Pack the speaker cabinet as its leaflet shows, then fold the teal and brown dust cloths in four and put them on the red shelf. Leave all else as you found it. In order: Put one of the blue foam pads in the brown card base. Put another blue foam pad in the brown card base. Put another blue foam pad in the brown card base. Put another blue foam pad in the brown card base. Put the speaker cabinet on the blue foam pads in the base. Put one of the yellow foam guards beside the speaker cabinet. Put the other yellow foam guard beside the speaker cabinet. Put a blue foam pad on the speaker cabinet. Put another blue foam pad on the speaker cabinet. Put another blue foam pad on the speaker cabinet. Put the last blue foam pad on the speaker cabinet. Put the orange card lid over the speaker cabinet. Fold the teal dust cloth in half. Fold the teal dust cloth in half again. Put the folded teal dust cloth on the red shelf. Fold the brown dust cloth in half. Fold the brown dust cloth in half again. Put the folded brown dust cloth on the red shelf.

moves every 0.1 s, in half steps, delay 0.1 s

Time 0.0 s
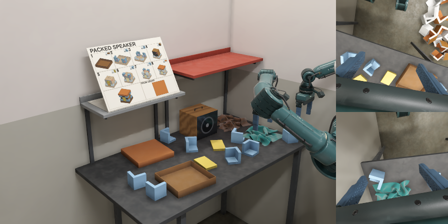C521 R668679681500600500431500427110e736595664 L599661613500600500431500428110e581607540

hold
L498498498500490500500
L494496496500476500500
L490496495500466500500
L488496495500462500500
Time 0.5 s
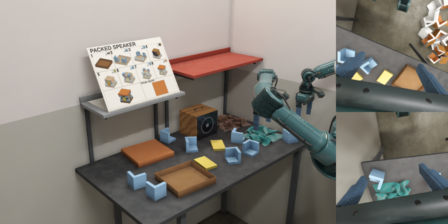C521 R668679681500600500431500427110e736595664 L599660613500600500440500420110e581607540

L488496495500462500500
L490496497500462500500e507488491
L490496497500462500500e509488491
L490494497500464500500e507490491
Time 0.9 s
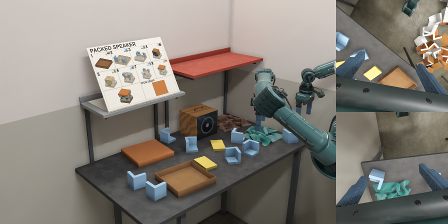C521 R668678681500600500431500427110e736595664 L596659612500600499465500406110e582605538

L490496495500464500500
L490496495500464500500
L490496495500464500500
L490496495500462500500
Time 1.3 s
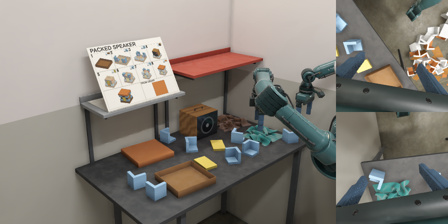C521 R668679681500600500431500427110e736595664 L594658611501600500491500400110e584604536

L490496495500462500500
L490496495500464500500e509488491
L490494495500464500500
L490494497500464500500
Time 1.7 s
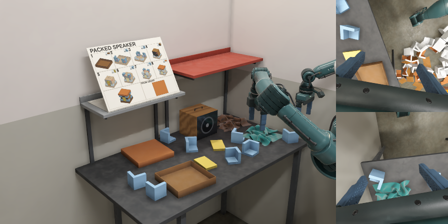C521 R668678681500600500431500427110e736595664 L592657609501600500519499402110e585602535

L490496497500462502500
L490496495500462502500
L490496495500464500500
L490496495502464500500
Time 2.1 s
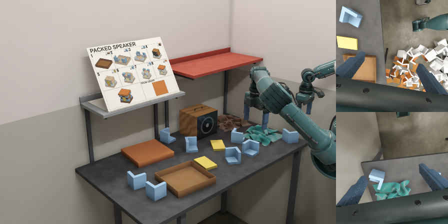C521 R668679681500600500431500427110e736595664 L589656608500600500546500411110e586600533

L492498497500472500500
hold
hold
hold
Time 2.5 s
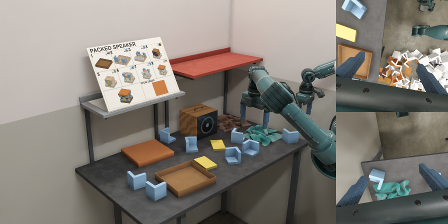C521 R668679681500600500431500427110e736595664 L588656608500600500559500419110e587600532

hold
B501505500
B503513500
L498500498 B505521500
B506527500
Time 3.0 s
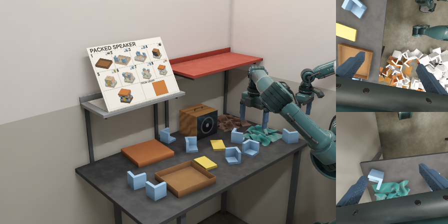C521 R667679680500600500431500427110e734595662 L586656607500600499559500419110e585600531

B506530500
B507531499
B507529499
B505524500
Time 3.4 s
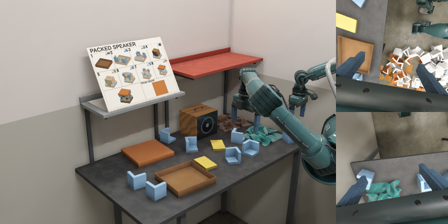C521 R656678673500600500431500427110e724595655 L576656600500600500559500419110e574600524

B503518500
B502510500
B504503499
B513502496
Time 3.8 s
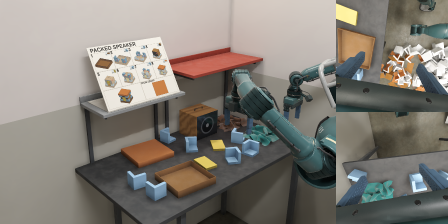C521 R649678668501600500431501427110e717595650 L569656595500600500559500419110e567600520

B526505492
B540509488
B550512485
B557514483
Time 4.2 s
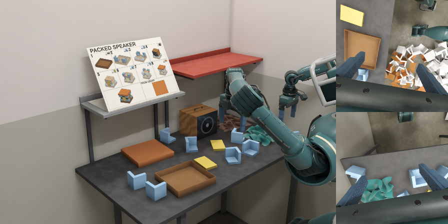C521 R643678674500600500430500429110e710595655 L561656602500600500557500418110e558600527

B560514483
B559514483
B554512484
B545510486
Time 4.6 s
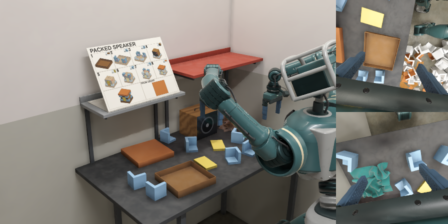C521 R627679689500600500426500432110e694595666 L542656622500600500553500415110e535600547

B534508489
B522505493
hold
hold
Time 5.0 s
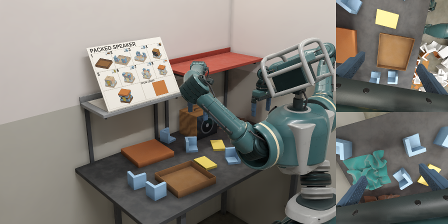C521 R618679699501600500424500435110e684595674 L530656635500600499550499413110e521600560

hold
hold
hold
hold
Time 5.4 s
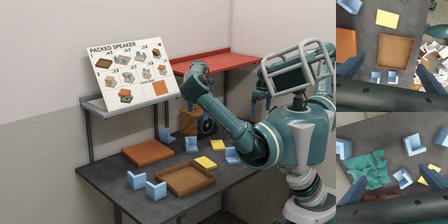C521 R618678699500600500424500435110e684595674 L531656634500600500550500413110e521600560

hold
R512506503504514500460e510504501 L489512487500498500460
R525514508508530497460e520510503 L478526475500498500460e476522476
R531516510508536497460e524512504 L474532470500496500460e468534470
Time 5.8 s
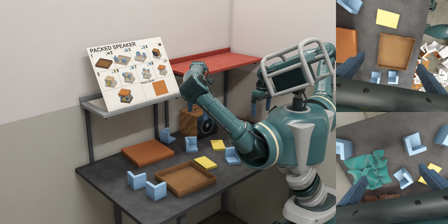C521 R619679699501600501422501438104e685596674 L530657634500600500550500414108e521600559

R531516510508536497460e522514504 L474532470500496500460e472532470
R531516510510534497460e522514504 L474530470500496500460e482524467
R531516508510534495465e520514505 L474530470500496500461e484522469
R531516508508536497500e521516507 L474530470e480530469
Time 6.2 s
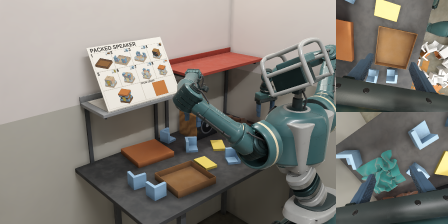C521 R626682702504600507408506461068e690598675 L524663627500600500553500415072e515606552

R531516510508536497500e521518507 L474532468500498500500e476538470
R531516510508534497500e521518507 L474530470500496500500e480536469
R531516508510534495500e519518507 L474530470500496500500
R531516508510536495500 L476530470500496500500
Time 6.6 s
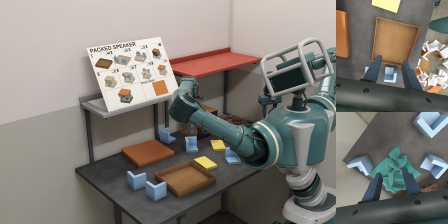C521 R632686704508599512401510487042e694602676 L518670620500600500554500416042e511614545

R531516508508536497500 L474530470e488532471
R531514508508536497500 L474530470498496500500e484540471
R531516508510534497500e508504499 L474530470
R531516508510534495500e515516507 L474530470500496500500
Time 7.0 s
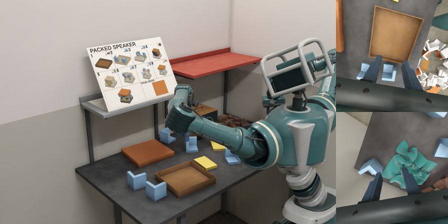C521 R639689705514598515402512514042e696603676 L513676614500600500557500418042e508621539

R533516508508536497500 L476530470
R531516508508536497500 L474532470500496500500
R531514508510534495500 L474532470e494542470
R531514508510534495500 L474530470500496500500
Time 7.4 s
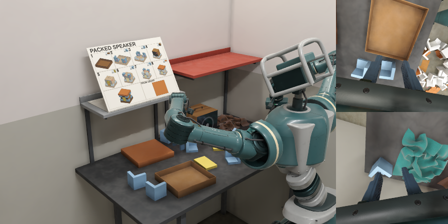C521 R646693707520596517409512540042e698605677 L508683607500600500559500419042e507627532

R531516508508534497500 L474530468
R533516508508534497500 L474530470500496502500
R533516508510536497500 L474530470
R530514506510536497500 L474530470500496500500e502536476
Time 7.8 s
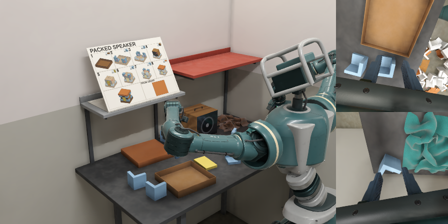C521 R652696709527595517423511562042e697604676 L502690601500600500561500420042e506635525

R530514506510536497500e504508506 L474532470
R531516508508534495500e515522513 L474532470500496500500
R533516508508534495500e511520511 L476530470500496500500
R532516506508536497500e502508506 L476530470498496500500
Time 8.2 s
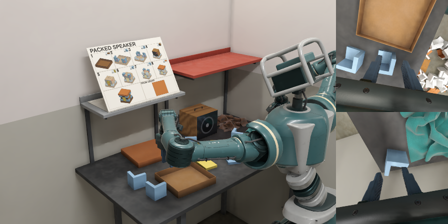C521 R659699711533593516442507581042e698606677 L496696594500600500563500422042e507642519

R530514504510536497500e498502502 L474530470
R530516506510534497500 L474530470500496500500
R528514506508532497500 L476528472
R518508503504520498500 L485518481
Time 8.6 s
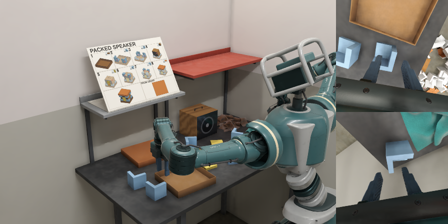C521 R666702712539591513466502594042e699607678 L491703588500600500565500424042e509647515

hold
hold
hold
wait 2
R504500502 L504500502 B500501500
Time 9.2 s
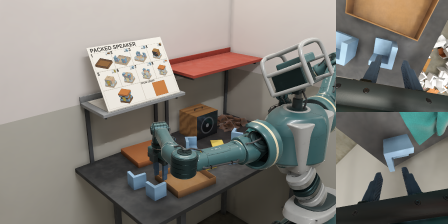C521 R668703712541591511474500597042e699608679 L489705585500600500565500424042e510648513

R510500503 L508500503 B501504500
R514500503 L514500503 B503507500
R516500505 L518502505 B505509500
R522502504 L523502506 B506511500
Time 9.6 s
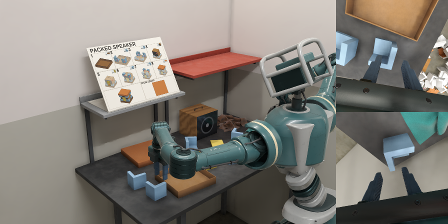C521 R669703712541591511474500597042e698608677 L489705585500600500565500424042e509648512

R526500506 L526500506 B506512500
R526500506 L528500506 B507513500
R526500506 L528500506 B507513500
R526500506 L525500508 B506512500
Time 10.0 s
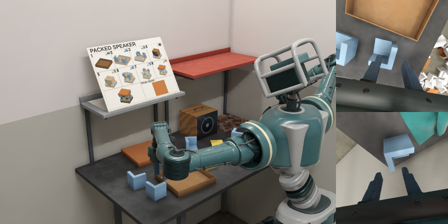C521 R668704712541591511474500597042e696608674 L489705585500600500565500424042e503648511

R525500506 L522500504 B505511500
R520500505 L522500504 B505509501
R514500503 L516500503 B504507501
R510500503 L510500503 B502504500
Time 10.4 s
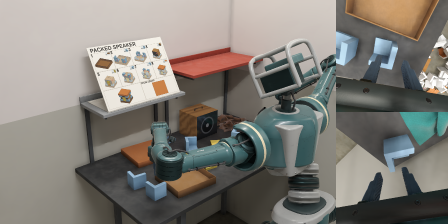C521 R668704712541591511474500597042e694608671 L489705585500600500565500424042e498648510

hold
hold
hold
hold
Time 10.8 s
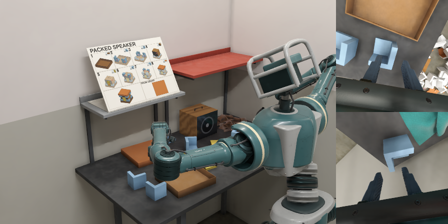C521 R668703713541591511474500597042e693608670 L489705585500600500565500424042e497648510

R506518500 L500520498
R514538501 L500538498
R516548501 L498546498
R516544501 L498546498
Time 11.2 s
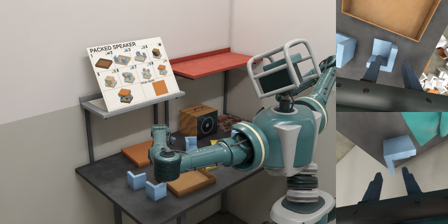C521 R669706712541591511474500597042e693610671 L489708585500600500565500424042e497649510

R516544501 L498546496500502500500
R514542503 L500542498
R508526501 L500526500
R504508500
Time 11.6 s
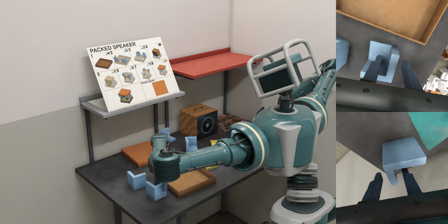C521 R673717713541591511474500597042e694615675 L489719584500600500564500424042e496650511

hold
R500500500502502500495 L500500498500500500495
hold
R500500500500500500495 L500500500
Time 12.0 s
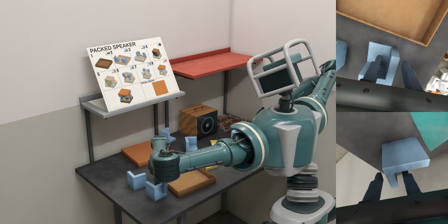C521 R673718713541591511475500597037e694616675 L489720584500600500564500424041e496650511

L500500500500500500495
R500500500500500500495
L500500500500500500495
R500500500500500500495
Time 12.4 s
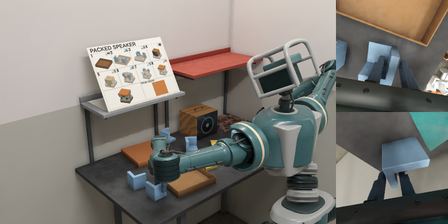C521 R673718713541591511475500597027e694616675 L489720584500600500564500424032e496650511

L500500500500500500495
R500500500500500500495
L500500500500500500495
R500500500500500500495
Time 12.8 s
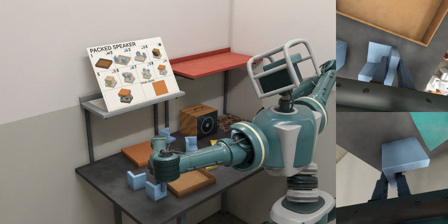C521 R673718713541591511475500597018e694616675 L489720584500600500564500424022e496650511

L500500500500500500495
R500500500500500500495
L500500500500500500495
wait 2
R500500500500500500504
hold
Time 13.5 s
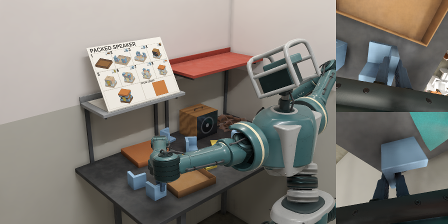C521 R673718713541591511475500597014e694616675 L489720584500600500564500424014e496650511

L500500500500500500504
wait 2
R488472497 L500468500
R475446492 L502438500
R467436490 L510432501
R465442492 L522448504500502500500
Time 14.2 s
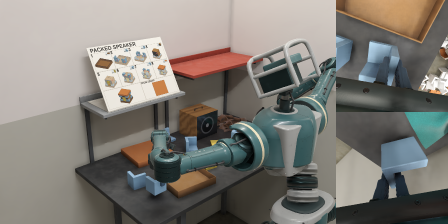C521 R670711712541591511475499597014e694612673 L489712584500600500564500424014e497650510

R458446495e483474491 L541468509500506500500
R451450493e478476498 L555486514500510500500
R447454494e474480502 L565500515500510500500
R447456494e474482502 L571504517500510500500
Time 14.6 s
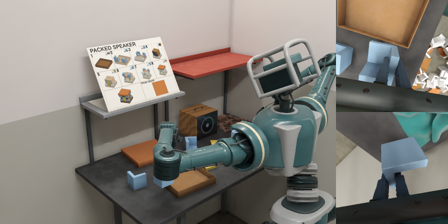C521 R660699710541590511474500597014e691607671 L499706587500600500560500420014e496648511

R447456494e472482502 L573506517500512500500
R450458496e478490506 L569506515502512498500
R468476498e490500507 L545504509
R488492499
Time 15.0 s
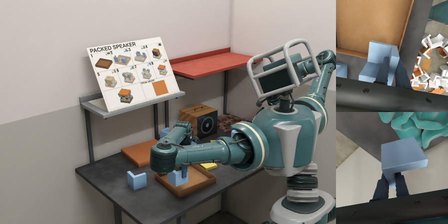C521 R649690709541590511474500597014e685603672 L514707590500600501554501416014e493645517

L502500500500500500500
hold
L500504500
L500518500498498500500
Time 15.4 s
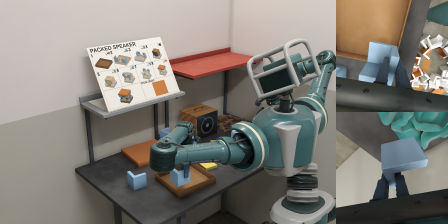C521 R649690709541590511475500597014e685604672 L514707590500600501554501416014e493645518

L502532500
L502538500500498500500
L500538500
L500534500
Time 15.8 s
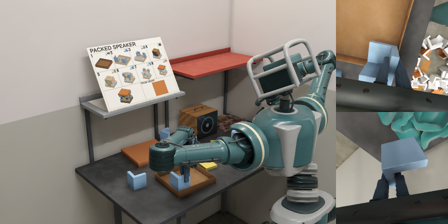C521 R649690709541590511475500597014e685604672 L515713590500600500555500416014e492646519

L500528498
L500518494
L497510492
hold
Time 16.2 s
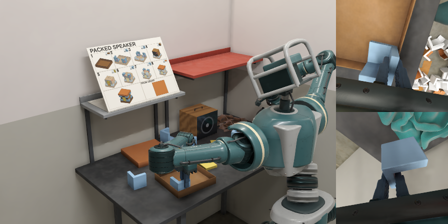C521 R649690709541590511475500597014e685604672 L515719589500600500555500417014e492647519

L500500498500500500522
hold
hold
hold
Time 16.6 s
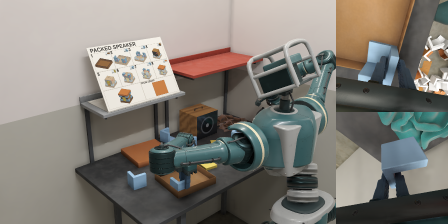C521 R649690709541590511475500597014e685604672 L515719589500600500555500417030e493648518

hold
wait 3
R501486490 L500472500
R500474478 L498442500
R500466472 L496426500
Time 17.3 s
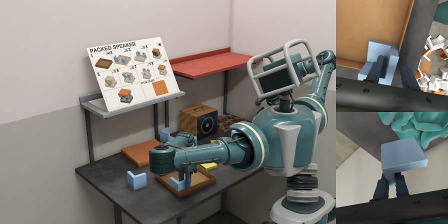C521 R649689708541590511475500597014e685603671 L515717589500600500555500417036e493647518

R500468474e523500482 L490424503
R500468474498500500500e531512490 L480420505
R500468474e525508488 L474418508
R500468474 L472418508
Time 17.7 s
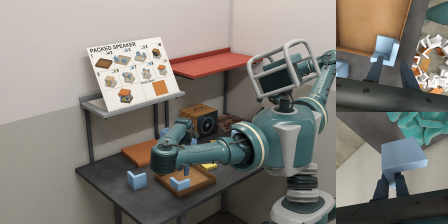C521 R649682702541591511474500597014e690603667 L512700589500600501555501417036e494644516

R500468474 L470418508
R500468474 L468416508
R500470476 L472422508e501468514
R501482484 L482450505
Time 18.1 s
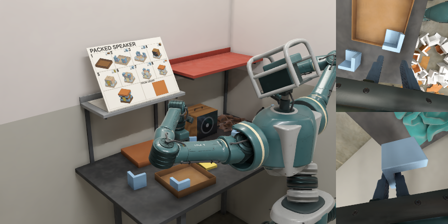C521 R649676697541591511475500597014e693602663 L507684591500600501555500417036e494640518

hold
R500500500
hold
hold
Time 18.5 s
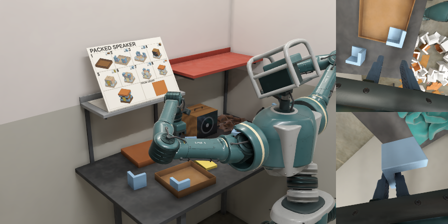C521 R649673695541591511475500597014e694601661 L503676592500600500555500417036e494637519

hold
L500500500 B500500504
B500500516
B500500533
B500500549
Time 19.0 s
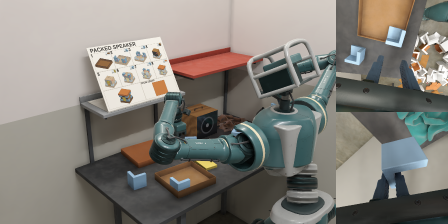C521 R648673695541591511474500597014e692601663 L503676591500600500556500417036e495637517

B500500560
B500500566
B500500566
B500500563
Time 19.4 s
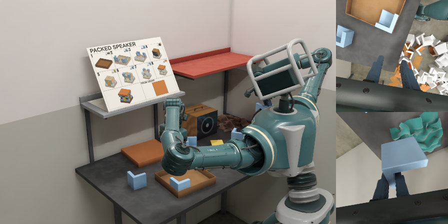C521 R630673699539590517460500591014e676601674 L502676574500600500568500426036e507637497

B500500553
B500500539
B500500522
hold
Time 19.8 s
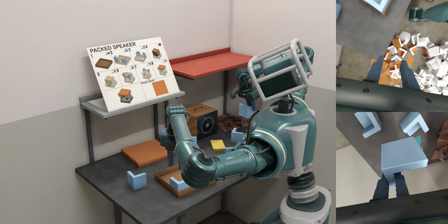C521 R607673699535590524443500582014e660601683 L505676553500600500580500440036e521637481

hold
hold
hold
hold
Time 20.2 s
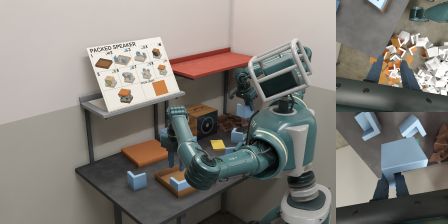C521 R606673699535591524442500582014e659601683 L505676552500600500581500441036e522637480

Re502506506
Re505520516
Re508530524
R500502500e510532525
R502510502495504508500e521530515
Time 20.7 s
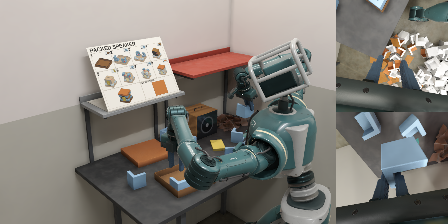C521 R606673699535591524442500582014e660605686 L505676552500600500581500441036e522637480

R502522504487506517500e537536509
R500528502482506523500e543548511
R494530500482506523500e541554513
R488532497481504521500e533552514
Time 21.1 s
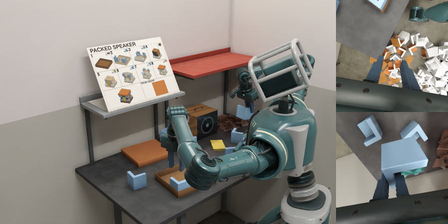C521 R606676700525595516445501584014e667613689 L505676552500600500581500441036e522637480

R483532493481502521500
R477532488481500521500
R473532484480498523500e517554515
R465532480480496523500e509554517
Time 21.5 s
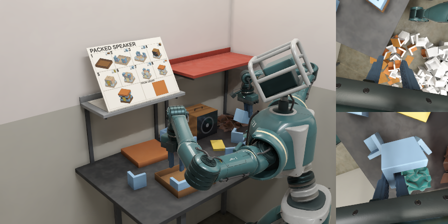C521 R604682699512599503447503585014e672624692 L505676552500600500581500441036e522637480

R456530477481494521500
R450526469481490519500
R445524466481488519500
R443518462481486521500
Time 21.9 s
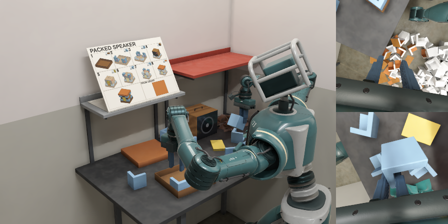C521 R594690693494599487442507581014e672635697 L505676552500600500581500441036e522637480

R439514458483484519500
R436510452485482517500e440652536
R436508452487480517500e427642523
R436502446491478517500
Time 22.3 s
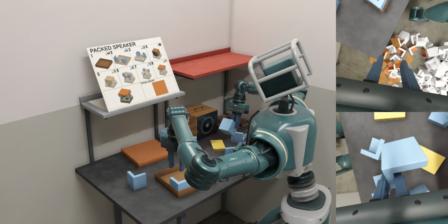C521 R581693685483595473432509573014e664658704 L505676552500600500581500441036e522637480

R436500440491476515500
R438494438493474513500
R441490436495474512500
R447488436497474512500
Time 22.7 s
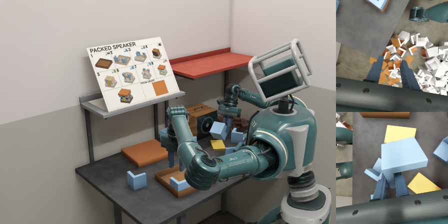C521 R568693672478590463419505559014e645678706 L505676552500600500581500441036e522637480

R451488435499474512500e417520494
R453486433503474510500e422502497
R459486433505474510500e419498492
R463484432505472510500e419498488
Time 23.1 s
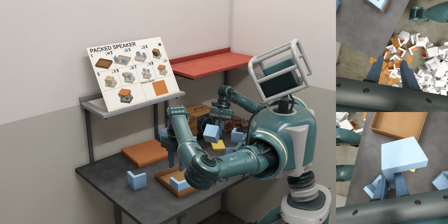C521 R557691658479589459409498542014e627682705 L505676552500600500581500441036e522637480

R467486432507472508500e425484491
R471488434509472507500e429480489
R475488436511472507500e429474485
R480490439513474507500e435466487
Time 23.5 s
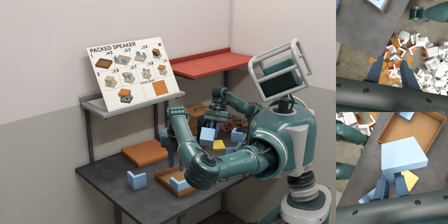C521 R550688644483590459403491522014e610680702 L505676552500600500581500441036e522637480

R484492443515476507500e437468482
R488494447517476507500e440468480
R491496451518478505500e442460478
R491500455518478505500e446462476
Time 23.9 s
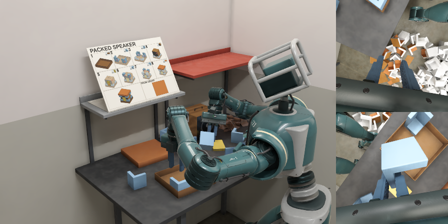C521 R546686633485592465401486504014e596673699 L505676552500600500581500441036e522637480

R493502456518478505500e450460475
R495504462520480505500e456454477
R498504468522482504500e460446477
R498506472522482504500e464446476
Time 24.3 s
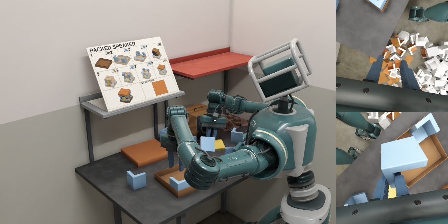C521 R544686623487596476402483486014e585664693 L505676552500600500581500441036e522637480

R498508476524482504500e464454470
R499508480524482504500e468456470
R497510484524484504500e472450470
R497512490524486504500e476456472
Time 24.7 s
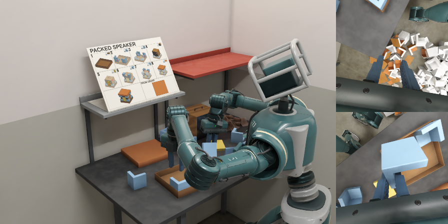C521 R544688617486599494407484468014e577653687 L505676552500600500581500441036e522637480

R496510494526486504500e476456466
R496510498526488504500e480450465
R496510500526488506500e483444463
R494508506526488506500e487446463
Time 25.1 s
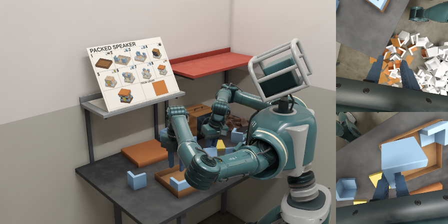C521 R543690615483598511411489456014e572643680 L505676552500600500581500441036e522637480

R493506511528490506500e487454465
R493506513528492506500e489458465
R493506513526492504500e493452464
R495502510518494503500e496466474
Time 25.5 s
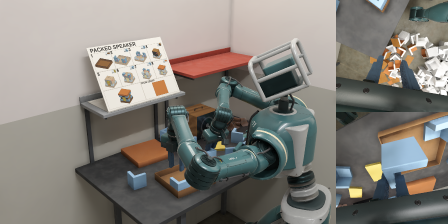C521 R542692617477593530415495448014e569632673 L505676552500600500581500441036e522637480

Re499486488
hold
hold
R498520500
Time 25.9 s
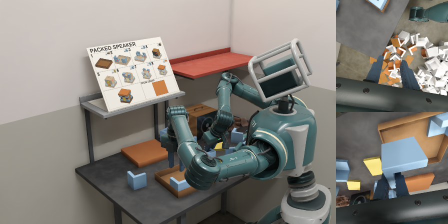C521 R541692618475590536416499445014e569628669 L505676552500600500581500441036e522637480

R498542502500500498500
R498550504
R498548504498500498500
R498546504498500498500
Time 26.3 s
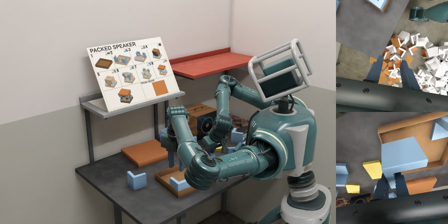C521 R541699618476590536416500445014e567632669 L505676552500600500581500441036e522637480

R496544504
R498528502
R500510500
hold
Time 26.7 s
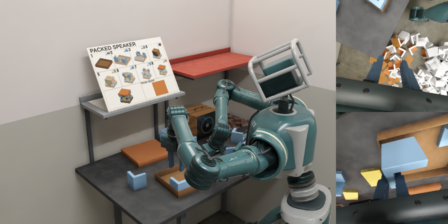C521 R540708619477590536416500445014e566636670 L505676552500600500581500441036e522637480

hold
R502510500
R504522500
R502530500
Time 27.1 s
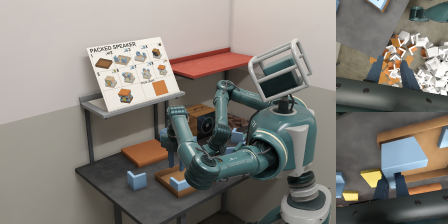C521 R540710619476590536416500445014e566637669 L505676552500600500581500441036e522637480

R502530500
R502526500
R504522500
R506514500
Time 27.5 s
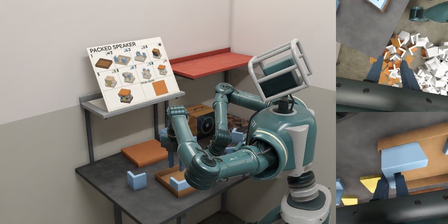C521 R541716619477590536416500445014e565640669 L505676552500600500581500441036e522637480

R506506498
R504502498
R502500500500500498522
hold
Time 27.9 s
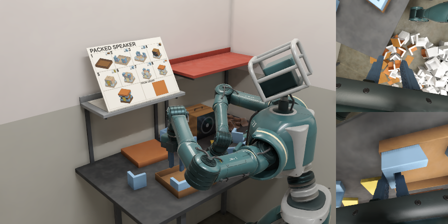C521 R542717619477590536416500445015e564641668 L505676552500600500581500441036e522637480

R500500500
hold
hold
hold
R507474491
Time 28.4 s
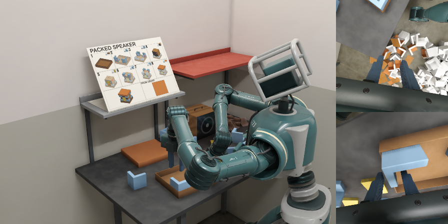C521 R542717619477591536416500445036e564642669 L505676552500600500581500441036e522637480

R511448485500500500506
R506448502500504502500
R496464528500508500500
R484480559500514500500
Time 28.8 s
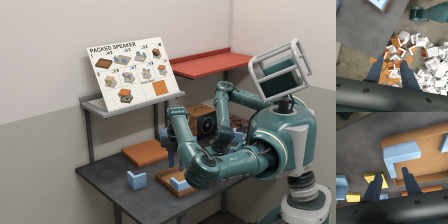C521 R543709617477591536416500446042e565637669 L505676552500600500581500441036e522637480

R476492580500516500500
R472498588500518500500
R470498590500518500500
R472496590500518500500
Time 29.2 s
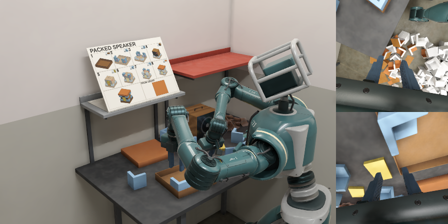C521 R540706630481591538411500454042e573636680 L505676552500600500581500441036e522637480

R472496588500518500500
R472498588500518500500
R470498590500518500500
R472498588502518500500
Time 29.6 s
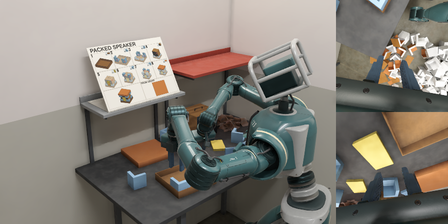C521 R533706652487591540405500468042e582636689 L505676552500600500581500441036e522637480

R472496588502516500500
R472498588500516500500
R472498588500518502500
R472498588500518502500
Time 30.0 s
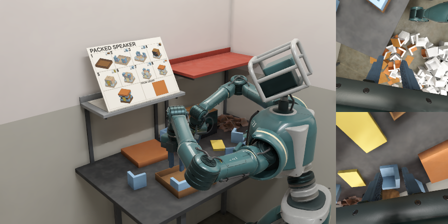C521 R527705671492591541402501481042e587638694 L505676552500600500581500441036e522637480

R474496584500516500500
R484496553502510500500
R493498519
hold
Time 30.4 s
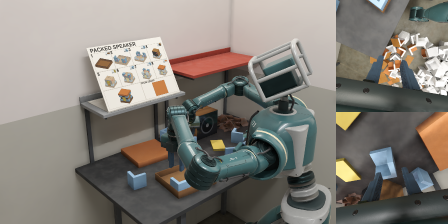C521 R522705688497591542400501492042e589639696 L505676552500600500581500441036e522637480

hold
R500518506
R499536516
R500544522
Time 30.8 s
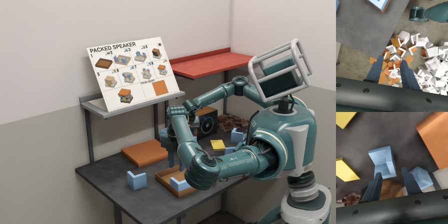C521 R522705688497590542400500492042e589640696 L505676552500600500581500441036e522637480

R500542522
R501542520
R501540518e500512502
R501526512
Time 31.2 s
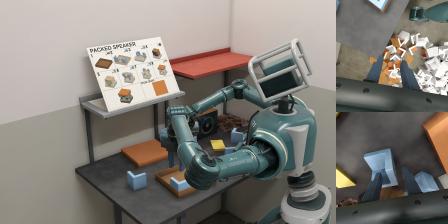C521 R522715693497590542400500492042e589645697 L505676552500600500581500441036e522637480

hold
hold
R500498500498500500495
hold
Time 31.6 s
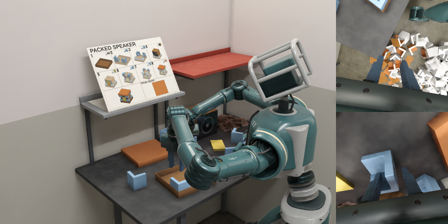C521 R522719694497590543400500492042e589645697 L505676552500600500581500441036e522637480

R500500500500500500495
hold
R500500500500500500495
R500500500
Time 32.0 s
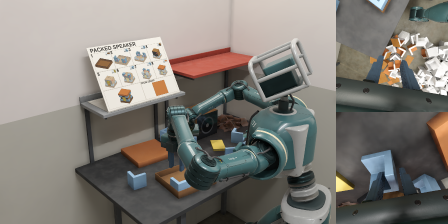C521 R522719694497591542400500492032e589645697 L505676552500600500581500441036e522637480

R500500500500500500495
hold
R500500500500500500495
hold
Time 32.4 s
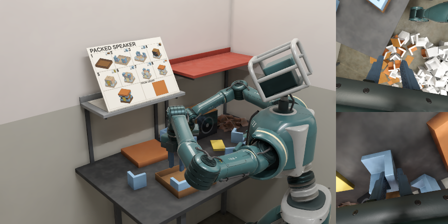C521 R522719694497591542400500492022e589645697 L505676552500600500581500441036e522637480

R500500500500500500495
hold
R500500500500500500495
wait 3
R500468500500500500504
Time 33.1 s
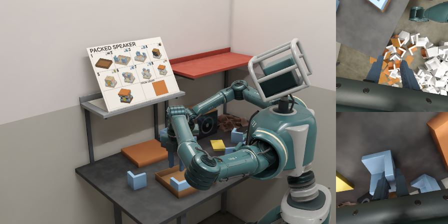C521 R522719694497591542400500492014e589645697 L505676552500600500581500441036e522637480

R500440498
R499434490500504500500
R499450480500510500500
R498468466500520500500
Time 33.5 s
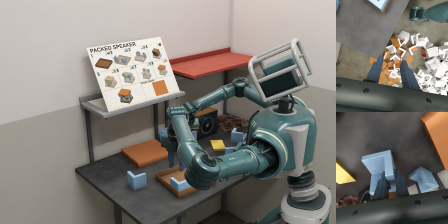C521 R522709694497591542400500493014e591641697 L505676552500600500581500441036e522637480

R497484454500530500500
R496492444502534500500
R496496442502534500500
R496498442500534500500
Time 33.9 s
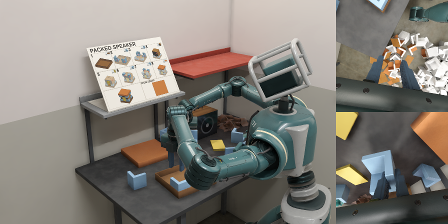C521 R521704684505591542401500513014e584639692 L505676552500600500581500441036e522637480

R496498442498534500500
R496498440500534500500
R496496440500534502500
R498496440500534502500
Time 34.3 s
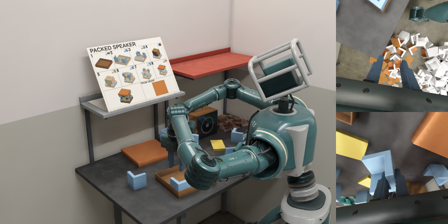C521 R520704672516591539407500537014e576640684 L505676552500600500581500441036e522637480

R498498442500534500500e469490458
R496498440500534500500e471482454
R494496440500534500500
R496496442500534500500
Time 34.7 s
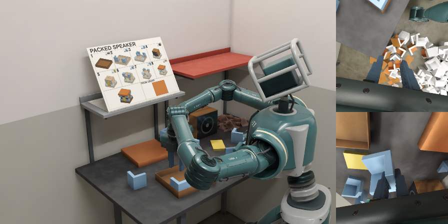C521 R520703661524590535418500557014e569639676 L505676552500600500581500441036e522637480

R496498442500534500500e477498460
R496500442500534502500e479490457
R496504446500532502500e483494463
R497520464498520502500e486510479
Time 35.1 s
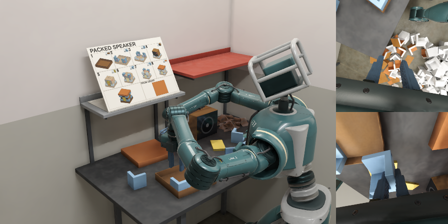C521 R518702646533590527438500578014e564638667 L505676552500600500581500441036e522637480

R499534484498508500500
R500528496
hold
hold
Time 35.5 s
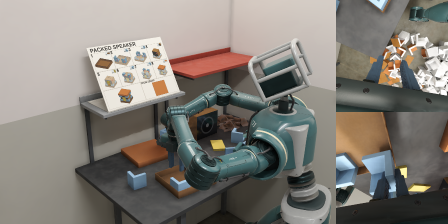C521 R518708641536591523445501584014e562641664 L505676552500600500581500441036e522637480

hold
R502512498
R504526494500498500500
R504534496
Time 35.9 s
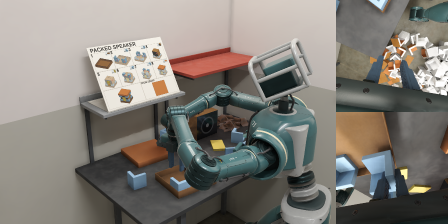C521 R518709641535591523445500584014e562641664 L505676552500600500581500441036e522637480

R502532498
R500528502
R500522504
R500514506
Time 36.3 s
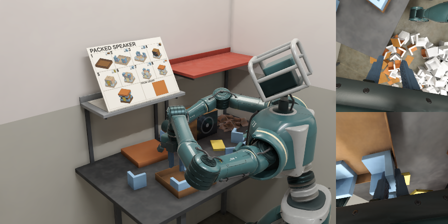C521 R519716641535591523445500583014e562645664 L505676552500600500581500441036e522637480

R501506508
hold
R500500502500500500522
hold
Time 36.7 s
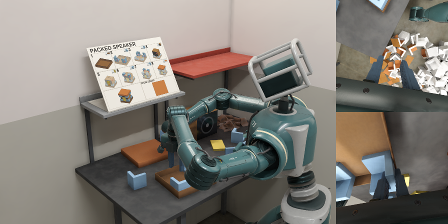C521 R519717642535591523445500583015e562646664 L505676552500600500581500441036e522637480

hold
hold
hold
hold
R489472493
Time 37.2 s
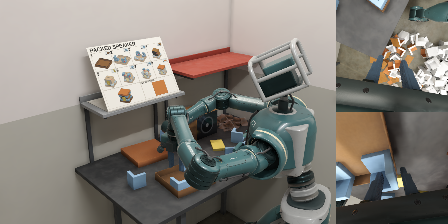C521 R519717642535591523445500583036e562646664 L505676552500600500581500441036e522637480

R481446487500500502506
R480448495503506508500
R485468513503512514500
R492486529501518520500
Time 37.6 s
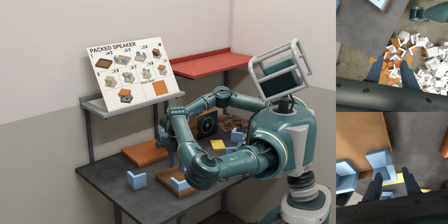C521 R516709640533591523446498584042e561642662 L505676552500600500581500441036e522637480

R497496538500522524500
R497500542502524526500
R497500542502524528500
R497502540502524528500
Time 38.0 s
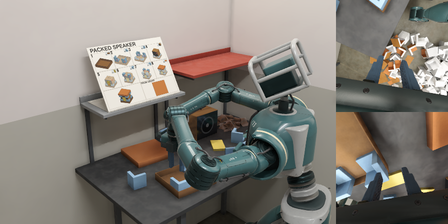C521 R514707647523595520458491590042e567638671 L505676552500600500581500441036e522637480

R497502542502524526500
R497500542502524526500
R497500542502522526500
R497500542502522526500
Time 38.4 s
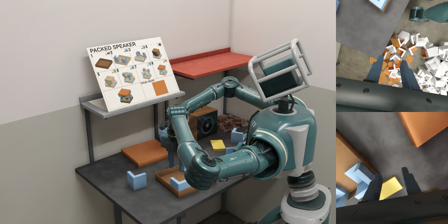C521 R514707656507598519478483596042e574635681 L505676552500600500581500441036e522637480

R497500544502524526500
R497498544502524526500
R497498542502524526500
R497498542502522528500
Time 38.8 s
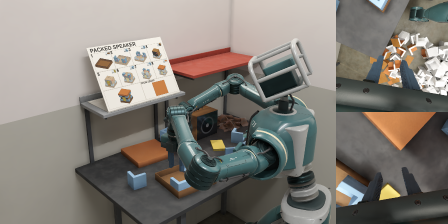C521 R513707666490597521502479598042e582634689 L505676552500600500581500441036e522637480

R497498544502522528500
R497498544502524526500
R497500544502524526500
R497498544502524526500e529498518
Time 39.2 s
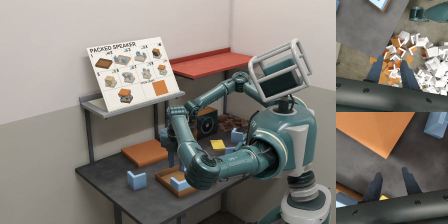C521 R512707675475593526523480595042e590634695 L505676552500600500581500441036e522637480

R499496544502522526500e527498516
R499496544502522526500
R497498546502524528500
R499498546502524526500
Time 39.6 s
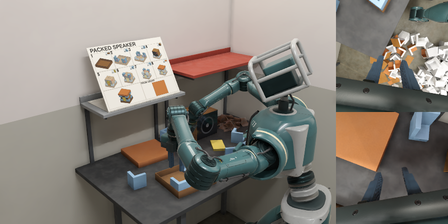C521 R512706685462587532543485589042e596634699 L505676552500600500581500441036e522637480

R499496544504524526500
R497496544504524526500
R493498549502522526500
R480502552501516520500
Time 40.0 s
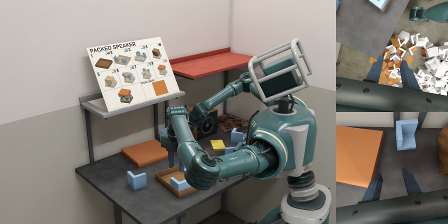C521 R511706695453578542560494580042e601637702 L505676552500600500581500441036e522637480

R464506557501510512500e488512497
R444510562500506506500e469512488
R438510560e463514485
R461506539
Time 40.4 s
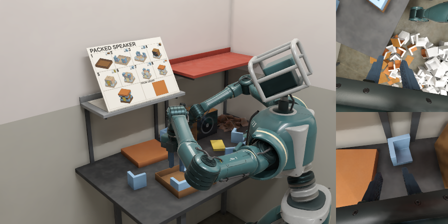C521 R504707707449572547568500574042e599640702 L505676552500600500581500441036e522637480

R487500513
hold
R500500498
R498502502
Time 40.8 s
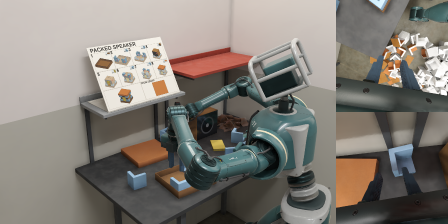C521 R499708712449572547568500573042e596642700 L505676552500600500581500441036e522637480

R491514509
R483526517
R480532523
R482532523
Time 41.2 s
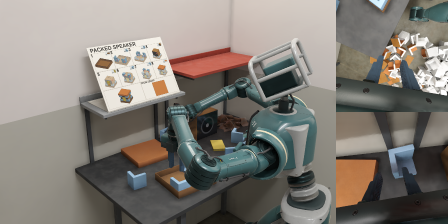C521 R497710714449572547568500573042e594644700 L505676552500600500581500441036e522637480

R482532523
R481530521
R489518513
hold
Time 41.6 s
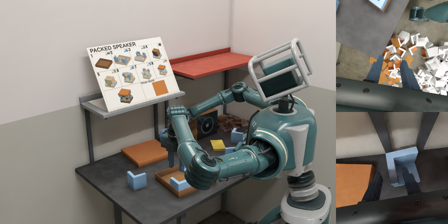C521 R493717719449572547568500573042e590649698 L505676552500600500581500441036e522637480

R500500500
R500500500500500500495
hold
R500500500500500500495
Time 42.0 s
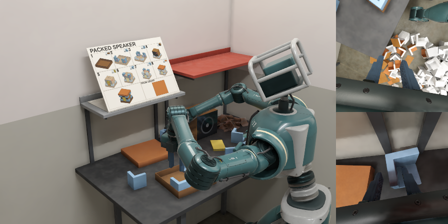C521 R493718720449572547568500573040e590649697 L505676552500600500581500441036e522637480

hold
R500500500500500500495
hold
R500500500500500500495
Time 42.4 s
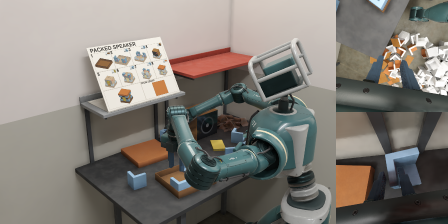C521 R493718720449572547568500573027e590649697 L505676552500600500581500441036e522637480

hold
R500500500500500500495
hold
R500500500500500500495
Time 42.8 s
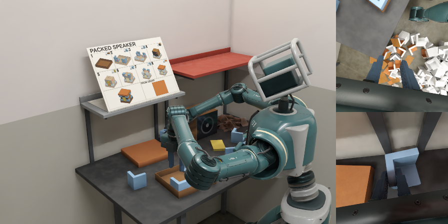C521 R493718720449572547568500573017e590649697 L505676552500600500581500441036e522637480

hold
R500500500500500500495
hold
R500500500500500500495
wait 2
R515486487
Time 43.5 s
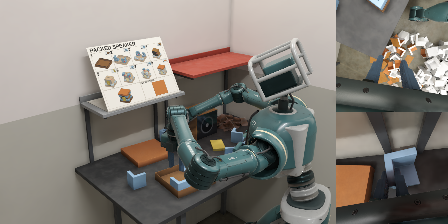C521 R493718720449572547568500573014e590649697 L505676552500600500581500441036e522637480

R532474470
R545468453
R552470442e537464515
R557470434
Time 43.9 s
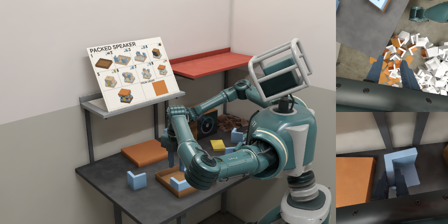C521 R500713712449572547568500574014e595646700 L505676552500600500581500441036e522637480

R559470430
R555470426
R549466424
R543462421e504472496
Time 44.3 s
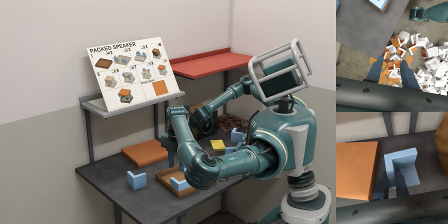C521 R510707699449572547568500574014e602640703 L505676552500600500581500441036e522637480

R536460419e493466488
R532458418e485468485
R529460422e481472483
R517474453
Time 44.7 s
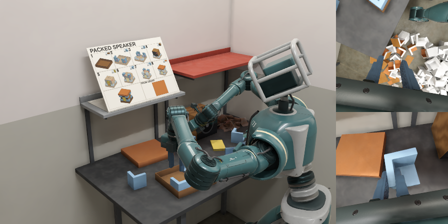C521 R519697680449572547568500574014e601634701 L505676552500600500581500441036e522637480

R505492484
R500500498
hold
B500500501
B500500511
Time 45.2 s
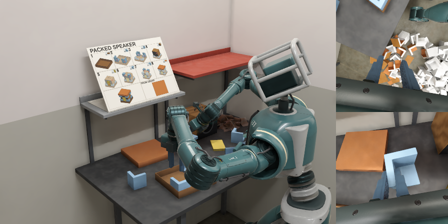C521 R521695676449572547568500574014e599632700 L505676552500600500581500441036e522637480

B500500528
B500500544
R500500500502500500500 B500500550
R500500500 B500500543
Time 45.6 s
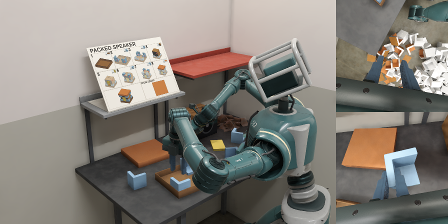C521 R514695668446572543562500578014e590632698 L507676544500600500585500447036e530637473

B500500526
hold
hold
hold
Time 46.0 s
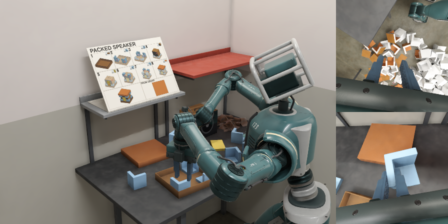C521 R506695659442572539555499583014e580632695 L511676534500600500589500455036e539637466

hold
hold
R487500465500508500500
R475502430500518500500
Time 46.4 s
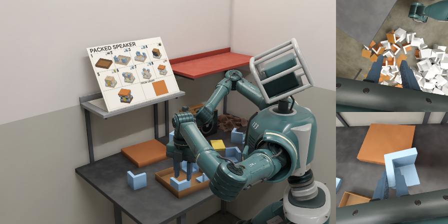C521 R507695659443572539556500583014e580632696 L511676535500600500589500455036e539637466

R470502412500522500500
R470502414500522502500e422500411
R470500416500520502500e431502407
R470502416500520500500e439510406
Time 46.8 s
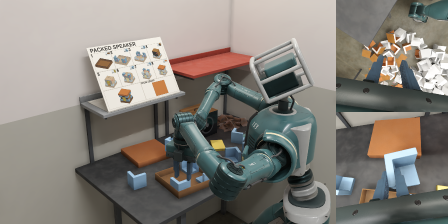C521 R500695641449572548568500573014e564632680 L510676535500600500589500455036e539637466

R470502414500520500500e447514403
R472502416500520502500
R474504422500520502500
R477510431500518502500
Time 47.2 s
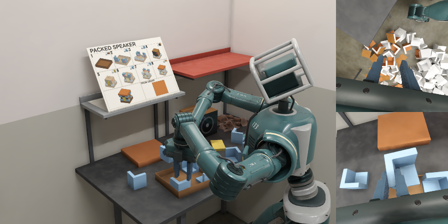C521 R494696623457572555579500562014e552635659 L510676535500600500589500455036e538637466

R482522449498512502500
R488532469
R495542486500500500500
R498544494500500500500
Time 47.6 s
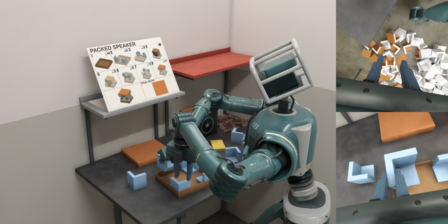C521 R490701614461572558583500555014e547640645 L510676535500600500589500455036e539637466

R500530500
hold
hold
hold
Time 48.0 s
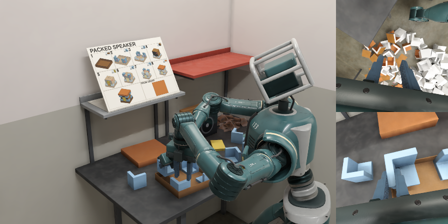C521 R490707613461572558583500555014e547644643 L510676535500600500589500455036e539637466

R496514498
R494528498500502500500
R496536498
R500534498500500500500
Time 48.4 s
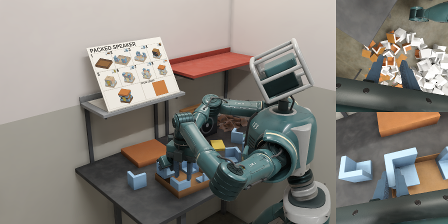C521 R490710613462572558584500555014e546646642 L510676535500600500589500455036e539637466

R500528500
R496522502
R492514501
R492506501
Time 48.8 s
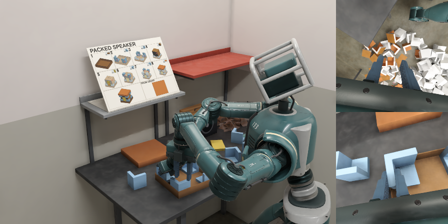C521 R489716613462572558584500555014e546650641 L510676535500600500589500455036e539637466

R496502500
R498500500500500500522
R500500500
hold
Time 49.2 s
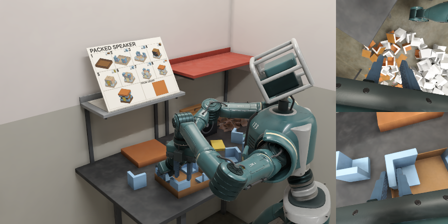C521 R488717613462572558584500555025e546650641 L510676535500600500589500455036e539637466

hold
hold
hold
R511474485 L500504506508500497540
R522450476500500500540 L499506512514498493540
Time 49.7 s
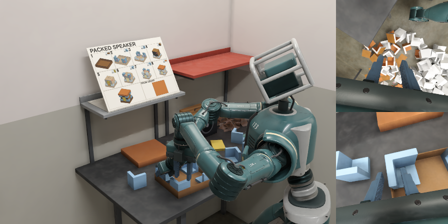C521 R488717613462572558584500555036e546650641 L510676535500600500589500455036e539637466

R529446490500500500540 L499506514518498493540
R535458520500500498540 L499506514518500493540
R542470551500498498540 L499508516518500493540
R547480573500498500540 L499508514518498493540
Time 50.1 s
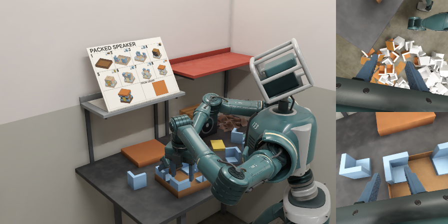C521 R494707612462572558584500555056e547644644 L510677537505599512590501456063e540639465

R550486585500498500535 L499506514518498493538
R550486587500498498500e537470592 L499506514518498493500
R550486589500498498500e542470587 L499508514518500493500
R550486587500498498500 L499506514516500493500
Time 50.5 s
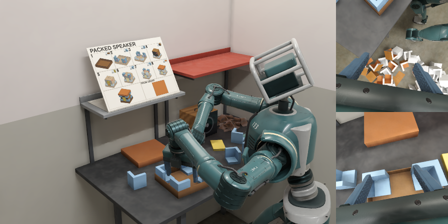C521 R505702629460572557582500557092e553637663 L510679541510596525590502457099e541642463

R550486587 L499506514516498493500
R552486587500498498500 L499506514517498491500
R552486587500498498500 L499506514517498491500
R550486587500498498500 L499506514518500493500
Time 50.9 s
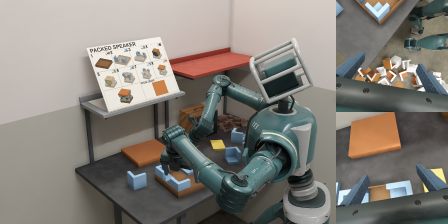C521 R516699647460573556581500559100e565633681 L510680544515592536591502458110e543644462

R550486587e587488574 L499506514518500493500
R550486585500498498500e595490568 L499506514518498493500
R550486585e603500565 L499506514518498493500
R550486585500498500500e610508558 L499504514518498493500
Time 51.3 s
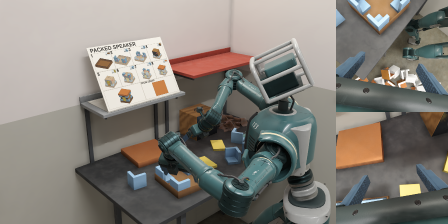C521 R527696666459573554580500560100e583631697 L510682547520585548591502459110e544646461

R550486585500498500500e620518554 L499504514518500493500
R550484585500498498500e625526543 L499506514516500493500
R552484585500498498500e628534531 L499506514516498493500
R552484585e632546523 L499504512517498491500
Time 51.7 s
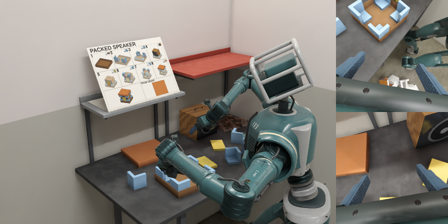C521 R537693684458574553578500562100e609635709 L509683550524578558592502460110e545648460

R550486585498498500500e629560509 L499504512518498493500
R548486585498498498500 L499504514518498493500
R550486587500498498500 L499504514518500493500
R548486583 L497504512518500493500
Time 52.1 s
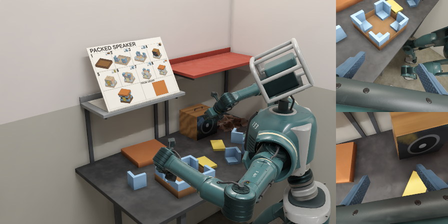C521 R548690702457574552577500563100e636647711 L509684553527568568592501461110e545649460

R540486581500498500500 L497504512518498493500
R530490578500496500500 L497504512517498491500
R515494571 L499504512515498491500
R499496566e502512496 L499504512516498493500
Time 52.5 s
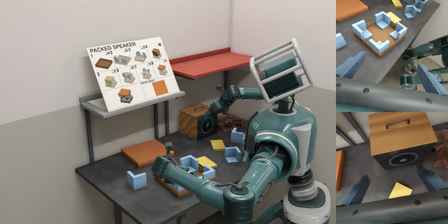C521 R557687720456574550576500565100e653658706 L509684555531557577593501462110e545650460

R480498560 L497504512518500493500
R468500556 L497504512518500493500
R462504553 L497504512518498493500
R463504549 L499502512516498493500
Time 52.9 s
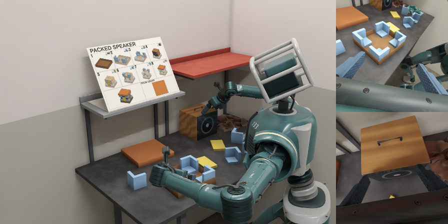C521 R554687733456574550576500565100e651658707 L508685558533545583593500463110e544651461

R476502530 L498502506510500495500
hold
L500500500
hold
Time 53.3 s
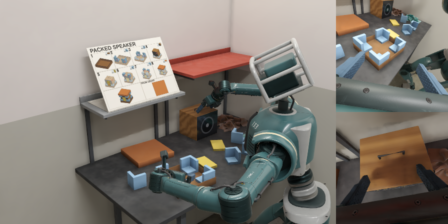C521 R548687740456574550576500565100e647654709 L508686560534538586593500464110e543652461

R498500502
R489502515
R480506527500502500500
R474508534 L500500500
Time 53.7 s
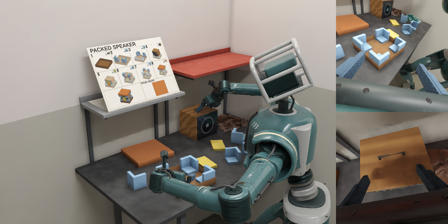C521 R548687741456574551576500565100e646653709 L508686560534538586593500464110e543652461

R474506534
R474506534500502500500
R476504532
R483502519
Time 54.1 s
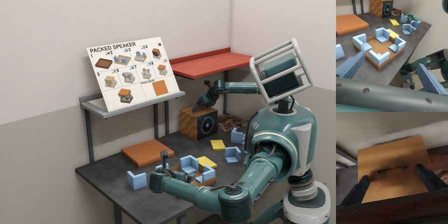C521 R542689748457575551577500564100e640649711 L508686560534538586593500464110e543652461

hold
hold
R500500500500500500460
R500500500500500500460
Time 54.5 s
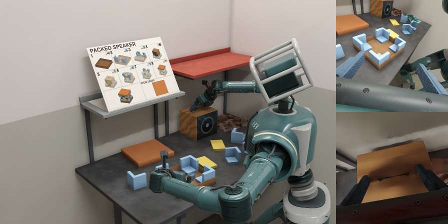C521 R540689751457574551577500564100e637648711 L508686560534538586593500464110e543652461

R500500500500500500460
R500500500500500500463
hold
hold
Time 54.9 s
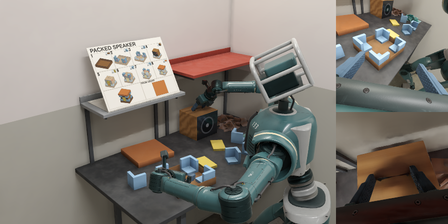C521 R540689751457575551577500564069e637648711 L508686560534538586593500464110e543652461

hold
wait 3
R500492498
R502484496
R505478492
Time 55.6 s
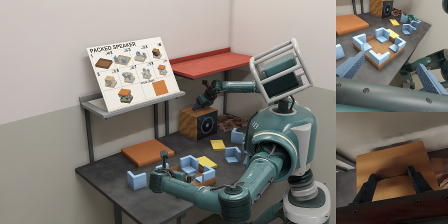C521 R540689751458575551577500564066e637648711 L508686560534538586593500464110e543652461

R507474485
R511476479
R516476475
R518478473
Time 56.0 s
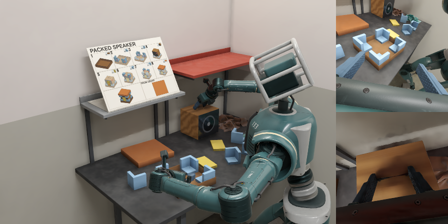C521 R542686747458575551577500564066e639648711 L508686560534538586593500464110e543652461

R516480473
R511488483
hold
hold
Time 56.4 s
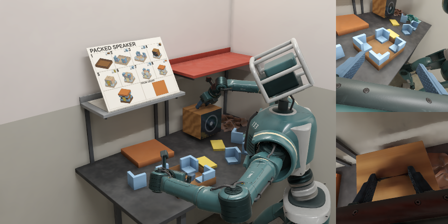C521 R545683743458575551577500564066e642650710 L508686560534538586593500464110e543652461

hold
R506494470
R512492441
R515492427502500502500
R515494429
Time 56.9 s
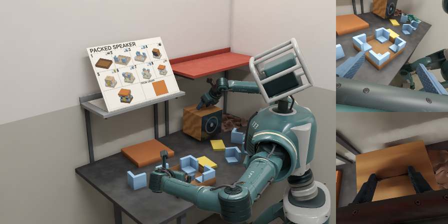C521 R546683738458575551577500564066e644651710 L508686560534538586593500464110e543652461

R515494431
R513492431
R511490431
R505486431
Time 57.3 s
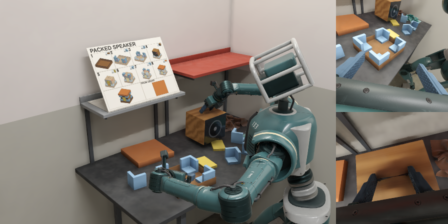C521 R549683723458574552577500564066e645652709 L508686560534538586593500464110e543652461

R501482434
R499476432
R495472434
R491468434
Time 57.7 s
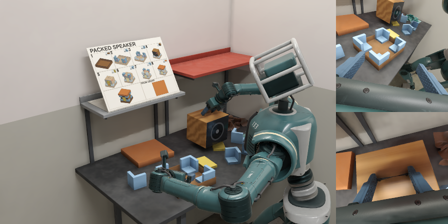C521 R550680709458574552577500564066e641649710 L508686560534538586593500464110e543652461

R485464435e448450502
R483462435
R481462435
R481468435
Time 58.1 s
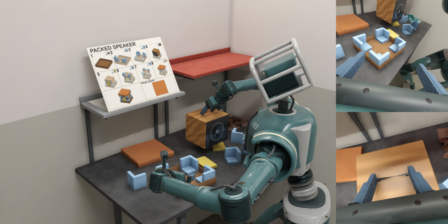C521 R548675696457574551577500564066e630639711 L508686560534538586593500464110e543652461

R479472435
R479476435e434448479
R477480433502502502500e430444473
R477484431502504502500e426448467
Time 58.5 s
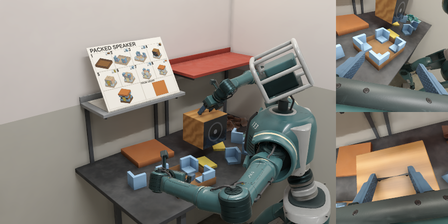C521 R543669683458575551577500564066e616628708 L508686560534538586593500464110e543652461

R475488432500504500500e423454461
R475492432500504500500e425460457
R475496432502504502500e427464453
R475498432e428470449
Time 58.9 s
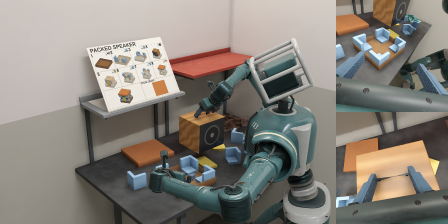C521 R537667666460575553579500561066e600618700 L508686560534538586593500464110e543652461

R475496430502502500500e432470445
R475496432500504500500e441462436
R475496432500504502500e451458429
R473494432502504502500e453466429
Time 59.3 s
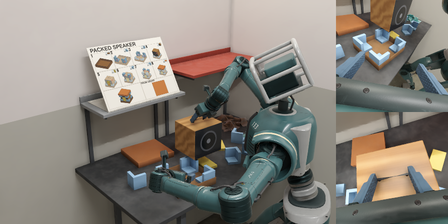C521 R532667652461575554581499559066e585612688 L508686560534538586593500464110e543652461

R475496430e451480431
R475496430500502502500e453490435
R475496436500504502500e458494439
R476498440e469486434
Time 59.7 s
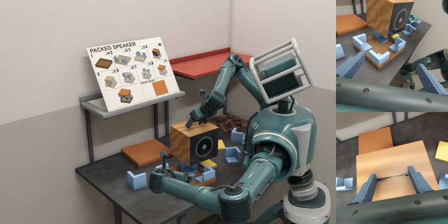C521 R526667637462574555582500557066e574607673 L508686560534538586593500464110e543652461

R476498446e481476433
R476496450e484484441
R477498458e481496453
R479502461e481504459
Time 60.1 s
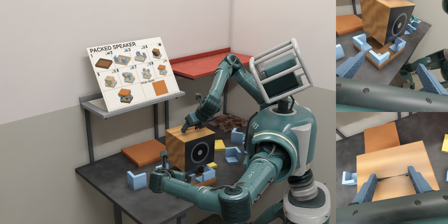C521 R520667625463574556583500555065e569604660 L508686560534538586593500464110e543652461

R479500463
R482500465
R488498479
hold
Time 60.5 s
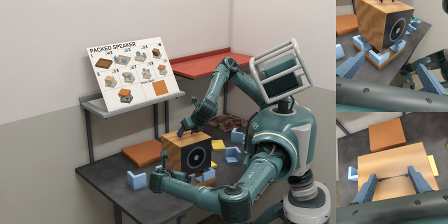C521 R516669617463575556583500555066e565605652 L508686560534538586593500464110e543652461

hold
R502494500
R500494498502502502500
hold
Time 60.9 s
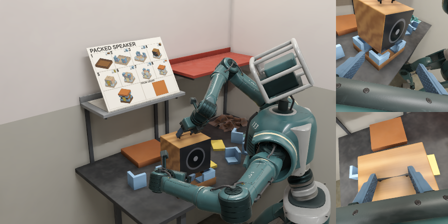C521 R515669616463575555583500556066e564606651 L508686560534538586593500464110e543652461

hold
R500498500500500500500
R498504500
R498510498
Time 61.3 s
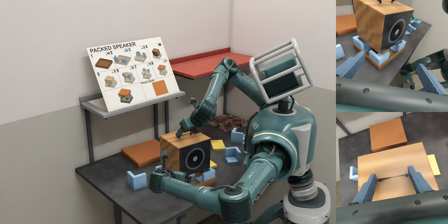C521 R515669616463574556584500555066e564606650 L508686560534538586593500464110e543652461

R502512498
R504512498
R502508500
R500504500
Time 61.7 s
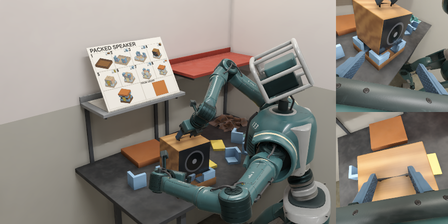C521 R515671616463574556584500555066e563607650 L508686560534538586593500464110e543652461

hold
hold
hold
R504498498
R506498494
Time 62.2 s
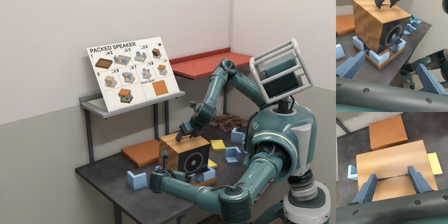C521 R515673616463574556584500555066e563607650 L508686560534538586593500464110e543652461

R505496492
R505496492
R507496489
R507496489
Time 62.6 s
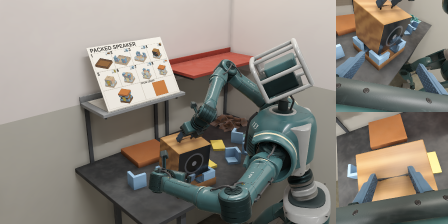C521 R516673615463574556584500555066e562607649 L508686560534538586593500464110e543652461

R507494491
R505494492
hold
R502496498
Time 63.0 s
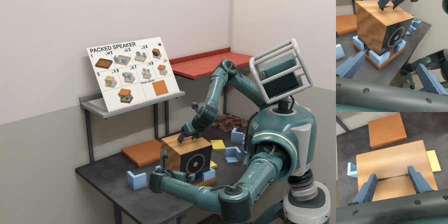C521 R517673613464574556584500555066e562607648 L508686560534538586593500464110e543652461

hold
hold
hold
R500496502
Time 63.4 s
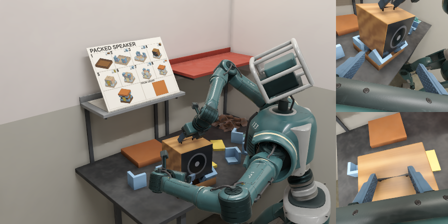C521 R517673613464574556584500555066e562607648 L508686560534538586593500464110e543652461

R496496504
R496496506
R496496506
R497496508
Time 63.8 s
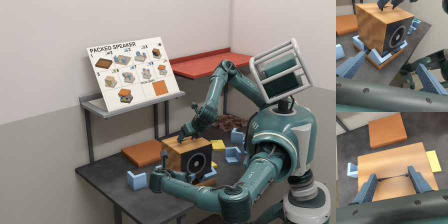C521 R516673614463574556584500555066e562607648 L508686560534538586593500464110e543652461

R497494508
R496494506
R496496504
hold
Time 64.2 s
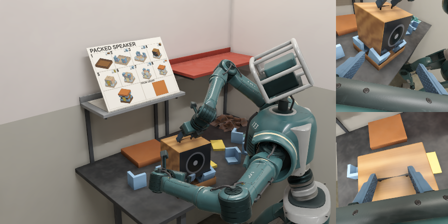C521 R515673615464574556584500555066e562608650 L508686560534538586593500464110e543652461

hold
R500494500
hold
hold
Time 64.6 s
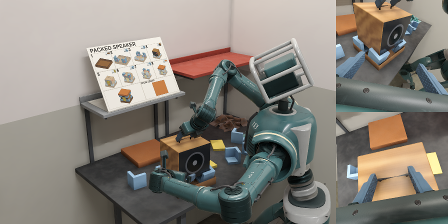C521 R515673616464574556584500555066e562608650 L508686560534538586593500464110e543652461

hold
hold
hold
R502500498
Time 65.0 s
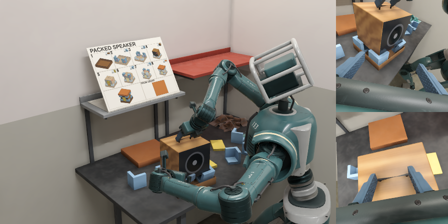C521 R515673616464574556584500555066e562608650 L508686560534538586593500464110e543652461

R502504498
R502506498
R502506500
R502508500
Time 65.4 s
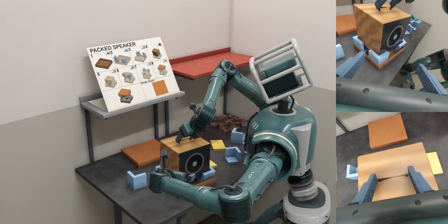C521 R515675616463574556584500555066e562608650 L508686560534538586593500464110e543652461

R502508500
R502506498
R502506498
R502506498
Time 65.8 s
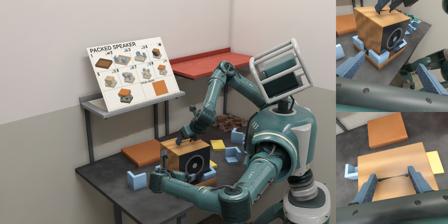C521 R515677616463574556584500555066e561609650 L508686560534538586593500464110e543652461

R500506500
R500506500
R502506500
hold
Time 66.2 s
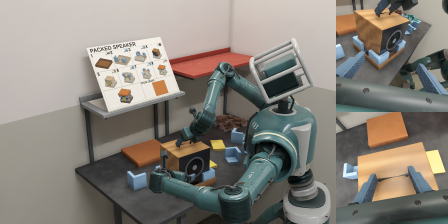C521 R515679616464574556584500555066e560610649 L508686560534538586593500464110e543652461

hold
hold
hold
R500500498
R500504498
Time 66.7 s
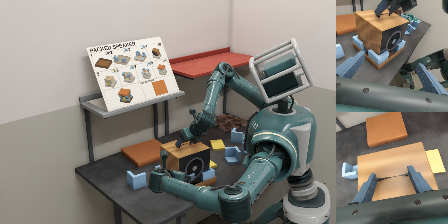C521 R515681616464574556584500555066e560611649 L508686560534538586593500464110e543652461

R502506500
R502506500
R502508500
R500506498
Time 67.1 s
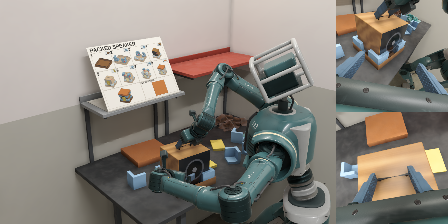C521 R515683616464574556584500555066e559612649 L508686560534538586593500464110e543652461

R502502498
R500506500500498500524
hold
hold
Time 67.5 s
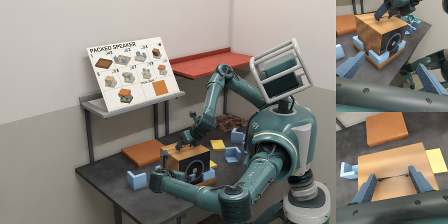C521 R515684616463574556583500555073e559612649 L508686560534538586593500464110e543652461

hold
hold
hold
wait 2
R506474504
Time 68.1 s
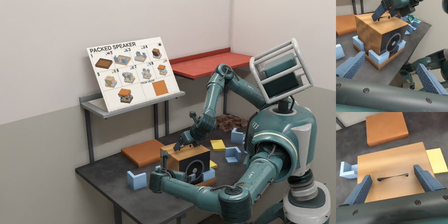C521 R515684616463574556583500555090e559612649 L508686560534538586593500464110e543652461

R513452511
R524450524
R535466538500502498500
R550482553
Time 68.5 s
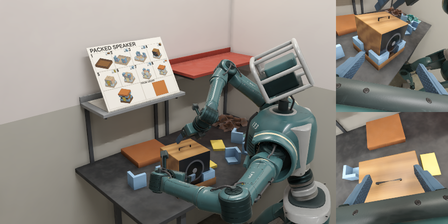C521 R518676620463574556583500555090e563608653 L508686559534538586593500464110e543652461

R561492564e547478563
R567498569500500500500
R567500569
R561504568
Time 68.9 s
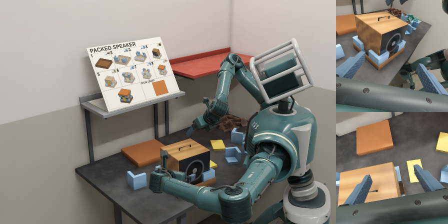C521 R532674633463574556583500555090e572604666 L508686559534538586593500464110e543652461

R553512566500502498493
R534526562
R514540557502502500500
R493556549502504500500
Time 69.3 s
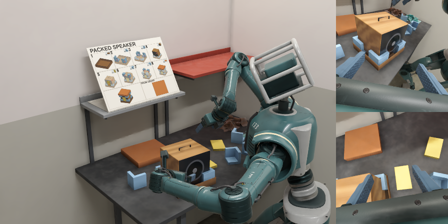C521 R541678647463574556584500555083e582606680 L508686560534538586593500464110e543652461

R483568539502504502500e479534514
R488574523502504502500e466534498
R500574506502504502500e457536489
R517574487e448538476
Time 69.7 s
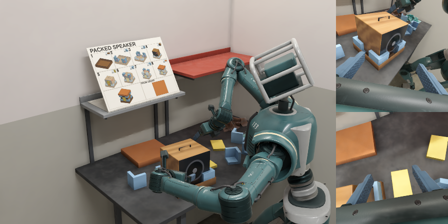C521 R539691654464573558585500552083e579613684 L508686560534538586593500464110e543652461

R532572474502502502500
R544572465502502502500
R544566463502504500500
R528542474500502500500
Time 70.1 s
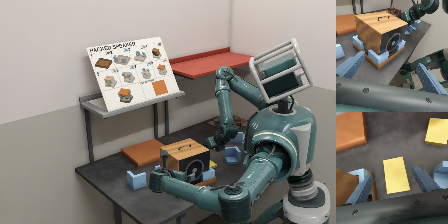C521 R546708648465572560586500550083e566622677 L508686560534538586593500464110e543652461

hold
hold
hold
R500520500
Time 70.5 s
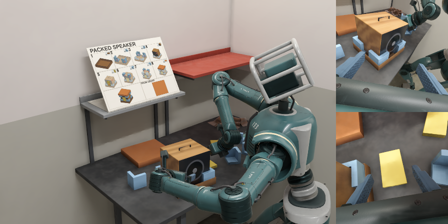C521 R548712646465572560587500550083e561627673 L508686560534538586593500464110e543652461

R498538500
R496546498e481532483
R496544498e483534483
R496544496e486548497
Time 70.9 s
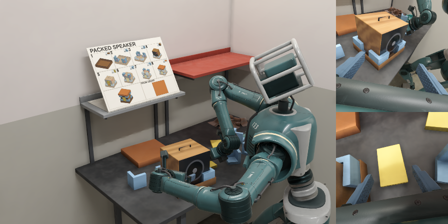C521 R548718646466572560587500549083e558632671 L508686560534538586593500464110e543652461

R496542498e491556509
R498526500e497536508
R500508500e500516502
Re500502498
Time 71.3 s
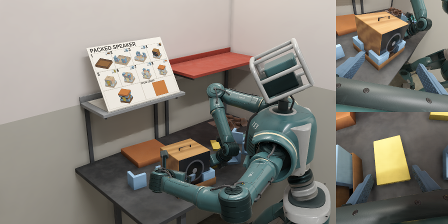C521 R547726646466572560587500549083e556641671 L508686560534538586593500464110e543652461

R500500500500500500496
hold
R500500500500500500496
R500500500500500500496
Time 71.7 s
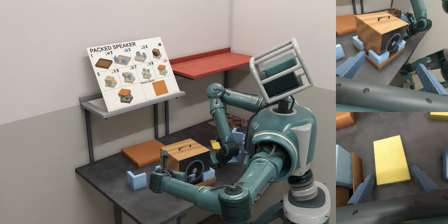C521 R547726646466572561587500549078e556641671 L508686560534538586593500464110e543652461

hold
R500500500500500500496
hold
R500500500500500500496
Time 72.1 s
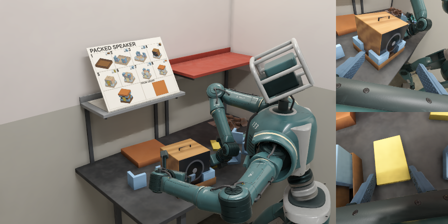C521 R547726646466572560587500549071e556641671 L508686560534538586593500464110e543652461

hold
R500500500500500500496
hold
R500500500500500500496
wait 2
R504472502
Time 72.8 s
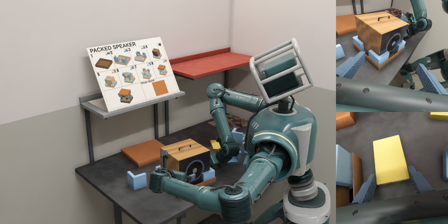C521 R547726646466572560587500549066e556641671 L508686560534538586593500464110e543652461

R508444503500502500506
R514434495496502498500
R519438481492500495500
R527444460483498487500
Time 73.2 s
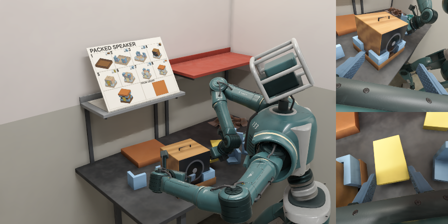C521 R549717645466573560587500549066e559635674 L508686560534538586593500464110e543652461

R534450441475498482500e521468513
R539452431469498482500e521468511
R541452425469498480500
R541452423469498480500
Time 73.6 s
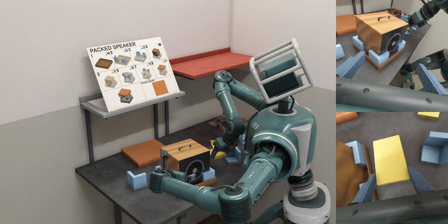C521 R557704632475587543586500551066e563627677 L508686560534538586593500464110e543652461

R539454423467498480500
R527452422467498480500
R512452421471498480500
R495452422475498484500
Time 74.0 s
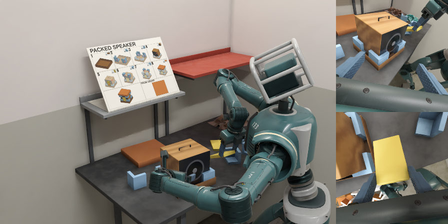C521 R564693616487597521585500553066e565625677 L508686560534538586593500464110e543652461

R479452423479498487500
R463454424483498489500
R451458427483498491500
R445464434485500493500
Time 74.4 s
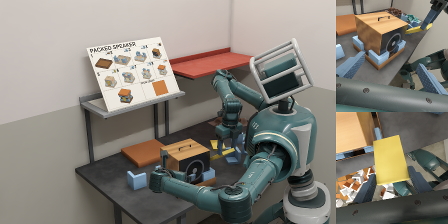C521 R558683600497600507584498554066e561624671 L508686560534538586593500464110e543652461

R442472442488498497500
R438482452
R437490462
R436496468
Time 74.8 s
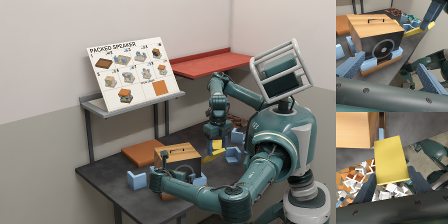C521 R546677588501600500584499554066e557625663 L508686560534538586593500464110e543652461

R440498472
R461500483
hold
hold
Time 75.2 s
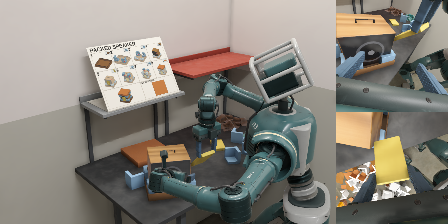C521 R536677583500600500584499555066e554626656 L508686559534538586593500464110e543652461

hold
R502500500500500502500 L487498511493508509495
R504498500 L474496524485518517500
R506498500 L468494530483522521495e441464546
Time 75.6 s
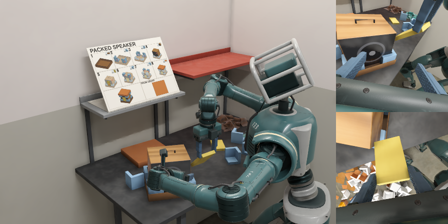C521 R536677583499600500584501555066e554626656 L506685561535542584592503460105e542651462

R506498500 L468494528483522521500
R508500497500500498500 L468494526481522521495
R506500498 L466496526481522519500
R506498500 L466496526483522519495
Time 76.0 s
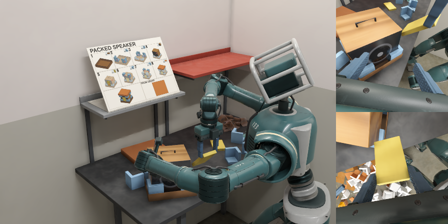C521 R537677583499600500584500555066e554625656 L500685566541556572584509446095e529644473

R506498500 L466494526483522521500
R506498498 L466494526483522521495
R506496498 L466494526483522521500
R506496498 L466496526481522521495
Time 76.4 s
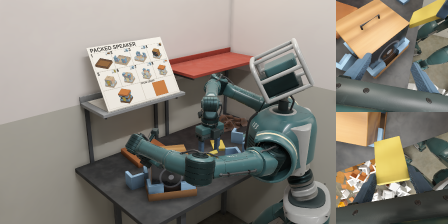C521 R539676583500600500584500555066e554625656 L492683573542572555570513430085e520638485

R506496500 L466494526481522521500
R506496500 L466494526483522521500
R504494498 L464494527483522521500e481472570
R504492498 L462492527483522521500e485472571
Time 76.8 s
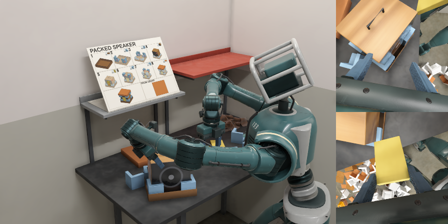C521 R540675583500600500584500555066e554624655 L484682578538584538555513417080e514633499

R504492498 L462492527481522521500
R504492498 L464494525481522521500
R504492498 L462494525483522521500
R504492498 L462492525483522521500
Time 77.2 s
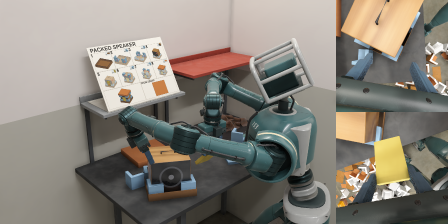C521 R541674582500600500584500555066e555623655 L476681584529593521538509408080e511628515

R504492498 L464494527483522521500
R504490498 L470502526483520519500
R504490498 L478512524485518517500
R504490498 L488528525491512511500
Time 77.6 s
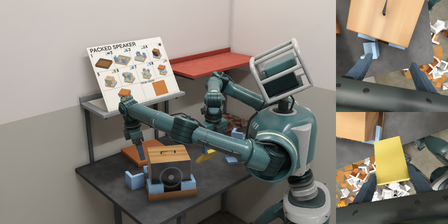C521 R542672582500600500584500555066e555622655 L469680589519598507524503403080e511626530

R504490498 L498540524
R504492498 L508552522500500502500
R504492498 L513556519
R506490498 L513554515e496514502
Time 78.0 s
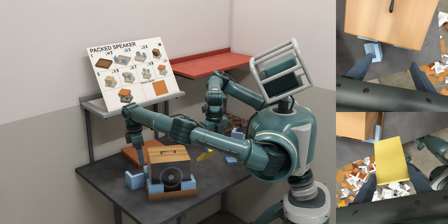C521 R543670581500600500584500555066e555621654 L469689594514599502518500402080e510629536

R504490498 L509552511
R504490498 L509548507
R504492498 L508542503
R502494498 L504524502
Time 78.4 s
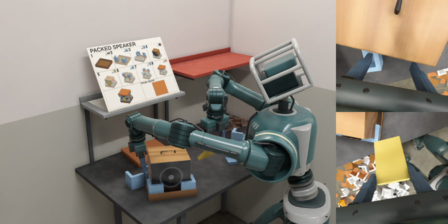C521 R543668581500600500584500555066e556620654 L471700596514599502518500402080e509633536

hold
R500500500
hold
L502500500
L510500501500502500500
L520500505500504500500
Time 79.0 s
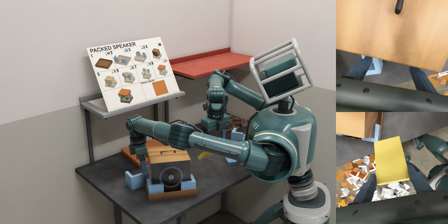C521 R544667581500600500584500555066e556620653 L472702596514599502518500402080e509634536

L526500506500500500500
L526500504500492500500
L528500502500488498500
L528498504500488498500
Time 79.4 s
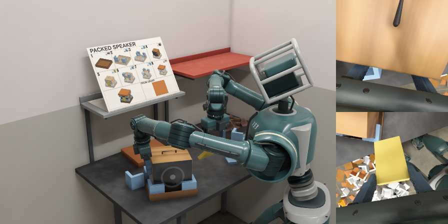C521 R544667581500600500584500555066e556620654 L476703597513599502519500402079e509633534

L528500504500488500500
L528500504500486500500
L528500502500486500500
L528500502500486498500
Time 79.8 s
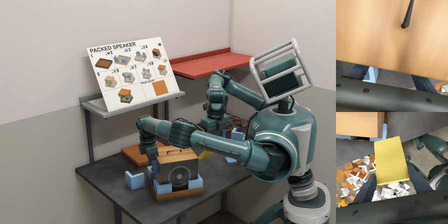C521 R544667581500600500584500555066e556620654 L482702598513599504528500404080e509630531

L528500504502486498500e505484492
L528500504500486500500
L526500504500486500500
L526500504500488500500
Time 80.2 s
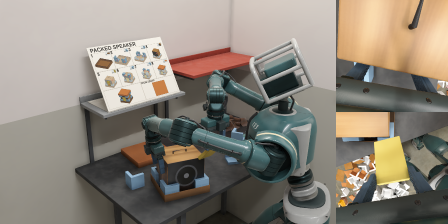C521 R544667581500600500584500555066e556620654 L487702598513599505537500407080e511627529

L526498504500488500500
L528500504500486500500
L528500504500486500500
L528500504500488498500
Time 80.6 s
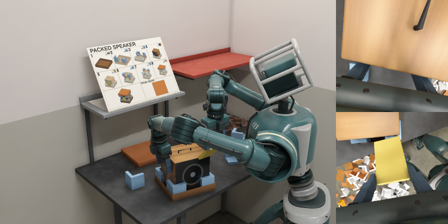C521 R544667581500600500584500555066e556620654 L494702599512599506546500411080e511625528

L526500506502488498500
L524500504502488500500
L516500503500492500500
hold
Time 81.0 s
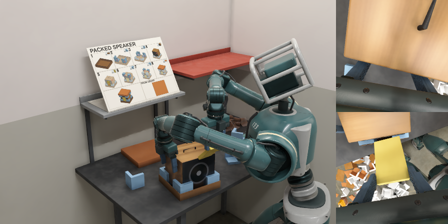C521 R544667581500600500584500555066e556620654 L498702600512599508553500415080e512623527

hold
hold
R498502496500502500500 L483488489
R495502492 L465476480
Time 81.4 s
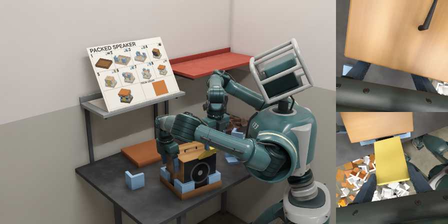C521 R544667581500600500584500555066e556620654 L500702600512599508555500417080e512623527

R495504490500504500500 L450470471
R495504492 L444472468
R495504492500504500500 L435474464
R495502492 L433476463500498500504
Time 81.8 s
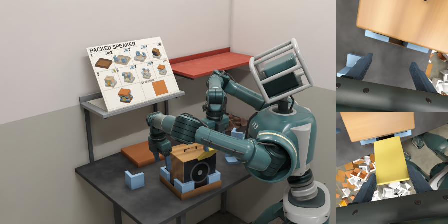C521 R543668579500600500585500553066e555620652 L490697595512599508555500417080e512623523

R495504492500502500500 L444484470506490500500e499504484
R495504492500504500500 L461494483512482497500
R496504494 L478504498516476497500
R498504494500502500500 L488510505518472497500
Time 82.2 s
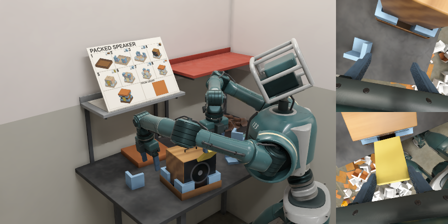C521 R542668577500600500586500551066e555620650 L479693589512599511559502420084e512625519

R498506496 L495512508520470497500
R498506496 L495512508520470495500
R498506498 L495512508520470495500
R498506500 L493512509520472497500
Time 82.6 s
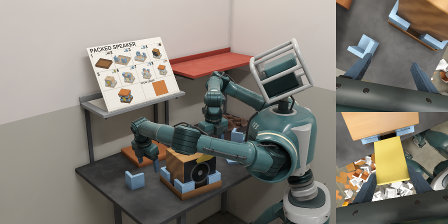C521 R541670576500600500587500550066e555620649 L477695590511596527575510434084e512628513

R500506500 L493512509520472497500
R500506500 L493510509520470495500
R500508500 L492510507520470495500e506508472
R498508502 L492510507520470497500e506506474
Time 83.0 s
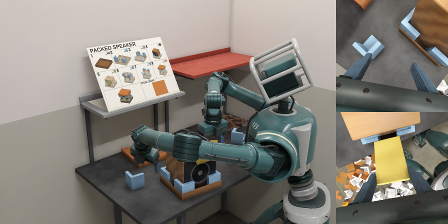C521 R541671576500600500587500550066e554621649 L475698592506590544589515457084e512631507

R498508502 L490510507520472497500e506510474
R500508502 L492512507520472497500e506512474
R500508500 L490512507520470495500e506508477
R498506500 L492510507522470494500
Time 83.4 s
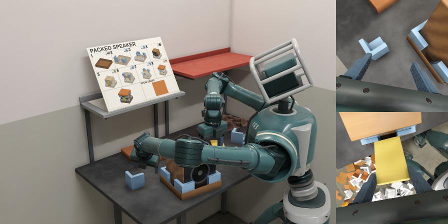C521 R541673577500600500587500550066e554622650 L473701594497582557596517480084e513633501

R498506502 L490510507520470495500
R500508502 L490510505520472497500
R500508502 L490510505520472497500
R500506500 L490510505520470495500
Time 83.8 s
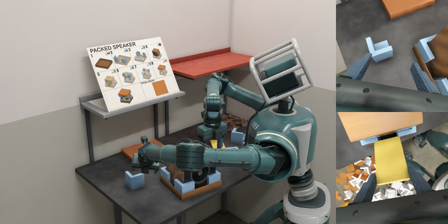C521 R541674577500600500587500550066e554622650 L471703595486573567599515504084e514634498

R500506500 L490510505520470497500
R500508502 L490510507520472497500
R498508502 L492510505518474495500
R498506502 L492508505518474495500e498468532
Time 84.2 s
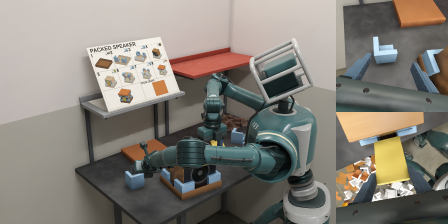C521 R541676577500600500587500550066e553623650 L470705596474565572596511525084e515631499

R500506502 L490506505520472497500e497488520
R500508500 L488510501518470497500e495508508
L492510499512480497500e494512502
hold
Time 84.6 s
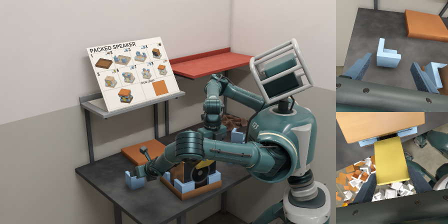C521 R540677577500600500587500550066e553624650 L468706597461555574589503545084e514629503

L500502500502498500500
hold
L500500500
hold
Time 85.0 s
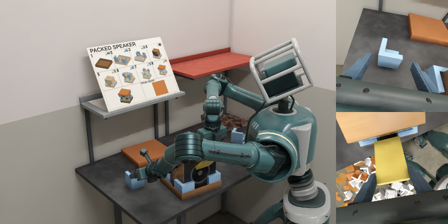C521 R540678577500600500587500550066e553624650 L467708597457553573586500551084e514629503

hold
R500500500500502500509
R498500502
R493500509
R489498515
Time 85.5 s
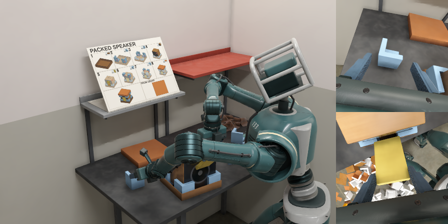C521 R540678577500600500587500549067e553624650 L467707597457553573586500551084e514629503

R487492517500502500509
R489488517
R491486517
R491484517
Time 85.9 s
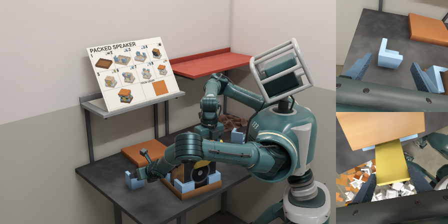C521 R538676581500600500588500548067e554624653 L467707597457553573586500551084e514629503

R489484517
R489486519
R489488519
R489488519
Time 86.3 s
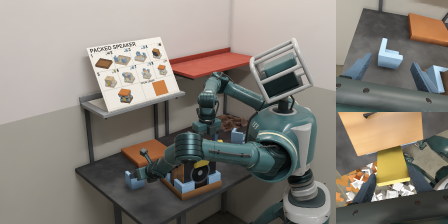C521 R536673585500600500588500548067e555623656 L467707597457553573586500551084e514629503

R489490519
R489492519
R489492521
R489492521
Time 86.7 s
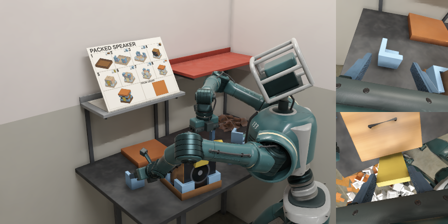C521 R533671589500600500588500548067e556623659 L467707597457553573586500551084e514629503

R489494521
R489496519
R493498513
hold
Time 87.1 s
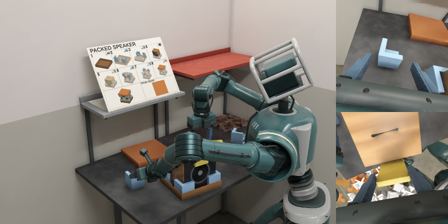C521 R531670593500600500588500548067e557623662 L467707597457553573586500551084e514629503

hold
hold
R502484496500500500507
R503468492
R503450492
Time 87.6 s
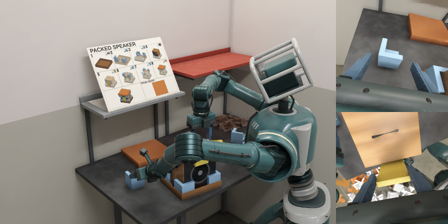C521 R531668593500600500588500548067e558622662 L467708597457553573586500551084e514629503

R500444500
R491446515500500500507
R482458531e519476511
R472474552e524480524
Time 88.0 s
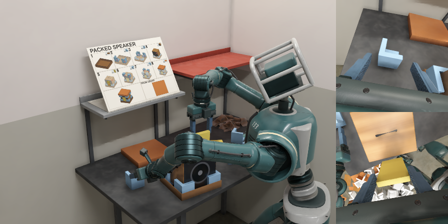C521 R531657593500600500587500548066e559617660 L467707597457553573586500551084e514629503

R463490569e518496535
R457498577
R455500577
R455500579e516504531
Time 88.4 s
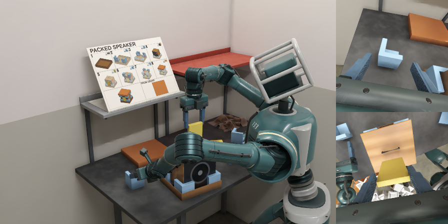C521 R523654607500600500587500549066e563616667 L467707597457553573586500551084e514629503

R455500579502498500500e520494525
R455500577e516500521
R459504573
R468516560500500500500
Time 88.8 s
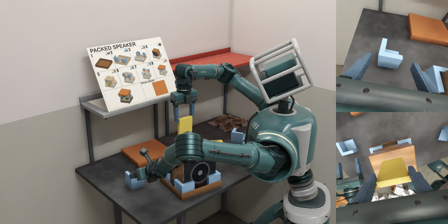C521 R514654623500600500587500549066e566617673 L467707597457553573586500551084e514630503

R477530540
R487548519
R498560504
R504566496
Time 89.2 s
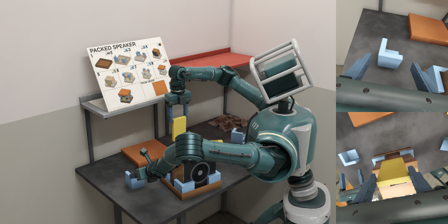C521 R509660633500600500587500549066e567621677 L467707597457553573586500551084e514630503

R504568494
R504568494
R504568496
R504568496
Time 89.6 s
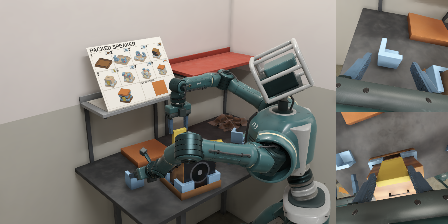C521 R509673632500600500587500549066e566627680 L467707597457553573586500551084e514630503

R502562496
R502538496
R502514498
hold
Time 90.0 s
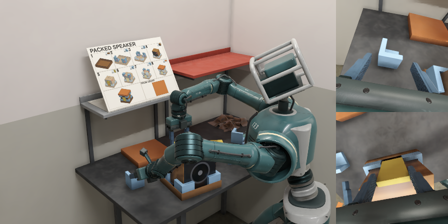C521 R510687631500600500587499549066e565633681 L467708597457553573586500551084e514630503

hold
R500500498498500500500
R500500494496498498500
R499502492
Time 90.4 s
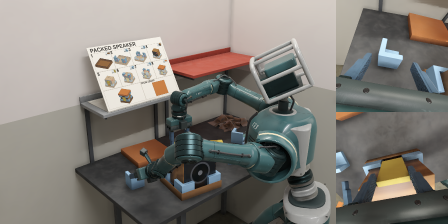C521 R510687631500600500587500549066e565633681 L467707597457553573586500551084e514630503

R500504494496500498500
R502514494
R502526496498498498500
R502534496
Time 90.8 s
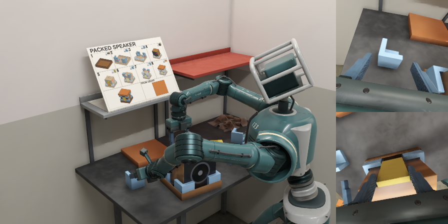C521 R510689630501600497587500550066e564634681 L467707597457553573586500551084e514630503

R502534498
R502534498
R502532498
R500530498
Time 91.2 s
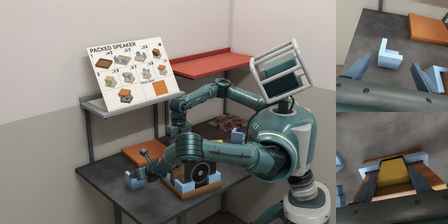C521 R510696629502600497586500550066e564637682 L467707597457553573586500551084e514630503

R502530498
R502528500
R502526500
R500516500
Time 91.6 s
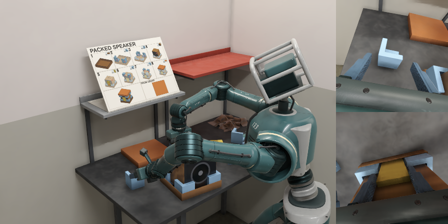C521 R510702629502600497586500550066e563640682 L467707597457553573586500551084e514630503

R500506498
hold
hold
R500502498500500500518
hold
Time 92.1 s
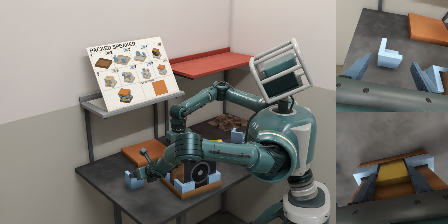C521 R510704629502600497586500550066e563641682 L467707597457553573586500551084e514630503

hold
hold
R498486504
R499464508
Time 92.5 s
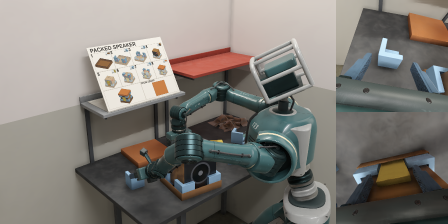C521 R510704629502600497586500550084e563642682 L467707597457553573586500551084e514630503

R507454518
R524460530
R543470545e545478543
R562480560
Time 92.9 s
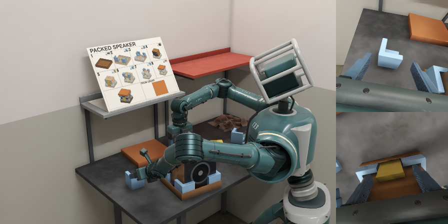C521 R512696633502600497586500550084e566638685 L467707597457553573586500551084e514630503

R571488565
R569492565
R560494560498496500500
R550498553498488502500
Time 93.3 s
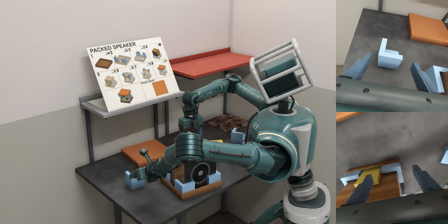C521 R526693646501600497586501550084e581636697 L467707597457553573586500551084e514630503

R539502545498480506500
R527504540497472510500
R518508535497466512500
R514510531497464512500
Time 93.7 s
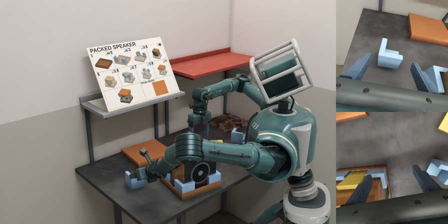C521 R535693656496600495578506562084e595639706 L467707597457553573586500551084e514630503

R512512529495466512500
R510512529495466512500
R512512527495466512500
R512510527495466514500
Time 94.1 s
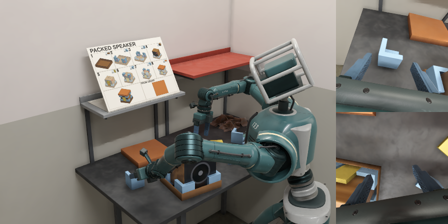C521 R538695663488599490559515579084e606644710 L467707597457553573586500551084e514630503

R512510527495466514500
R512510527497466512500
R512510527497466512500
R512510527495466512500
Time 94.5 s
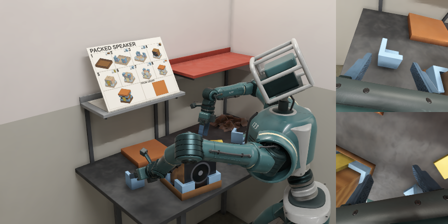C521 R540697669482597483535522591084e616648712 L467707597457553573586500551084e514630503

R510508521497474510500
R505504512498486506500
hold
hold
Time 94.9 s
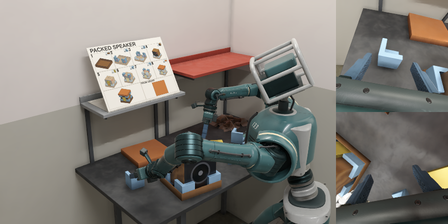C521 R542699673478595478516526595084e624650712 L467707597457553573586500551084e514630503

hold
R505504510498486504500
R510508521497472510500
R512510529495466514500
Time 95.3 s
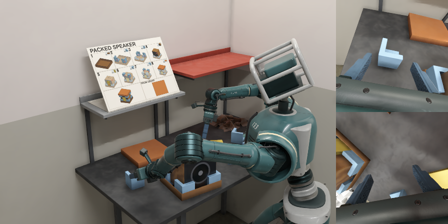C521 R543699675478594475508527596084e625650712 L467707597457553573586500551084e514630503

R514512529495466514500
R514510527495466512500
R514510527495466512500
R514510527497466514500
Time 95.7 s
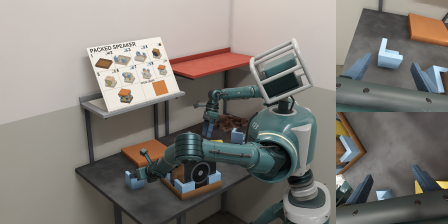C521 R545701680476591467484530594084e632652712 L467707597457553573586500551084e514630503

R514510527497466514500
R514510527495466514500
R514510527495466512500
R514510527495464512500
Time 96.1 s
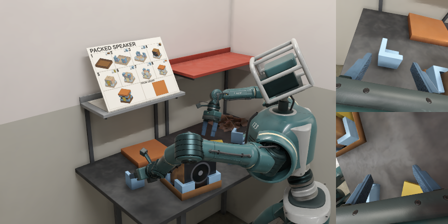C521 R549704687476587457455530584084e636653711 L467707597457553573586500551084e514630503

R514510527497464514500
R516510527497466514500
R516508527495466512500
R516510529495466512500
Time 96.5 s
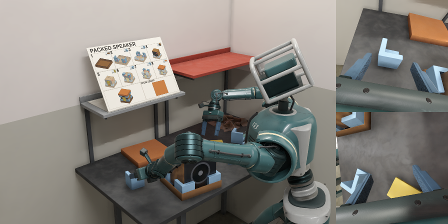C521 R552706692479584450435526571084e637654711 L467707597457553573586500551084e514630503

R516512529497466514500e490498503
R516510527497466514500e488498505
R516510527495464514500e484500505
R516510529495464512500e482502503
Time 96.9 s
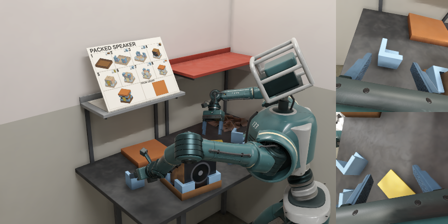C521 R556708699485580442415520548084e635654712 L467707597457553573586500551084e514629503

R516510529497466512500
R516510527497466512500
R518510529497466514500
R516510529495466514500
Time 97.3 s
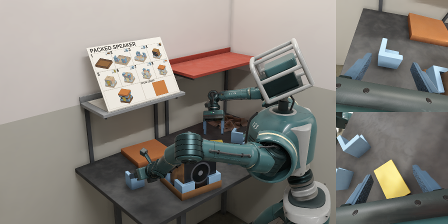C521 R559710705494577436404512524084e631655712 L467707597457553573586500551084e514629503

R516510529495466512500
R516512529497466512500
R516510529497468512500
R511506517497480508500
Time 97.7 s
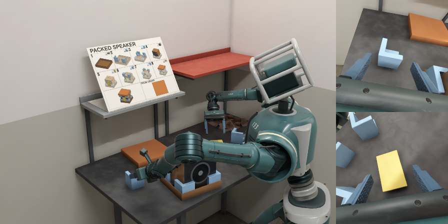C521 R563712711502575434400502499084e626656712 L467707597457553573586500551084e514629503

hold
hold
R500500500502500500500
hold
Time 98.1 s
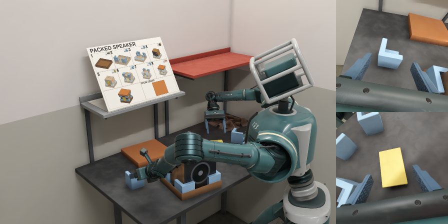C521 R564713712504574433400500493084e624657712 L467707597457553573586500551084e514629503

hold
R500516502
R502534502
R502542502500502500500
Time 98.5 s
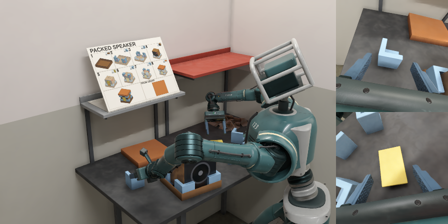C521 R564714713504574433400500493084e624657712 L467707597457553573586500551084e514629503

R504540502
R504540504500504500500
R502538504
R500524502
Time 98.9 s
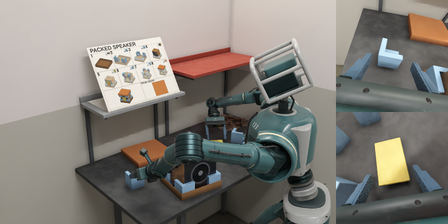C521 R565724713503574433400500495084e623659712 L467707597457553573586500551084e514630503

hold
hold
R500500500500500500496
hold
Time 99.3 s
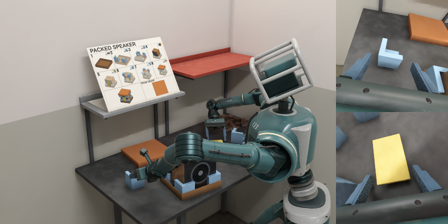C521 R565726713503574433400500495084e622660712 L467707597457553573586500551084e514629503

R500500500500500500496
hold
R500500500500500500496
hold
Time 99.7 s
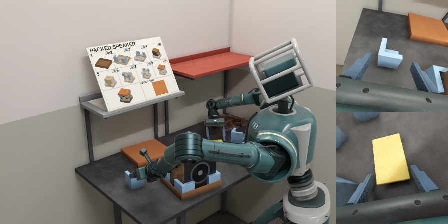C521 R565726713503574433400500495074e622660712 L467707597457553573586500551084e514630503

R500500500500500500496
hold
R500500500500500500496
hold
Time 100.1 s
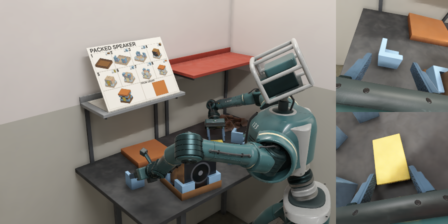C521 R565726713503574433400500495068e622660712 L467707597457553573586500551084e514630503

R500500500500500500496
hold
R500500500500500500496
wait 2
R485470481508496501500
R467440460516490505500
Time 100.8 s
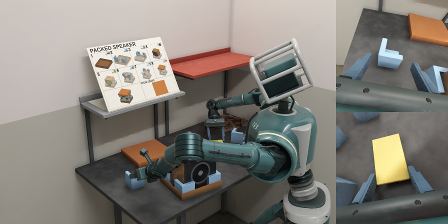C521 R564725713503575434400500495066e622660712 L467707597457553573586500551084e514630503

R460430451518488505500
R464440450518490505500e504474502
R468454448525490506500
R472464448530490506500
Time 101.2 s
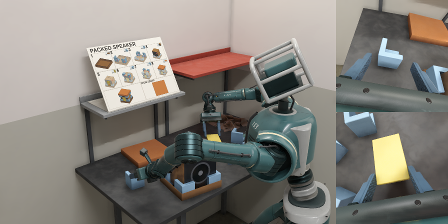C521 R556712703505584446401498487066e624655712 L467707597457553573586500551084e514629503

R476472446532490506500
R476476446533492508500
R476476446533492508500
R474474446532490506500
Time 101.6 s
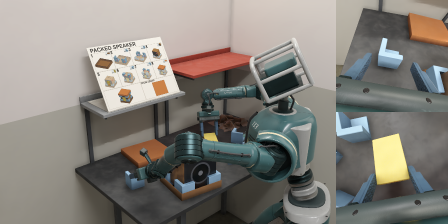C521 R551706691504595468402497480066e624652712 L467707597457553573586500551084e514629503

R472472448534490506500
R469468452534490506500e445472494
R463462453530490506500
R459456455525490506500
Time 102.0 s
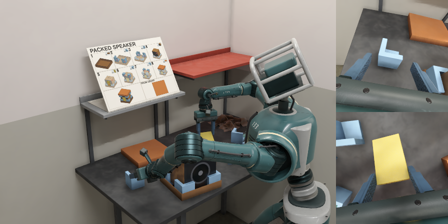C521 R545699680501600493404499472066e615648712 L467707597457553573586500551084e514629503

R455452453514490503500
R451450453506490502500
R445446456502488500500
R443440458502488500500
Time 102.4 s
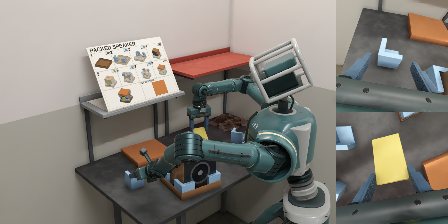C521 R534689670499600503407500465066e600642708 L467707597457553573586500551084e514629503

R439438460502488502500
R435436460502488502500
R437440462500488502500
R439446462500488502500
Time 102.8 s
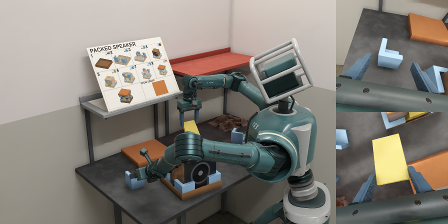C521 R523677662499600504410500457066e585635700 L467707597457553573586500551084e514629503

R443462462500490500500
R449482461500494500500e453480453
R455506461498498500500
R461522461496498500500
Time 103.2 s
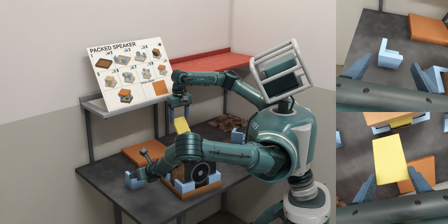C521 R511669654499600503413500451066e574630690 L467707597457553573586500551084e514629503

R463536462496500498500
R467538464496500498500
R480526477
R493508492498500500500
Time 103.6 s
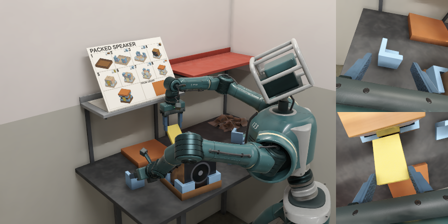C521 R502676645500600500413500450066e566633683 L467708597457553573586500551084e514629503

R500500500
hold
R502502498500500500509
R503504492
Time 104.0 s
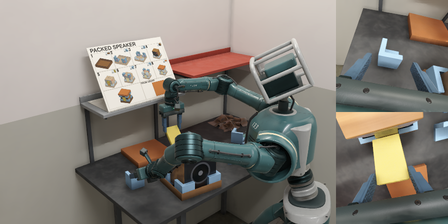C521 R502676645500600500413500451066e565633682 L467707597457553573586500551084e514629503

R507508485
R509506481
R511502481500500500509
R511494481
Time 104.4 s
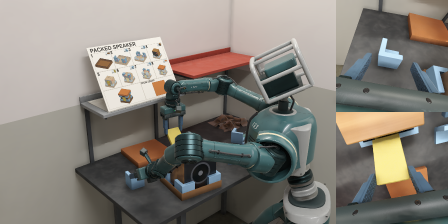C521 R503678642500600500413500451067e565634682 L467707597457553573586500551084e514630503

R511488481
R509486483
R509486483
R511486483
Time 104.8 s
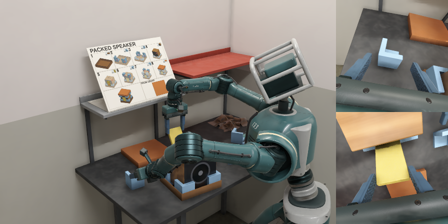C521 R505675638500600500413500451067e565633682 L467707597457553573586500551084e514630503

R511486483
R511486481
R511488481
R511490481
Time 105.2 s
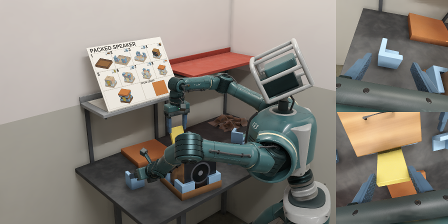C521 R507673635500600500413500451067e565631680 L467707597457553573586500551084e514630503

R511492481
R511492479
R513494479
R513494479
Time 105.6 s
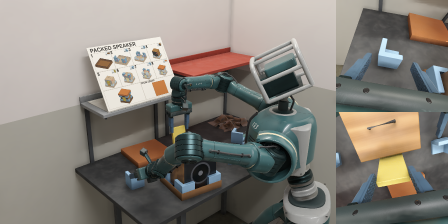C521 R510670630500600500413500451067e564630679 L467707597457553573586500551084e514630503

R511496481
R507498487
hold
hold
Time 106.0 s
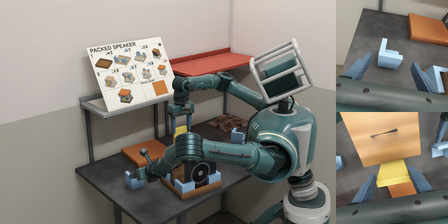C521 R512670627500600500413500450067e564629678 L467707597457553573586500551084e514630503

hold
R498458502500500500507
R496422504e509448479
R505416492e514436475
R516436473e508450473
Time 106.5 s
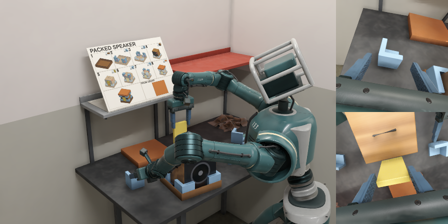C521 R512664627500600500413500450067e565624677 L467708597457553573586500551084e514629503

R529458450500500500507
R537476431
R545490421
R548496416
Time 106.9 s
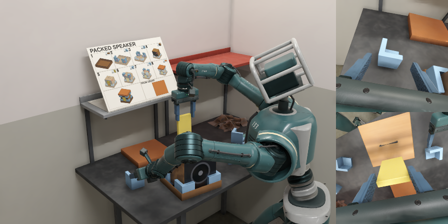C521 R517651618500600500413500450066e566616671 L467707597457553573586500551084e514629503

R548502416
R548506416
R546512419
R543518425e493486456
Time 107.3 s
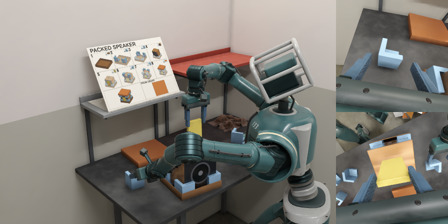C521 R527651600500600500413500450066e563612663 L467707597457553573586500551084e514629503

R532534444500500500500
R521552462
R511572483
R502586498
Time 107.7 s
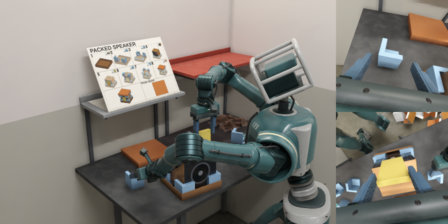C521 R535658587500600500413500450066e561612656 L467707597457553573586500551084e514629503

R496588506
R495584510
R493578513
R493570515
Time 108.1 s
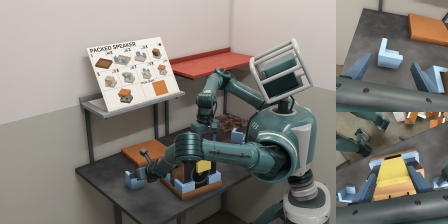C521 R534677587500600500413500451066e557620658 L467707597457553573586500551084e514629503

R495542510e496514506
R498514502
hold
hold
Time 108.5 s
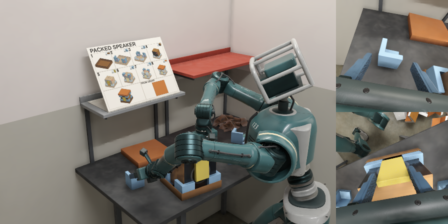C521 R533687589500600500413500451066e556624660 L467708597457553573586500551084e514630503

R500502502504500502500
R500506502508500505500
R500508502510500505500
R500512502510500505500
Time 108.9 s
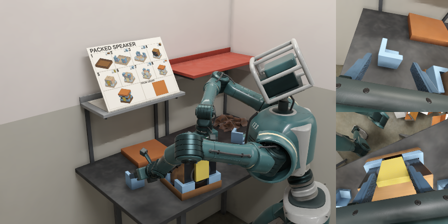C521 R533687589499600502413500451066e556623658 L467707597457553573586500551084e514630503

R500518502
R500524502
R500528502
R500528500
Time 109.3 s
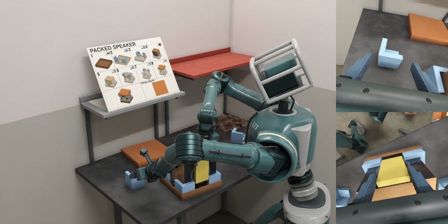C521 R533691590496600508413500451066e555623656 L467707597457553573586500551084e514630503

R500528500
R500528500
R500528500
R500528500
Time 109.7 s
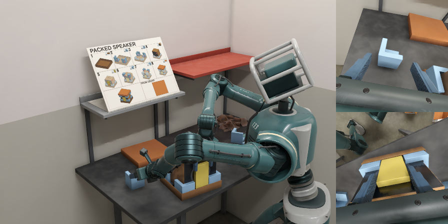C521 R533697590496600507413500451066e554626656 L467707597457553573586500551084e514630503

R500528500
R500526500
R500516500
hold
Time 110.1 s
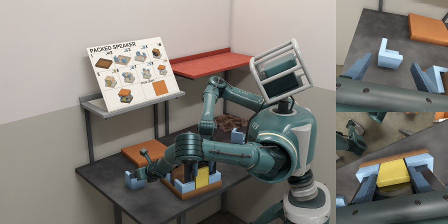C521 R533703590496600507413500451066e553629656 L467707597457553573586500551084e514630503

hold
R500500500500500500519 L495516508
L487534519
L486542523
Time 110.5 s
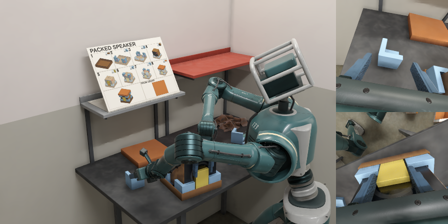C521 R533703590496600508413500451067e553629655 L467709597457553573586500551084e513631504

L486540523
L485538521
L485536519500498500500
L491524513
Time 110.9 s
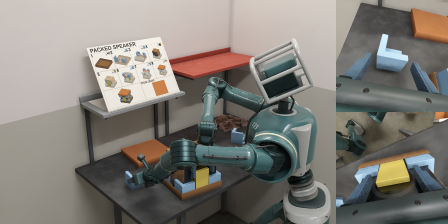C521 R533703590496600508413500451085e553629655 L463717602457553573586500550084e510639509

hold
hold
L502498500500500500495
hold
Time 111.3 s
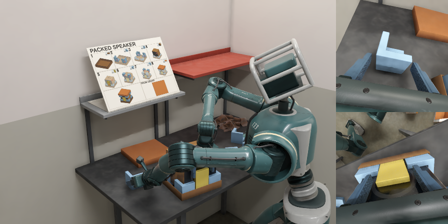C521 R533703590496600508413500451085e553629655 L462720604457553573586500551084e509641511

L500500500500500500495
L500500500500500500495
hold
L500500500500500500495
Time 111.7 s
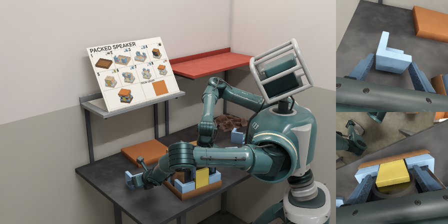C521 R533703590496600508413500451085e553629655 L462720604457553573586500551074e509641511

hold
L500500500500500500495
hold
L500500500500500500495
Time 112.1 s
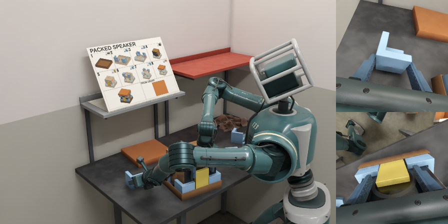C521 R533703590496600508413500451085e553629655 L462720604457553573586500551064e509641511

hold
L500500500500500500495
L500500500500500500504
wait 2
R500498500 L500496500
R500486500e500480500 L500486500e500484500
R500470500e500464500 L500470500e500468502
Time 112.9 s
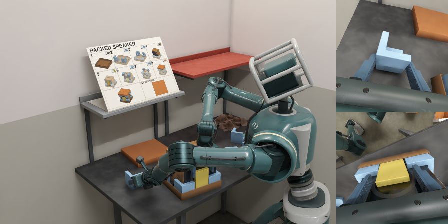C521 R533703590496600508413500451085e553629655 L462720604457553573586500551062e509641511

R500456500e500456500 L500456500e500456500
R502448500e502454502 L500448500e502450500
R500448500e502454502 L500448500e502450500
R500458500e500458500 L500458500e500456500
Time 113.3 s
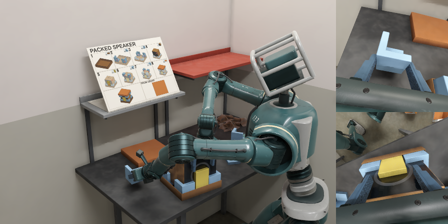C521 R533696590496600508413500451085e553620655 L462713604457553573586500551062e509632511

R500458500e500456500 L500458500e500456500
R500456500e500456500 L500456500e500456500
R500456500e500458500 L500456500e500458500
R500460500e500460500 L500460500e500460500
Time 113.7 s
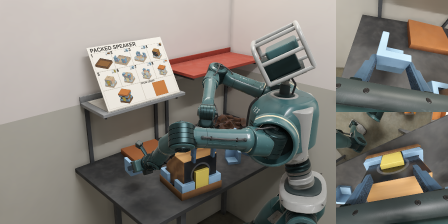C521 R533685590496600508413500451085e553611655 L462701604457553573586500551062e509622511

R500466500e500462500 L500466500e500464500
R500478500e498468498 L500476500e498474500
R500490500
hold
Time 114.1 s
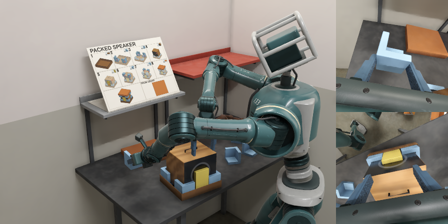C521 R533677590496600508413500451085e553603655 L463694604457553573586500551062e509615511

R500498500 L500498500
R500494500e500494500 L500492500e500494500
R500492500 L500492500
R500492500e500492500 L500494500e500492500
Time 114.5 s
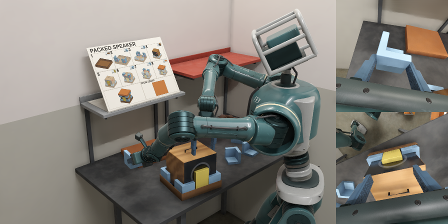C521 R533677590496600508413500451085e553602655 L462693604457553573586500551062e509614511

R500492500e500492500 L500492500
R500490500e500490500 L500490500
R500492500e500490502 L500490500
R500492500e500490502 L500490500
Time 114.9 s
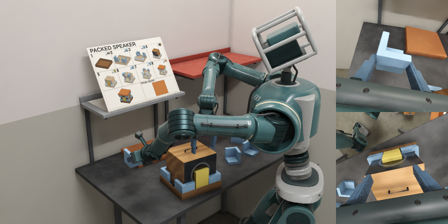C521 R533675590496600508413500451085e553600655 L462692604457553573586500551062e509612511

R500490500e500490500 L500490500
R500490500 L500492500
R500492500e500492500 L500492500e500494500
R500494500 L500494500
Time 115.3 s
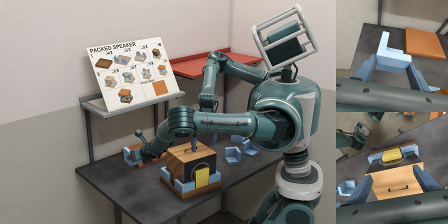C521 R534673590496600508413500451085e553598655 L462690604457553573586500551062e509611511

R500494500 L500494500
R500496500e500496500 Le500496500
L500496500
hold
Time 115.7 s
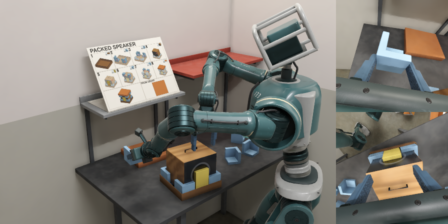C521 R534672590496600508413500451085e553597655 L462689604457553573586500551062e509609511

hold
hold
R512502521492502497500 L497458510501504490500
R523506544484506495500 L493418521503510480500
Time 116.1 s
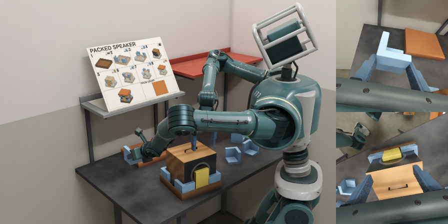C521 R534672590496600507413500451085e553597655 L463688604458554573586499551062e509609511

R528510556479506493500 L500400522498512474500
R530510554481506493500 L509404515492510470500
R528508552481506493500 L521420507486510471500
R528508552481506493500 L532440500482510471500
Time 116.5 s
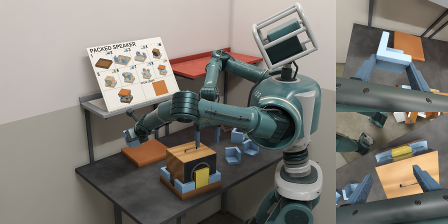C521 R540674601501600493411497455085e559601672 L463668608474562574588483545062e512598511

R528508554481506491500 L540462497476508472500e516452521
R528508552481506491500 L544480495472506474500e512464523
R528510552481506493500 L547496491470506478500e508476524
R528510552481506493500 L547502489470508478500e506482524
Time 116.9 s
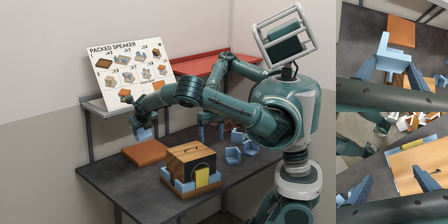C521 R545676613505598479409496460085e570606689 L472661607492578562586474544062e515587515

R526512550481506493500 L549506487471508480500e504486526
R526514550481504493500 L549508487469506482500e502490524
R526516550481504491500 L551508482467506482500e500496524
R526516550481506493500 L549508481467506482500e500496526
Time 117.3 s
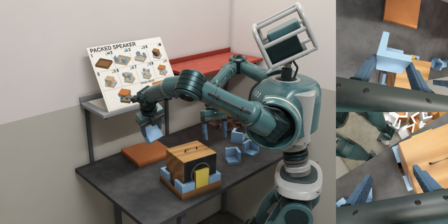C521 R551678624508593465407495464085e586613702 L482662604507590543584472546062e516584520

R525518548481506493500 L547506479467506484500e500498526
R525518548481506493500 L546504477465504486500e500498526
R523522548483506493500 L544502475465504488500e500500526
R523524548485504493500 L542502473465506488500e498504526
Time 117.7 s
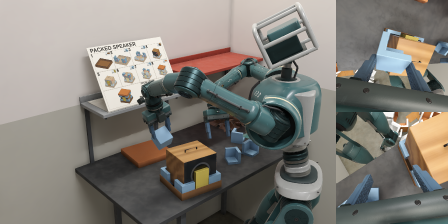C521 R557682635511587452405494469085e603619710 L492663599518597519583475550062e516584525

R523524548485504493500 L542504473465506490500e496506528
R523526546484504495500 L540504473463506491500e496508528
R523528546484506495500 L538506473463506493500e496512530
R523530546483506493500 L536506473464506495500e496514530
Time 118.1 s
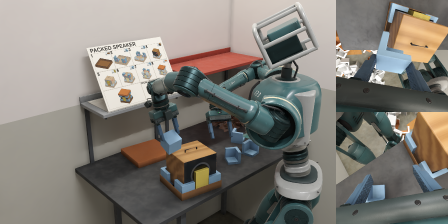C521 R562688645512580442404495473085e616623712 L501663593525596492584482552062e515585531

R521530545483504493500 L534506472464508495500e496514532
R521530545484504495500 L532504472464508497500e501508536
R521532545486504495500 L528500474464506499500
R523532546485504493500 L527500478466506500500
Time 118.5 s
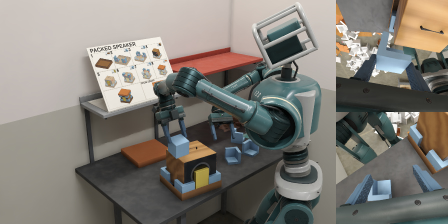C521 R566693654513573433403496476085e624626712 L507664588527591469586492551062e515587538

R523532546483506493500 L517516491478504500500
R521532547483506493500 L508540503
R521530545486504495500 L503550510
R521530545486504495500 L501552512
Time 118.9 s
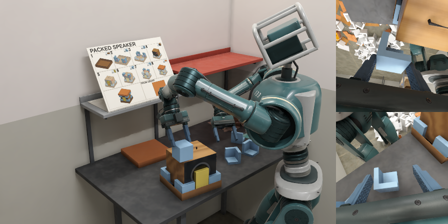C521 R571701665514562423402498481085e628628712 L512669586526584453587500549062e515589545

R521530545484504495500 L503550512
R519530543486504495500 L503546512e487540509
R512518527492504497500 L501528508e488532501
hold
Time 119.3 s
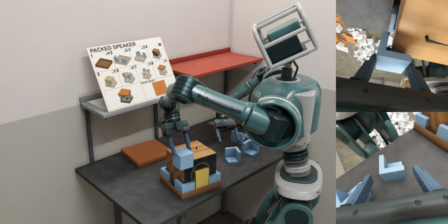C521 R576707674513553416401499484085e626631712 L512679588526585453587500549062e513596549

hold
hold
R501516492 L504508502
R503530482 L506518506
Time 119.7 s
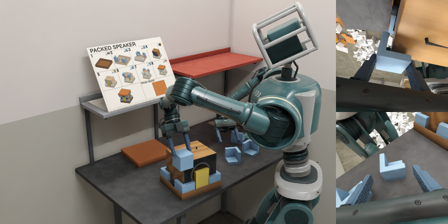C521 R576708674512553416401499485085e626632712 L512680588526585454587500549062e513598548

R504534478 L508522505
R504532478500502500500 L507520508502498500500
R504534478 L504516506
R502532478e482508499 L502512506
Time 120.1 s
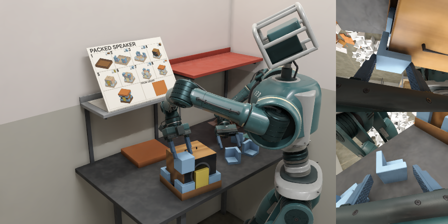C521 R577715670512553416401500486085e624634711 L514684590526585454587500550062e512600550

R501520488e488504499
L500502504
L500500502
R500500500500500500495
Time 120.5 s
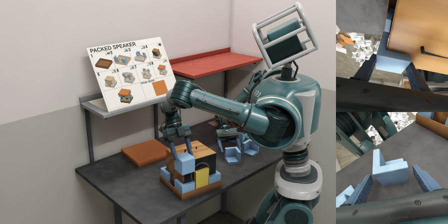C521 R577718667512553416401499486085e622636711 L514685590526585454587500550062e512601551

hold
R500500500500500500495
hold
R500500500500500500495
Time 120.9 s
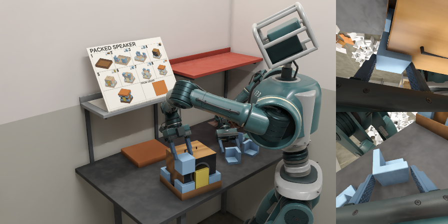C521 R577718667512553416401500486076e622636711 L514685590526585454587500550062e512602551

hold
R500500500500500500495
hold
R500500500500500500495
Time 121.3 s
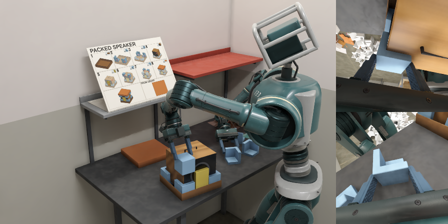C521 R577718667512553416401500486066e622636711 L514685590526585454587500550062e512602551

hold
R500500500500500500495
hold
R500500502500500500495
hold
R500500500500502500504
hold
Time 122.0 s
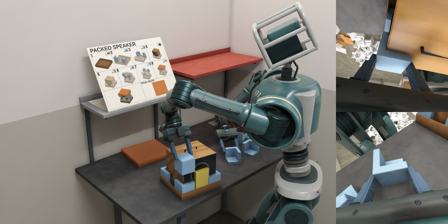C521 R577718668512553416401499486063e622636711 L514685590526585454587500550062e512602551

hold
R500458500 L498502502
R500416500 L498502504500500500517
R498402498
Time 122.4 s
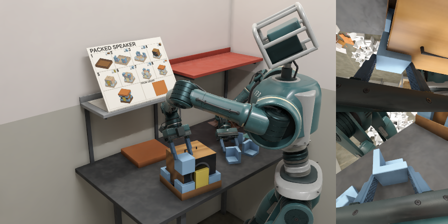C521 R577715667511553416401500487063e624634711 L514685590527585454587500550062e512602551

R495410492500500498500
R493426484508504493500
R488442477515510491500
R484460467523514488500
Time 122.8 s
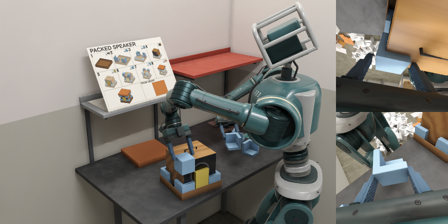C521 R576696666511555417401502488063e634627712 L514686591526585454587500550079e512602551

R481472459527516488500 L498498500
R479478455527518486500 L494482506
R479480455527518486500 L493466513
R479482457529518486500 L491458517
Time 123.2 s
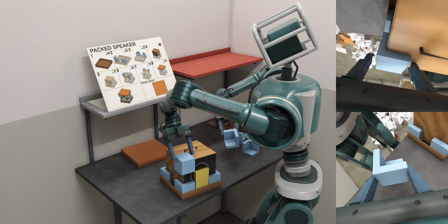C521 R572689657508569428401512500063e636625711 L513684591526585454587500550079e512601551

R479480457529520488500 L489458515
R481480455529520486500e450486506 L489462509
R481480457529518486500 L486466501502500502500
R481480457529518486500 L483472493508498503500
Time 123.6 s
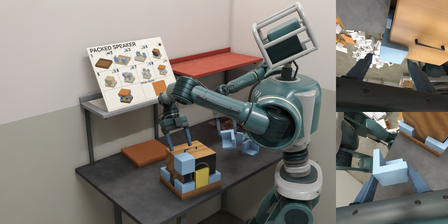C521 R568685648507582443404520517063e629623712 L511675594526585454587500550079e514598552

R481480457529518486500 L479478485515494507500
R481478457529518486500 L476482478519492509500
R481478457529518486500 L474488470519490511500
R481478457529520486500e398462473 L472490466519490511500
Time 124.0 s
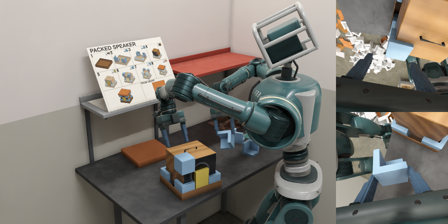C521 R564681639510592461409524534063e611619711 L507670591524590464585499553079e513593544

R481478457529520486500e397456463 L471490464521492511500
R481476457529518486500 L469490462521492511500
R483476457529518486500 L469490462521490511500e507486425
R483476457529518488500 L469492462521490511500e511488425
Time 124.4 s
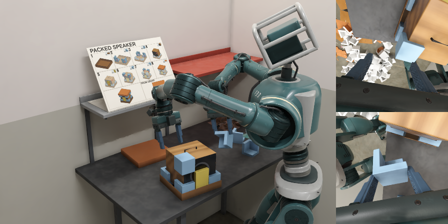C521 R560676629516597480418525551063e589611704 L501668584518596479581497558079e513590528

R483476457529518488500 L471490462521492511500
R483476457529518486500 L471490462521492509500
R483474457529518486500 L471490462521492509500e511516423
R483474455529518486500 L469490462521490511500e512526419
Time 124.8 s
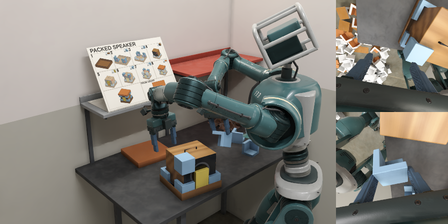C521 R556671620525597498428520566063e571603689 L494666576512599495577494563079e515589512

R485474455527518488500 L469488462521490511500
R485476457527518488500 L469488462521490511500
R483478461529518486500 L469488462521492511500
R484486465529518486500 L469488462521492511500
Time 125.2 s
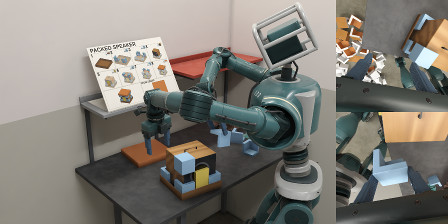C521 R553665611535592514439511579063e559597671 L488664567504599512573489567079e519593495

R486498469527516488500 L469488462521490511500
R484514477518510493500 L469488462519490511500
R483528485 L469488462519492511500
R482542495 L469486462521492511500
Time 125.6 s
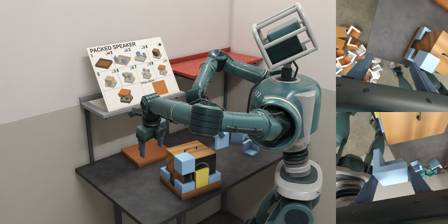C521 R549664604546585527449501586063e553597655 L481661559495596526570485570079e525598482

R482552501 L469486462521490511500
R482558503 L469486460521490511500
R484556503 L471488464519492509500
R490536503 L482494477512496505500
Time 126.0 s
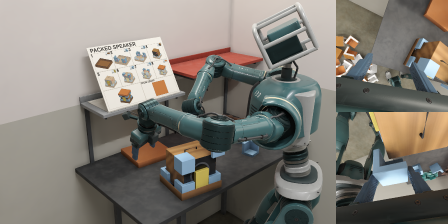C521 R545675604546585527449501586063e550604653 L474658551485590540566479572079e532605472

hold
hold
hold
hold
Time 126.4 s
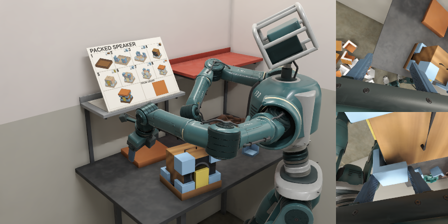C521 R544680604546585526449501586063e549606652 L472657548482587545566476572079e534607469

hold
R496510502500502500500
R492518503
R490520503500502500500
R490518503498502502500e500500500
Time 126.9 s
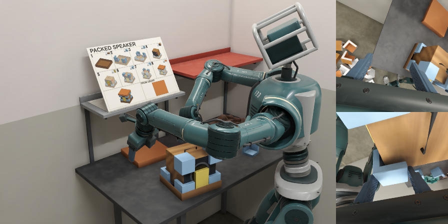C521 R543681604546585526450501587063e549608652 L472657548482588545566477572079e534607469

R492516503498502502500e500498498
R494512500e500502500
Re500504502
hold
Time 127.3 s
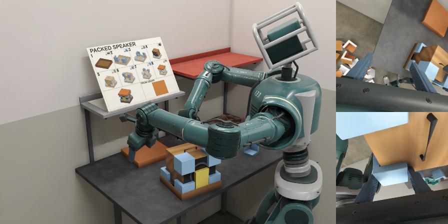C521 R542685605546585525451501587063e549609652 L472657548482588545566477572079e534607469

R496504500
hold
hold
R494504500
R492506501500500502519
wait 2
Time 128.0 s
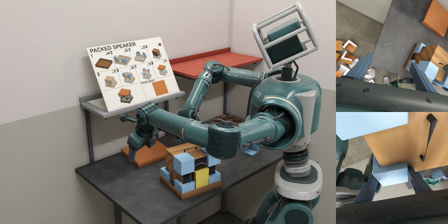C521 R541685605546585525451501587067e549609652 L472657548482588545566477572079e534607469

hold
R498498502
R490472497
R481444491
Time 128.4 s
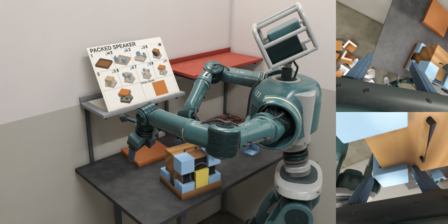C521 R541685605546585525451500587082e549609651 L472657548482588545566477572079e534607469

R486438497
R497450508500504498500
R514472531500516494500
R530492550499526490500
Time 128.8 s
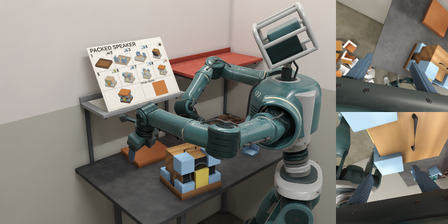C521 R538675604546585525451501587082e550603652 L472657548482588545566477572079e534607469

R543510565499528488500
R549520571499530488500
R551526575499530488500
R551530575497530486500
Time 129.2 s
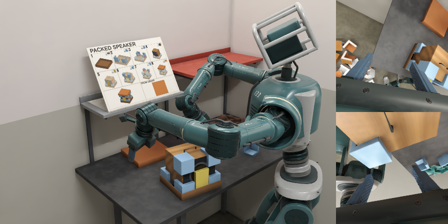C521 R547674617556582513471504596082e555604668 L472657548482588545566476572079e534607469

R551534575497530486500
R549538575499530488500e553518572
R549540575499528488500
R549538573499528488500
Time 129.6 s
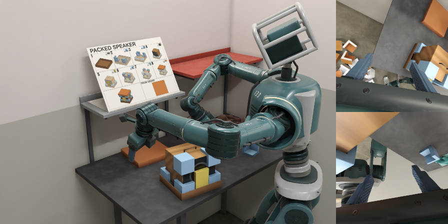C521 R558682633565576498494508600082e566609685 L472657548482588545566476572079e534607469

R549538573499530488500
R547538575499530488500
R547536575499528488500e580538557
R547532573499528488500
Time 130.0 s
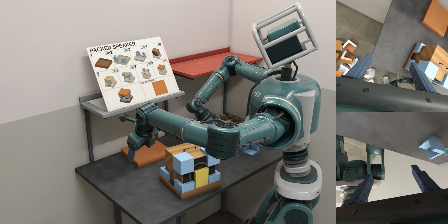C521 R568690649570570482517508598082e580614699 L472657548482588545566476572079e534607469

R547532573499530488500
R547530573499530488500e579532535
R547530573499528488500e576532527 Le502492500
R547530573499528488500
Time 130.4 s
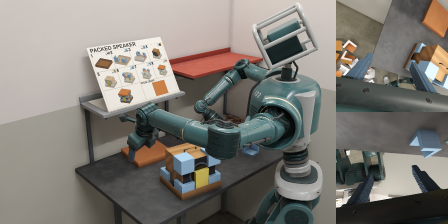C521 R578697665570563466539507592082e597621708 L472657548482588545566476572079e534608469

R545532575499530488500
R545532573499530488500
R545530573499528488500
R541528567499526490500
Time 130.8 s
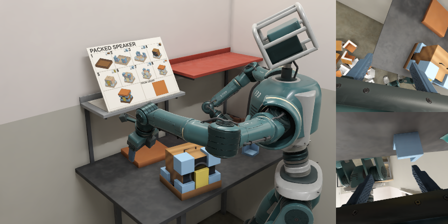C521 R588704681566556450559503581082e610626711 L472657548482588545566477572079e534606469

R525518542500516494500e522518500
R509506515
R502500502502500500500
hold
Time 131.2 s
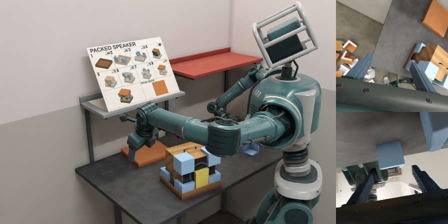C521 R594707690562553441568501573082e615629712 L472657548482588545566477572079e534606469

hold
R507514491
R515528485
R519534483
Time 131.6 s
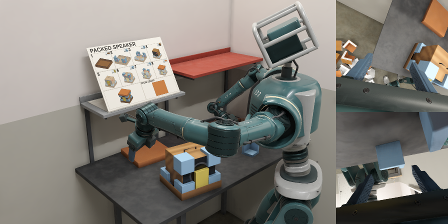C521 R594708690561554442568500573082e616629712 L472657548482588545566477572079e534606469

R517534483500502500500
R517534483
R517530483
R511518489
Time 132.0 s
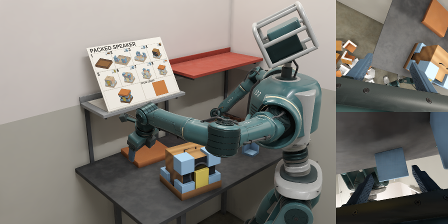C521 R598715687561553442569500572082e616632711 L472657548482588545566477572079e534606469

hold
hold
R500500500500500500495
hold
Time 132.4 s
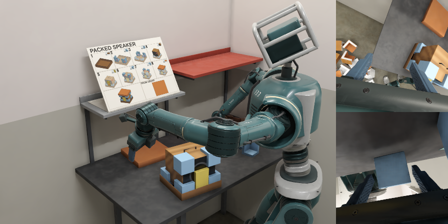C521 R600718685561553442569500572082e616633711 L472657548482588545566477572079e534606469

R500500500500500500495
hold
R500500500500500500495
hold
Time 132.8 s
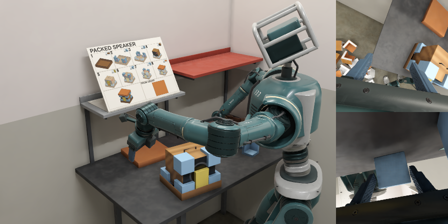C521 R600718685561553442569500572072e616633711 L472657548482588545566477572079e534606469

R500500500500500500495
hold
R500500502500500500495
hold
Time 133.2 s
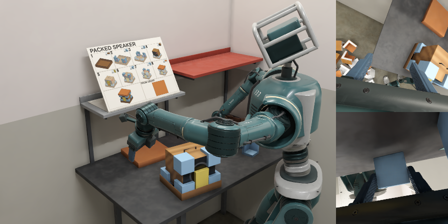C521 R600718685561553441569500572064e616633711 L472657548482588545566477572079e534606469

R500500500500500500495
R500500498500500500504
hold
hold
R500456500
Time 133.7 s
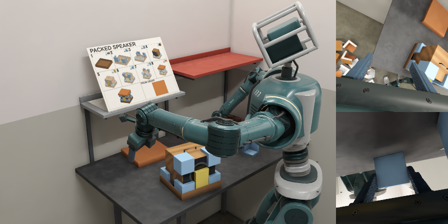C521 R600718685561553441569500572063e616633711 L472657548482588545566477572079e534606469

R500414500
R498400494
R495406486498500500500
R486420477499494508500
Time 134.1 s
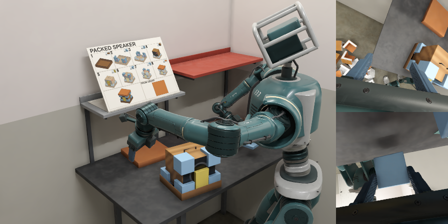C521 R600704684561554442569500572063e624627712 L472657548482588545566477572079e534606469

R476434466501488518500
R463446453504484526500
R454458445502484530500
R450462441502482530500
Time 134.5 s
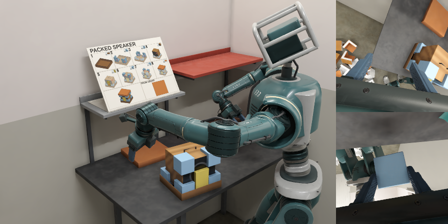C521 R595689677558562447563507578063e630623712 L472657548482588545566477572079e534606469

R446464442502482532500
R444464444502482532500
R442464446502482532500
R436464450504482532500
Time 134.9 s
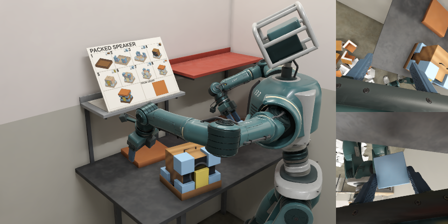C521 R583681665548576456548518586063e625621712 L472657548482588545566477572079e534606469

R431466455504482532500e446474496
R429468457502482532500
R427470459502482532500
R425470459502482532500
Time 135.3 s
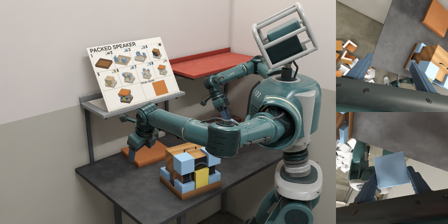C521 R569674655535587465531525592063e614616712 L472658548482588545566477572079e534607469

R425470459502482532500
R425470459504482532500
R423472459504482534500
R423472459502482534500e450478479
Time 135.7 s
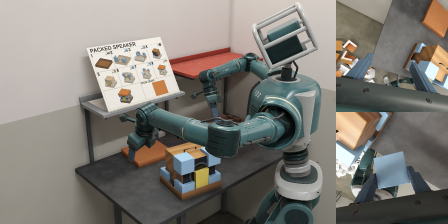C521 R553667646518594471511528595063e601612709 L472657548482588545566477572079e534606469

R423474461502482532500e452476477
R423478461504482532500
R421482461504480532500
R419486462504480534500
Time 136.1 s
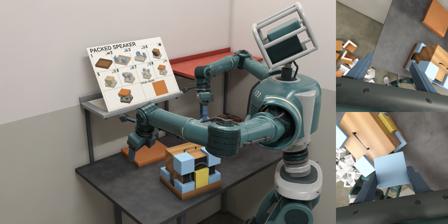C521 R536662637499597475492525596063e590607704 L472657548482588545566477572079e534606469

R419494462502482534500
R419498462502482532500
R419500464502482532500
R419502464504482532500
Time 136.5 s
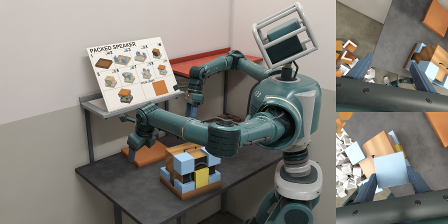C521 R519660629479595476473518594063e580607698 L472657548482588545566477572079e534606469

R423504463504482534500e466504474
R431508467504480534500e472506478
R444514472502482530500
R462526479501488520500
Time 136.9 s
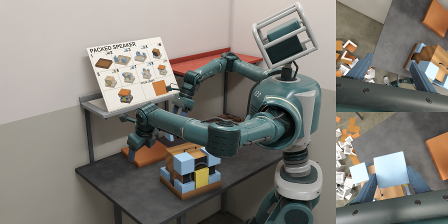C521 R502660621461588474456507590063e573608692 L472657548482588545566477572079e534606469

R479538483501496510500
R495548488
R507556491
R516560495
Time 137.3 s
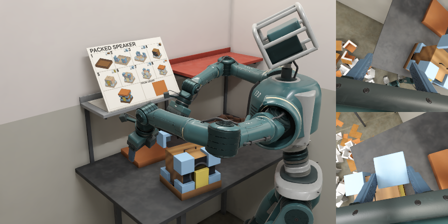C521 R497666618454584473452501587063e569612690 L472657548482588545566477572079e534606469

R518558495
R512538497
hold
hold
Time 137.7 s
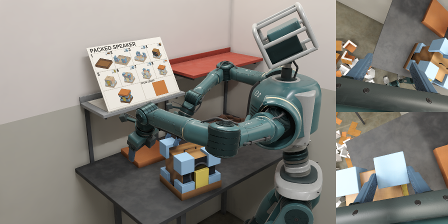C521 R500679616454584473452502588063e569618690 L472657548482588545566477572079e534606469

hold
R500508500
R502516500500498500500
R504518500
R506514500
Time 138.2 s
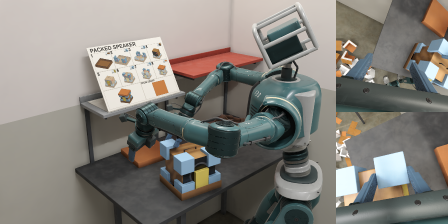C521 R500681616454584473451502587063e569619690 L472657548482588545566477572079e534606469

R506512498e500500500
R504510498e498498498
R504506500
hold
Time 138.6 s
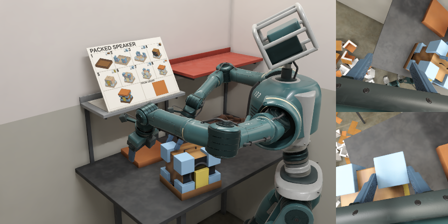C521 R501683616454584472451502587063e569620690 L472657548482588545566477572079e534606469

hold
hold
R504504500
R506506500500500500519
hold
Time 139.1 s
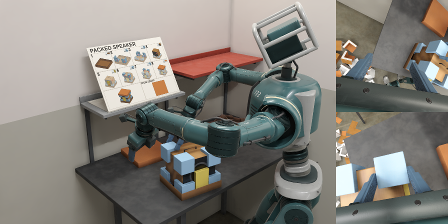C521 R501684616453584473451501587063e569620690 L472657548482588545566477572079e534606469

hold
hold
R500494500
R510468505
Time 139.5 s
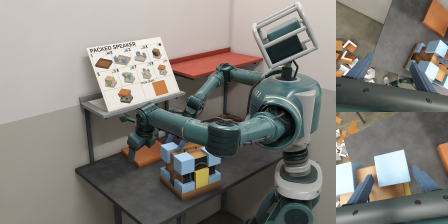C521 R502684616453584473451501587082e569621690 L472657548482588545566477572079e534606469

R523444514
R532440524502500498500
R538454531506498494500
R547478545513492487500
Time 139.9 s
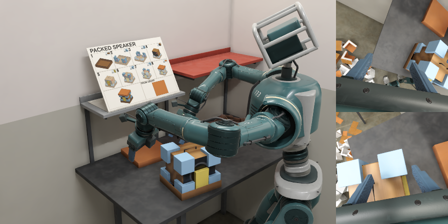C521 R506675619454584473451501587082e573616694 L472657548482588545566477572079e534606469

R556502556521488482500e536474524
R565518566525486478500e536478522
R569524571524486476500e538486521
R569526573526486476500
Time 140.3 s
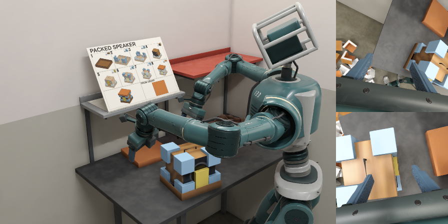C521 R518674630465592481445496583082e581610699 L472658548482588545566477572079e534606469

R569530573527486478500
R569534573527488478500
R571538575526486476500
R569540575526486476500
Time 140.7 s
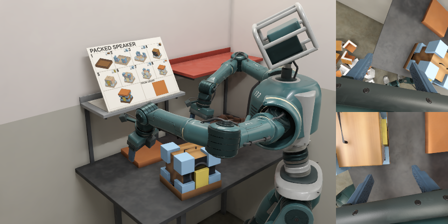C521 R533680645482598497435491576082e589610703 L472657548482588545566477572079e534607469

R569542575527486478500e527502512
R569542573527486478500
R567540573527488478500
R569538573526488476500
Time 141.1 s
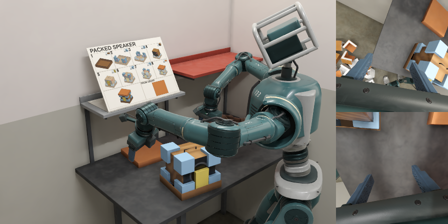C521 R548689661498599515426488566082e596611707 L472657548482588545566477572079e534606469

R567534573526486476500
R567532573525486478500e537528513
R569530573525486478500e541534513
R569528573527486478500e539534511
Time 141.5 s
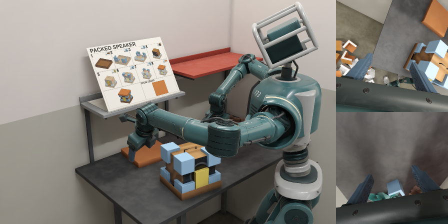C521 R562697677511594533418490556082e602615709 L472658548482588545566477572079e534606469

R565528572527486478500e535530510
R565528572527486478500e537528509
R565528574527486478500e540528505
R565528572525486478500e544530505
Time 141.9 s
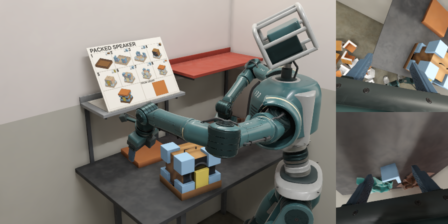C521 R577703693521583552411494545082e611622711 L472657548482588545566477572079e534607469

R561524568523488480500e540528501
R539514541515492487500
R513504513
R500500500502500500500
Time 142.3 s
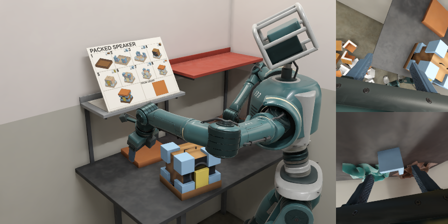C521 R589708706527570566407500537082e619627712 L472657548482588545566477572079e534607469

hold
hold
R505514510500502500500
R509528517e514512501
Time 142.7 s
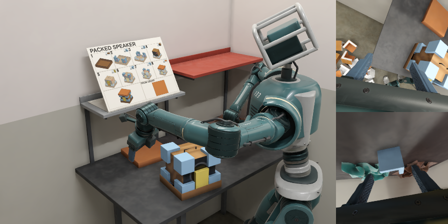C521 R589708706527569567407500537082e619627712 L472657548482588545566477572079e534607469

R512534521500502500500e516520499
R512534523500504500500
R512532521
R511530519500502502500
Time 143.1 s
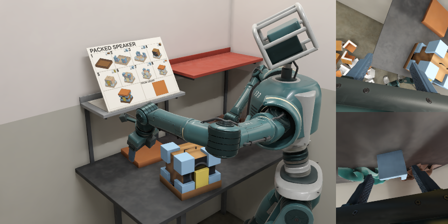C521 R592714710529569566408500539082e621630712 L472657548482588545566477572079e534607469

R507518512
R502506504
hold
R500500500498500500495
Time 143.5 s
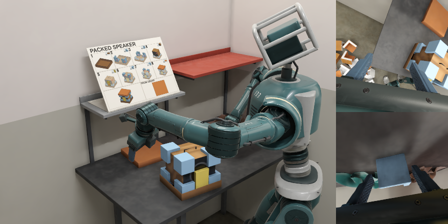C521 R593718713529569566408500540082e621631712 L472657548482588545566477572079e534607469

hold
R498500500500500500495
hold
R500500500500500500495
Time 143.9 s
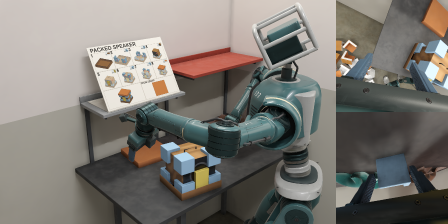C521 R593718713529570566408500540072e622631712 L472657548482588545566477572079e534607469

hold
R500500500500500500495
hold
R500500500500500500495
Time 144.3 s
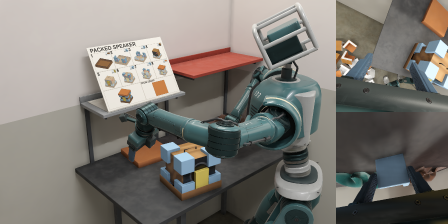C521 R593718713529570566408500540064e622631712 L472657548482588545566477572079e534607469

hold
R500500500500500500495
R500500500500500500504
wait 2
R500458500
R498418498500502500500
R495414490500506504500
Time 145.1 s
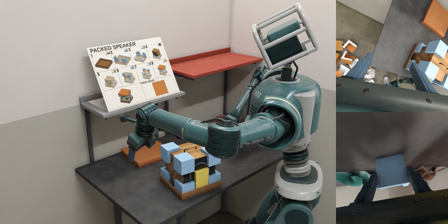C521 R593715713529570566408500540063e624630712 L472657548482588545566477572079e534607469

R487432483501510508500
R476454470499516516500
R469472460500520522500
R465482454500522526500
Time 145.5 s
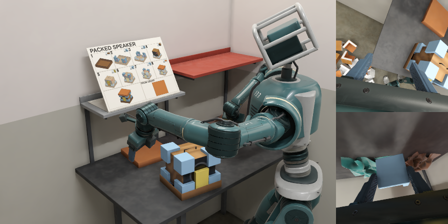C521 R590700709528572563412493547063e629626712 L472657548482588545566477572079e534607469

R465486452500524528500
R463486453498524528500e460496499
R463486453498524526500e458494499
R463486453498524526500e458496497
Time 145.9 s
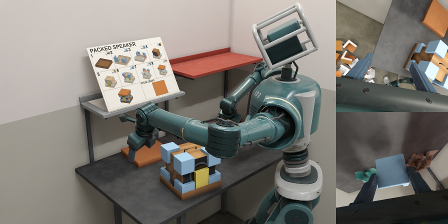C521 R583697701524577559422479559063e622626712 L472657548482588545566477572079e534607469

R461486453498524528500
R461486455498524528500
R463486455498524526500
R463486455498524526500
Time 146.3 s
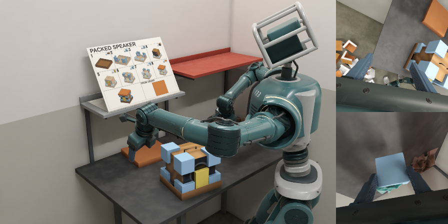C521 R574693689517583554443464574063e613625712 L472657548482588545566477572079e534606469

R463486455500524528500
R465484454500524528500
R465484456498522528500e459494489
R465484458498524528500e457488487
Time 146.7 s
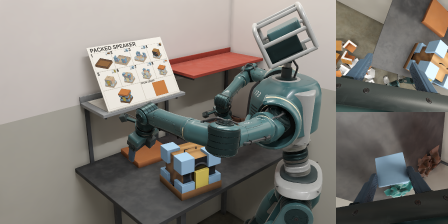C521 R566690679510586551465455582063e604626710 L472657548482588545566477572079e534606469

R467484460498524526500e457482487
R467484462498524526500e457474487
R469484464498524526500e459472483
R469484464500524528500e459476483
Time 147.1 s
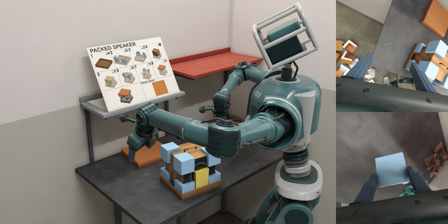C521 R559687671501587549489452587063e595622707 L472658548482588545566477572079e534607469

R472486466500524528500e458476479
R472484466498522528500e465480480
R472482466498522528500e464478478
R474484468498524526500e462474475
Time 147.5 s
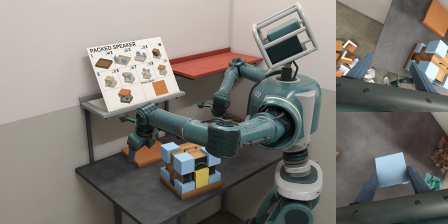C521 R552683663492587549515453587063e586617703 L472657548482588545566477572079e534606469

R476482470498524526500e464470472
R476482472500524528500e464470472
R478484473500524528500e466478472
R478482473498524528500e470478472
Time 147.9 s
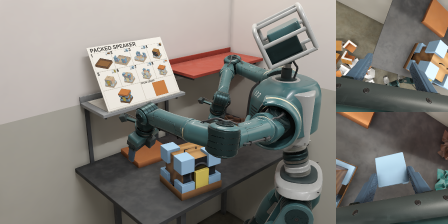C521 R547680656483585550539459582063e578611697 L472657548482588545566477572079e534606469

R478482473498524526500e470472468
R478482473498524526500e469464464
R478482473500524528500e467466460
R480482475500522528500e469466454
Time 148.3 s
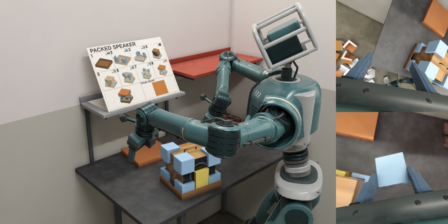C521 R542676651476581553561470574063e571605690 L472657548482588545566477572079e534606469

R480482475498522528500e473466454
R480482475498524526500e475474458
R480482473498524526500e475476454
R480486473498524528500e474476450
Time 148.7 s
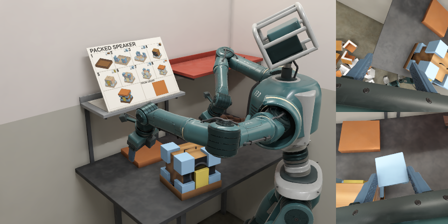C521 R538672645470576557577485562063e565599681 L472657548482588545566477572079e534606469

R482494471500522526500e473486452
R484508467499514516500
R485524463500506506500
R485536461500500502500
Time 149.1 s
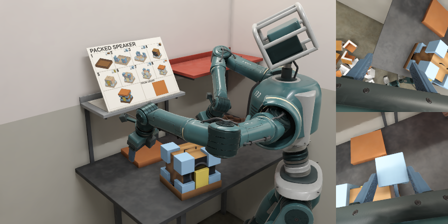C521 R534671639466571562587499549063e559596670 L472657548482588545566477572079e534606469

R487540463
R492526474
hold
hold
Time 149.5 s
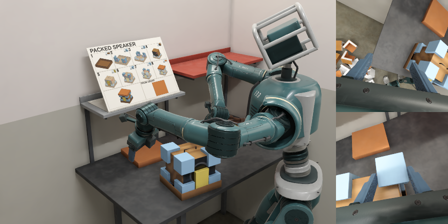C521 R531678632466571562587500549063e553602663 L472657548482588545566477572079e534606469

hold
hold
R500506494496500498500
R497512490494502496500
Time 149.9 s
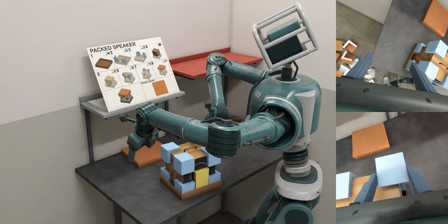C521 R531678631466571562587500549063e553602663 L472657548482588545566477572079e534606469

R497514488492502495500
R497514488492500497500
R497512490
R497512492
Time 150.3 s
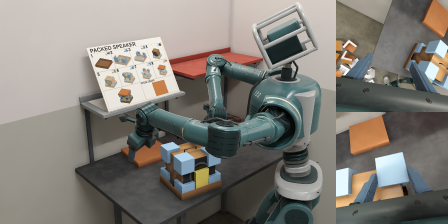C521 R531680629468575558588500548063e553604663 L472657548482588545566477572079e534606469

R500510494
R500508496
R500504496498500498500
hold
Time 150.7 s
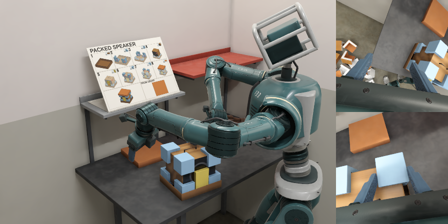C521 R531683628468575558588500548063e552606662 L472657548482588545566477572079e534606469

hold
R500500498498500500519
hold
R500500498
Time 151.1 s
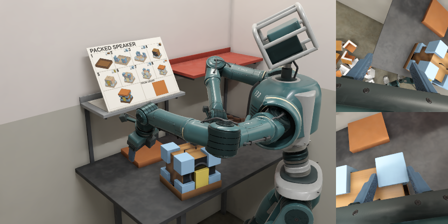C521 R531683628469576558588500548066e552606662 L472657548482588545566477572079e534606469

hold
R500496500 L500500498500498502495
R504476494 L497500490502498502500
R509452485e505466492 L497498482504498504495
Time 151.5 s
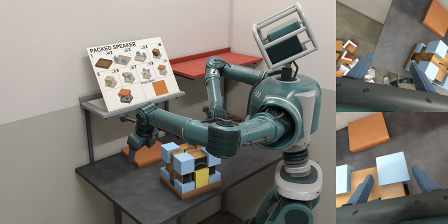C521 R531683628469576557588500548082e552606662 L472657548482588545566477572079e535607469

R509444483e509448485 L496498476506498506500
R505448488500498500500e513442485 L496498474506496506495
R498458494498488500500e518454505 L494498474506496506500
R490468501494480498500e522472529 L494498476506498506495
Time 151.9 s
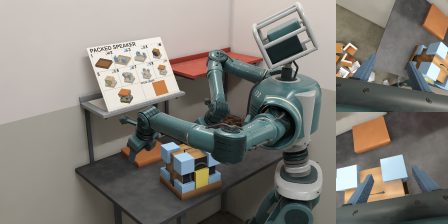C521 R532673625468576557588500548082e554596660 L471657544478585548565476572065e538610465

R484480507490472499500e527482546 L496500478506498504500
R481486511488470499495 L496498478506496504495
R479490514488468499500 L496498476506496506500
R479490514488468499500 L494498476504496506495
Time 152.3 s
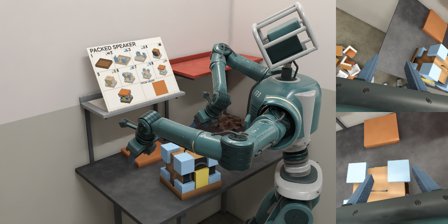C521 R529667626459579545577504564082e560592668 L470657538474582551564475573055e543613462

R479490514488468499495 L494500476504498506500
R479490516488468499500 L494500476506498506495
R479490514488468499495 L496498476506496506500
R481490513488468499500 L496498476506496504495
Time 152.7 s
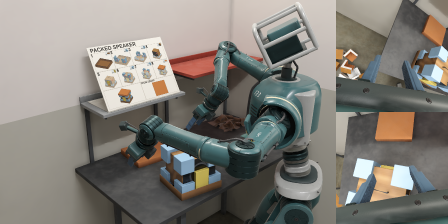C521 R525665629451583526559510580072e569592682 L469656533469578554564475573045e547617459

R481490513488468499495 L496498476506498506500
R483490513488470499500 L494498478506498506495
R488494507492482499495 L497500486
R496498502 L500500494500498500495
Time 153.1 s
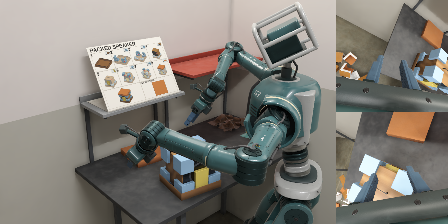C521 R520662632447585507539517590061e579596693 L468656528465574557563474573035e551620457

R500500500500500500495
L500500500500500500495
R500500500500500502495
L500500500500500500495
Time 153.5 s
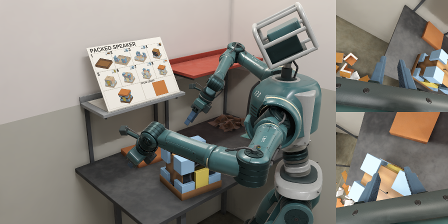C521 R520662632447585504537518591051e581596694 L468656527465574557563474573025e551621457

R500500500500500500495
L500500500500500500495
R500500500500500500495
L500500500500500500495
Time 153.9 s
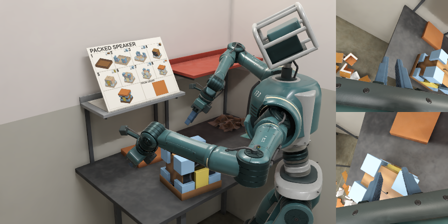C521 R520662632447585504536518591041e581596695 L468656527465574557563474573015e552621457

R500500500500500500495
L500500500500500500497
R500500500500500500495
L500500500500500500497
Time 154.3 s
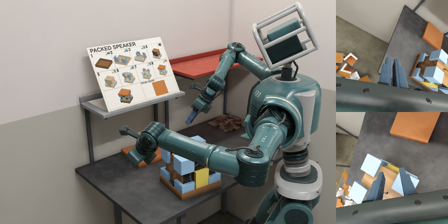C521 R520662632447584504536518591031e581596695 L468656527465574557563474573003e552621457

R500500500500500500495
hold
R500500500500500500495
hold
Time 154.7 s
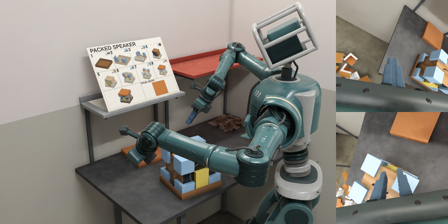C521 R520662632447584504536518591021e581596695 L468656527465574557563474573000e552621457

R500500500500500500495
hold
R500500500500500500497
hold
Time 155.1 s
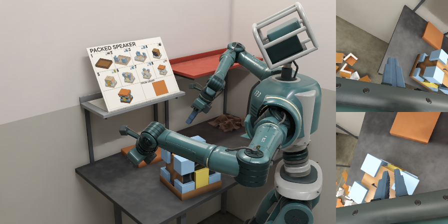C521 R520662632447584504536518591011e581596695 L468656527465574557563474573000e552621457

R500500500500500500497
hold
hold
B500500493
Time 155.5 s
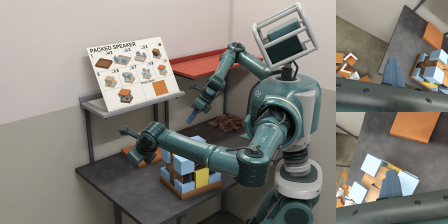C521 R520662632447584504536518591000e581596695 L468656527465574557563474573000e552621457

B500500480
B500500465
B500500452
B500500442
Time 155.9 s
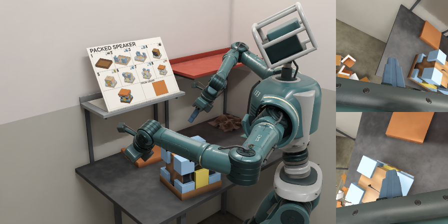C521 R523662637447584507541518589000e587596696 L466656535468574559566473570000e545621460

B500500433
B500500428
B500500427
B500500429
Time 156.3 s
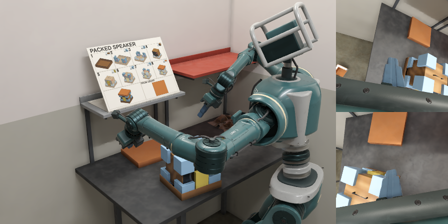C521 R536662654449584517558518580000e611596699 L460656565480574564579473556000e524621476

R500500500 B500500435
B500500443
B500500454
B500500468
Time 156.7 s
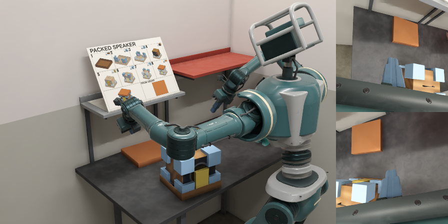C521 R553662668454584527572518567000e635596698 L461656596493574567588474539000e506621496

B500500483
hold
hold
hold
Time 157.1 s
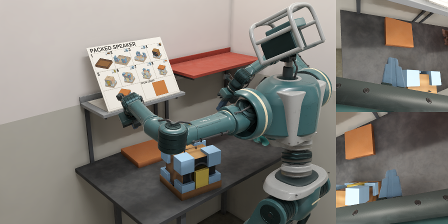C521 R559662671455584530576518562000e642596696 L463656605497574567590474534000e501621503

hold
hold
R500504500 L500504500
R500512500e500512500 L500514500e500512500
R500526500e500528500 L500526500e500528500
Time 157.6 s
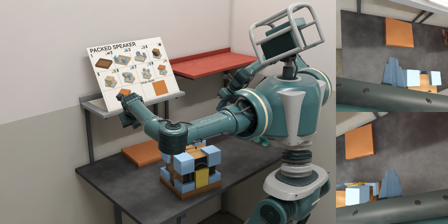C521 R559662671455584530576518562000e642596697 L463656605497574567590474534000e501621503

R500540500e500540500 L500538500e500540500
R500550500e498546500 L500548500e500544500
R500552500e498548502 L500552500e500544500
R500546500e500546500 L500548500e500542500
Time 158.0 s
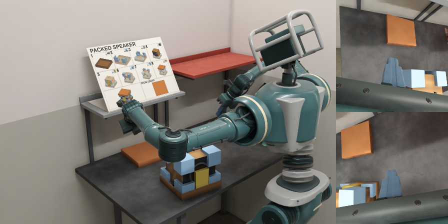C521 R559670671456584530576518562000e642604697 L463664605497574567590473534000e501628503

R500540500e500542500 L500540500e500542500
R500542500e500542500 L500542500e500542500
R500544500e500542500 L500544500e500542500
R500542500e500542500 L500542500e500542500
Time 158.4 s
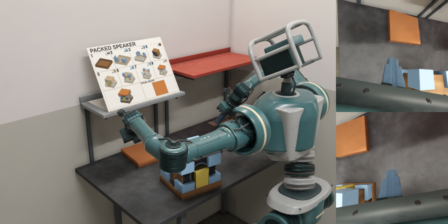C521 R559680671455584530576518562000e642614697 L463674605497574567590474534000e501637503

R500540500e500542500 L500540500e500542500
R500540500e500542500 L500540500e500542500
R500542500e500540500 L500540500e500542500
R500540500e500540500 L500540500e500542500
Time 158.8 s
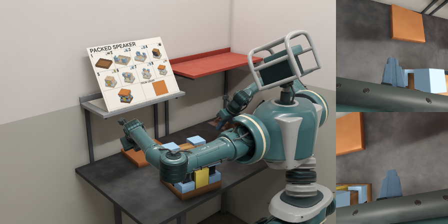C521 R559689671456584530576518562000e642623697 L463683605497574567590474534000e501646503

R500534500e502538498 L500536500e500540500
R500522500e504528498 L500524500e500534502
hold
R500502500
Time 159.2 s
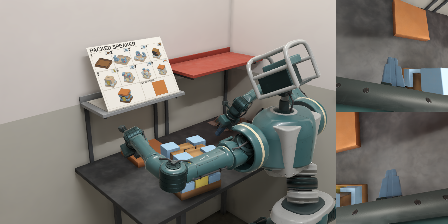C521 R559696671456585530576518562000e642630697 L463690605497574567590473534000e501655503

hold
hold
hold
R467510514 L488516533506502500500
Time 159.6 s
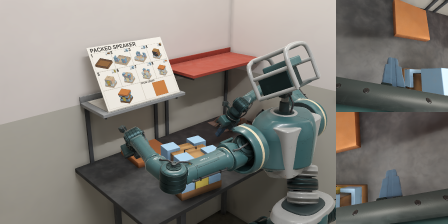C521 R559696671455584530576518562000e642631697 L463690605497574567590474534000e501655503

R434520529 L477530566512504501500
R416526536 L470540580512506503500
R418524536e443516492 L471536578514506503500
R418522534e443516488 L473536578514506501500e465496567
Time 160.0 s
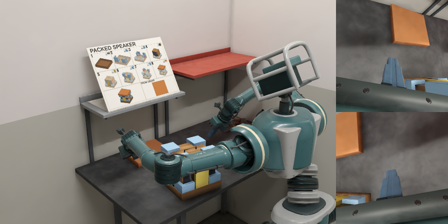C521 R550699675456585530576518562000e634634696 L460695614498571571591472530000e496650511

R418524534e441520486 L471536578514504501500
R418524536500498500500 L473538578514504503500
R418522536 L473536576514504503500
R422524534 L475536570512504501500
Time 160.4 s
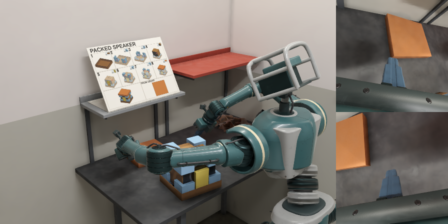C521 R530705684456585529576518562000e621638693 L453703633501562578593470523000e490651526

R424526531 L475536566510504501500
R428528531 L474538562
R434530531 L476538560
R438532530 L476538556
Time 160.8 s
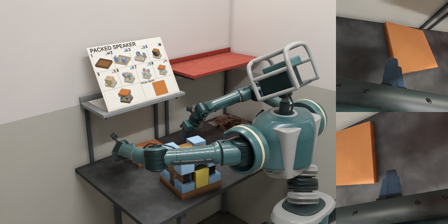C521 R514711691456585529576518562000e609645688 L448712647503557582593470518000e486658542

R442532528 L478540554
R444534526 L478540554
R448534526 L479536550
R467522516 L486522531
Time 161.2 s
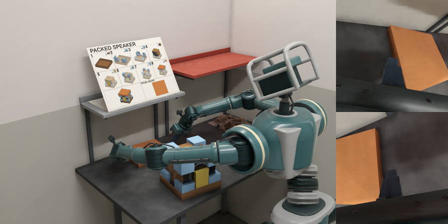C521 R501718697456585529576518562000e598655681 L443720659503557582594470518000e487666558

hold
hold
hold
hold
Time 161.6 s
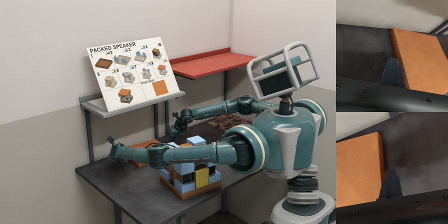C521 R497721699456585529576518562000e594658677 L441723663502557582594470518000e489669565

hold
R492508495 L511512507
R483518489500502500500 L519524515500498500500
R481518489 L519522515
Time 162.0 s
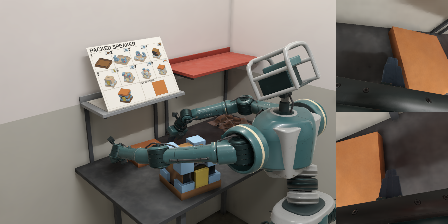C521 R496722699456585529576518562000e594659677 L443725664502557582594470519000e489669565

R487510493 L513512509
R492502495 L508504505
R494500494 L508502503
R496500496 L504500502
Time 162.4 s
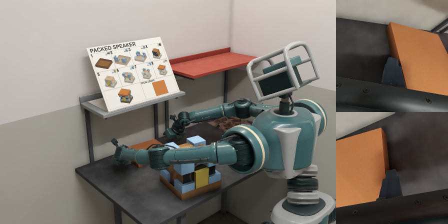C521 R494724697456585530577518562000e590661672 L445727665501557582593470519000e489670565

R496500496 L504500504
hold
hold
hold
R499490490 L508488497
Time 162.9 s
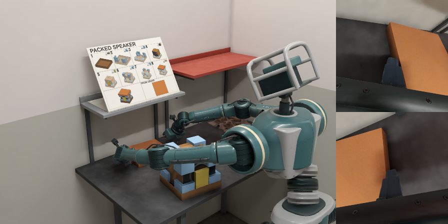C521 R493724697457585530577518561000e590661672 L445727665501557582593470520000e489670565

R503478484 L513476491
R508470475 L519468481
R514470465 L522468472e489466455
R517468459 L524466466e491460451
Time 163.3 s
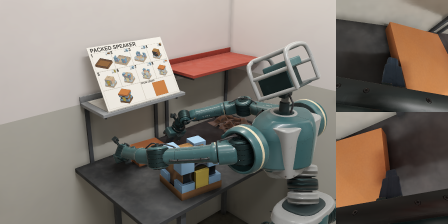C521 R495720695457585530577517561000e591658674 L447723663500557582593470520000e487667560

R519468457 L526466464e494462448
R521470456 L528468464e496472448
R523472458e519460513 L532472464
R525474458e515466511 L534472464
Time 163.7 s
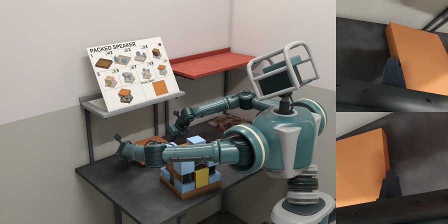C521 R498714688456585530577518561000e595651678 L450717656500557582593470520000e486659548

R527474460e517468511 L536472465
R529476460 L536474465
R529474460 L536474467
R525472462 L534472470
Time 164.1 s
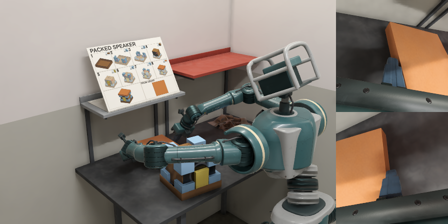C521 R505708679456585530577518562000e599644680 L457711647501557582593470520000e487654537

R524470468 L532468474
R520464475 L527464480
R517460479 L523458484
R513456483 L519454491
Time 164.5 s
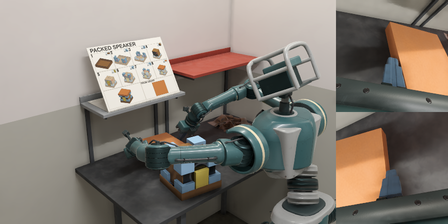C521 R510703673456585530577518562000e602638682 L462705641501557582593470520000e489649529

R511452487 L518452495
R507448491 L514448499
R506446496500500500500 L514444501
R508446497 L514444503
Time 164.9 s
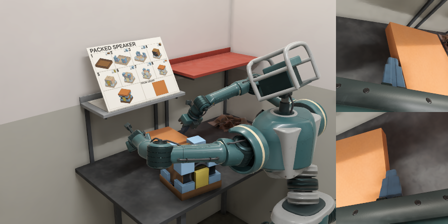C521 R513692670456585530577518562000e605633682 L466694639501557582593470520000e491646525

R510446497 L514446505
R514446497498500502500 L519446507500504500500
R516448497498502502500 L523446506
R520448497 L525448506500504500500
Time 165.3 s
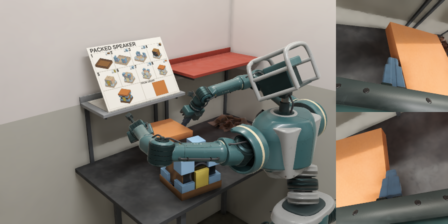C521 R515682671457585531577517561000e608627682 L467684639501557582593470520000e492642523

R520454495 L526452506
R514470497500500500500 L518468505
hold
hold
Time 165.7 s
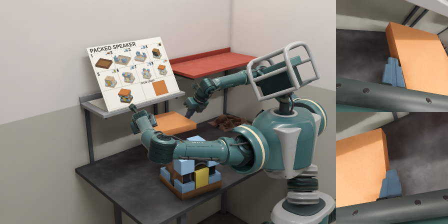C521 R520672670457585531578518560000e612623683 L472674640502557582594471518000e492640523

hold
hold
R508498475 L515500483502504500500
R519496457498500502500e503480492 L526500466
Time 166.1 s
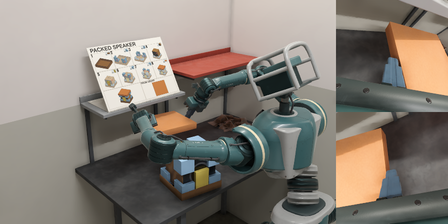C521 R520672670457585531578517560000e612623682 L472674640502557582594470518000e492640523

R524496446500502502500 L531498456
R526498446 L533500456500504498500
R524500446 L531502458
R524500448498500500500 L531500458500504500500
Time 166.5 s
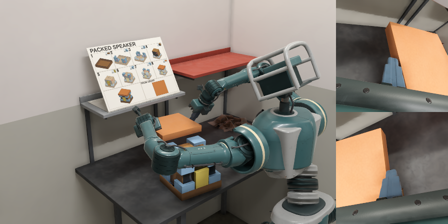C521 R526671660458585532579517559000e613619681 L477674630504557582594470516000e495645514

R526500446498502500500 L531500456500504500500
R526500446498502502500 L531502456
R524502448 L531504456500504498500
R524502448 L531502458
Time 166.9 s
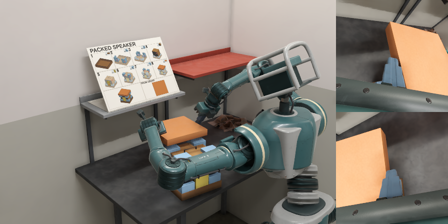C521 R532672649458585533580518557000e612616678 L483674620504557582594470515000e500652505

R524502448500500502500 L531502458500504500500
R526502448500502502500 L531502458500504500500
R526502448 L531504456500506498500
R524500448498500500500 L531504456
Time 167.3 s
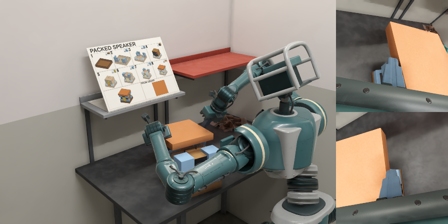C521 R537672640458585534581518556000e611613675 L488674612505557582595471514000e506661497

R523502450498502500500e490482475 L529506460
R521506454 L528506464500504500500
R517508461 L526508466
R516510465 L524510470
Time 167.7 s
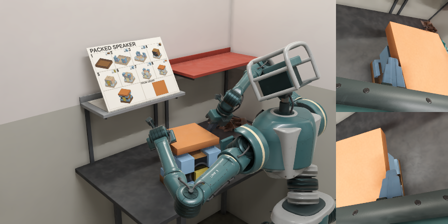C521 R543673629459585534582517555000e609610670 L493675602507557582595471512000e513669491

R514510467 L522512472
R512510469 L518512475
R507506481 L513508485
hold
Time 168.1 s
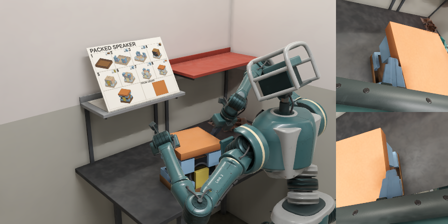C521 R547675623459585534582517555000e606609667 L497678596507557582595471512000e520675488

R498500498
hold
L504502502
R496504498 L504506504
R496508498 L502512504
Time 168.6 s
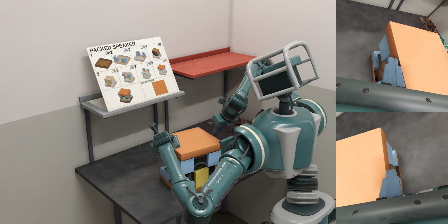C521 R547675623460585534582517555000e606609667 L497678596507557582595470512000e520675487

R496512498 L502514504
R496512498500500502500 L504514504
R496512498 L504514502
R496512498 L504514502
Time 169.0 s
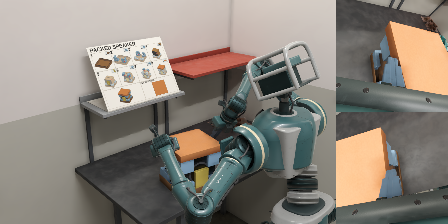C521 R547678623460585534582517554000e605610666 L497681596507557582595471512000e521675487

hold
R498502498
hold
hold
R496504498 L504506502
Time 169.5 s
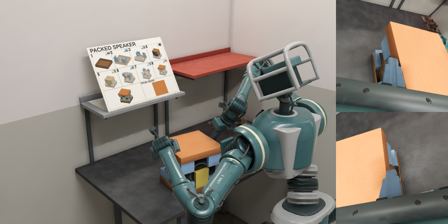C521 R547679623460585534582517554000e604611666 L497682596507557582595470512000e522676487

R496510498 L504512502
R496514498 L504514502
R496512498 L504512502
R498512498 L504512502
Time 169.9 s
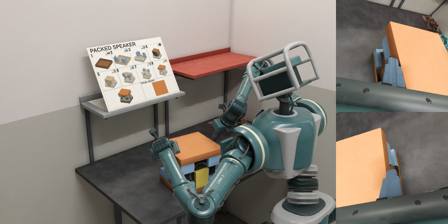C521 R547682623460585534582517554000e604611666 L496684596507557582595470512000e522676486

R498512498 L504514502
R498512498 L504514502
R496510500 L504512502
R496508498 L504508502500502498500
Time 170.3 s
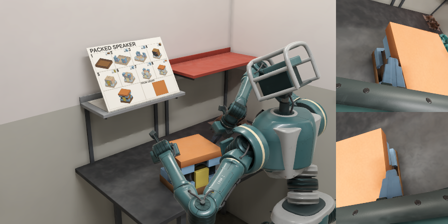C521 R547684623459585534582517554000e603612666 L496686596507557582595471512000e523676486

L504508502
hold
hold
R502502502 L498504498
R511500507 L492502495e498506504
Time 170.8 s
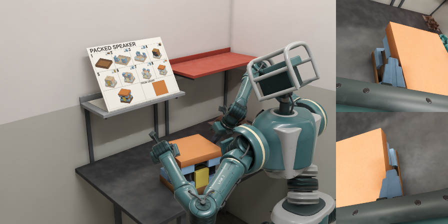C521 R547684623459585534582518554000e602612666 L496687596508556582595470512000e523676486

R521496515 L479496489
R529492518500498500500 L471486484
R522494523500492498500 L471458482
R512498525502486496500 L475432486
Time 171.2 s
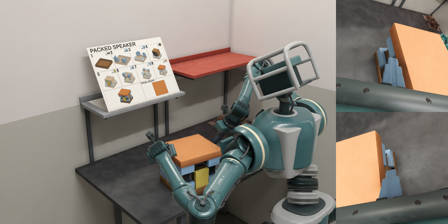C521 R551683626459585534582518555000e606612669 L493686594509557582595470511000e523677486

R506500530502484496500 L485432493496494498500e475484512
R504500530502484496500 L496450500492486497500e477484512
R504500528502484496500 L507470508486478495500
R506498528504482496540 L515484513484474495540
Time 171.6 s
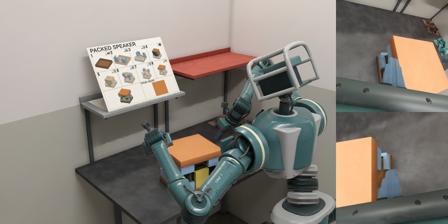C521 R552683632457585530575515564000e613613676 L489673592505559580594469517000e518673488

R506498528504482498540 L519492515481472493540
R504500528502484498540 L519492515481472493540
R504500528502484496540 L519492513483472493537
R504500530502482496533 L519492513483472493500
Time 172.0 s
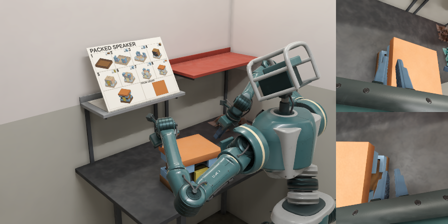C521 R553683637455586527568513572012e619616682 L492671595494568573588469536017e513667491

R506500528502482496500 L521492513481472493500
R506500530502484496500 L521492513481472493500
R504498528502484496500 L521490513483472493500
R504498528502484496500 L521490513483472493500
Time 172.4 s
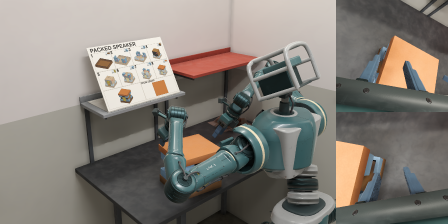C521 R555683644455587521557509582050e627619687 L497669598483579559575472560050e506658497

R506500530504484496500e533506514 L521490511481472493500
R506500530504484498500 L521490511481472493500
R506498528502482498500 L523490512483472493500
R506500526502484496500 L521492511484474495500e482442553
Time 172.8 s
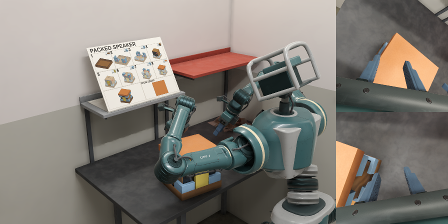C521 R556683650455587518547506588050e634621691 L502666600476587544559477577050e498647508

R501500516502490498500 L515496507490484497500
R500500504 L504498502496494498500
hold
R500500500
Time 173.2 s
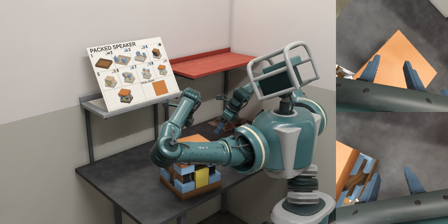C521 R556683654455588515539505592050e638623693 L505665602473590534549483586050e496639516

R500498502
R500490500e500488500 L500490500e500490500
R500474500e500472500 L500472500e500472500
R500460500e500460500 L500460500e500460500
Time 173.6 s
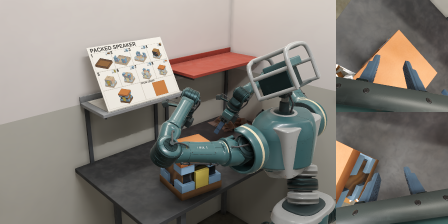C521 R556682654455588515540505592050e638622693 L505664602473590534549483586050e496638516

R500458500e500458500 L500458500e500458500
R500464500e498464500 L500466500e500464500
R500480500e498478500 L500480500e500478500
hold
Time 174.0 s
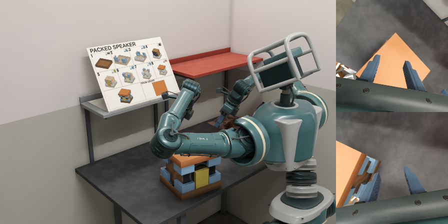C521 R556673654455588515540505592050e638613693 L505656602473590534549483586050e496630516

L500500500
hold
hold
B500500499
B500499492
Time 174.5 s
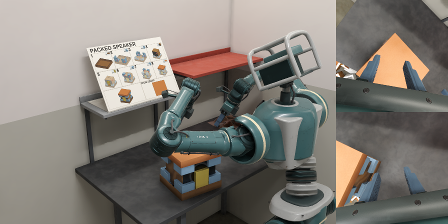C521 R556673654455588515540505592050e638613693 L505655602473590534549483586050e496629516

B499499480
B498498467
B498497455
B498496446
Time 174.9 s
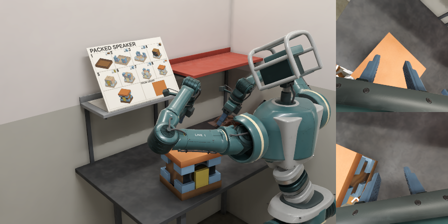C521 R561673657456588518545505589050e645613691 L507655608475590535553482583050e493629522

B497496437
B497496430
B497495425
B497495423
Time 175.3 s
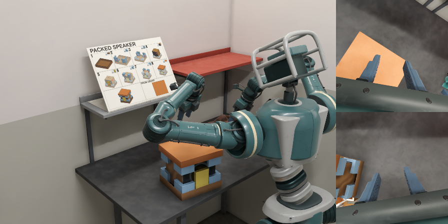C521 R579673665459588525560505580050e667613684 L516655627482590539567483572050e487629546

B496495423
R500500498 B496495424
B497495428
B497496435
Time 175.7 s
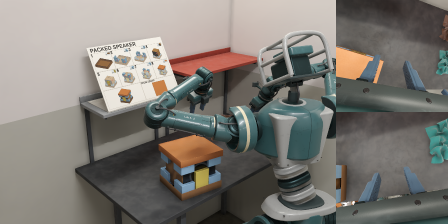C521 R603673671466588534577505564050e693613669 L533655649491590542582483554050e486629576

B498497443
B498497452
B498498463
B499498475
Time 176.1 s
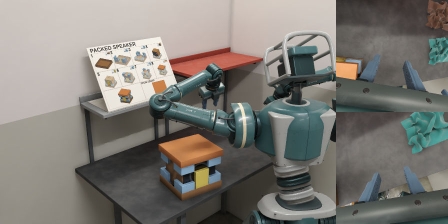C521 R621673672473588539587505550050e710613655 L549655662499590543590483539050e490629599

B500499488
hold
hold
hold
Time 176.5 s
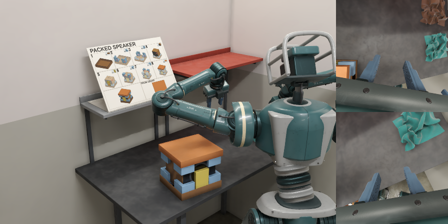C521 R626673672475588541589505545050e714613650 L554655665501590543592483535050e492629605

hold
R501514516500496500486 L524522526496496500486
R500530530500492498500 L548544551494490502500
R501538538500492498500 L559554564492488503500
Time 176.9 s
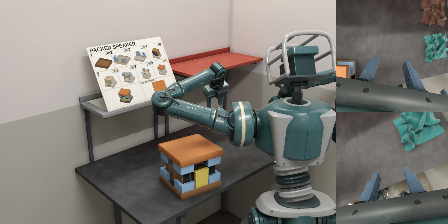C521 R626673673474588541588504546050e714613651 L555657667500591542592483536049e493627607

R501536536500492498500 L558552562492488503500
R500532534500492498500 L558550560492488503500
R501534536500492498500 L558552562494488502500
R501534536500492498500 L559552564494488502500e568486579
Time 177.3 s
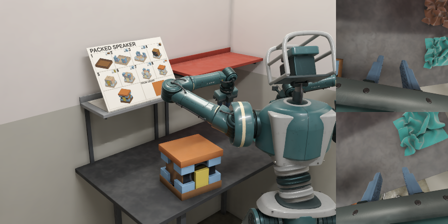C521 R626681681474588538586503552039e714619653 L567668680494593536589488545036e503621627

R500534534500490498500 L558552562494488502500
R500534534500490498500 L558550562494488502500
R501534536500492498500 L558552562492488501500
R501534536500492498500 L558552562492488501500
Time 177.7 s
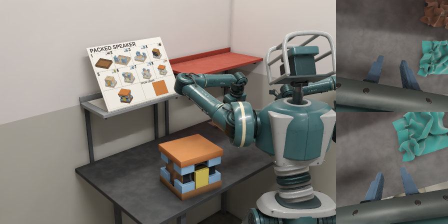C521 R626688688473589537582502557036e713624656 L578678691490595531585492552036e518620643

R500534534500492498500e491514509 L558552562494488502500
R500532532500492498500 L556550560494490502500
R502532530500492498500 L550550561494490502500
R504534526500494498500 L546550561494490502500
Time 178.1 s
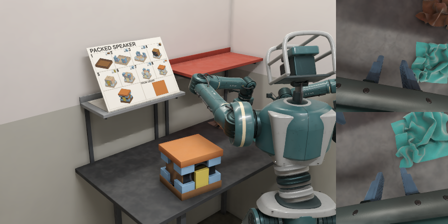C521 R626696696472590534578501562036e711628658 L592691706485596523580497560036e536625656

R506534526 L542548561
R506534524 L536546560500498500500
R506534522 L532546560
R507532520 L528546560
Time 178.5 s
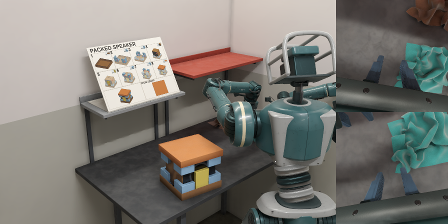C521 R627703701472590534577500564036e710633659 L600700717483597520577500564036e552633662

R509532517 L526546560
R509532515 L524546560
R507530516 L522542557
R505520512500498500500 L513526537
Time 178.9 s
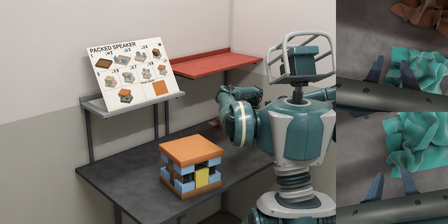C521 R629711706472590534577500564036e710637660 L607711731483597519577500564036e568643664

hold
hold
L498498502500498500500
hold
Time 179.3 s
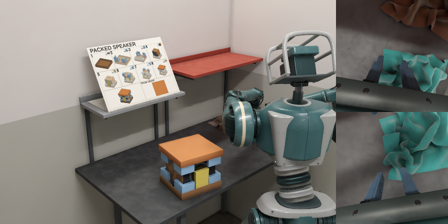C521 R630713707472590533576500565036e710639660 L609715736483597520577500564036e576648664

hold
R502520504 L500522504
R505540508 L499544508
R505548508 L501552508
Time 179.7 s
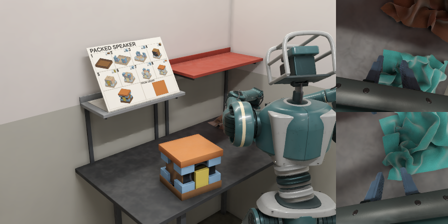C521 R630715707472590533576500565036e710640660 L609716736483597520576500565036e578649663

R502542504e490516505 L498542506
R500534502 L500534504
R500528500 L500530502
R500520500 L500522500
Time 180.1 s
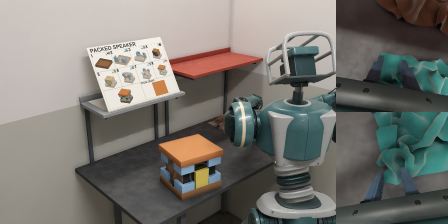C521 R630724708472590533576500565036e708644661 L609726738483597519576500565036e585657661

R500514500 L500514500
R500508500 L500508500
hold
hold
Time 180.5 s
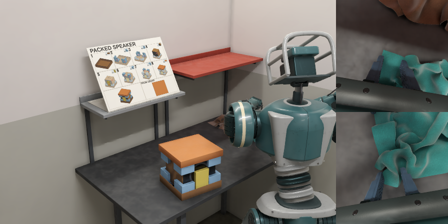C521 R630727709472590533576500565036e707646662 L609729738483597520576500565036e588659660

R500504500500500500493 L500504500500500500493
hold
hold
hold
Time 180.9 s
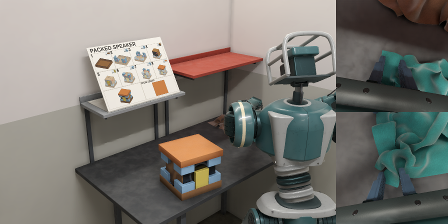C521 R630727708471590534576500565029e708646662 L609729738483596520576500565029e587659660

R502502500500500500494 L498504498498500500494
hold
L500504498
hold
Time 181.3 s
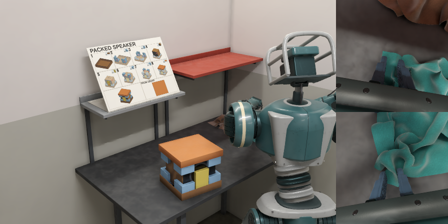C521 R631727708471590534576500565023e708646661 L609729738484597520576500565023e587659660

hold
hold
R500504500498500498494 L500504498500500500493
hold
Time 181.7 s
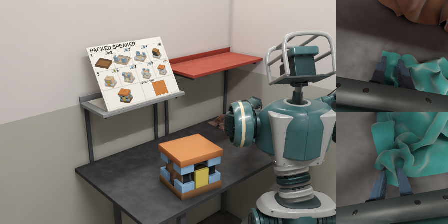C521 R631727708471590534576500565023e708646661 L609729738483597520576500565023e588659660

R500502500500500500500
hold
R500504502500500500493 L498504498498500500494
hold
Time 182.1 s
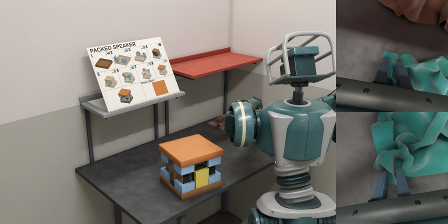C521 R631727708472590534576500565013e708646662 L609729738484597520576499564012e586659661

hold
hold
R500502500500500500497 L500504498498500500497
R500502500500500500497 L500504498498500500497
R500502500500500500497 L500504498500500502497
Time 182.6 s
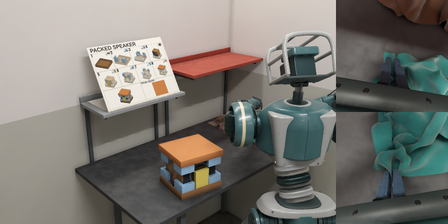C521 R631727708472590534576500565005e708646662 L609729738484597520576499564005e587659660

hold
hold
hold
hold
R498504500498500500504 L498504498498500500504
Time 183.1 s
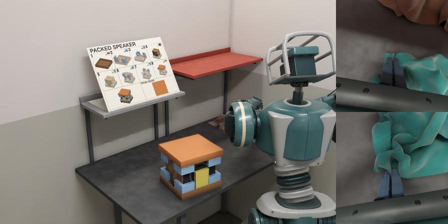C521 R631727708472590534576500565003e708646661 L609729738483596521576500564002e586659661

hold
hold
R500502500500500500500 L500504500
hold
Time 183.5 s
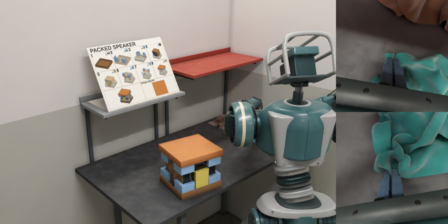C521 R631727708472590533576500565003e708646662 L609729738483596520577500564002e587659660

hold
hold
R500488500 L500482498
R500472500 L498462496
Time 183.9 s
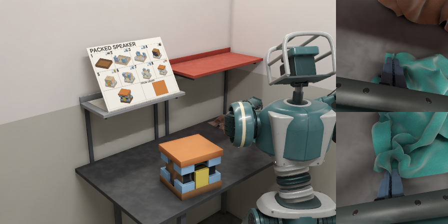C521 R631727708472590533576500565003e708646662 L609728738483597520577500564002e588659660

R498460498 L491452489500496496500
R500458496500496500500 L488454479500490494500
R499456492502488498500 L482456469500486494500
R499458488502482496500 L477460462499484492500
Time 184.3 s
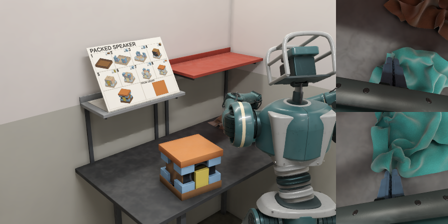C521 R631719708471590533575500566003e709642661 L607719735484597520573498568002e575651664

R499458484502480496500 L475460458499482492500
R499456484502480496500 L475462458499482492500e431456495
R499458484502480496500 L477462460499482492500
R501456486504480498500 L475462460499482492500
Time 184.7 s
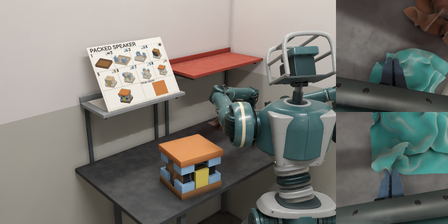C521 R630709704469590530564496577003e712637659 L602710726488597518564494577002e558641664

R501458486502478498500e513472489 L477462462499482492500
R505454490504480496500 L477460463500482494500
R502504498498500500500 L509510509500504502500
hold
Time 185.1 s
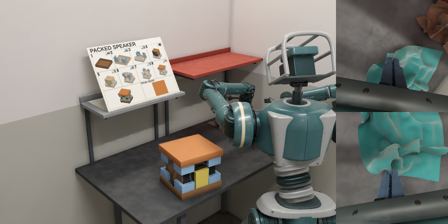C521 R630704702468590529559495581003e713634658 L597702719491598518554490584002e546634661

R502504502 L513520513498506504500
hold
hold
R500502500
R494502494
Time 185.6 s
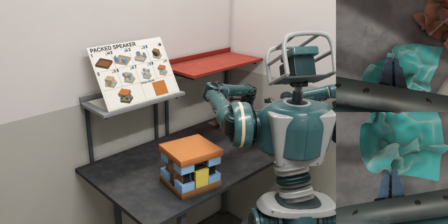C521 R630704702468590529559495581003e713634658 L599706721489598518558492581002e550637663

R489502493
R487504493
hold
R504500504
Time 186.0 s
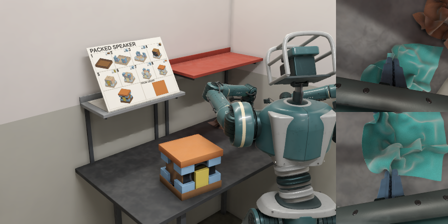C521 R628705701468590529559495581003e712634659 L599706722489598518558492581002e551637663

hold
R506500504 L500500500
hold
hold
Re494488500
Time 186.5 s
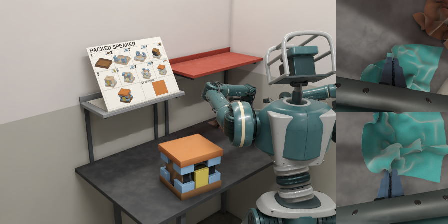C521 R628705701468590529558495581003e713634658 L599706722489598518558492581002e550637663

Re488466499
Re480446497
R500500500e472440496
Re470442494
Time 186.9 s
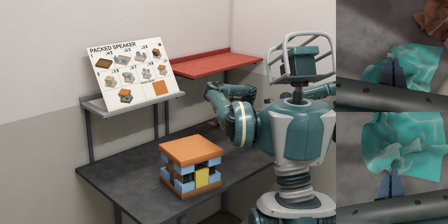C521 R629705701468590529559495581003e710628658 L600706722489598518559492581002e551636663

Re465444492
R502498502e467450492
hold
hold
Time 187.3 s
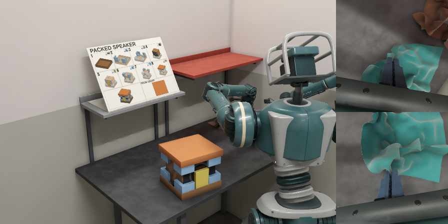C521 R629705701468590528558495581003e704616657 L599706722489598518559492581002e550637663

hold
hold
hold
R495484488502494498500e508496495 L487482481500494496500
R490466479502486496500e518498493 L473466462500488494500
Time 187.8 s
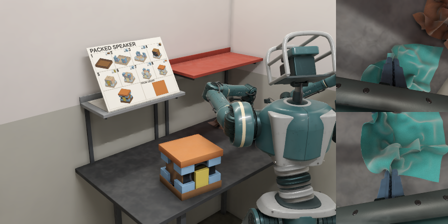C521 R629705701468590528559495581003e703615657 L599706722489598518559492581002e550637663

R488454475502484494500e515494491 L467458452502484494500
R490456477502484494500e509486489 L469460452500484494500
R490458477502482494500 L469460452500486494500
R490458477502482496500 L469458452500486494500
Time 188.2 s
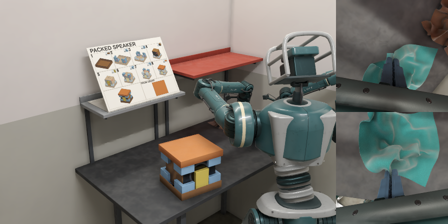C521 R627696697468591527549492587003e706614655 L593698713492598518550489586002e538631658

R490458477502484496500 L469458454500484494500
R490458477500484494500 L469460454497484492500
R490458479500484494500 L469460454499484492500
R490456479502482496500 L469458456500484494500
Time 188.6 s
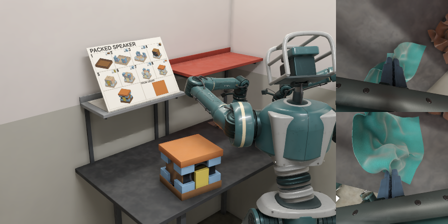C521 R625687692468592524538489592003e707610652 L586689703495598517539487591002e527626652

R492456478502482496500 L469456458500484494500
R492456478502482494500 L471456458500484494500
R491456481502482494500 L471454458499484492500
R491456481502482494500 L473454458499482492500
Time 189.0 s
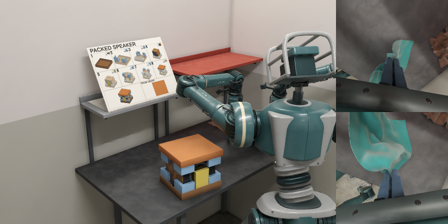C521 R623678687469593521525487596003e708607650 L580680693498599517527484595002e517623644

R493456482502482494500e495480488 L473454458499482492500
R493456482502482494500 L473450460499482492500
R493454482502482496500 L471450460499480492500
R493454482502484496500 L473450462499480492500e473486458
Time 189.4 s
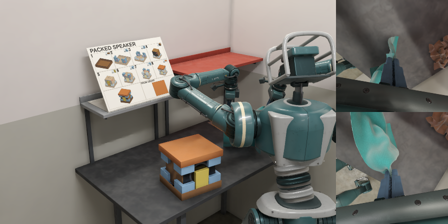C521 R622669684470594518513485598003e707603648 L575671686501599517515483597002e510621635

R493454482502484494500 L475450462499482492500
R493454482502482494500 L473450462499482492500
R493456484500482494500 L471450462499482492500
R493458484500484496500 L475454464499482492500
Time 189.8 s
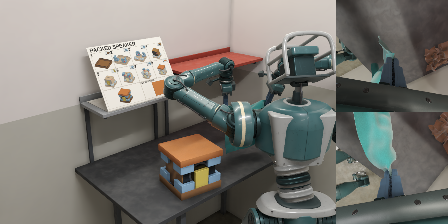C521 R620658679472595516498483598003e706600646 L568659676505598518498482598002e504619626

R495474490502490498500 L486472477
L495490492
R500500500
L500502502500498500500
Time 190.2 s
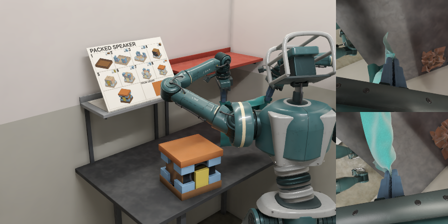C521 R619652677473595515490482598003e705599645 L565652671507598518490483598002e501619621

L500500500
L500500500500500500500
hold
hold
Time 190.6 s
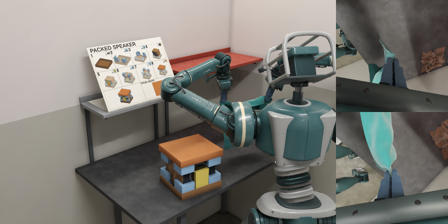C521 R619652677473595515490482598003e705599645 L565652671507598518489483598002e501619621

hold
hold
hold
hold
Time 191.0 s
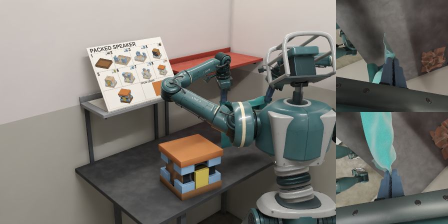C521 R619652677473595515490482598003e705599645 L565652671507598518489483598002e501619621

hold
hold
hold
hold
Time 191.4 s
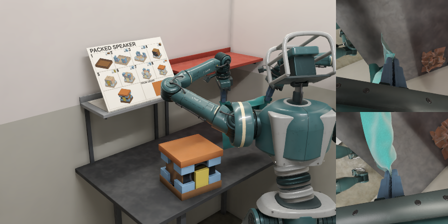C521 R619652677473595515490482598003e705599645 L565652671507598518489483598002e501619621

hold
hold
hold
hold
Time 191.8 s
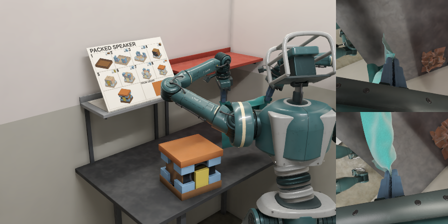C521 R619652677473595515490482598003e705599645 L565652671507598518489483598002e501619621

hold
hold
hold
hold
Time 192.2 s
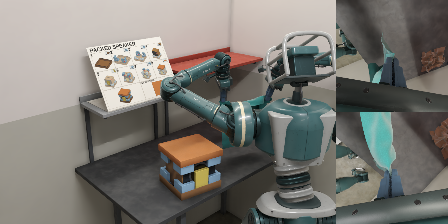C521 R619652677473595515490482598003e705599645 L565652671507598518489483598002e501619621

hold
hold
hold
hold
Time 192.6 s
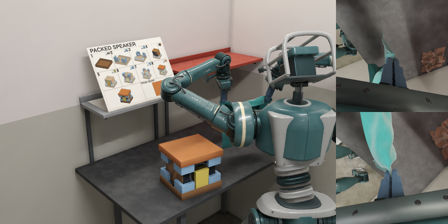C521 R619652677473595515490482598003e705599645 L565652671507598518489483598002e501619621

hold
hold
hold
hold
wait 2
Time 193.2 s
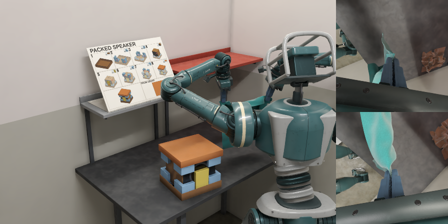C521 R619652677473595515490482598003e705599645 L565652671507598518489483598002e501619621

hold
hold
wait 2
R504506500 L496508500
R506514502 L494516498
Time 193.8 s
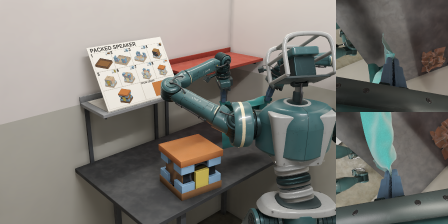C521 R619652677473595515490482598003e705599645 L565652671507598518489483598002e501619621

R508516501 L494520498
R508516501 L494518500
R508516501 L492518501
R508516501 L492518499
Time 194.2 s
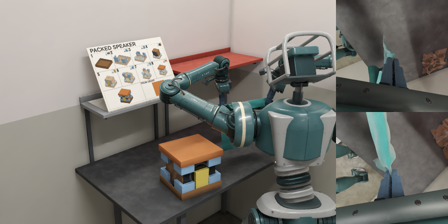C521 R621656677473595515490482598003e706600646 L563656671507598518489483598002e500621620

R506516500 L492520499
R506514500 L494518498
R506508502 L496512500
L496504500
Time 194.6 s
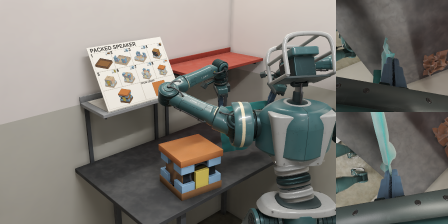C521 R622659677473595514490482598003e708602646 L562660671508598518489483598002e498623619

hold
hold
hold
hold
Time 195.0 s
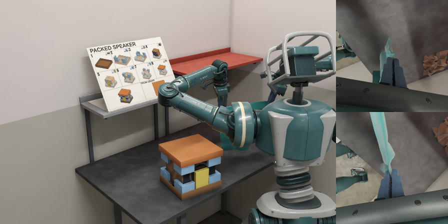C521 R622659677473595514490482598003e708602646 L562660671508598518489483598002e498624619

hold
hold
hold
hold
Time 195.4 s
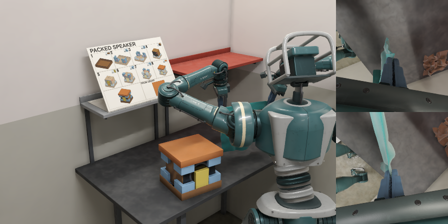C521 R622659677473595514490482598003e708602646 L562660671508598518489483598002e498624619

hold
hold
hold
hold
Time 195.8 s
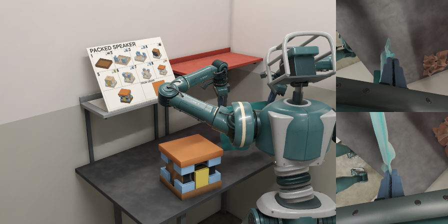C521 R622659677473595514490482598003e708602646 L562660671508598518489483598002e498624619

hold
hold
hold
hold
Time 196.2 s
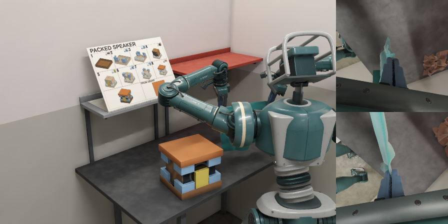C521 R622659677473595514490482598003e708602646 L562660671508598518489483598002e498624619

hold
hold
hold
hold
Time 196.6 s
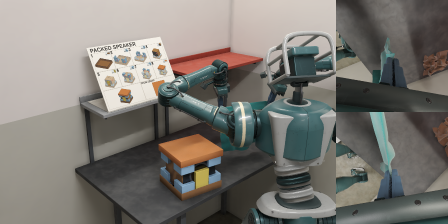C521 R622659677473595514490482598003e708602646 L562660671508598518489483598002e498624619

hold
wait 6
R501516492 L500518494
R503534488e502500500 L501534488
R502542496 L500542496
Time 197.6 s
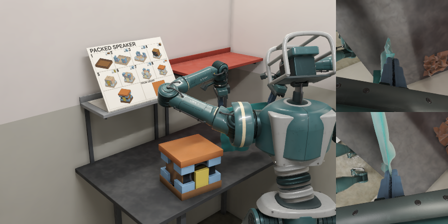C521 R622662676473595514490482598003e708602646 L562663670508598518489483598002e498624618

R501542510 L499542510
R500542526502498500500 L496544526502498502500
R499542536 L495542536
R497542540502500500500 L495542540504500502500e505506514
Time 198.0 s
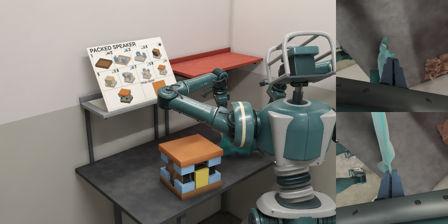C521 R622670679472595515489482598003e707605649 L562672673507598519489482598002e497627619

R497542542504500500500 L495542540e505504514
R497542542504500500500 L493540543
R497542540504500500500 L493540543504500500500
R497542542504500500500 L493542543
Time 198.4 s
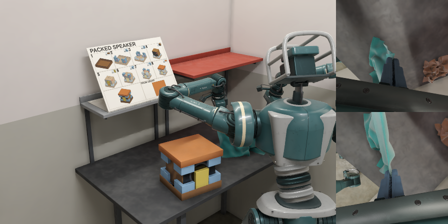C521 R621680688473595517489480597003e704610653 L561681682507598520490480598002e498629623

R497540544506500500500 L495542542506498502500
R497540544506500502500 L495540544506498502500
R497540542506500502500 L493540545506500502500
R497540544506500500500 L493540545506500502500
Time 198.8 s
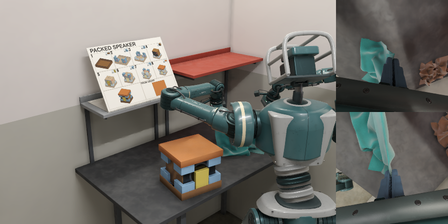C521 R620688697472594520489477597003e701615657 L560690691507597524489477597002e500632627

R497540544508500499500e481516511 L493540545508500501500
R497538544508500501500e481518511 L493540545508500501500
R497534546508500501500 L493538545506500502500
R497534546506500500500 L493536545506498502500
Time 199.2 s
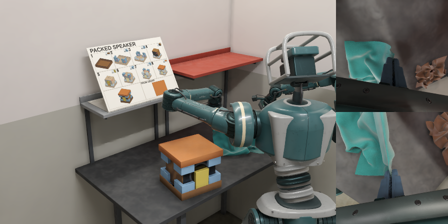C521 R619697706472593524489472595003e698620660 L559698700507596528490473596002e502635631

R497534546506500500500 L493534547506498502500e518508525
R497532544502500500500 L493530547e518504523
R497528544 L493528545500500500500
R495524546498500500500 L493528545496500500500
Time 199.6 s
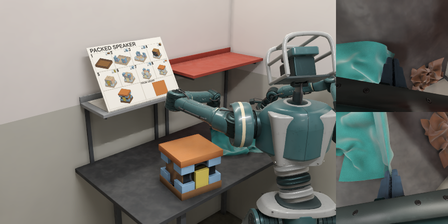C521 R618704715472592526489470595003e693627663 L558705709506595531489470595002e506637636

R495522546498500500500 L493524547
R497522546498502500500 L495522546498500500500
R495522546498502500500 L495522546498498500500
R495522548498500498500 L493522547496498500500
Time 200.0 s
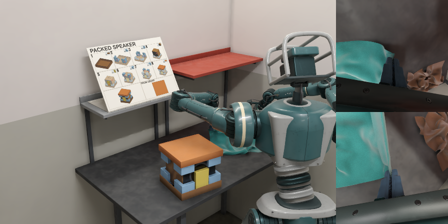C521 R617709725472593524490472596003e688635665 L557711718507596528490473596002e511640642

R497520544496500498500 L493520543
R498512528498500500500 L496512528
hold
hold
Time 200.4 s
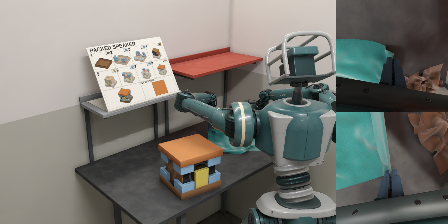C521 R616713732472593522490474596003e681642667 L556714726507596526489474596002e516643647

hold
hold
R505502518502500500500 L503504518
R510506533504500500500 L506506534504500502500
R513508541504500500500 L511508541
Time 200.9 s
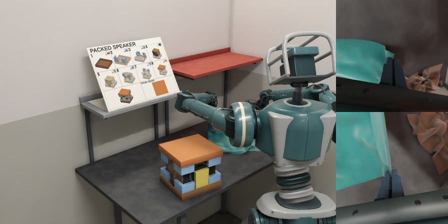C521 R616713733472593522490474596003e680643667 L556714726506596527489474596002e518643648

R511506541506500502500 L511508541506500502500
R511506541506500502500 L511508539
R511506537 L509506537506500500500
R506504524504500500500 L506504524
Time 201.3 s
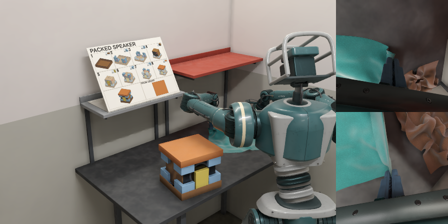C521 R619715742471592526490470595003e675648667 L559716736506595530490471595002e524646653

hold
hold
hold
hold
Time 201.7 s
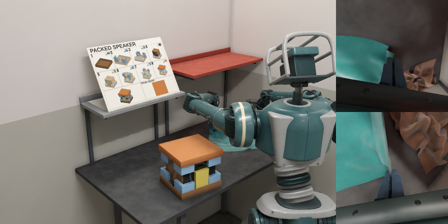C521 R620715745471592527490469594003e672650666 L560717739506595532489469595002e527647654

R503486490494500498500 L501486486496498500500
R504472478490498499500 L502470470490498501500
R504466472490498499500 L503464462488498499500
R504470470490498499500 L503470462488498499500
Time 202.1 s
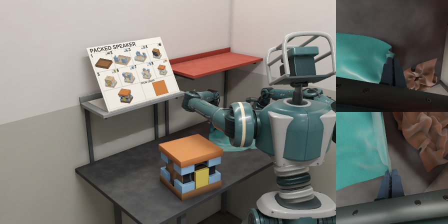C521 R620712743472593524489472595003e674648667 L560714736506596529489472595002e525644654

R504476468488498499500 L503478460488498499500e485476489
R504484466488498499500 L505486456488498499500
R503494462488498499500 L505494452490498499500
R505502460488498499500 L504502450490498499500
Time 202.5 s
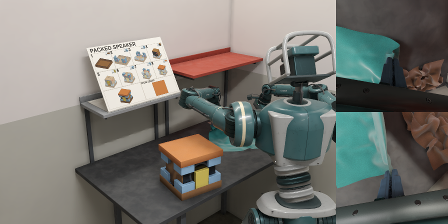C521 R621707735472595515487481597003e678642667 L561708726507598520487481597002e522640651

R505506458488498499500 L505506452488498499500
R505510458488496497500 L505510452488498499500
R505514460490496497500 L505514452488496499500
R503516464490498499500 L505516454490496499500
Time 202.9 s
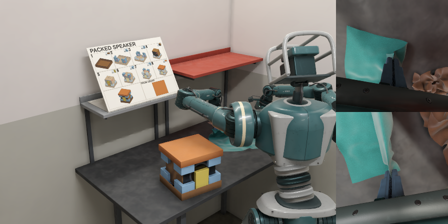C521 R622708727473596508485488598003e683641667 L562709716507599513485488598002e517639648

R504518468492498499500 L505518458492498499500
R504522470492498499500 L503522462494500500500
R504524474 L504524466494498500500
R504526476496498500500 L504526468494498498500
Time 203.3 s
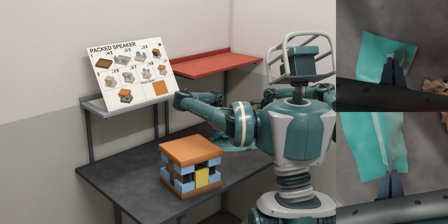C521 R622713719474597501484495599003e686642666 L564714706508599507484494598002e514640645

R504528478494498498500e506504498 L504528470494498498500
R502528478494498498500 L502530470494498498500
R501526480496498498500 L502530470494498500500
R503526480496498500500 L502526474496498500500
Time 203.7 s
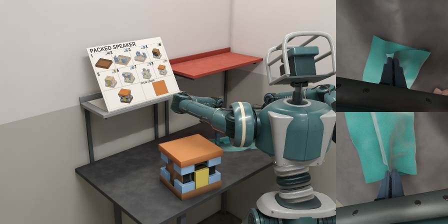C521 R623718715475597498482498598003e688643666 L564719700509600504482498598002e512643644

R503516486 L501516484
R502506496 L500506494
L500502498
hold
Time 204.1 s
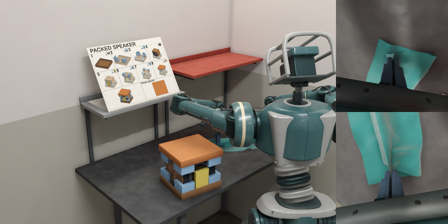C521 R623721712475597496482499598003e689644666 L565722697509600502481500598002e511644643

hold
hold
R498508504500502500500 L498510502500502500500
R496520506 L496520502
R496524506500504498500 L494526502498504500500e506502506
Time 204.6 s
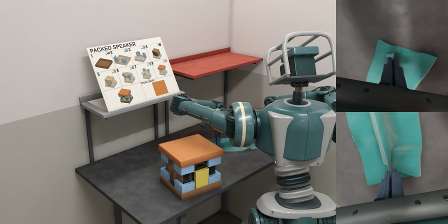C521 R623722713475597496482499598003e689645666 L565724697509600502482500598002e511644643

R496522506 L494522502e502504504
R498516504500502500500 L496516502e502506502
R500514502 L498516498
hold
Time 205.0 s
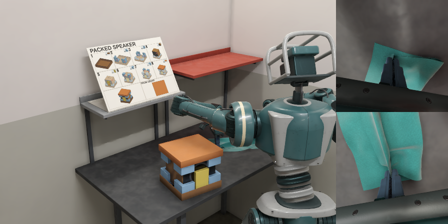C521 R622727714475597496484500599003e686648666 L564728697509600501484500599002e512646644

R500506500
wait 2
R502504494 L500506496
R503504488500500500510 L499504492500500500511
R503504484 L501504488
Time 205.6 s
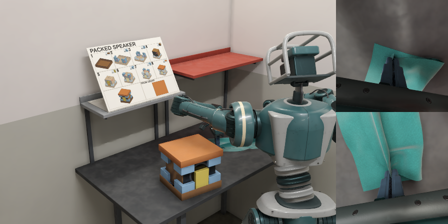C521 R622727713475597497484499599003e686648666 L564728697509600502484500599002e512646644

R503502484498500500519 L501504488498500500514
R503502484 L501500492
R503502484500500500517 L501500490500500500508
R501502484 L501500490
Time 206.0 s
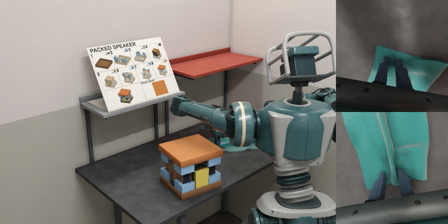C521 R623727710475597496485500599026e689647666 L564729695509600501484500599016e511646643

R501502484500500500517 L501500492500500500508
R501502484 L503500492
R503502486498500500517 L503500492500500500508
R501504490
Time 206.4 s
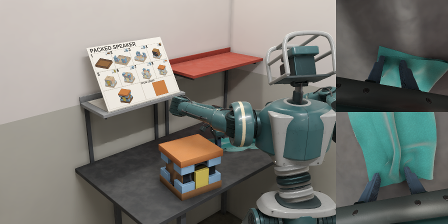C521 R623727707475597497485499599051e692646666 L564728693509600501484500599032e510646642

L500500498
R500502498
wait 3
L498502500
L494502500
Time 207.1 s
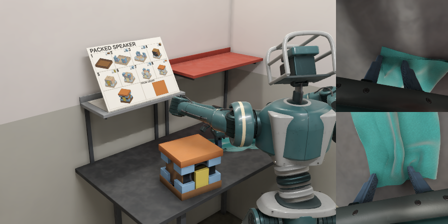C521 R624727706474597496485500599064e692645666 L564728692509600501484500599040e510646642

L490502501
L488502499
L486502499
L486502497
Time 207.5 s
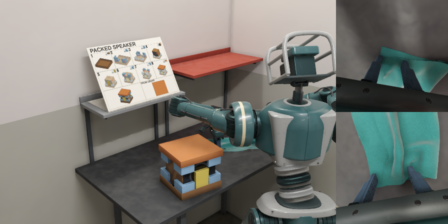C521 R624727706474597496485500599064e692645666 L563729692509600502484500599040e509646641

L486502497
L488502499
R500504500 L490502499
hold
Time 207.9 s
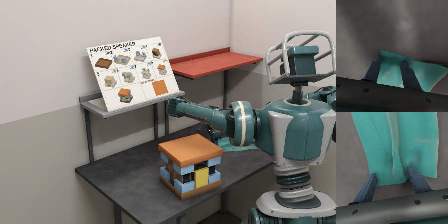C521 R624727706474597496485500599064e692645666 L560729692509600502484500599040e508646639

L498502500
hold
hold
R498494500
R494486502500500498493
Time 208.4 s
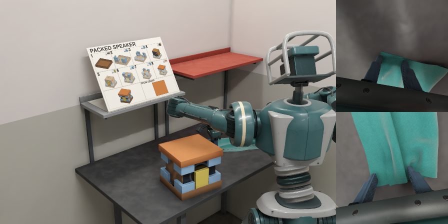C521 R624727706474597496485500599064e692646666 L559729692509600502484500599040e507646639

R484484507
R475488510500500500493
R465494513
R461498513500500500493
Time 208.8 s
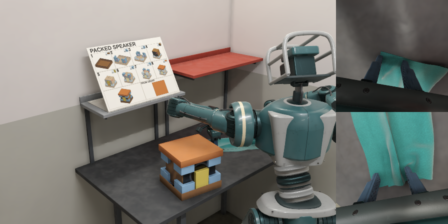C521 R621725707475597496484500599053e689645666 L559729692509600502484500599040e507646639

R468502508
R480506503500500500493
R490510501
R494512500500500500493
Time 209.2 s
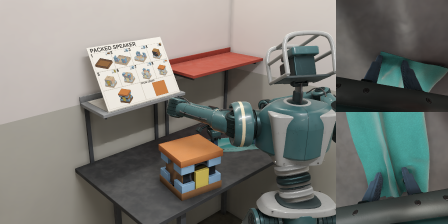C521 R614725709475597496485500599039e683647667 L559729692509600502484500599040e507646639

R498514500
R500512500
R500506500500500500497
hold
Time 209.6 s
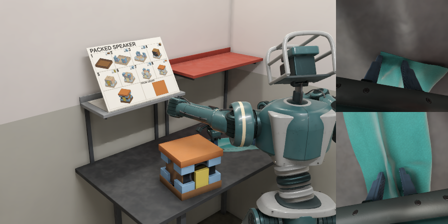C521 R614727709475597496485500599032e682648667 L559729692509600502484500599040e507646639

hold
hold
R502504496500500500506
R501504492500500500512
R503504492
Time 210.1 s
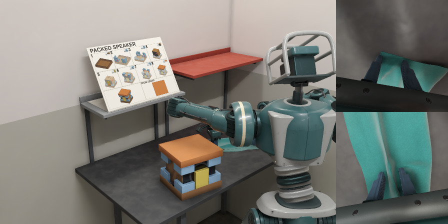C521 R614727708475597496484500599034e682648667 L559729692509600502484500599040e507646639

R503504492500500500508
R503504492
R503504492500500500506
R503504492
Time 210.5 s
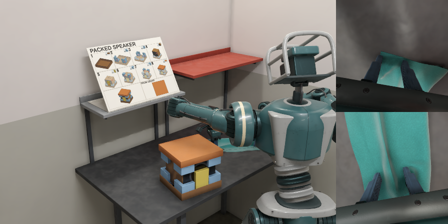C521 R614727707475597496485500599051e683647667 L559729692509600502484500599040e507646639

R503504492500500500506
R503504492
R503504492500498500507
R504504494
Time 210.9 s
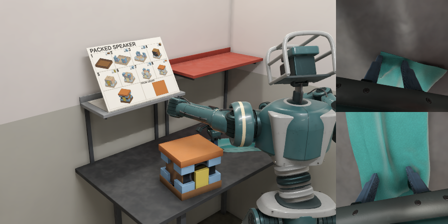C521 R614727705474597496485500599063e685647667 L559729692509600502484500599040e507646639

R504504496500500498500
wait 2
R502504498
hold
R502502498 L500500500
R502492498 L500490500
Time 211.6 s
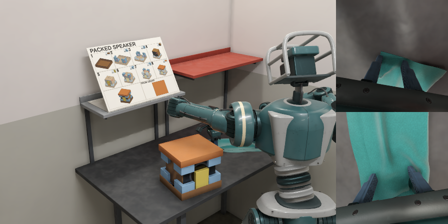C521 R615727705475597496484500599065e685646667 L559729692509600502484500599040e507646639

R502480500500500500493 L500482504500502500493
R502474506500502500500 L501478516
R505478512500504500493 L500482530500502500495
R510488521500508500500 L501490546500504500500
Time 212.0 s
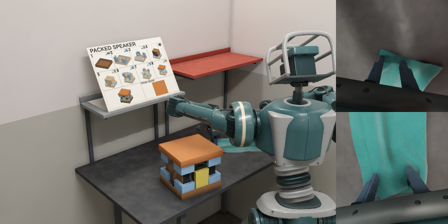C521 R615724705475597496485500599058e686645666 L559726693509600501484500599033e508645639

R514494527500512500493 L500494558500506500500
R516498529500512500500 L502496562500508500500
R516500531500512500493 L502496562500506500500
R514500531500512500500 L501496564500506500500
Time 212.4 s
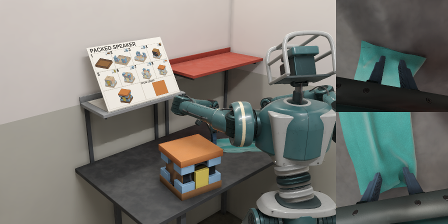C521 R617722709475597498491500600045e686644666 L559724703509600501488500599029e514646645

R512500527500512500493 L500496560502506500500
R509500515 L501498536
R504500506
L498500502500500500500
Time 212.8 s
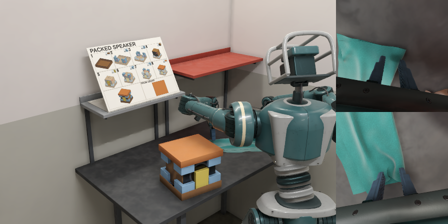C521 R620722715475597500500500600031e686645667 L560724715509600501492500600029e521647651

hold
hold
R498498502500514502500e502486498 L502500500502516502500
R498498504502530502500 L500502502504530504500
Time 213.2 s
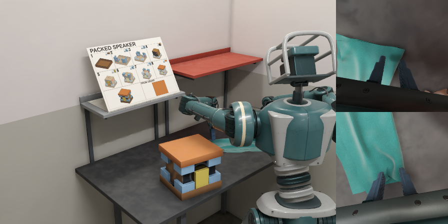C521 R621722716475597500500500600031e686645667 L559723716509600500492500600029e522647651

R498498506502536500500 L500502502504536506500
R500498506500536500500 L500502502504536506500
R498498504500536500500 L500502502504536504500
R500498506502536500500 L500502502504534504500
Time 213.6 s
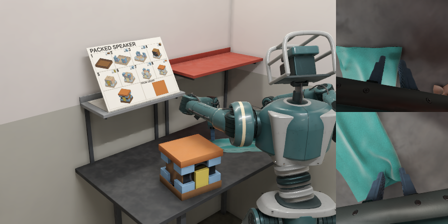C521 R620722717475597506524500597031e686642666 L560724716506600501517498599029e522647652

R498498506502534502500 L500502502504534506500e504492504
R500498506500534502500 L500502502504536506500
R500498504500536500500 L500500502504536504500
R500500504502536500500 L500502500502534504500
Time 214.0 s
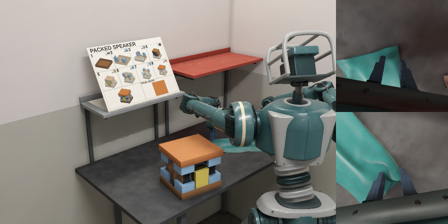C521 R620721718477596513548500588031e685639666 L560724717504600503542495591029e523647652

R500502504502536500500 L500502502502534504500
R500502506502536500500 L500502502504536506500
R500502506500534500500 L498502502504536506500
R502504504500534500500 L500502502504534504500
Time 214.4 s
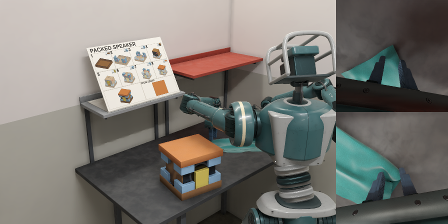C521 R620721719482596520570499572031e683636666 L560725717502600505565495576029e523647652

R500504506502536502500 L500502504504534504500
R500504504502536502500e490502501 L500502502504536504500
R500504504500536500500 L500502502504536504500
R502504504500534500500e492508501 L500502502504536506500
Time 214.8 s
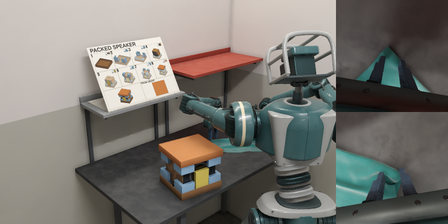C521 R620722720487596524586499551031e680635666 L560725718500600508582495556029e522647652

R500502504502534500500e496510500 L500500504504534506500
R500504502502536502497 L502502502502534504500
R500504504500536500496 L502502502502536504500
R500502504500536500500 L500502502504536504500
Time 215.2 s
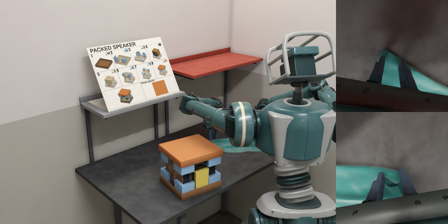C521 R620723720493596527596499527029e678636666 L560725718500599511594497533029e522647652

R502502502500536500503 L500502504504534504500
R502500502502532502500 L502502502504532504500
R500500502502520500500 L502502502502520504500
L500500500
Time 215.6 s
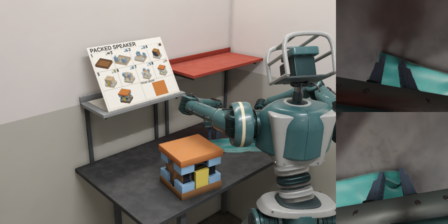C521 R621724721500596528600500501030e674636666 L560726719500599513600499507029e521648651

L498500500500502500500
hold
hold
hold
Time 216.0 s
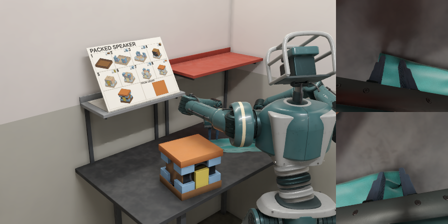C521 R621724721501596528600499498030e673636666 L560726719500599514600500503029e521648651

R498506494500506500500 L500506500
R497512490500510502500e500510502 L500512498
R497514492500508500500e502516502 L500512498
R500512496e506518502 L500510500
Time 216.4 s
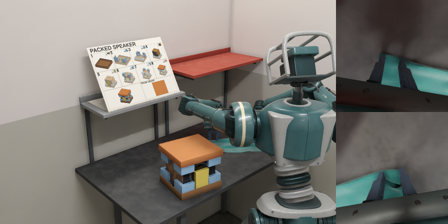C521 R620725720502596528600500494030e673637666 L560727719500599514600500504029e521648651

R498510498500500500500e502514502 L500508500
R500510500e500506500 L500506500
R500506502 L502504500
hold
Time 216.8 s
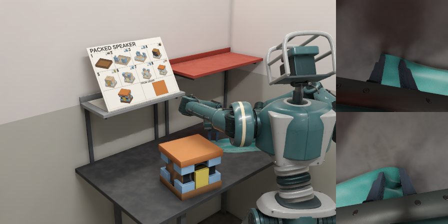C521 R620727720502596528600500493030e673640666 L560729719500599514600500504029e522649651

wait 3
R500502500 L500502500
R498504500500500500493 L500504500500500500494
R496504500 L504504500
R492502501500500500493 L508504501500500500493
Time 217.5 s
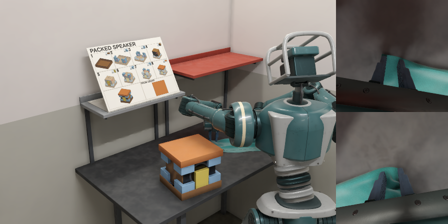C521 R620727720502596528600500493023e673640666 L560729718500599514600500504023e522649651

R490502501 L510504501
R490504501500500500493 L510504499500500498494
R490502501 L508504499
R492502499500500500496 L508504499500500500496
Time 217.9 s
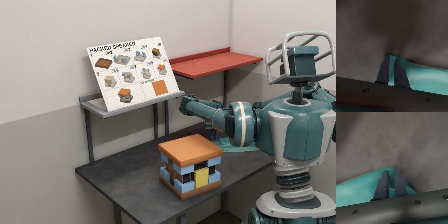C521 R618727720503596528600499493012e671640666 L562729719500599514600500504011e522649652

R492504501 L508504501
R492504501498500500497 L508504499500500500497
L504504500
hold
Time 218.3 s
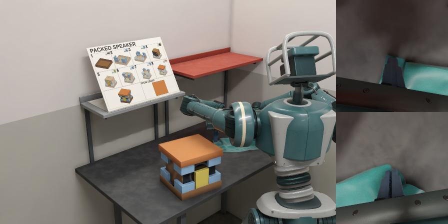C521 R617727720503596528600499493002e670641666 L563729719500599514600500504000e523649652

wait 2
L500490500
L500476500498500500540
L504466500500500500540e498478500
L510468499500500500540e502480500
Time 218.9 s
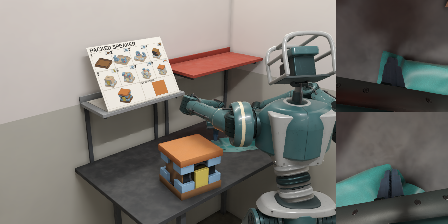C521 R617727720503596528600499493002e670641666 L564727718500599514600500504002e523648652

L520480499500498500500e508486505
L532490500500496500500
L536498499500494500500
L532502500
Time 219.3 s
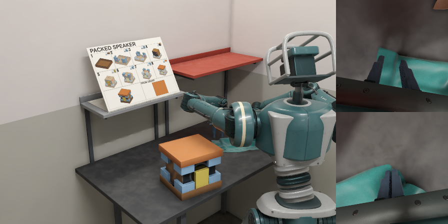C521 R617727720503596528600499493002e670641666 L568722718499599514600500505038e525645653

L520508501500498500500
L512512501
L506510500
hold
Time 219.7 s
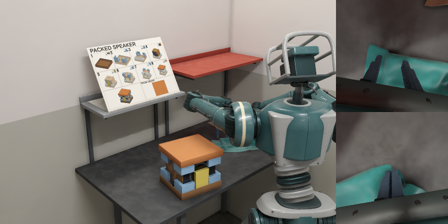C521 R617727720503596528600499493002e670641666 L573723718499599514600500507042e528645655

hold
hold
L494508502500502500506
L488516505
L488520505500502500500
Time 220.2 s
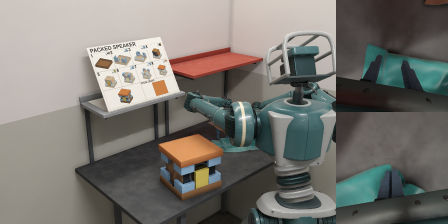C521 R617727720503596528600499493002e670641666 L573724718499599514600500507043e528646655

L494520504
L498518502
L500514500
L498514498498500500500
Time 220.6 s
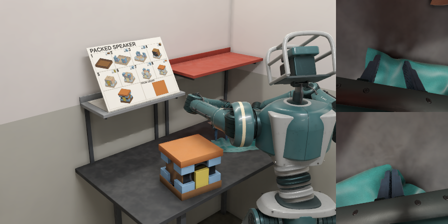C521 R617727720503596528600499493002e670641666 L571727719499599514600500506048e528648655

L498510500
hold
hold
R500504500
L500502500500500500493
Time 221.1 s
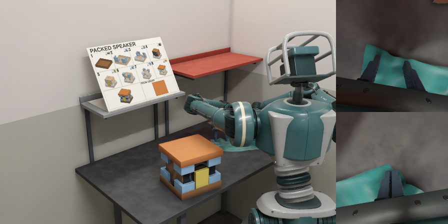C521 R617727720503596528600499493002e670641666 L571729719500599514600500506048e528649655

hold
L502502500
hold
hold
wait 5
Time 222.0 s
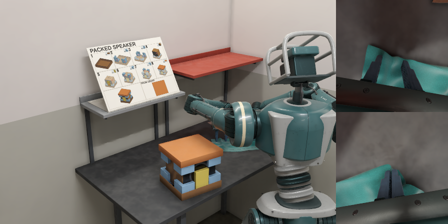C521 R617727720503596528600499493002e670641666 L571729719499599514600500506041e528649655

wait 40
L500502500500500500493
hold
L502502502
L500502502500500500497
L500502500500500500490
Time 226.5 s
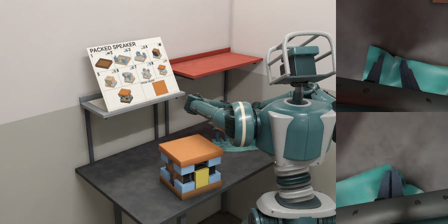C521 R617727720503596528600499493002e670641666 L572729719499599514600500506034e528649655

hold
L500502500500500500509
hold
hold
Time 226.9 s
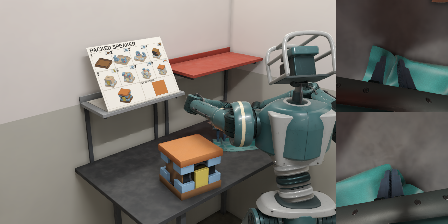C521 R617727720503596528600499493002e670641666 L572729719499599514600500506027e528649655

hold
L500502502500500500493
hold
L502502500
L502502500500500498504
hold
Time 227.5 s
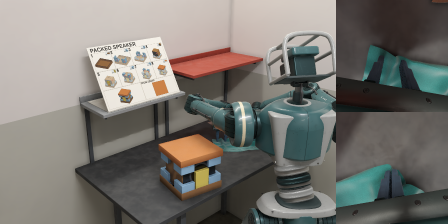C521 R617727720503596528600499493002e670641666 L572729719499599514600500506029e528649655

L500502502500500500497
hold
hold
L500502500500500500494
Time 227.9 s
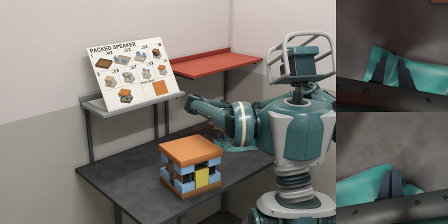C521 R617727720503596528600499493002e670641666 L572729719499599514600500506024e529649655

hold
L502502500
hold
L502502500500500500493
hold
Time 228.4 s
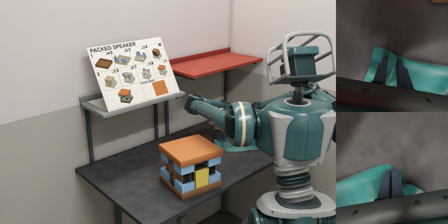C521 R617727720503596528600499493002e670641666 L572729719499599514600500506014e529649655

L500502502
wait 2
L500502500500500500496
hold
L502502500500500500497
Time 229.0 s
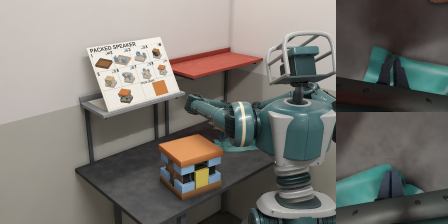C521 R617727720503596528600499493002e670641666 L572729719499599514600500506007e529649655

hold
hold
hold
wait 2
R500486500502498500500 L500486498502500500500
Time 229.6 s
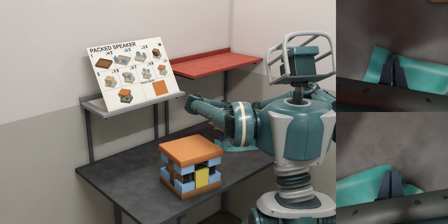C521 R617727720503596528600499493002e670641666 L573729719499599514600500506004e529649656

R502470498504494500500 L500468494506498500500
R502458498504494502500 L499456492508498499500
R502456496504494502500 L499456490508498501500
R502454494504494500500 L501454490510498501500
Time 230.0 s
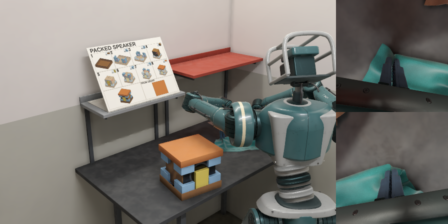C521 R617722720502595530600500496002e672637666 L572723718499598518600500506004e526646654

R501452492504494500500 L501452486510496501500
R501448488506494500500 L501448480512496501500
R503446484506494500500 L500446476512496501500e474462478
R503446480506494500500 L502446474512498501500
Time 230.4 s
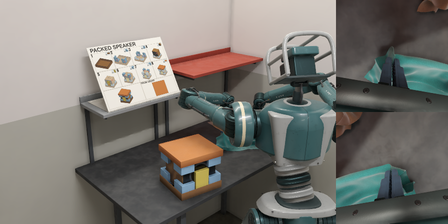C521 R617710717500594534600500501002e676629665 L573712714498596527600500509004e521640651

R502448476506494500500 L502446472512498501500
R502450474506494500500 L502448470512498501500
R502450470506494500500 L502450466510498501500
R504452466506496500500 L503454464508500501500
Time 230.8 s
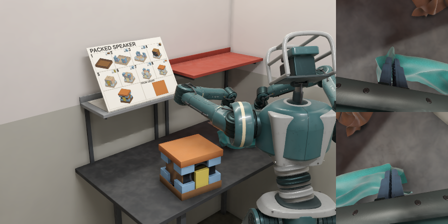C521 R617699712498592539600500506002e680619662 L573700708496593536599500511004e516633646

R503454464506496500500 L503456462508500501500
R503456464506494500500 L503456460510500501500
R504460466504494502500 L503458462510500501500
R502476478 L502474476
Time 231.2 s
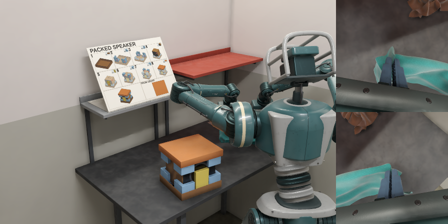C521 R618689704496590543600499510002e685611658 L574690699496590543599500511004e512629640

R501492492502500500500
hold
hold
hold
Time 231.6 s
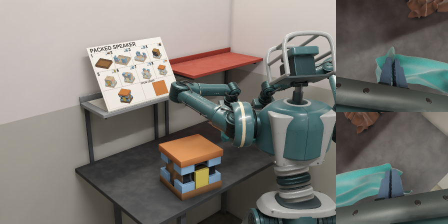C521 R618687702496590544599499510002e686608657 L574688697495590544599500511004e510628639

hold
hold
hold
hold
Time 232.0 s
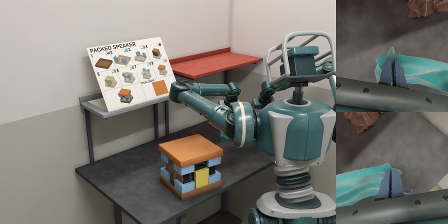C521 R618687702496590544599499510002e686608657 L574688697495590544599500511004e510628639

hold
hold
hold
hold
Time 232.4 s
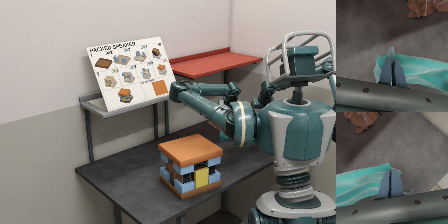C521 R618687702496590544599499510002e686608657 L574688697495590544599500511004e510628639

hold
hold
hold
hold
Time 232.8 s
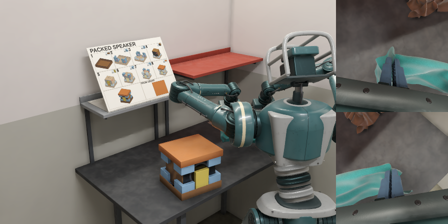C521 R618687702496590544599499510002e686608657 L574688697495590544599500511004e510628639

hold
hold
hold
hold
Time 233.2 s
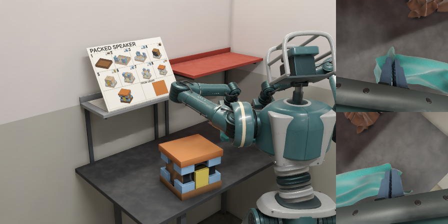C521 R618687702496590544599499510002e686608657 L574688697495590544599500511004e510628639

hold
hold
hold
hold
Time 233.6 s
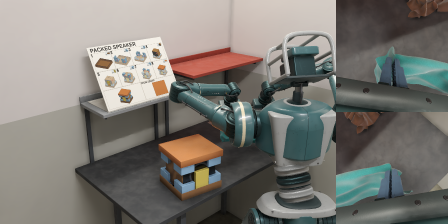C521 R618687702496590544599499510002e686608657 L574688697495590544599500511004e510628639

hold
R504504468492500499500e504490494 L504504466486500499500
R507508435482500499500e509488491 L507510431472500496500
R509510423480500497500 L509512423468500496500
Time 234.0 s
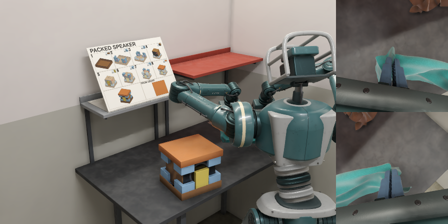C521 R619687698496591541599499510002e686608656 L575689693496593537599500511004e510628639

R507512433480500497500 L507514435468500496500
R505516458484500497500 L503518464476500498500e504498504
R503520482490500499500 L501520492486500499500
R499524510 L499524518
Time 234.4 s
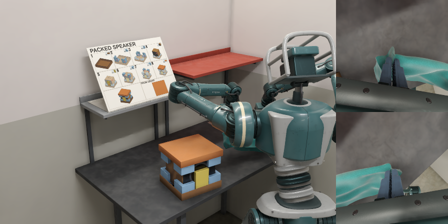C521 R620690686498596529599499511002e688607656 L576692682498598519599500511004e509628638

R496526532498500500500 L496528534
R495528542 L495528544
R495528544 L495528546
R495530544 L493530545
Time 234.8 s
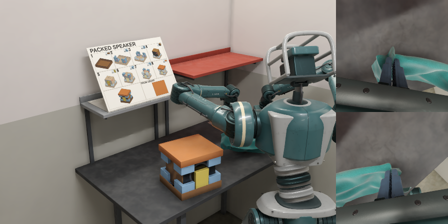C521 R620695691498596527599499510002e687612658 L575697688498599517599500511004e512630641

R495530544 L495530542
R495532544502500500500 L495530542
R495532544504500502500 L495532544
R495532542 L495532544
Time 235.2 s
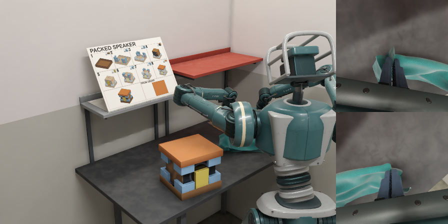C521 R618703702498596528599499510002e684618662 L574704698498598517599500511004e515634645

R497532542 L495532542
R495532542 L497532542
R495532542502498500500 L497532542500500500500
R495532542 L495532542
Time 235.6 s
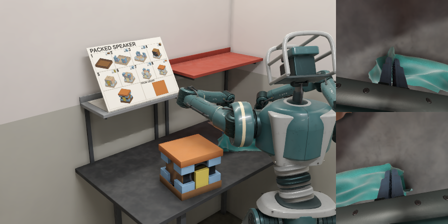C521 R618709710497596529599500510002e680626664 L573711707498598517599500511004e519638649

R495534542502500500500 L495532542
R495534542 L495532542498500500500
R495532542504500502500 L497534540e529516518
R495530540 L497532538
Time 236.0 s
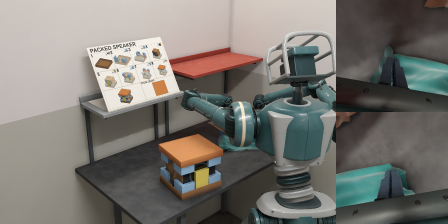C521 R617716719498596529599499510002e676634666 L572718716498599516599500511004e524643653

R495528538 L497530536500500500500
R494526532 L496526530
R498524524 L498522522498500498500
R497520518 L499518518
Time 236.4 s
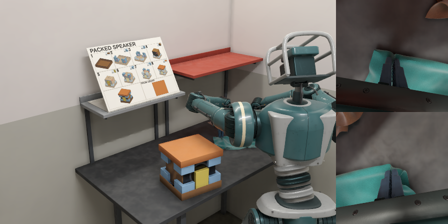C521 R616723728497595531599500510002e671642666 L571725724498599515599500511004e530647656

R499516514 L499516514498500500500
L499510508
R500502502
hold
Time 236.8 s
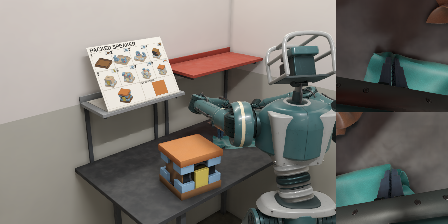C521 R616726730497595531599500510002e668646666 L571728726499599514599500511004e534649658

hold
R500506500 L500504500
R500508500500500500511 L498508500500500500510
R506508502 L494506500
R512502501500500500509 L490502501500500500511
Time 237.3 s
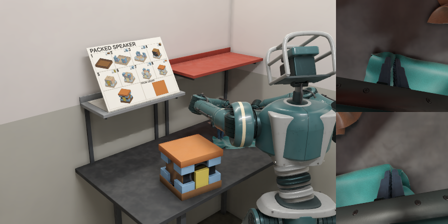C521 R616727730497595531599500510008e668647666 L571728726499599514599500511012e534650658

R512500501 L488500499
R506500502500500500508 L490500499500500500510
R506502502 L490500499
R508500501500500500507 L490500499500500500510
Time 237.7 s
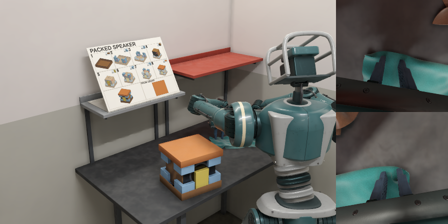C521 R618727731497595531599500510021e670646666 L569729726499599514599500511027e532650657

R510500501 L488500499
R508502501 L488500499
R504502500
hold
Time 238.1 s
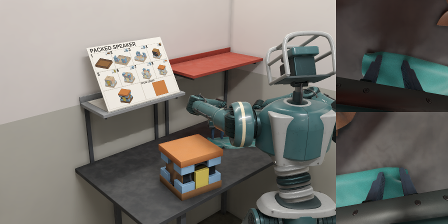C521 R619727731497595531599500510032e671646666 L567729726499599514599500511041e531650656

hold
R500488500 L500488500
R500476498500500500528 L500478500500500500518
R495472488502500500500 L506474502
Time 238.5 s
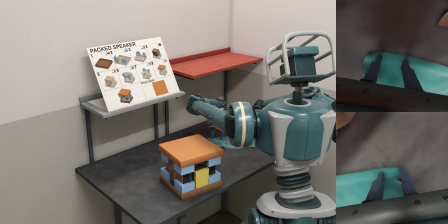C521 R620726731497595531599500510032e671645666 L566728726499599514599500511042e531649656

R486478477504500500500 L514480501498500500500
R479486461508500501500e504460498 L526488500496500498500
R472492448512500501500 L534496502494500498500
R466496440512500501500 L538502501492502501500
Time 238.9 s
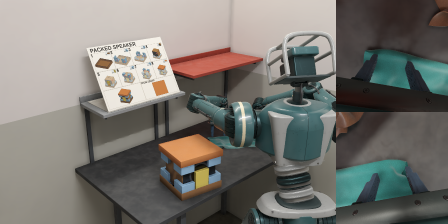C521 R617722726497594534599500511060e673639666 L569724726499599513599499511059e532648657

R462498441512500501500 L542502501492502501500
R458500447512500501500 L542502501494500498500
R453502453510500501500e476504498 L540502503494500498500
R447504464508502501500e470516498 L540504503492502499500
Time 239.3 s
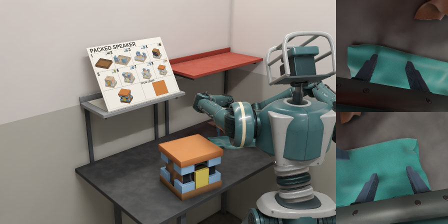C521 R609721714496590543599500510060e669632665 L578724726500600507599500510059e540649660

R444508470508502501500e466528498 L542504503492502501500
R440508474508502501500e460534497 L542502503494500500500
R444510478506502502500e460534495 L540500501494500498500
R463504489e474522496 L524502500
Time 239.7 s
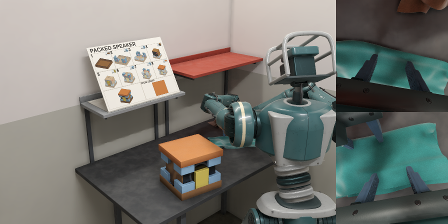C521 R598722707496588548600500509060e662637664 L585724727500600502600500509059e550651663

R486502495502500500500e492510499
R500500500e504506502 L500500500
Re504504502
hold
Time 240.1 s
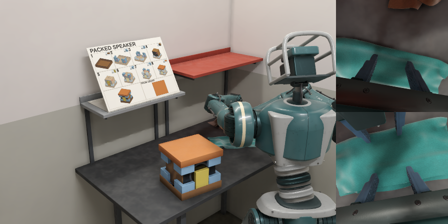C521 R592723705496586550600499508060e659640664 L590725727501600500600499509059e553651663

L500502502
R500508500 L500510504
R502516498 L500518504
R502520498 L500520504
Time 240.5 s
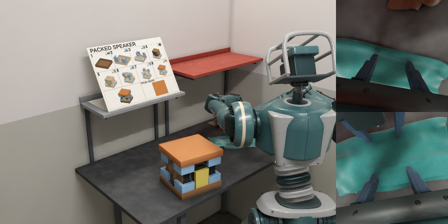C521 R592723705496586550600500508060e659641664 L590725727501600500600499509059e554652663

R500516500e504520502 L500514502
R500510500e504518502 L500510500
R500508500e506516502 L500510500
hold
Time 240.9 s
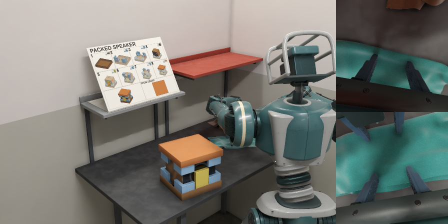C521 R593727705496586550600500509060e659644664 L590729728500600500600500509060e555654663

hold
hold
R500504500500500498493 L500502500500500500493
hold
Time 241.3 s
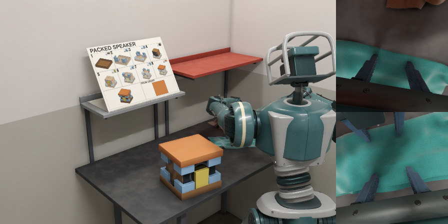C521 R593727705496586551600500508059e660645664 L590729728500600500600500509059e555654663

R500506500 L500502502500500500493
R502506500498500500497
hold
L500502500
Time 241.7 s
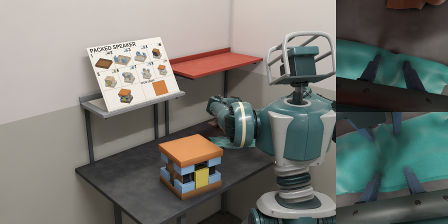C521 R592727705495586550600500509050e660645664 L590729728500600500600500509048e555655664

R502504500500500498493 L500502500500500500493
hold
R502506500500500498496 L500502500500500500497
hold
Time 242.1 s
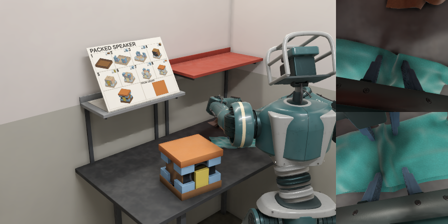C521 R592727705496586551600500509039e660645664 L590729728500600500600500509039e555654664

hold
hold
R502506500498500500493 L500502502500500500493
hold
R502504502500500498497 L500502500500500500497
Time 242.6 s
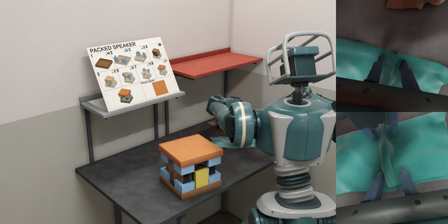C521 R592727705495586550600500509032e660645664 L590729728500600500600500509032e555654664

R502504500500500498500
hold
R502506502500500500493 L500502500500500500493
hold
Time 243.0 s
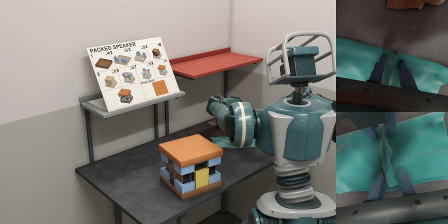C521 R592727705496586551600500509029e660645664 L590729728500600500600500509029e555654664

R502504500498500498497 L500502502500500500497
hold
hold
hold
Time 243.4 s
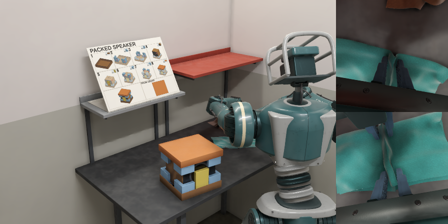C521 R592727705496586550600500509020e660645664 L590729728500600500600500509019e555654664

R502506500500500500493 L500504500500500500493
hold
R502504500500500500497 L498504500500500500497
hold
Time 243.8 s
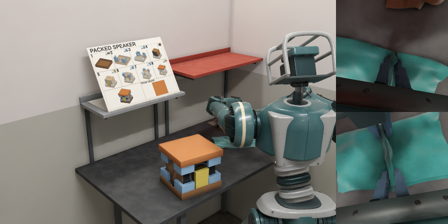C521 R593727705496586551600500509014e660645664 L590729728500600500600500509012e555654664

R500506500498500500495 L498504500500500500497
hold
L500504502500500500497
hold
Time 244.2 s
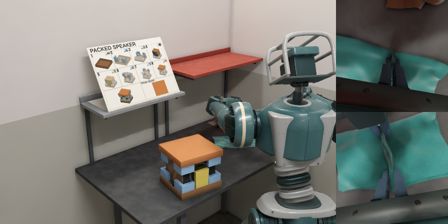C521 R593727705495586550600500509011e660645664 L590729727500600501600500509005e555654663

R502504500500502498496
R502504500500502498504
hold
L498504502500500500504
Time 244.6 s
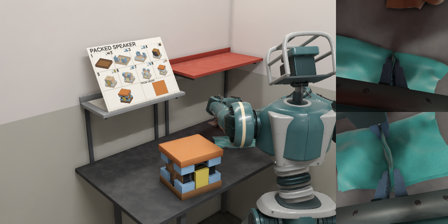C521 R593727705496586551600499508011e660645664 L590729727500600500600500509003e555654663

hold
hold
hold
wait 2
R500468496 L498466496
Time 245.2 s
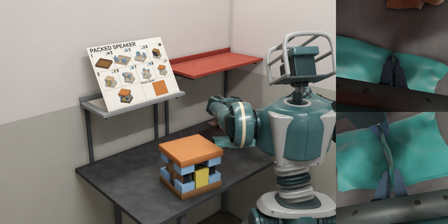C521 R593727705496586551600499508011e660645664 L590729728501600500600499509004e555654663

R499432490498498500500 L497430490
R505414482500494500504 L501410480500494500500
R512422473500490498500 L502420474500490498500
R509452481500492498504 L501450482500492498500
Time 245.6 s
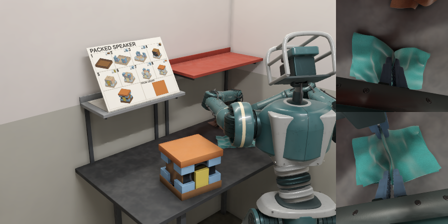C521 R593713702494586551599500512008e663638665 L590715725501600501599499512004e550647663

hold
R500502500498498498504
hold
R500500498500500500500 L502500500
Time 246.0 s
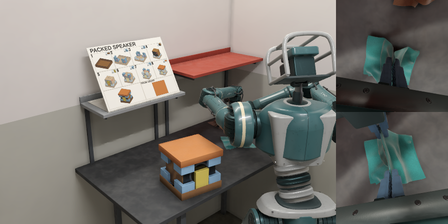C521 R594709701494586550599498515003e666633664 L590711723501600500599499515004e546643662

hold
L500500500
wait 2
R517476481500486498500 L505476480502486498500
R532454464500474496500 L507452459502474498500
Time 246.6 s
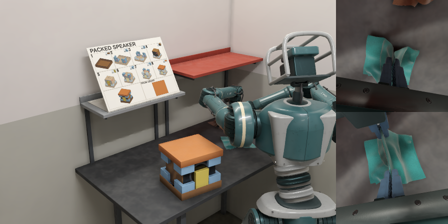C521 R594709701494586550599498515003e666633664 L590711723501600501599499515004e546643662

R537446457500468496500 L509444451502468496500e457454481
R535454461500466494500 L509452453502468496500e463458481
R534460468500466494500 L505458456504468496500e463468481
R532460472502466494500 L503460458504468496500
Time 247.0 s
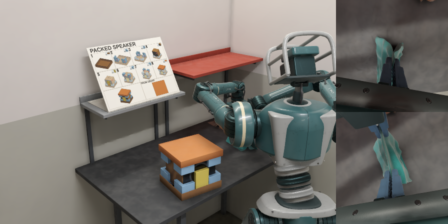C521 R601699693485586549593495536003e679624664 L592701714504600503594495535004e538635659

R526458476502466494500 L501458462504466494500
R523456480501468492500e545466483 L500454466504466494500
R517450489503468492500e539466481 L494448472504468496500
R512444497503468492500e537470481 L490442477506468496500
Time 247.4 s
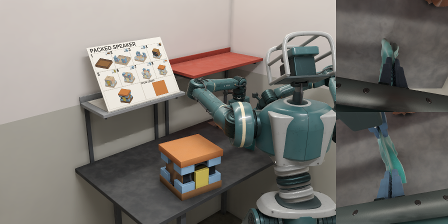C521 R607690687477586545581491558003e690618661 L593692706506599508582490556004e530630654

R508440503505468492500 L487438483508468493500
R506436506507468491500 L485436485508468493500
R503434508509468491500 L485436485510468493500
R503436510509468491500 L487436487512470493500
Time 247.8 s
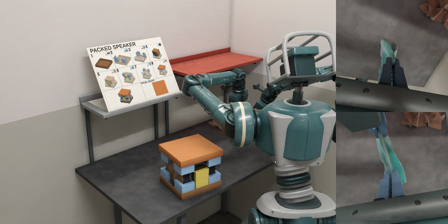C521 R609678687472586544566484573003e697612657 L591681702508599514569485570004e525623649

R501438510511470491500 L487436487513470491500
R499438510513470491500 L487436487513470491500
R497438512515470491500 L485436489516472493500
R497442514516474493500e507482487 L487440493516474495500
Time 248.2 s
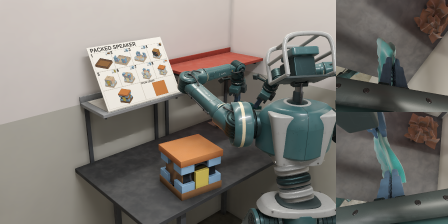C521 R609663690466583544544473586003e700609654 L588665699510596526548473583004e520618643

R499464510510484495500 L492464497510484495500
R500486504 L496488498502494498500
R500500502
R500502500500500500500
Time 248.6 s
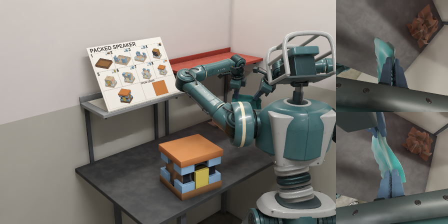C521 R608655691464581545532465588003e701606652 L586657697509594534537465586004e517614639

L500500500
R502500500
R500492502502496500500 L498492500504496500500
R497470508510486497500 L492470497510486497500
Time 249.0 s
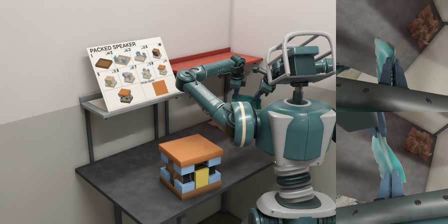C521 R608655691463581545531465588003e701606652 L586657698509594534537466586004e518614640

R493448515516478495500 L488446495516478495500e492474474
R489438519520474495500 L486438495520474495500
R485438521522474494500 L484438499522474496500
R484438525522474496500 L482440503522474498500
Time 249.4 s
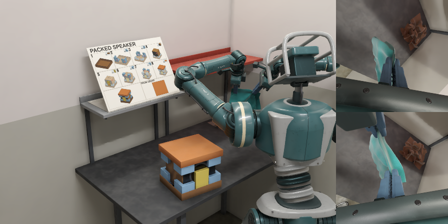C521 R607646694459578548518456588003e702605651 L584648697506589544523456586004e516610635

R482440525522474496500 L480440503522476498500
R480440527524476498500 L480440505524476498500
R476440530524476500500 L477440510524476498500
R474442532524476502500 L477440512524476500500
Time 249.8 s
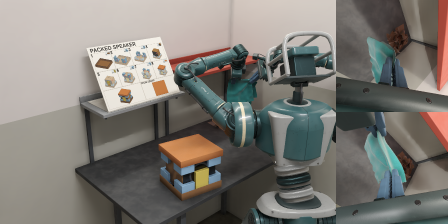C521 R603632700451570552501441581003e701605651 L580635698498581559507441581004e516606631

R476450530522480502500 L479448512522480500500
R485470519514488501500 L486468507514488501500
L494490502
hold
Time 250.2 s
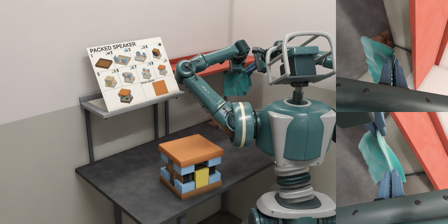C521 R598622705443562554490430571003e698606653 L576624700489571569497430571004e516602629

hold
hold
hold
hold
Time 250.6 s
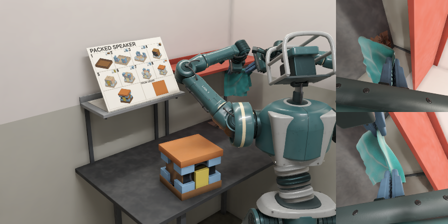C521 R598622705443562554490430570003e698606653 L576624700488571570497430571004e517602629

hold
hold
hold
hold
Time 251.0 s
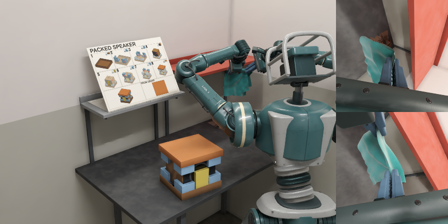C521 R598622705443562554490430570003e698606653 L576624700488571569497430571004e517602629

hold
hold
hold
hold
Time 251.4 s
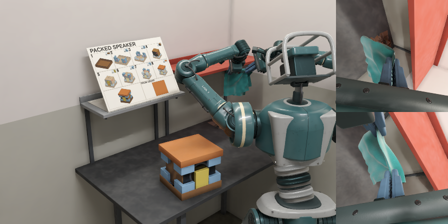C521 R598622705443562554490430571003e698606653 L576624700488571569497430571004e517602629

hold
hold
hold
hold
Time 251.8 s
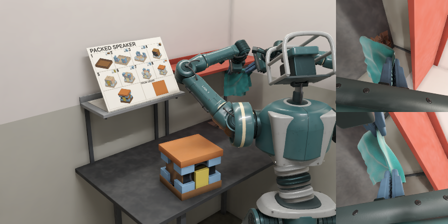C521 R598622705443562554490430571003e698606653 L576624700488571569497430571004e517602629

R502496500e500490496 L500498500e500492494
R502486500e500478496 L500486500e500480494
R500470500e500466498 L500470498e500468498
R500456500e498458500 L500456500e500460500
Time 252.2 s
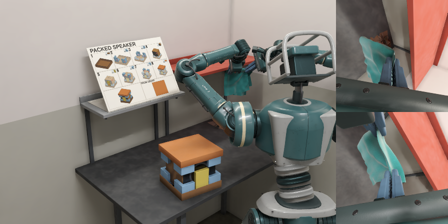C521 R598622705443562554490430571003e698604652 L576624700488571569497430571004e517600628

R500448500e498454498 L498448500e502454500
R502448500e498454498 L500448500e502456498
R500456500e500458500 L500456500e500458500
R500458500e500458500 L500458500e498458500
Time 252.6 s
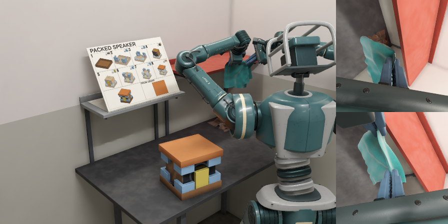C521 R598611705443562554490430571003e698594652 L576613700489571569497430571004e517591628

R500464500e502458500 L498464500e498460500
R500476500e502466502 L498476498e496468500
Le496484500
R502500502
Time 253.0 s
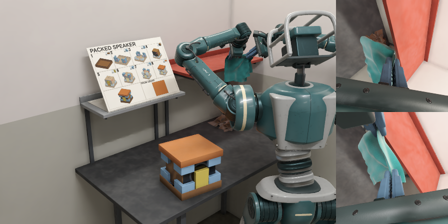C521 R598603705443562554490430570003e698586652 L576605700488571570497430571004e517583628

R502498502 L500498502
R502494500 L500492500
R500492500e500492498 L500490498e500492498
R500490500e500488500 L500492498e500490498
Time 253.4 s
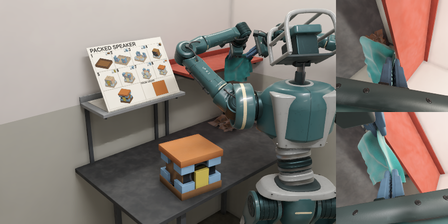C521 R598603705443562554490430571003e698585652 L576605700488571569497430571004e517582628

R500490500e500488500 L500492500e498490500
R502492500e500490500 L500492500e500492500
R502492502e500490500 L500490500e500490500
R500490500e500490500 L500490500e500490500
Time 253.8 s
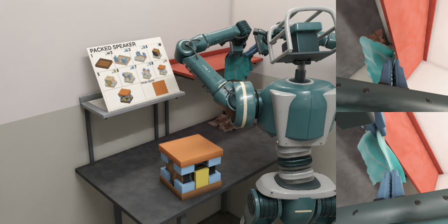C521 R598601705443562554490430571003e698583652 L576603700488571569497430571004e517580628

R500490500e500490500 L498490500e500490500
R500492500e500492500 L498492500e500492498
R500492500e500492500 L500492500e500492500
R502494500 L500492500e500494500
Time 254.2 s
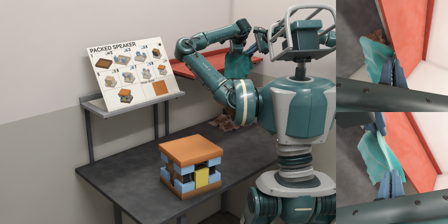C521 R598599705443562554490430570003e698581652 L576601700488571569497430571004e517578628

R502494500 L500494500e500496500
Le500496500
hold
hold
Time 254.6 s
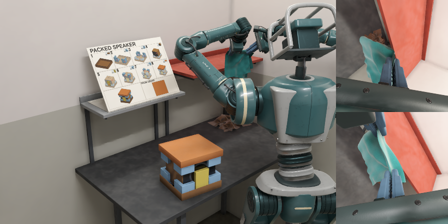C521 R598598705443562554490430571003e698580652 L576600700488571569497430571004e517577628

hold
L500498498
hold
hold
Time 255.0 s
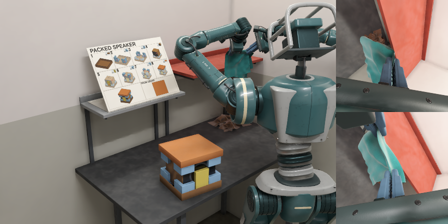C521 R598598705443562554490430571003e699580652 L576600700488571569497430571004e517577628

hold
hold
hold
hold
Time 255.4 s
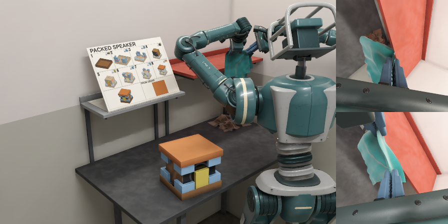C521 R598598705443562554490430571003e699580652 L576600700488571569497430571004e517577628

B500500501
B501500509
B503500523
B505501539
R498500502 B507501552
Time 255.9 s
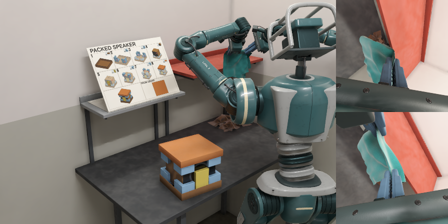C521 R595598705441562552488430570003e696580655 L572600699486571569495430571004e515577625

B508501562
L498500500 B509502569
B509502572
B509502571
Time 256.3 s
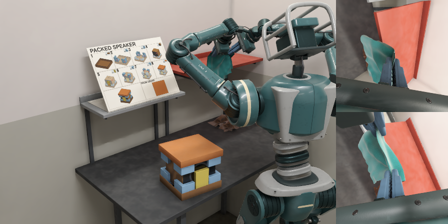C521 R571598701433562541476430567003e680580670 L550600692474571566482430569004e507577609

B509501567
B508501559
B506501549
B504501535
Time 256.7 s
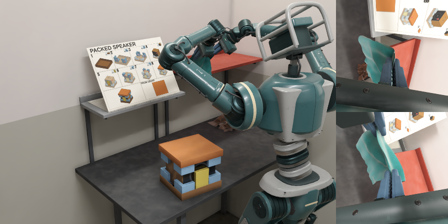C521 R546598692426562527463430561003e659580683 L528600679462571559469430564004e502577589

B503501520
hold
hold
hold
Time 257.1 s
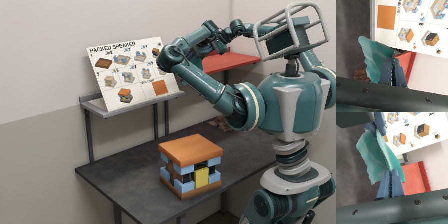C521 R538598688424562521459430558003e651580687 L520600673458571556464430562004e501577582

hold
hold
hold
hold
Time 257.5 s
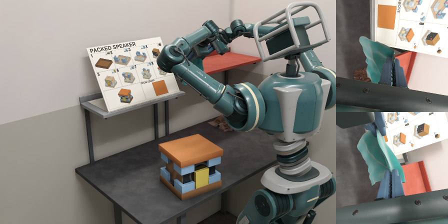C521 R538598688424562522459430558003e651580687 L520600673458571556464430562004e501577582

R500500500
L500500500
hold
hold
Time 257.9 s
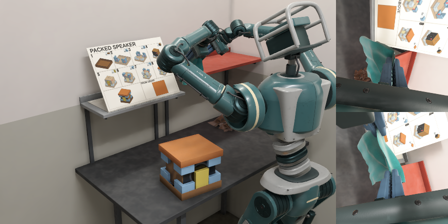C521 R538598688424562522459430558003e651580687 L520600673458571556464430562004e501577582

hold
hold
hold
hold
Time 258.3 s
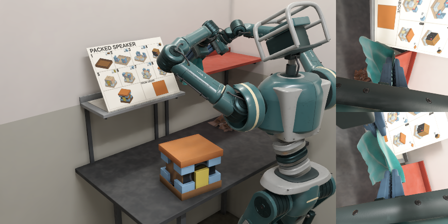C521 R538598688424562522459430558003e651580687 L520600673458571556464430562004e501577582

hold
hold
hold
hold
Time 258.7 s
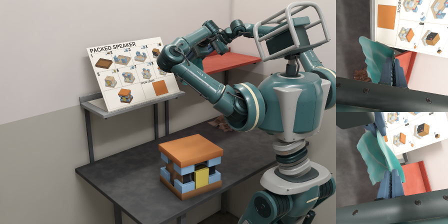C521 R538598688424562522459430558003e651580687 L520600673458571556464430562004e501577582

R503470516 L501470516502500502500
R507442536502500502500 L502442534504502502500
R510444553506500504500 L506446554504504504500
R511466567508502505500 L507464568506504504500
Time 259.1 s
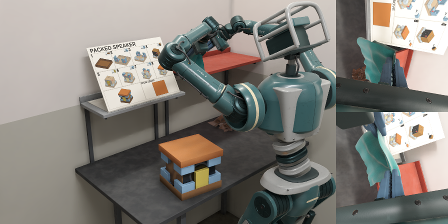C521 R538592691424561522459429558003e651579686 L520594677458570557465429561004e503575585

R512484579508502505500 L510484580510504505500
R516494583510502505500 L514494585512504505500
R520500583512504505500 L516500587513504507500
R522500581512504505500 L516500585511506507500e532500552
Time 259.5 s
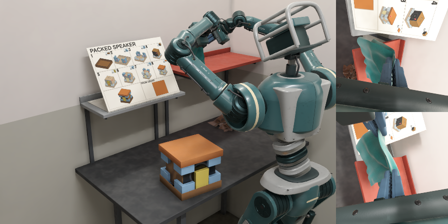C521 R541587707422557526463424554003e653582688 L523589693457565563469424558004e509573596

R518500581510502505500 L514500585510506505500e532502550
R516500581510502505500 L512498585512506505500
R514500581510504505500 L512500585512506505500
R512500581510504505500 L510500586510506505500
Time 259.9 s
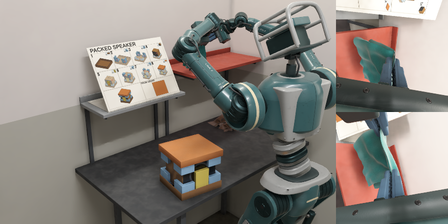C521 R545587725421552532467419548003e656587691 L526589711458559569475419553004e516574607

R508500582508502505500 L504500586510504505500
R502500582508502505500 L498500586510504503500
R490498581 L488500585508502503500
R479500578504502502500 L480502582506502502500
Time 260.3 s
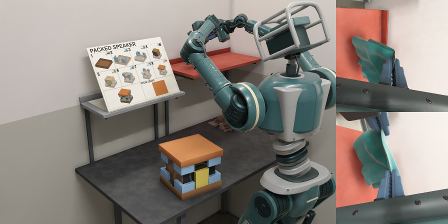C521 R547587740420547536470415544003e653591693 L527589727458553574479416549004e525578620

R471510566 L471512570
R466522557 L464524559
R475520538 L473522540
R487510515 L487510517
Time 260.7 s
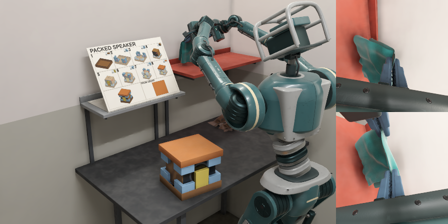C521 R541590757419545538471414542003e636594690 L522592744459551576480414547004e536586631

hold
R502496498
hold
hold
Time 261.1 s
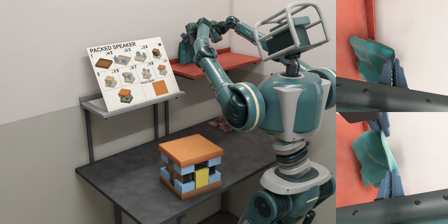C521 R540591759419545538472414542003e632595688 L520593746459550576480414546004e538588633

hold
L500500500
hold
L500502502
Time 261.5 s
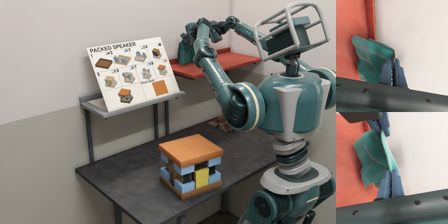C521 R540591759420545538472414542003e632595688 L520593747459550576480414546004e538588633

hold
hold
hold
hold
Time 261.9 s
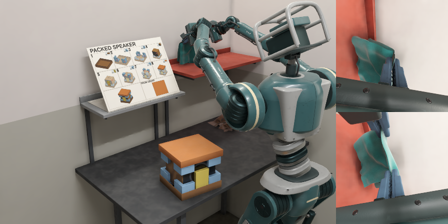C521 R540591759420545538472414542003e632595688 L520593747459550576480414546004e538588633

hold
hold
hold
hold
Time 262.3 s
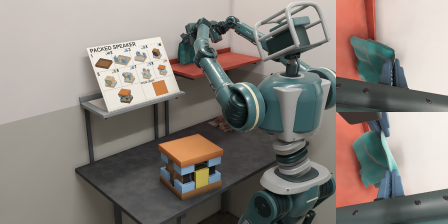C521 R540591759420545538472414542003e632595688 L520593747459550576480414546004e538588633

R502502500 L500502498
R506516494 L505514492
R511532485 L511528483
R518534475498498498500 L516532475496500500500
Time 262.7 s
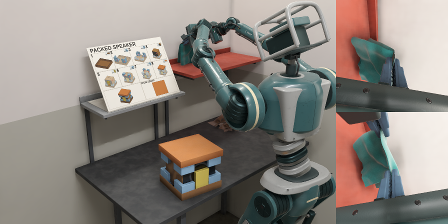C521 R541593758420545539472414542003e635595690 L521595746459550576480414546004e536588632

R524528468494498496500 L520528469492500497500
R526522464489500493500 L523522462488500495500
R525522462487500491500 L525520462485500493500
R524524464485500491500 L524522464485500493500
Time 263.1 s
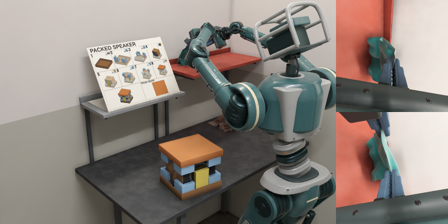C521 R545599751421550536469417546003e647597694 L526601739460556573478417552004e529586628

R522524470487500493500 L522524468488500495500
R515516481492500495500 L513516481492500497500
hold
hold
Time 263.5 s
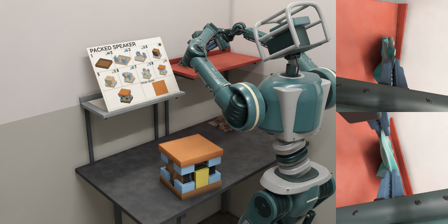C521 R549603746423556532465422552003e653597695 L529605733462562568475422558004e526585626

L500502500
hold
hold
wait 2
R509514487496500496500 L507512487494500498500
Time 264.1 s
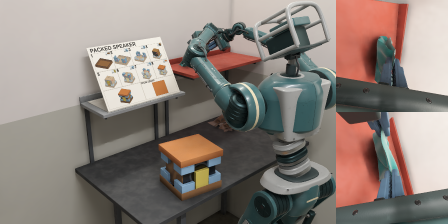C521 R549603746423556532465422552003e653597695 L529605733462563568475422558004e526585626

R518528475491500493500e524496500 L516526475490500497500e493494490
R522532470489500493500 L522532470488500495500e491494489
R522530470489500493500 L522534468488500495500
R520534471489500493500 L520534471488500495500
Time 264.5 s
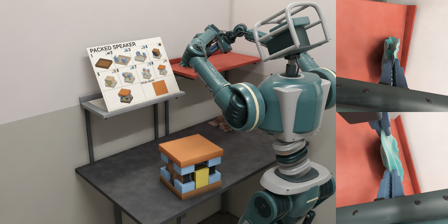C521 R552607741426560529462426556003e657597695 L532609729464567564474426562004e525584624

R520536471489500493500 L520534471490500495500
R522534470492500495500 L520534471492500497500
R520530471494498494500 L520532469492500497500
R520530471494498494500 L520532469492500497500
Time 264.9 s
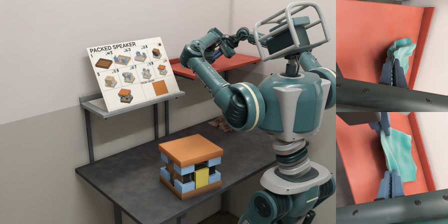C521 R556614735428565525459432561003e663598696 L537616723466573559472432567004e522584622

R518530473494500496500 L518530473494500496500
R513520483 L511520483496500498500
hold
R500504500498500498500
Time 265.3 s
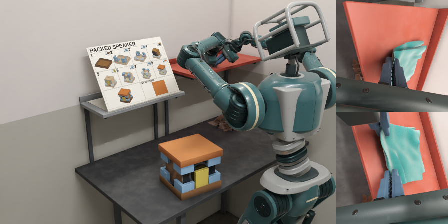C521 R560620730430568522458435563003e668600697 L540622717467576557470435570004e520585621

hold
R500502500
R500502500500500498515 L500500500498500500514
R502500500 L500498500
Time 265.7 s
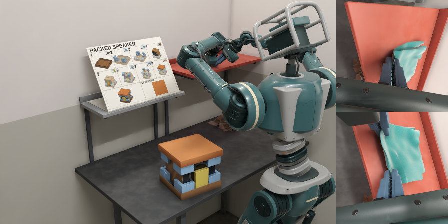C521 R560620729430568522458435563003e668599697 L540622717467576556471435570004e520585621

R502496498 L504494496
R505496490 L507494489
R511494481 L511494485
R514488475 L514488477
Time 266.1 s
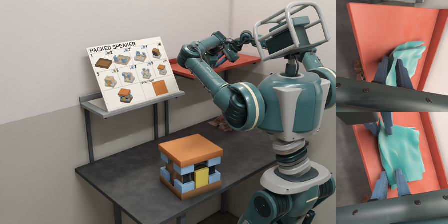C521 R561619729430568522457436563018e668599696 L541622716467577555471436571018e520584621

R516482469 L516482467
R511474457 L511472457
R505466452 L505468454
R500476468 L500478468
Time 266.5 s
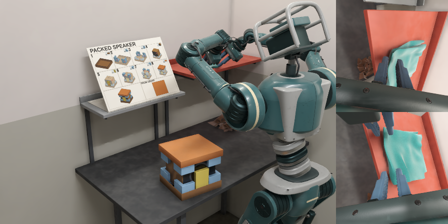C521 R564616722430568522457436563018e672597695 L544618709467576556471436571018e518581617

L499494488
L500500500
R500502502
hold
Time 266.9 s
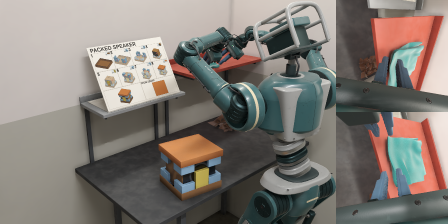C521 R564613718430568522457436563018e673595695 L544615705467577555471436571018e517580614

hold
L500500500
hold
hold
Re502492496 L500498498
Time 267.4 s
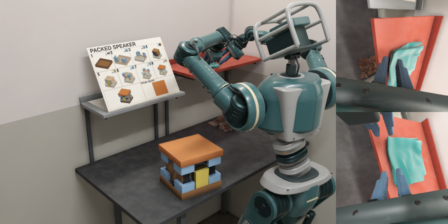C521 R563613718430568522457436563018e673595695 L544615705467577555471436571018e517580614

Re505476490
Re507462483
Re507454479 L500500500
Re504454476
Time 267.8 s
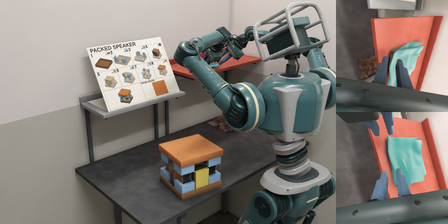C521 R563613718430568522457436563018e673590693 L544614705467577555471436571018e517579614

R502498502e502454474
Re500456474
Re498456474
Re496462476
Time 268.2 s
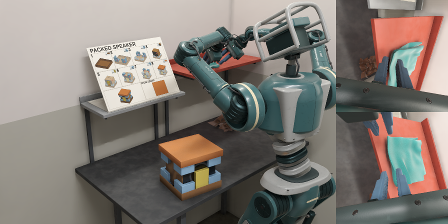C521 R563612718430568522457436563018e674581687 L544615705467577555470436571018e517580614

hold
hold
hold
B500500497
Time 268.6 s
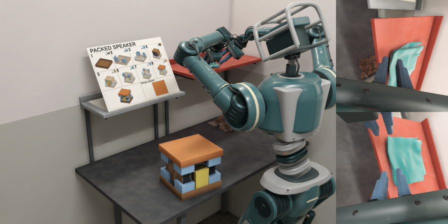C521 R563613718430568522457436563018e673576684 L544615705467577555471436571018e517580614

B499501487
B498502473
B498502466
B499502474
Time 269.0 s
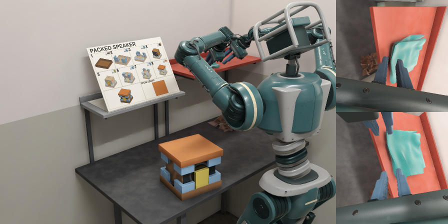C521 R570613720432568525460436566018e677576682 L550615708470577557474436572018e518580618

B499501489
B500500498
B500500499
B500500496
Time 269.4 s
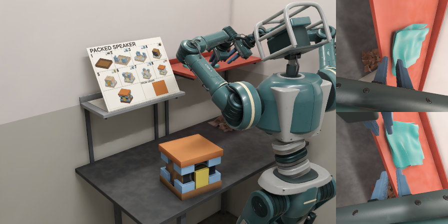C521 R575612721432568528463436567018e682576678 L554615710472577558477436573018e520580622

R502500502 B499500494
B500501493
B500501492
B499501490
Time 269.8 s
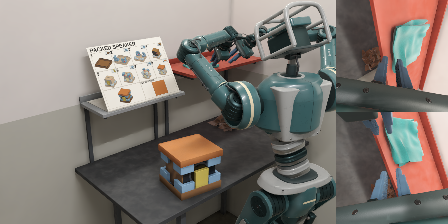C521 R577612722433568529464436568018e683576677 L556614711473576559478436574018e520580623

B499501488
B499501487
B499501487
B499501486
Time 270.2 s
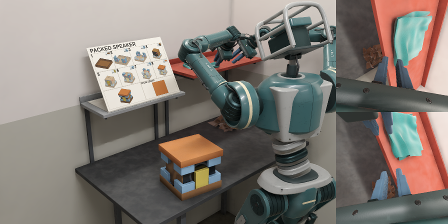C521 R582612723434568531466436569018e686576674 L561615713475577560481436574018e521580626

B499501485
B499501484
B499501483
B499501483
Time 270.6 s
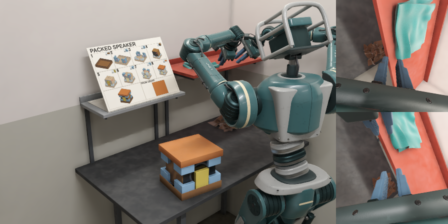C521 R587612723435568534469436570018e690576671 L566615714478577560484436575018e523580630

B499501482
B499501482
B499501482
B499501482
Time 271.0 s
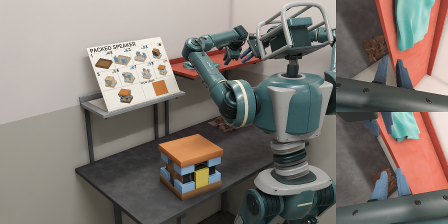C521 R596612724437568538473436572018e694576666 L573615717481577562488436576018e525580634

B499501482
B499501483
B499502484
B499502484
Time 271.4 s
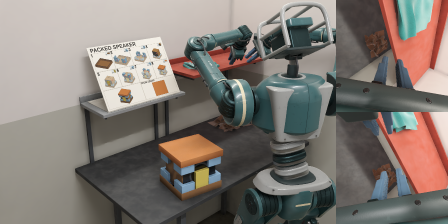C521 R603612725439568541477436573018e698576662 L580615718485577563492436576018e528580639

B499501484
B499501485
B499501486
B500501487
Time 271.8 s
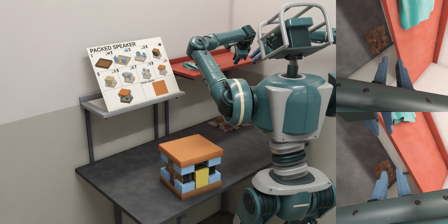C521 R608612725441568543480436574018e701576657 L585615719487577563495436577018e530580642

B500500489
B499500490
B499501491
B500501492
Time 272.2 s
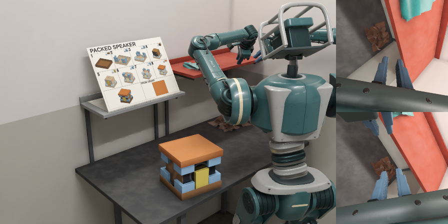C521 R613613725443568545483436575018e704576654 L590615720489577563498436577018e532580645

B500501494
B500500496
B500500497
hold
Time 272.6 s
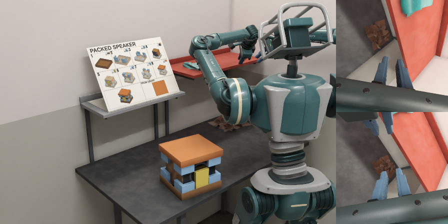C521 R616612725444568547484436575018e705576652 L593615720491577564500436577018e533580646

hold
hold
hold
hold
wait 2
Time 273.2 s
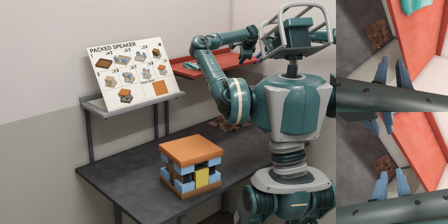C521 R616612725444568547484436575018e705576652 L593615720491577564500436577018e534580647

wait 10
L500522500501512508518
L498546498501524516500
L496556498501530520500
L496554500501530520500
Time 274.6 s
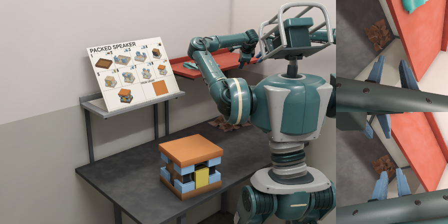C521 R616612725444568547484436575018e705576652 L593621720492575565513436576035e532581647

L498554500499530520500
L498554498499530520500
L498554498501530520500
L498554498501530518500
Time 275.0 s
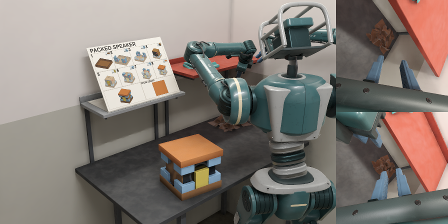C521 R616612725444568547484436575018e705576652 L592632720496574567539440569036e528586648

L498556498501530520500e486516501
L498554498501530520500e488514501
L498554498501530520500e490516503
L498554498499530518500
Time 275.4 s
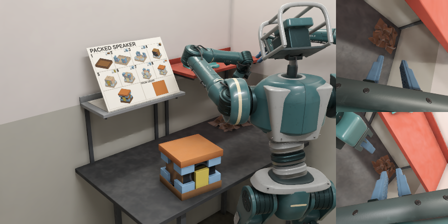C521 R616612725444568547484436575018e705576652 L592644719501573568562446557036e525590649

L498554498499530518500
L498554498501530520500
L496556500501528520500
L496558502501528520500e498518506
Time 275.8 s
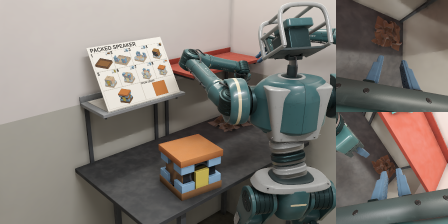C521 R616612725444568547484436575018e705576652 L591656719506574567580457541036e523594650

L495560508501530520500e498518506
L497556510501528518500e501520508
L497534508501518510500
L498512502
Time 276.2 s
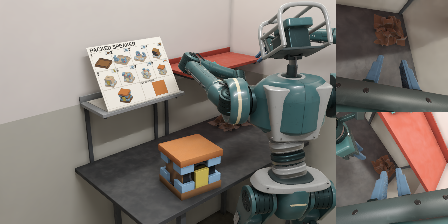C521 R616612725444568547484436575018e705576652 L590668720509574566592468523036e523599651

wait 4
L500500502
hold
hold
L502500500
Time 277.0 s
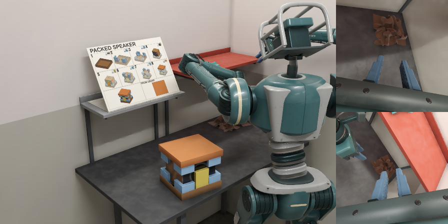C521 R616612725444568547484436575018e705576652 L590668721510574566592468522036e522599651

hold
hold
L495528510501510508500
L492556523499522516500
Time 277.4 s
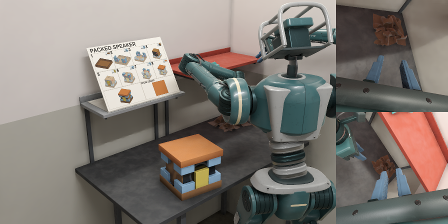C521 R616612725444568547484436575018e705576652 L590668721510574566592468522036e523599651

L490572531499526518500e513530515
L490572535501522514500e517532517
L491574539501522514500e519534517
L487576545501522514500
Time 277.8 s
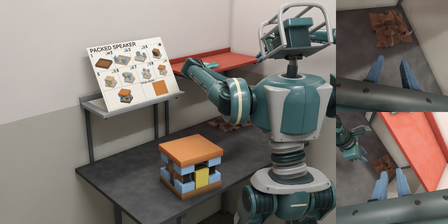C521 R616612725444568547484436575018e705576652 L588684727513575564598480504036e525606655

L486578551501522514500e519562517
L486580553501520514500e521570515
Re500502502 L486580555501520514500e527574514
L484580555501520514500e537570511
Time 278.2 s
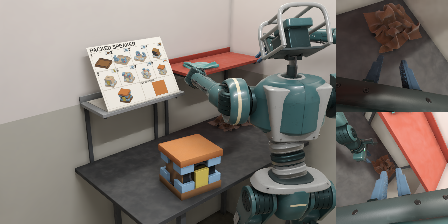C521 R616613725444568547484436575018e705576652 L586699737515577563599489490036e530618658

L484582555501522512500e543580509
L486576553501520512500e550580504
L490548533501512508500
L497514512
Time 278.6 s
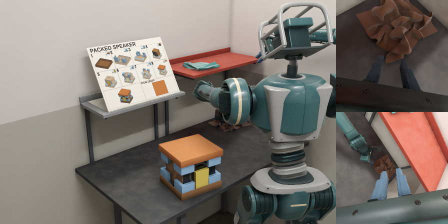C521 R616613725444568547484436575018e705576652 L582718749517578560596500473036e540634660

L500500502502500500500
hold
L500500500
L500502502500500500497
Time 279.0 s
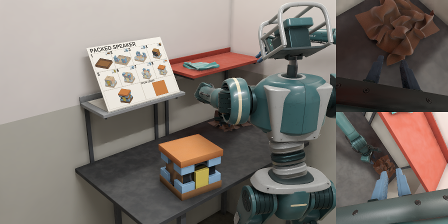C521 R616612725444568547484436575018e705576652 L582718750517578561596500473036e541636660

L503518512500500500497
L506534522
L508538524
L506530522
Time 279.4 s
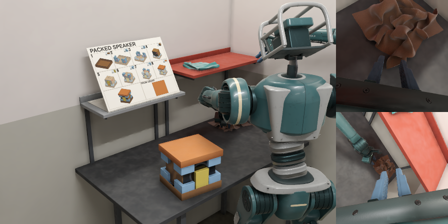C521 R616612725444568547484436575018e705576652 L583723753517578561596500472033e546641660

L503520514
L501516508
L500512504500500500500
L500510500
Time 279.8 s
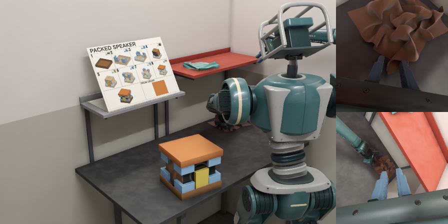C521 R616612725444568547484436575018e705576652 L584727756517578561596500473033e555649658

L500504500
hold
hold
L500502500500500500493
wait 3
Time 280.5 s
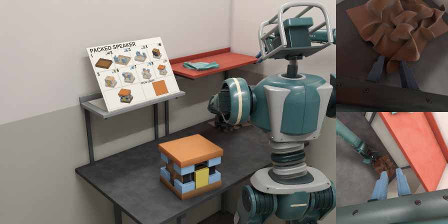C521 R616612725444568547484436575018e705576652 L584728756517577561596500473033e556651658

hold
hold
L498502500500500500493
hold
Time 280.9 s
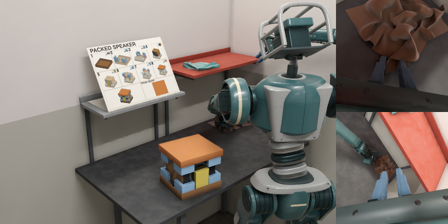C521 R616612725444568547484436575018e705576652 L584728756518577561596500473026e556651658

hold
hold
L500502500498500502493
hold
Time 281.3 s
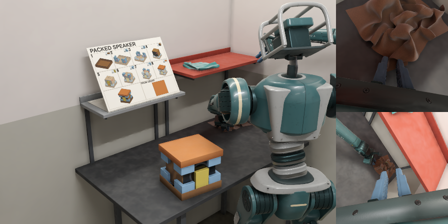C521 R616612725444568547484436575018e705576652 L584728756518577561596500472015e556651658

hold
hold
L500502500500500500496
hold
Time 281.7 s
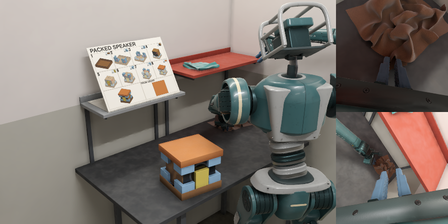C521 R616612725444568547484436575018e705576652 L584728756517578560596500472012e557651658

L500502498500500500497
hold
L500502500
hold
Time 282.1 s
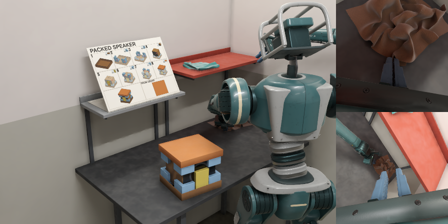C521 R616612725444568547484436575018e705576652 L584728756517578561596500473002e556651658

L500502500500500500497
hold
hold
L500502500500500500504
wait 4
R504526496496500494515 L501490492
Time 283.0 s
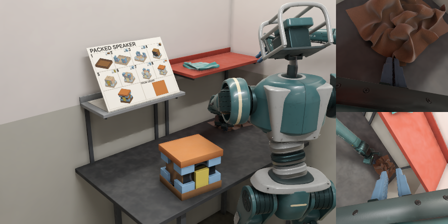C521 R616612725444568547484436575018e705576652 L584728756517578561596500472002e557651658

R505552492489502489500 L501480482
R505562488487502487500 L500476474
R507560487489502487500 L506478466
R509560487489502487500e486498507 L511480453496502500500e450458502
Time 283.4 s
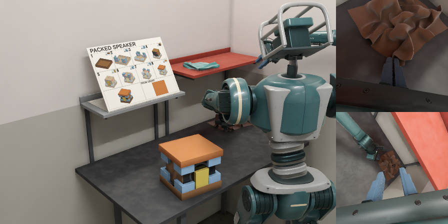C521 R617621723449574543481442579033e704577653 L584725752517578561596500472002e548644660

R509560487487502487500e482498507 L516484443492504503500
R507560487487502487500 L521486434492506503500
R507562487489502487500 L527488428492508503500
R509560487489502487500 L529490424492508503500
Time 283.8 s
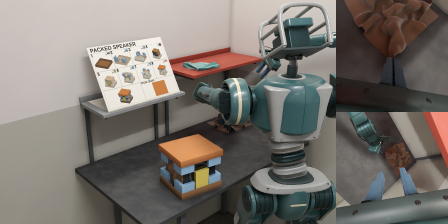C521 R618632721456582537477450583033e701577655 L586721743518580558596500470002e538635660

R509560487487502487500 L527490424490508503500
R509558487487504487500 L525492424490508503500
R509560487489504487500 L521492424490508503500e480478495
R509558487489502487500e487522519 L519492424490508505500e484478495
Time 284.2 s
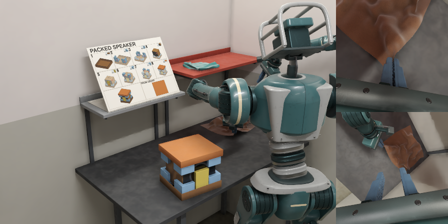C521 R620647718466589529474461588033e697579658 L592719724519584551593500464002e531631658

R511558487489502487500e494530523 L515494423490510505500e484480495
R513558487489502489500e491524519 L510496421488512505500e484480495
R511554487491500491500e487516513 L505496425488514507500e486480495
R505534492494500494500 L501498454492510505500e494484498
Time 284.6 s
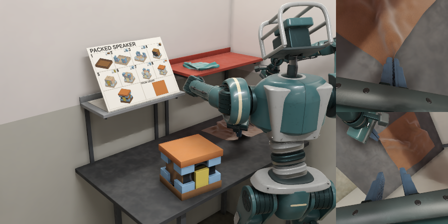C521 R623660715475594522472471592033e695584662 L595717708520588544591500458002e528626657

R502512498498500498500 L501500484e496494498
hold
hold
hold
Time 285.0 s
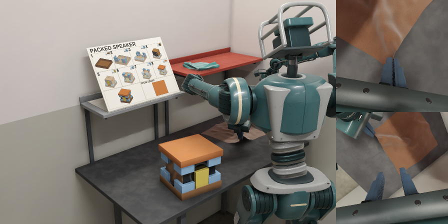C521 R623664714477595520472474592033e694585664 L596717701520589540589500454002e526625657

L500500500
R502512498498500498500e502512504 L499500482496504502500
R507534491494502494500e503530514 L498498450490510507500
R513552489491502491500e497534516 L495498426488514507500
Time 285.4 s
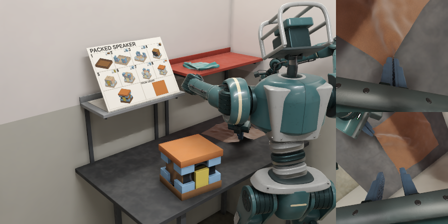C521 R624666713478596519471475593033e694586664 L595717699520590538588501452002e526624657

R515558487491502491500 L492498418486516507500
R513558487491502489500e491528515 L488498419487518509500
R513556487491502489500e495540518 L485498423487518509500e479492489
R515556487491500491500e495538516 L477500429487516509500e471504484
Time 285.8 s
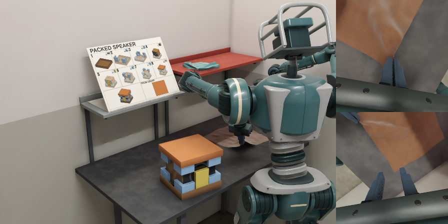C521 R627678711486598512471484594033e693593667 L594716682519594527581501441002e523621655

R517558487491500491500 L469500436488516507500e471498482
R515556487491502491500 L462500443490516507500e466498478
R515556487491502489500e491538513 L454502449492516507500e456508469
R515556487491502489500e495546512 L451502453492516507500e449514463
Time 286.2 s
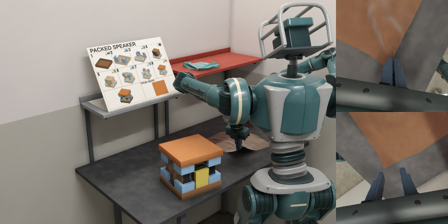C521 R630689708492599507471491595033e691600670 L588716670516597519574500433002e516621651

R515556487491502491500 L449500453493516509500e451512461
R511542489493502492500 L459500465492514507500e466506470
R506520494496500496500 L479500483
hold
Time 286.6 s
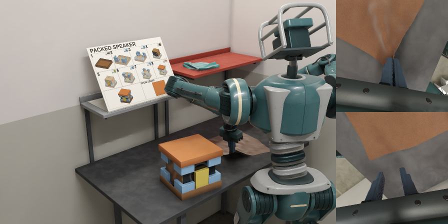C521 R633701705500600500472500596033e689608673 L577716660513598511566500425002e506623643

hold
hold
hold
R492508507500498502517 L492518497500504500500e491520491
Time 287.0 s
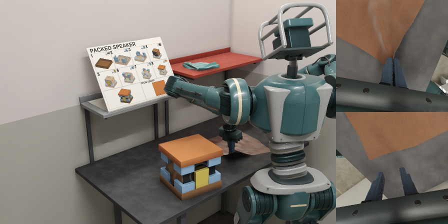C521 R633701705500600500472500596033e689608673 L577716660513598511566500425002e506623643

R485516511498496502500 L482538495500510500500e485540481
R481520513498496504500 L478546496500512500500
R483518513498496504500 L480540495500510500528
R483518513498494504500 L488524497500506500500
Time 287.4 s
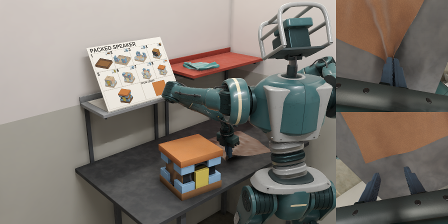C521 R630704708498600499470500595050e687611674 L573723659514598510561499421002e503628640

R481518513498494504500 L494508498502502500540
R481518513500496504500 L498494498502502500538
R483520511500496504500 L498484498500500500500e489500489
R483518513498496504500 L493466509e485494483
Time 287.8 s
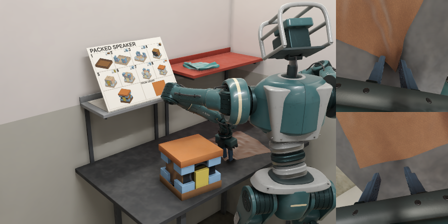C521 R626708710495600498466500594050e683616675 L572724658514598511559500419034e502629639

R483518513498496504500 L487456519e483480483
R481518513498494504500 L485464537500504502500e492474495
R483520513498494504500 L482480551498510502500
R483518513498496504500 L479498566498512502500
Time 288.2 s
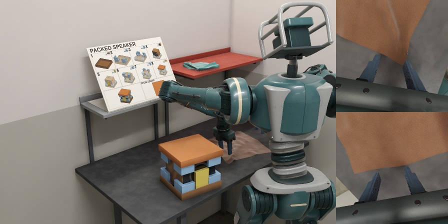C521 R622712713492600496463501593050e679621675 L569717664514599510558500418050e499626636

R483518513500496504500 L475506576498512502500
R483518513500496504500 L475510578498514502500
R481518513498496504500 L475512578500514502500
R481518513498494504500 L473512578500514502500
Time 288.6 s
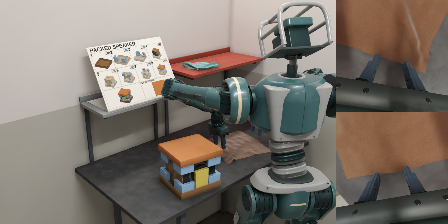C521 R619716716489599495460500592050e675626675 L564718680513599507549500413050e502625640

R483516513500494504500 L475510572498512502500
R490510507 L485506545500508502500
R496504502
hold
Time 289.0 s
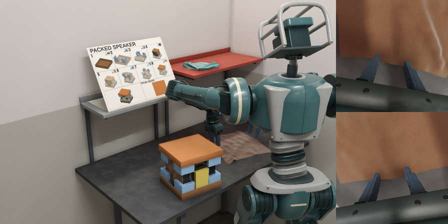C521 R616719718488599494457500590050e671631675 L560720692513599506543500410050e507627644

L500500500500500500500
hold
L500500500
hold
hold
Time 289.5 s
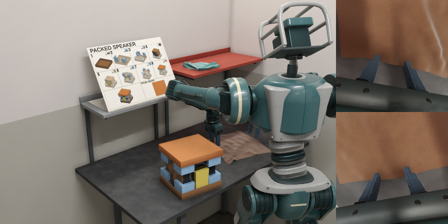C521 R616719718488599494457500590050e671631675 L560720692513599506543500410050e507627644

hold
L498502498
hold
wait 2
R506514500498498500500 L507514487500498500500e502502502
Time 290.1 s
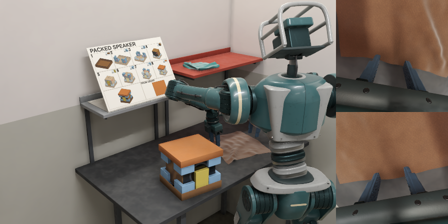C521 R616719718488599494457500590050e671631675 L560720692512599506543500410050e506627643

R512528497498494500500 L510528475500496500500e502504502
R510534497 L510532475500494500500
R508528499502498500500 L507528483
R502522498502498500500 L505522490
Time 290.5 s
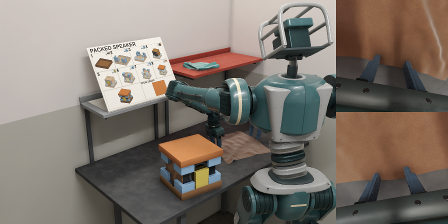C521 R618723718488599493455501589050e671634675 L561725688512599506545500411050e507628644

R500516500 L502518496
R500512500 L500512500
R500510500 L500508502
L500506500
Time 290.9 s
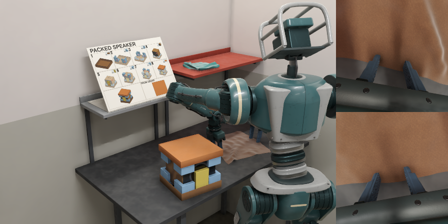C521 R618727718488599494454500589050e670636674 L562729687512599506546500411050e508630644

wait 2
R500502500 L500504500
R500502500498500500493 L500504500500500500493
hold
R500502500500500500500 L500504500500500500494
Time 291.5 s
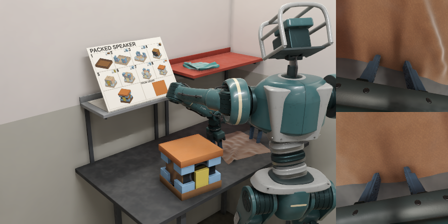C521 R618728718488599493454500589050e670637674 L562729687512599506545500411045e508631644

R500502500500500500496
hold
hold
R500502500500500500493 L498504500500500500493
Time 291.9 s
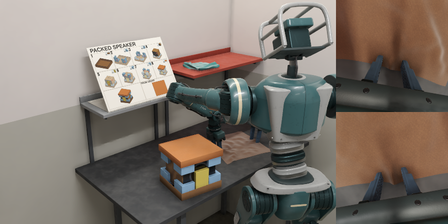C521 R618728718488599493454500589040e670637674 L562729687512599506546500411039e508631644

hold
R500502502500500500497 L498504500500500500497
hold
hold
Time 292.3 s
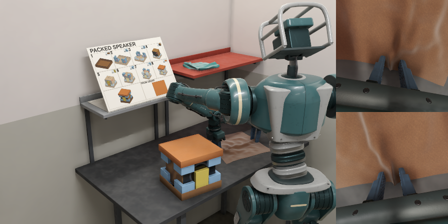C521 R618728718488599493454500589030e670637674 L562729687513599506545500411029e508631644

hold
R500502500500500500493 L500504500500500500493
hold
R500502500500500500496 L500504500500500500497
hold
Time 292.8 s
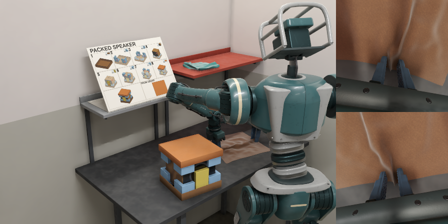C521 R618728718488599493454500589023e670637674 L562729687513599506545500411022e508631644

hold
hold
R500502500500500500493 L500504500500500500493
hold
L500504500500500500497
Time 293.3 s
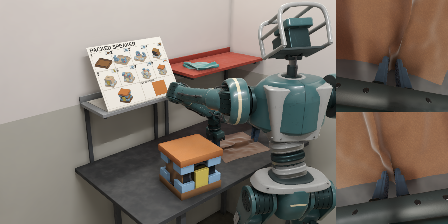C521 R618728718488599493454500589015e670637674 L562729687513599506545500411015e508631644

hold
R500502502500500500496 L500504500500500500496
hold
R498502500500500500497 L500504498500500500497
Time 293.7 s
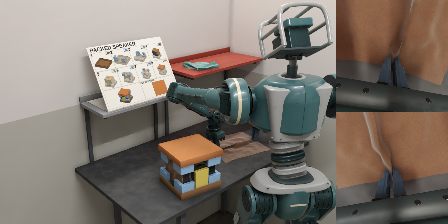C521 R618728718488599493454500589007e670637674 L562729687513599506546500411004e508631644

hold
hold
hold
R500504500500500500497
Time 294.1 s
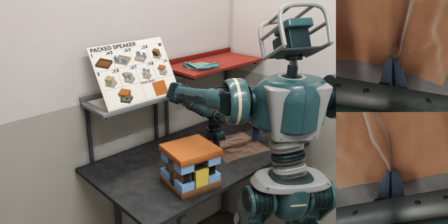C521 R618728718488599494454500589003e670637674 L562729687513599507546500411002e508631644

L500504498500500500504
hold
R500504500500500500504
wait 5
R500476504504496504500 L494476502504498504500
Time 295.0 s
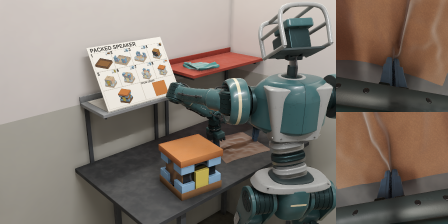C521 R618728718488599494454500589002e670637674 L562729687513599507546500411002e508631644

R501450510511494507500 L490450507511496507500
R499436514517498509500 L491436513517496509500
R497438514519500509500 L491436517517498511500
R495438518523504506500 L488438523519500515500
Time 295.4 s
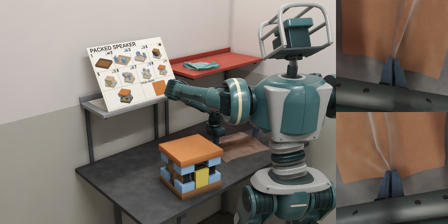C521 R618719720484599501452492588002e676630675 L561720688508599514547508412002e505626642

R493440521526506506500 L486440527519502519500
R492442523528508504500e512438497 L486442531520504523500e511460509
R492446525530508504500 L484444535522504523500
R488452527530508506500e506456496 L483452541523504520500
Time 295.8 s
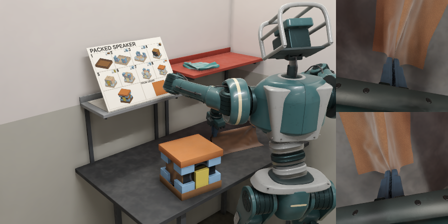C521 R617706724480596520457473586002e681618675 L558707694496596528544527414002e505618642

R486458529529510508500e508480497 L479458546523504518500
R485466537527510508500e504492498 L478466552523504516500
R481474543525508510500e492496501 L474472558523506512500
R479480546523506508500e484504503 L472482562523508510500
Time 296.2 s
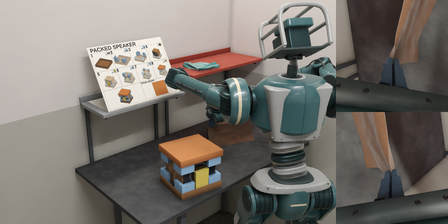C521 R614698729478590539463456582002e682612674 L554699702485590542537544418002e507613643

R479486544519506507500e480508503 L474486558519508509500
R488494527510506505500 L484494535510504505500
R497498510
hold
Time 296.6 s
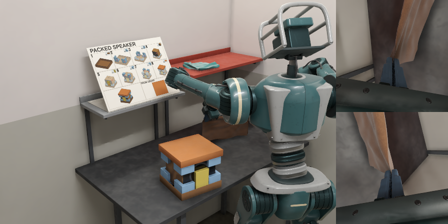C521 R610694739476581553471442576002e679613675 L549695715482581555529558424002e507613644

hold
hold
hold
hold
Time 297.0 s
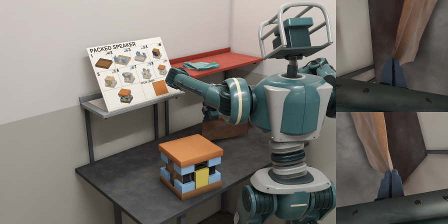C521 R610694739475581553471442576002e679613675 L549695715482581556529559424002e507613644

hold
hold
hold
hold
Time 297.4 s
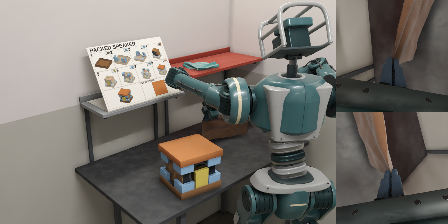C521 R610694739475581553471442576002e679613675 L549695715482581556529559424002e507613644

hold
hold
hold
hold
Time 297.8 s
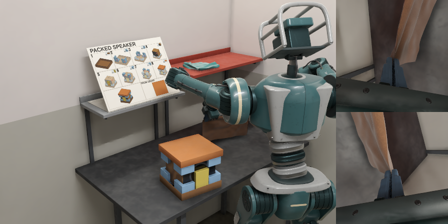C521 R610694739475581553471442576002e679613675 L549695715482581556529559424002e507613644

hold
hold
hold
hold
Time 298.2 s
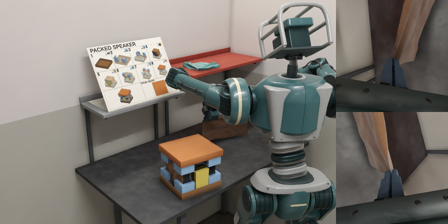C521 R610694739475581553471442576002e679613675 L549695715482581556529559424002e507613644

hold
hold
hold
hold
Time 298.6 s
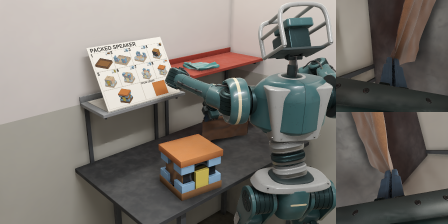C521 R610694739475581553471442576002e679613675 L549695715482581556529559424002e507613644

hold
R500504498 L500504500
R503520492 L503520492
R507536481e512526501 L507536481
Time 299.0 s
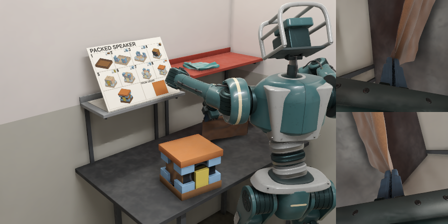C521 R610694739475581553471442576002e679613675 L549695715482581556529559424002e507613644

R512540471498500498500e526532498 L512538471498500498500
R515532463496500498500 L515532463496500498500
R519526457492500497500 L515528457494500496500
R519524455490500497500 L517526455490500497500
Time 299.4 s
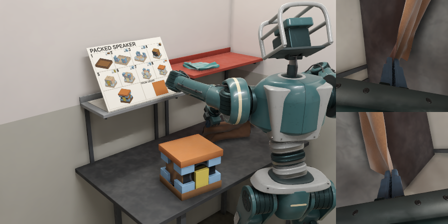C521 R612702733476582552470443577002e683618675 L551702709482582554530557424002e507617644

R519526455492500497500 L517526455490500497500
R519530455492500497500 L517526457492500497500
R517530457492500497500 L517528457494500496500e502508502
R515528461494500496500 L515528461494500498500e504508506
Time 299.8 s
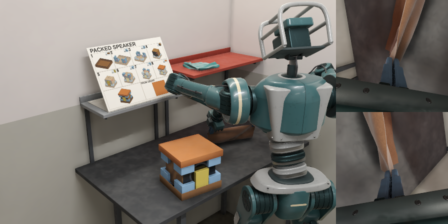C521 R616707723478586546469449580002e687619674 L555708700485586549531551420002e506620644

R510516477496500498500 L508518477
R503506492 L503506492
L500500498
hold
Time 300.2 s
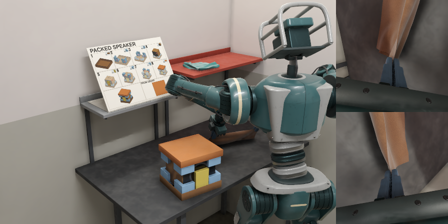C521 R618711718479588544468452582002e689621674 L557712694485587547532549419002e507621644

hold
R507512483498500498500 L507514483496500498500
R514526467496500498500 L514526467494500498500
R517532459494500498500 L517532459494500498500
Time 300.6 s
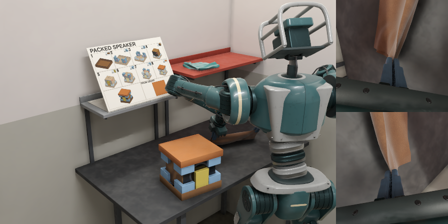C521 R619712716479588543468452582002e689621674 L557713693486588546532548418002e507622644

R517532459492500497500 L515532459494500496500
R517532459492500497500 L515534459492500497500
R515534459492500497500e514528495 L515534461492500497500
R515534459492500497500e518534493 L515534461492500497500
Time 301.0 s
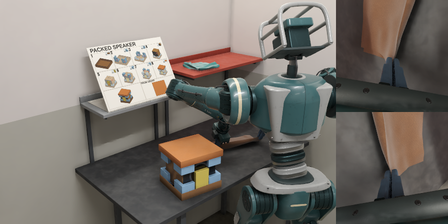C521 R622719708481590538467457584002e692625673 L561720684488590541533543416002e508627645

R515532463492500497500e510522495 L513532463492500497500
R508520477494500498500e504510498 L508518477
L503508492
R500500500 L500502500498500500500
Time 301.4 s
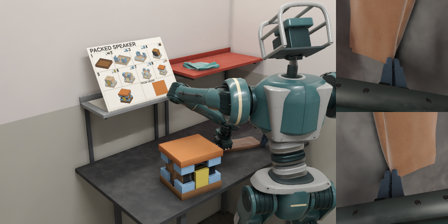C521 R625725700483593533466463586002e694629672 L564726677490592537534538414002e509631645

L500500500
hold
hold
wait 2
R502498496500500500515 L502498496500500500516
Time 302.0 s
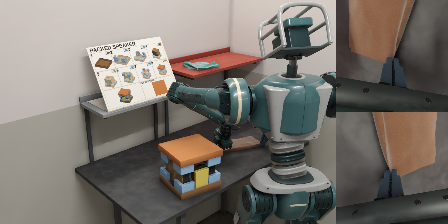C521 R625725700483593533466463586002e694630672 L564726677490593536534537414002e509631645

R503498492500500498523 L503498492500500500523
R505496490496500496500 L503496490496500498500
R505492490490500497500 L503492490490500497500
R503478492486500495500 L504478494485500493500
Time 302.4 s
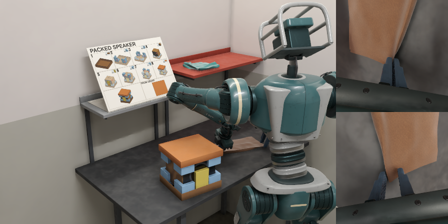C521 R626724699484593532466464587025e694629672 L564725675490593535534536413002e509631645

R500468496484504495534 L502468498483498493540e494464498
R488474499488516501500 L503474516487484493540
R480488497495528508500 L502488534491470493537
R476496498497534512500 L503494544492462495500
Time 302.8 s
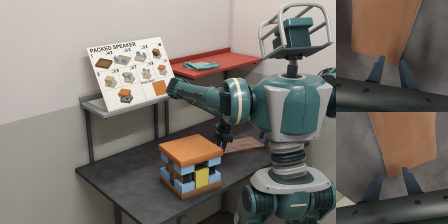C521 R625719698487596523472474593048e693624673 L565720677493597524542525413036e508625645

R476496498499536512500e488506503 L503494546494462494500
R476496496499536512500e486508503 L505494546494462494500
R474494496499536512500 L503496544494462494500
R474496496497536514500 L505496544496462494500
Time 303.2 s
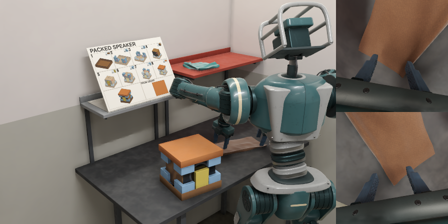C521 R619718697485595526500474597059e691626673 L566719687491598516566518427059e512626648

R474496498499536514500 L507496542496462494500
R474498498499536512500 L509496539494462494500
R474498496499536512500 L511498537494462494500
R474502496499536512500 L513502535496462496500
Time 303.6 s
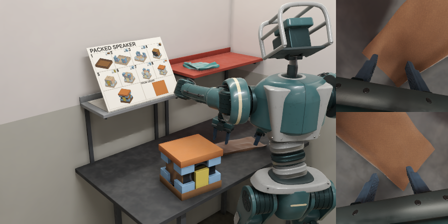C521 R614717697483594529529477593059e689630673 L567718696491599509585513449059e517628651

R472502494499536514500 L516504533496464494500
R472502494499536514500 L518504533496464494500
R472504494497536512500 L520504531496462494500
R470506494497534512500e476520500 L526508528494462494500
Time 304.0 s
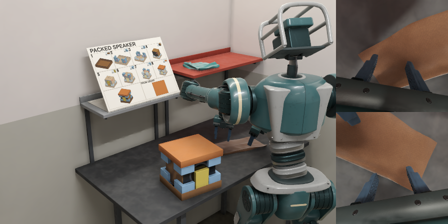C521 R609718696482593532552481583059e686636673 L570719702493600504595508471059e523632654

R469508492499536512500e474520500 L526510526494462494500
R469506492499536514500 L528510524496462494500
R469508492499536514500 L528510522496462494500
R467508492499536512500 L530510524494462496500
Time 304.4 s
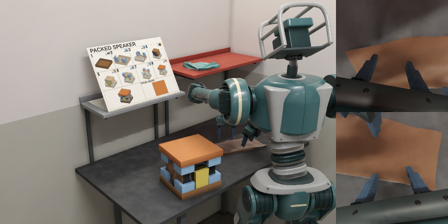C521 R601719694482592535576490564059e681641673 L576721708497600497600503502059e531636657

R469510490499536512500 L530512524494462496500
R469508490499536512500 L530512524496462494500
R472508494499532512500 L527510520496466494500
R482504495499520508500 L519506513498478496500
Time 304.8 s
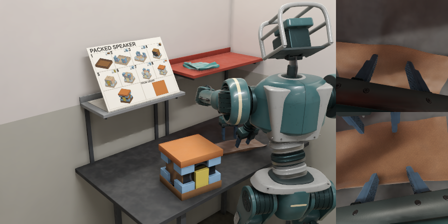C521 R595721692485591538591498542059e675647671 L583724713502600492595500530059e541640659

hold
hold
hold
R498512502 L496512502
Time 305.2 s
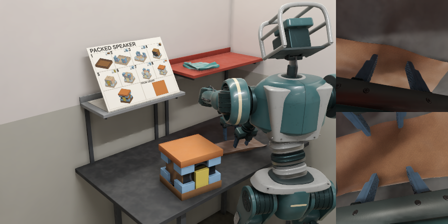C521 R593721692485591539593500536059e673649670 L584724714503600492593500537059e545641660

R496522504 L494522504
R498524502 L496522504
R500518500 L498514502
R500514498 L500512500
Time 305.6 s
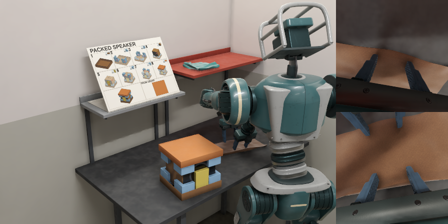C521 R593725692485591539593500536059e672651670 L584728715503600492593500536059e546643660

R500510500 L500510500
hold
R500502500 L500502500
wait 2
R500502500500500500493 L500502500500500500493
hold
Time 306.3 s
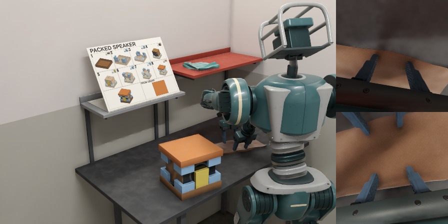C521 R593727692484591539593500536059e672652669 L584729715503600492593500536059e547644659

hold
R500502500500500500497 L500502500500500500497
hold
hold
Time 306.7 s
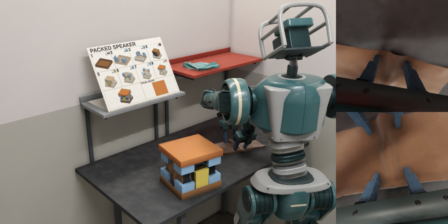C521 R593727692484591539593500537050e672652669 L584729715503600492593500536050e547644659

R500502500500500498493 L500502500500500500493
hold
R500502502500500500497 L500502500500500500496
hold
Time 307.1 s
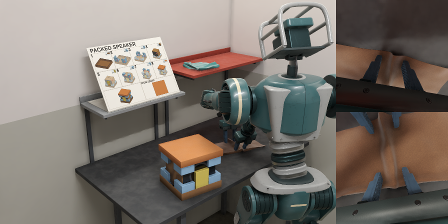C521 R593727692485591539593500537043e671652669 L584729715503600492593500536043e547644659

hold
hold
R502502500500500500493 L500502500498500500493
hold
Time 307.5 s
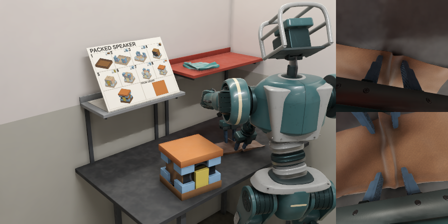C521 R593727692484591539593500537036e672652669 L584729715503600492593500536034e547644659

R500502500500500500496 L500502500500500500497
hold
hold
hold
R500502500500500500493 L500502500500500500493
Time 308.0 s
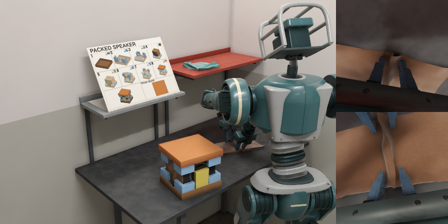C521 R593727692484591539593500537029e672652669 L584729715503600492593500536029e548644659

hold
R500502502500500498497 L500502500500500500497
hold
hold
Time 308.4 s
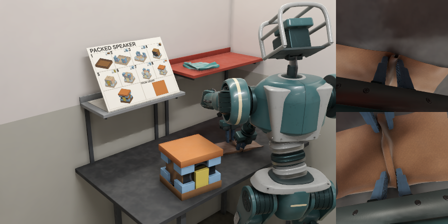C521 R593727692484591539593500537019e672652669 L584729715503600492593500536019e548644659

R500502500
R500502500500500500493 L498502500500500500493
hold
R500502500500500500497 L500502500500500500497
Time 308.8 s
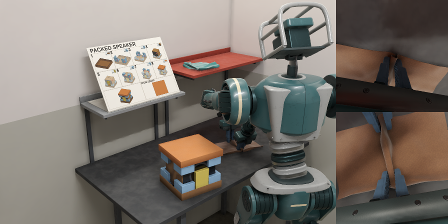C521 R593727692485591539593500537013e672652669 L584729715503600492593500536013e548644659

hold
R500502500500500500495 L500504500500500500496
R500502500500500500504
R500502500498500500504 L498504500500500500497
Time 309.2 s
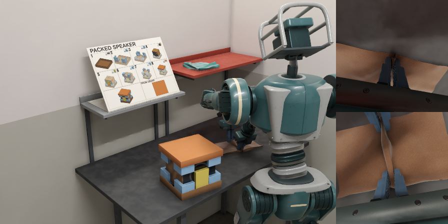C521 R593727692485591540593500537012e672652669 L584729715503600492593500536006e547644659

hold
hold
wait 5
R500490500 L500492500
R500476500 L500478500
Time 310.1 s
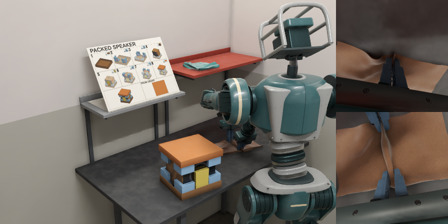C521 R593727692485591539593500537012e672652669 L584729715503600492593500536004e547644659

R500458504e505470512 L500458504
R502442506 L502442506
R510426503502500496500 L506426502500498496500
R514424497504498494500 L510424495502498494500e464450501
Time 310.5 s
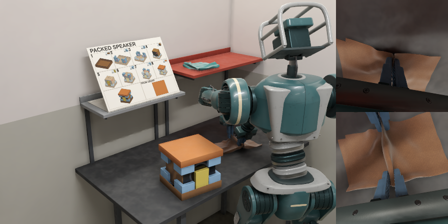C521 R593719693485591539593500537012e673647671 L584721716503600492593500536004e544640660

R510450495 L506448494502498496500
R504482498
L502500500
hold
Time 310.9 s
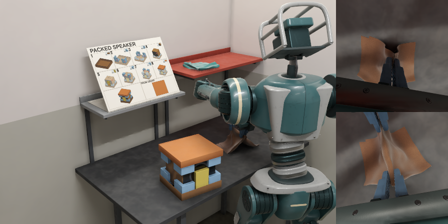C521 R595708692487591540593497538012e675641673 L585710715506600493593497537004e539633660

hold
hold
R513468491503496490500 L511468489503496490500
R531434480507490481500 L522434476509492481500
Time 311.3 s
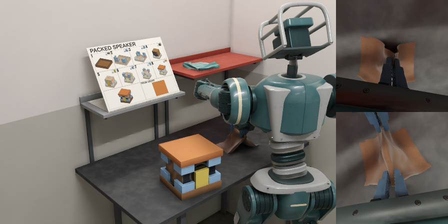C521 R596707692487591540593496538012e675641673 L586710715507600493593496538004e540633660

R540420471510488475500 L528418468512490477500
R544424469512486473500 L534424464512488473500
R546428471512484471500 L534428464512486471500
R546430471514484469504 L532430464514486471500
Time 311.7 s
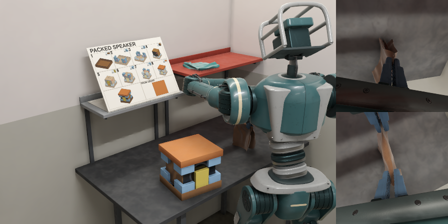C521 R604691686498588547586477546010e676631675 L592693708524597504587477544004e526626656

R544430473516484471500e492438503 L530430464516486473500e467492484
R542430475516482471500e494432500 L528430466516484473500e448482470
R541428479516482473504e492414495 L524428468516484473500e451478465
R535424484516482475500e489392487 L518424473518484475500e457478465
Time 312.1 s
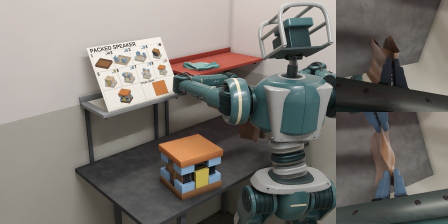C521 R613676680509582557572455553008e676618676 L598678700542589519574455549004e514622650

R528416494516480477500e496390478 L511418483516482477500e464478470
R520412505515478479500e506394470 L503412492515480479500
R515410513515478481500e517402463 L500410496515478483500
R511410517515478483500e530424466 L496408500515478485500
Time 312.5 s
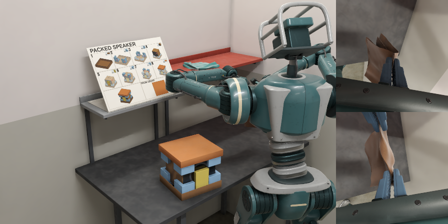C521 R618660679511573567557440556008e676595671 L600662697551579533560440552004e506617643

R508410522513476487500e542444467 L492410505515478487500
R506418526513476489504 L490416507513478489500
R503448518507484491500 L492448507510486493500
R500480506504494498504 L498482502
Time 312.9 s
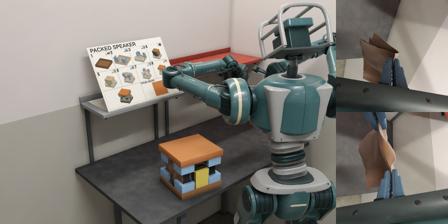C521 R620640684505564577539428558004e684582664 L599641698551569551544428553004e503611639

L498500502500498498500
hold
L500500500500500500500
hold
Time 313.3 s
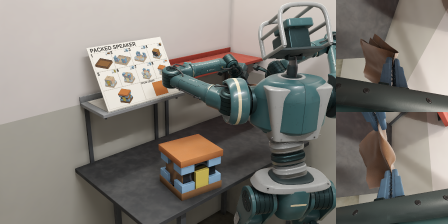C521 R620639685504563577538427557003e685581663 L598641698551568552543427554004e502610638

hold
hold
hold
hold
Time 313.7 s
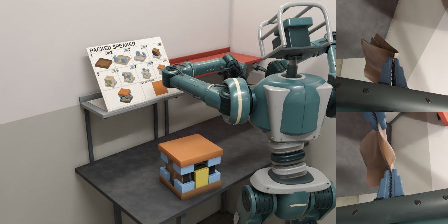C521 R620639685504563577538427557003e685581663 L598641698551569552543427553004e502610638

hold
hold
hold
hold
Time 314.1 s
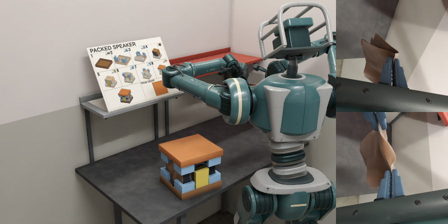C521 R620639685504563577538427557003e685581663 L598641698551569552543427553004e502610638

hold
hold
hold
hold
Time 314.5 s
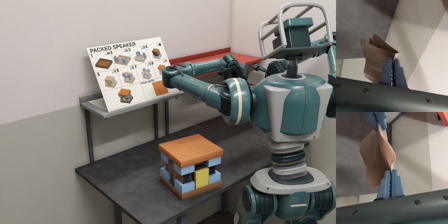C521 R620639685504563577538427557003e685581663 L599641698551569552543427553004e502610638

hold
hold
hold
hold
hold
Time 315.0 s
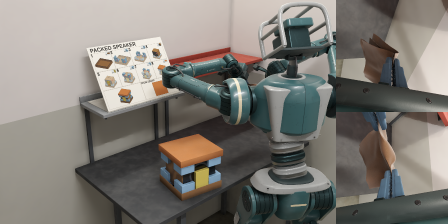C521 R620639685504563577538427557003e685581663 L599641698551569552543427553004e502610638

hold
R499466516506488496500 L494464506506490496500
R498430532511478491500 L489428511511478491500
R497414538513472491500 L485414513513474491500
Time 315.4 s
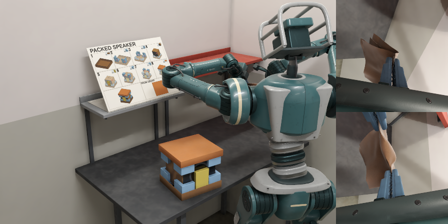C521 R619636686502562578535426557003e687580662 L598638699550567554541426554004e502609638

R495416540514470493500 L483416517514474493500e503460492
R491420547512470493500 L481418521514474493500
R487422549512472495500 L479420521514474493500
R484424551512472495500e535500484 L478424524512474495500
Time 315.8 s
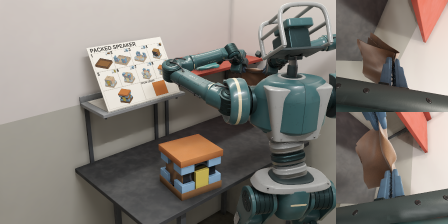C521 R618618695488555583518419556003e698578657 L594620703542558570526419552003e503602637

R482426553512470497500e529502486 L478426528512472497500
R480428554510470497500 L478428528510472497500
R478432556508472497500 L476430530510474497500
R474434558508472499500 L474432532508474497500
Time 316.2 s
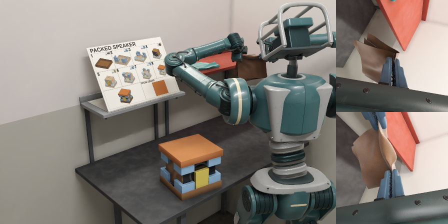C521 R615602706472548583505414551003e704578654 L590604708528551581514414550003e506595637

R472436558508472499500 L472434532508474499500
R470438558508472499500 L474436532508476499500e526464502
R470444554506474500500 L476444530506478500500e526466500
R480466535504484502500 L483466519504486500500
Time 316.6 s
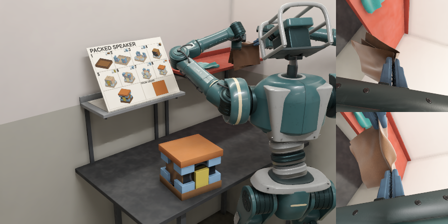C521 R609588719456544578494412547003e703580656 L584590715513546588504411546003e512588638

R493488513 L492488507
hold
L500498500500500500500
hold
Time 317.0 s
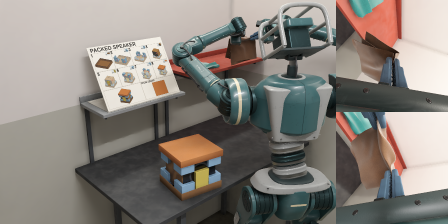C521 R607584723450542576492411545003e701581658 L582586718507545589501411545003e514585638

hold
hold
L500500498
hold
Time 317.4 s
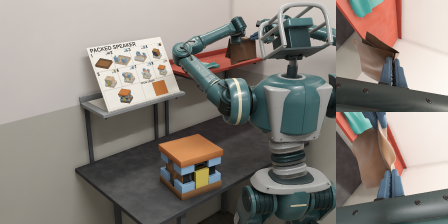C521 R607584723450542576492411545003e701581658 L582585718507545589501411545003e514585638

hold
hold
L500500500
hold
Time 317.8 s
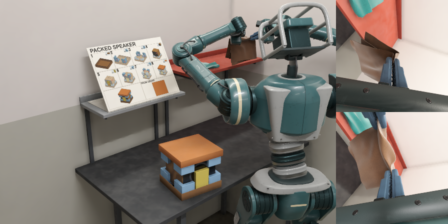C521 R607584723450542576492411545003e701581658 L582585718507545589501411545003e514585638

hold
hold
hold
hold
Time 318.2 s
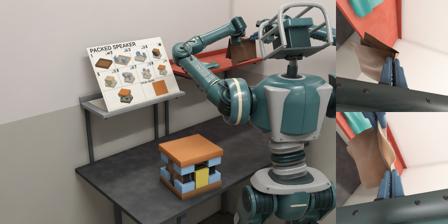C521 R607584723450542576492411545003e701581658 L582585718507545589501411545003e514585638

hold
Re499510508
R498500500500500498500e494534525
R498502500e489554537
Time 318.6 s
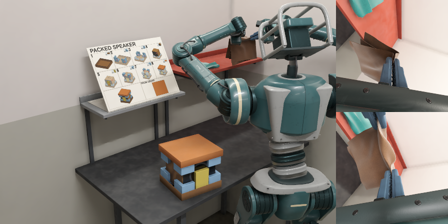C521 R607584723450542576492411545003e701582658 L582585718507545589501411545003e514585638

R498502500500500500500e485562539
Re480560535
Re476562534
R498500500e468564532
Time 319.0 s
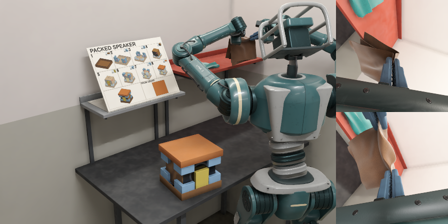C521 R606584723450543576491411545003e698594666 L582586718507545589501411545003e514585638

R498500500e464564529
Re460562525
Re455558521
R498498498e445562520
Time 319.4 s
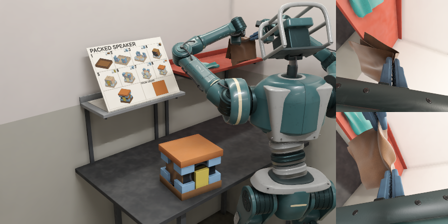C521 R607584723450543576491411545003e691607672 L582586718507545589501411545003e514585638

Re443556514
R498500500500500500500e437556510
Re434550505
Re432546501
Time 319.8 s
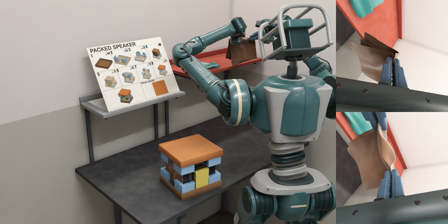C521 R607584723450543575491411545003e678620675 L582586718507545589501411545003e514586638

Re444536498
hold
R500498500
hold
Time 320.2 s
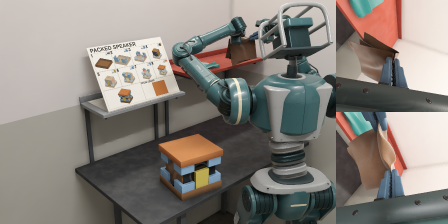C521 R606584723450543576491411545003e667626675 L582586718507545589501411545003e514585638

hold
hold
hold
hold
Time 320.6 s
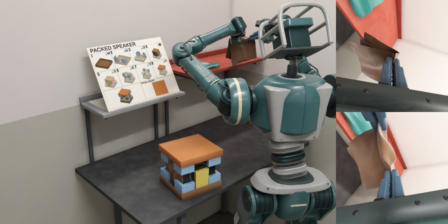C521 R607584723451543576491411545003e668626675 L582585718507545589501411545003e514585638

hold
hold
hold
hold
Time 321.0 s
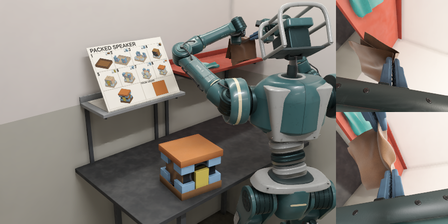C521 R607584723451543576491411545003e668626675 L582585718507545589501411545003e514585638

hold
hold
hold
B501498505
B505492517
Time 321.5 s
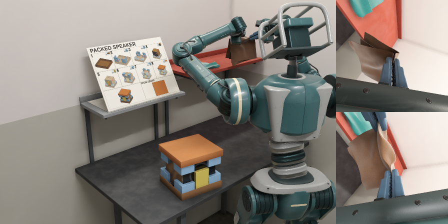C521 R607584723451543576491411545003e668626675 L582585718507545589501411545003e514585638

B509483533
B514476548
B517472558
B518470562
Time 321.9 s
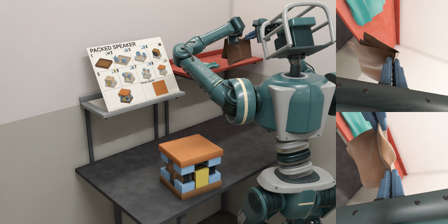C521 R600584726444543571488411544003e665626684 L576585718499545589497411545003e515585633

B517470561
B516473554
B512479543
B508487529
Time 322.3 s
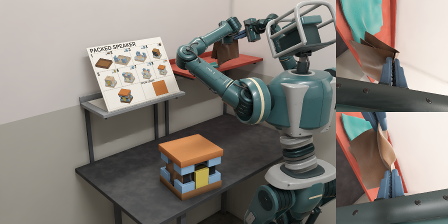C521 R586584730432543560480411541003e657626700 L563585718484545588489411544003e518585623

B503495512
hold
hold
hold
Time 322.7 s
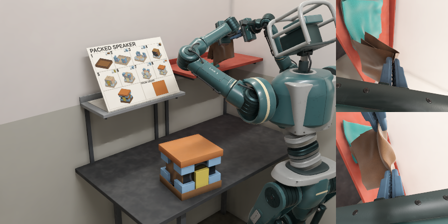C521 R581584730429543556478411540003e654626704 L559586718479545587487411543003e519585621

hold
hold
hold
hold
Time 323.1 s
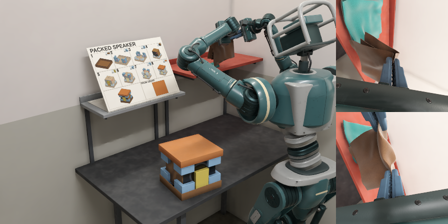C521 R581584730429543557478411540003e654626704 L559586718479545587487411543003e519585621

hold
hold
hold
hold
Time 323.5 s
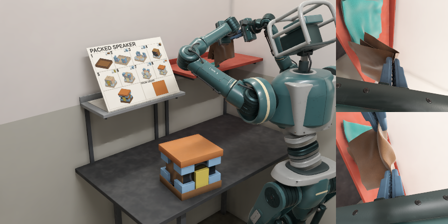C521 R581584730429543557478411540003e654626704 L559585718479545587487411543003e519585621

hold
hold
hold
hold
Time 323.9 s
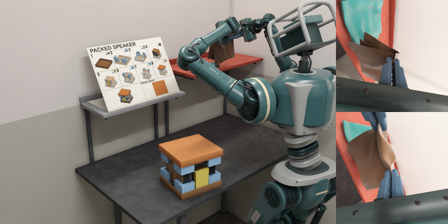C521 R581584730429543557478411540003e654626704 L559585718479545587487411543003e519585621

hold
hold
hold
hold
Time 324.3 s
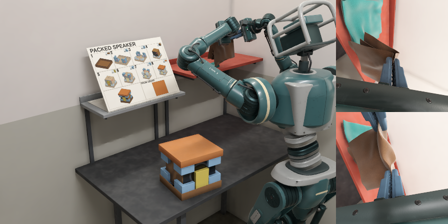C521 R581584730429543557478411540003e654626704 L559585718479545587487411543003e519585621

hold
hold
R503500538500502498500e525484510 L505500538500502498500
R507500576e535482514 L509500578500506496500
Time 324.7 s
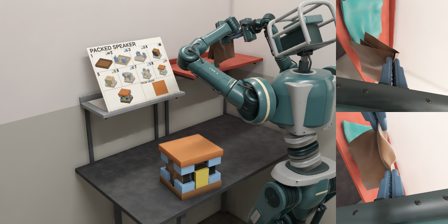C521 R581584730429543557478411540003e654626704 L559585718479545587487411543003e519585621

R509502596500502498500 L509502598500506496500
R505502594502504498500 L505502594502506496500
R500498590502506498500 L500500590502508496500
R496498590502506498500 L498500590502510496500
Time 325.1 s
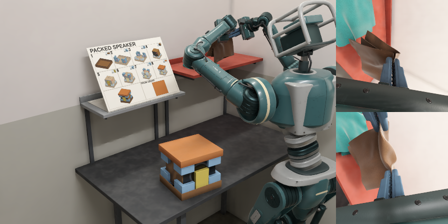C521 R582584748432544558477412541003e659622706 L561586736484546587486411544003e527587632

R495504595502506498500 L496504592502510496500
R492508593502506498500 L492508593502508494500
R488512589502504498500 L486510589502508494500
R480514586502504498500 L480514586502506496500
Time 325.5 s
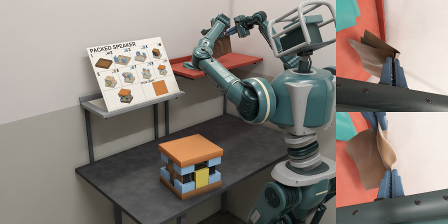C521 R581585768435545561477412541003e658615705 L560587755491547588486412545003e537590643

R473520572 L473520572
R470526558 L470528558
R475524544 L473526544
R486514523 L484516523
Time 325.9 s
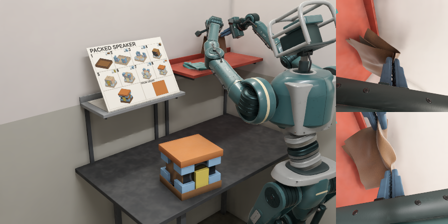C521 R576590784436546562477412542003e651605701 L555591771495546588486412545003e552594653

hold
hold
hold
R500500500500500498500 L500500500500502500500
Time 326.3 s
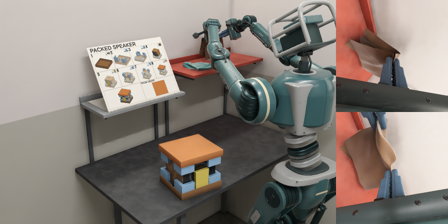C521 R574591786436545562477412541003e648602699 L553593774494546589486412545003e557595655

hold
hold
R500500500
hold
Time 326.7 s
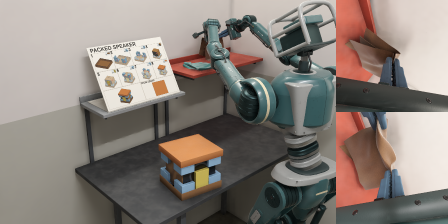C521 R574591786436546562476412541003e648601698 L553593774495546589486412545003e557595655

hold
hold
hold
hold
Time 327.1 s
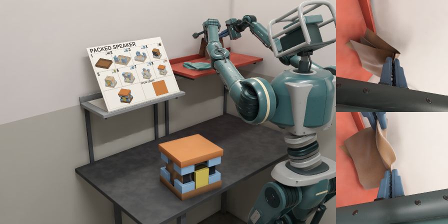C521 R574591786436546562476412541003e648601698 L553593774495546589486412545003e557595655

hold
hold
hold
hold
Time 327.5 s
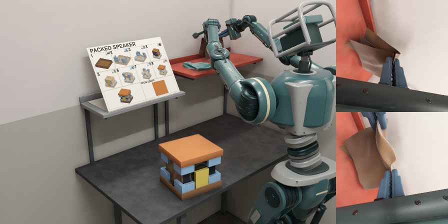C521 R574591786436546562476412541003e648601698 L553593774495546589486412545003e557595655

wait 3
R502484498506500504500 L502482498506500502500
R502472496510500505500 L504470496510500503500
R505484492504500504500 L505482492506498502500
R507506487496500498500 L507504487498498500500
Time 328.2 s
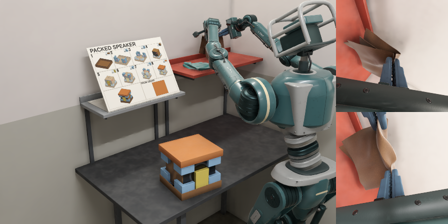C521 R574588786436542564478410538003e649603700 L553590773494543590487410542003e554594654

R511526483492498497500e507534514 L509526483490498499500
R515538479488496495500 L513538479486496497500
R516542475486498495500 L516542475484494497500
R518540471485498493500 L518542471484494499500
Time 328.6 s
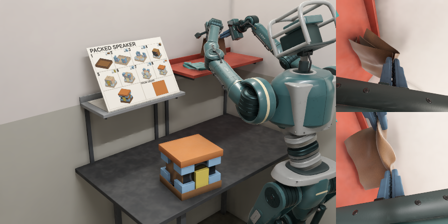C521 R577593782436547561476412542003e652610702 L555594770493547588486412546003e549595652

R520540469485496493500 L520538467484494499500
R518536469486494495500 L518536469484494499500
R513522481490496497500 L513522481
R506508494
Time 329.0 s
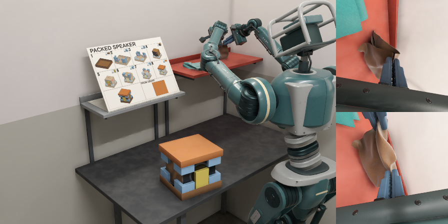C521 R580600777437554555472418549003e656618705 L559602764490556582483418554003e545595650

L498502498498500500500
hold
hold
hold
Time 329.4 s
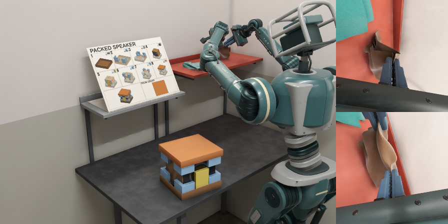C521 R581602775436557552471419552003e656618705 L560604762489559580483419557003e545595650

hold
L502500500
L502500502
hold
hold
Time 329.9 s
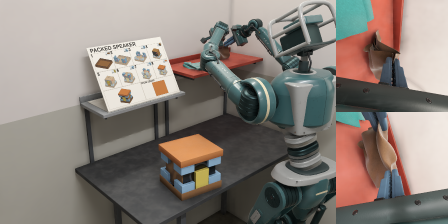C521 R581602775436557552471419552003e656618705 L560604762489559580483419556003e545595650

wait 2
R495476508510502505500 L496474506510502501500
R489452515521502511500 L491450515522504504500
R485440519525502512500 L485440519528504506500
R484444525527504512500 L484444525528504504500
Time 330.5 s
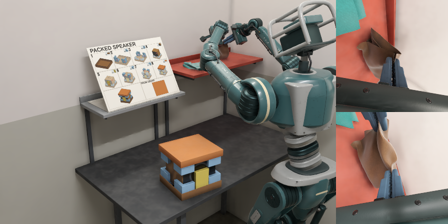C521 R581598776435552556473416548003e656617705 L559600764489554583484416553003e544595650

R480450531527504512500 L480448531528506504500
R478454536525502512500 L478452536528506506500
R475458538523502512500 L477458538526506506500
R476464536523504512500 L476464536525504506500
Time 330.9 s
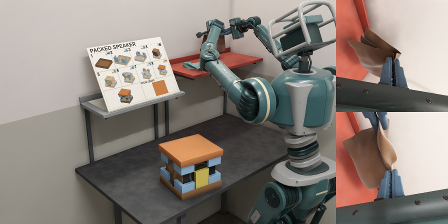C521 R576586783432533566483406530003e654613704 L555587770491533594490406532003e545595650

R486478523 L486480523516502503500
L495492508506500502500
hold
hold
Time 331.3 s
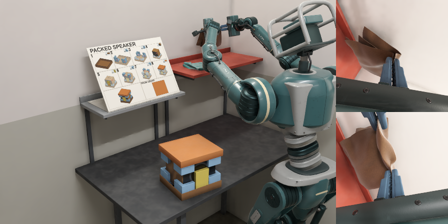C521 R573581788432523570488403520003e651609702 L552582776492522597493403522003e548596652

R500500500502500500500
hold
L500502500
hold
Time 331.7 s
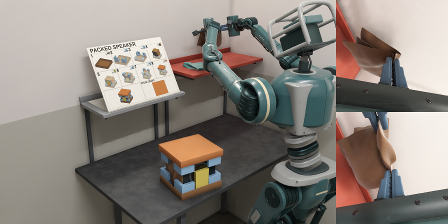C521 R573581788432522570488403519003e651610702 L552582775492522597494403522003e548596652

L498502500
hold
hold
hold
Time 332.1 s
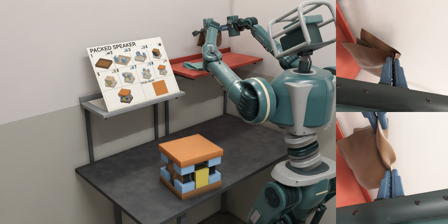C521 R573581788432522570488403519003e651610702 L552583775492522597494403522003e548596652

hold
hold
hold
hold
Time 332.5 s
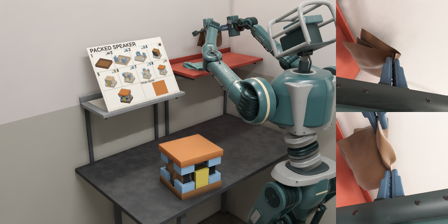C521 R573581788432522570488403519003e651610702 L552583775492522597493403522003e548596652

hold
hold
hold
hold
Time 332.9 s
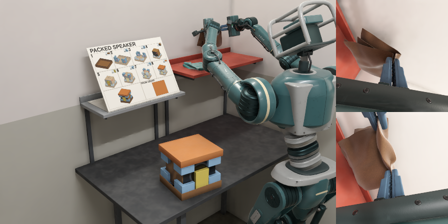C521 R573581788432522570488403519003e651610702 L552583775492522597493403522003e548596652

hold
hold
hold
hold
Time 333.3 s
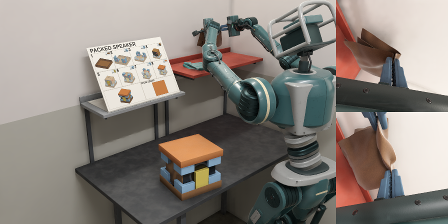C521 R573581788432522570488403519003e651610702 L552583775492522597493403522003e548596652

hold
hold
hold
hold
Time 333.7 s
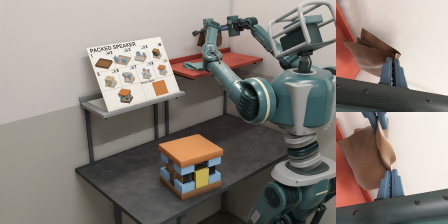C521 R573581788432522570488403519003e651610702 L552583775492522597493403522003e548596652

R500522500 L500520500
R502542498 L502540498
R506546494498500500500e513554511 L503544492e465510488
R511534483496498500500e513550509 L509536483496500498500
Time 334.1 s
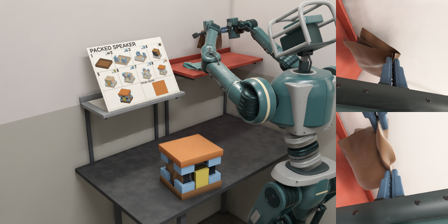C521 R573585788432522570488403519003e652614703 L552587775492522597494403522003e545598651

R516524473494498498500 L516526473494496498500
R520522471492498497500 L520522469490494499500
R520524469487496493500 L520522469486494497500
R520528469483494491500 L520528469482494497500
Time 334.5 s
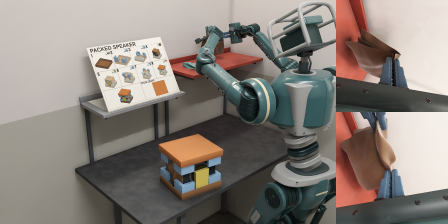C521 R576591784432525569488403522003e656624705 L554593771491525596492403524003e539598648

R520534469479494489500 L522534468476494496500
R520538471477496490500 L520538471474494496500
R513526481483498491500 L513526481482496497500
hold
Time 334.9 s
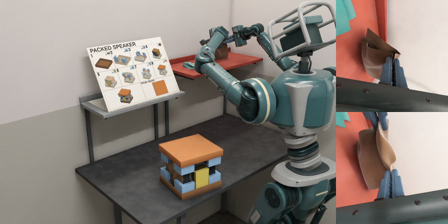C521 R581598776432540561480409536003e660626706 L559600764487541590488409540003e539597647

hold
hold
hold
L500500500
hold
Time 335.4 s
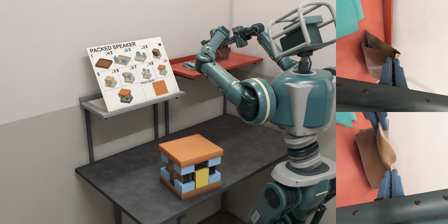C521 R581600775432543560478411539003e660626706 L560601763486544589488410543003e539597647

R502504496496500500500 L502506496496498498500
R511522483486496495500 L511524483484494497500
R520540473475494490500 L520538471474490498500
R526544466469494486500 L524544466468490498500
R525542462469494486500 L524542464466490496500
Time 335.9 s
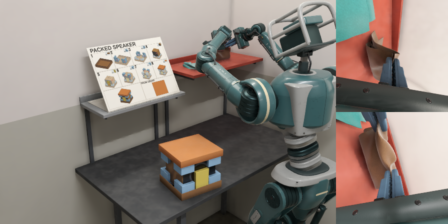C521 R583604772433550554474415546003e661627706 L562606759483553583485415551003e540596648

R523538460469494488500 L523540462466490496500
R523538462471494488500 L523538460468492498500
R524536464473496490500e500512498 L523538462472494498500
R522536464475498492500 L522536464474494500500
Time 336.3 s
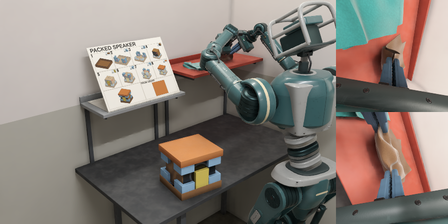C521 R588611765435565540466428561003e663627707 L566613752480570569479428567003e545594650

R520534465481498493500 L522536464480496499500
R522530468487498493500 L520532469484496499500
R513518481492498497500 L511518481
R504508494
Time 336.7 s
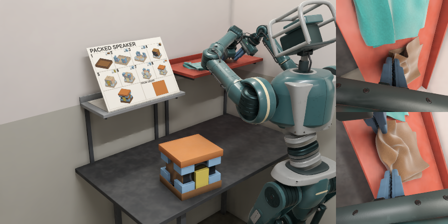C521 R593619757439574528460441570003e665632707 L571621744478581554476441577003e547594651

hold
hold
R500500500500500498514 L500500498500500500515
R500496498 L502496496
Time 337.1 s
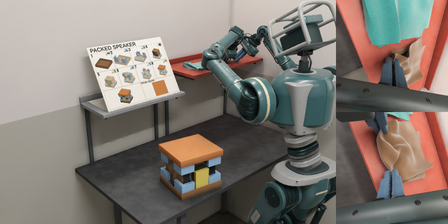C521 R594620756439575526460442571004e665633707 L572622743478582553476442578003e547594651

R502490496500500500500 L502490496
R502486496 L504486498
R502490498 L504490498
hold
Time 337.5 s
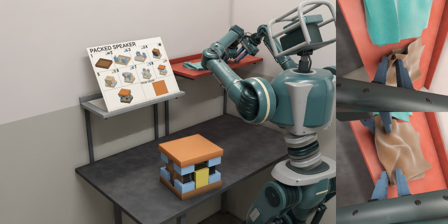C521 R594618755439575526460443571018e665632707 L572620742478582553476442578018e547593650

hold
hold
B499500500
B491500500
B477499500
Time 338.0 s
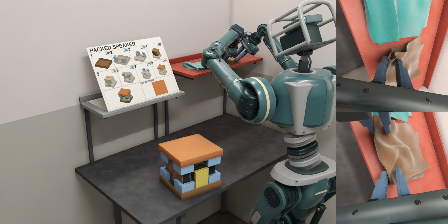C521 R594618755439575526460443571018e665631707 L573620742478582553476442578018e547593650

B462498500
L504494494 B451497500
B445497501
B444497501
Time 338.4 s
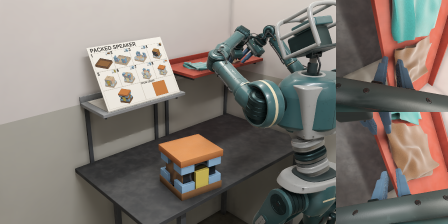C521 R599618745439575526459443571018e672631694 L578620732478582553476442578018e553593638

B450497501
B461498500
B477499500
L496504504498500500500 B492499500
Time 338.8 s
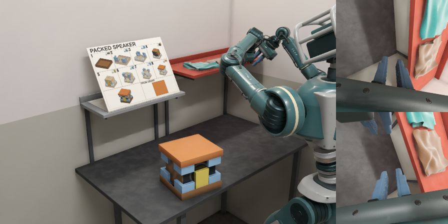C521 R610617722439575526459442571018e681631675 L589619710477581554476442578018e563593618

hold
hold
L502500500
hold
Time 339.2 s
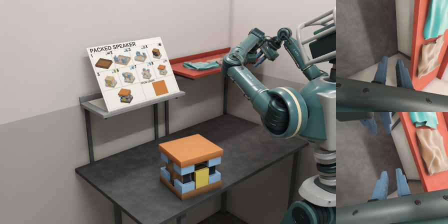C521 R611618722439575526459443571018e682631673 L589620709477582553476443578018e564593617

L500500500
hold
hold
hold
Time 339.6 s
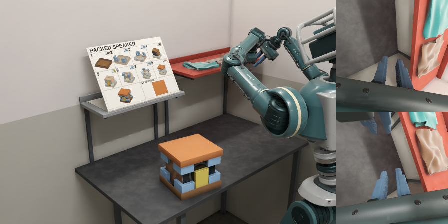C521 R611618721439575526459443571018e682631673 L590620709477582553476443578018e565593617

R499488488500500500540 L499488488500500500540
R496478476500500500540 L496478476500500500540
R494472470500500500540 L494470470500500500540
R496472470500500500540 L496472470500500500540
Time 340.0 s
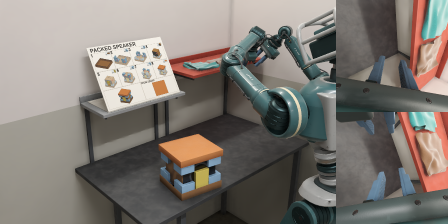C521 R611615718439575526459442571034e682630673 L589617705477582553476442578035e563592615

R496472474500500500540 L496472472500500500540
R496474474500500500533e508480503 L496474474
R497484484e512480505 L497484484
Re508494501
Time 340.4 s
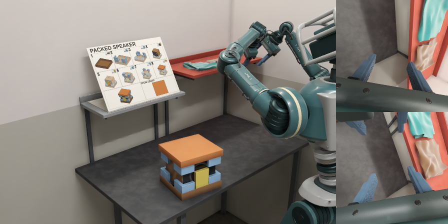C521 R609609712439575526460442571070e682627674 L588611700477581553476442578071e559589612

hold
R500502500
hold
hold
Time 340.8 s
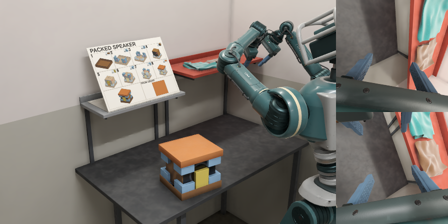C521 R610609712439575526460442571080e683626674 L588611700477582553476442578080e559588612

hold
hold
hold
hold
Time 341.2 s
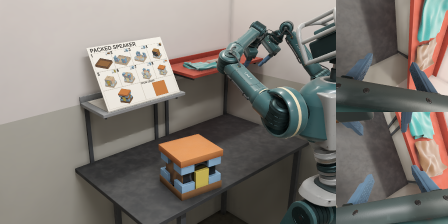C521 R610609712439575526459442571080e683626674 L588611700477582553476442578080e559588612

hold
hold
hold
hold
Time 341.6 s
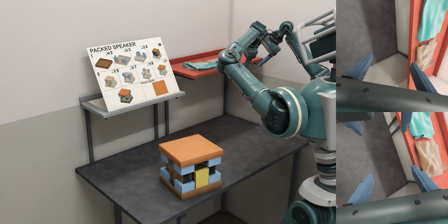C521 R610609712439575526459442571080e683626674 L588611700477582553476442578080e559588612

done
